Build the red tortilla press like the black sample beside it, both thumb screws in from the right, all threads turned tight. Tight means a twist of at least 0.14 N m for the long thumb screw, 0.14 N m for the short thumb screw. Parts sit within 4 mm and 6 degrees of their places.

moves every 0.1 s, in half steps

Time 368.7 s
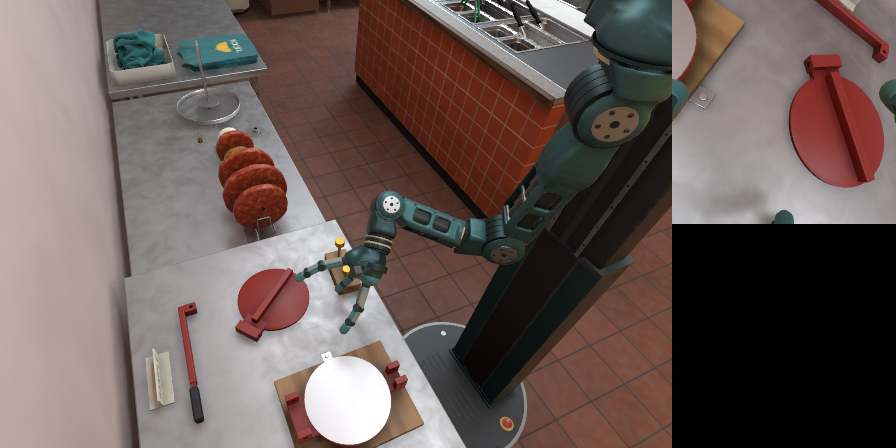C547 R507702382434569471458497591148t500416653i573542653m427542653e601671401

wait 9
R496498500
R474492500496508494500t500506500i495497500m505497500
R450488504490518488500t500512500i490494500m510494500
R428494514480534480500t500511500i490494500m510494500
R422506524474548470500t500509500i491495500m509495500
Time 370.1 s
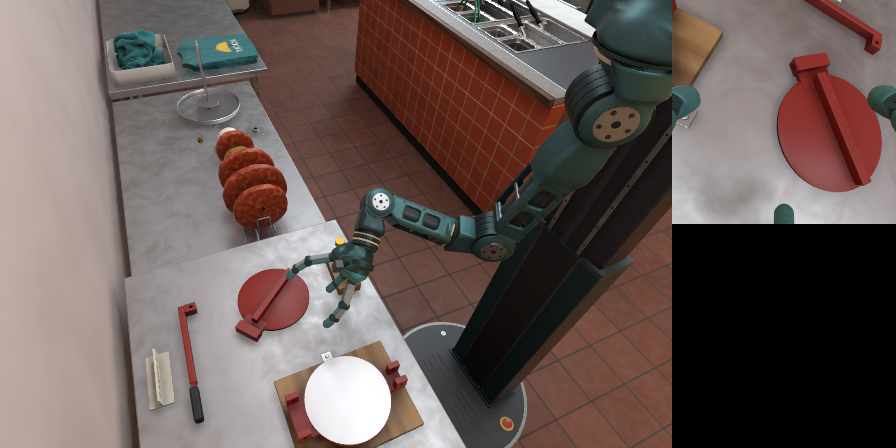C547 R498701383436572474470507595131t500426653i564537653m436537653e594670402

R434516526472554458500t500506500i491495500m509495500
R452522524472554448500t500505500i491495500m509495500
R458524520472554442500t500505500i491495500m509495500
R456524518474556442500t500507500i491495500m509495500
R448522516476560446500t500508500i491495500m510495500
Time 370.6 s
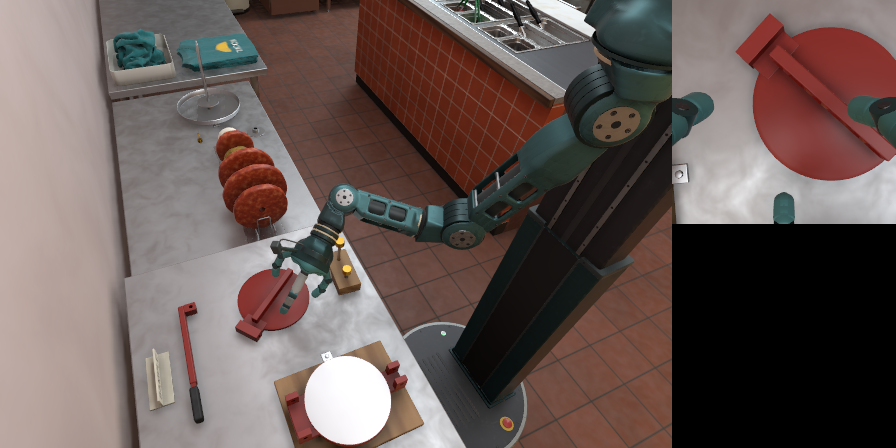C547 R485706389463591480526531591105t500435653i551530653m449530653e575663405

R442520518478562450500t500508500i490494500m510494500
R438510518478562458500t500508500i490494500m510494500
R442502516480558466500t500508500i490494500m510494500
R454498512486546476500t500508500i490494500m510494500
R468496508490534484500t500508500i489494500m511494500
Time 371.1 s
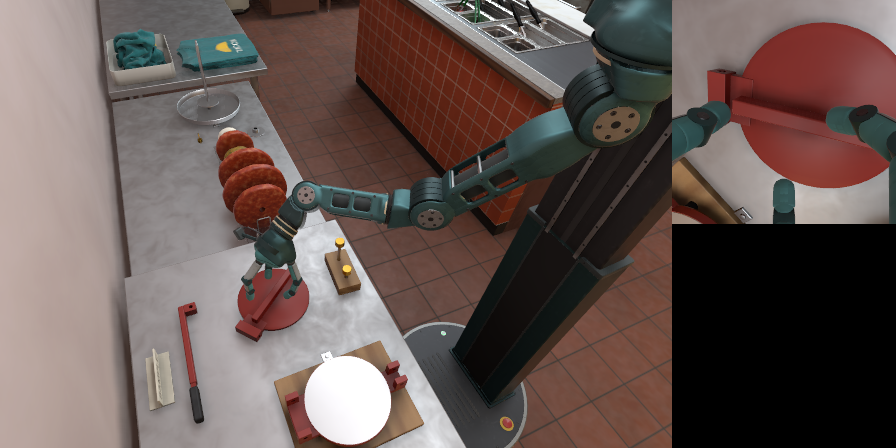C547 R471709393485596475576527559075t500448653i537521653m463521653e557651408

R484496504494520492500t500511500i489494500m511494500
R494498502t500512500i490494500m510494500
Rt500512500i495497500m505497500
Rt500513499i496498499m504498499
Rt500504499i494497498m506497498
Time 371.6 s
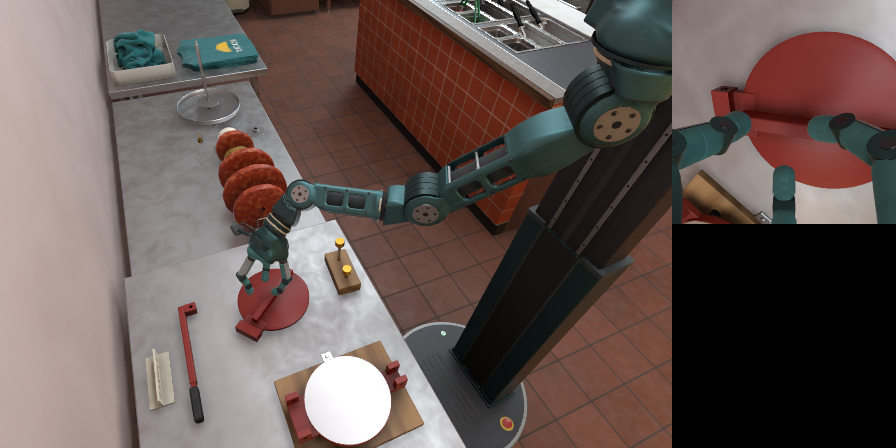C547 R468709394486595474582526551045t500465653i525515653m475514653e555649408

Rt500511496i483490493m517490493
Rt500504500i500500501m500500501
Rt500507499i495497498m505497498
Rt500500502i508505503m491505503
hold
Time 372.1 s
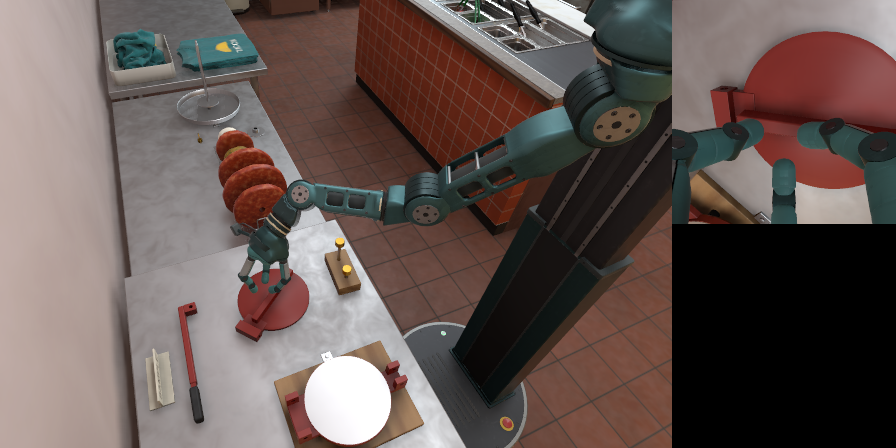C547 R468709394486596474582526551028t500474651i518510650m482510650e555649408

hold
R502518506
R502534510502500498500
R502540510
R500536506
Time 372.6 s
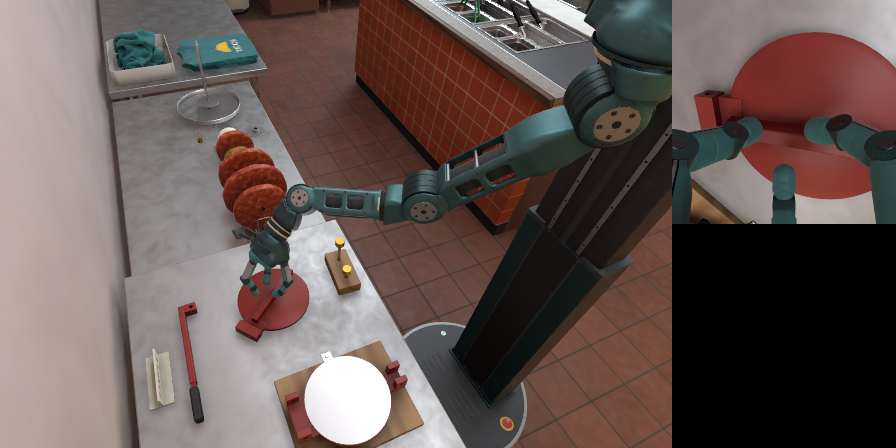C547 R469714395487596474582525551037t500473652i523513652m476514652e554647409

R500534502
R500530500
R500520500
hold
hold
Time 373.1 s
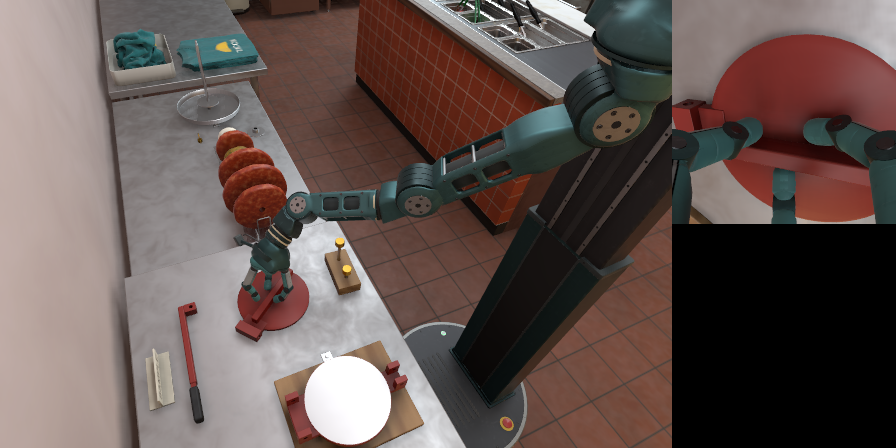C547 R469720396487596475582525551037t500473652i522513652m476514652e551644409

Rt500503500i499500501m502499500
Rt500505500i497498501m504498500
Rt500505500
Rt500505500i497498500m499500500
Rt500505500i496498500
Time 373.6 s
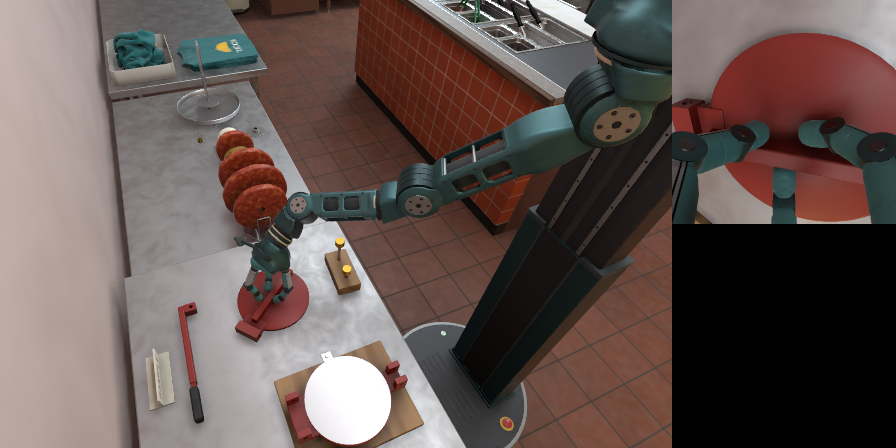C547 R469720396487596475582525551029t500479652i519511652m477513653e551644409

Rt500505500i496498500
Rt500505500i496498500
Rt500505500i496498500
Rt500505500i496498500
Rt500505500i496498500
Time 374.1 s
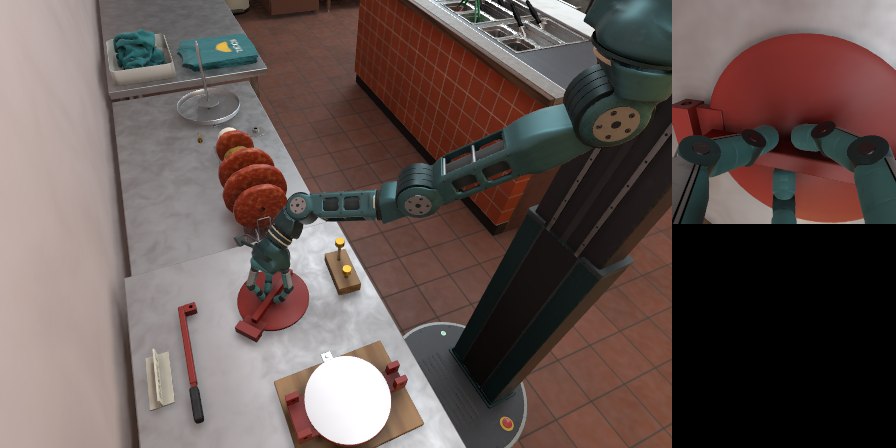C547 R469720396487596475582525551022t500486652i513508652m476514653e551644409

Rt500505500i496498500
Rt500505500i496498500
Rt500505500i496498500
Rt500505500i496498500
Rt500500499i496498500
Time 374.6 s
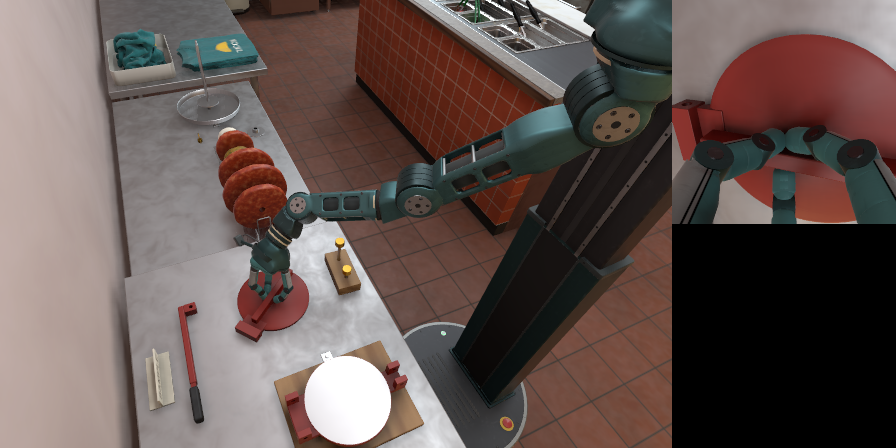C547 R469720396487596475582525551013t500493653i508505653m476514653e551644409

Ri495497500
Rt500509495i490494494m510494496
Rt500515493i485491489m517490492
Rt500499500i498499499m501500500
Rt500508495i486492491m512493495
Rt500517488i474485480m524486486
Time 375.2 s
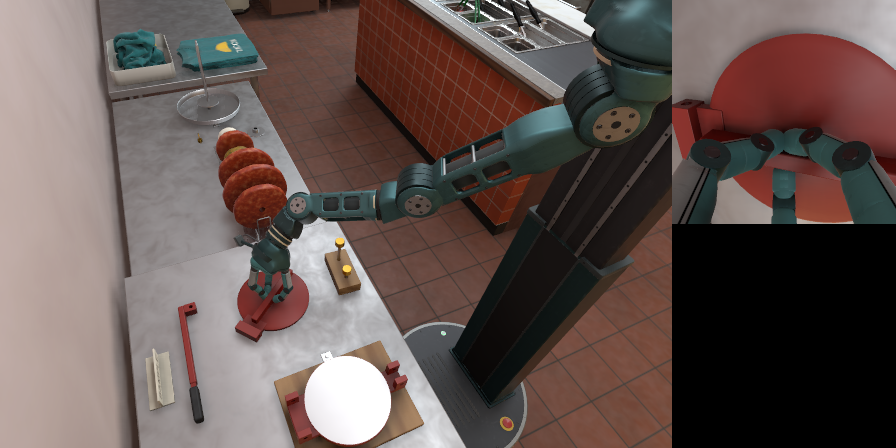C547 R469720396487596475582525551010t500492652i506504653m478513652e551644409

Rt500525482i467481470m533481478
hold
Rm531482479
Rt500523484
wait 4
R498496500
hold
hold
R498484500
R498470500
R498452500
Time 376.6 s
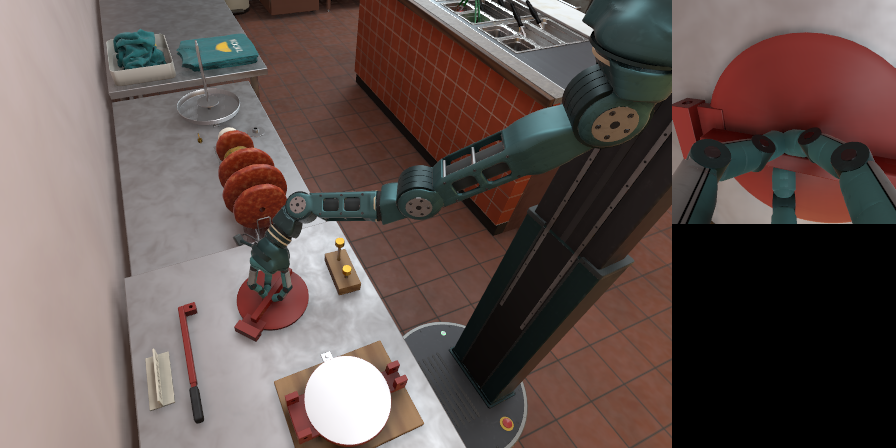C547 R468719396487596475582524551007t500494651i505503652m480512651e552646409

R502438500
R504420502
R504414502
R500424502
R500444500
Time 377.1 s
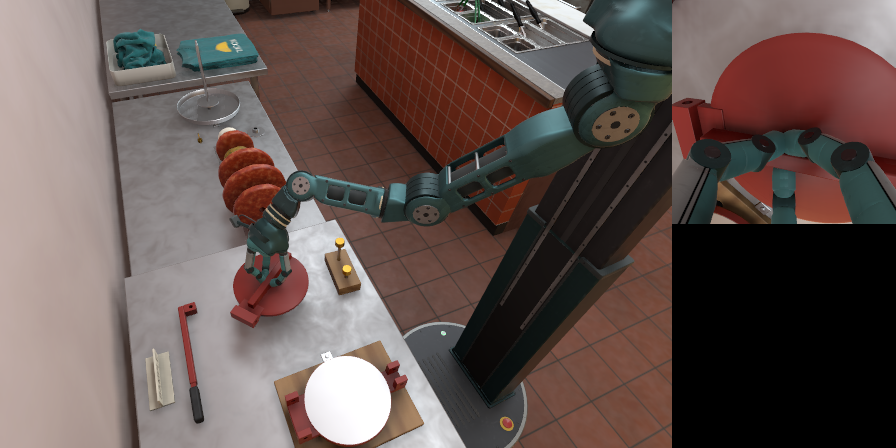C547 R469702396487596475582525551007t500494651i505503652m480512651e556649408

R500466500
hold
hold
R518508490498504500500
R534526478498508500500
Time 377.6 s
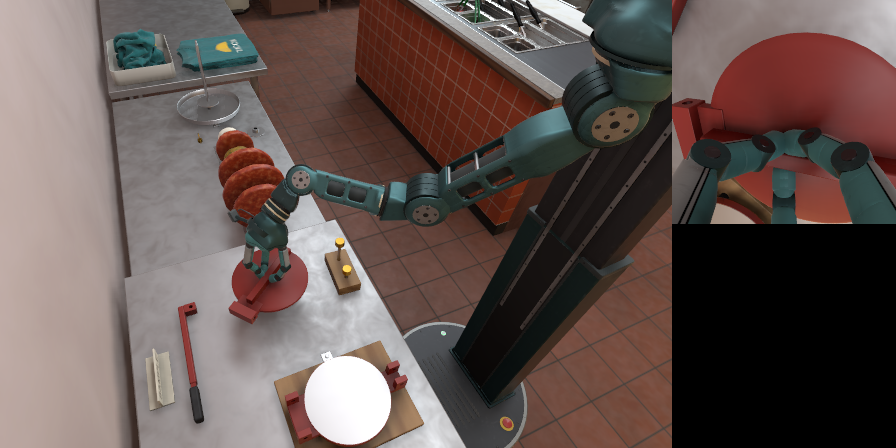C547 R469699395487596475583525550007t500494651i505503652m480512651e557650408

R550542468498510500500
R550544464500512502500
R552546464500514500500
R550546466498512500500
R540558478498508498500t500524484i468481471m516491489
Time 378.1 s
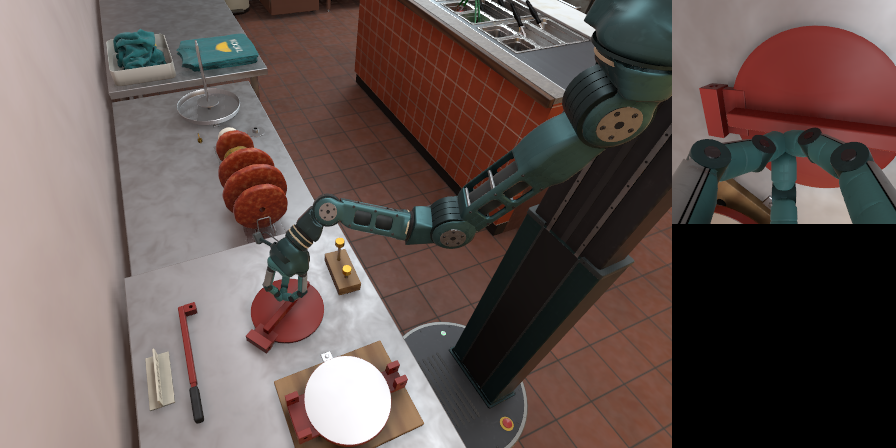C547 R481711386483596475587526541000t500494651i505503652m494504644e572661402

R522554488500506498500
R508536496t500501502i499499500m492505508
R502518498m492504508
R498502500500500500500m494504507
Rt500504499m500500502
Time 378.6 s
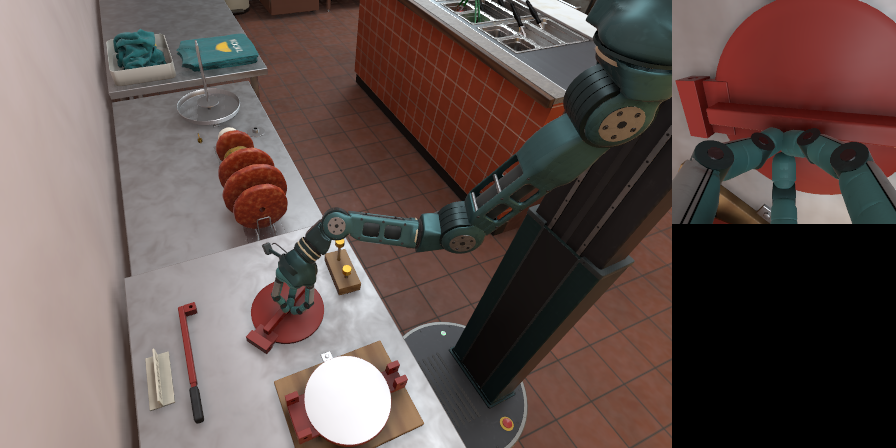C547 R484717385482595476588526539002t500492654i505503652m488507651e575663401

Rm504498501
hold
Rt500503499i499499500m504497500
R500500502t500496499i505503500m501499500
R500488502t500490498i511506499m496503499
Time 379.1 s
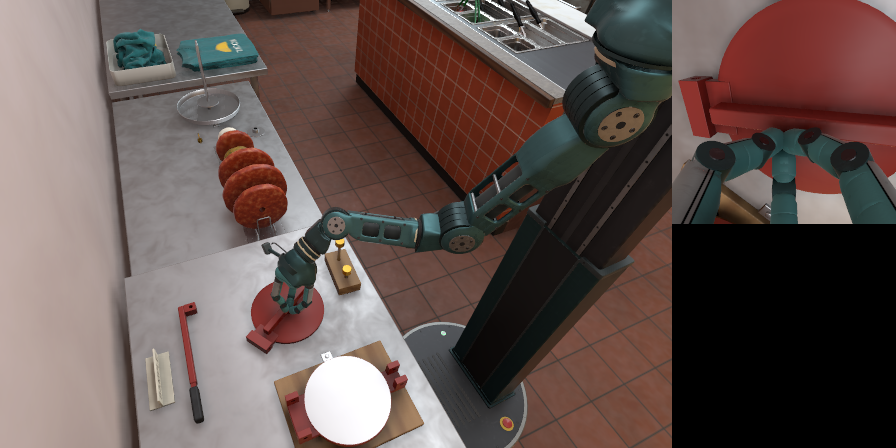C547 R483716385482595475588526539001t500492654i506504653m491505653e575663401

R500476502502496500500t500485499i514508499m490506499
R500470500504482504500t500483500i516509500m486508500
R500474500506470506500
R500482500506462508500t500494500i506504501
R498488500506458510500t500499500i502501500
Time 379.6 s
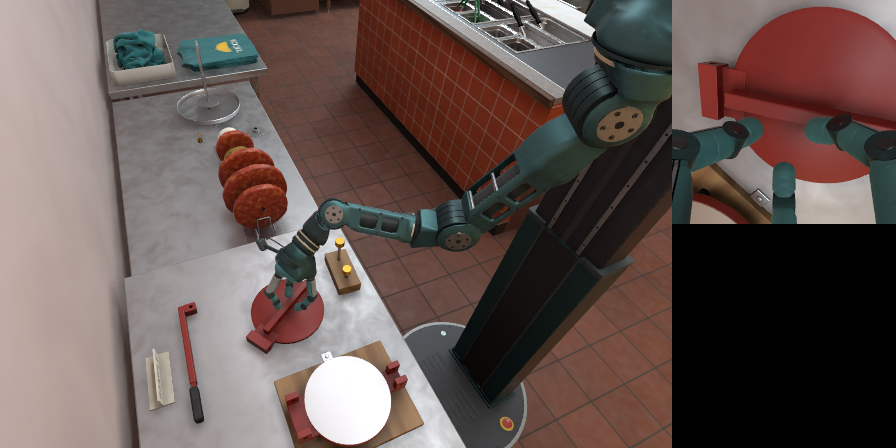C547 R483711385483596476579528555038t500472653i524514653m477513653e573662402

R498492500508454510500
R498492500508452510500
R498494502508454512500
R498494502508454512500
R500492500508452510500
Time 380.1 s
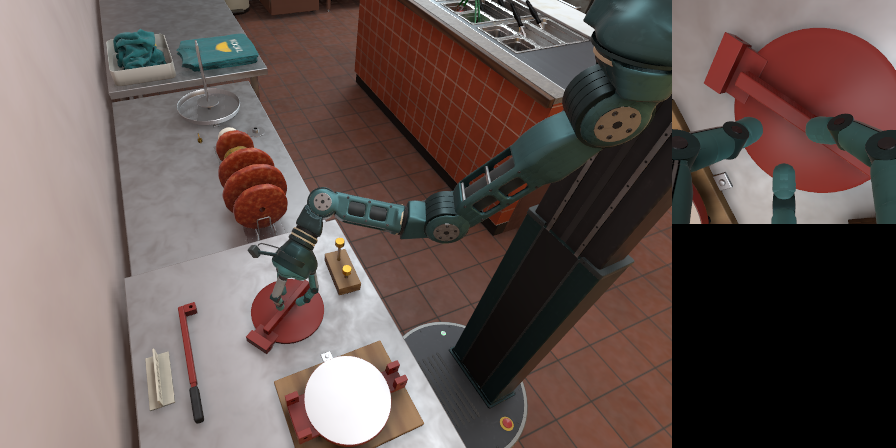C547 R483709385483596476551529581038t500473653i524514652m476514653e566658405

R500492500508452510500
R498494500508452510500
R498494500508456510500
R498494500506464508500
R500496500504474506500
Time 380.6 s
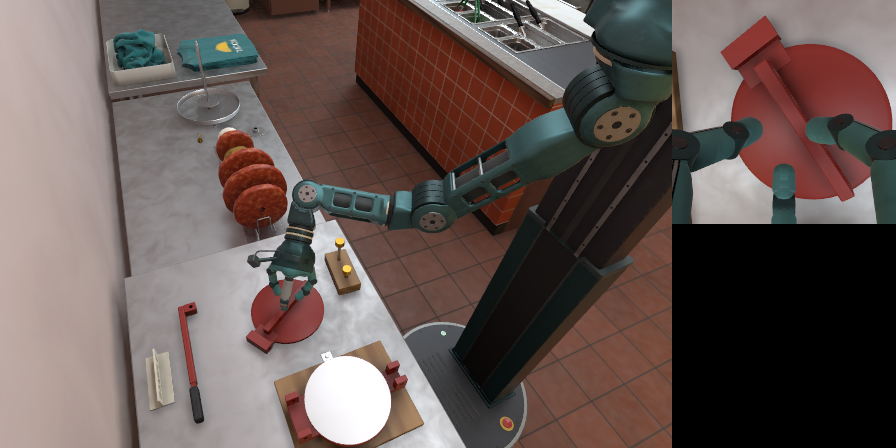C547 R483707385484596476509525596038t500473653i524514652m476514653e559652406

hold
hold
hold
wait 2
R500502500
hold
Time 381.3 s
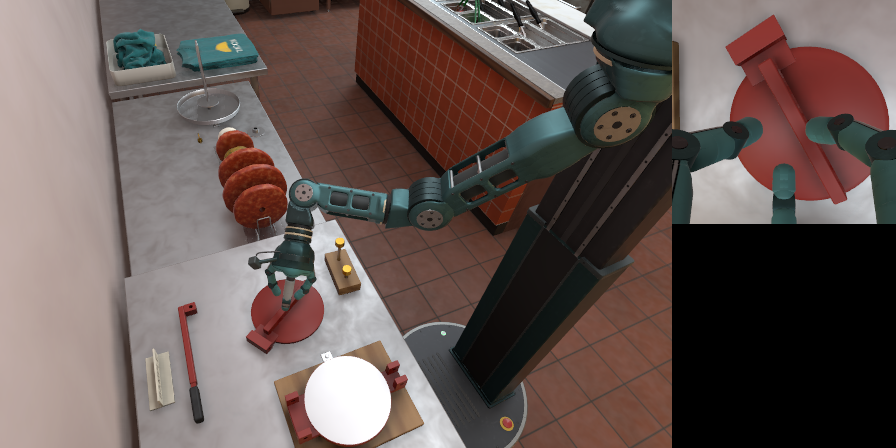C547 R483707385484596476503525597038t500473653i524514652m476514653e557651407

hold
hold
R502520500
R502542500
R504550498
R500544498
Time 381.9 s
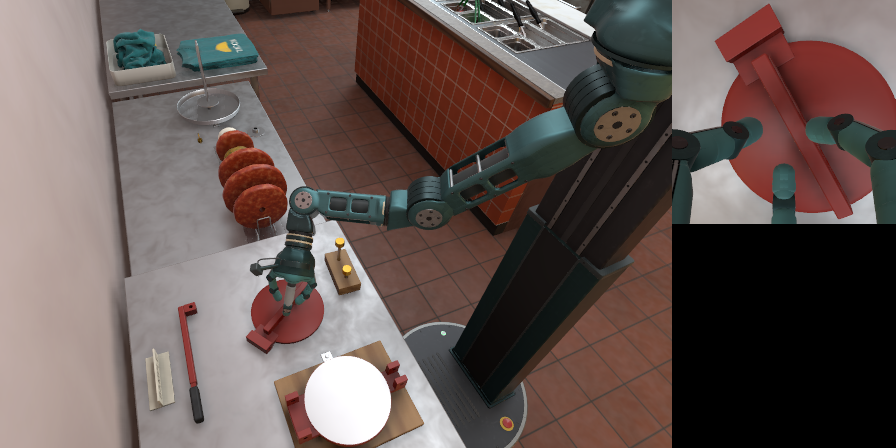C547 R483714385484596476503525597038t500473653i524514652m476514653e557650407

R500540500
R500534500
R500520500
hold
hold
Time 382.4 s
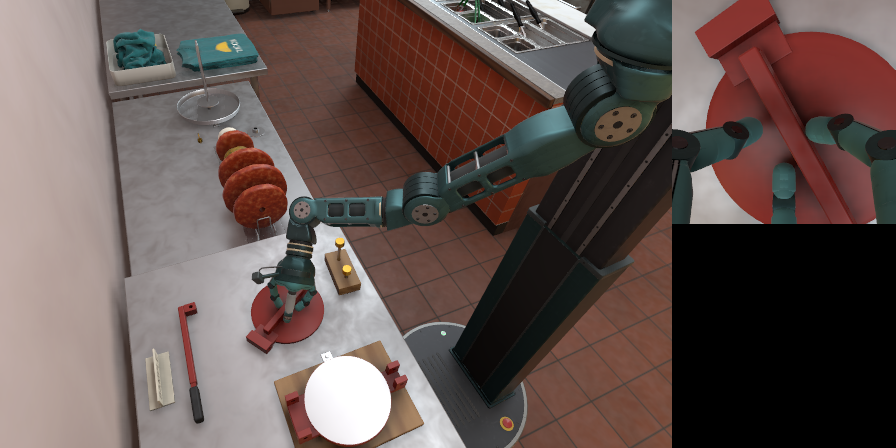C547 R483720385484596476503525597037t500473653i524514652m478513652e554648407

Rt500504500i498499500m501500501
Rt500506500i496498500m503498501
Rt500506500
Rt500506500i499499500m503498501
Rt500506500i501500500m503498501
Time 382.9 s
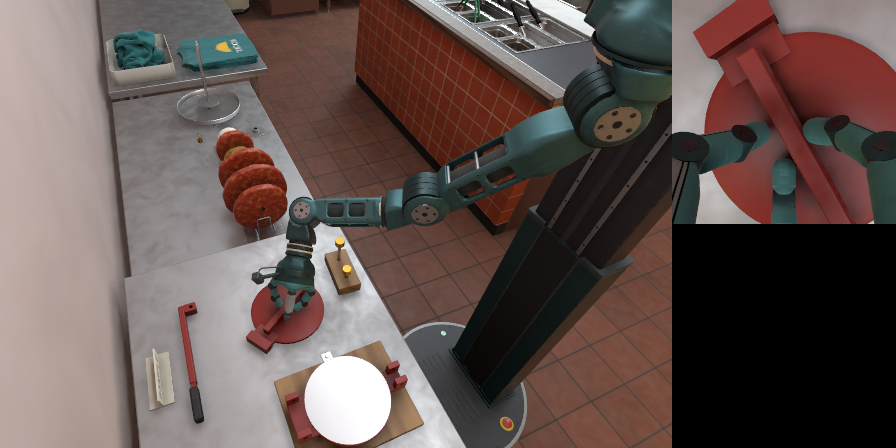C547 R483720385484596476503525597029t500479653i522513653m482511652e554648407

Rt500506500m503498501
Rt500506500m504498501
Rt500506500m504498500
Rt500506500m505497500
Rt500506500m505497500
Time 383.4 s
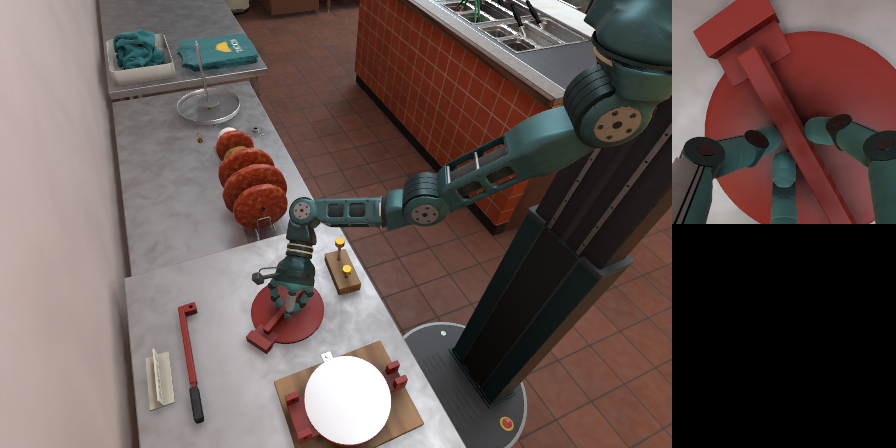C547 R483721385484596476503525597018t500489653i523513653m488507653e554648407

Rt500506500m505497500
Rt500505500m505497500
Rt500504499m505497500
Rt500506496i493496497m506496496
Rt500513492i484491493m514492490
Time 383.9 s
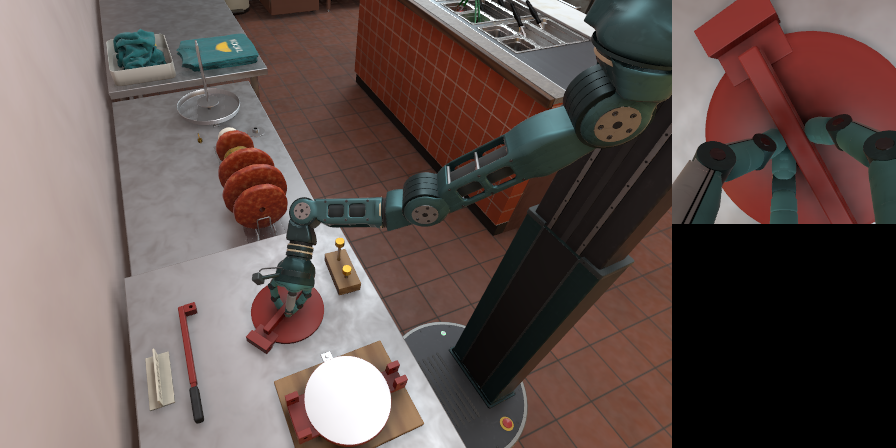C547 R483721385484596476503525597010t500493653i523513652m493504653e554648407

Rt500518488i477487488m521488483
Rt500520487i475486486m523487481
Rm522487482
Rt500519488
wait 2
R502486500
R502472500
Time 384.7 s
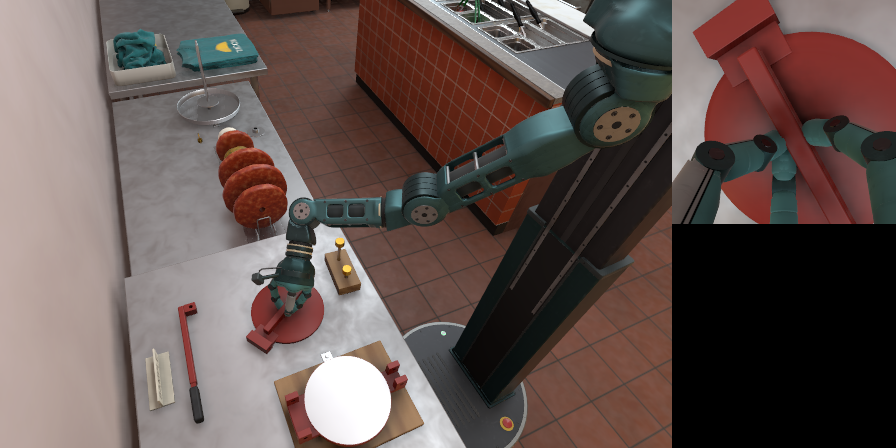C547 R483721385485596476504525597008t500494652i521512652m494503652e555648407

R498452500t500520487i475485485m523487481
R498436502t500523485i472484482m526485478
R500420502t500525482i469482479m529483474
R502416502t500526482i468481478m530483473
R500424502
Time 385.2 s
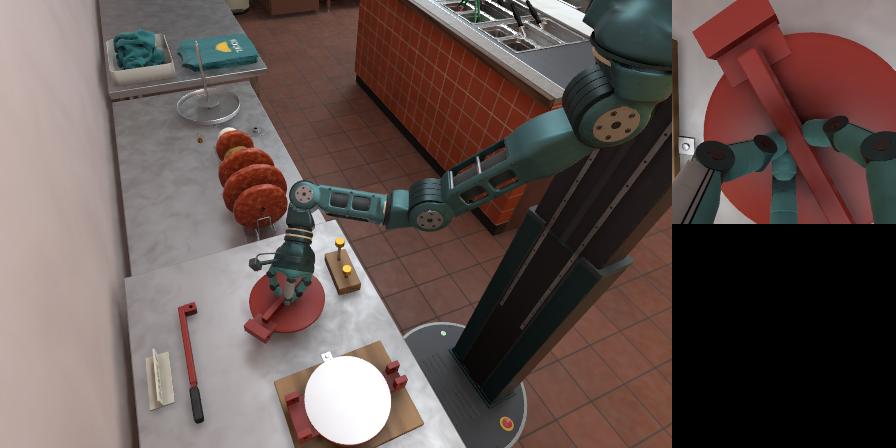C547 R483706385485596476504525597007t500495652i521512652m494503651e558651406

R502444502
R502468500
R500484500
hold
hold
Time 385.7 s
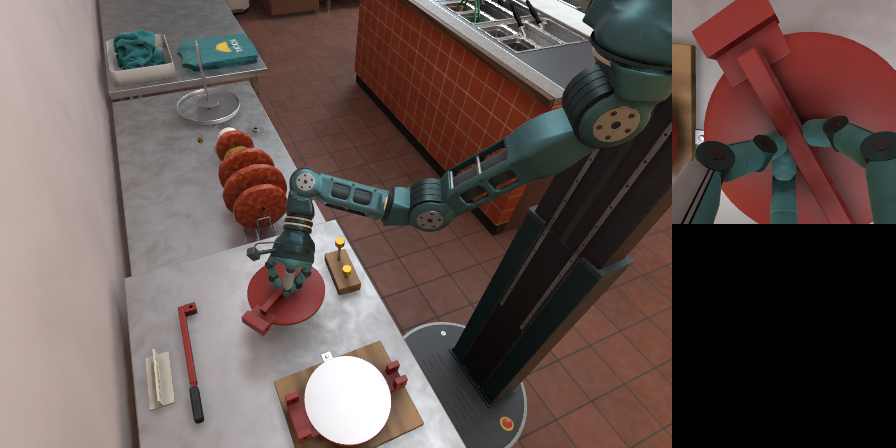C547 R483699385485596476504525597007t500495652i520512652m494503651e558651406

R512492478500498502500
R522490452500496502500
R534490426502496502500
R540488414
R543488408500504502500
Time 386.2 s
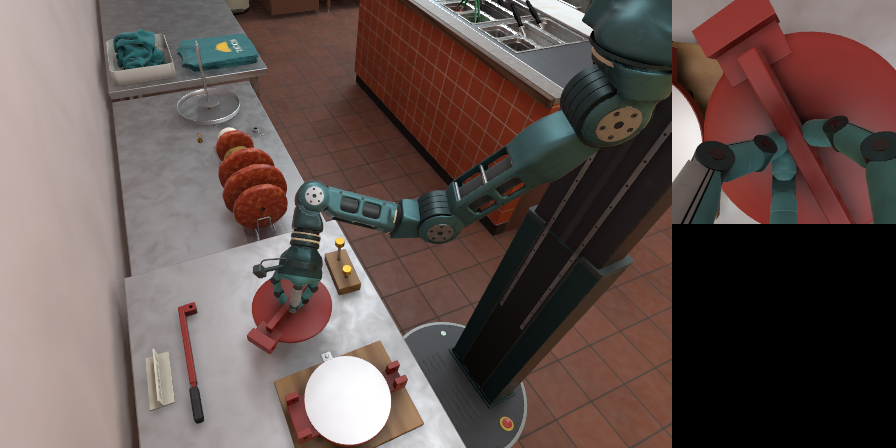C547 R488699372485596477501524597007t500495652i520512652m494503651e563656400

R545486410498512502500
R546488412498522502500
R548490412500530502500
R552494414500538500500
R556498418500546500500
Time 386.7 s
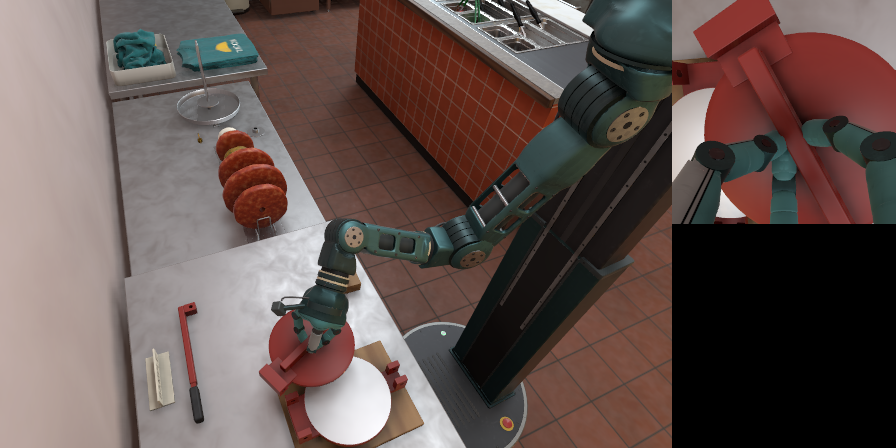C547 R498698351480596480518524595007t500495652i520512652m494503651e578664391

R554506428500550500500
R550510440500548502500
R540510456500540502500
R532508468500530502500
R516500484500516502500
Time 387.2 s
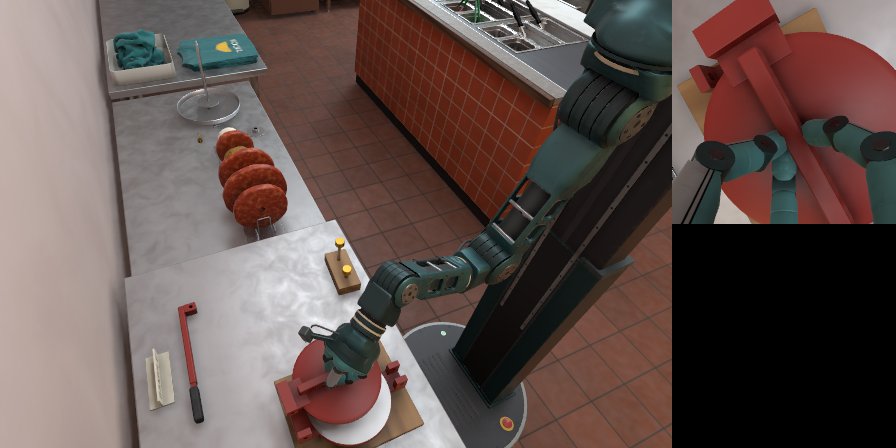C547 R511702334474596490555523580007t500495652i520512652m494503651e591668386

R506496494
hold
R502494502500500500500
hold
hold
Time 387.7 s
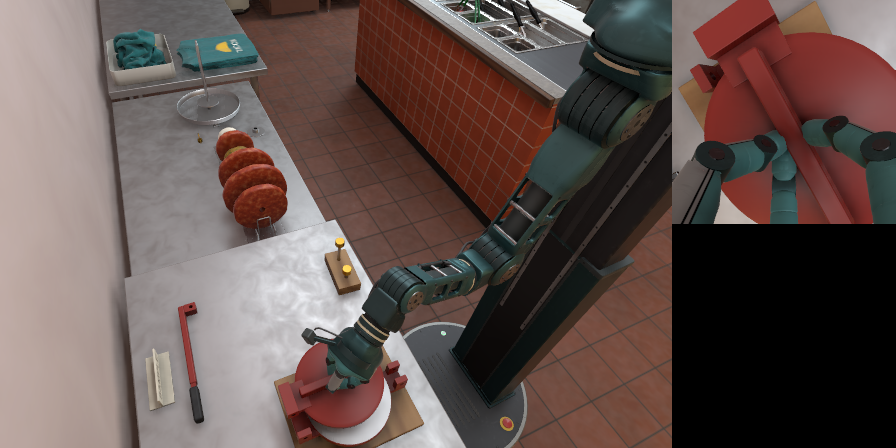C547 R511702334474596490557524579007t500495652i520512652m494503651e592668386

hold
hold
R504492502
hold
hold
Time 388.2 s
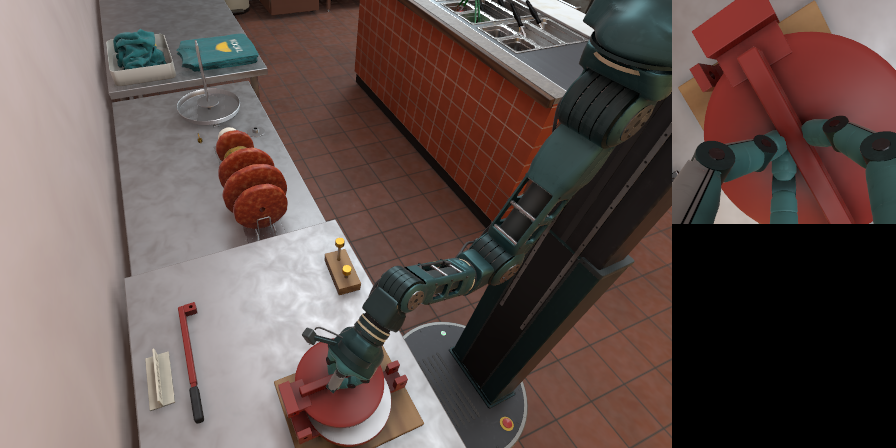C547 R512702334474596490557524579007t500495652i520512652m494503651e592668386

hold
R508492496496500498500
R512492490492500496500
R518492486486500494500
R518492484486500494500
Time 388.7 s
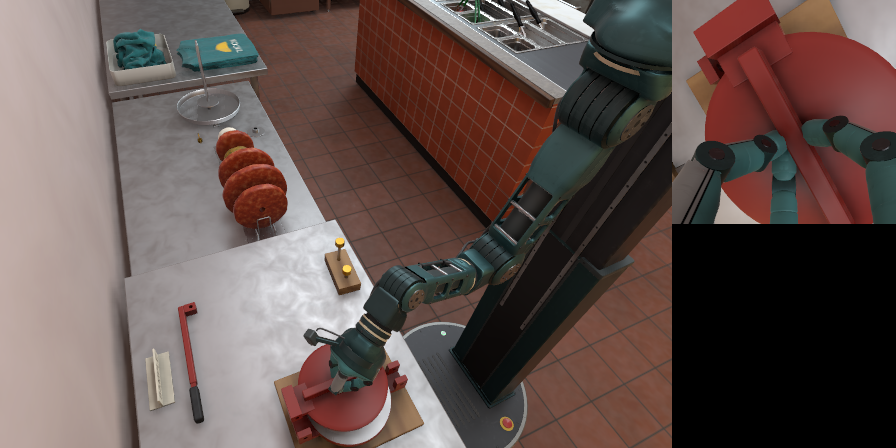C547 R513702332477596485558526577007t500495652i520512652m494503651e592669386

R518494488488500494500
R514498492490500496500
R510508498
R504512500
R500508506
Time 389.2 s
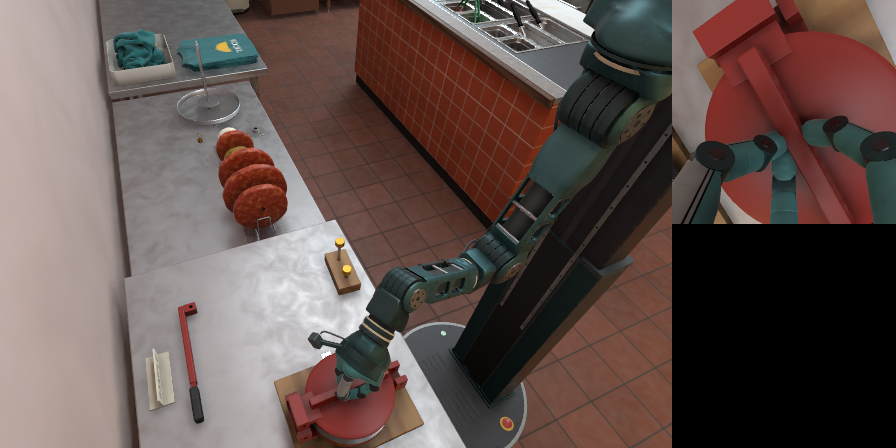C547 R516704329480595478559530575007t500495652i520512652m494503651e594669387

R500502508
R502504504508500504500
R504512496516500508500
R506516492520500508500
R506516494516500508500
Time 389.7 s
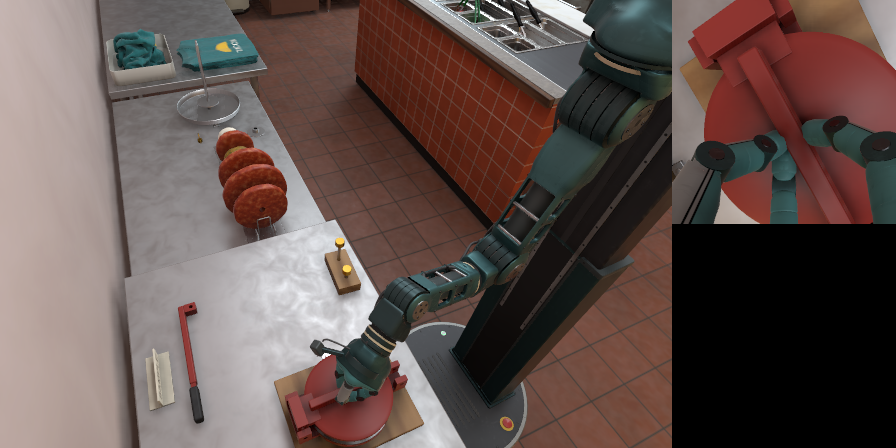C547 R516708329477596486558525578007t500495652i520512652m494503651e595669386

R504512496
R502508500
hold
hold
R502496502502500500500
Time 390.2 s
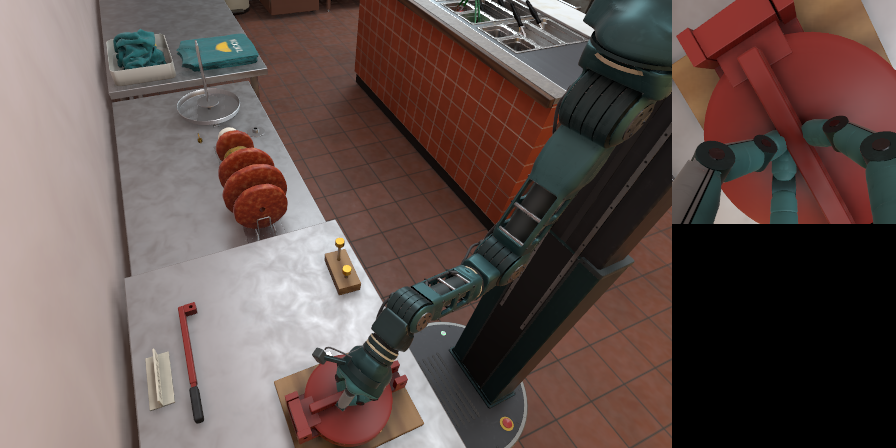C547 R516711329475596490557524579007t500495652i520512652m494503651e595669386

hold
hold
R502500500t500520487i475486485m523486481
R502498500t500507496i491495496m509495495
Rt500499500i501500500m499500500
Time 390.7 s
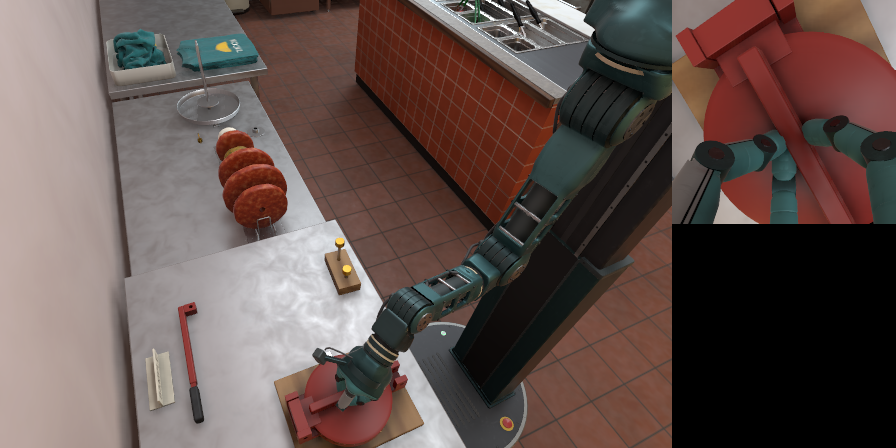C547 R516711329474596490557523579009t500494652i521512652m494503652e595669386

Rt500499500
Rt500499500i501500500m499501500
R500498502t500498499i501500499m499501499
R500490502t500493499i504502499m494503499
R500478502t500483500i510506500m488507500
R500466502t500480500i511507501m485509501
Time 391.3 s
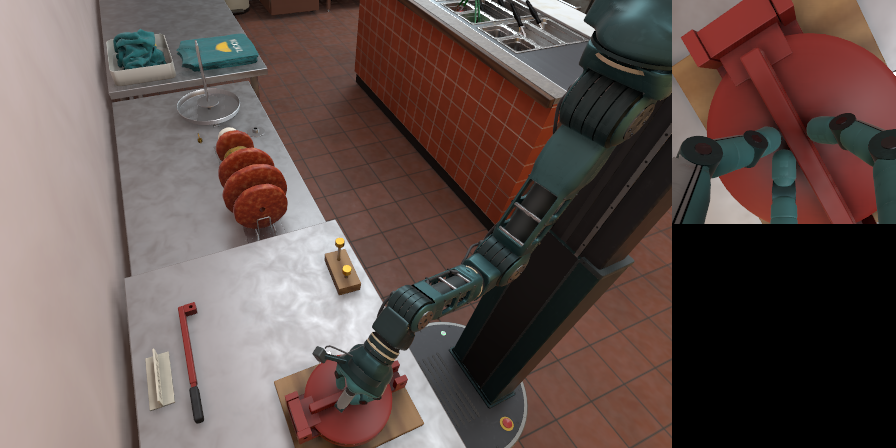C547 R516709329474596490557523579023t500485652i526515652m488507651e595669385

R500462500t500487500i507504500
R500472500t500495500i502501500
Ri498499500m498501500
Ri497498500
Ri496498500
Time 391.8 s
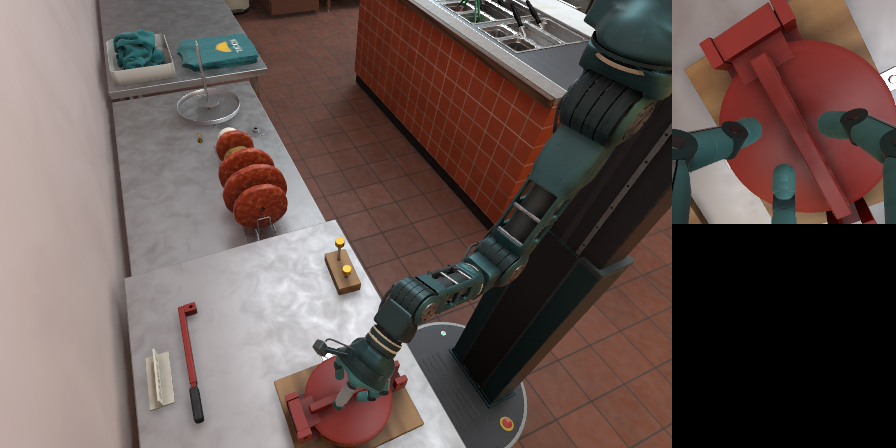C547 R516703329474596490557523579044t500472652i532518652m476514652e594669385

Ri496498500
Ri496498500
R500500498i496497500
R500502498i495497500
hold
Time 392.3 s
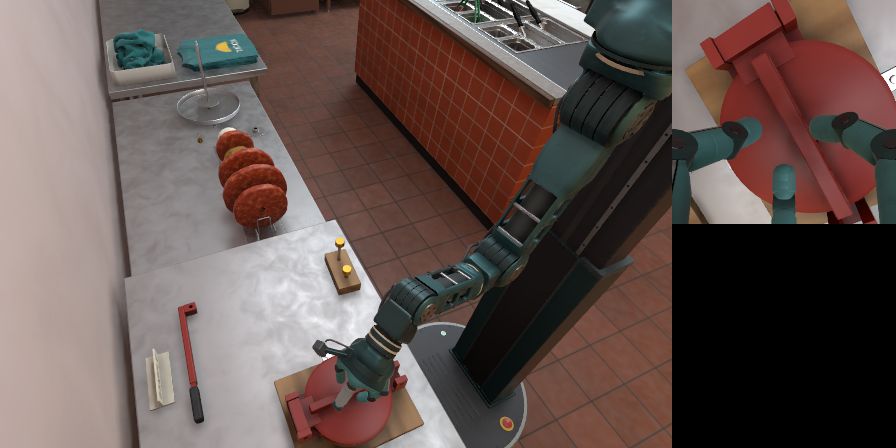C547 R516704329475596490557523579040t500472652i526515652m477514652e594669385

hold
hold
R496486516510486502500i501500500m499501500
R490472534522472504500
R488466546534456512500
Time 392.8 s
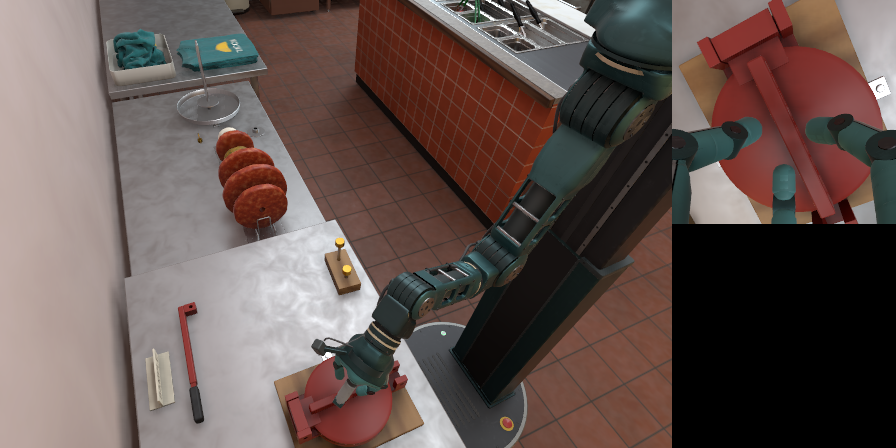C547 R516701332474596495549518585039t500472652i524514652m476514652e592668385

R488470548540446518500
R490476550544438524500
R490482550546436526500
R490490550548434526500
R490492550550432524500
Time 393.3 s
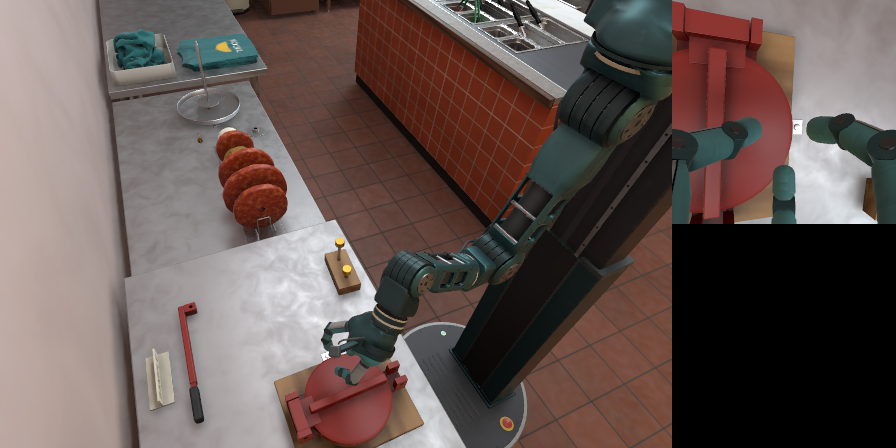C547 R512695345453587512498486599040t500472652i525514652m475514652e592668386

R490496550550432520500
R490500552550432518500
R490502552550432516500
R492502554550432514500
R492502554552432514500
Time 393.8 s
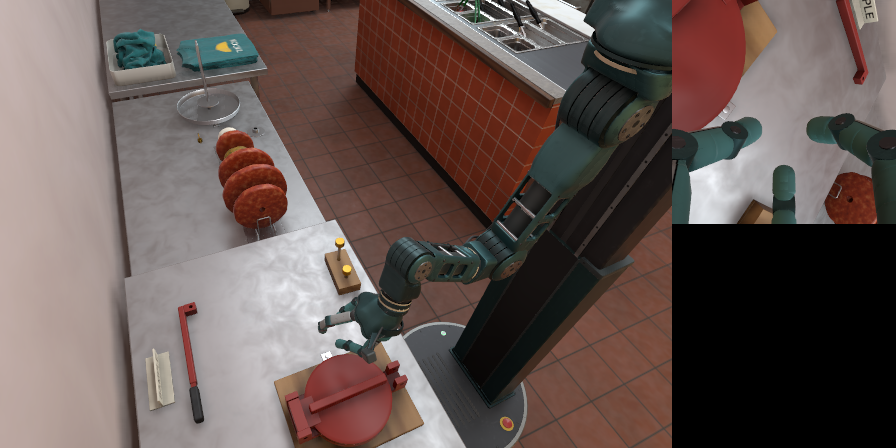C547 R510695357433574512454447572040t500472652i525514652m475514652e595670390

R492504556554434512500
R494504558556434510500
R494504560556436508500
R494502560558436506500
R498502560560438502500
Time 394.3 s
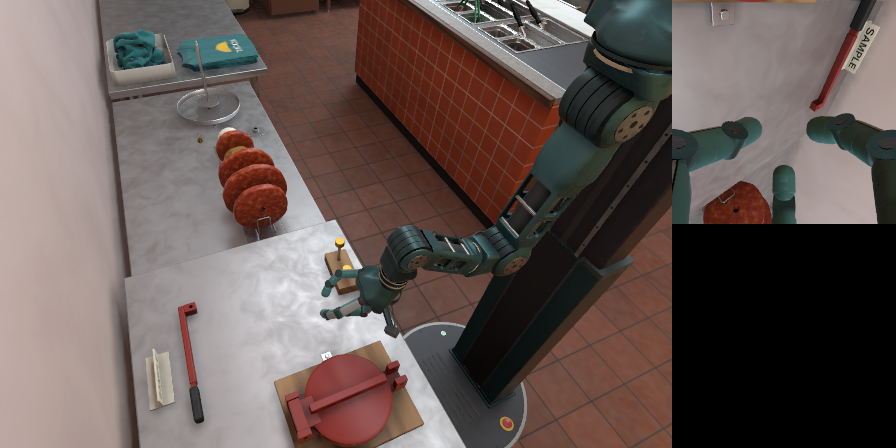C547 R508695374422563501437422497040t500472652i525514652m475514652e599671393

R498498562562440498500
R500496566564442494500
R504494568564446486500
R506492570564450480500
R506488572566452472500
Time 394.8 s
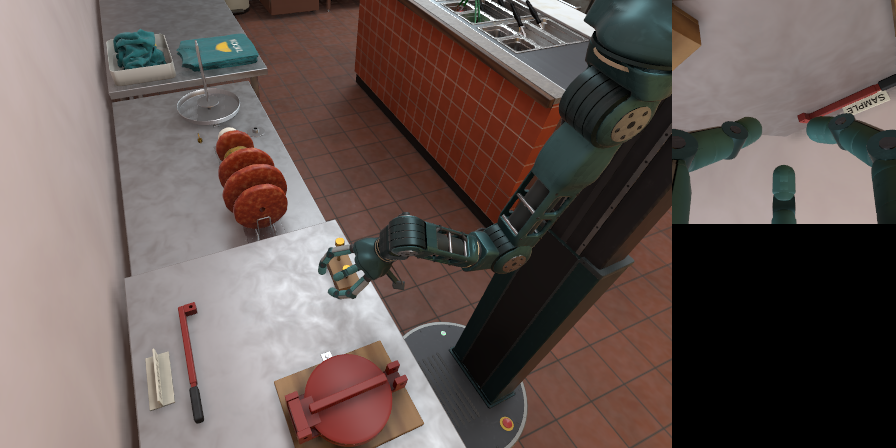C547 R509694391429570499450448430040t500472652i525514652m475514652e600671395

R510484576566456466500
R512482578564460460500
R514482578562464454500
R516482576558468452500
R516484568552474454500
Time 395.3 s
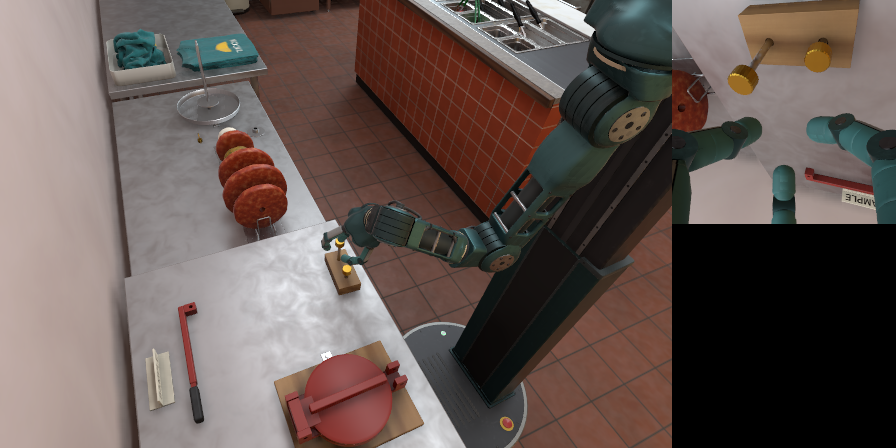C547 R512691410452586518471504404040t500472652i525514652m475514652e593669394

R512486556540480460500
R510490538528486470500
R506496520514494484500
hold
R500500500
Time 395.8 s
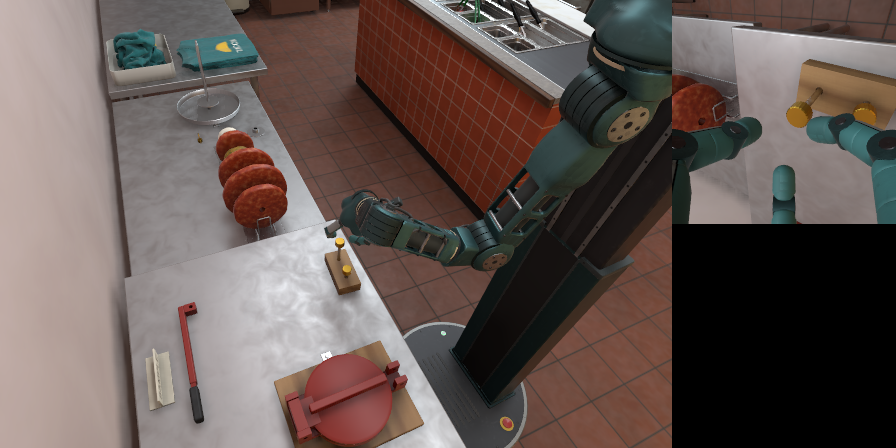C547 R515689421472589536488534407040t500472652i525514652m475514652e590669394

hold
R500504500
R496520502500498502500
R494538504
R494544504
R496542504502500500500
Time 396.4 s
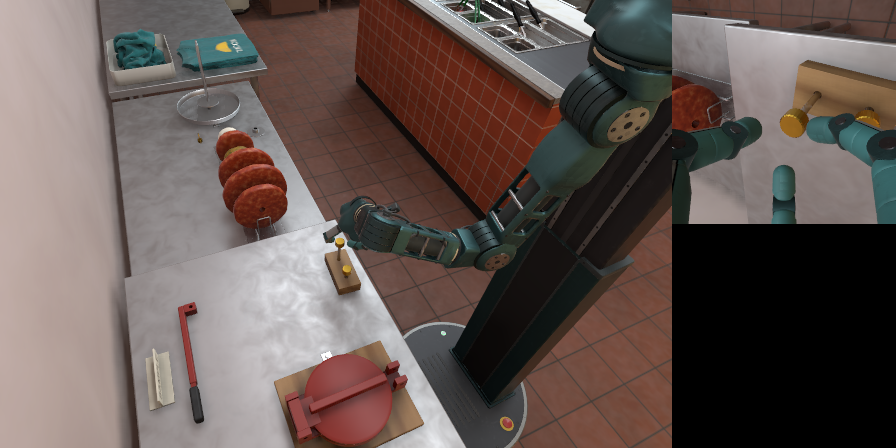C547 R514695422471589536489534407040t500472652i525514652m475514652e591669395

R496536504
R498530504
R498518502
hold
R500500500
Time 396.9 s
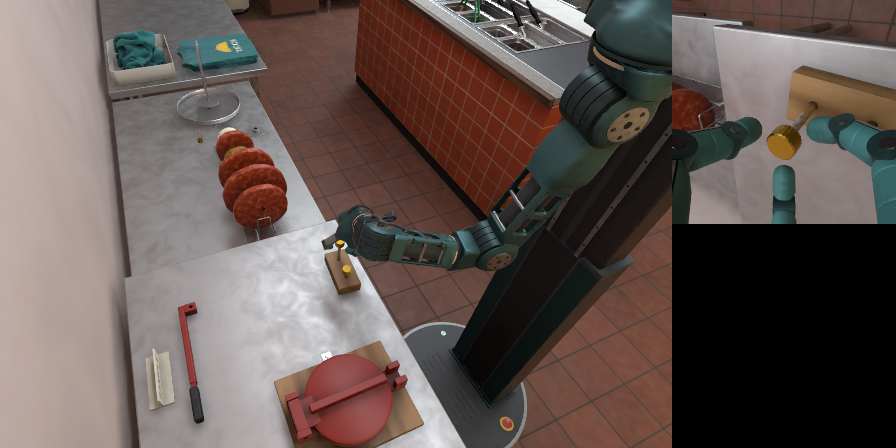C547 R514701422471588537489535407040t500472652i525514652m475514652e592669395

Rt500502500i498499500m502499500
Rt500508500i493496500m507496500
Rt500512500i490494500m510494500
Rt500511500i490494500m510494500
Rt500506497i492495496m509495496
Rt500513493i482490489m518490489
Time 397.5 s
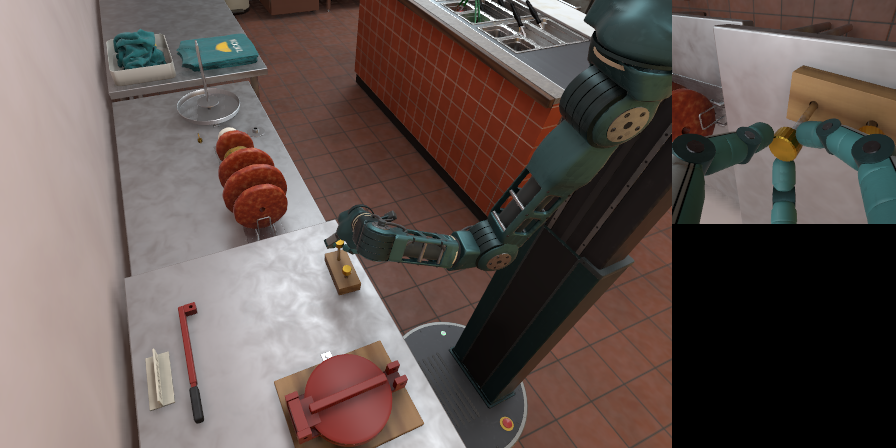C547 R514701422471588537489535407021t500482653i517510653m483510653e592669395

Rt500521487i474485481m527485480
Rt500521488i473485481m527485481
Rt500522487i472484480m528484480
hold
hold
Rm528484480
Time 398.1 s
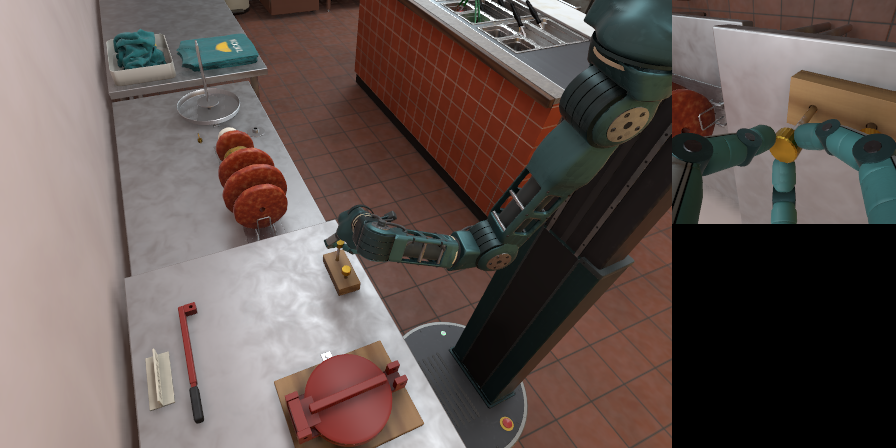C547 R514701422471588537489535407018t500484651i516509651m485509651e592669395

R500496500
R500484500
R500470500
R500458500
R500454500t500522487i471483478m529483478
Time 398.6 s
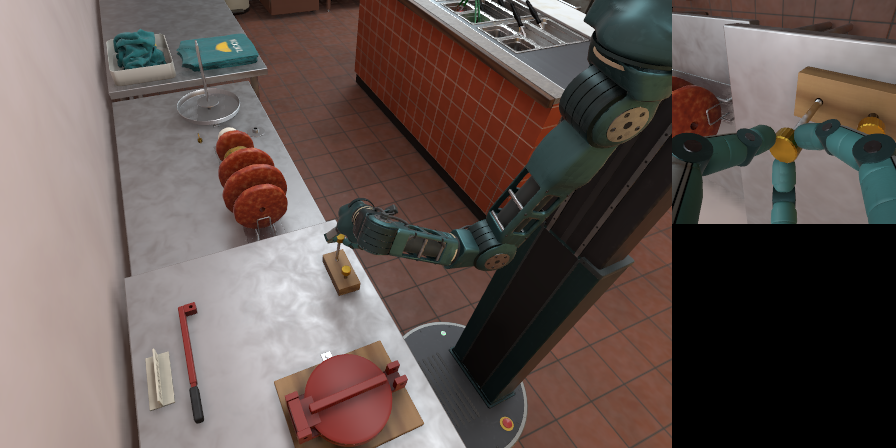C547 R514695422471588537489535407018t500484651i516509651m485509651e591669395

R500458500t500523487
R500466500i470483478
R500480500
hold
hold
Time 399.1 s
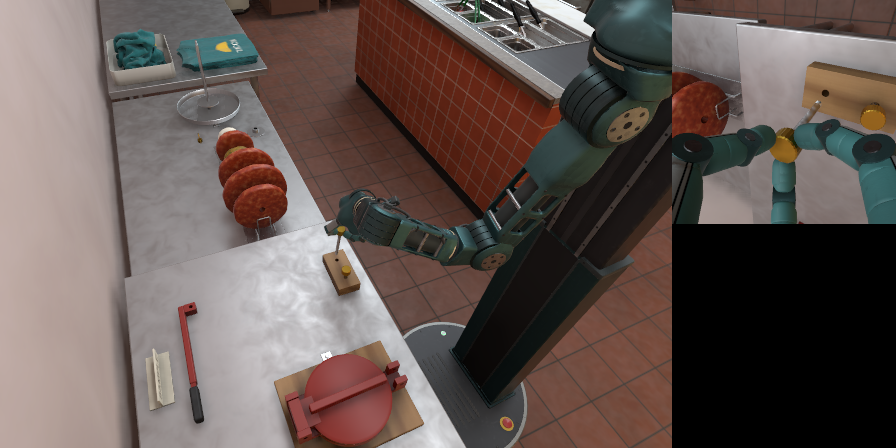C547 R514689422471588537489535407018t500484651i515509651m485509651e589668395

R486494498486504504500
R470492496472506508500
R450500492460504508500
R440514490456502502500
R444518490462500500500
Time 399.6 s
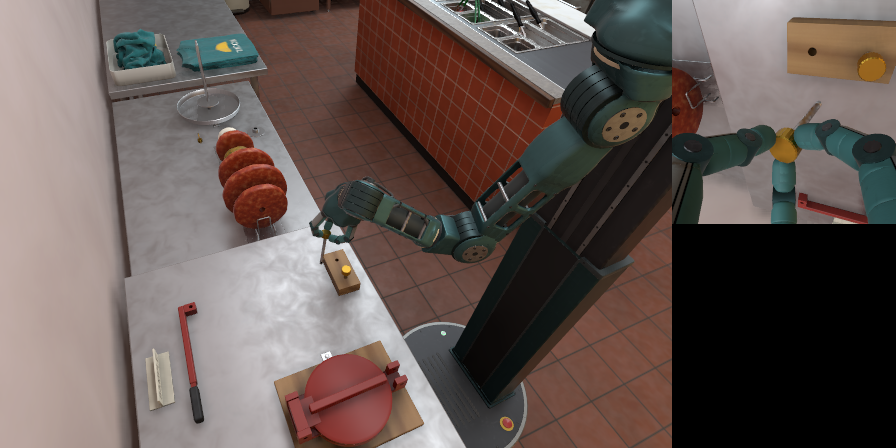C547 R503690420469594512485507401018t500484651i515509651m485509651e580665397

R456516492472500500500
R478510494
R494502498496500502500
R502500498
hold
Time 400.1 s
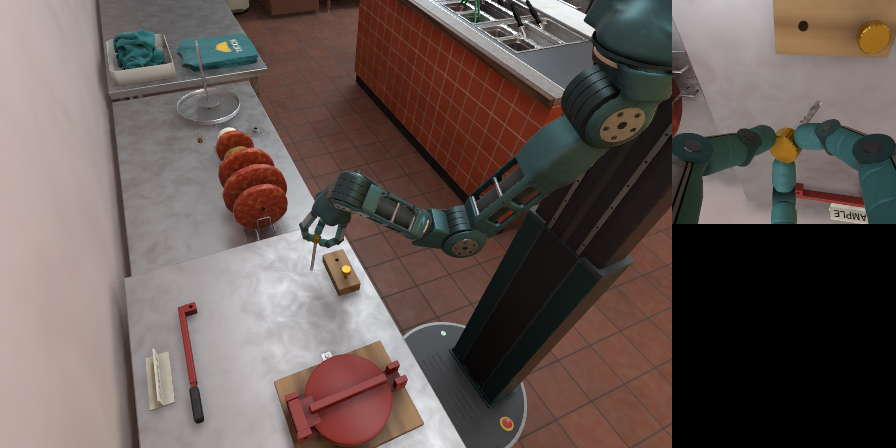C547 R499692419468595503485498401018t500484651i515509651m485509651e576663399

R500498500
R500492500e498492500
R500482500e498482500
R500478500e500478500
R500486500e500486500
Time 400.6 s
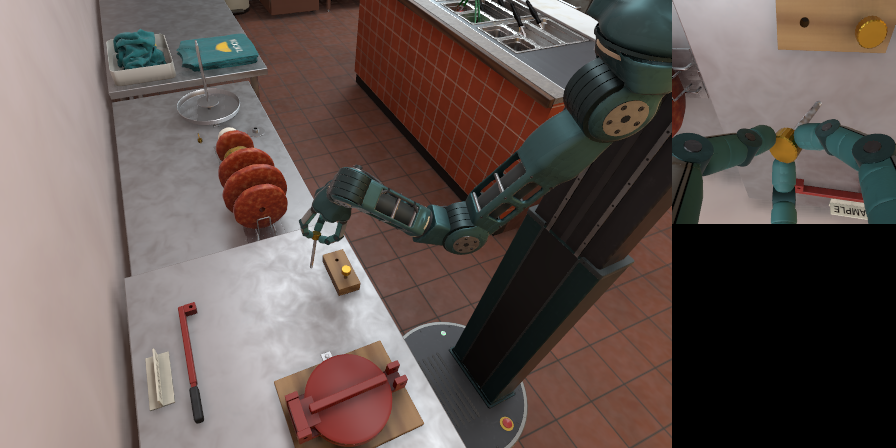C547 R499689419468595503485498401018t500484651i515509651m485509651e576661399

hold
hold
hold
hold
B503500502
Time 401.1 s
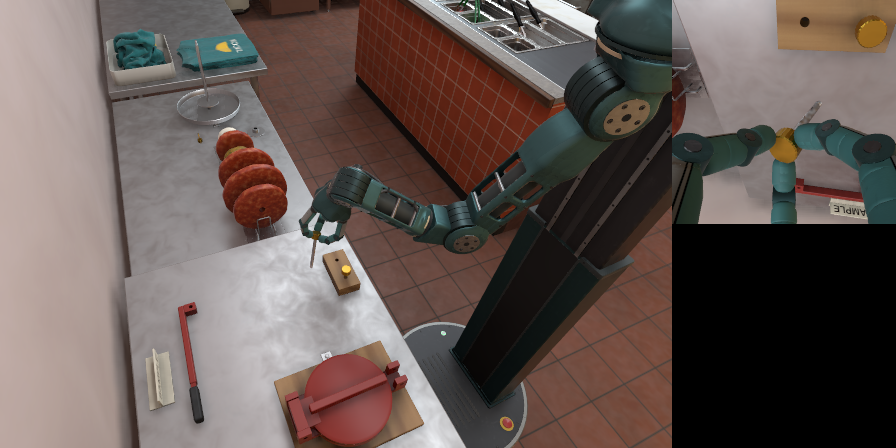C547 R499689419468595503485498401018t500484651i515509651m485509651e576660399

B512500509
B527500520
R494502494 B541501531
B553502540
B560503545
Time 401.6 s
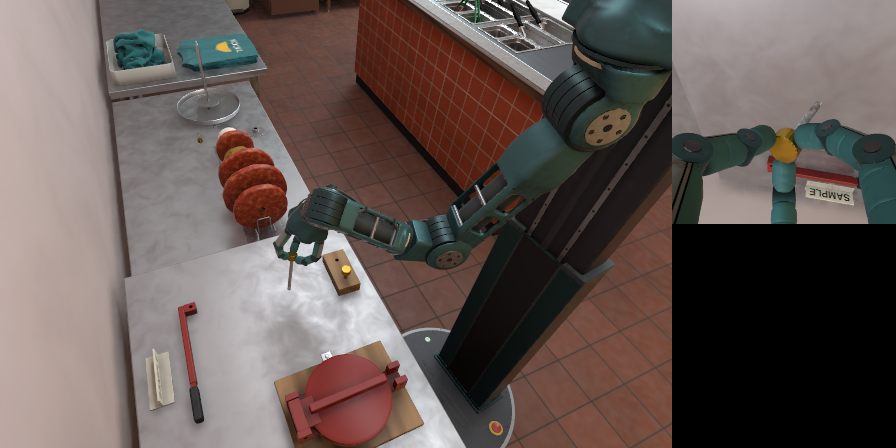C547 R482689398468595500495498400018t500484651i515509651m485509651e563660388

R496502494 B564503546
B562503544
B556502540
B546502534
B534501525
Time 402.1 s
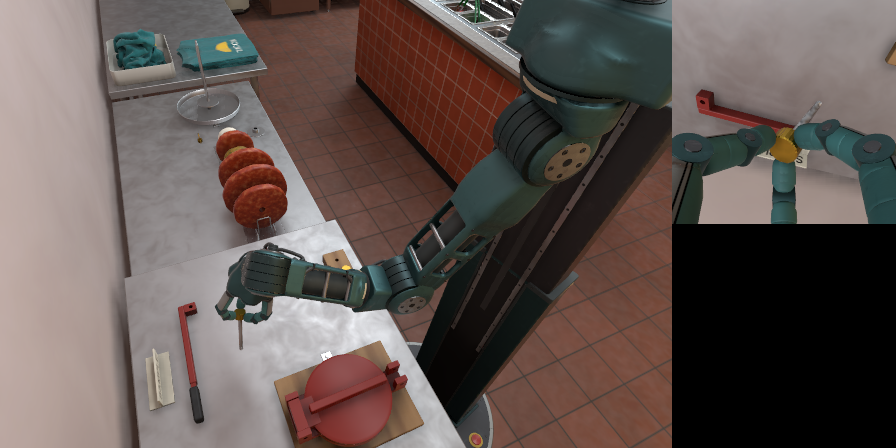C547 R460689361468595496509499400018t500484651i515509651m485509651e541660363

B519501514
R504496508
hold
Ri470482477m529483478
hold
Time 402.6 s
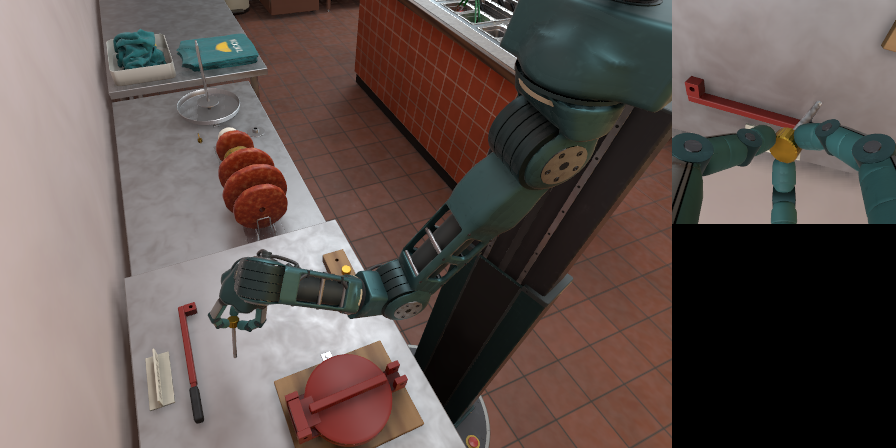C547 R459689359468595495510498401018t500484651i515509651m485509651e537660359

hold
hold
R502518500490500488500 B500500500
R508534506480498474500
R516546512466496462500
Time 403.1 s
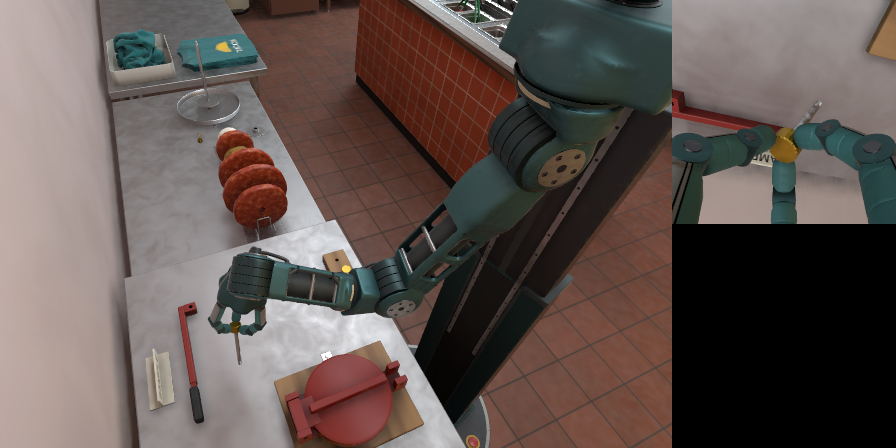C547 R460694359479597486511488401018t500484651i515509651m485509651e535659360

R520552510456492454500
R524550506446490454500
R530542504440488458500
R536532504436488466500
R538524504434492474500
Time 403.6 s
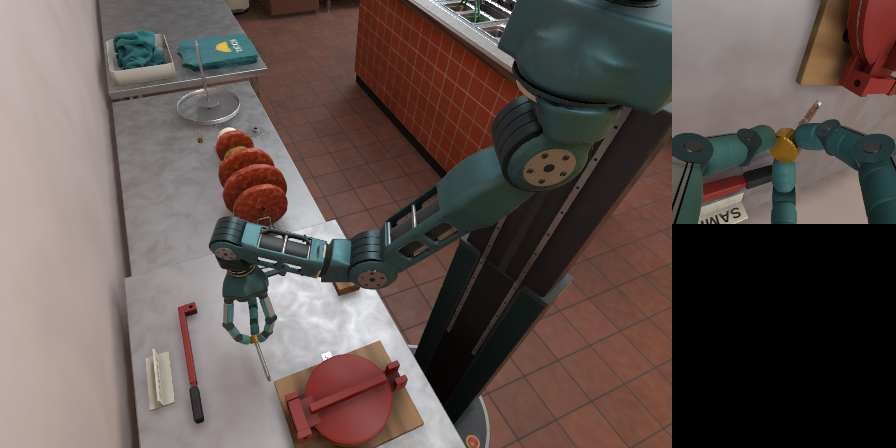C547 R468704359516578440506438421018t500484651i515509651m485509651e526654372

R536518502436496482500
R534516502442500486500
R526512500454502490500
R518510500466502492500
R510504500482502496500
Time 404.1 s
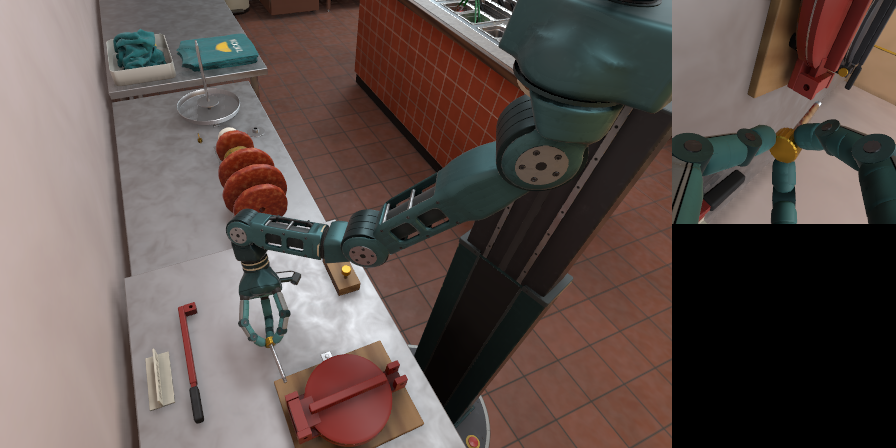C547 R475707358523544413498411454018t500484651i515509651m485509651e524651382

R504500500
hold
hold
R502516496
R504532492500498500500
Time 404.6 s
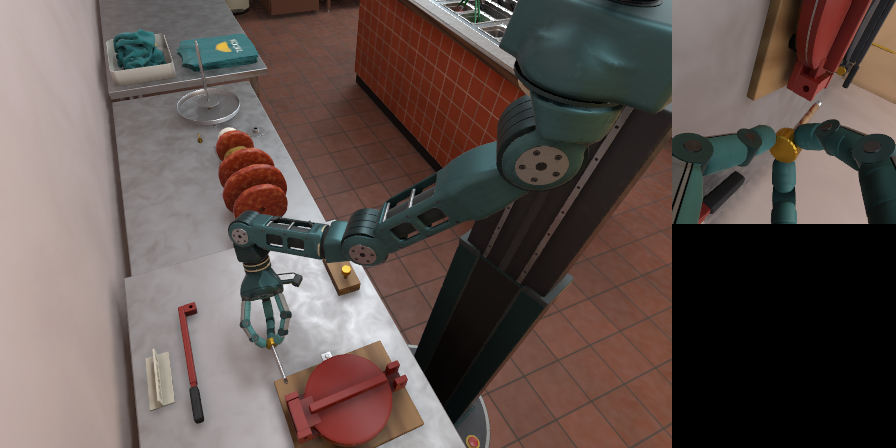C547 R476709358523544413498411455018t500484651i515509651m485509651e524651383

R506538490
R506532492
R504520496
hold
hold
hold
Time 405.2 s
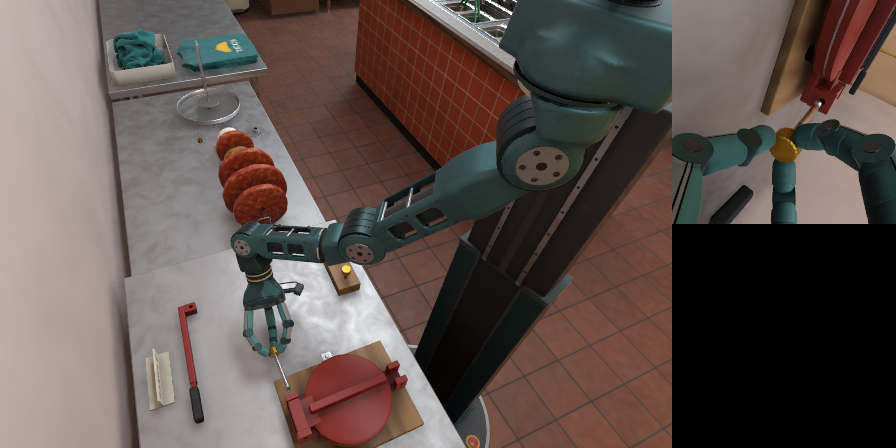C547 R477714357523544413498411455018t500484651i515509651m485509651e522650382

Rt500522487i471482477m529482478
Ri471482477
R502498496i471482477
R506498492i471482477
R506498490i471481477m529482478
R506498488i471481477m529482478
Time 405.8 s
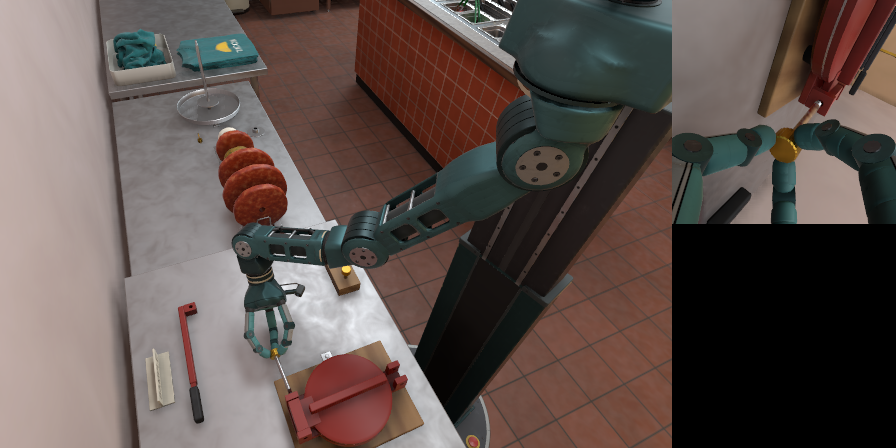C547 R477714355523544413498411455018t500484651i515509651m485509651e524651381

R504498488i471481477m529482478
R506500488500498502500i471481477m529482478
R506500490502498502500i471481477m529482478
R506500490502498502500i471481477m529482478
R504498490i471481477m529482478
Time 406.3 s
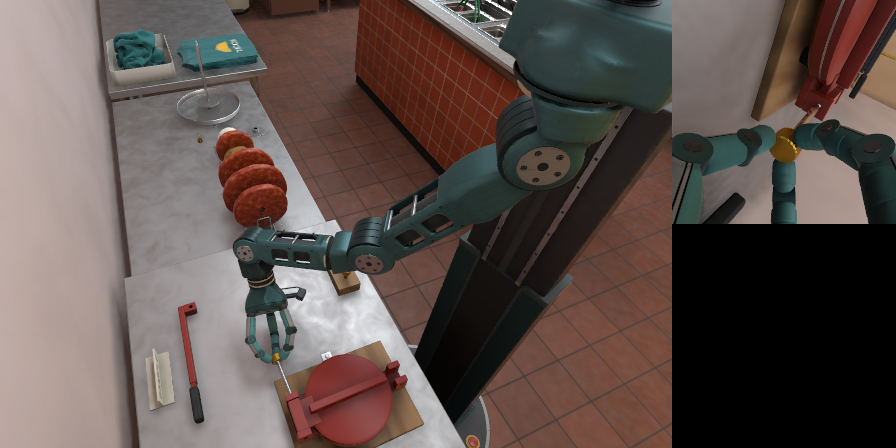C547 R479714352524545414500411454018t500484651i515509651m485509651e527653379

R504500488500498500500i471481477m529482478
R504500488i471481477m529482478
R506500488i471481477m529482478
R506500488i471481476m529482478
R506500490i471481476m529482478
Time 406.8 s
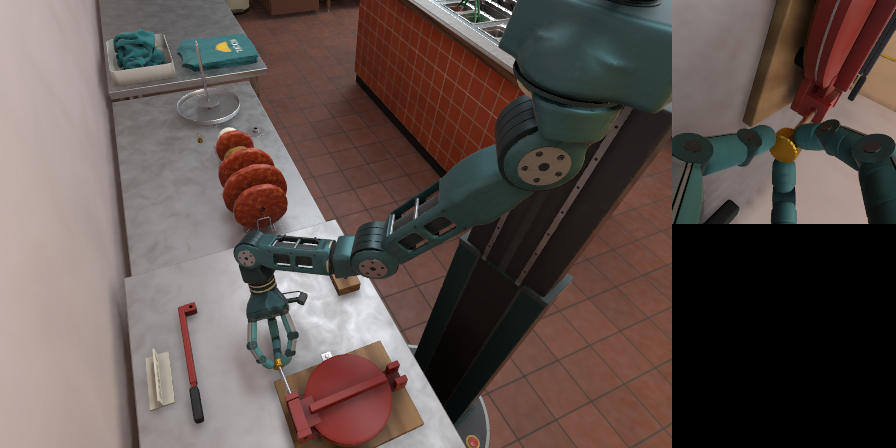C547 R480714349524545414500411454017t500484651i515509651m485509651e528655378

R506500492498504498500i471481476m529482478
R508504494494506498500i471481477m529482478
R508506496492508496500i471481477m529482478
R508506496492508496500i471481477m529482478
R508504494494506498500i471481477m529482478
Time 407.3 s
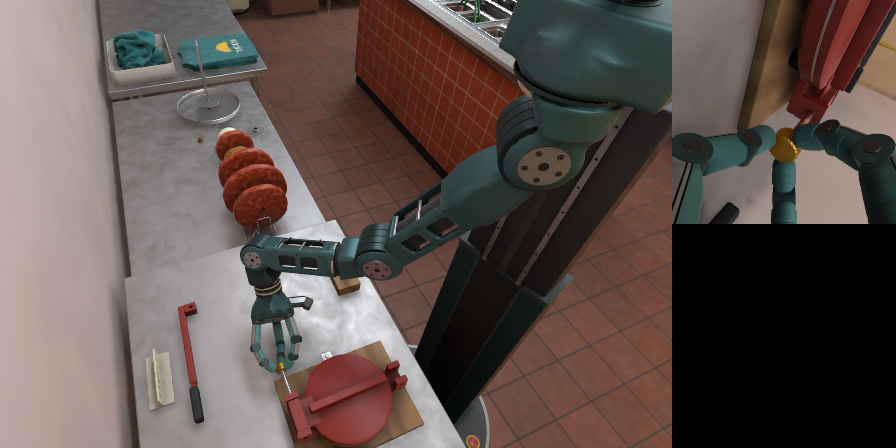C547 R482715348520540411495409458017t500484651i515509651m485509651e530656378

R506502490i471481477m529482478
R504498488i471481477m529482478
R506498488i471481477m529482478
R506500488i471481477m529482478
R504500490i471481477m529482478
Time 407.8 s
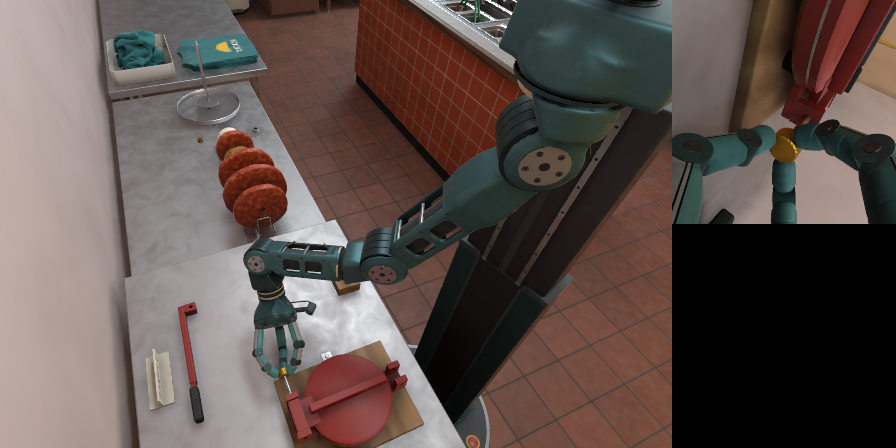C547 R483715345520540410495409459017t500484651i515509651m485509651e533657377

R504500490i471481477m529482478
R504500490i471481477m529482478
R504500488i471481477m529482478
R504500488i471481477m529482478
R506500488i471481477m529482478
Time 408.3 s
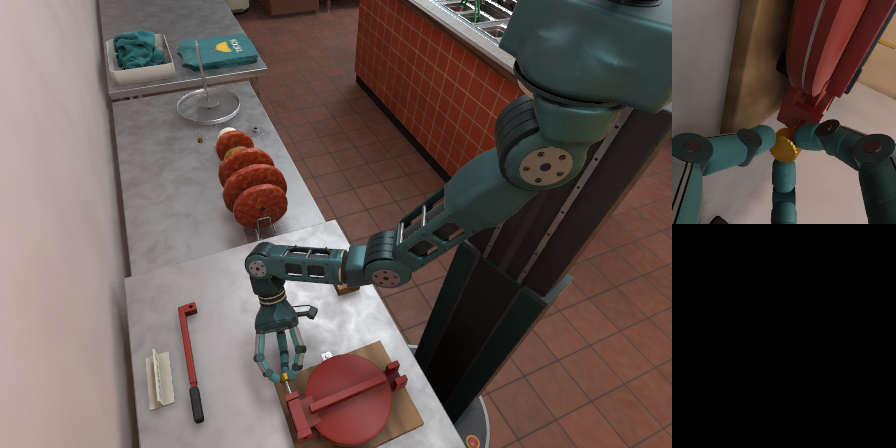C547 R484715342520540410496409459017t500484651i515509651m485509651e534658375

R506498490i471481477m529482478
R504498490i471481477m529482478
R504500490i471481477m529482478
R504500488i471481477m529482478
R504500488i471481477m529482478
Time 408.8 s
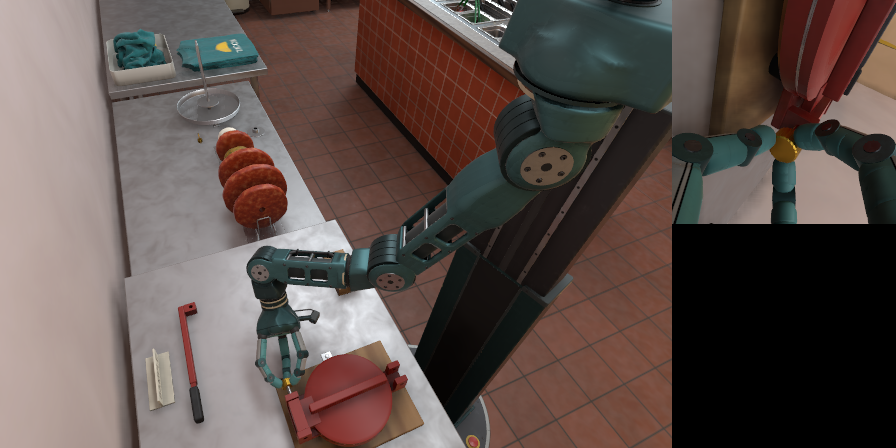C547 R485715339520540410496409459017t500484651i515509651m485509651e536659374

R504500488i471481477m529482478
R504500490i471481477m529482478
R504498490i471481477m529482478
R504498490i471481477m529482478
R506500488i471481477m529482478
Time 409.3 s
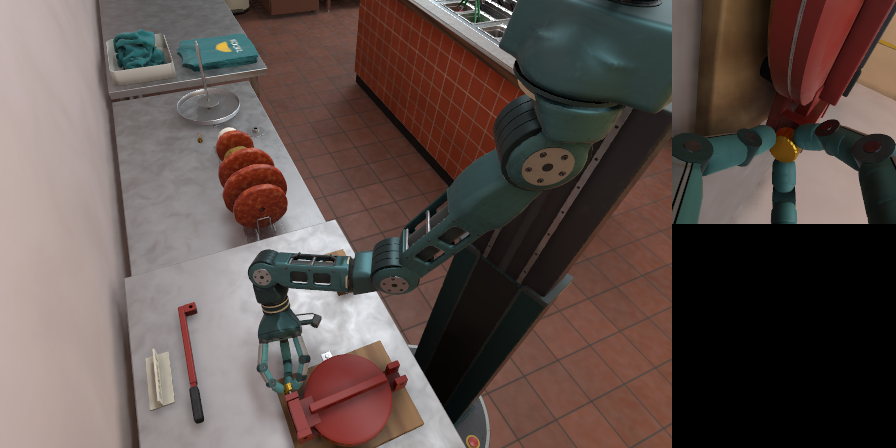C547 R486715337520540410496409459017t500484651i515509651m485509651e537660373

R506500488i471481477m529482478
Ri471481477m528482478
R500500498500500500500i471481477m528482478
Ri471481477m528482478
Ri471481477m528482478
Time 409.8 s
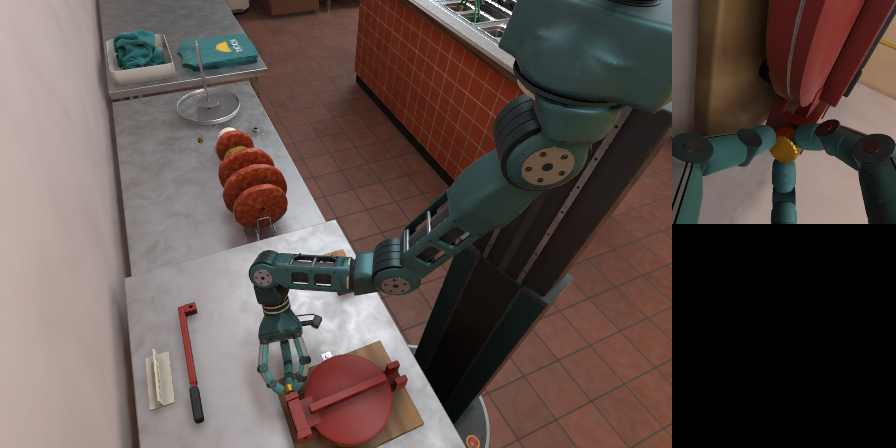C547 R486715337520540410496409458017t500484651i515509651m485509651e538661373

Ri471481477m528482478
Ri471481477m528482478
Ri471481477m528482478
Rt500520489i474482480m526483481
Rt500509495i487491492m513492493
Rt500499500i500500501m500500501
Ri501500500m499500500
Rt500499500i501501500m499501500
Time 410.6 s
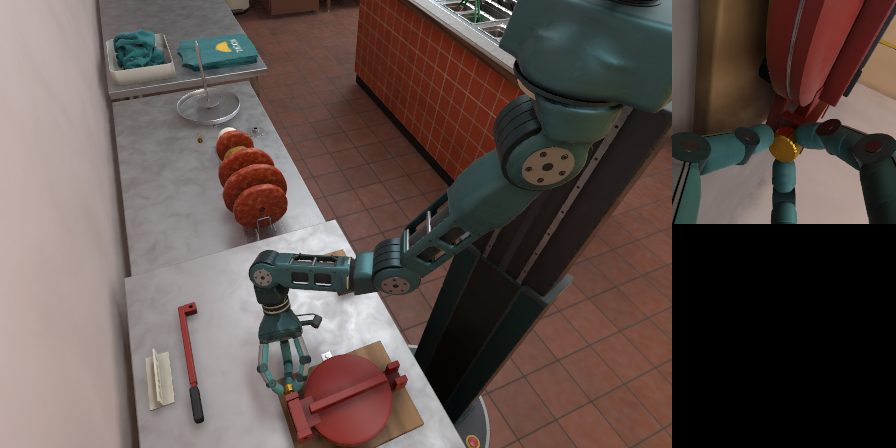C547 R486715337520540410496409459022t500481651i517510652m483510652e538661373

Rt500499499i501501499m499501499
Rt500498500i502501500m498501500
Rt500498500i502501500m498501500
R500500500i502501500
R494496512500502498500
R488490526500508498500
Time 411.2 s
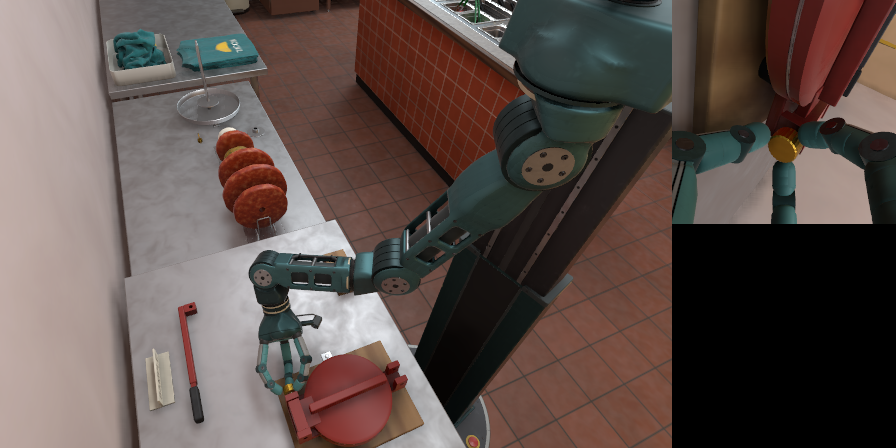C547 R486715337520540410496409459026t500479651i518511651m481511652e538660373

R484478532502524496500t500499500i501501501
R484468526502544494500t500498501i501501501m499501501
R486464516504562496500t500497501i502501501m498501501
R488464510508572498500
R492464504508578496500
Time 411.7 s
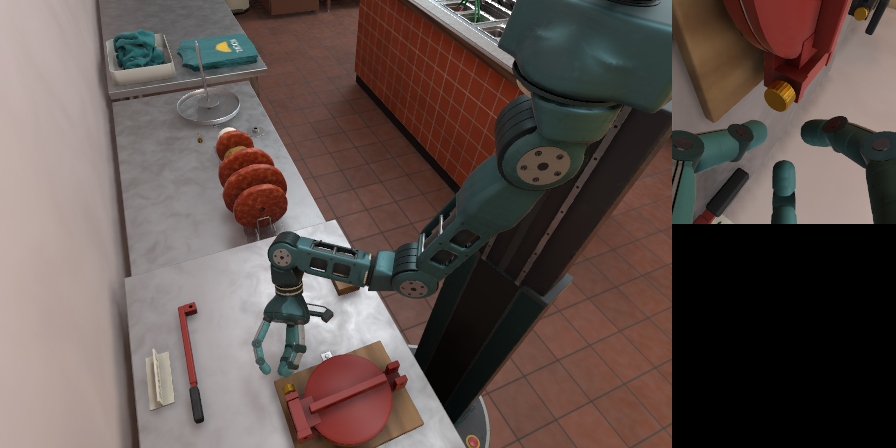C547 R481709343489542410478411461030t500477652i520512652m480512652e551665373

R496466500504580494500
R504468496494578488500
R510468494484576484500
R520476488474566478500
R530492480468554474500
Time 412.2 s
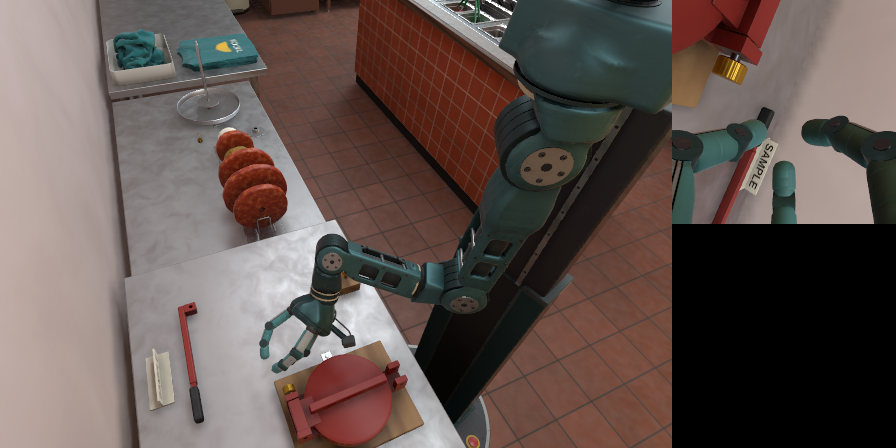C547 R481700343437544436448415493031t500476652i521512652m479512652e573669368

R532506476468540476500
R528514478476528480500
R518512484484516488500
hold
R500502500498500498500
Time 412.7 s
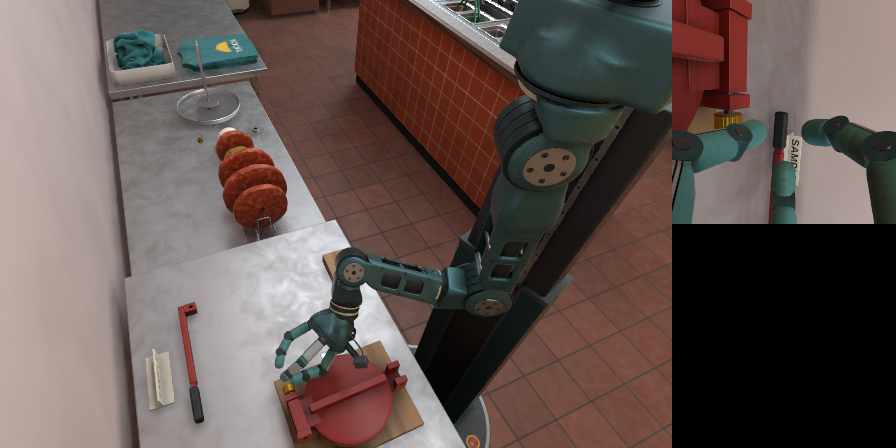C547 R487701338429543444438425521031t500476652i521512652m479512652e582668367

hold
hold
R498522500
R488542496502500500500
R458540482
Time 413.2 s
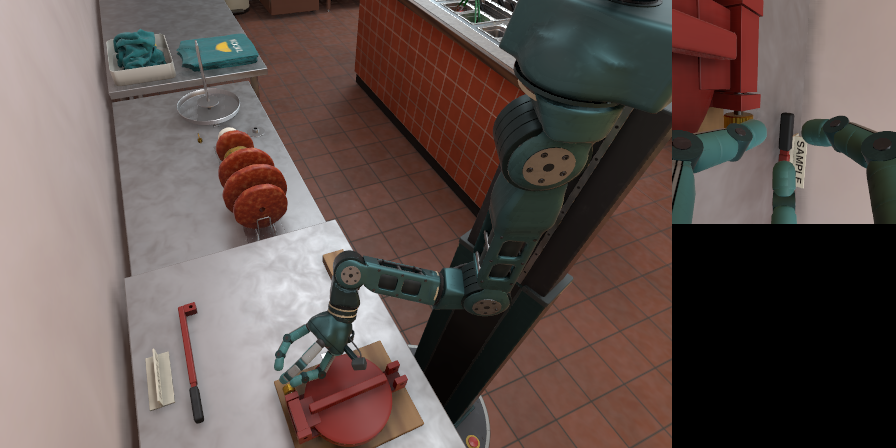C547 R486706338430543443437425521031t500476652i521512652m479512652e581669367

R426522468
R404506463t500493503
R402494461t500489505
R428482472t500488505
R468474488t500491503
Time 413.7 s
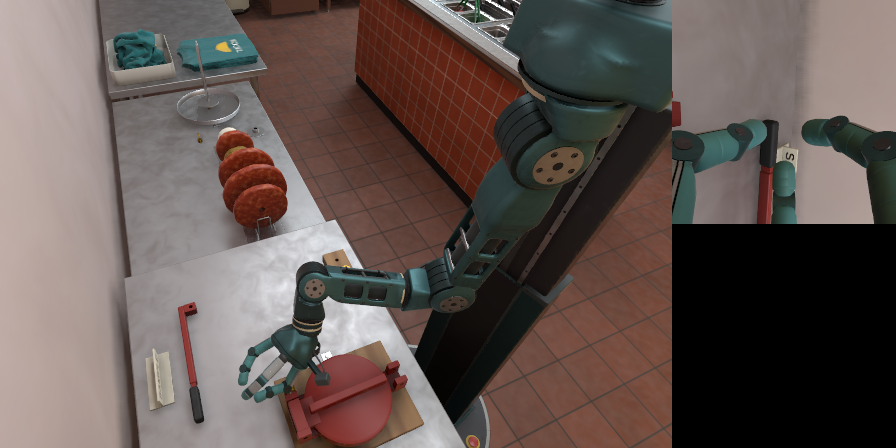C547 R468705330431545444436426520033t500474653i521512652m479512652e562668368

R528472512t500499500
R576480532t500503499
R600496541
R592512539t500503499
R554530524
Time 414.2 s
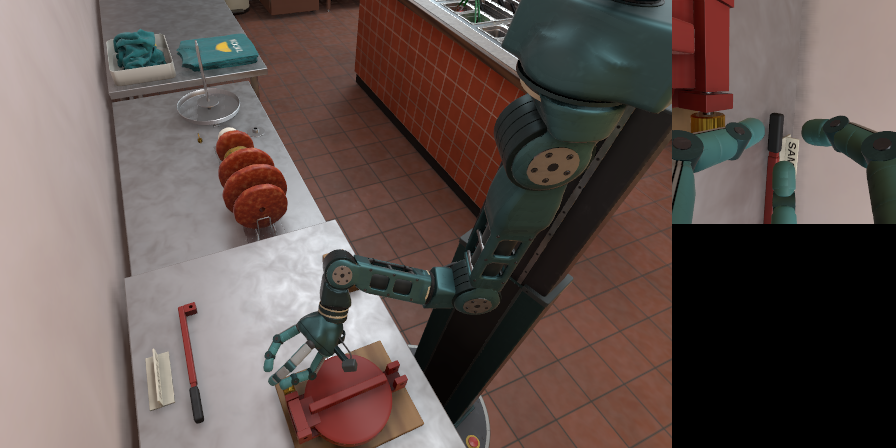C547 R484702337430543444437425521032t500475653i521512652m479512652e578669368

R510540504
R460534482
R426520468
R404506463t500493503
R404494463t500489504
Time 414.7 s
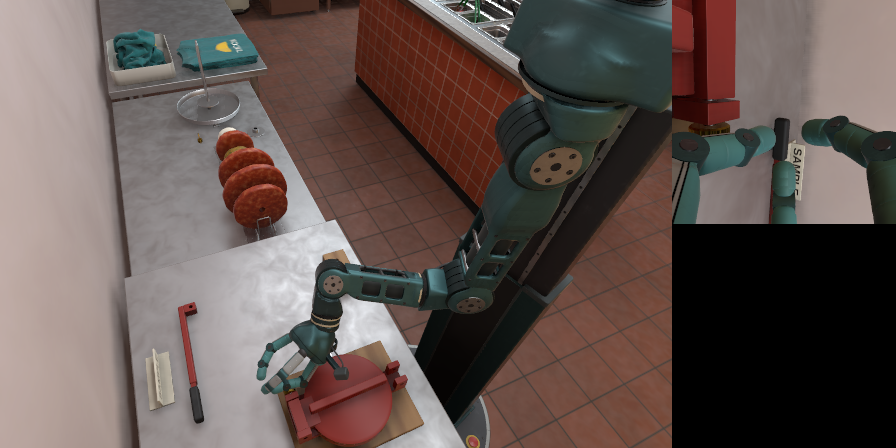C547 R476706333430543443437425521027t500483650i521512652m479512652e570669368

R428484470t500488504
R468474486t500492502
R526472510t500499500
R576478532t500503499
R600496543
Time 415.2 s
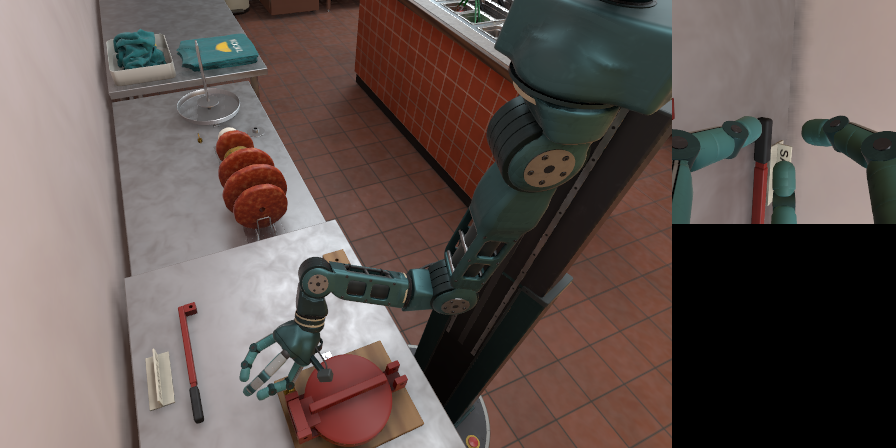C547 R471702331430544444436426520034t500472653i521512652m479512652e569669368

R592512541
R554530524
R510540504t500501500
R460536482500500500500
R426522468
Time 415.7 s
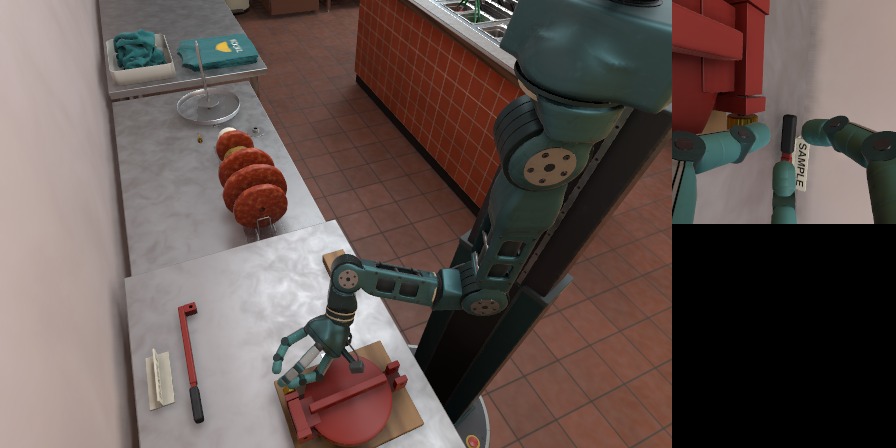C547 R484707337430543443437425521028t500482650i521512652m479512652e579669367

R404506463t500493503
R402494461t500489504
R426484470t500488504
R468474486t500492502
R526470510t500498500
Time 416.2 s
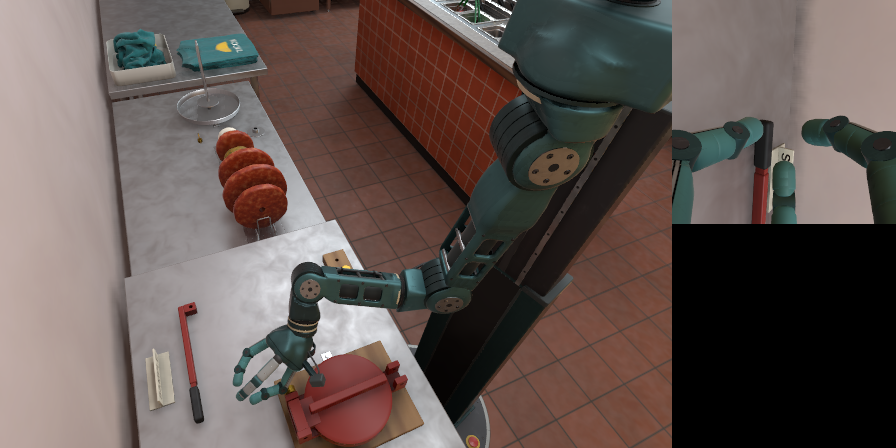C547 R467704330430544444436426520034t500473653i521512652m479512652e562668368

R576478532t500503499
R600496543
R592512539
R554532524
R510540504
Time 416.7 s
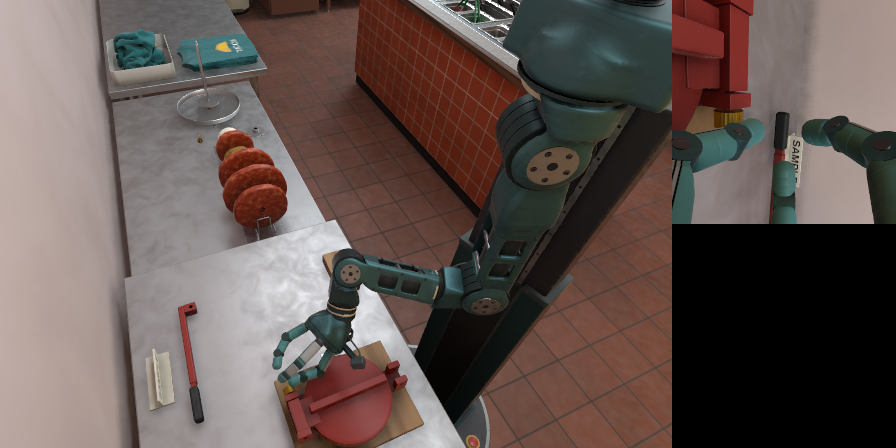C547 R486702338430543444437425521032t500475653i521512652m479512652e581669367

R460536484
R426520468
R404506463t500493503
R404494461t500489504
R428484470t500489504
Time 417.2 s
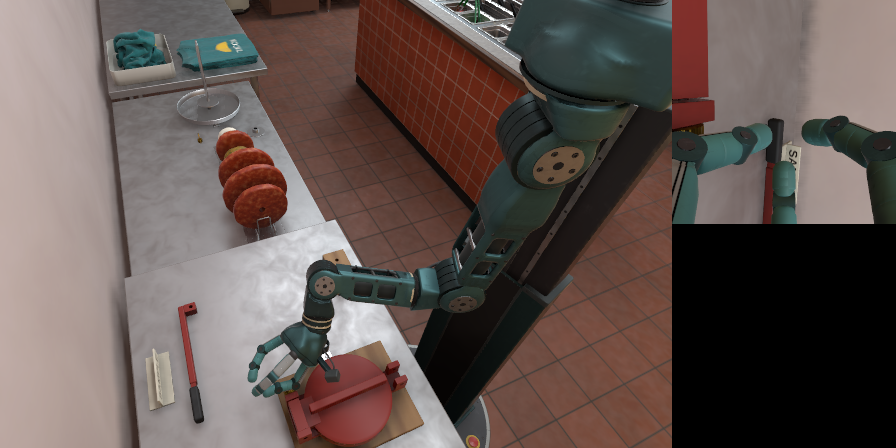C547 R472705332430544443437426521030t500478652i521512652m479512652e566668368

R466474486t500492502
R526472510t500499501
R576480532t500502499
R600496541t500504499
R594512539
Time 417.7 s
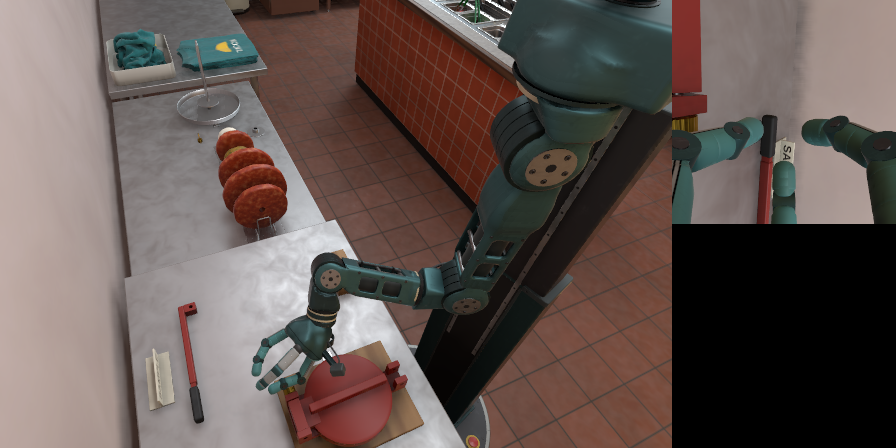C547 R479701335430543444437425521033t500474653i521512652m479512652e574669368

R554530524
R510540506
R458534484
R426520468
R406504459t500494502
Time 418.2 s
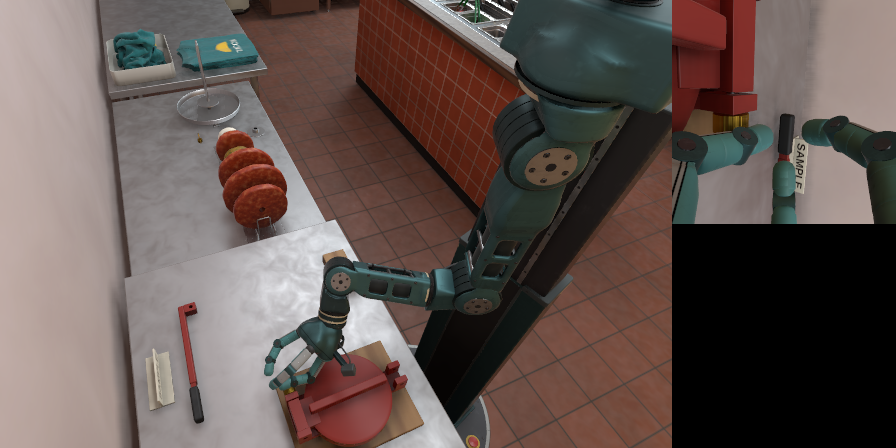C547 R479707336430543443438425521027t500483649i521512652m479512652e575669368

R408492455t500490504
R432480462t500488504
R472472478t500492502
R528472506t500499500
R576480532t500503499
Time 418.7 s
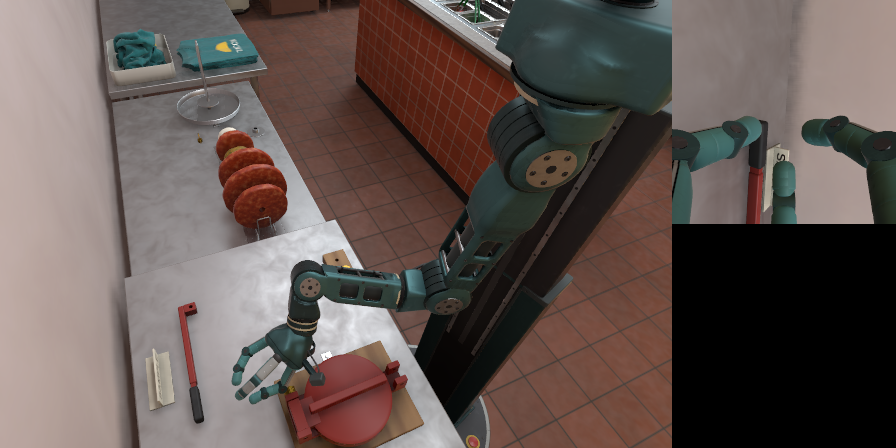C547 R469702330430544444437425520034t500472653i521512652m479512652e565668368

R598498545
R592512541
R556530524
R510540504
R460536482
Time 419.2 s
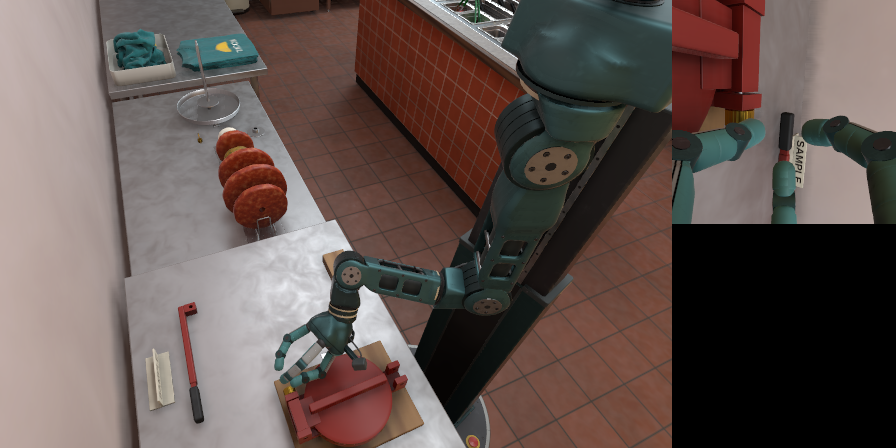C547 R487704338430543443437425521032t500475652i521512652m479512652e581669367

R424520468
R404504459
R406490455t500490505
R432476458t500489504
R474468472t500492502
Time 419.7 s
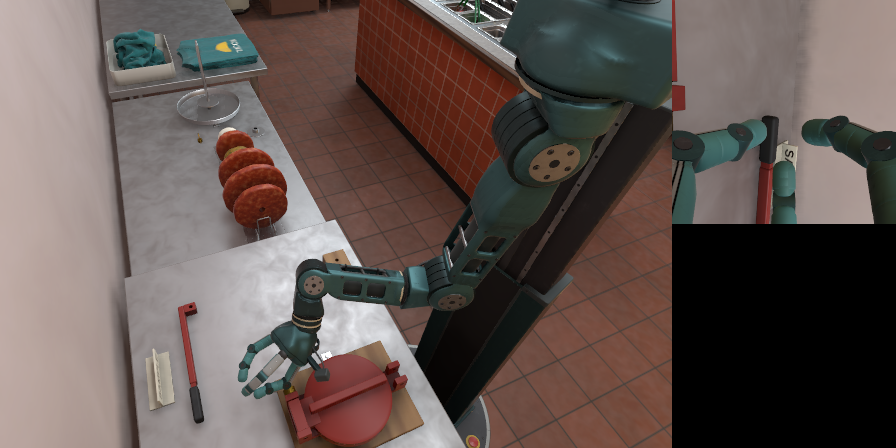C547 R468705332431544443436425520033t500474653i521512652m479512652e562668368

R530472504t500499500
R576480532t500503499
R600494547
R596504545
R558508528
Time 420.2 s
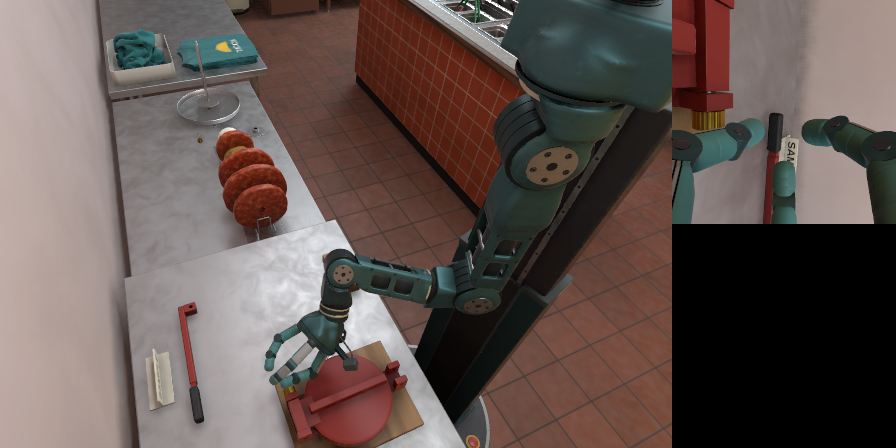C547 R485701338430543443437425521032t500475653i521512652m479512652e579669367

R518506508
R498504496
R498502498
hold
hold
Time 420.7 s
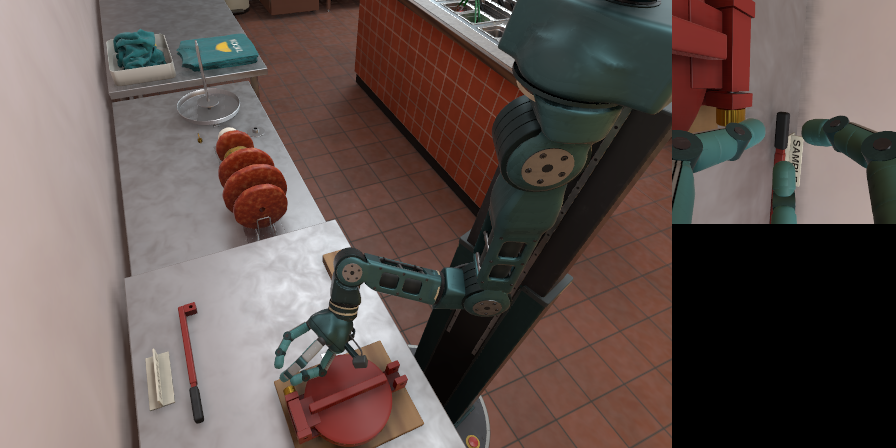C547 R487702338430543444437425520032t500475653i521512652m479512652e582669367

R502500502
R500500504
hold
hold
hold
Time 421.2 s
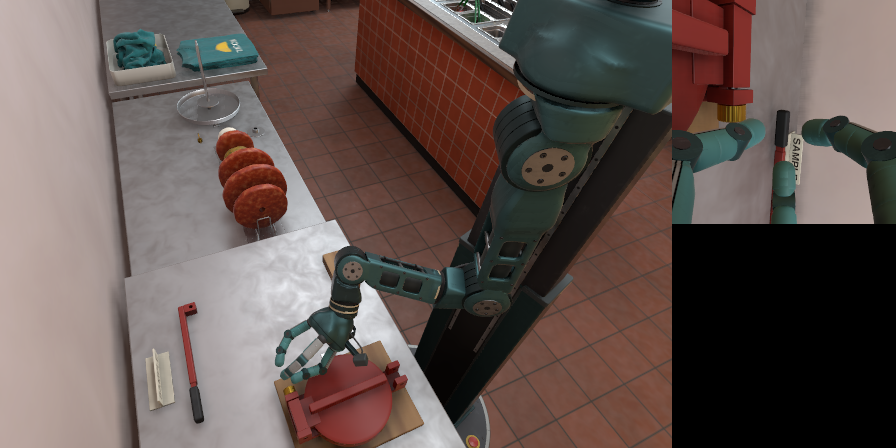C547 R487702339430543444437425521032t500475653i521512652m479512652e582669367

hold
R496494508512490504500t500499500i502501501m498501500
R490488518528480510500
R482484528542470514500
R480486532550462516500
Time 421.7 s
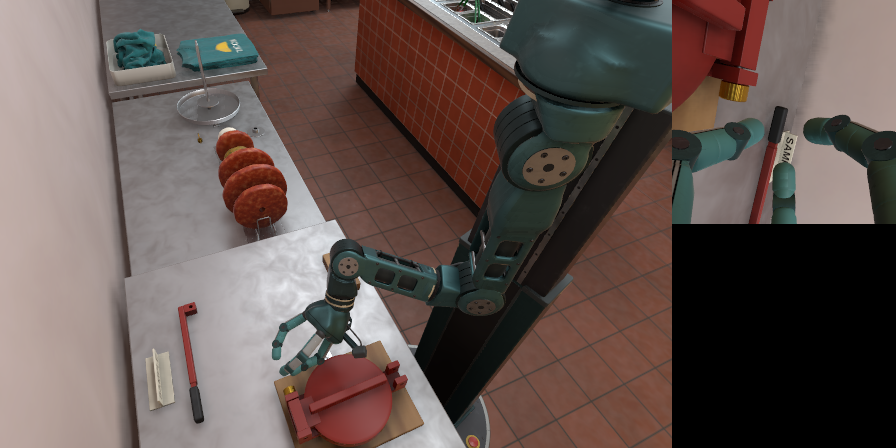C547 R486700343434549443441420500035t500474653i522513653m478513652e578669367

R480492530554452518500
R482500524552444516500
R486508514544436512500
R492514504536430510500
R498518498524426508500
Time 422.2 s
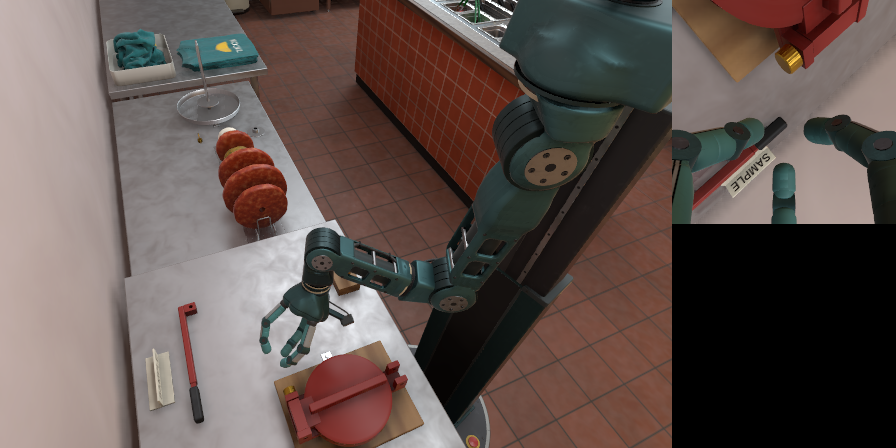C547 R482701348457566438468425442036t500474653i523513653m477513652e564668369

R502522494516422506500
R502524492508422506500
R502526488504424506500
R502528486500430508500
R502530484500436510500
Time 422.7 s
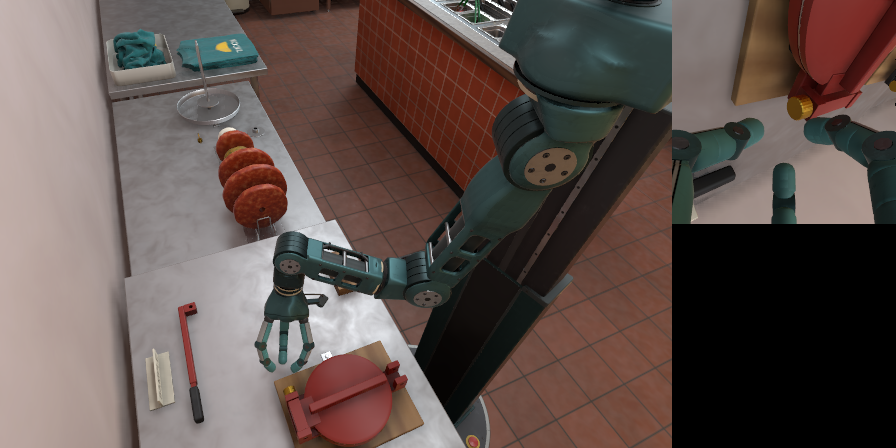C547 R484707345496569428512429431036t500474653i523513653m477513652e552666370

R504526486500448510500
R502518490500464508500
R502510496500482504500
hold
hold
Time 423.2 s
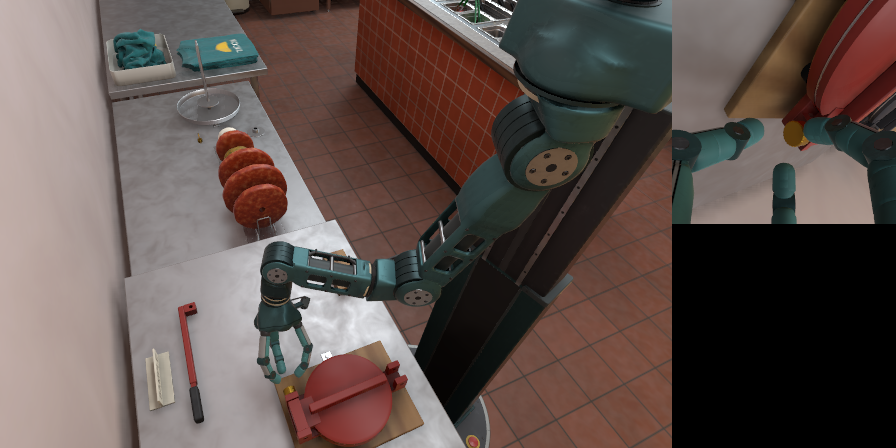C547 R485712343516570430539430440036t500474653i523513653m477513652e548665369

R500498500500500500500
hold
R500502498
R502510486
R504518476
R506522470
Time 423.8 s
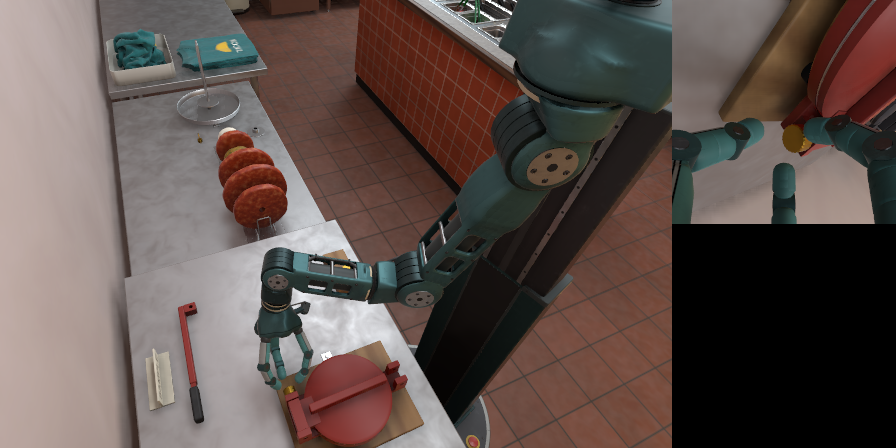C547 R485714340516569430539430440036t500474653i523513653m477513652e548665369

R504520474t500503500i497498500m502499500
R504514482t500509500i492495500m507496500
Rt500512500i489493500m510494500
Rt500511500i499500499m510494500
R498500500t500503497i491495495m507496496
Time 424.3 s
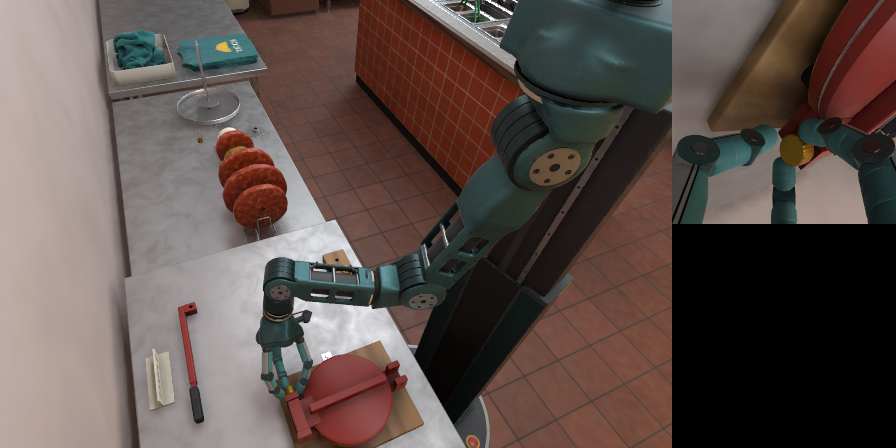C547 R486716337516569430539430440022t500485653i519511655m482510654e549665368

Rt500509492i480488486m518490487
Rt500516488i469482479m527484479
Rt500517489i467481476m529483477
Rt500510494
Rt500502499m529483478
hold
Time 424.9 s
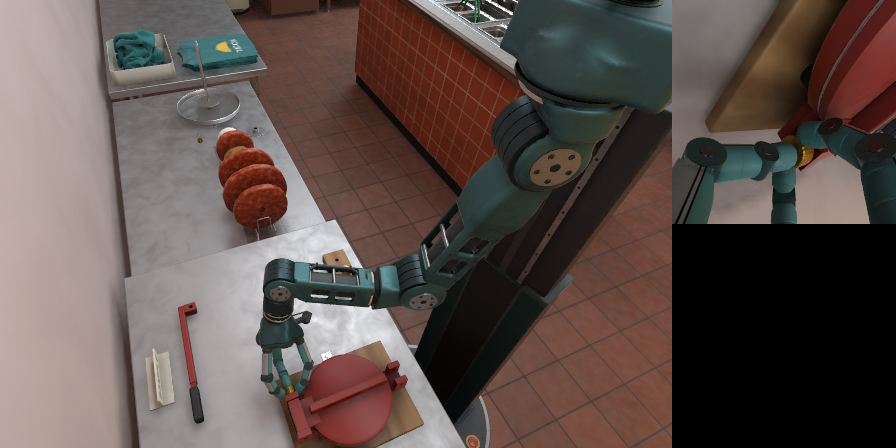C547 R486716336516569430539430440010t500501641i518510652m484509651e549665367

Ri468481476
hold
R498500502502500498500
R496500502506500488500
R496500502510500476500
R496500502514500468500
R496500502514502466500
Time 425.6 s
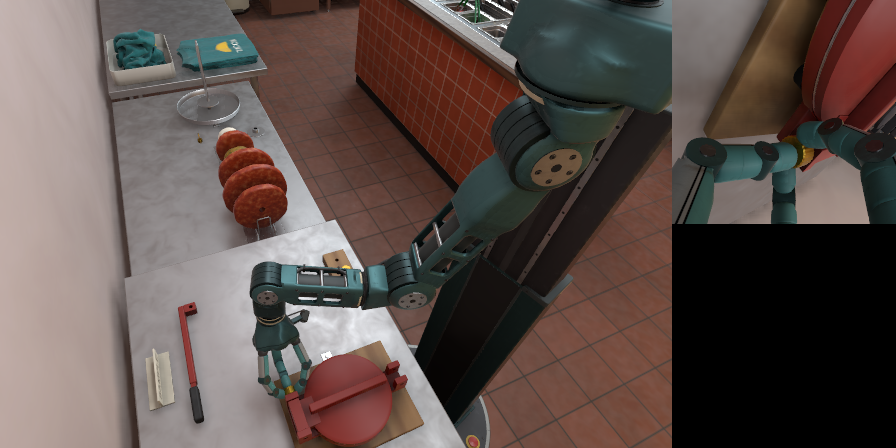C547 R486716336524570433531429437010t500501641i517510652m484509651e542662366

R496500502514502466500
R496500502514500468500
R496500502516500466500
R494500502516500466500
R494500502516500466500
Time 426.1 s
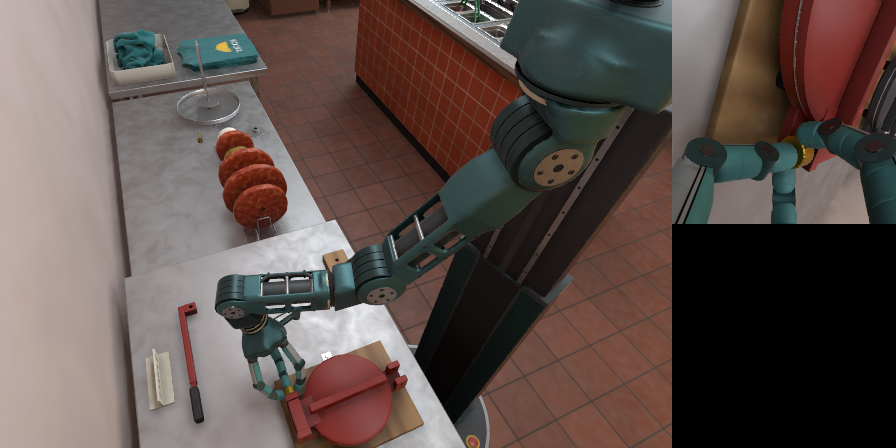C547 R486716336544568442511431428010t500502641i517510652m484509651e525653363

R496500502514500468500t500500501
R496498502510502478500t500499501
hold
hold
Ri467482475m529484479
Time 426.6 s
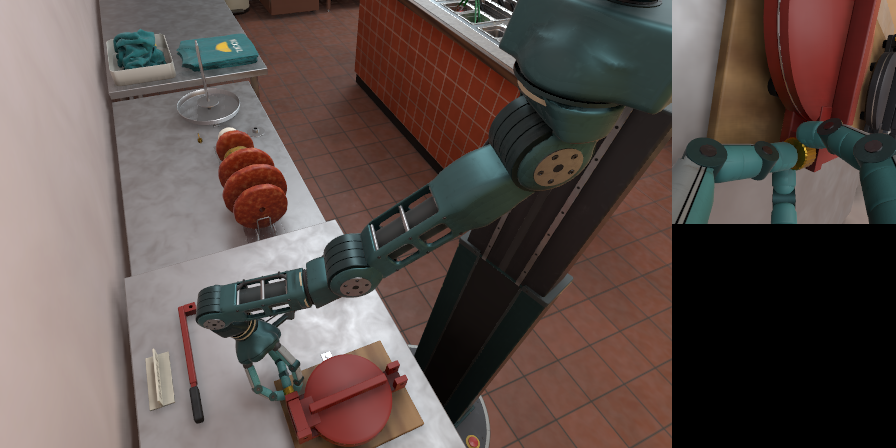C547 R486717337556564447499436423010t500501641i517510652m484509651e515645361

R500500500500500500500i467482475
Ri468482475
Ri468482475m529484480
Rm529484480
R500500500500500500500i467482475m529484480
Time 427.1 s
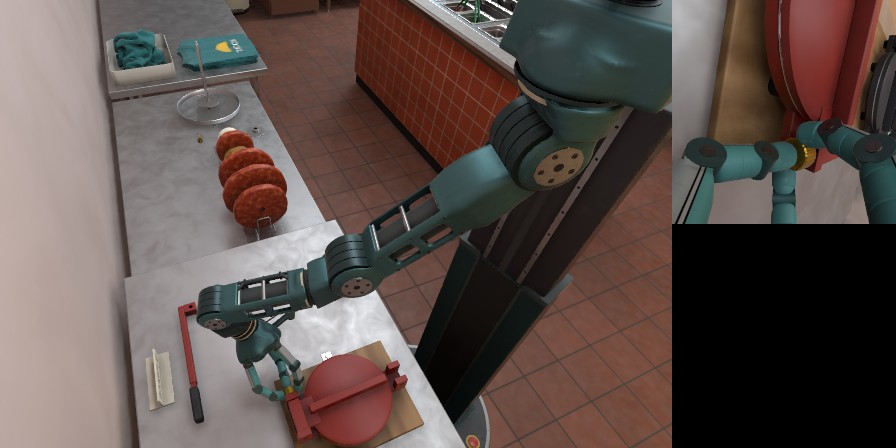C547 R487717337556564447500436423010t500501641i517510652m484509650e515645361

Ri467482475m529484480
Ri467482475
Ri467482475
Ri469483477m527485482
Ri483491491m514492493
Ri499500500m501500500
Rt500499500i501500500m499500500
Rt500498500i501501500m499500500
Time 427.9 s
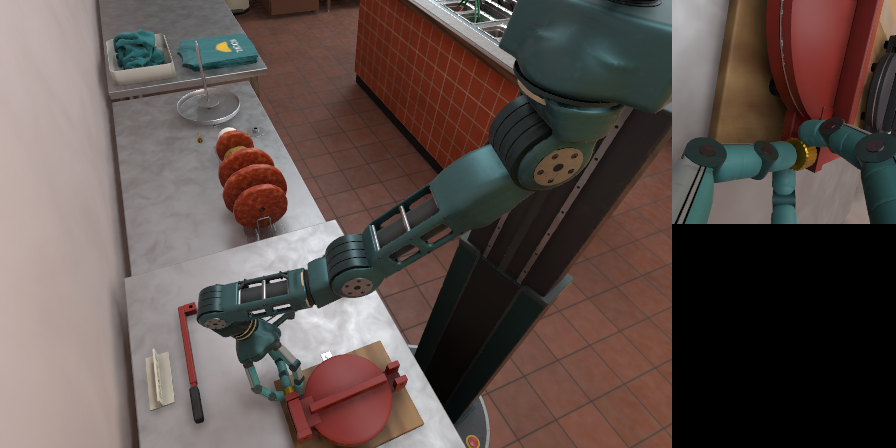C547 R486717337555564447500436423012t500501641i519511653m482510651e516645361

Rt500497500i501501499m499501499
Rt500497500i501501499
Ri501501499m498501500
hold
Rt500499501
Rm501500500
hold
Rt500491505m500500501
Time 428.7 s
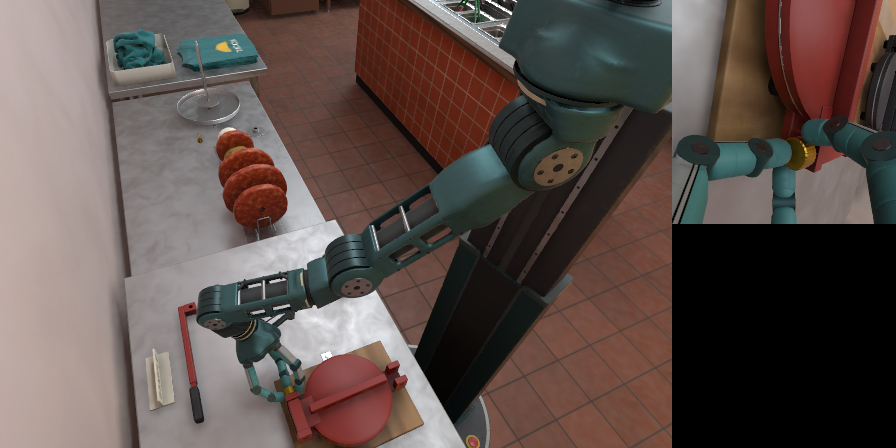C547 R486717337556564447500436423017t500497642i521512652m480511651e516645361

Rt500487507
hold
hold
R500502496502500498500
Rm500500501
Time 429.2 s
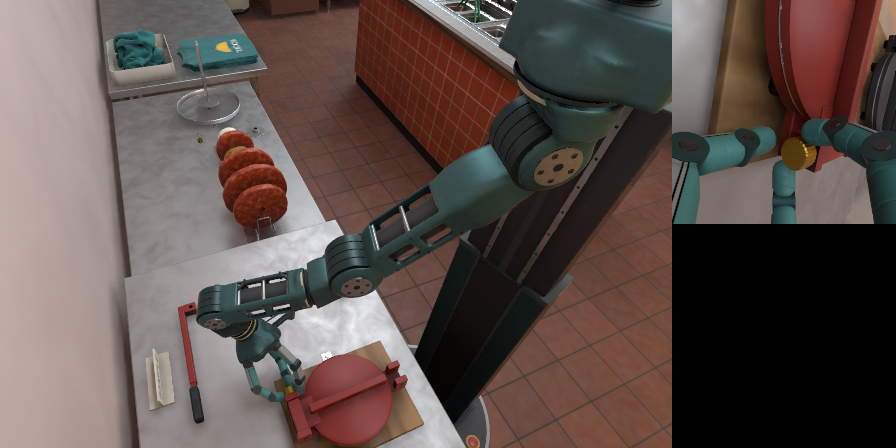C547 R486717337556564447499436423025t500484649i521512652m481511651e515645361

hold
Ri499500500
Rm498501501
R500500498498500502500
R498498498496500506500
R498494500494500512500i498499500m497502501
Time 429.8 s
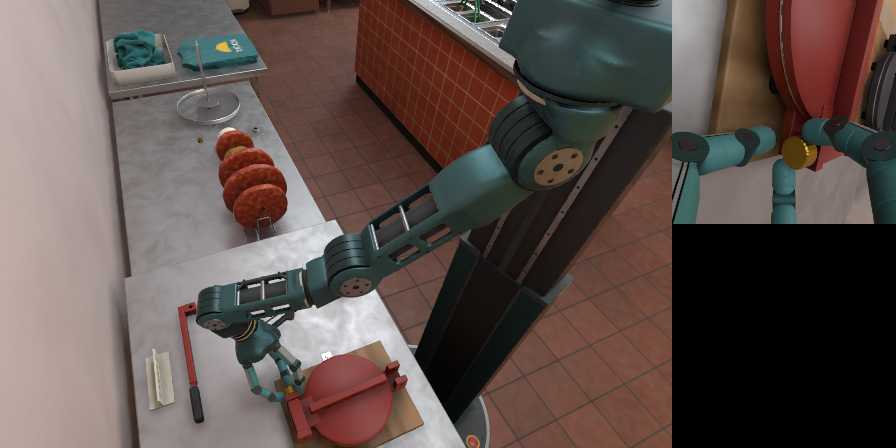C547 R486717336555564446500436423025t500484649i522512652m482510652e516645361

R498494500494500518500
R500498500492500520500m499500500
R502500502492500518500m501500500
R500500502492500518500
R500500500492502518500
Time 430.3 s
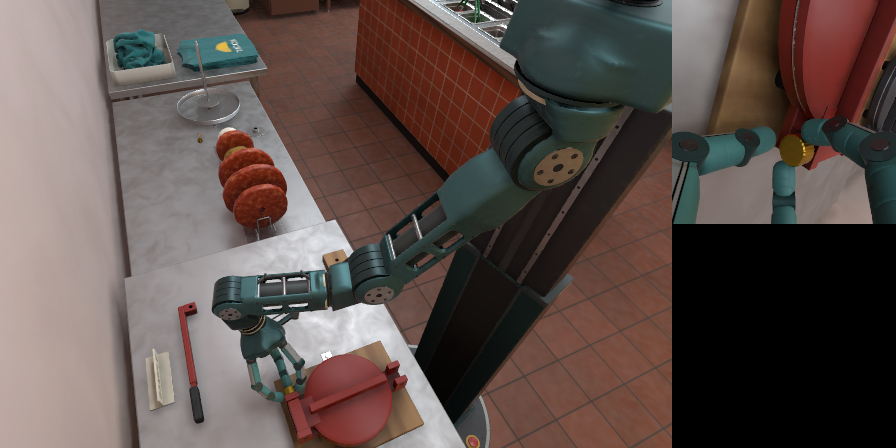C547 R486716336544569442511432428026t500484649i521512653m480512652e527654363

R500500500492502518500
R500500500492500518500
R500500500492500518500i498499499
R500500500492500518500
R500500502492500518500
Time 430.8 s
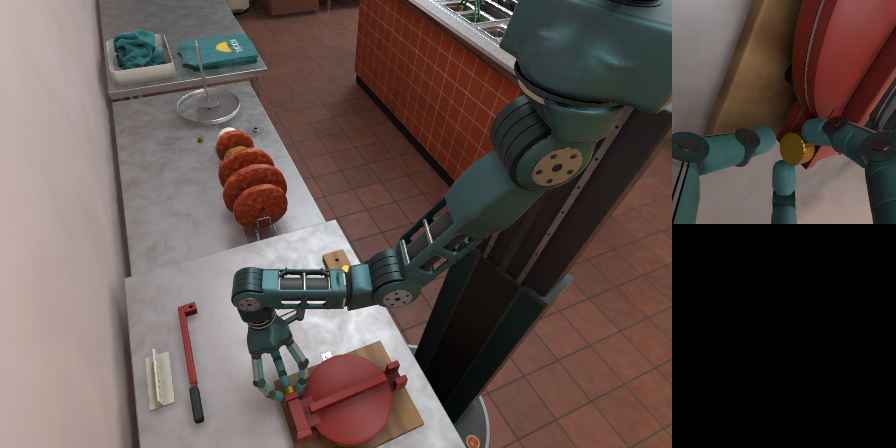C547 R486716336533571437522430432025t500484649i521512653m480511652e536660365

R500502500492500518500
R500502500492500518500
R500500500492500518500
R500500500492500518500i497498499
R500500500492500518500
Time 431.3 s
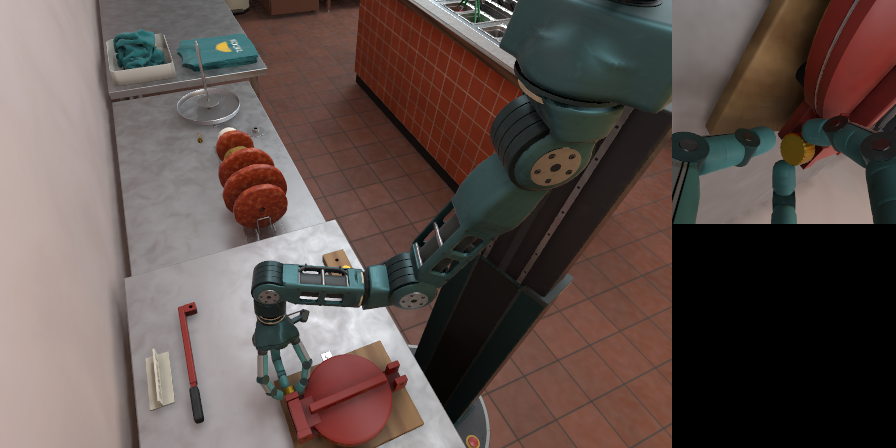C547 R485716336521571432534430437026t500484649i521512653m480511652e545664367

R500502500492500516500t500496503i499499499m502499500
Rt500501503i499500500m507496500
R500502498t500498502i497498499m503499499
Rt500506497i486492494m512493494
Rt500514491i474485485m522487485
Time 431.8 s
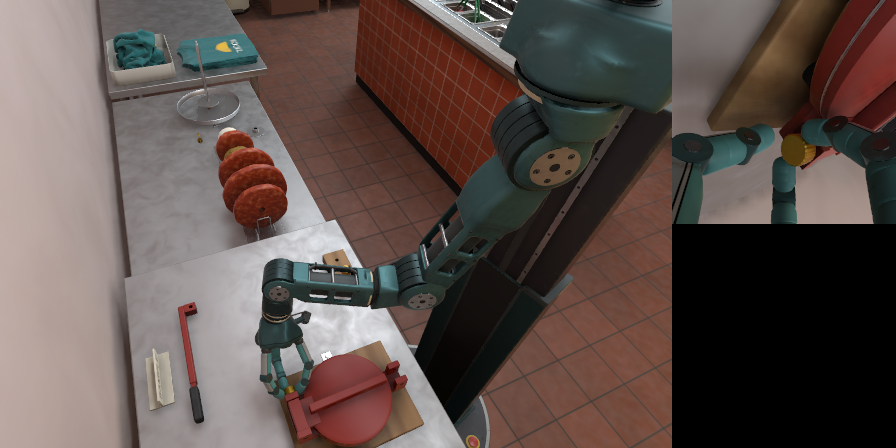C547 R485716336517569430539430440023t500483651i520512652m484509652e549665367

Rt500521487i467481477m529483477
Rt500515490
Rt500506496
Rt500499501
R498500500500502502500t500498502
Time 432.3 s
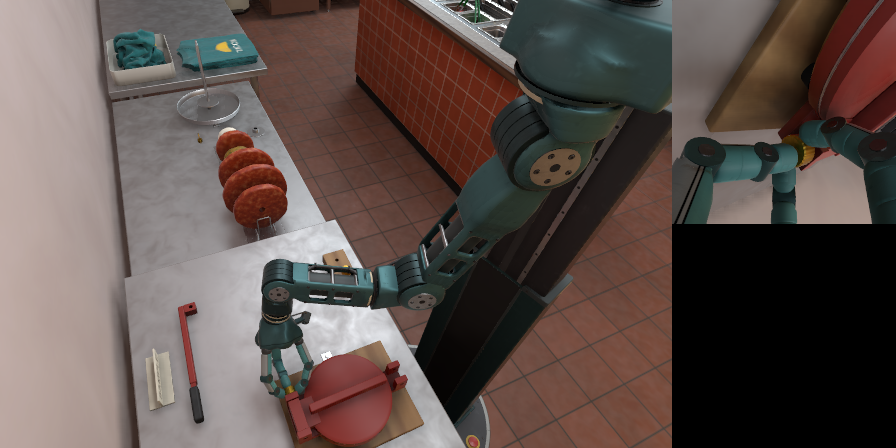C547 R486716336517569430539430440011t500502640i519511652m485509651e548665367

Rm528484479
Rt500500501
hold
R498502500500502498500
R498502500506502488500t500501499
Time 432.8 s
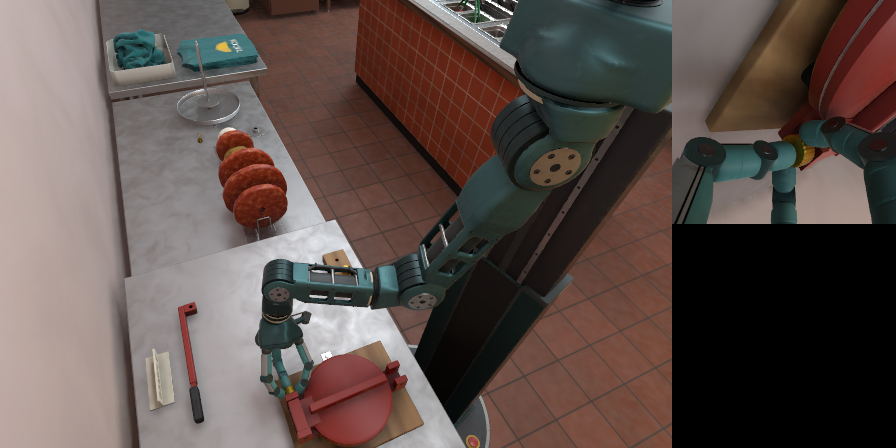C547 R486716336517570430538430440010t500500641i519511652m485509651e549665367

R496502500510502476500
R496500500514502468500
R496500500514502466500
R496500500514500466500t500499501
R496500500514502466500
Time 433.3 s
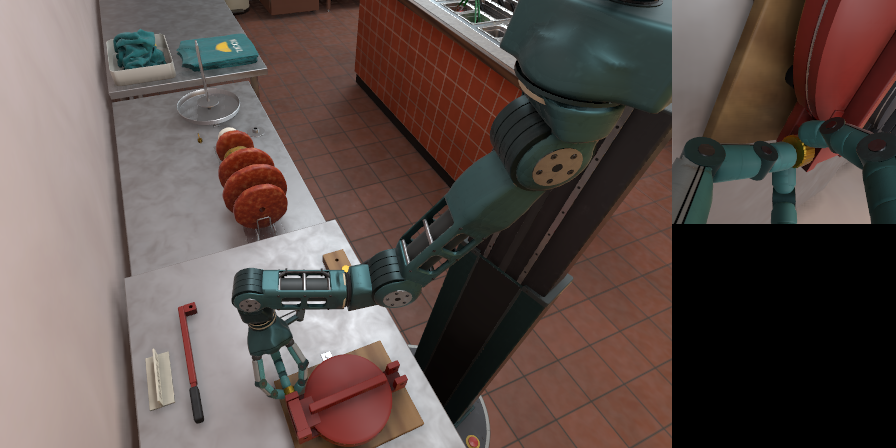C547 R486717336534570438522430432010t500501641i519511652m485509650e535659365

R496500500514502466500
R496502500516502466500
R496502500516500466500t500501500
R496502500514500466500
R496500500510502478500m527484481
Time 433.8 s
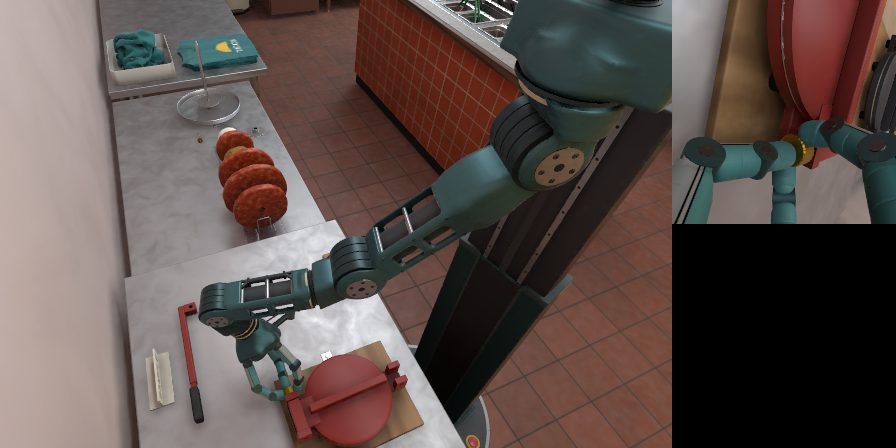C547 R486716336555564446501435424009t500500642i519511652m485509650e518647361

R498500500506502490500
hold
hold
R498500500500500500500i468482476
Rt500501499
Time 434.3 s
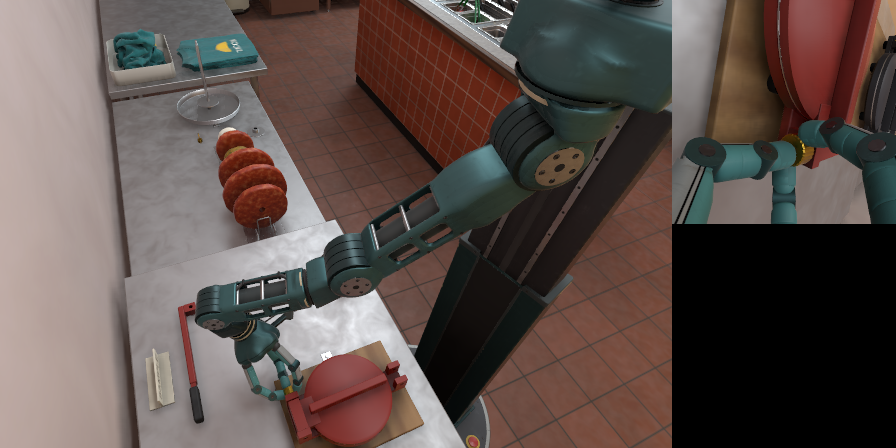C547 R486716336556564447501436423009t500500642i519511652m485509650e515644361

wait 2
Ri472484481m523486485
Rt500501500i487493494m511494495
Rt500499500i501500500m500500501
Rm499500500
Rt500497501i501501500m499501500
Rt500497501i501501499m498501499
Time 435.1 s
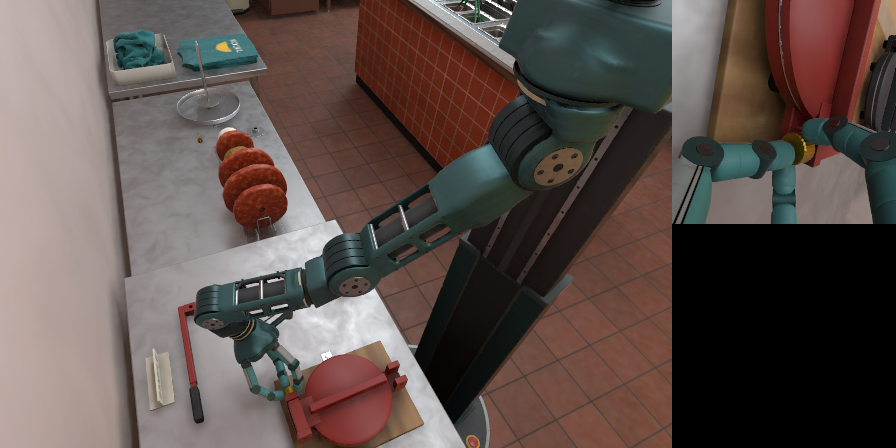C547 R486716336556564447500436423013t500499641i521512653m483510651e515644361

hold
hold
Rm501500500
Rm502499500
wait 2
R488486512502502498500t500493502i502501500m498501500
R470470524504502500500t500486506m495503501
R444462528514498514500t500483508m494503502
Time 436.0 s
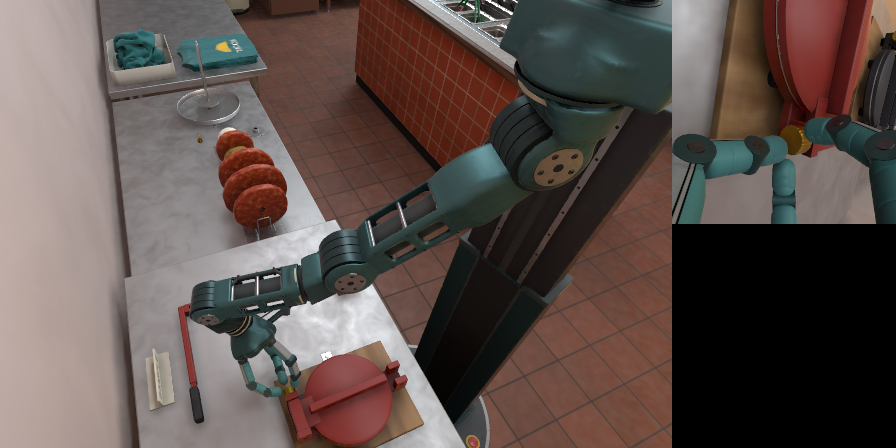C547 R483714338556564447499437422021t500491644i523513652m482510650e512642362

R422466524524494530500t500485507i499500500
R402468519536490544500t500490504
R392466513540488554500t500494502
R388462511540484558500
R390460513534478558500
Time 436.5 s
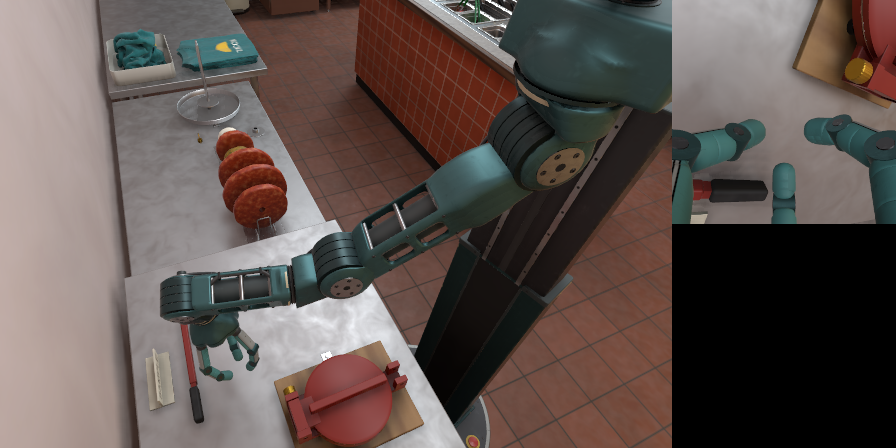C547 R458705344529592474526467409035t500475652i523513652m478513652e510639356

R392450519524466552500t500499501
R398442523518454542500
R408436525514444530500
R424440522514442518500
R444450520512452510500
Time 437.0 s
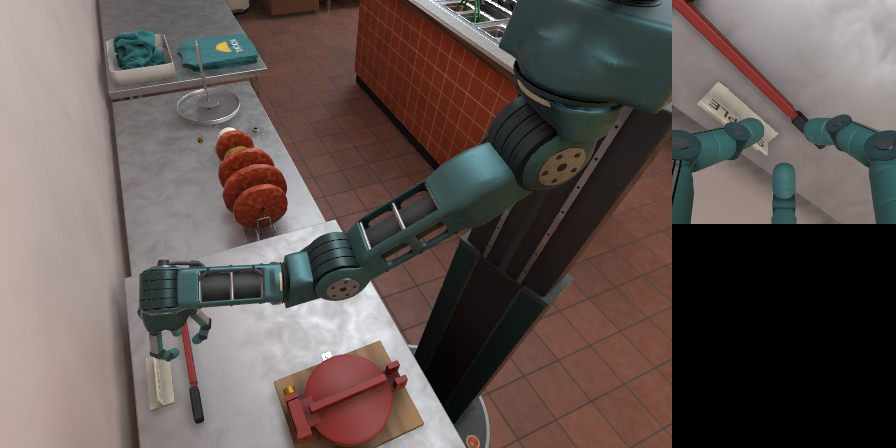C547 R433691350502600495567495426035t500474653i523513652m478513652e508635354

R462464512510464506500
R482480506506480504500
R494494502
hold
hold
hold
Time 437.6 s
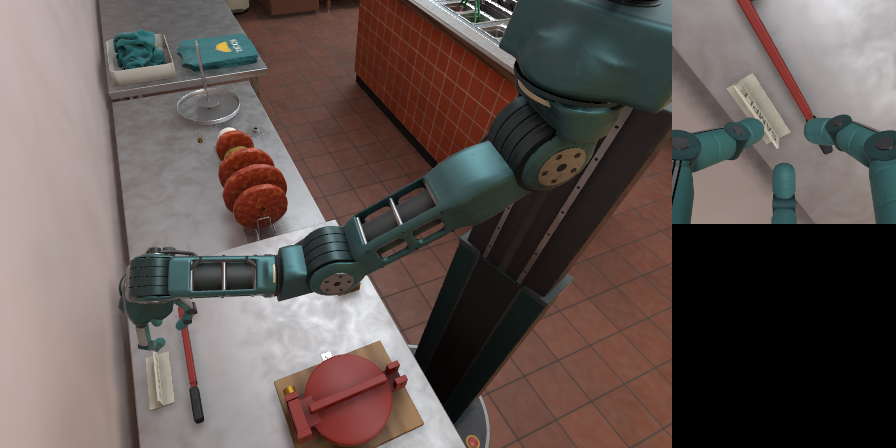C547 R427686352500600500578500438035t500474653i523513652m478513652e506633354

R502508500e500510500
R502524500e500524500
R502540500e500538500
R500552500e500542500
R498552500e500542500
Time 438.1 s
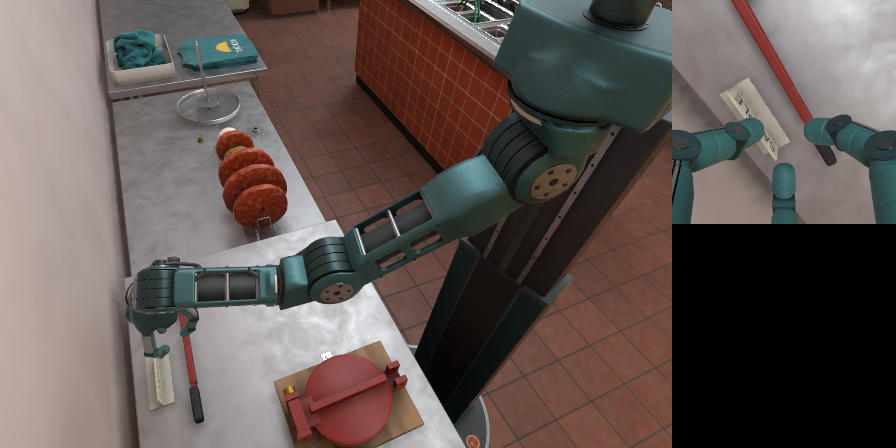C547 R428695352500600500578500438035t500474653i523513652m478513652e506639354

R498546500e500542500
R500540500e500542500
R502538500e500542500
R502540500e500542500
R500542500e500542500
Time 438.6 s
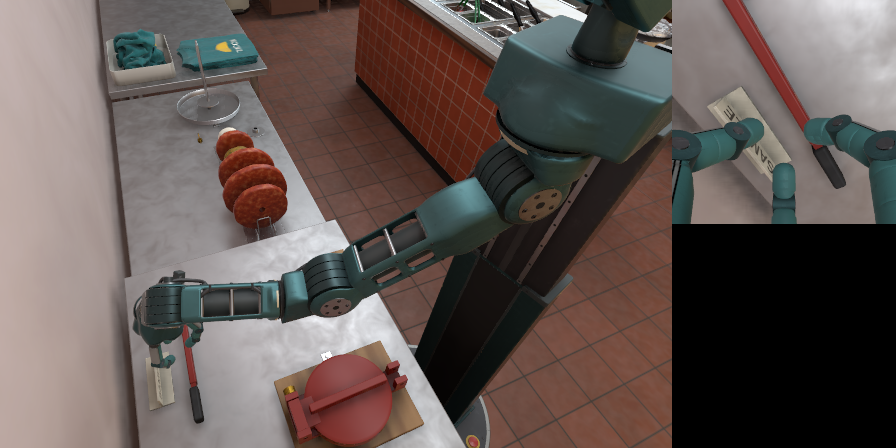C547 R428705352500600500578500438035t500474653i523513652m478513652e506650354

R500536500e498542500
R500522500e498536500
hold
R500500500
hold
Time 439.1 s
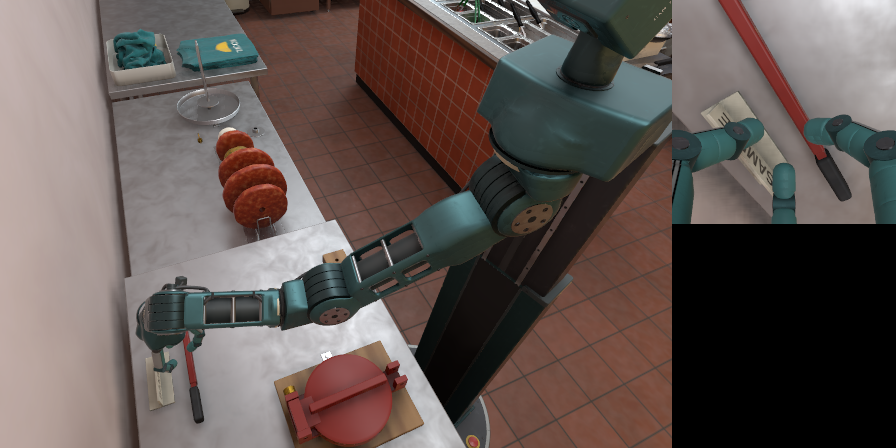C547 R427710352500600500578500438035t500474653i523513652m478513652e506657354

hold
hold
R502524500
R504546500
R504556500
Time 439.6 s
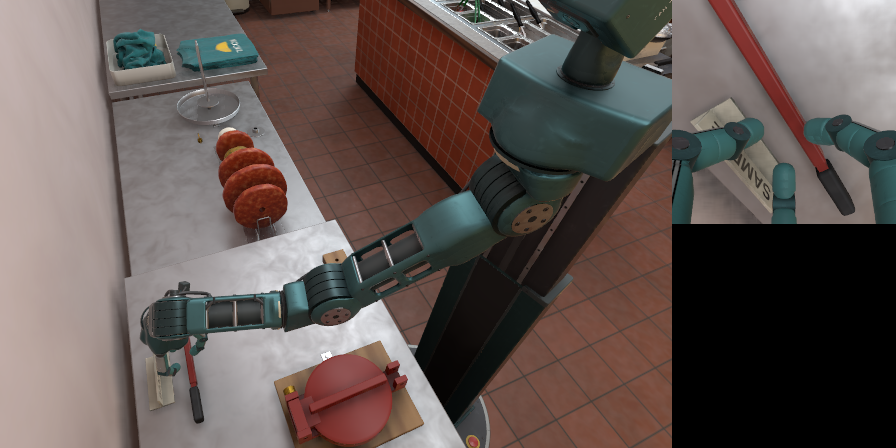C547 R428714352500600500578500438035t500474653i523513652m478513652e506657354

R500548500498502500500
R500542500
R500536500500500500500
R500524500
hold
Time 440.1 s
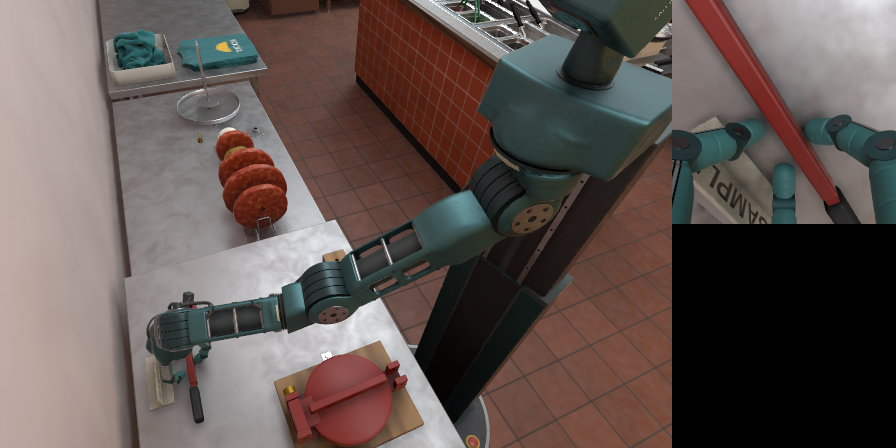C547 R428724352500600500578500437035t500475652i523513652m478513652e505656354

hold
Rt500502500i498499500m501499500
Rt500508500i494496500m506496500
Rt500512500i490494500m509495500
Rt500511500i501501500m509495500
Rt500505500m504498500
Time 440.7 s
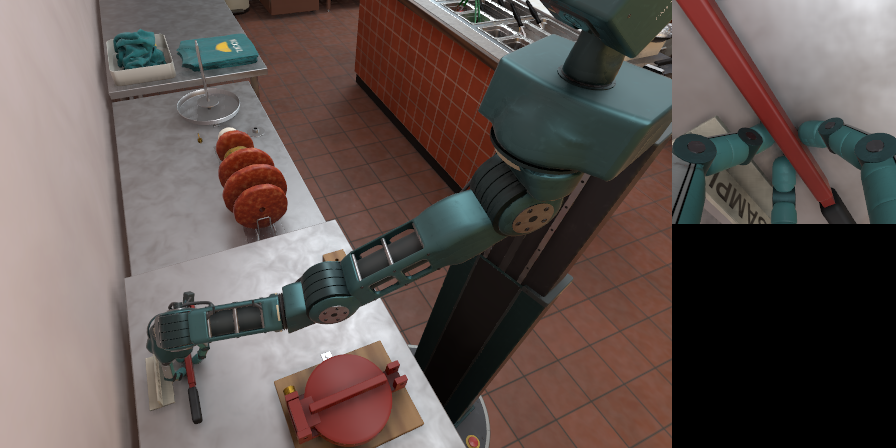C547 R428724352500600500578500437019t500485653i518510653m485509652e505656354

Rt500503500m504498500
Rt500505497i492495497m505497497
Rt500514492i478487490m518490489
Rt500522486i468481480m527485479
hold
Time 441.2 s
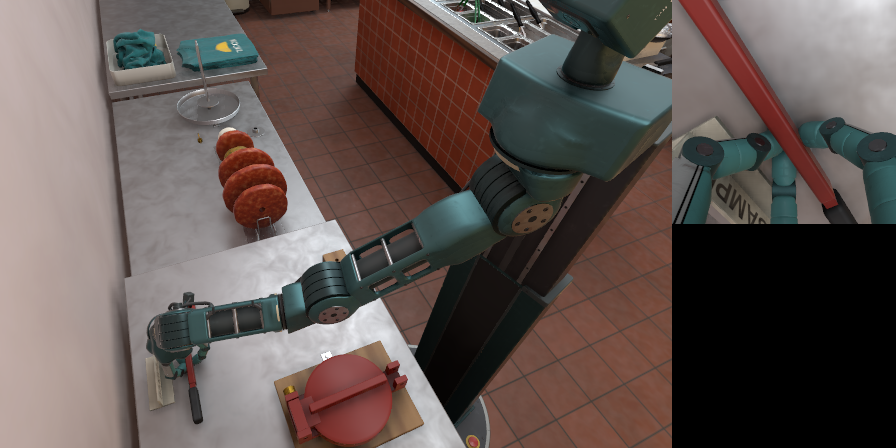C547 R428724352500600500578500437008t500493649i518511651m493504649e505656354

Rt500516490i471483482m520489485
Rt500511493i476486486m515491489
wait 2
R500488500
R500474500
R498452500t500513492i474485484m516491487
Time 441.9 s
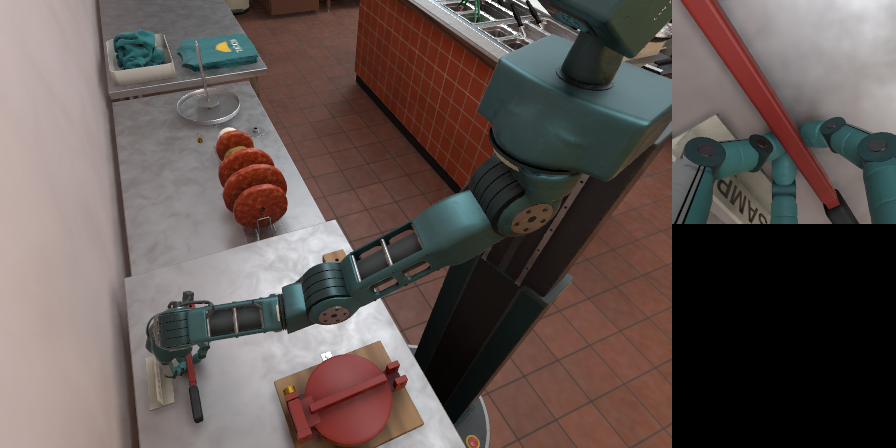C547 R428722352500600500578500438007t500493649i519511652m494504648e506657354

R500440500t500512493i475486486m515491489
R502438500t500514491i472484483m518490486
R502450500t500516490i469482480m521488484
R500470500t500519487i467481476m523487480
hold
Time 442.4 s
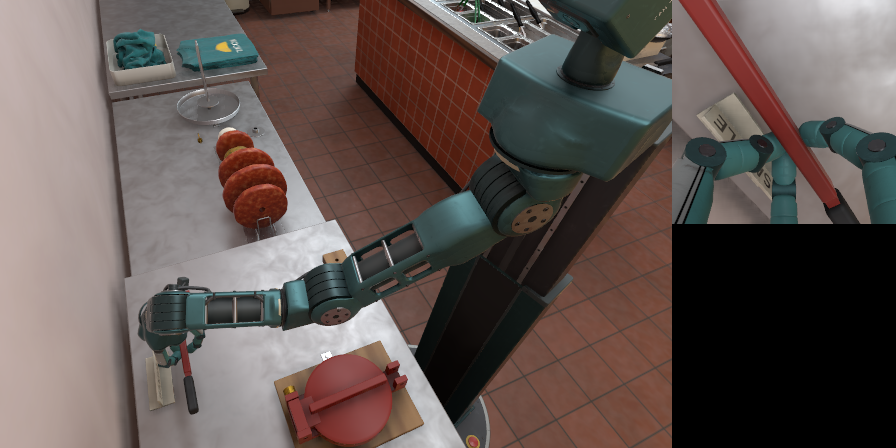C547 R428711352500600500578500437007t500494649i518511652m494504648e506657354

Rt500518488i467481477m523487481
R500498500
R502498504500504500500
R510500522502516496500
R520506546502532494500t500517489i468482478m522487482
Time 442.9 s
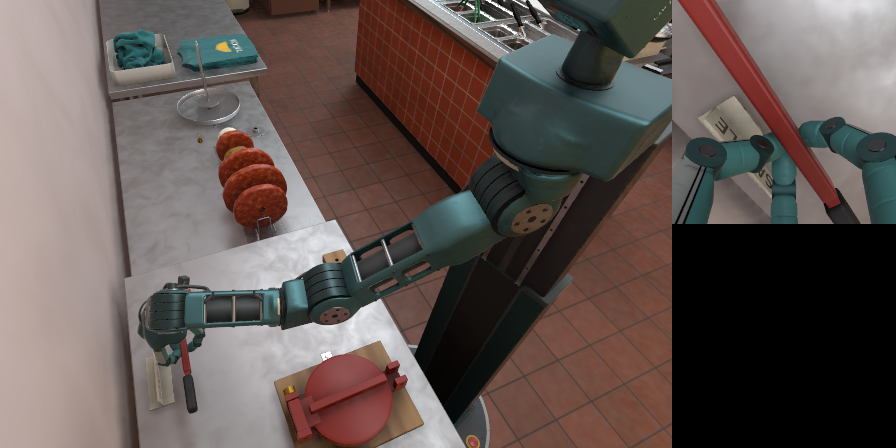C547 R429710354501600500575499434006t500494649i518511652m494504648e506657355

R530508572502552492500
R539512590502566490500
R543512600500574490500
R543512598500576492500
R541510590500574494500
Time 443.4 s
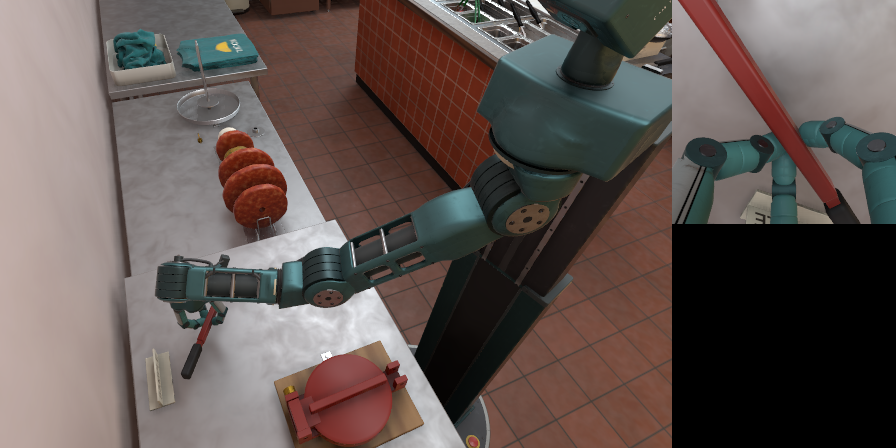C547 R438714376508600497528495404006t500494649i518511652m494504648e504656364

R536508580502566496500
R528504562502552498500
R520502544500538500500
R512500522500520500500t500516489i469482479m521488483
hold
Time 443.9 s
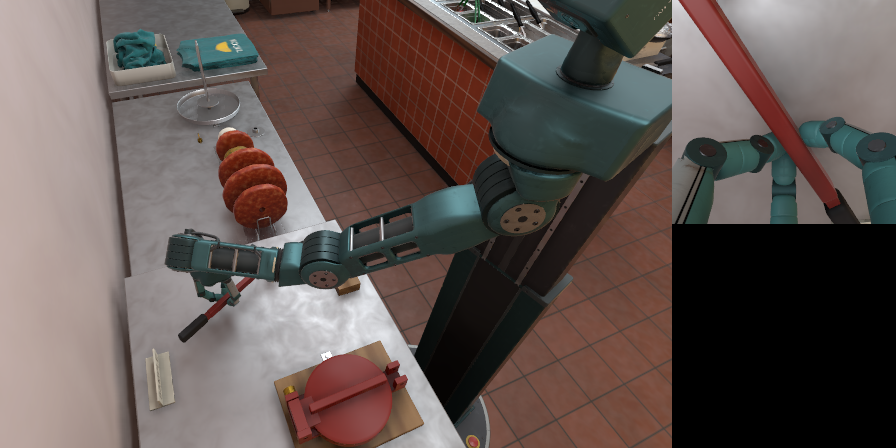C547 R444715390507600494487495401006t500494649i518511652m494504648e504655372

hold
hold
hold
R500514500
R500532500
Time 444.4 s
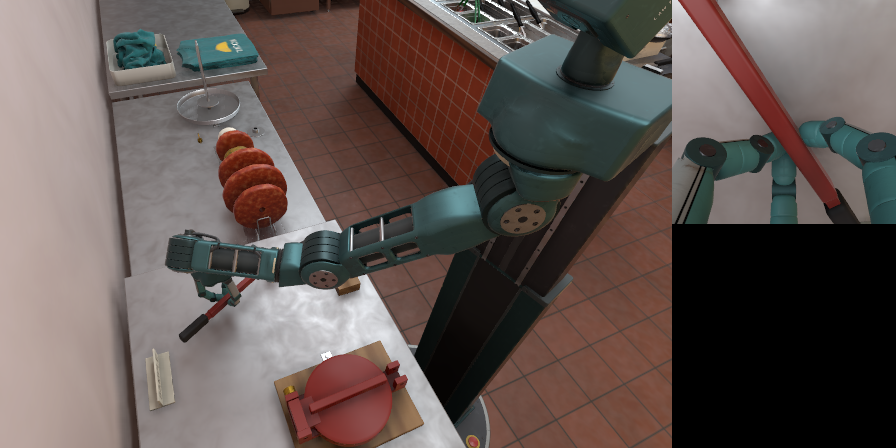C547 R444716390507600494486496401006t500494649i518511652m494504648e504655372

R500538500502500498500
R498534500
R500524500
R500516500
R500508500
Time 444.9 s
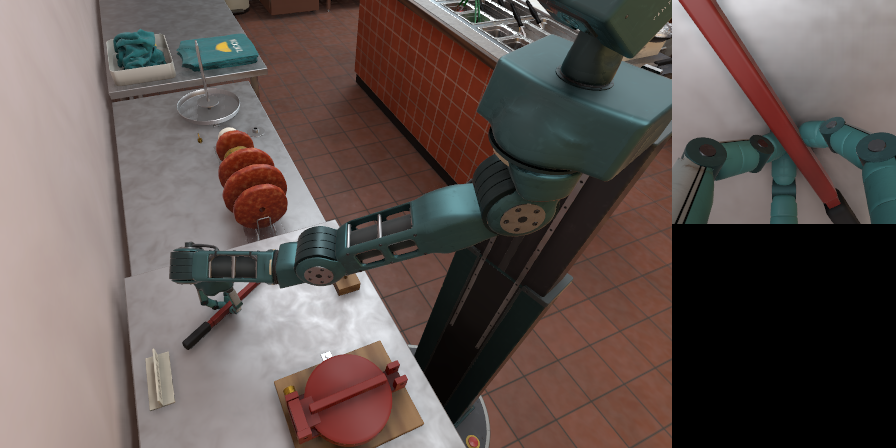C547 R444725390508600495486497401006t500494649i519511652m494504648e502652372

hold
hold
Rt500517489i468482478m522488482
R500502500t500516489
Rt500508494i476486486m513492490
Rt500493501i491495496m497502500
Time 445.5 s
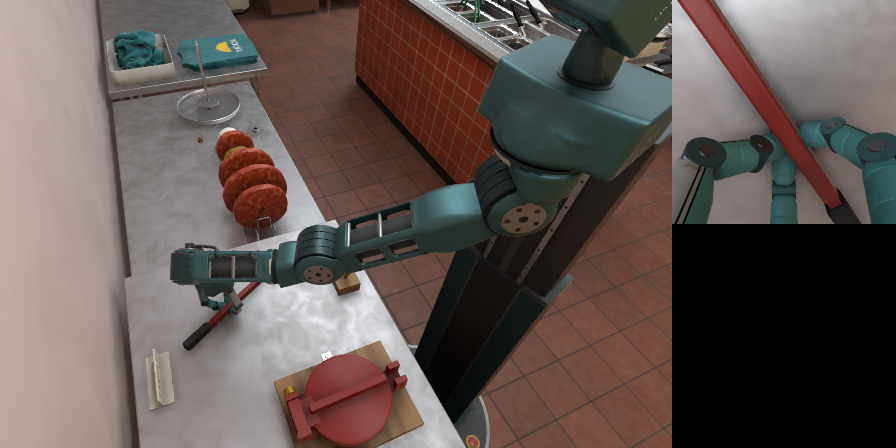C547 R444725390508600495486496401007t500493649i519511652m494504648e501651372

Rt500482503i503501500m485509504
Rt500480504i504502501m482510505
Rt500481504i505503501m482510505
Rt500485503m486508503
Rt500489502i501501500m488507502
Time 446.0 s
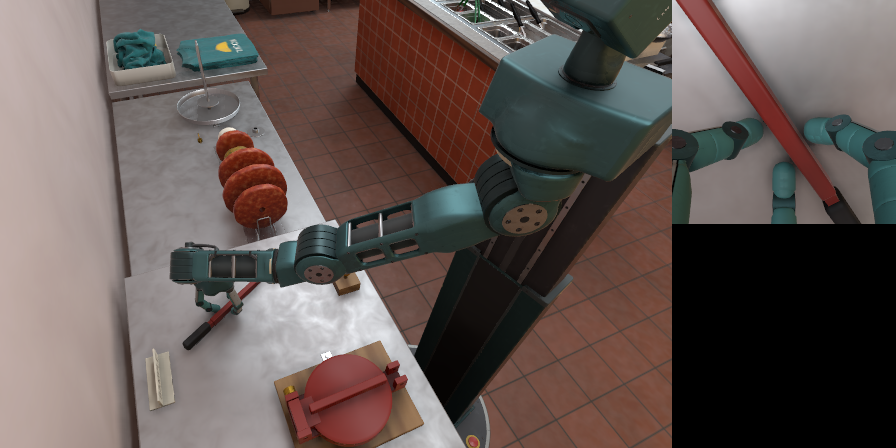C547 R444724390508600496486497401037t500472652i523513653m478513652e501651372

R502504500t500492502m490506502
R502492500t500501500i496497498m501499500
R502476500498502500500t500511497i488493495m513493496
R498454502498506504500t500521492i479488489m525486489
R494440502496516508500t500523490i476486485m527484485
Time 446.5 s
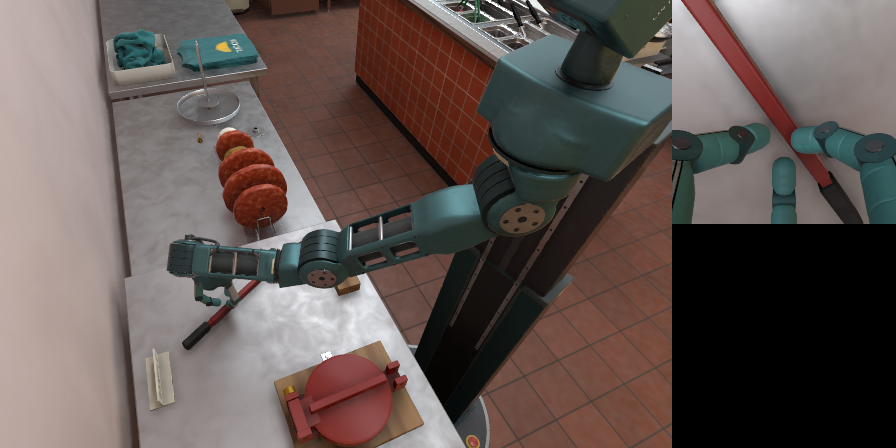C547 R444718390506600495483496402009t500483648i509505646m490506646e503654372

R484450504490538516500t500495503i509505504m492504504
R474472508484558526500
R468488510484570530500
R468496508486574530500i508505503
R468500506488574530500t500498500
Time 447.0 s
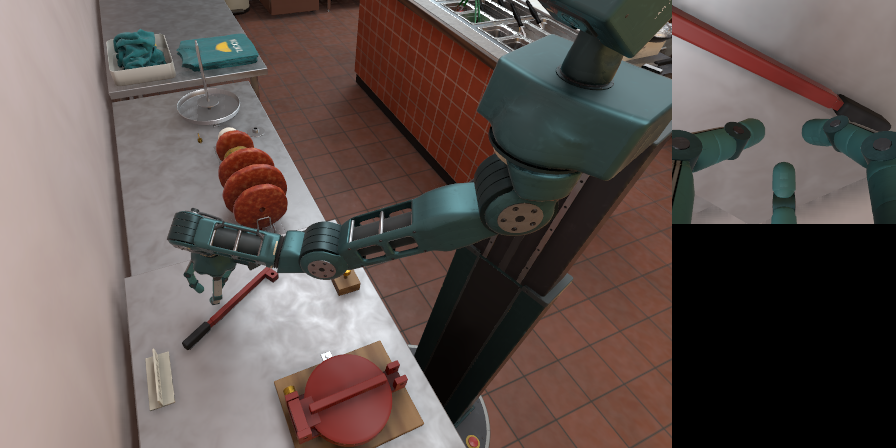C547 R436712392477596488438475425034t500474653i522513652m478513652e504655377

R470504506488576528500
R472504504486576526500
R474504504484576524500
R480504506480576520500
R486504504478578518500
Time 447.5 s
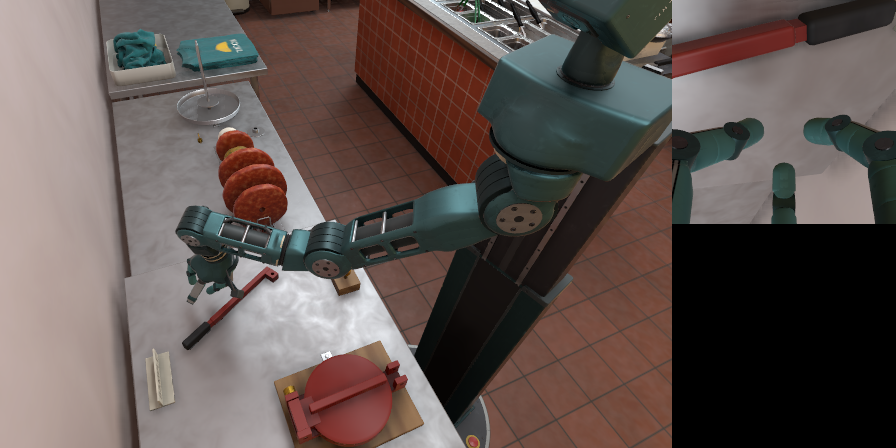C547 R429713393452588499413453483035t500474652i522513652m478513653e506657379

R492500502476578514500
R498498500474578510500
R502496500472576504500
R508496498470576500500
R514492498470574496500
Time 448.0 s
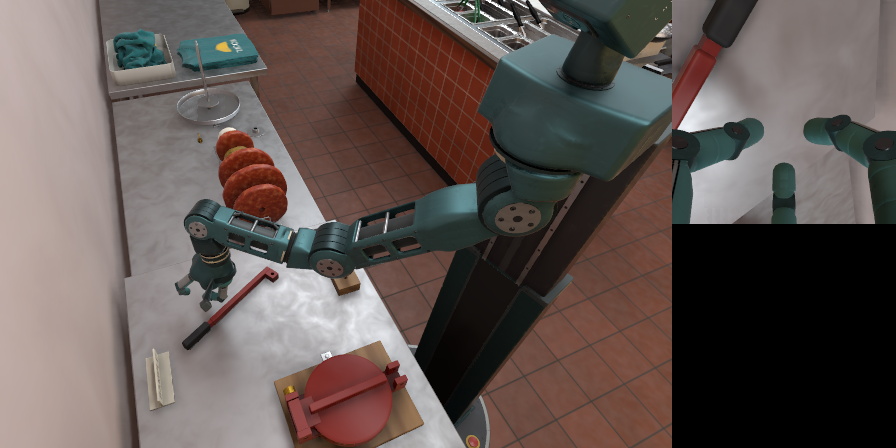C547 R429712393452587513429453552035t500474652i522513652m478513653e508660381

R520492496468574492500
R528490494468574488500
R534492492468574482500
R542494490468572476500
R548496488470570472500
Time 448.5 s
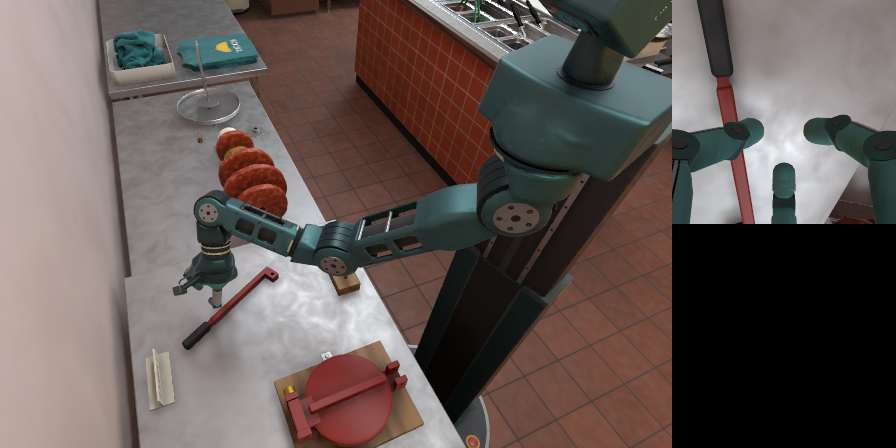C547 R438710391475596512473482595035t500474652i522513652m478513653e511662384

R550498488474564470500
R548500488476556470500
R538502490482544474500
R528502494488532480500
R514500496494516490500
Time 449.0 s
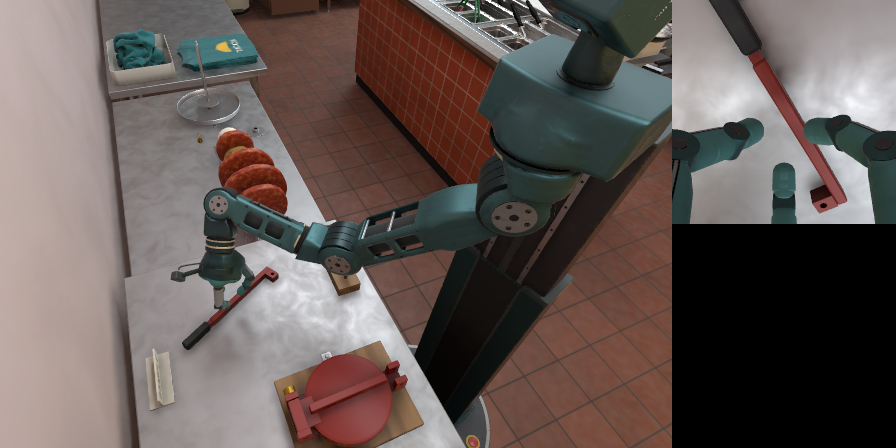C547 R449710388499600501511499599035t500474652i522513652m478513653e513664386

R506500498496506496500
R500500500
R500500502500500500500
hold
R500500500
R500512500
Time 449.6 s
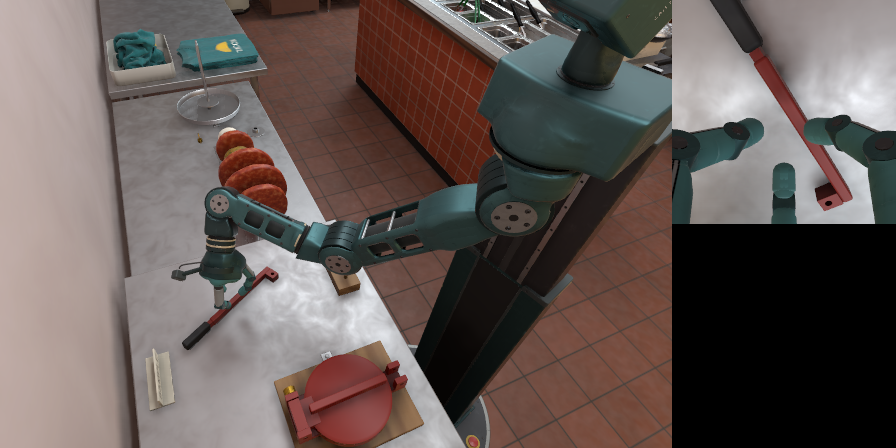C547 R449710388500600500512500599035t500474652i522513652m478513653e513664387

R498530502502498500500
R498544502
R498546500500498500500
R500542500
R500538502
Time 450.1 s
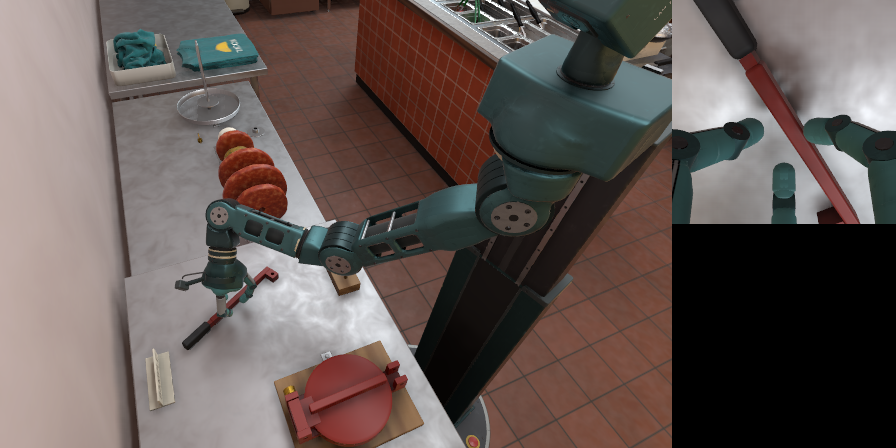C547 R448720388500600500511500599035t500474652i522513652m478513653e513664387

R500528502
R500514500
hold
hold
Rt500505500i495497500m505497500
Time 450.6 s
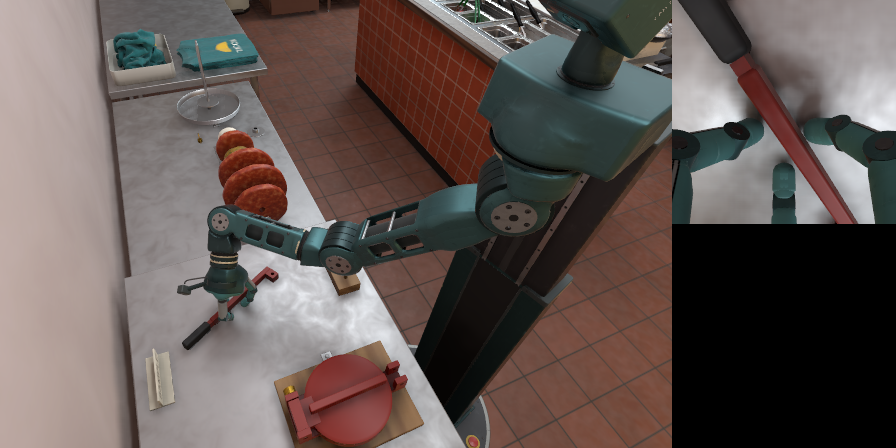C547 R448724389500600500511500599035t500474652i522513652m478513653e514664387

Rt500511500i490494500m510494500
Rt500511500i490494500m511494500
Rt500503499i497498498m503499498
Rt500505496i489493492m510494493
Rt500513491i479488485m518489486
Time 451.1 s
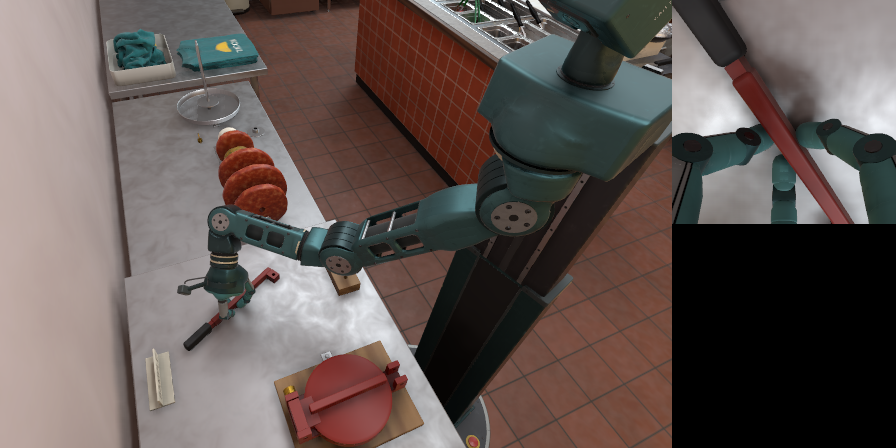C547 R449724389500600500511500599016t500484650i516509652m487507650e514664387

Ri478487486m519489487
Ri478487486
Rt500509495i477487485
Rm515491489
Ri476486484m516491489
Rt500508495i475486483m516491488
Rt500509495i474485483m516491488
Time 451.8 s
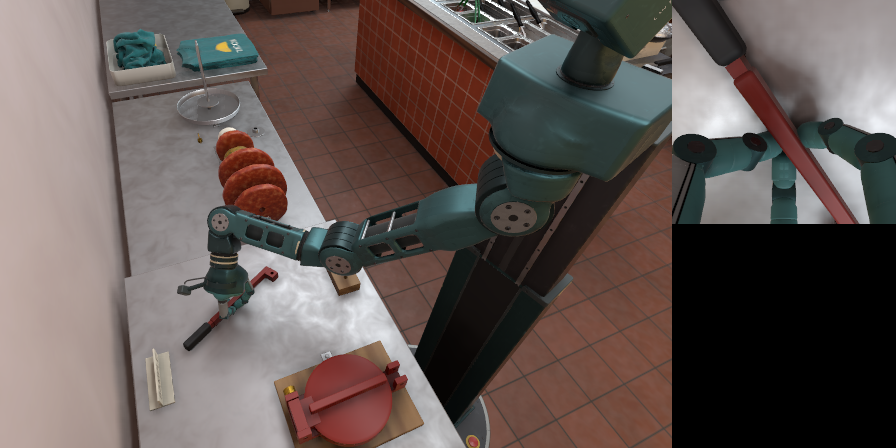C547 R448724389500600500511500599010t500490647i517510652m491505648e514664387

R500496500i474485482m517490487
Ri473484481
R500496500t500509495i472484481
Rt500509494i472484480m518490486
Ri471483480
R500496500t500510494i470483479m519489485
R500484500t500510494i470482478
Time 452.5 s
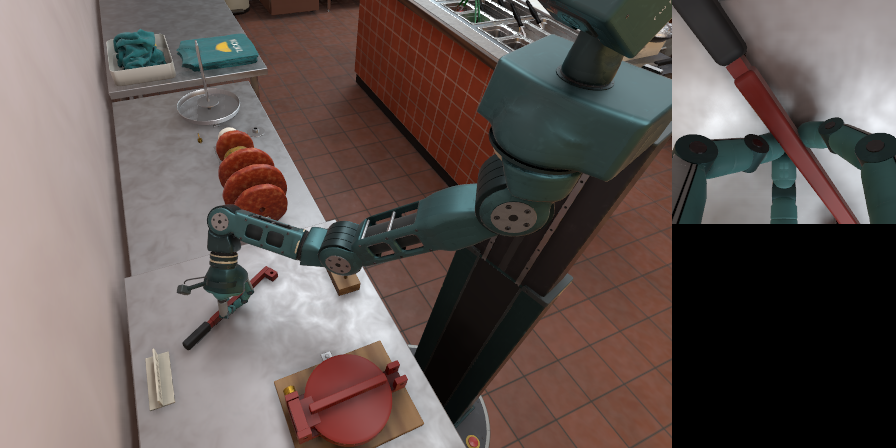C547 R448724389500600500511500599008t500492646i518510652m492504647e513664387

R500470500t500510493i469482477m520489484
R500454500
R502442500
R502440500
R502450500
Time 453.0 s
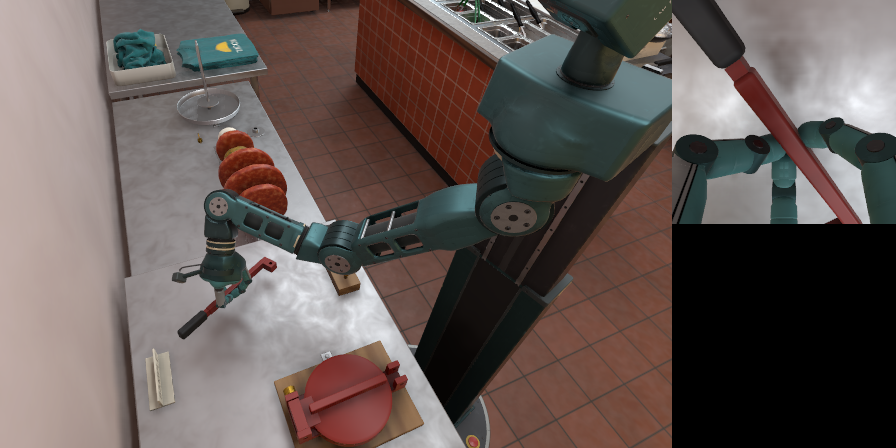C547 R448711389500600500511500599007t500493645i518510652m493504647e513664387

R500470500
hold
hold
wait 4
R500500498
hold
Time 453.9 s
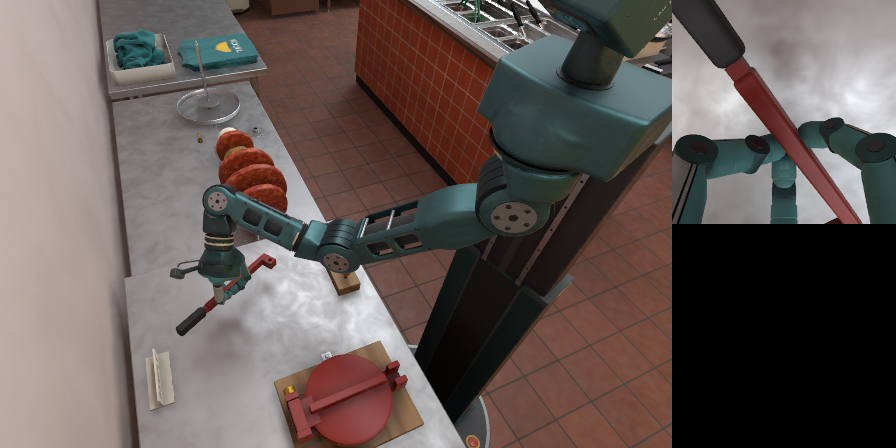C547 R448709389500600500511500599007t500493645i518510652m493504647e512663387

hold
R502498500
hold
R498488498504502502500
R488470496510508504500
R478446492516514506500
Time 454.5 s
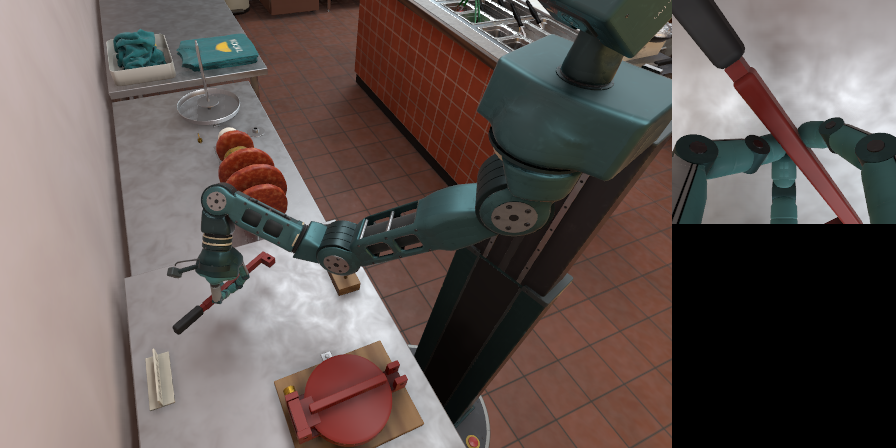C547 R447706388498600505515496599007t500493645i518510652m493504647e512663386

R470426488522520510500
R468410486526526514500
R468400484526532520500
R470394482528534522500
R474394482530534524500
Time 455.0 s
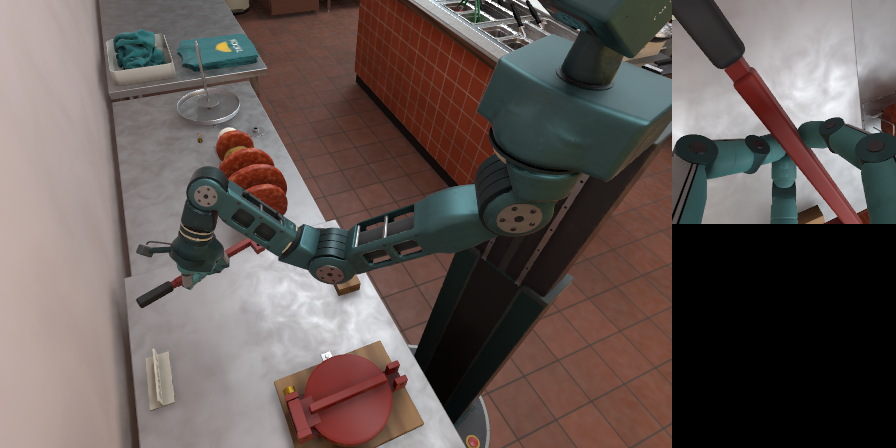C547 R439685386489596526538480590007t500493645i518510652m493504647e508660378

R478400484532532524500
R484410484532530522500
R490424486526524518500
R494442490520516514500
R498464496514510508500
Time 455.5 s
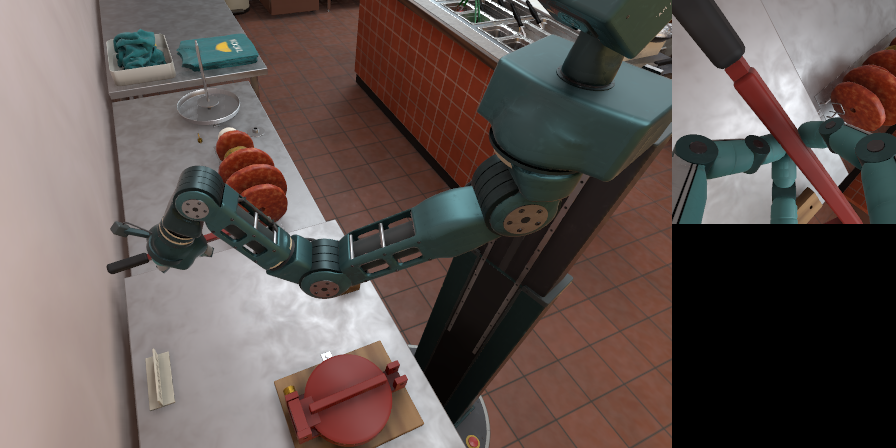C547 R435662383482583553563468571007t500493645i518510652m493504647e504655367

R500482500
hold
hold
hold
B498500497
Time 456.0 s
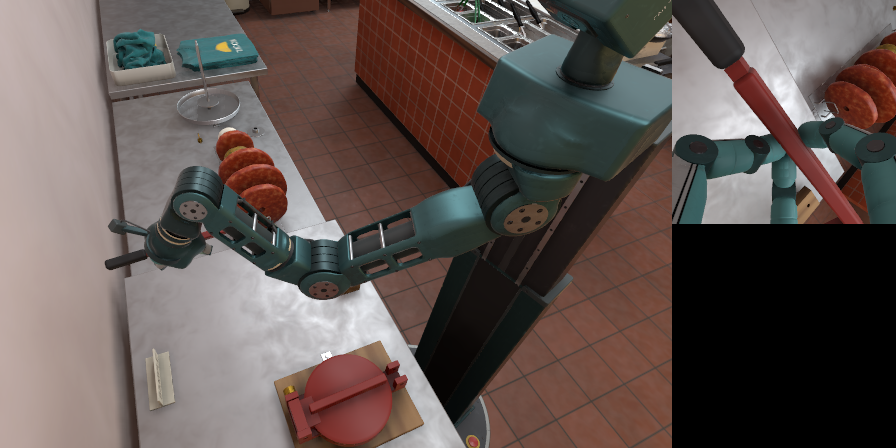C547 R435661383483582554564467570007t500493645i518510652m493504647e503654366

B490500487
B479500473
R506496506500500502500 B468501458
R510494512 B459502445
B451503434
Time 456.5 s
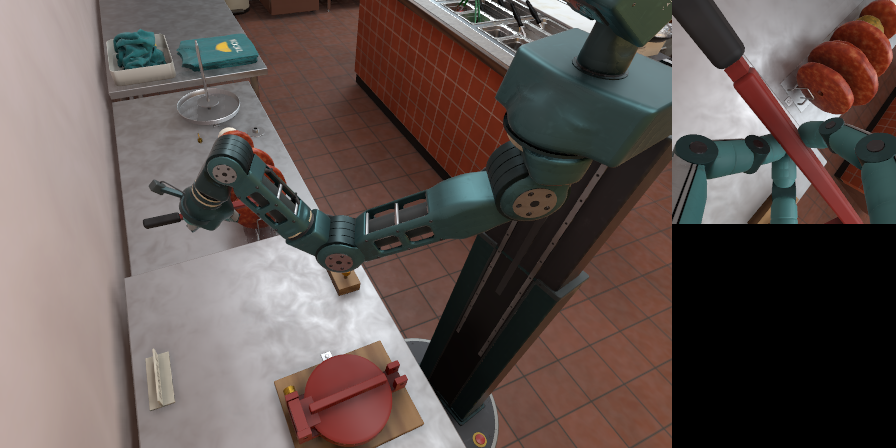C547 R448661412490582556572467561007t500493645i518510652m493504647e512655382

B444504428
R504496500 B440504423
B439504423
B440504422
R502496498 B443504426
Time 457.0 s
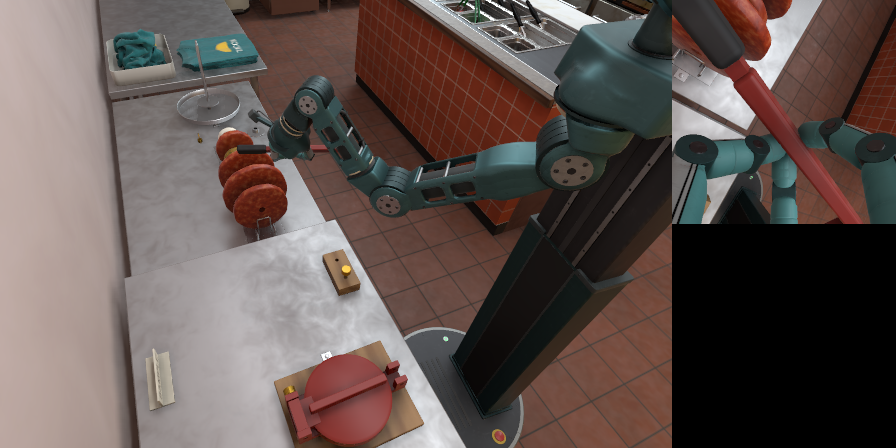C547 R488661466505582557586468539007t500493645i518510652m493504647e540655419

B448504432
B455503442
R496500494 B464502455
R494500492 B474501469
R492500492 B485501482
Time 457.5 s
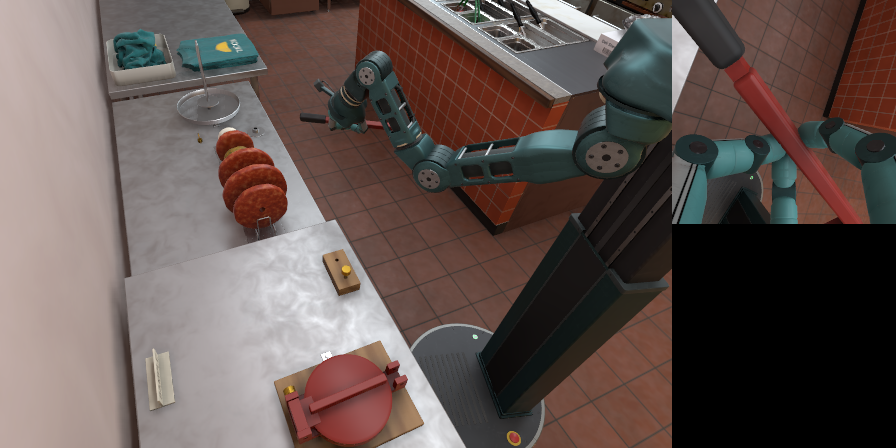C547 R521661493514582555592468524007t500493645i518510652m493504647e567655440

B495501495
R492500494 B501501508
B501501520
B500501532
R502498498 B500501543
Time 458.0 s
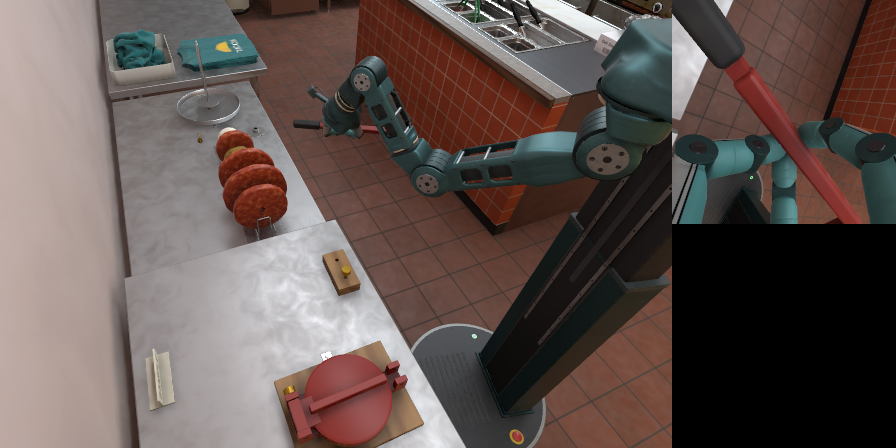C547 R515662484512582556590468529007t500493645i518510652m493504647e566655437

B500501553
R500496496 B500501562
R498498496 B500501569
R498498496 B500501575
B500501579
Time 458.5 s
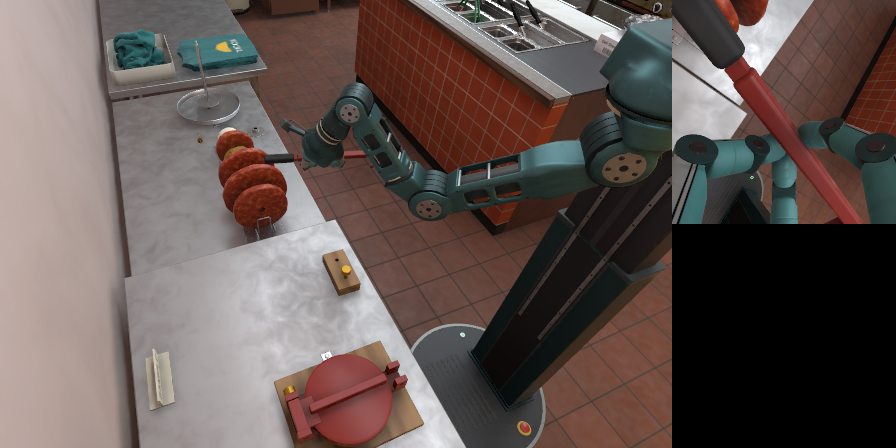C547 R501661454500582557582468547007t500493645i518510652m493504647e561655417

B499501583
B499501584
B499501584
B500501581
B500501578
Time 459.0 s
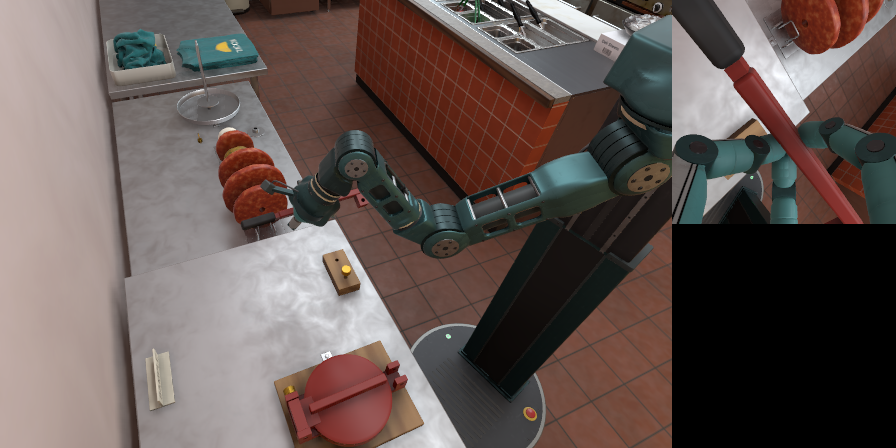C547 R493661405481582554563468571007t500493645i518510652m493504647e562655391

B500501572
B499501564
B499501555
B499501546
B499501536
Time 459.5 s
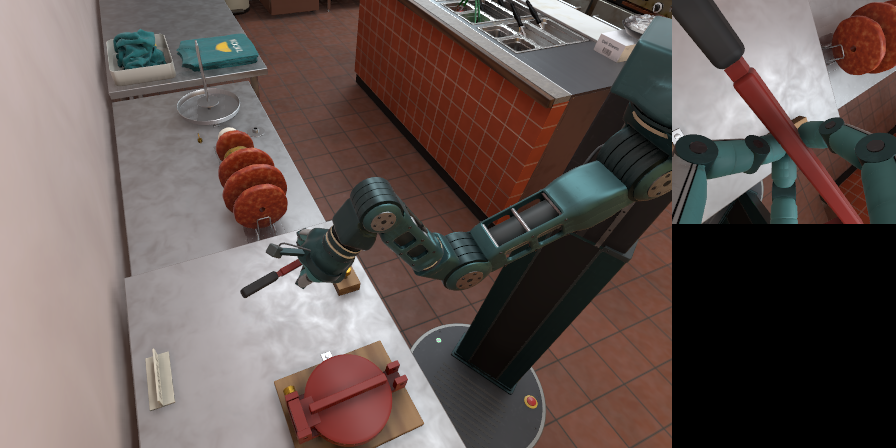C547 R497661373471582549547468582007t500493645i518510652m493504647e567655372

R500498502 B499501525
R500498504 B500501513
R500498504
hold
hold
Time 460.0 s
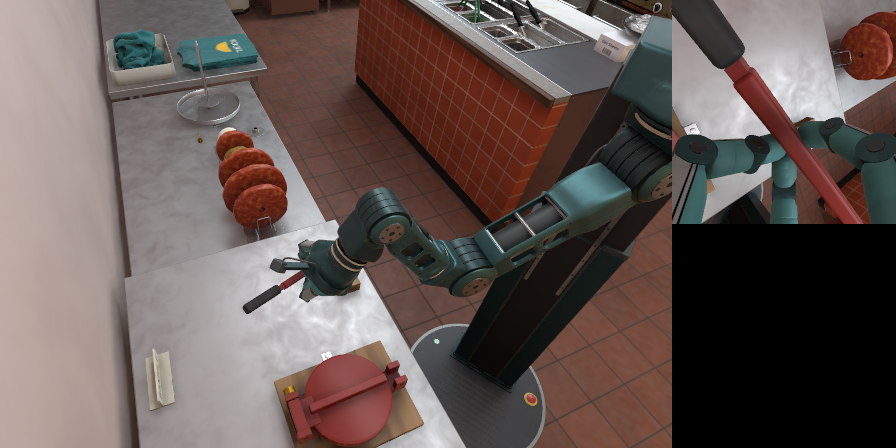C547 R498661369469582548544468584007t500493645i518510652m493504647e568655369

hold
R502498500
hold
hold
R510494478506508504500 B500500500
R518490456512518508500
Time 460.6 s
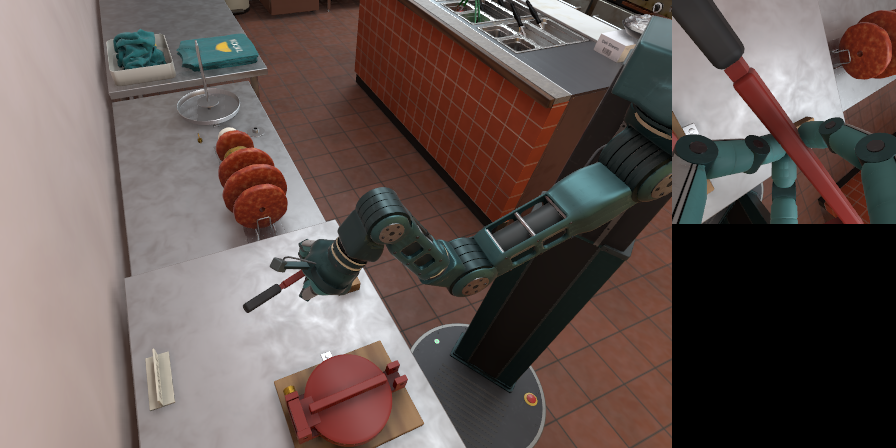C547 R498661368470581550546467582007t500493645i518510652m493504647e569655368

R530486428520524514500
R537484410528526520500
R547482398536524524500
R549480398538520530500
R545478410530516538500
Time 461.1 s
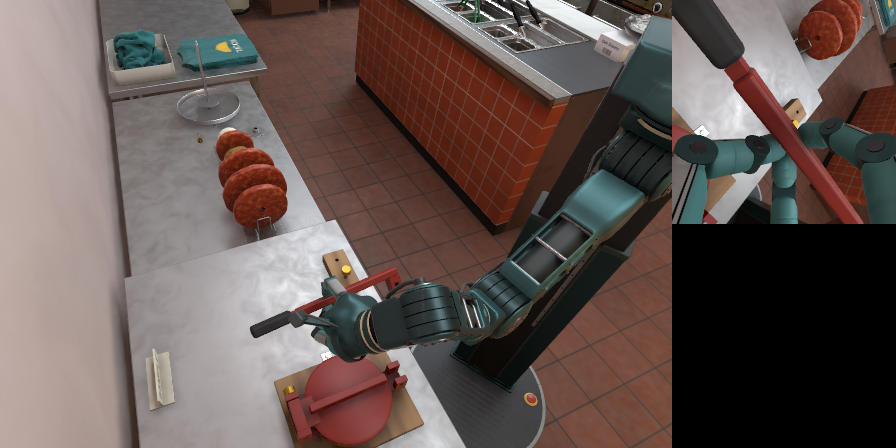C547 R507657349470564571566459563007t500493645i518510652m493504647e579655347

R540480422518514542500
R530482444508512538500
R522486460502510530500
R512492480500506518500
hold
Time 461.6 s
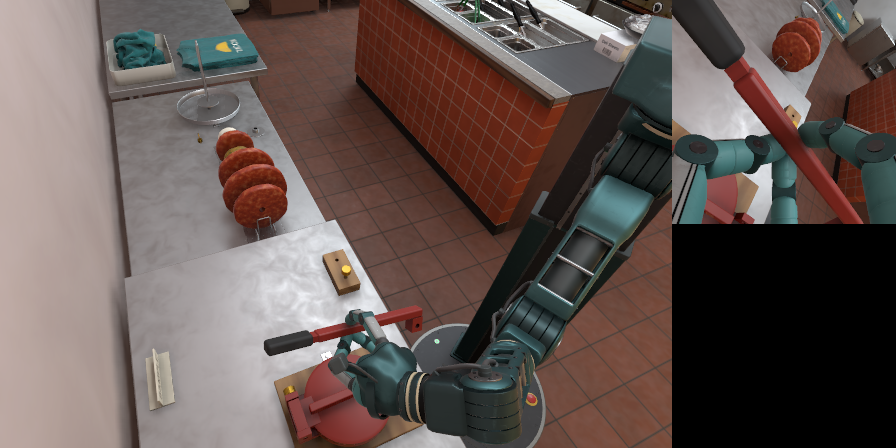C547 R514653333463544581583476551007t500493645i518510652m493504647e589656337

hold
hold
hold
hold
R500504500e500506500
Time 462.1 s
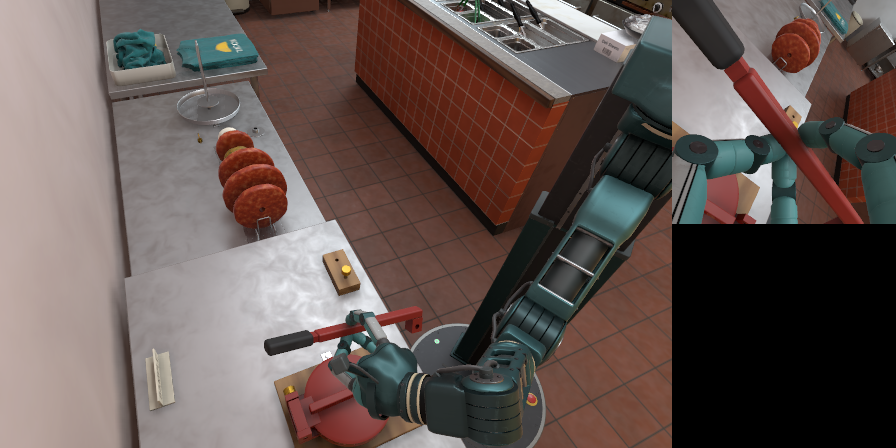C547 R515653333462544582583477551007t500493645i518510652m493504647e589656337

R500516500e500518500
R500530500e500532500
R500542500e500542500
R500552500e502548502
R502554500e502550502
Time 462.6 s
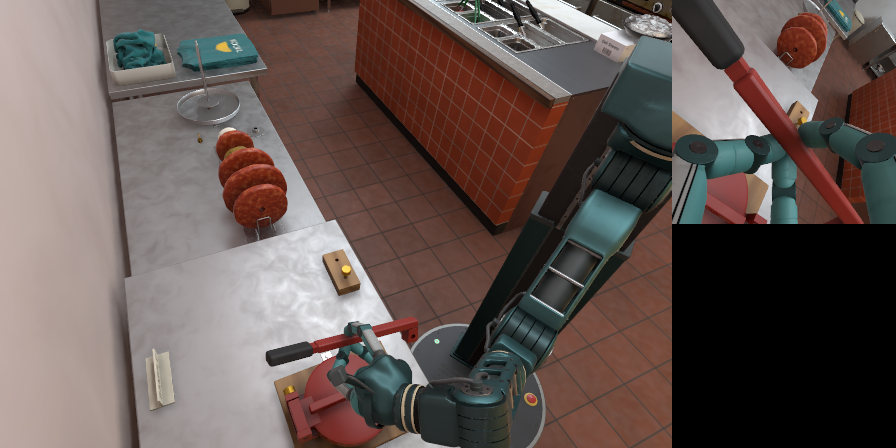C547 R514663333462544582583477551007t500493645i518510652m493504647e590665337

R502550500e502548502
R502544500e500546500
R500542500e500544500
R500542500e500544500
R500542500e500544500
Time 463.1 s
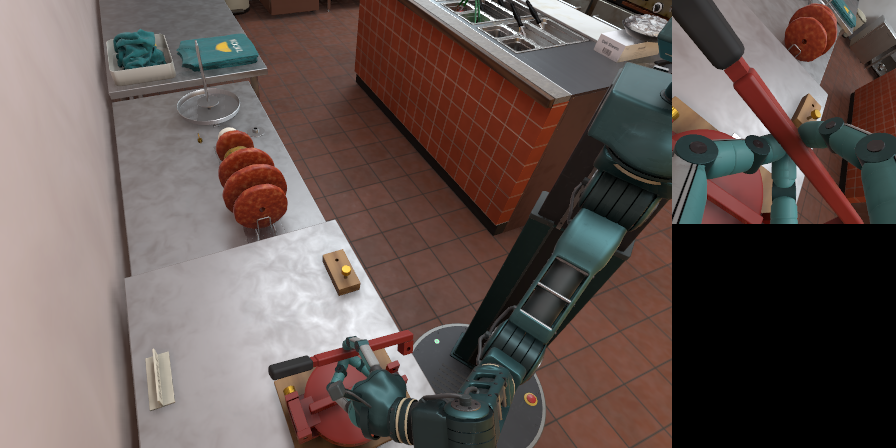C547 R514675333462544582583477551007t500493645i518510652m493504647e590677338

R502542500e500544500
R502542500e500544500
R502542500e500544500
R500542500e500544500
R500542500e500544500
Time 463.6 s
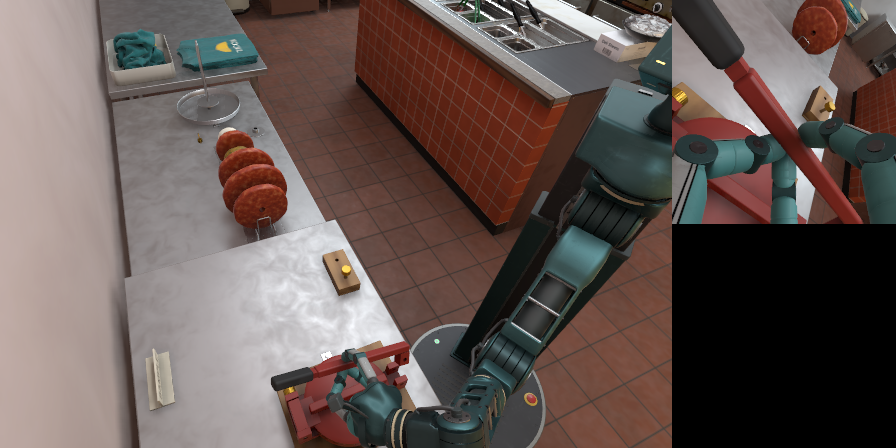C547 R514687333462544582583477551007t500493645i518510652m493504647e590688338

R500540500e500544500
R500532500e498540498
R502520500e498528498
hold
hold
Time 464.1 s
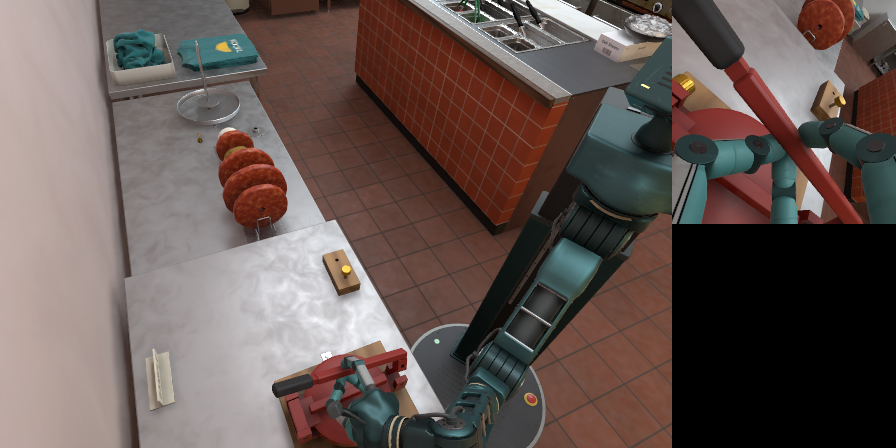C547 R515693333462544582583477551007t500493645i518510652m493504647e589696337

R500500500
R500516500498498500500
R500530498
R500530502498498502500
R500518504502498504500
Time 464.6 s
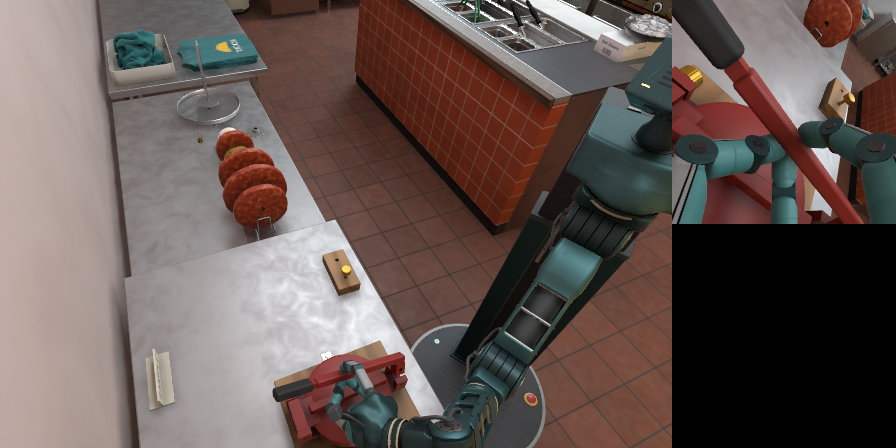C547 R514697333461545581583478552007t500493645i518510652m493504647e591698339

R500508502508498506500
R502504498516500508500
R502502494522504512500
R504502492526506514500
R502502492528506514500
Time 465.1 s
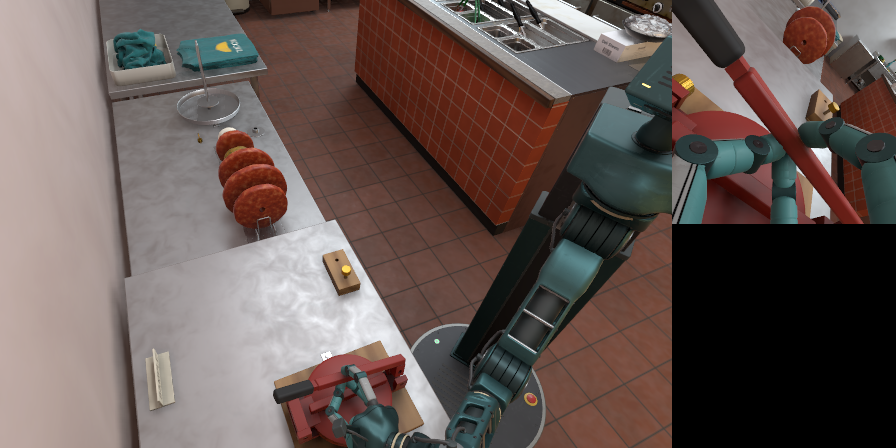C547 R514698332460529587585477547007t500493645i518510652m493504647e593700338

R502504494530504514500
R502506494528504512500
R504508496524504510500
R502510496518504508500
R502516498514504506500
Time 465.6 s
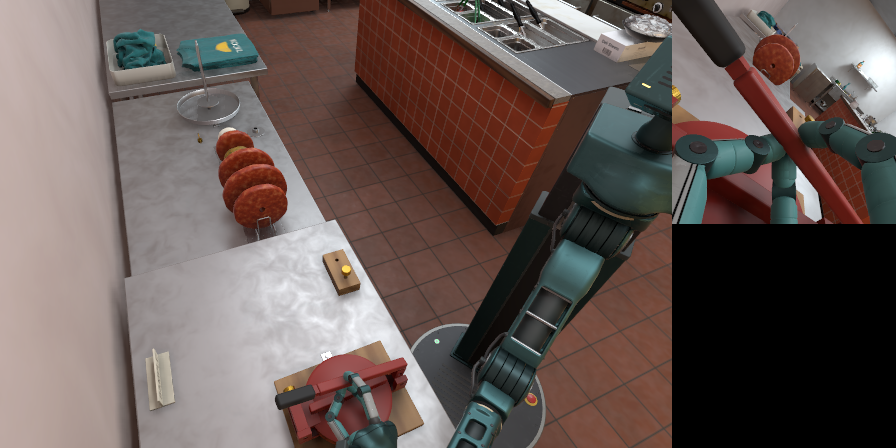C547 R515700331462503593590476537007t500493645i518510652m493504647e594699336

R500518498510502504500
R500518500508502504500
R502512500
hold
hold
hold
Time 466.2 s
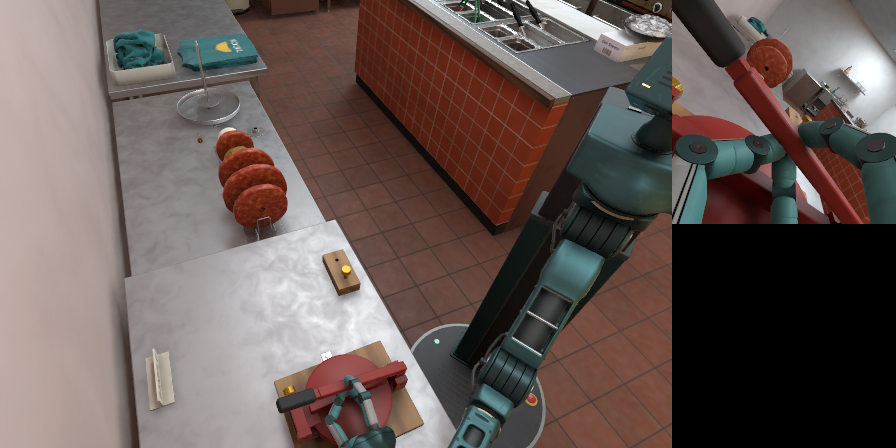C547 R515703331464498593591476535007t500493645i518510652m493504647e593697335

R500500500t500509495
Rt500504498i476486484m512493491
Rt500493504i490494495m499501501
Rt500485506i501500500m488507505
Rt500484507i502501501m486508506
Rt500486505m486508505
Rt500492503m489506504
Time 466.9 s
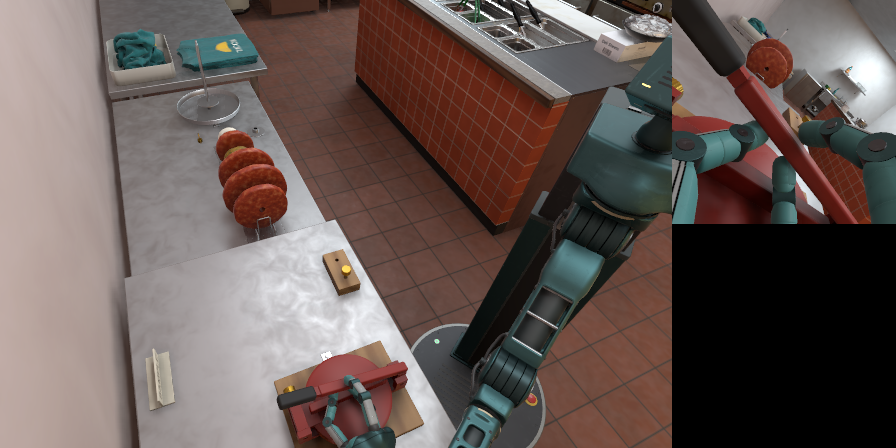C547 R515703330463498593591477535027t500476653i519511652m483510652e593697335

R500502502494498496500t500495501m490506502
R498502502488494490500t500498500
R498500500482492486500t500500499
R498498500478490484500t500502500
R498498498474490482500t500503499i498499499m498501500
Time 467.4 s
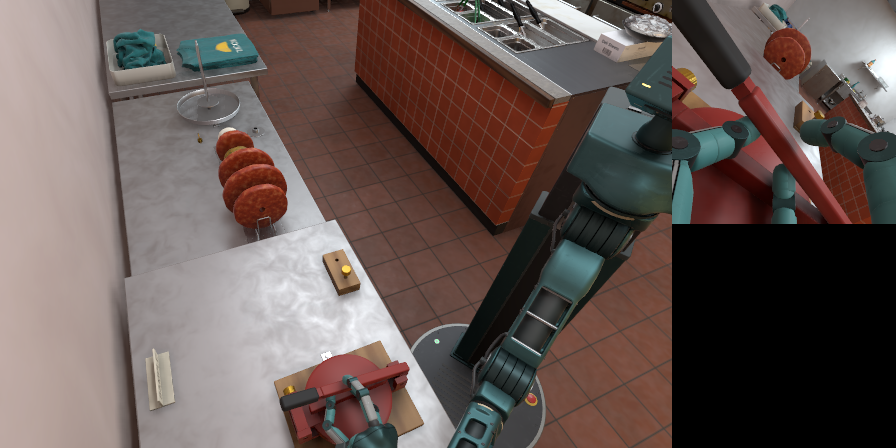C547 R515703330459513590586473543036t500472653i520511653m476514653e594700336

R498498496474490482500t500507497i493496497m507496497
R498502492476492482500t500511496i488493495m513492495
R500506490476494482500t500512495i489493494m515491493
R500506490474494482500t500507497i493496496m510494496
R498504490474494482500t500503499i496498498m504497498
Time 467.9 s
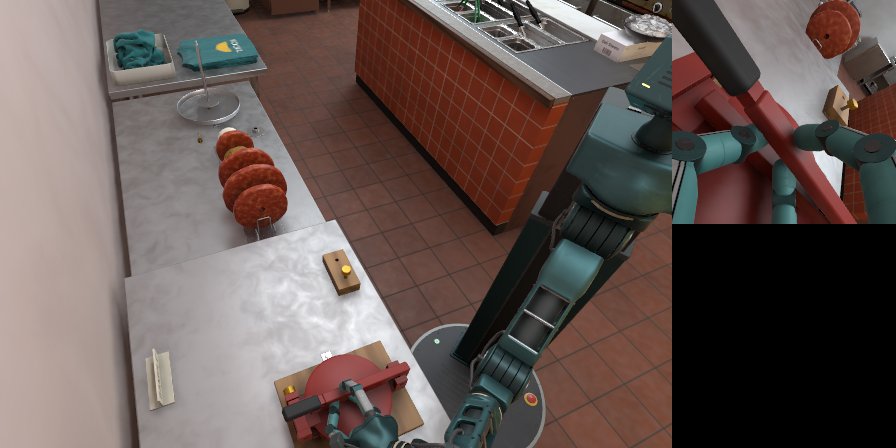C547 R515705328458539582578471555022t500480651i515509650m483510651e593700338

R498504492478496482500t500501500i497498500m502499500
R496506492482496484500i497498500
R496506494486498486500i497498500
R498506494490498490500t500501499i497498499m501499499
R498504496492500492500i497498499
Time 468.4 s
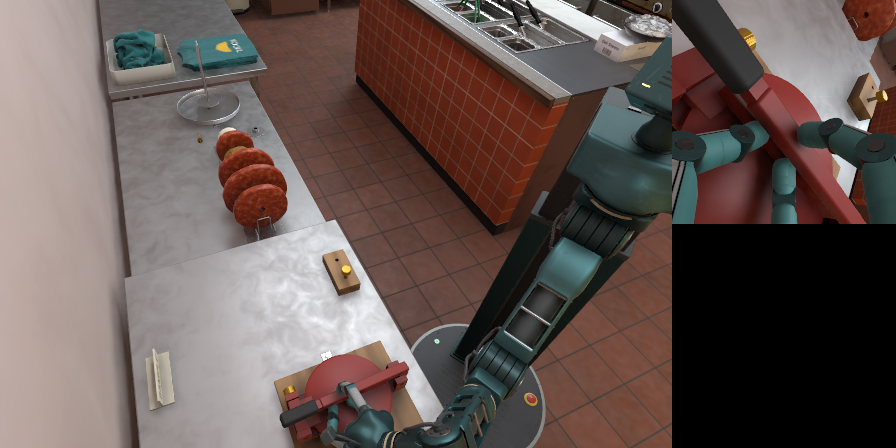C547 R514707326461555574573469561025t500478652i518510652m482510652e590697338

R498506498494500492500t500500499i498499499m499500500
R496504500496500490500t500501500
R496506500496498490500t500501500
R496506498496498492500t500499501i503502501m498501501
R496506498496500492500t500496501i506504501m495503501
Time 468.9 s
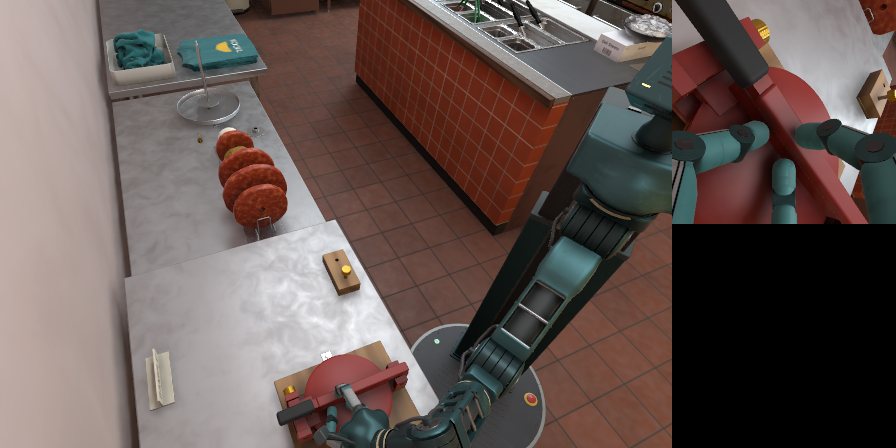C547 R513708325465562571570466563025t500478652i517510651m482511651e587695338

R498504500498500492500t500491501i510506501m491505501
R498502502498500492500
R502502504496500492500
R504498506494500494500
R504498506492500494500
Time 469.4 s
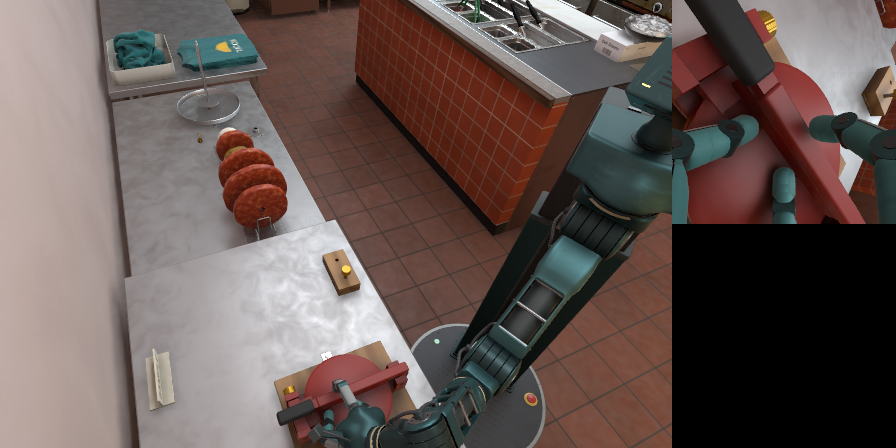C547 R513709326470565569567463564045t500469653i526515652m473515653e585694339

R504496506488500492500
R502496506482500490500
R498496508478500490500
R498496508474500490500
R498496508470500488500
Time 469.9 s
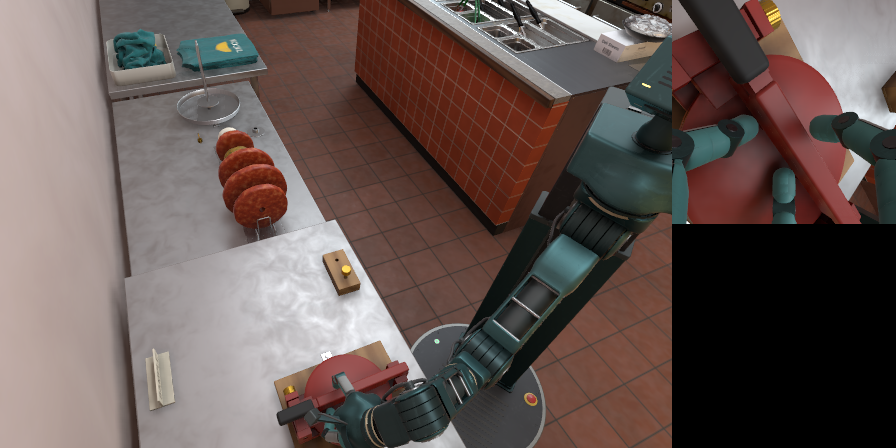C547 R514709327475578557564469570045t500469653i527515652m473516653e582694343

R498498506468500486500
R496498506468500484500
R496496506466502484500
R498496506464502486500
R498496506464500486500
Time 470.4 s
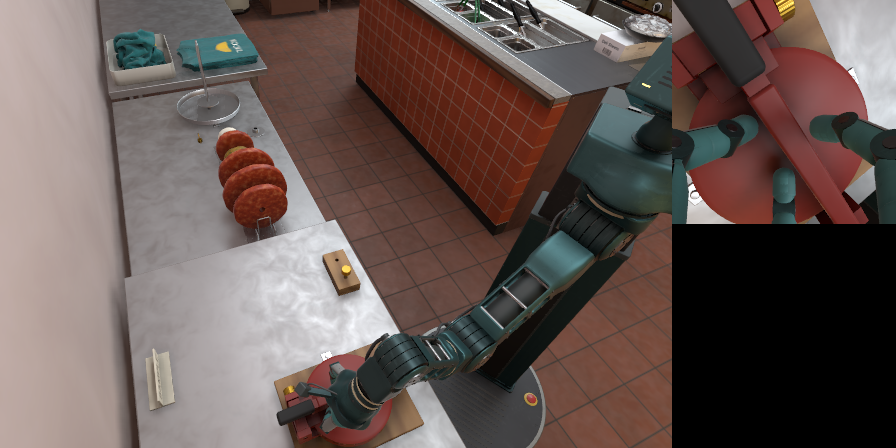C547 R513708328487594531562483577045t500469653i527515652m473516653e575693351

R498498506464500484500
R498496506466500484500
R498498506470500486500
R498498504476500490500
R498500502482500494500
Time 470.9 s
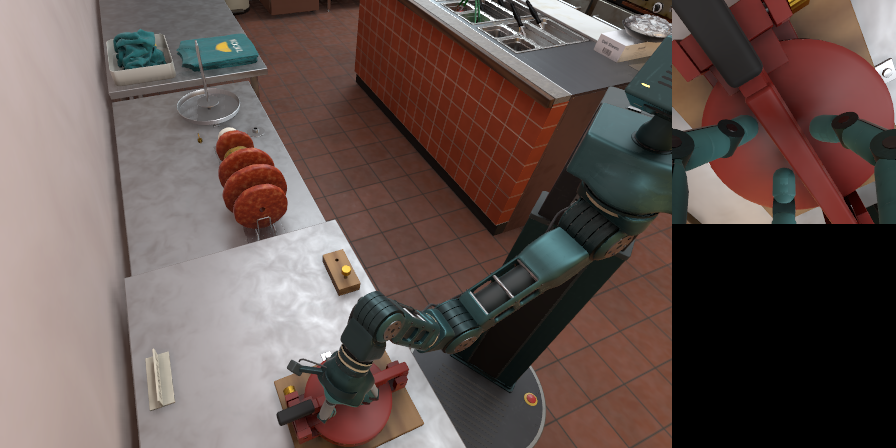C547 R513708328498600506560497580045t500469653i527515652m473516653e571693360

R500500500490500496500
hold
hold
hold
R500500502
Rt500504500i498499500m503499500
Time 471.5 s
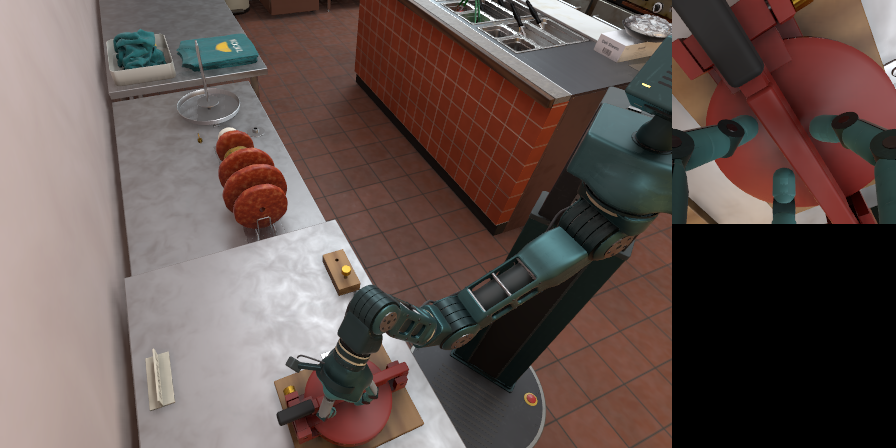C547 R513708328500600500560500580045t500469653i527515652m473516653e570694362

R498500502t500506500i493496500m507496500
Ri492495500m509495500
Rt500506500i496498500m505497500
Rt500503500i498499500
Rt500507497i493496496m507496496
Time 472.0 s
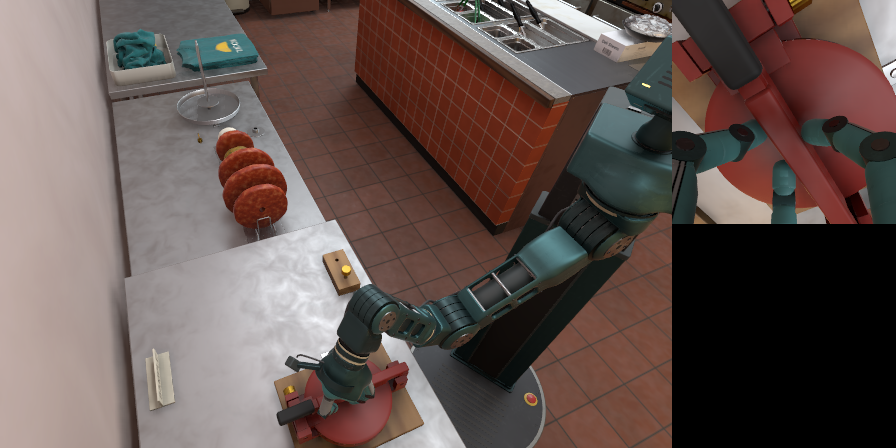C547 R513708329500600500560500580030t500477653i521512653m480512653e570693362

Rt500511495i485491493m514492493
Rt500508496i488493494m511494494
Rt500507497i485491493m510494495
R492498498t500506497m510494495
R486498494
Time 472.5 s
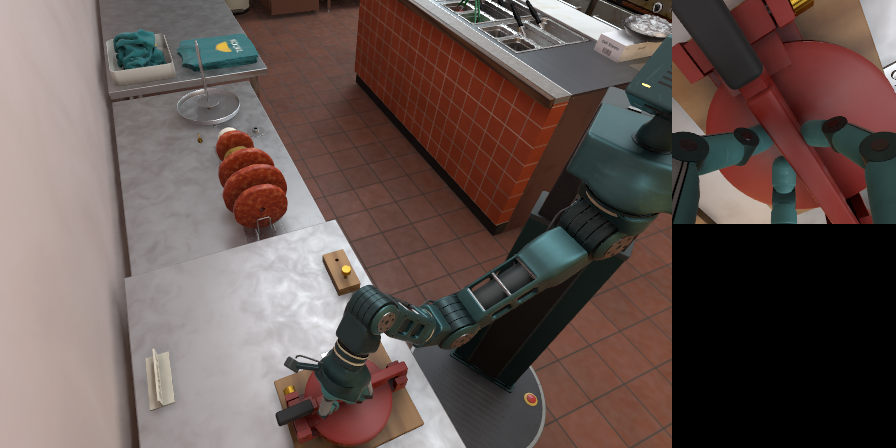C547 R513708328500600500560500580022t500482650i520512652m485508650e570693362

R486498494t500506497
Ri484491492
hold
hold
hold
hold
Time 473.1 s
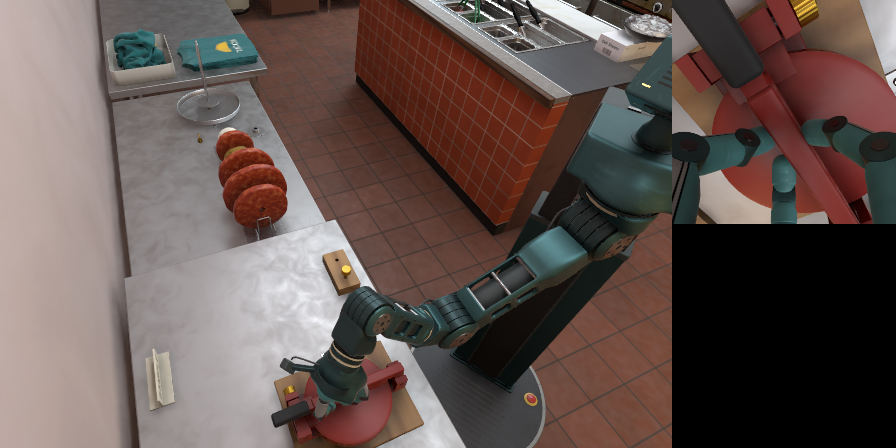C547 R511708328500600500560500580020t500484649i520512652m487508649e569692361

Rt500503499i486492493m506496497
Rt500497501i493496497m499500500
Rt500490502i502501499m491505502
Rt500488503i505503500m488507503
Rt500488503i505503500m488507503
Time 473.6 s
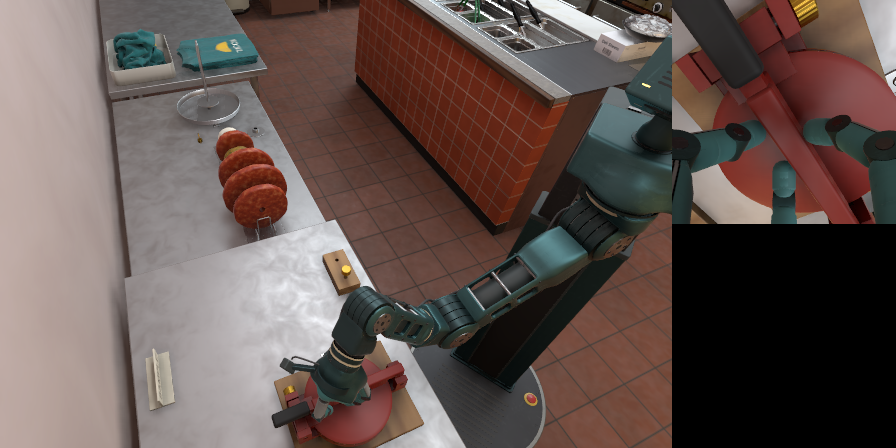C547 R511708328500600500560500580035t500474652i523513652m478513652e569692361

R502500500502500500500t500494502m493504502
Rt500498500i501501500m498501500
R500500500
R500490500
R500472500t500501500
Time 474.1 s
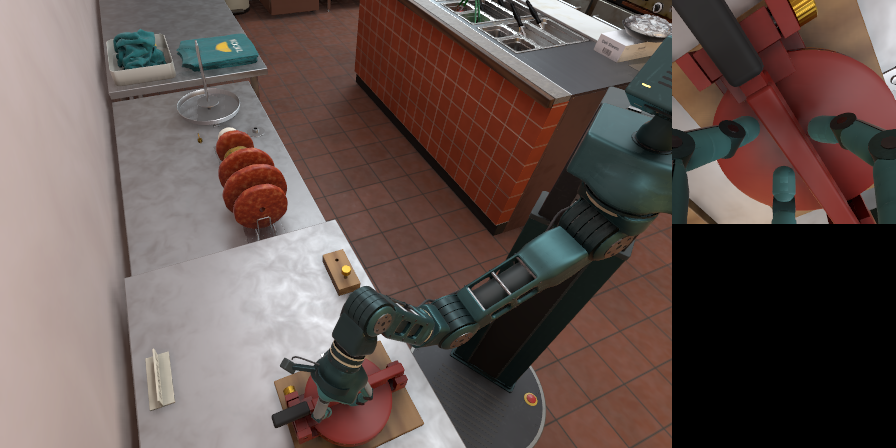C547 R511707328500600501560500580042t500470652i526515652m475515652e569691361

R500460500
R500456500
R500468500
hold
hold
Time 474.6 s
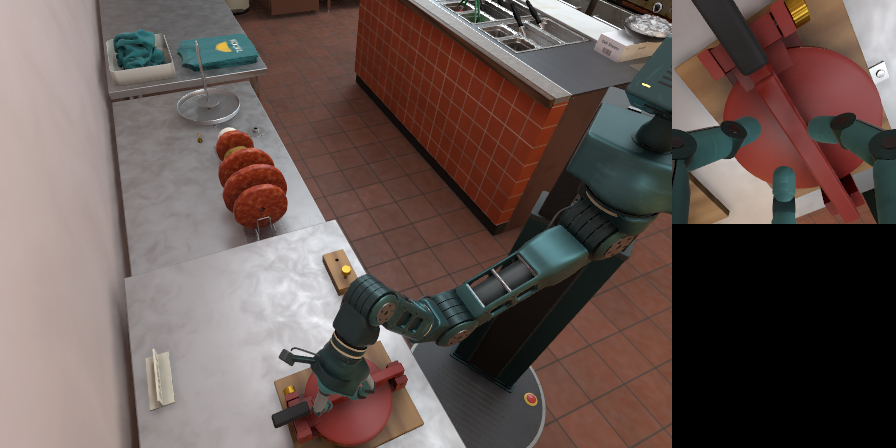C547 R511699328500600500561500580042t500471652i526515652m475515652e566686360

R500500500
hold
R500496500
R500490500e500492500
R500480500e500480500
R500468500e502468502
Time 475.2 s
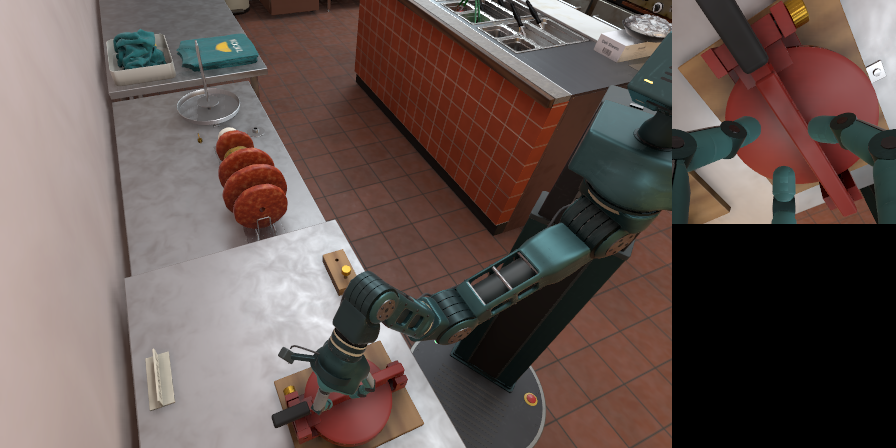C547 R511696328500600500560500580042t500471652i526515652m475515652e566684360

R500458500e500458502
R500448500e498452500
R500446500e498452500
R500448500e498454500
R500458500e500460500
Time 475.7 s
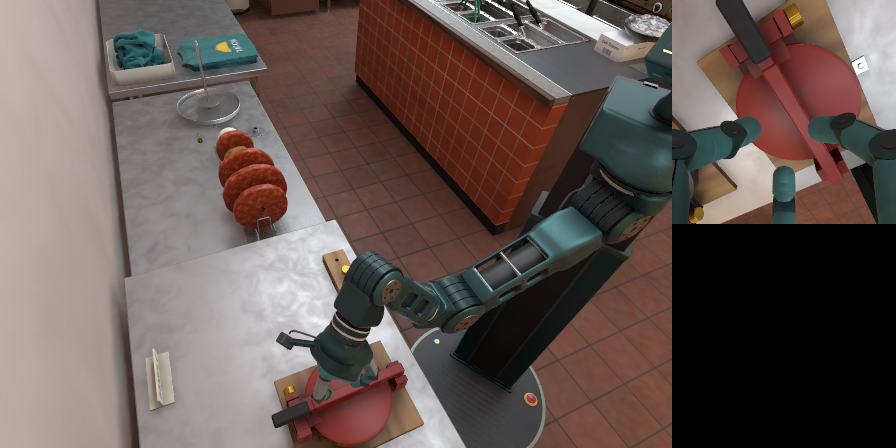C547 R511683328500600500560500580042t500471652i526515652m475515652e566672360

R500464500e502464500
R500462500e502462500
R502460500e502460500
R502456500e500458500
R500458500e500460500
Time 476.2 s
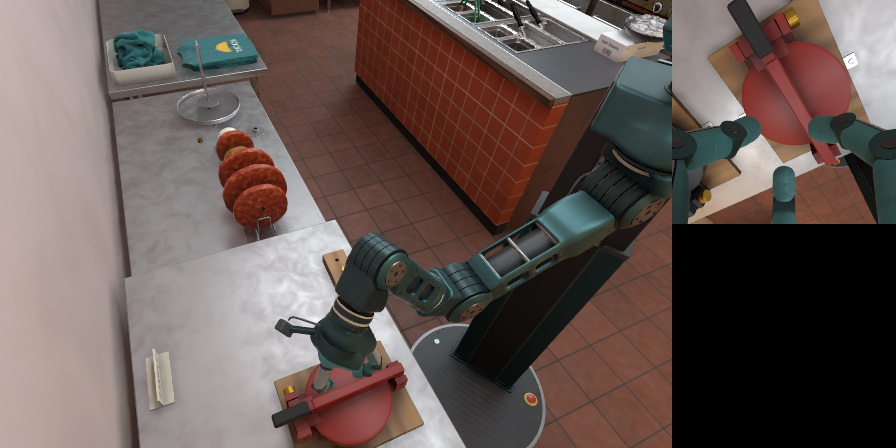C547 R511674328500600500560500580042t500471652i526515652m475515652e566662360

R500462500e500462500
R500462500e500462502
R500462500e502462502
R500458500e500458500
R500458500e500458500
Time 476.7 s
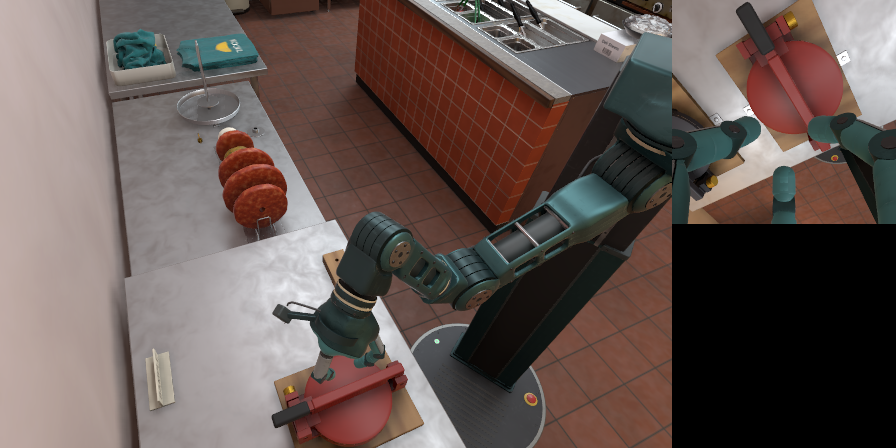C547 R511662328500600500560500580042t500471652i526515652m475515652e566652360

R500458500e500460500
R500462500e500462500
R500464500e502464500
R500462500e502462500
R500460500e502460500
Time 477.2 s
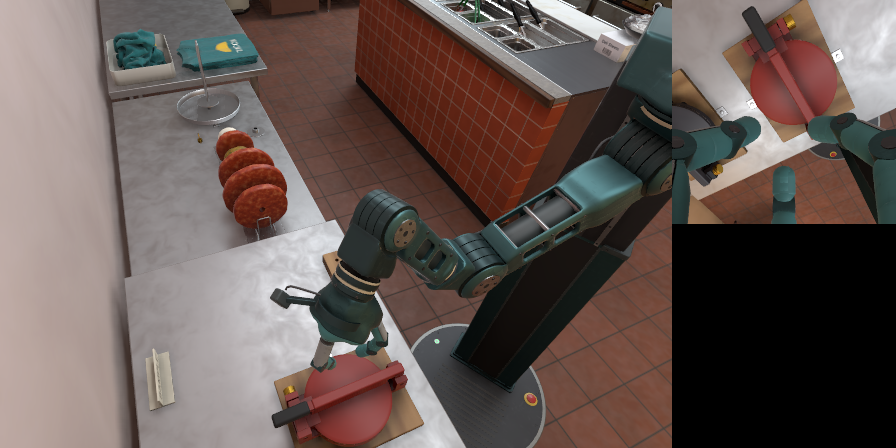C547 R511653328500600500560500580042t500471652i526515652m475515652e566642360

R500460500e502460502
R500468500e504466502
R500480500e504478502
hold
hold
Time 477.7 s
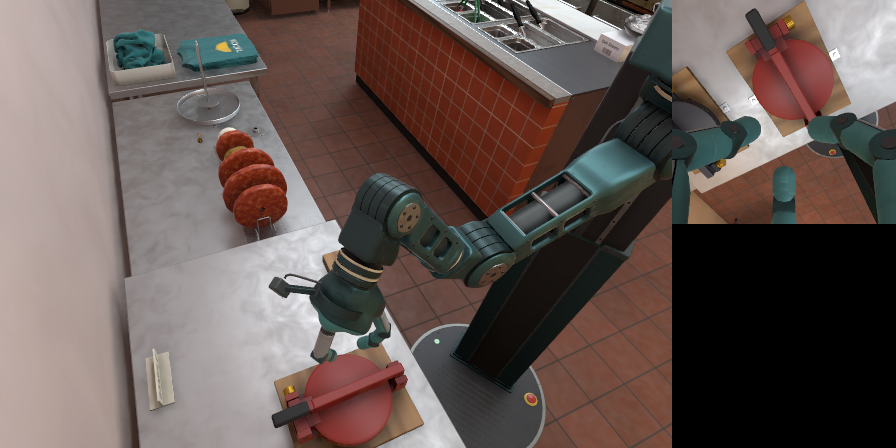C547 R511647328500600500561500580042t500471652i526515652m475515652e566634360

hold
hold
hold
R496510522500492504500
R488526548498482508500t500504499i496498499m504498499
R482544576498474512500t500501500i499499500m501500500
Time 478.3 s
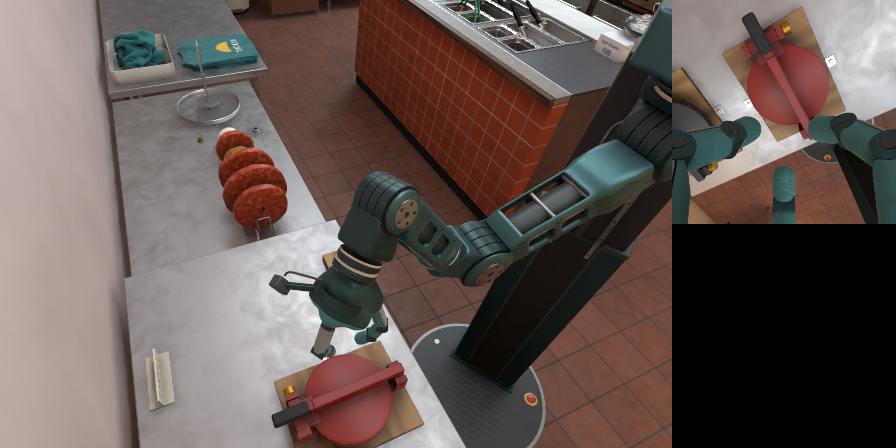C547 R510649332497600500556502583041t500472652i525514652m475514652e566637364

R479554592498470516500t500503499i496498499m504498499
R479562606498470518500t500498501i501500501m499501501
R483564610498474516500
R489566610498480512500
R493568610498486506500
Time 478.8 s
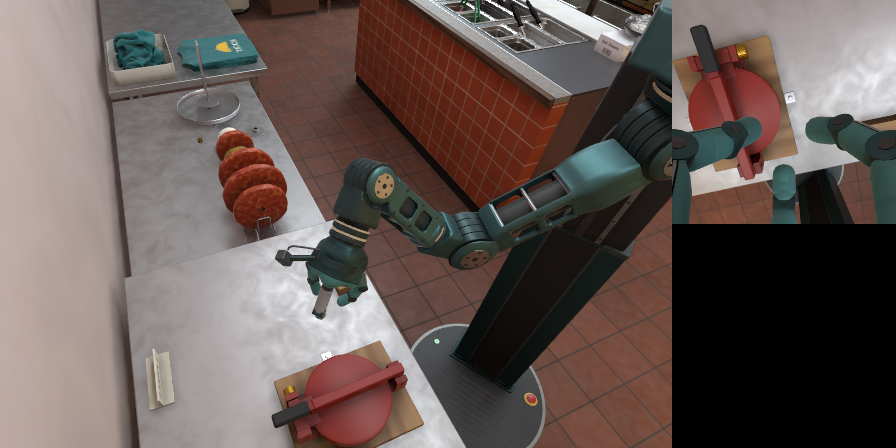C547 R505665358484599496534509594039t500472653i524514653m476514653e572651382

R499566610496494498500
R505566610494504488500
R513568610490514480500
R521568610484522472500
R529566608478534466500
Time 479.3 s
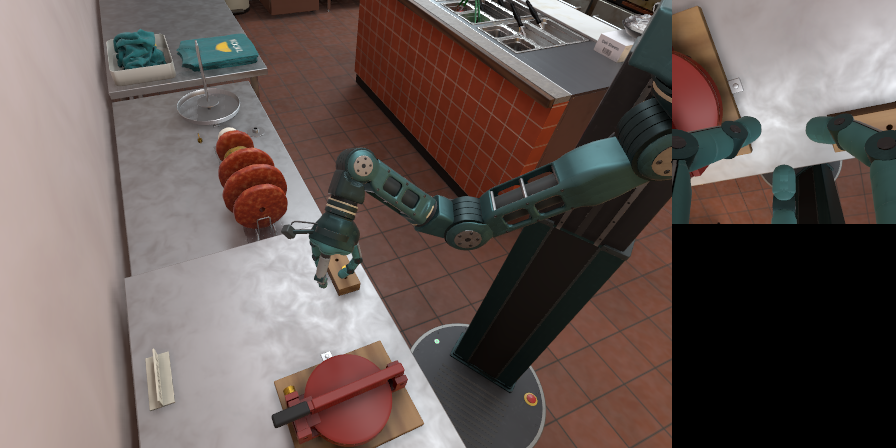C547 R506681383492599490538512592040t500472653i524514653m476514653e576655399

R533562606472542460500
R533558600470548460500
R533552590472548464500
R526540568478540472500
R520530548484530480500
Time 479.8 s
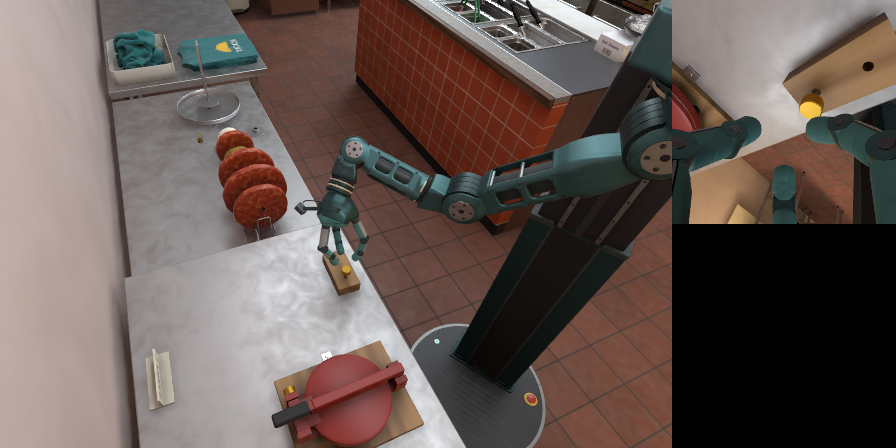C547 R515696409516591461576514564040t500472653i524514653m476514653e579653415

R512516524492516490500
hold
hold
hold
hold
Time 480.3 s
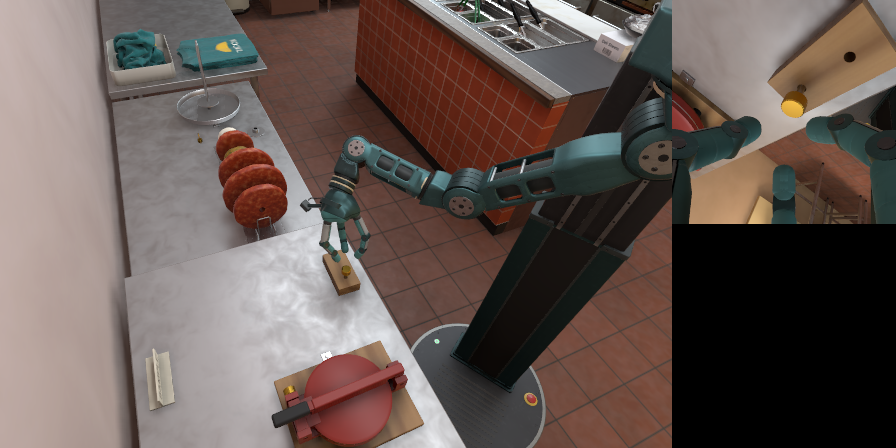C547 R517698412518589457581512558040t500472653i524514653m476514653e580653418

R500520496
R502540492
R502548490
R502542492
R502536494
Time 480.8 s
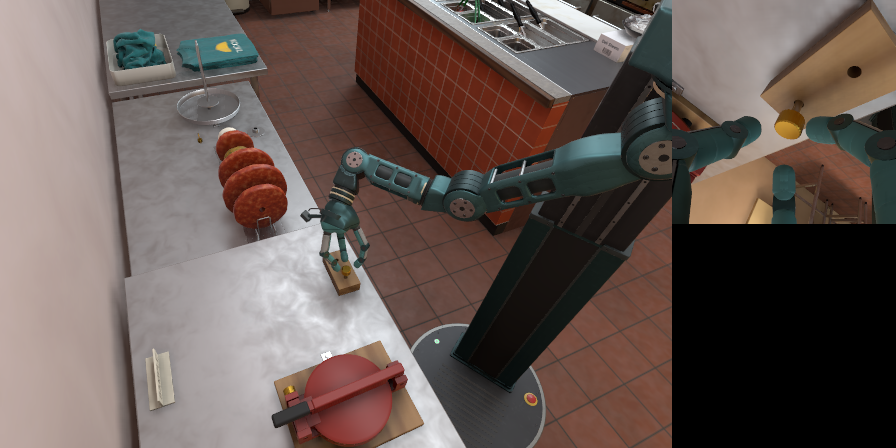C547 R517706411518588457580512558040t500472653i524514653m476514653e580654417

R502530494
R500518496500498500500
hold
hold
Rt500504500i497498500m503498500
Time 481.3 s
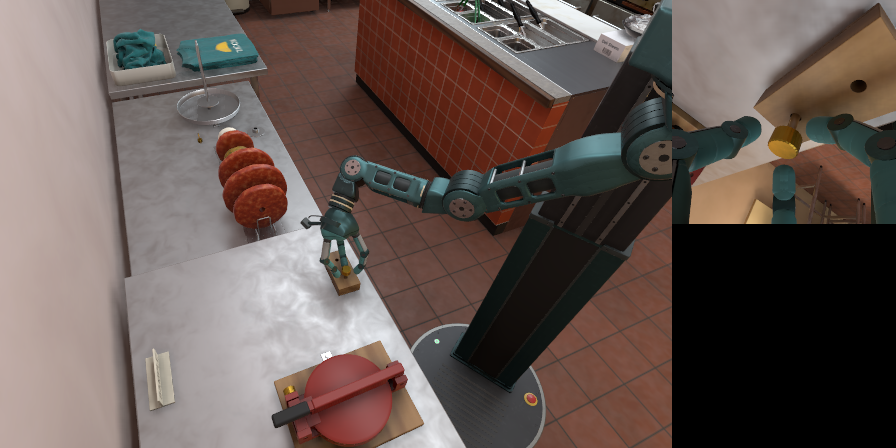C547 R517711410518588457580512559040t500472653i524514653m476514653e580653416

R502500500t500510500i492496500m508496500
Rt500513500i489494500m511494500
Rt500504498i495497498m504497498
Rt500512494i485491492m515491492
Rt500520489i475486483m525486483
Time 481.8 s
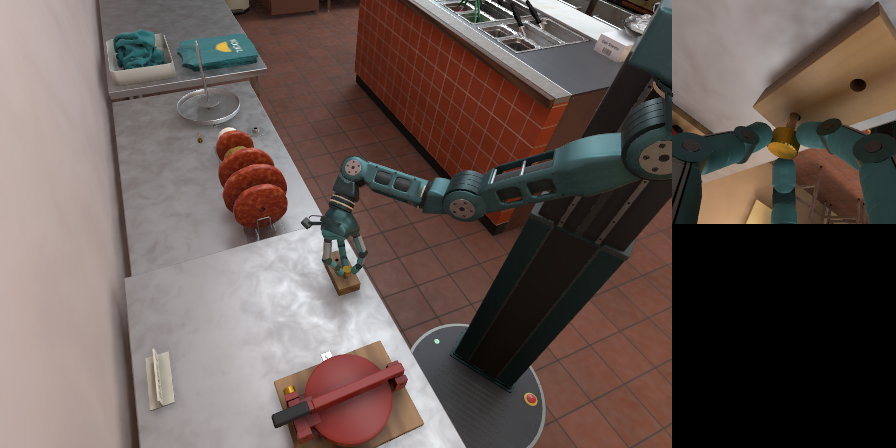C547 R518711410518588457580512559021t500481652i516509652m483510652e580654416

Rt500525486i470482478m530482478
Rt500524486m530483478
Rm527484481
Ri471483478
hold
R498500500
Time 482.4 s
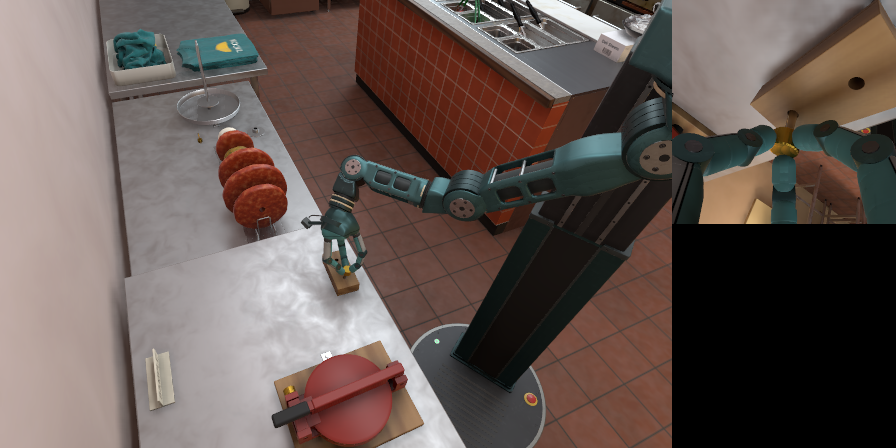C547 R518711410519588457580512559015t500484651i514508651m487508650e580653416

R498486500
R500472500
R500460500
R500454500
R500456500
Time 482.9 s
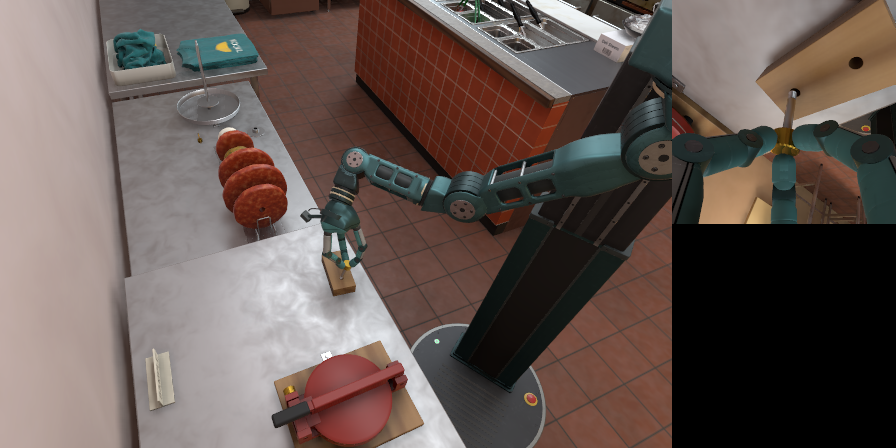C547 R517704410518589457580512559014t500485650i514508651m487507651e581654416

R502466500
R500480500
hold
Ri471482477m526484479
Ri471482477
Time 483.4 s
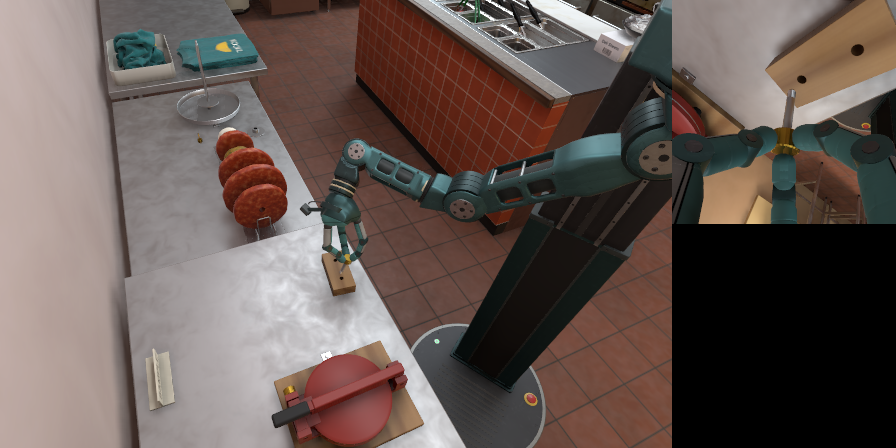C547 R517699410518589457580512559014t500485650i514508651m487507651e580654416

R502500496i471482477
R502496484506488508500i471482477
R500494468512476516500i471482477
R498490450516462526500i471482477
R500488436520452532500i471482477
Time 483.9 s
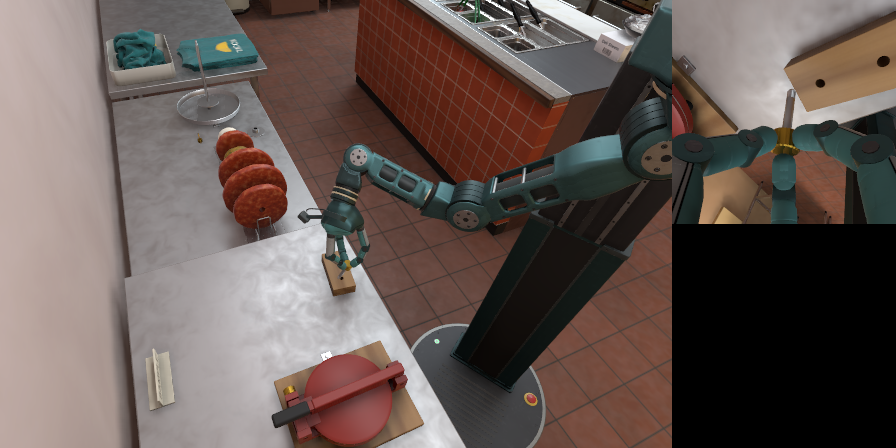C547 R517698403513594468565516574014t500485650i514508651m487507651e581657412

R500484426524444538500i471481477
R504484416524440540500i471481477m527484479
R509482406522438542500t500521488i471481477
R513480398518440540500i471481477
R519476392512444534500i472481477
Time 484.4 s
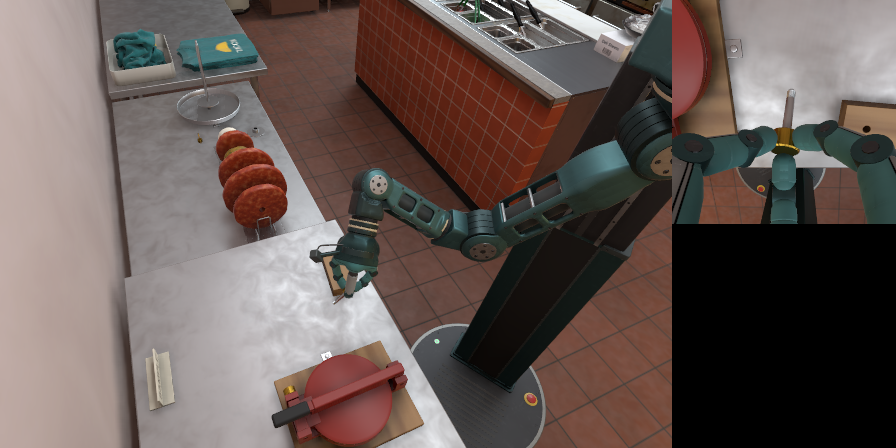C547 R518694383491599488518513597014t500485650i514508651m487507651e587664397

R525476388508450528500i472481477
R531476390502456522500i472481477
R535476392498462516500i472481477
R539476394494466510500i472481477
R541476396490468506500i472481477
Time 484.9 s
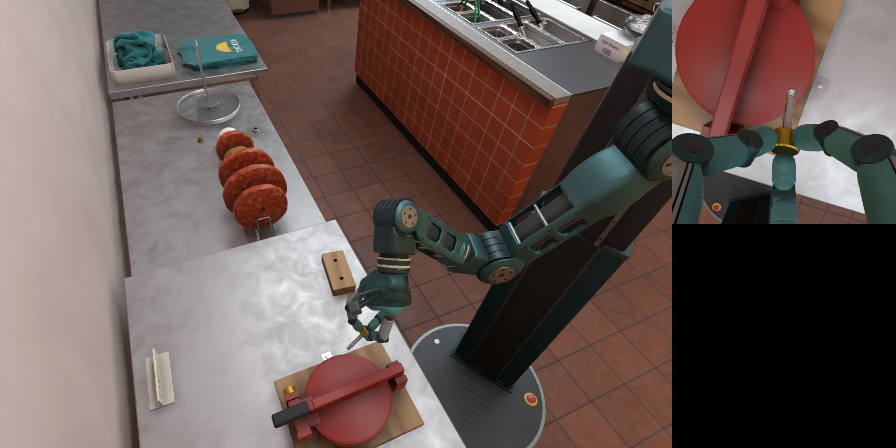C547 R527687352478596483475511596014t500485650i514508651m487507651e591668385

R539478404488472504500i472481477
R538480416488478502500i472481477
R530484436490482500500i472481477
R522488454492486500500i472481477
R510494476i472480477
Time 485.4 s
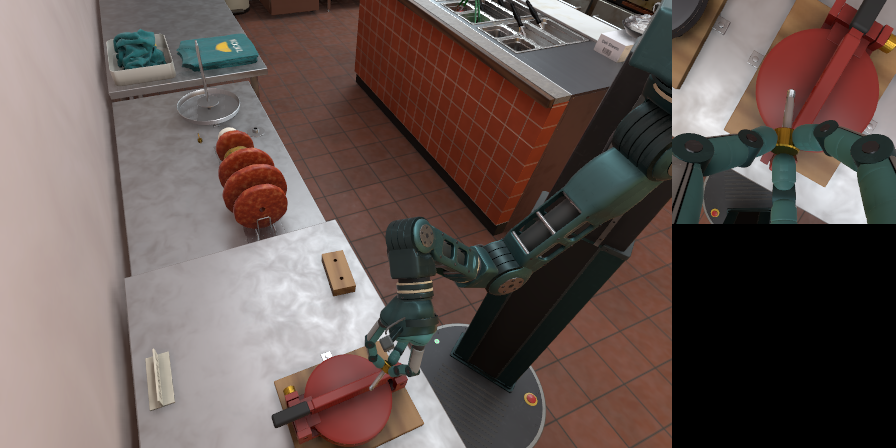C547 R535683334480594472459518589014t500485650i514508651m487507651e593668379

R504498492i472480477
Ri472480477
Rt501521488i472480477
Rt501521488i472480477
Rt501521488i472480476 B500500497
Rt501521488i472480476 B500500491
Rt501521488i472480476 B500500483
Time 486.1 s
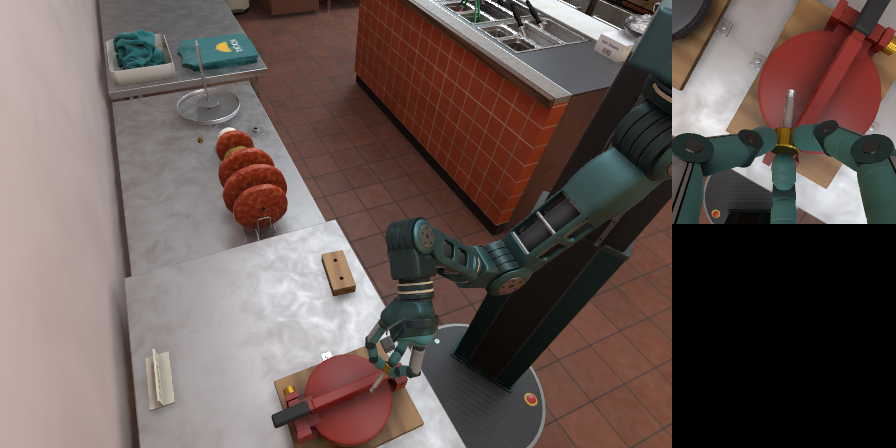C547 R534683335480594472459518590014t500485650i514508651m487507651e593668379

Rt501521488i472480476 B500500475
Rt501521488i472480476 B500500468
R498498502t501521488i472480476 B500500462
Rt501521488i472480476 B500500456
R500500502t501521488i472480476 B500500450
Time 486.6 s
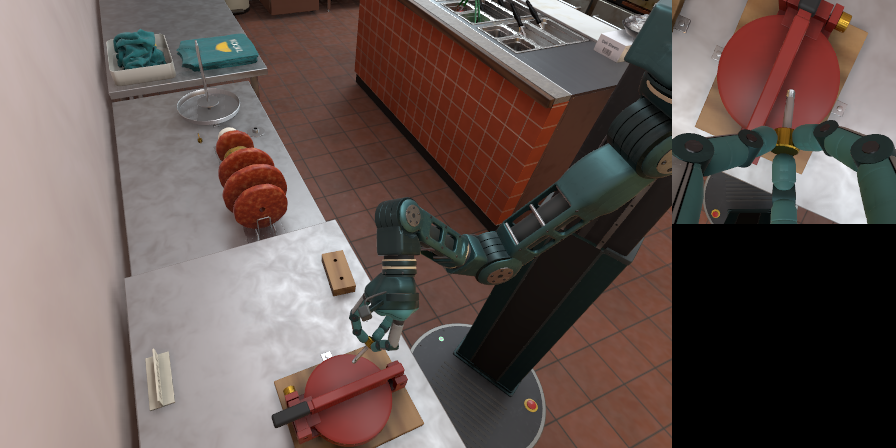C547 R526683349477594474470518594014t500485650i514508651m487507651e590668386

Rt501521488i472480476 B500500444
R500500502t501521488i472480476 B500500439
Rt501521488i472480476 B500500433
Rt501521488i472479476 B500500429
Rt501521488i472479476 B500500425
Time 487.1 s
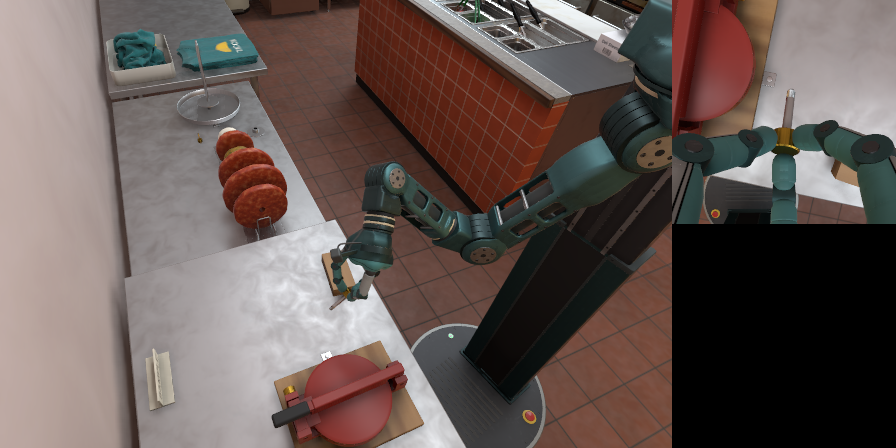C547 R518683374472594479489518598014t500485650i514508651m487507651e587668400

Rt501521488i472479476 B500500421
Rt501521488i472479476 B500500418
Rt501521488i472479476 B500500415
R502498502t501520489i472479476 B500500413
Rt501520489i472479476 B500500411
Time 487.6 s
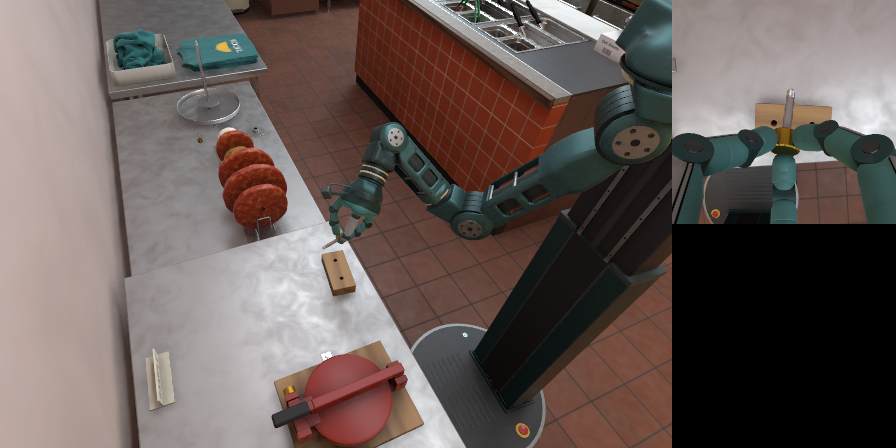C547 R514683417467594489520519596014t500485650i514508651m487507651e588668418

Rt501521489i472479476 B500500410
R500500500t501521489i472479476 B500500410
Rt501520489i472479476 B500500410
Rt501521488i472479475 B500500410
Rt501521488i472479476 B500500411
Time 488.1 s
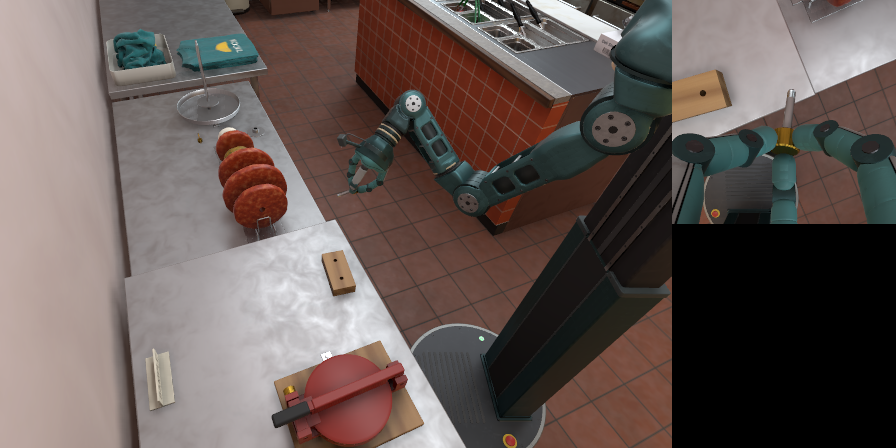C547 R525683459465594500550519585014t500485650i514508651m487508651e595668436

Rt501521488i472479475 B500500415
Rt501521488i472479475 B500500417
Rt501521488i472479475 B500500420
Rt501521488i472479475 B500500423
Rt501521488i472479475 B500500427
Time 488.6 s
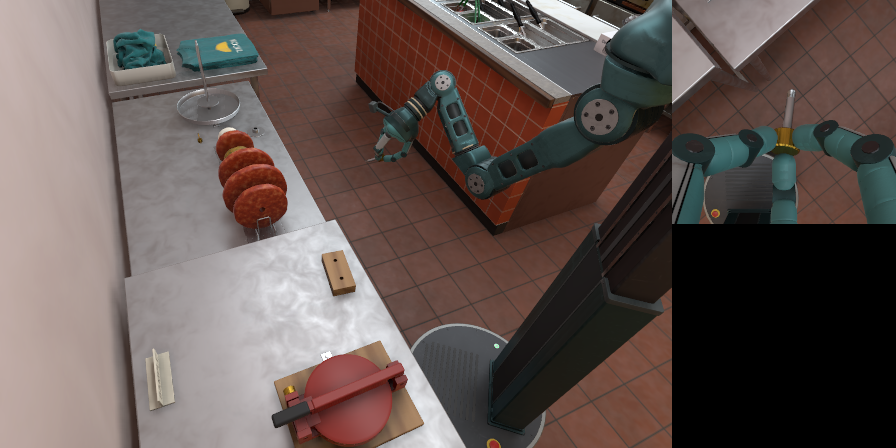C547 R546683492467594510572519567014t500485650i514508651m487508651e606668450

Rt501521488i472479475 B500500432
Rt501521488i472479475 B500500437
Rt501521488i471479475 B500500442
R498500498t501521488i471479475 B500500448
Rt501521488i471479475 B500500454
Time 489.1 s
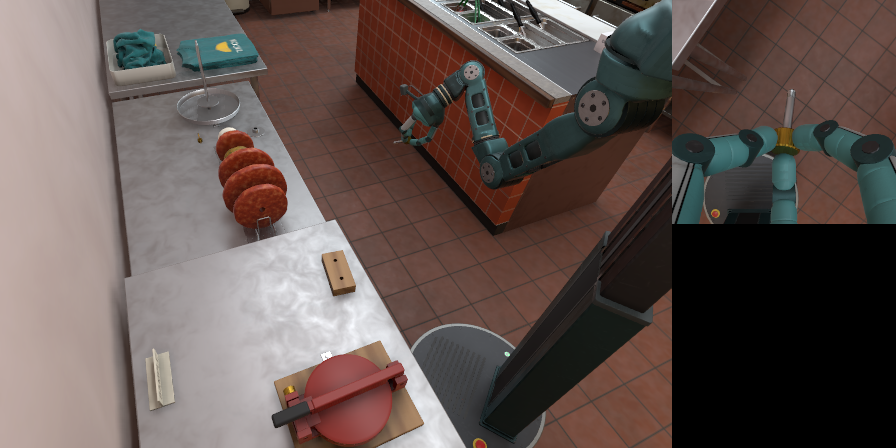C547 R567683513470594517585519549014t500485650i514508651m487508651e617668458

Rt501521488i471478475 B500500461
Rt501521488i471478475 B500500468
Rt501521488i471478475 B500500474
R498498498t501521488i471478475 B500500481
Rt501521488i471478475m527485479 B500500488
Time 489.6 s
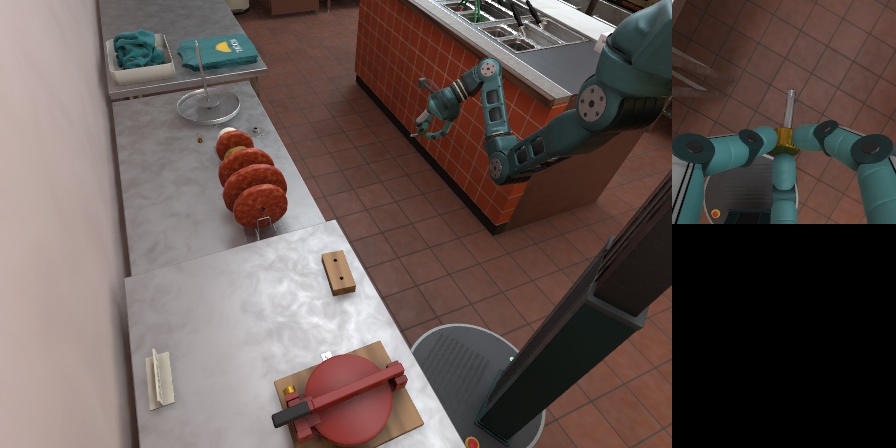C547 R580683521472594521590519539014t500485650i514508651m487508651e623668461

Rt501521488i471478475
Rt501521488i471478475
Rt501521488i471478475
Rt501521488i471478475
Rt501520488i471478475
Rt501520488i471478475
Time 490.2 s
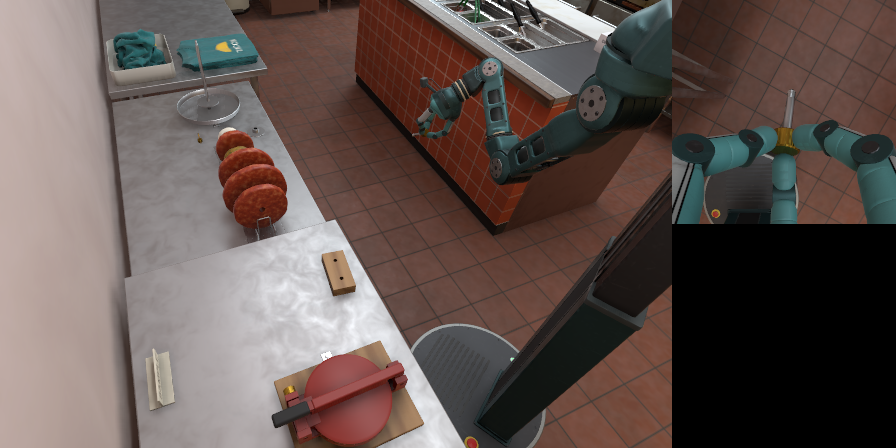C547 R580683521472594521590519538014t500485650i514508651m487508651e624668462

Rt501520489i471478475
Rt501520489i471478475
Rt501520489i471478475
Rt501520489i471478475
Rt501520488i471478474
R492504490502496500500t501520488i471478474
R476514470504488500500t501520488i471478474
R456526446506476502500t501520489i471478474
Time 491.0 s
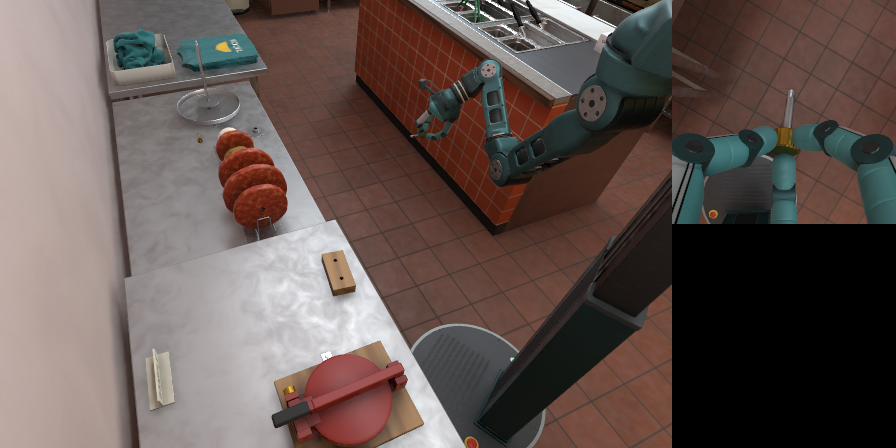C547 R578684519471593521589518542014t500485650i514508651m487508651e623669460

R440534426508466502500t501520489i471478474
R432538412512460502500t501520489i471478474
R427540404514456504500t501520489i471478474
R427540400516452506500t501520489i471478474
R429540400516448506500t501520489i471478474
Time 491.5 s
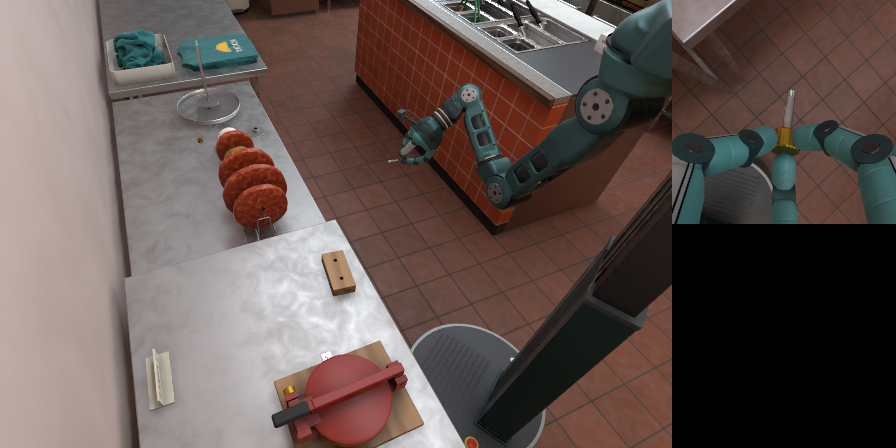C547 R563693500463591520571514568014t500485650i514508651m487508651e620675445

R431538396518444506500t501520489i471478474
R433534394520442510500t501520489i471478474
R437532392520440514500t501520489i471477474
R441530390522438518500t501520489i471477474m526485479
R445526388522434522500t501520489i471477474
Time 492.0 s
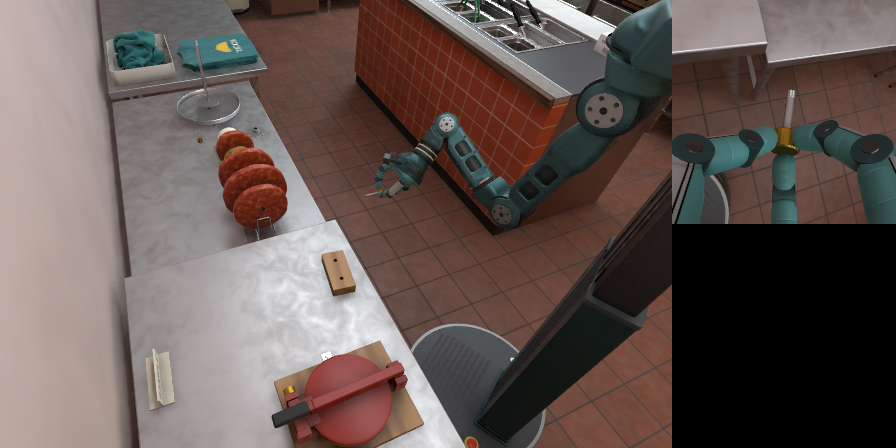C547 R544703469445583512523501597014t500485650i514508651m487508651e619678433

R449522386522430526500t501520489i471477474
R455518386522428532500t501520489i471477474
R461516386520428538500t501520489i471477474
R467514388518426542500t501520489i471477474
R473510392516426544500t501520489i471477474
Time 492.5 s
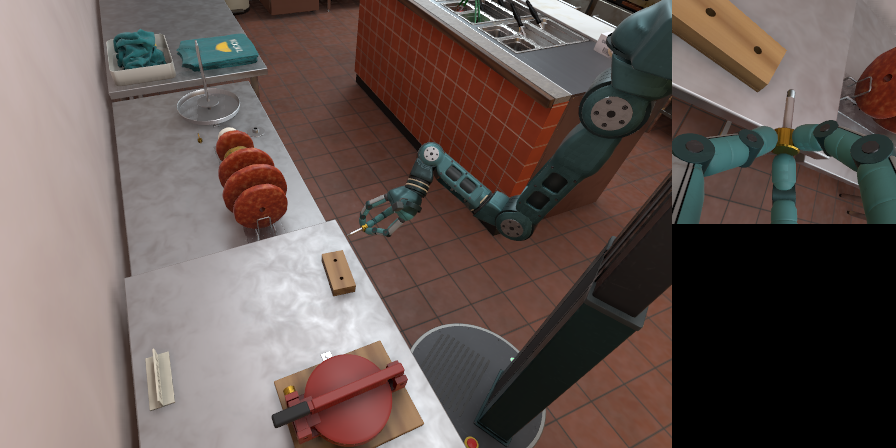C547 R533707442426566488469482594014t500485650i514508651m487508651e621680426

R477506396514428546500t501520488i471477473
R481506398512428546500t501520488i471477473
R487504400508428548500t501520489i471477473
R491504398506426548500t501520489i471477473
R495502396504426546500t501520489i471477473
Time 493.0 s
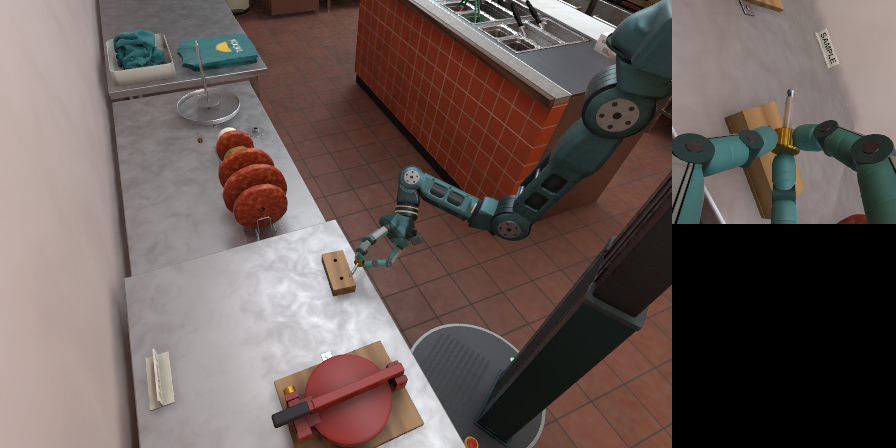C547 R528708414426538444433452557014t500485650i514508651m487508651e616679426

R497500394502426544500t501520489i471477473
R501498394500424542500t501520489i471477473
R505498392502422538500t501520489i471477473
R507496396502426534500t501520489i471477473
R509496400502430532500t501520489i471477473
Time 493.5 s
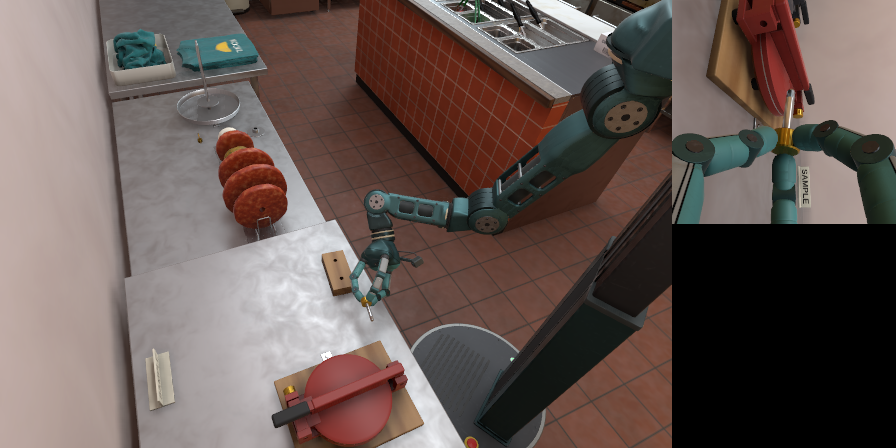C547 R530707383473517405435424505014t500485650i514508651m487508651e598673425

R510494416502440526500t501520489i471477473
R510494434504454520500t501520489i471477473
R506496460504472512500t501520489i471477473
R504498482502488506500t501520489i471477473
Rt501520489i471477473
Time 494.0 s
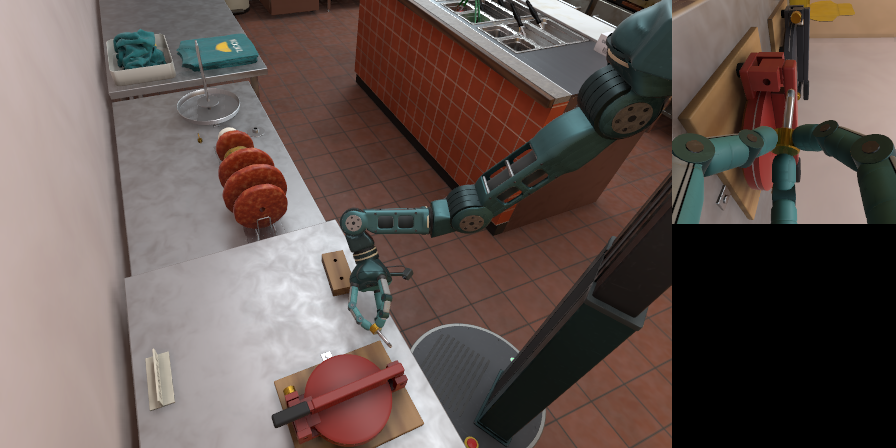C547 R532707368505517402450415482014t500485650i514508651m487508651e585666419

Rt501520489i471477473
Rt501520489i471477473m526486479
Rt501520489i471477472
R500504498t501520489i471477472
R502516492500504500500t501520489i471477472
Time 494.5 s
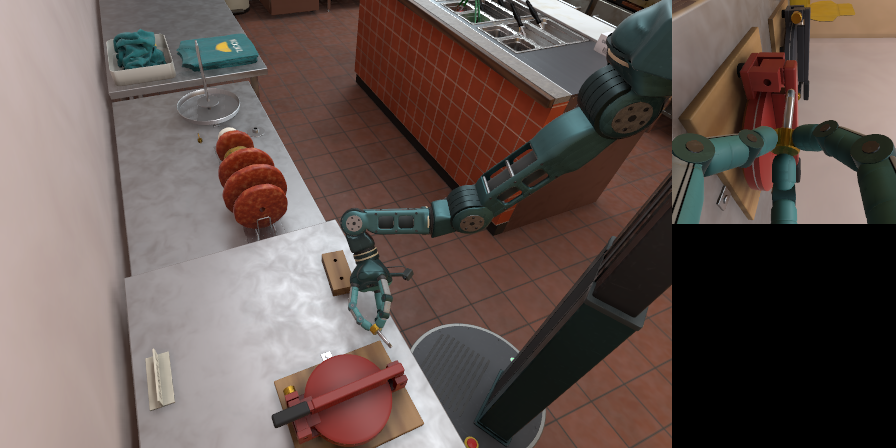C547 R533707368504517402450415483014t500485650i514508651m487508651e585666419

R506530486500510500500t501520489i471477472
R508538482500512500500t501520489i470477472
R508534484500512500500t502520489i470476472
R504520490t502520489i470476472
Rt502520489i470476472
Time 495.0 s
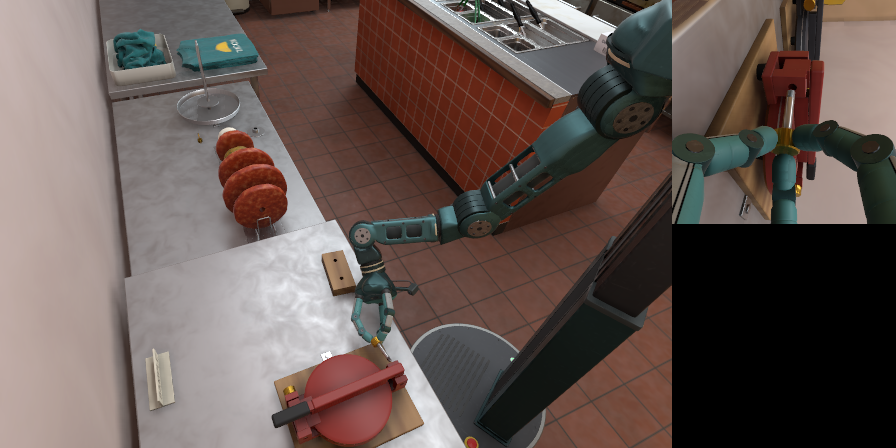C547 R534714364497517402449415487014t500485650i514508651m487508651e590669418

Rt502520489i470476472
Rt502519489i470476472
R500500500500502500500t502519489i470476472
R502500498500506500500t502519489i470476472
R506500494500510502500t502519489i470476472
R508498490500510502500t502519489i470476472
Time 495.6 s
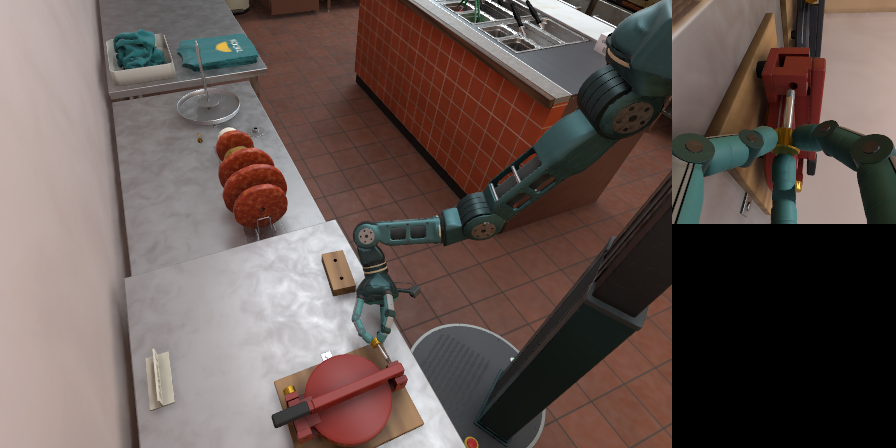C547 R534715364492518402449415489014t500485650i514508651m487508651e592671418

R508498490500508500500t502519489i470476472
R506498490t502519489i470476472
R506500490502500500500t502519489i470476472
R506500486504496502500t502519490i470476472
R508500482504494502500t502519490i470476472
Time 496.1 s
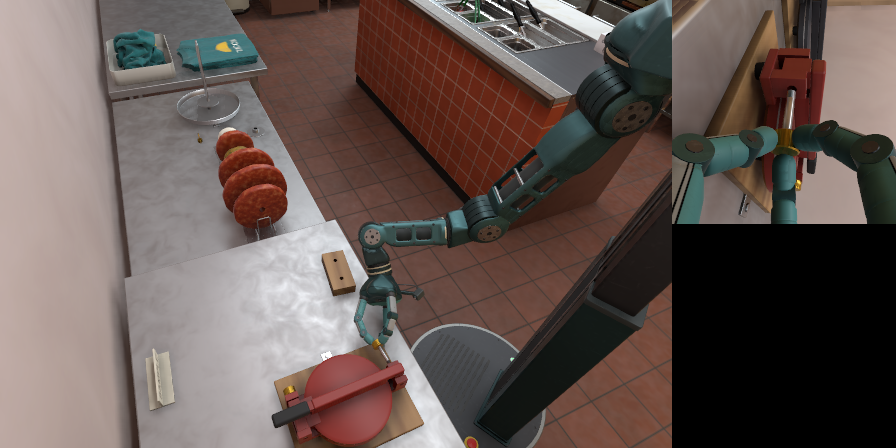C547 R535714363489519402449415489014t500486650i514508651m487508651e596673417

R502500496500500500500t502519490i471477473
R502500498500498500500t502519490i472477474m526486480
Rt502519490i472477474m526486480
Rt502519489i470476472
Rt502519489i471476472
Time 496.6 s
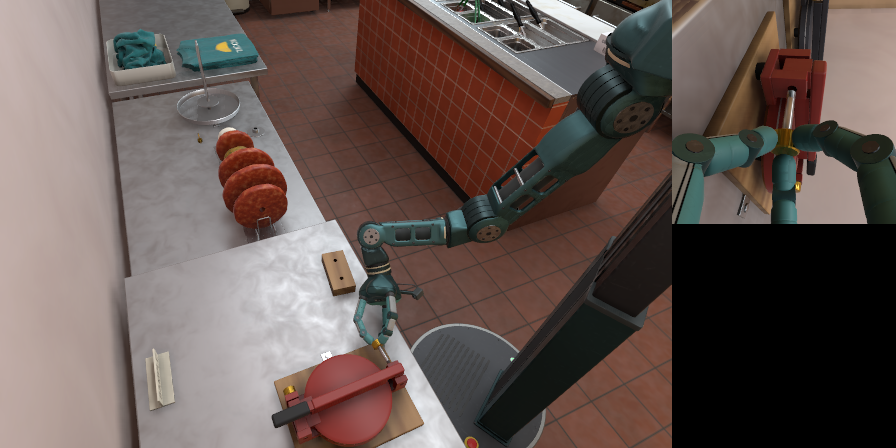C547 R534714363490520402449415488014t500485650i514508651m487508651e595672417

Rt502519490i471476473m526486480
Rt502519490i471476473m526486480
R502502502t502519490i471476473m526486480
R502502508496500498500t502519490i471476472m526486480
R500502508t502519490i471476473m526486480
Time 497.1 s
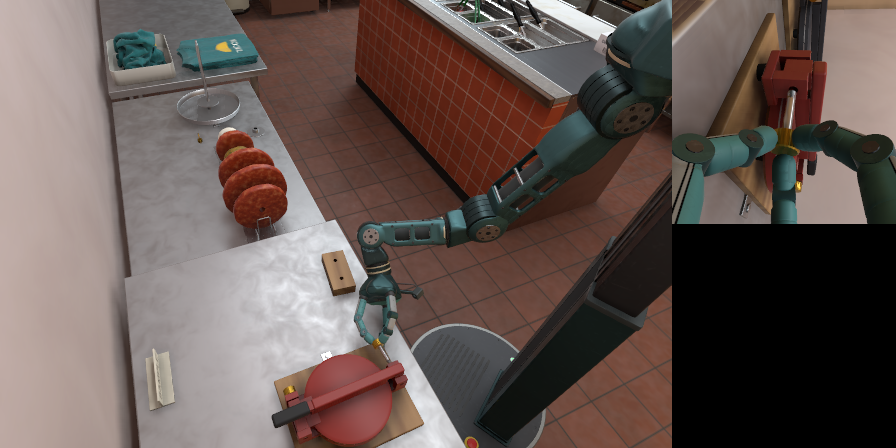C547 R535715363491518402449415489014t500485650i514508651m487508651e595672418

R498500506t502520489i471476472
Rt502520489i471476472
Rt502520489i471476472
Rt502520489i471476472
R502498498t502520489i471476472
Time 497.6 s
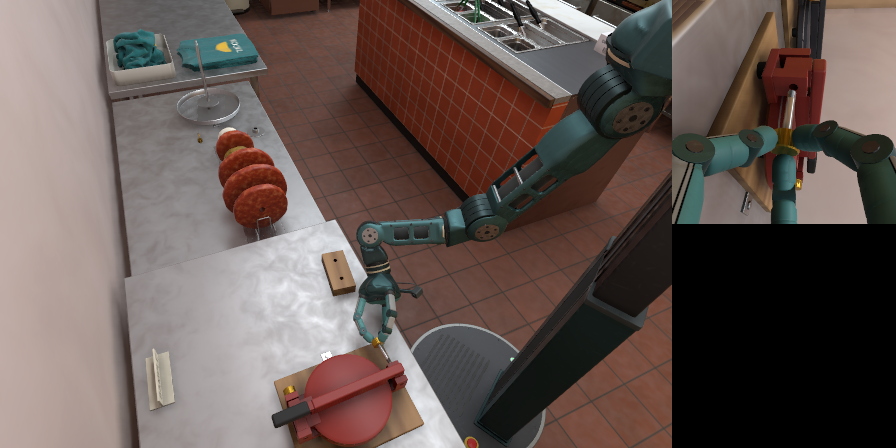C547 R534715364491518402449415489014t500485650i514508651m487508651e595672418

R504496494502502502500t502520489i471476472m526486480
R506498490504502502500t502520489i471476472m526486480
R506498490t502520489i471476472m526486480
R504498490502498500500t502520489i471476472m526486480
R504500490504496502500t502520489i471476472m526486480
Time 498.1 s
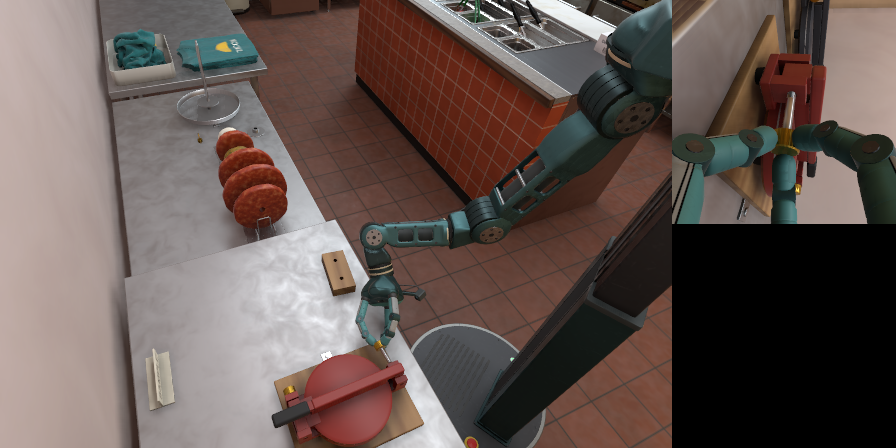C547 R536714362490520403449415487014t500485650i514508651m487508651e597673417

R504500488504494502500t502520489i471476472m526486480
R504500488t502520489i471476472m526486480
R506500490502502500500t502520489i471476472m526486480
R506500492500506500500t502520490i471476473m526486480
R508500494500510500500t502520489i472476474m526486480
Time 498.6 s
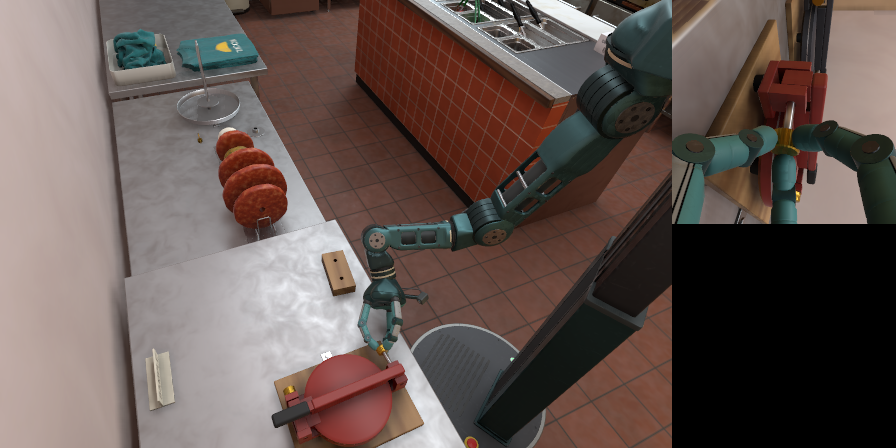C547 R537714359490522403450415486014t500485651i514508651m487508651e598674416

R508500494500512500500t502520489i472476474m526486480
R506500494500514500500t502520489i472476473m526486480
R506500496500514500500t502520489i471476473m526486480
R506500494500510500500t502520489i472476473m526486480
R504500490t502520489i472476474m526486480
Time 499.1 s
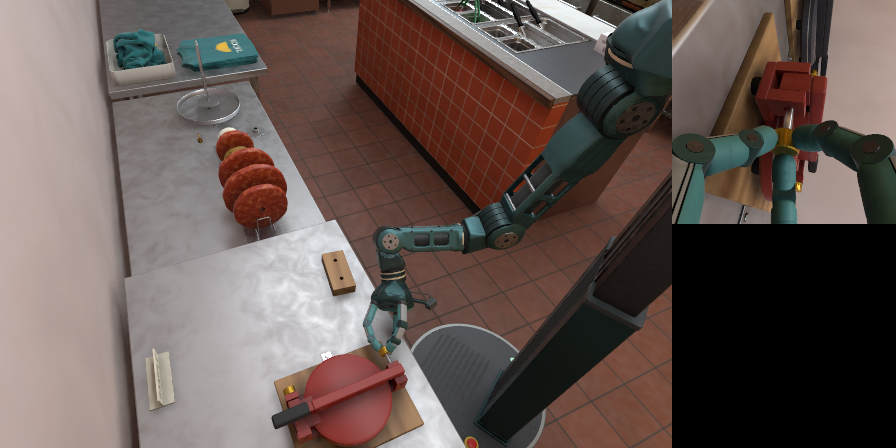C547 R539714358480522405449415491014t500485651i514508651m487508651e606676416

R502502488498500500500t502520489i472476474m526486480
R500502490496496500500t502520489i472476473m526486480
R498502492494494498500t502520489i472476473m526486480
R498504492492492496500t502520489i472476473m526486480
R498504492492494496500t502520489i472476474m526486480
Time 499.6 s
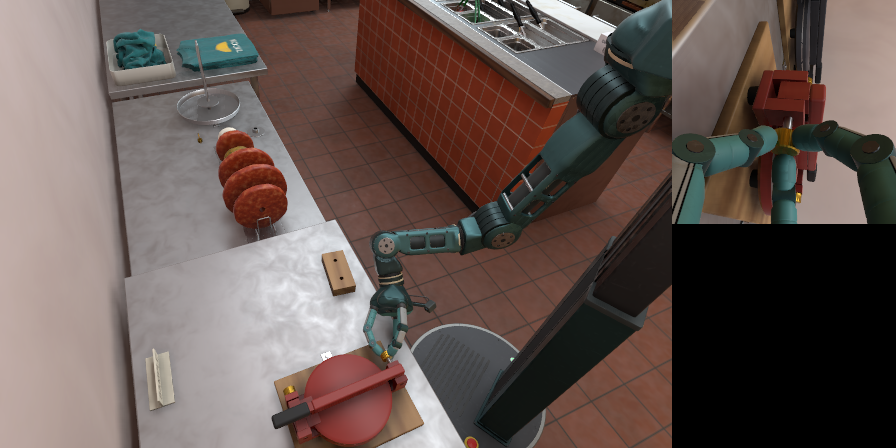C547 R539715356485518403447415493014t500485651i514508651m487508651e603676415

R500502490496496498500t502520489i472476474m526486480
R502500488t502520489i472476474m526486480
R502498486t502520489i472476473m526486480
R502498486t502520489i472476473m526486480
R502500486t500522486i471483478m528484478
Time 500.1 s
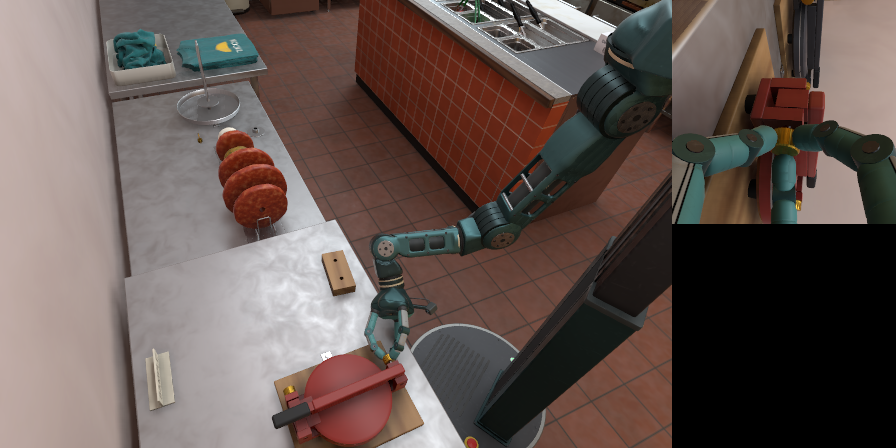C547 R540715354486517402447415493014t500485651i514508651m487508650e602675415

R498500498
hold
R496500498
hold
hold
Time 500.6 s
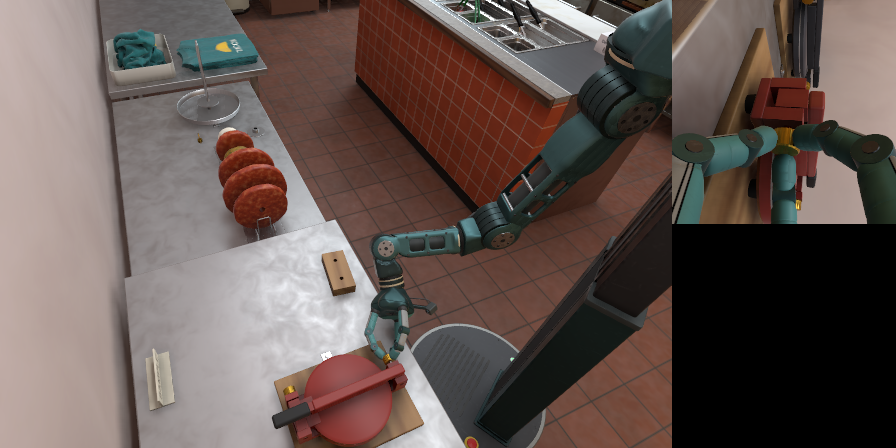C547 R540715354486517402447415493014t500485650i514508651m487508651e603675415

hold
Rt500515492i480488487m519489487
Rt500504499i495497498m505497498
Rt500499500i501500500m499500500
Rt500499500i501501500m499501500
R496500496t500498499i502501500m498501500
Rt500498499m497502500
Rt500497500i503501500m495503501
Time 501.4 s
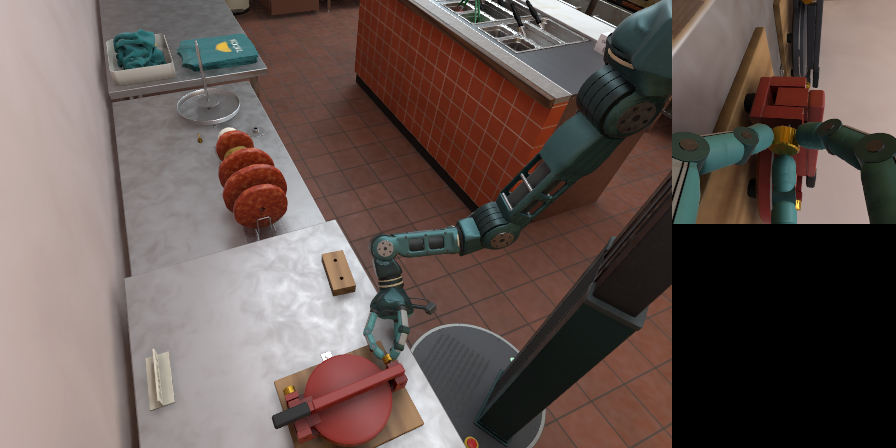C547 R540715354486517402447415493020t500481651i517510651m486508650e602675415

Rt500498500
Rm498501500
hold
R498498506t500499501i501501501m499501501
R494494520t500497501m498501501
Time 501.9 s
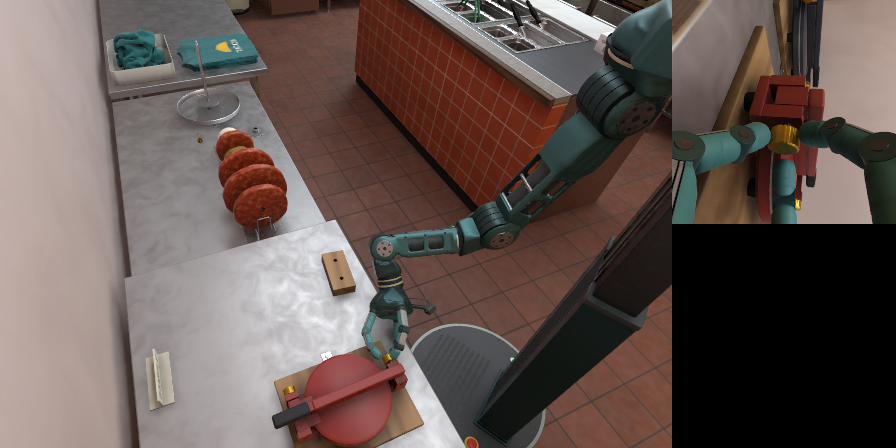C547 R539714355486517402447415493026t500479651i519511652m482511651e602675415

R490490534506506494500i502501501m497502502
R492482538518514484500t500497501
R496476534530526476500
R498474526538540474500i501501500
R498478516542552480500
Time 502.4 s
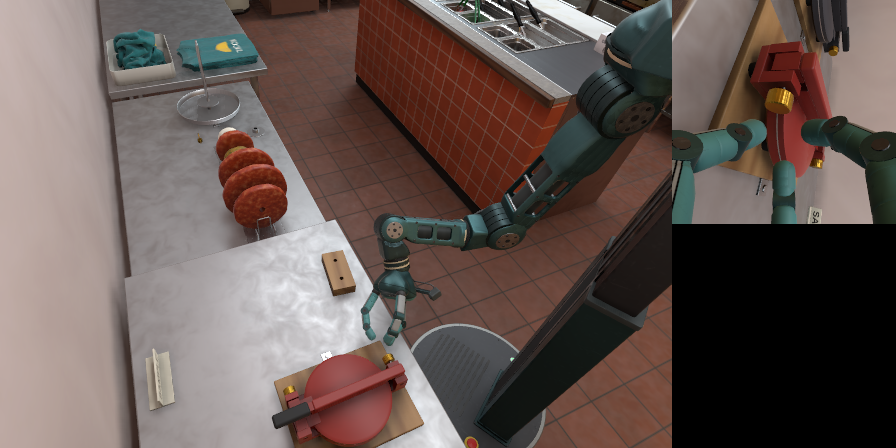C547 R537710363470541414432427489031t500476652i521512652m479512653e607677416

R498478506540560488500
R500474494530562498500
R508468474510556510500
R516466458492546518500
R518470456484532514500
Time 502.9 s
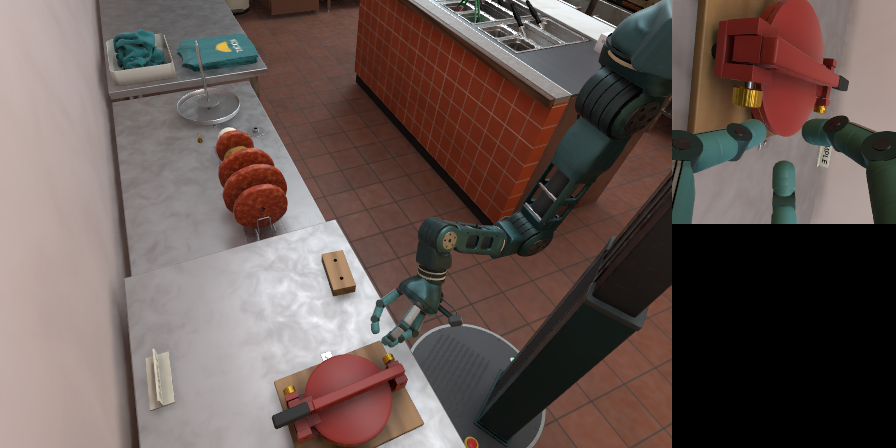C547 R537704360436550442433426509032t500476652i521512652m479512653e623680415

R514478466482518508500
R506490480
hold
R500500500500500500500
hold
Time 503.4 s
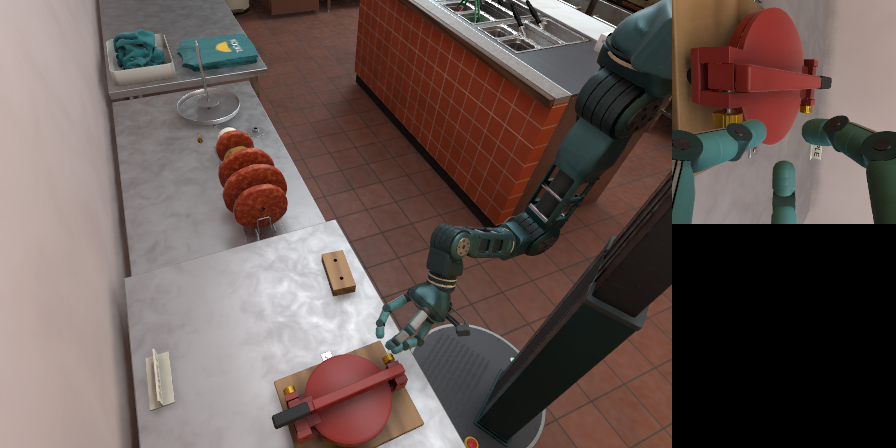C547 R539701355430544444437425520032t500476652i521512652m479512653e627680415

hold
R500522500
R492540496
R460540484498500502500
R426520468
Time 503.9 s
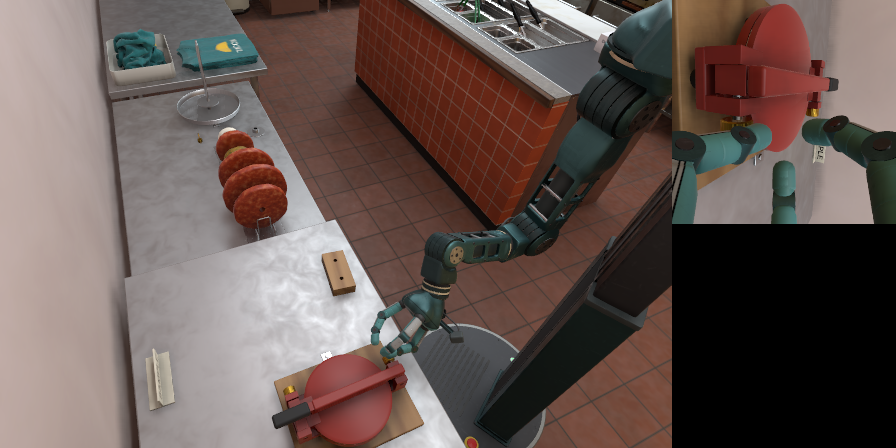C547 R535706353429542443438424521028t500481650i521512652m479512653e626680415

R404508461t500494503
R404494461t500491504
R430484472t500490504
R470476488t500493502
R530470512500500502500t500499500
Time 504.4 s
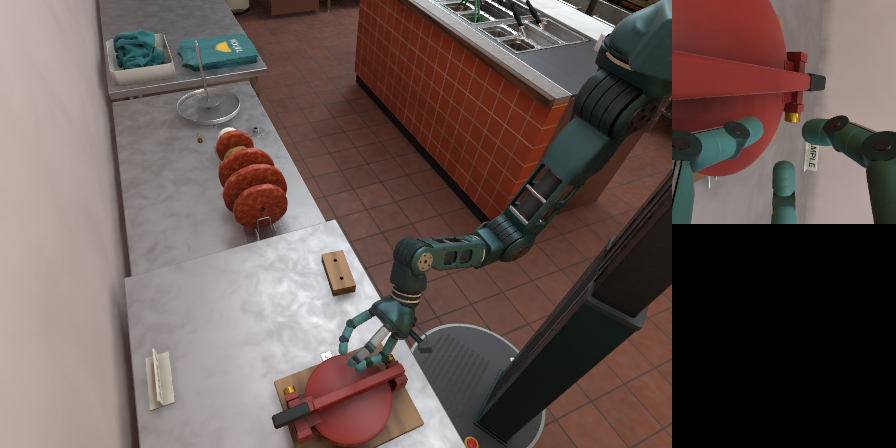C547 R519703346430544443437425521034t500473654i521512652m479512653e609677408

R578478534t500502499
R600496543t500503499
R590514539
R554530524
R510540506
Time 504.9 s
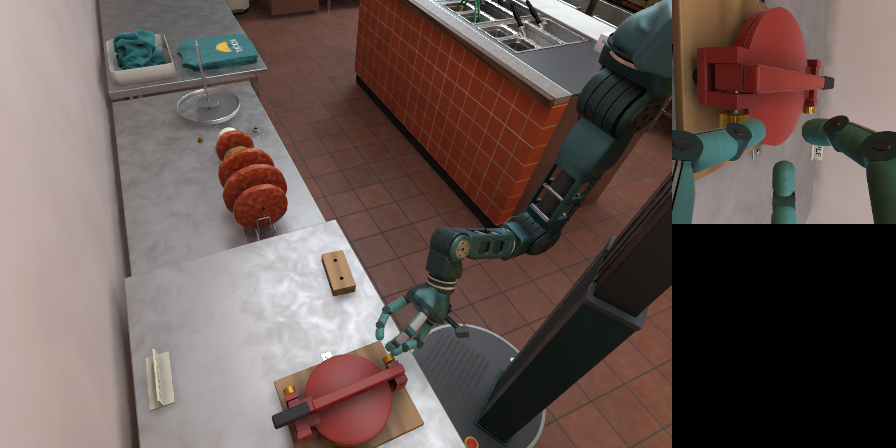C547 R539703355430543443437425521032t500475653i521512652m479512653e627680416

R462534482
R426520468
R404508461t500494502
R404494463t500491503
R430484472t500490503
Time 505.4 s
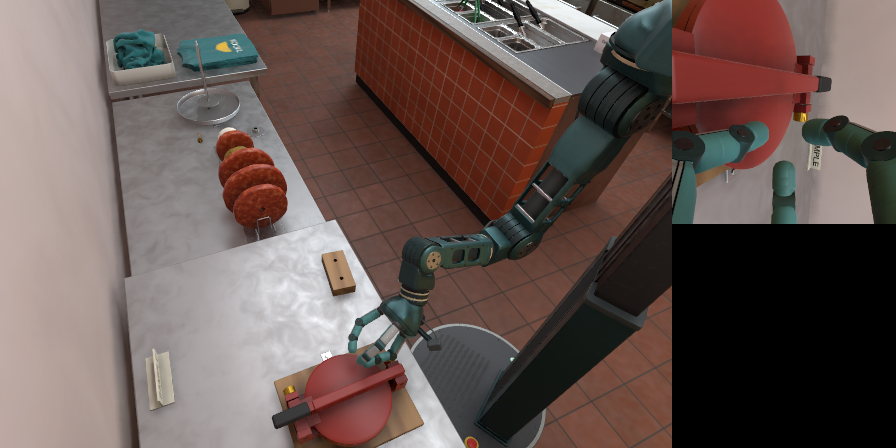C547 R524704348430543443437425521030t500478652i521512652m479512653e612678409

R470474488t500493502
R528470510t500498501
R576478532t500502500
R600498543t500503499
R592514541
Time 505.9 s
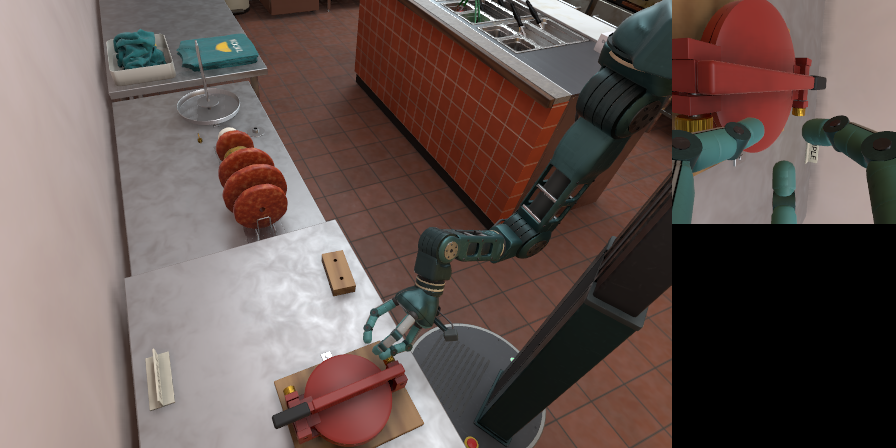C547 R535701353430543443437425521033t500474653i521512652m479512653e620680412

R554530526
R510538504
R460534482
R426520466
R404508463
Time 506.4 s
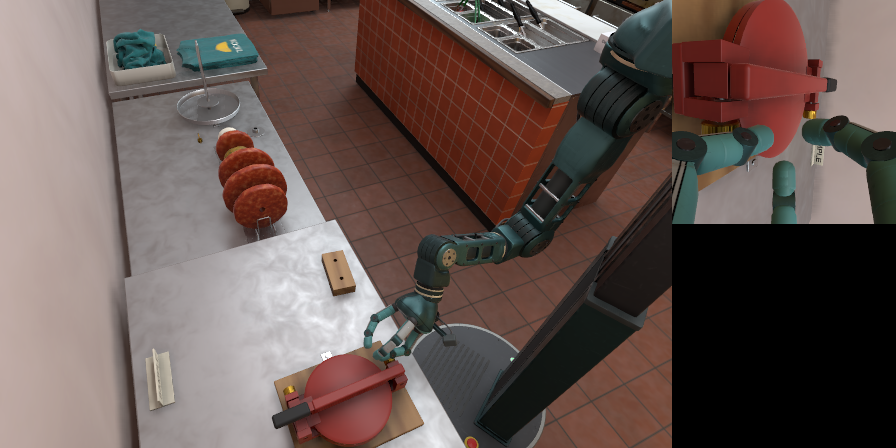C547 R531705351430542443438425521028t500482649i521512652m479512653e622680413

R404494461t500491504
R430484472t500490504
R470474488
R528470512t500499500
R576478534t500502499
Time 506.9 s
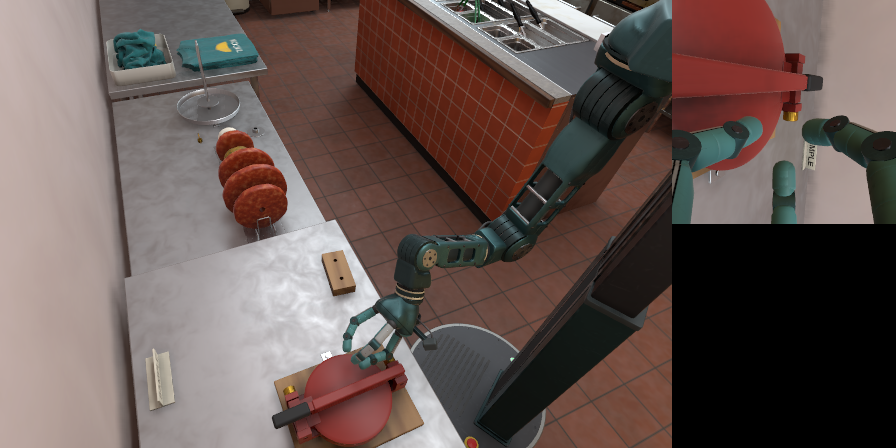C547 R524701348430544444437425521034t500473653i521512652m479512653e611677409

R600498543t500503499
R592514539
R554530524
R510540504
R460534482
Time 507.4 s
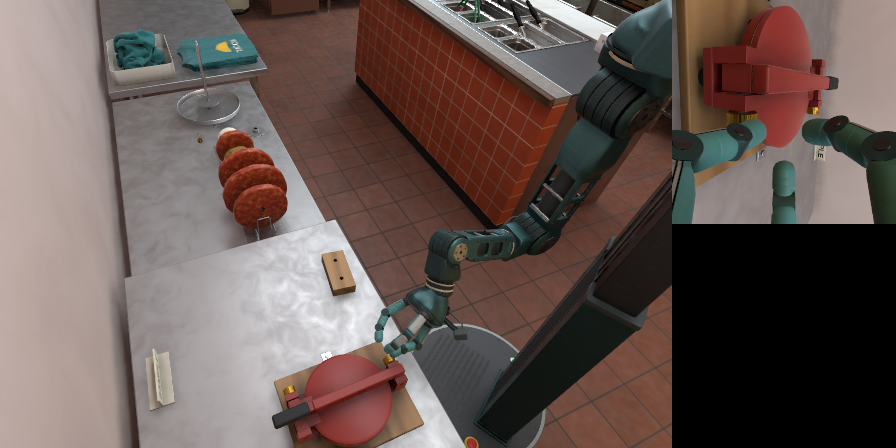C547 R539705355430543443437425521032t500476652i521512652m479512653e628681416

R426520468
R404508463t500494503
R404494463t500491504
R430484472t500490503
R470474488t500493501
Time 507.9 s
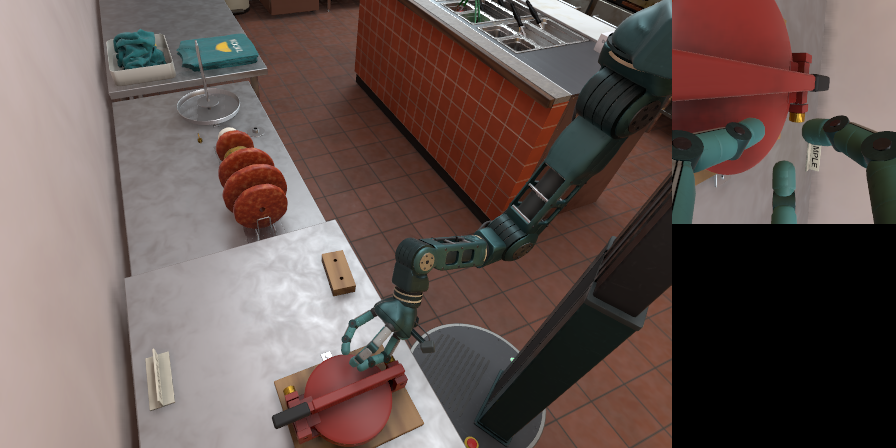C547 R520703347430544443436426521034t500473653i521512652m479512653e609677408

R530470512t500499500
R576478534t500502499
R600498543t500504499
R590514539
R554530524
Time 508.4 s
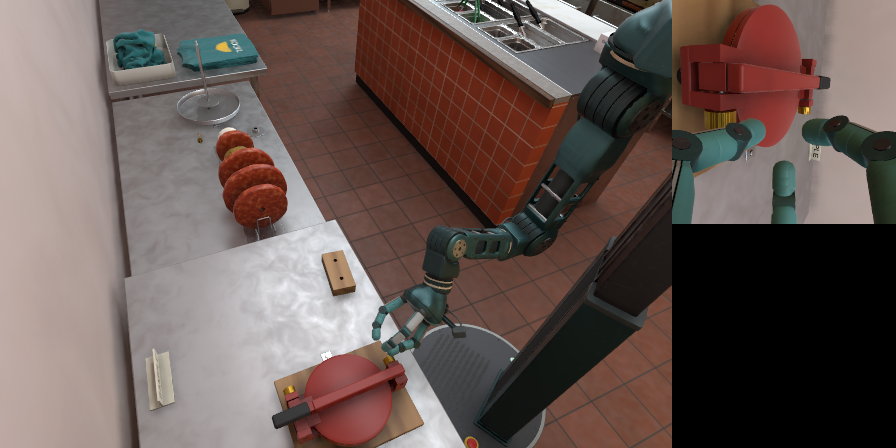C547 R538702355430543443437425521032t500475652i521512652m479512653e625680414

R510538504
R462534482
R426520468
R406504459t500494503
R404494459t500490504
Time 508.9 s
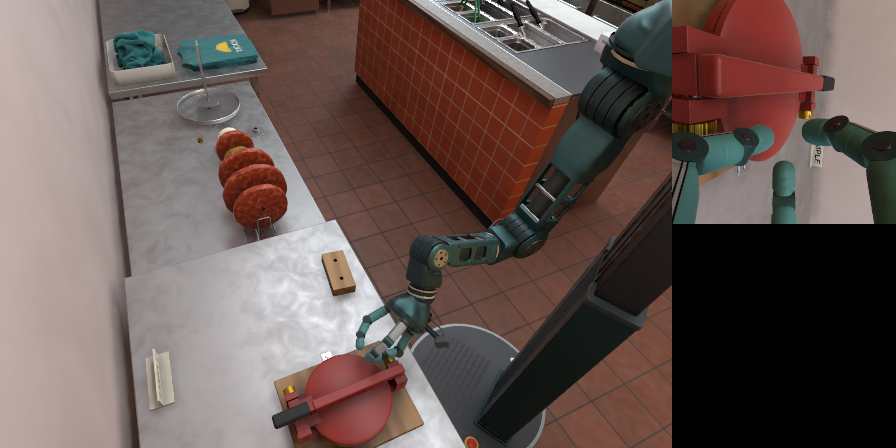C547 R526705350430543443437425521029t500480651i521512652m479512653e617679411

R430484468t500489504
R470474484t500493502
R530470512t500499500
R576478534t500503499
R600496545
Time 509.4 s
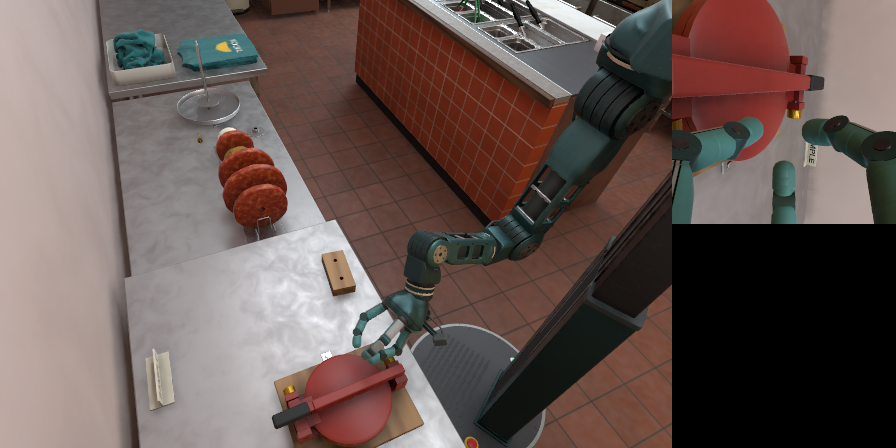C547 R529700351430543443437425521033t500474653i521512652m479512653e615679410

R592512541
R554532524
R510540504
R460534482
R426520468
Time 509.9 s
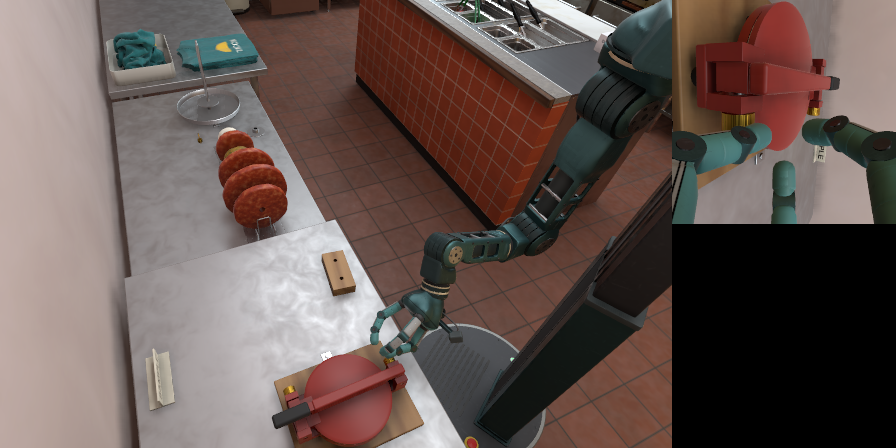C547 R536706354430543443438425521029t500480650i521512652m479512653e626680415

R406504459t500494502
R406492455t500491504
R430478458t500490504
R472470474t500493502
R528472506t500499500
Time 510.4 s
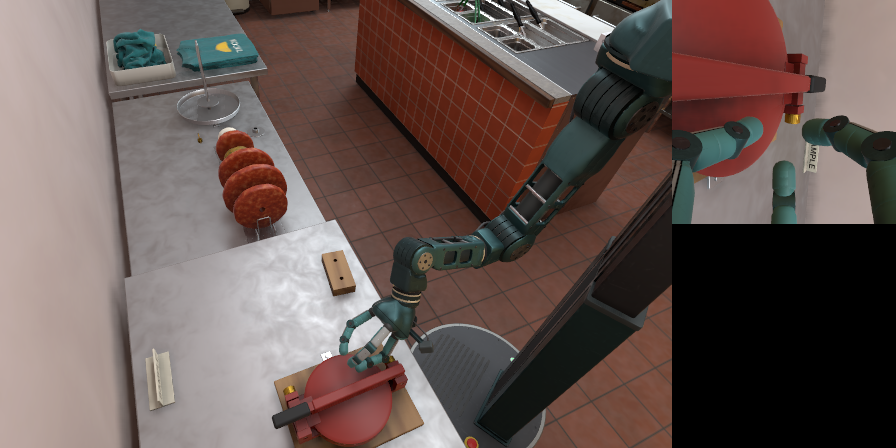C547 R519703346431544443436425520034t500473654i521512652m479512653e609677408

R576478536t500502499
R602494551t500503499
R598504547
R558508526
R518506504
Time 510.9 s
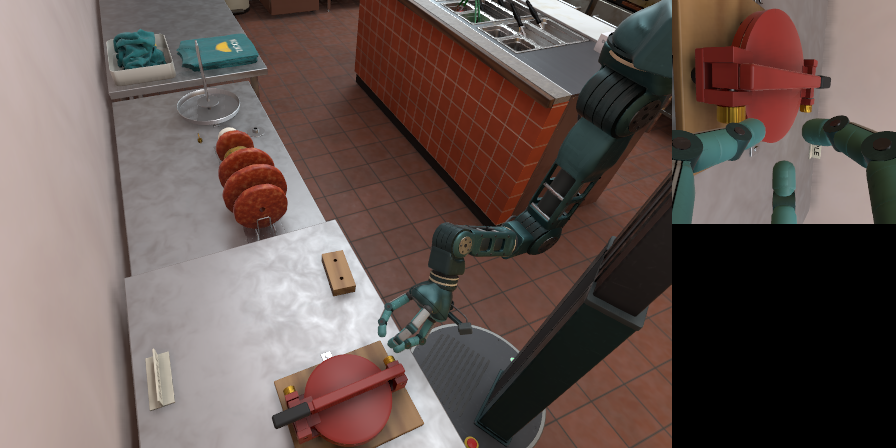C547 R540701356430543443437425521032t500475653i521512652m479512653e628681416

hold
hold
hold
hold
R502498502
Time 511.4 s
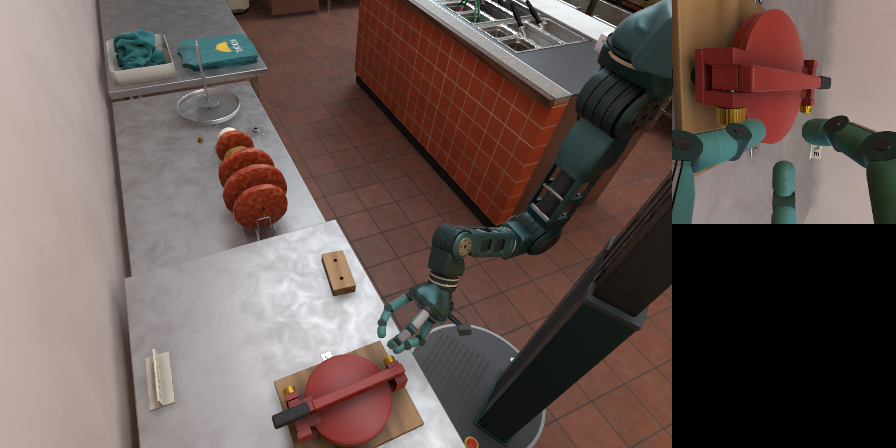C547 R540701355430543443437425521032t500475653i521512652m479512653e628681416

R500500502
hold
hold
hold
R500496506494508488500t500499500i501501500m498501500
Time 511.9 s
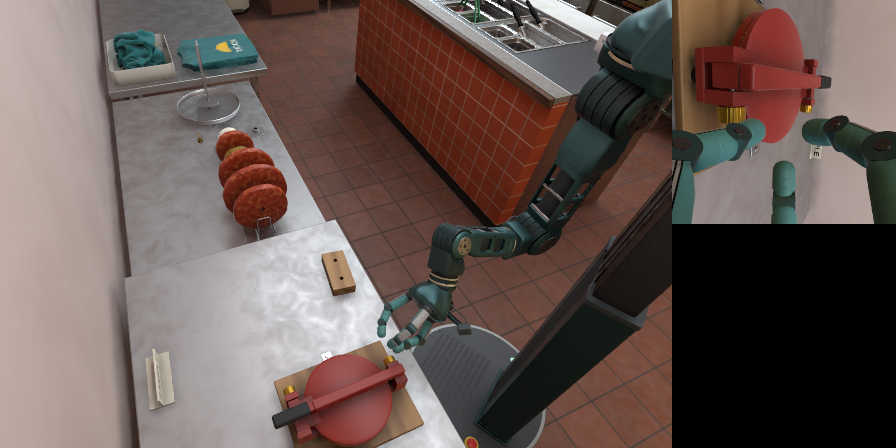C547 R540701356430543443437425521032t500475653i521512652m479512653e628681416

R496494510486520476500
R492490514478530462500
R490492516472536452500
R488494518470542444500
R488498518470544442500
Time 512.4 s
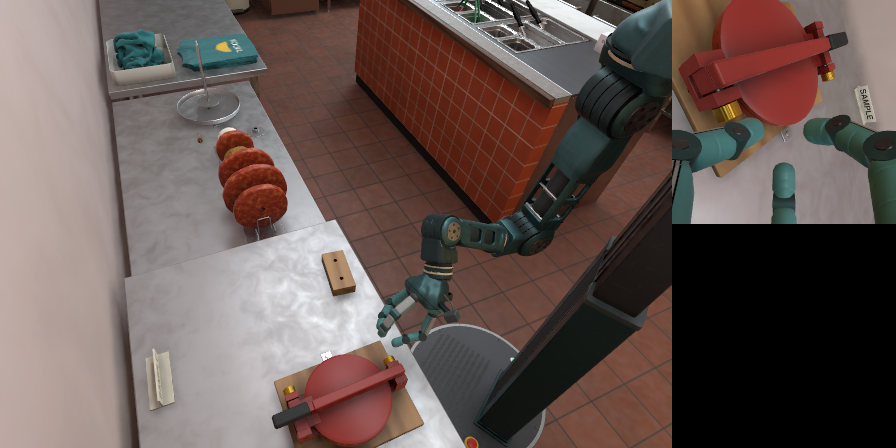C547 R538700360434559453426462555035t500474653i522513652m477513653e623680415

R488504516470544440500
R488508514468544440500
R490512512466544440500
R492514510464542440500
R494516506460538442500
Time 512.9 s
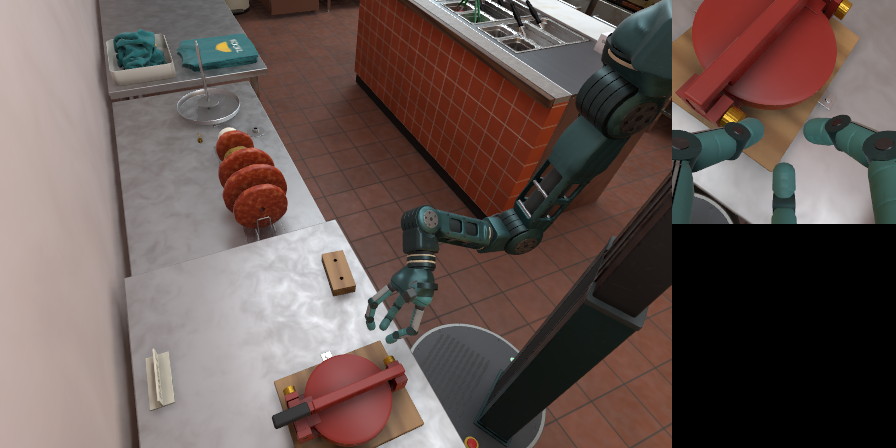C547 R536702363454576454448519583035t500474653i522513652m477513653e617679415

R496516504456536442500
R500518502454534444500
R502518500452532446500
R506520498452530446500
R508522496454526446500
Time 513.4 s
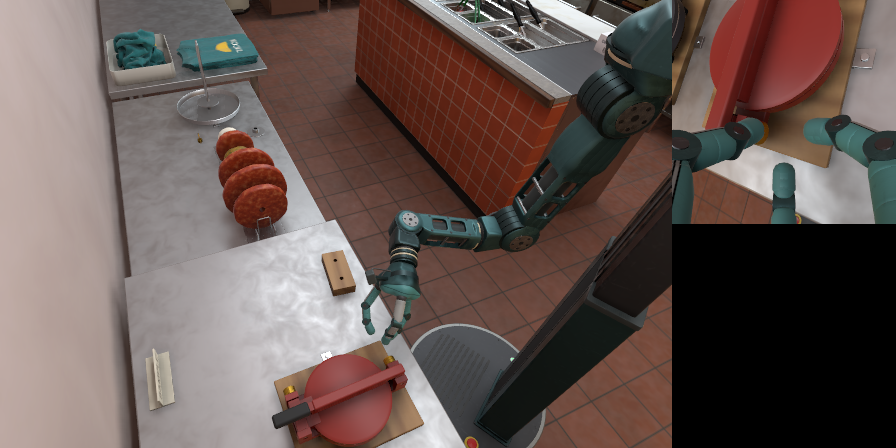C547 R537707362476570433494568573035t500474653i522513652m477513653e616679417

R510524492460522450500
R510524492464520454500
R508520492472516462500
R506514494480512474500
R502506496488506486500
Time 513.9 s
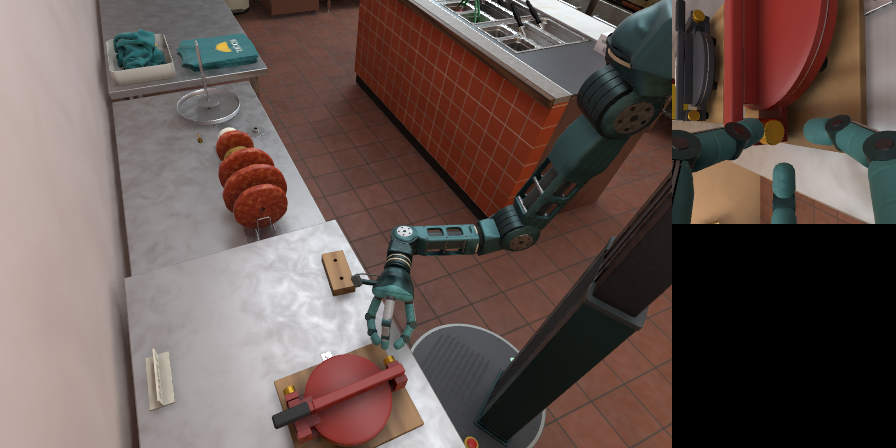C547 R539711360486557419528581551035t500474653i522513652m477513653e616679417

R502502498
hold
hold
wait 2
R500502498
hold
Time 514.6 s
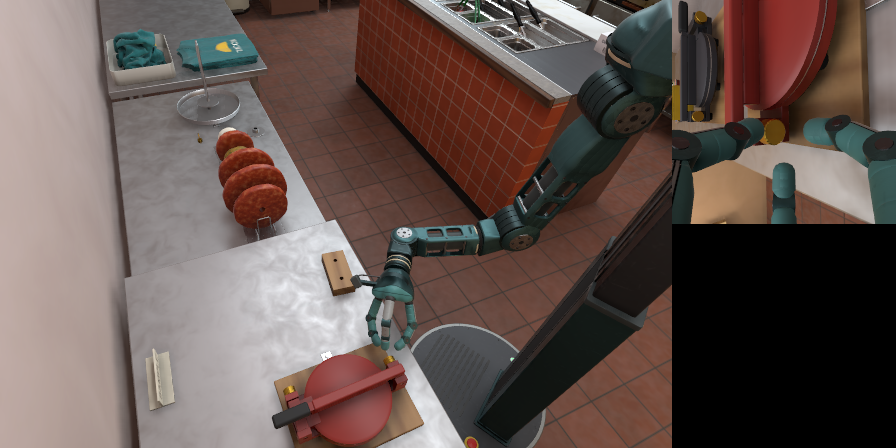C547 R539712360487556418529581551035t500474653i522513652m477513653e616679417

hold
hold
R498506486
R498514474
R496518470
R496516474t500503500i498499500m503498500
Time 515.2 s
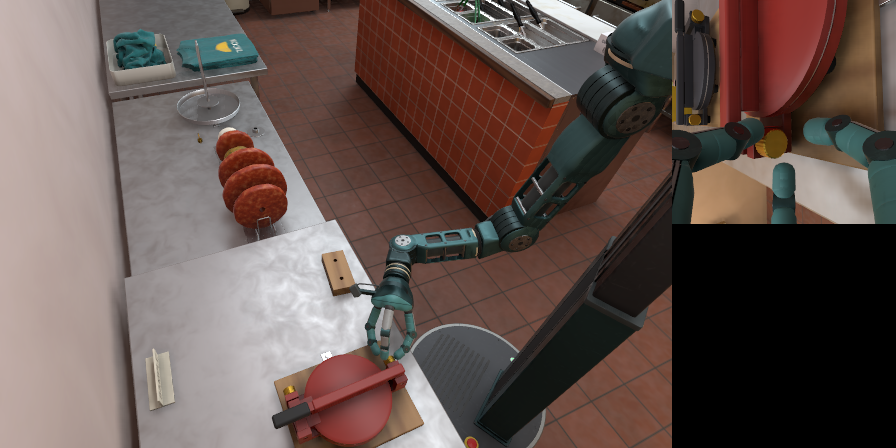C547 R538714355487556418529581551035t500474653i522513652m477513653e615679416

R496510482t500509500i493496500m508495500
R500504492t500513500i490494500m511494500
Ri490494500m507496500
Rt500509495i490494494m513493493
Rt500519488i481489486m525485482
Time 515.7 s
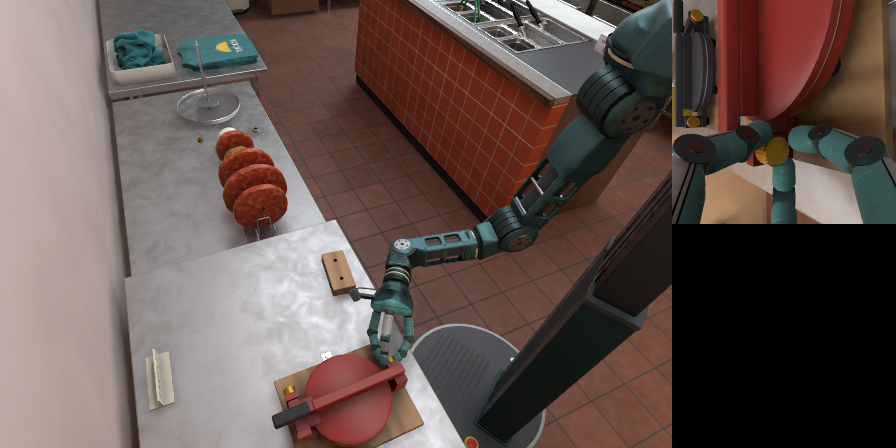C547 R538715353487556418529581551018t500480654i509505650m482510654e614679416

Rt500521486i481489484m528484479
Rt500515491i495497495m519489487
Rt500512493i504502502m517490490
Rt500515492i502501502m520488488
Rt500518491i497498499m523487486
Rt500521489i492495494m526485483
Rt500523487i490494492m529483480
R500500502500500498500t500518491i496498497m523486486
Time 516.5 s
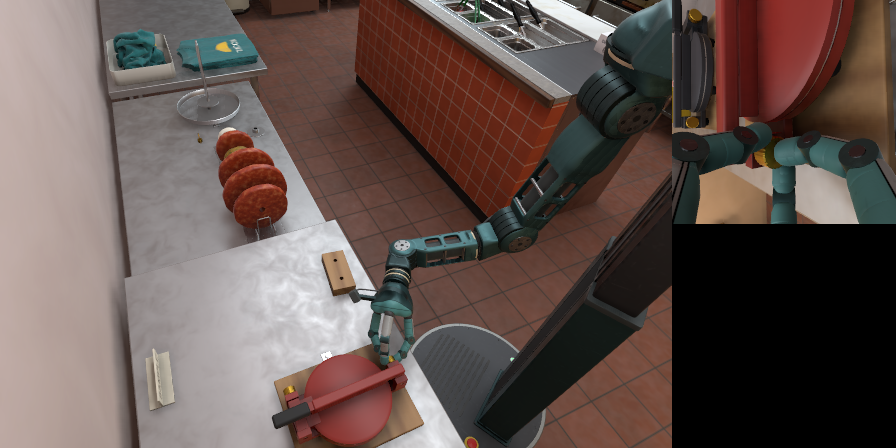C547 R538716353487556418529581551010t500480652i501501643m483510652e614679416

R498500500506500488500t500521489i495497496m526485483
R498498500510500476500t500519490i496498498m524485484
R498498502514500468500m524485484
R498498500514500466500t500522488i494496496m527484481
R498498500514500466500t500524487i492495494m530482478
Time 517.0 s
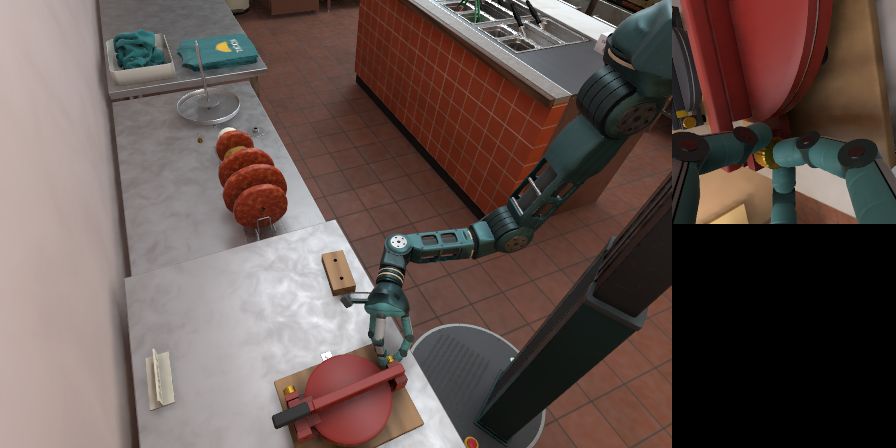C547 R538716353501565424546567558010t500481651i500500642m483510652e611678415

R498498500514500468500t500525486i491495493m531481476
R498498500514500468500m531481476
R498498500514502466500m531481476
R498498502514502466500
R498498502512500468500i492495494m531480476
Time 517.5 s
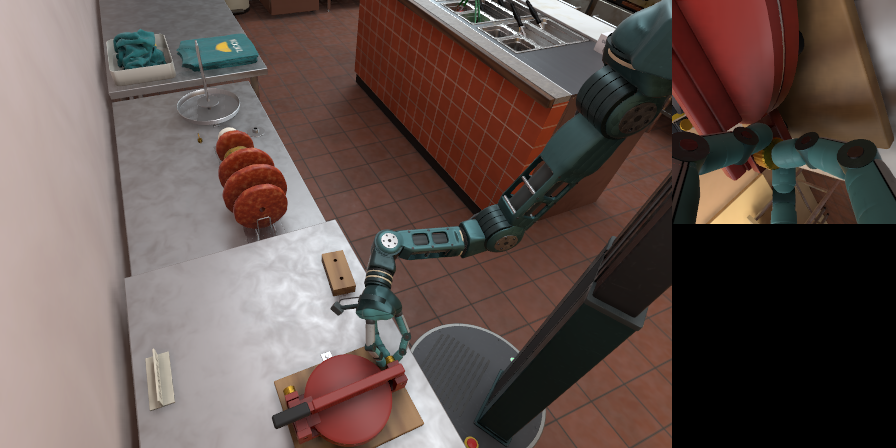C547 R539716353520571432562544565010t500481651i499500642m483510652e604676414

R500498502508500480500m531480476
Ri494496496m531480476
Rm531480475
R500494500500500498500i495497497m531480475
Rm531479475
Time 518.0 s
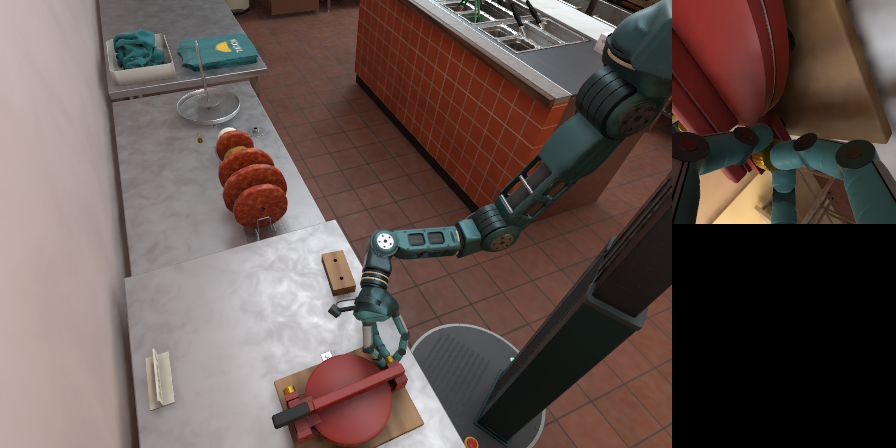C547 R539716353524571434565539566010t500481651i499499641m483510652e601675413

Rm531479475
R500500500500500500500m531479475
Rm531479475
Ri496497498m531479475
Rm531478474
Rt499521488i497498498m527481479
Rt500509496i499499499m512491493
Rt500499500i501500500m499500500
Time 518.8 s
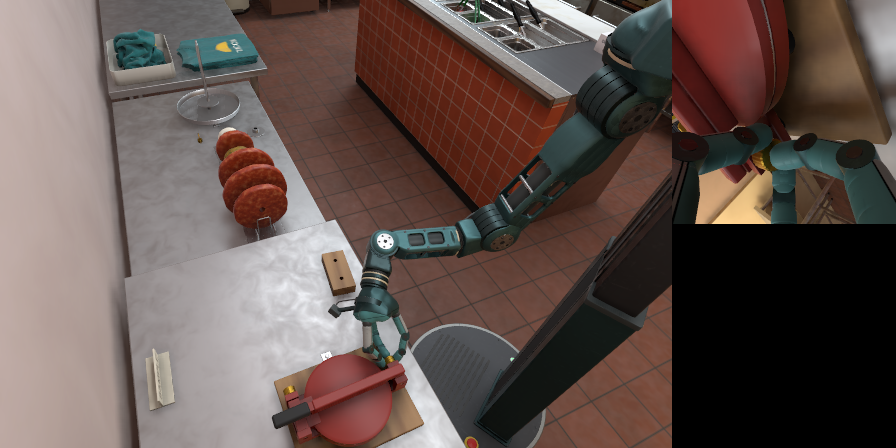C547 R539716353524571434565539566011t500481651i498499641m482510653e601675413

Rt500499500
Rt500498500i502501501m499501500
Ri503502501m499501500
Rt500499500
Rt500499500i501501500m500500499
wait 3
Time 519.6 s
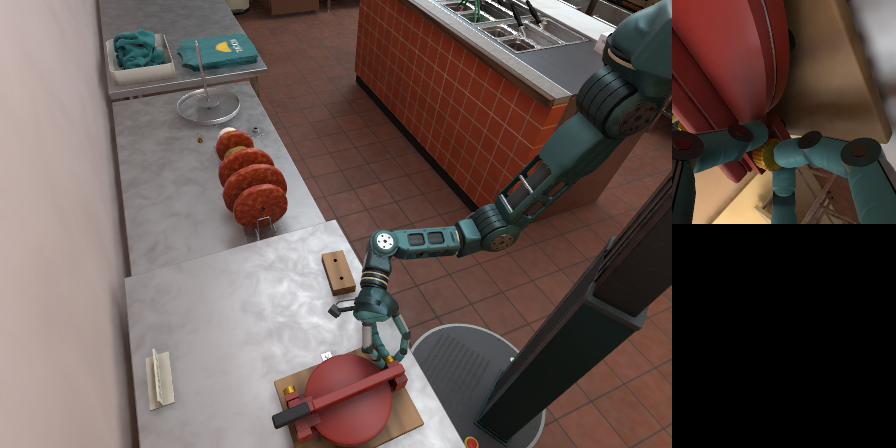C547 R539716353524571434565539566015t500477651i501501641m480512652e601674413

R496482516t500499500i502501501m498501500
R490464530500500498500t500500499
R484448540t500499500i506503503
R482442544t500498501i513507507
R482436546i515509508
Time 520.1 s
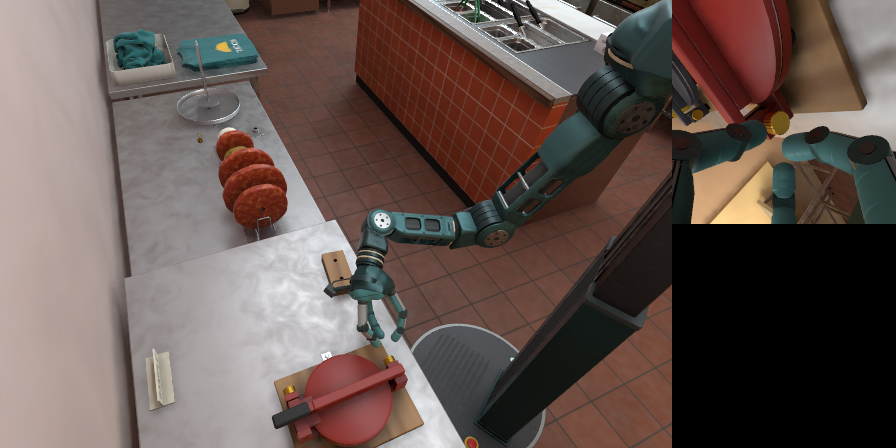C547 R535705362525571434565538566024t500476652i509505646m478513652e599674415

R482434542t500498501i514508507
R486444534i509505504
R490458524i506503502
R494478514t500499500i503502501
R498492504i502501501
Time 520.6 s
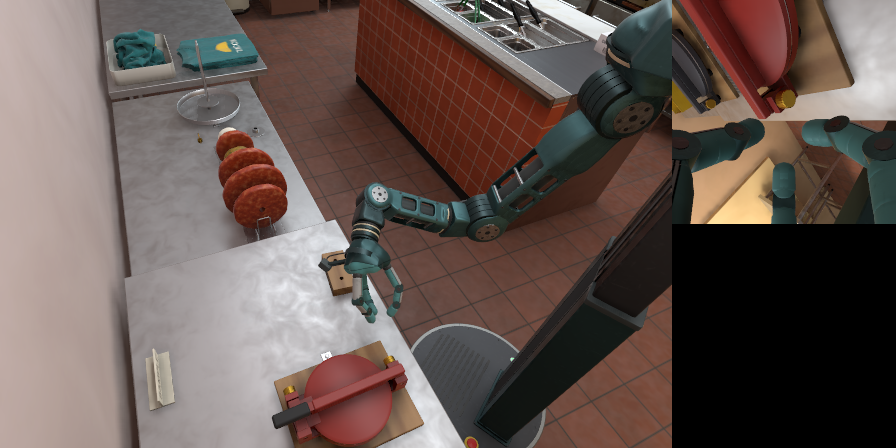C547 R533694369525571434565538566034t500474652i521512652m478513653e595672418

hold
hold
R500500500
hold
hold
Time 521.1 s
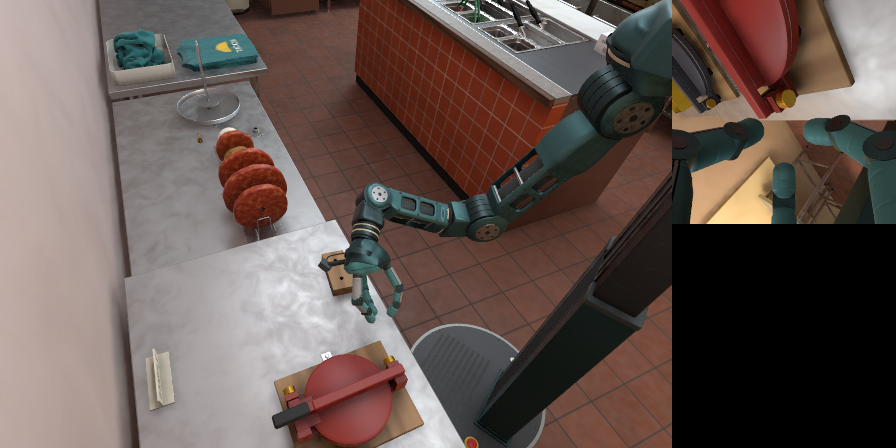C547 R533694368525571434565538566035t500474652i522513652m478513653e595672418

hold
hold
hold
hold
hold
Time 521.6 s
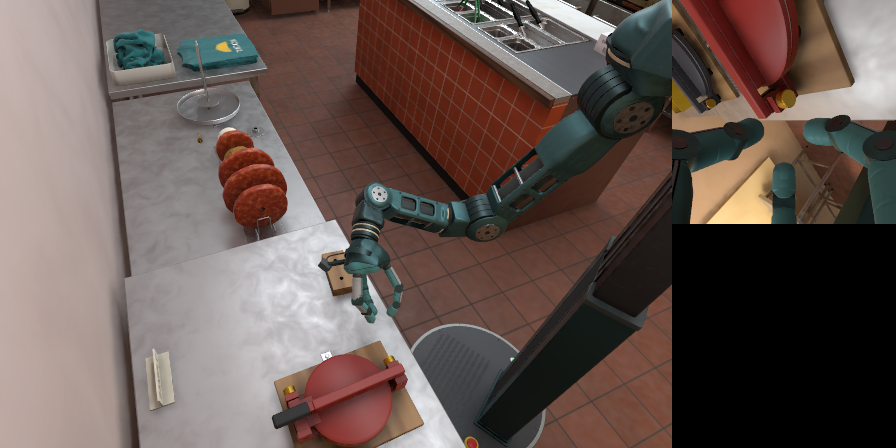C547 R533694368525571434565538566035t500474652i522513652m478513653e595672418

done
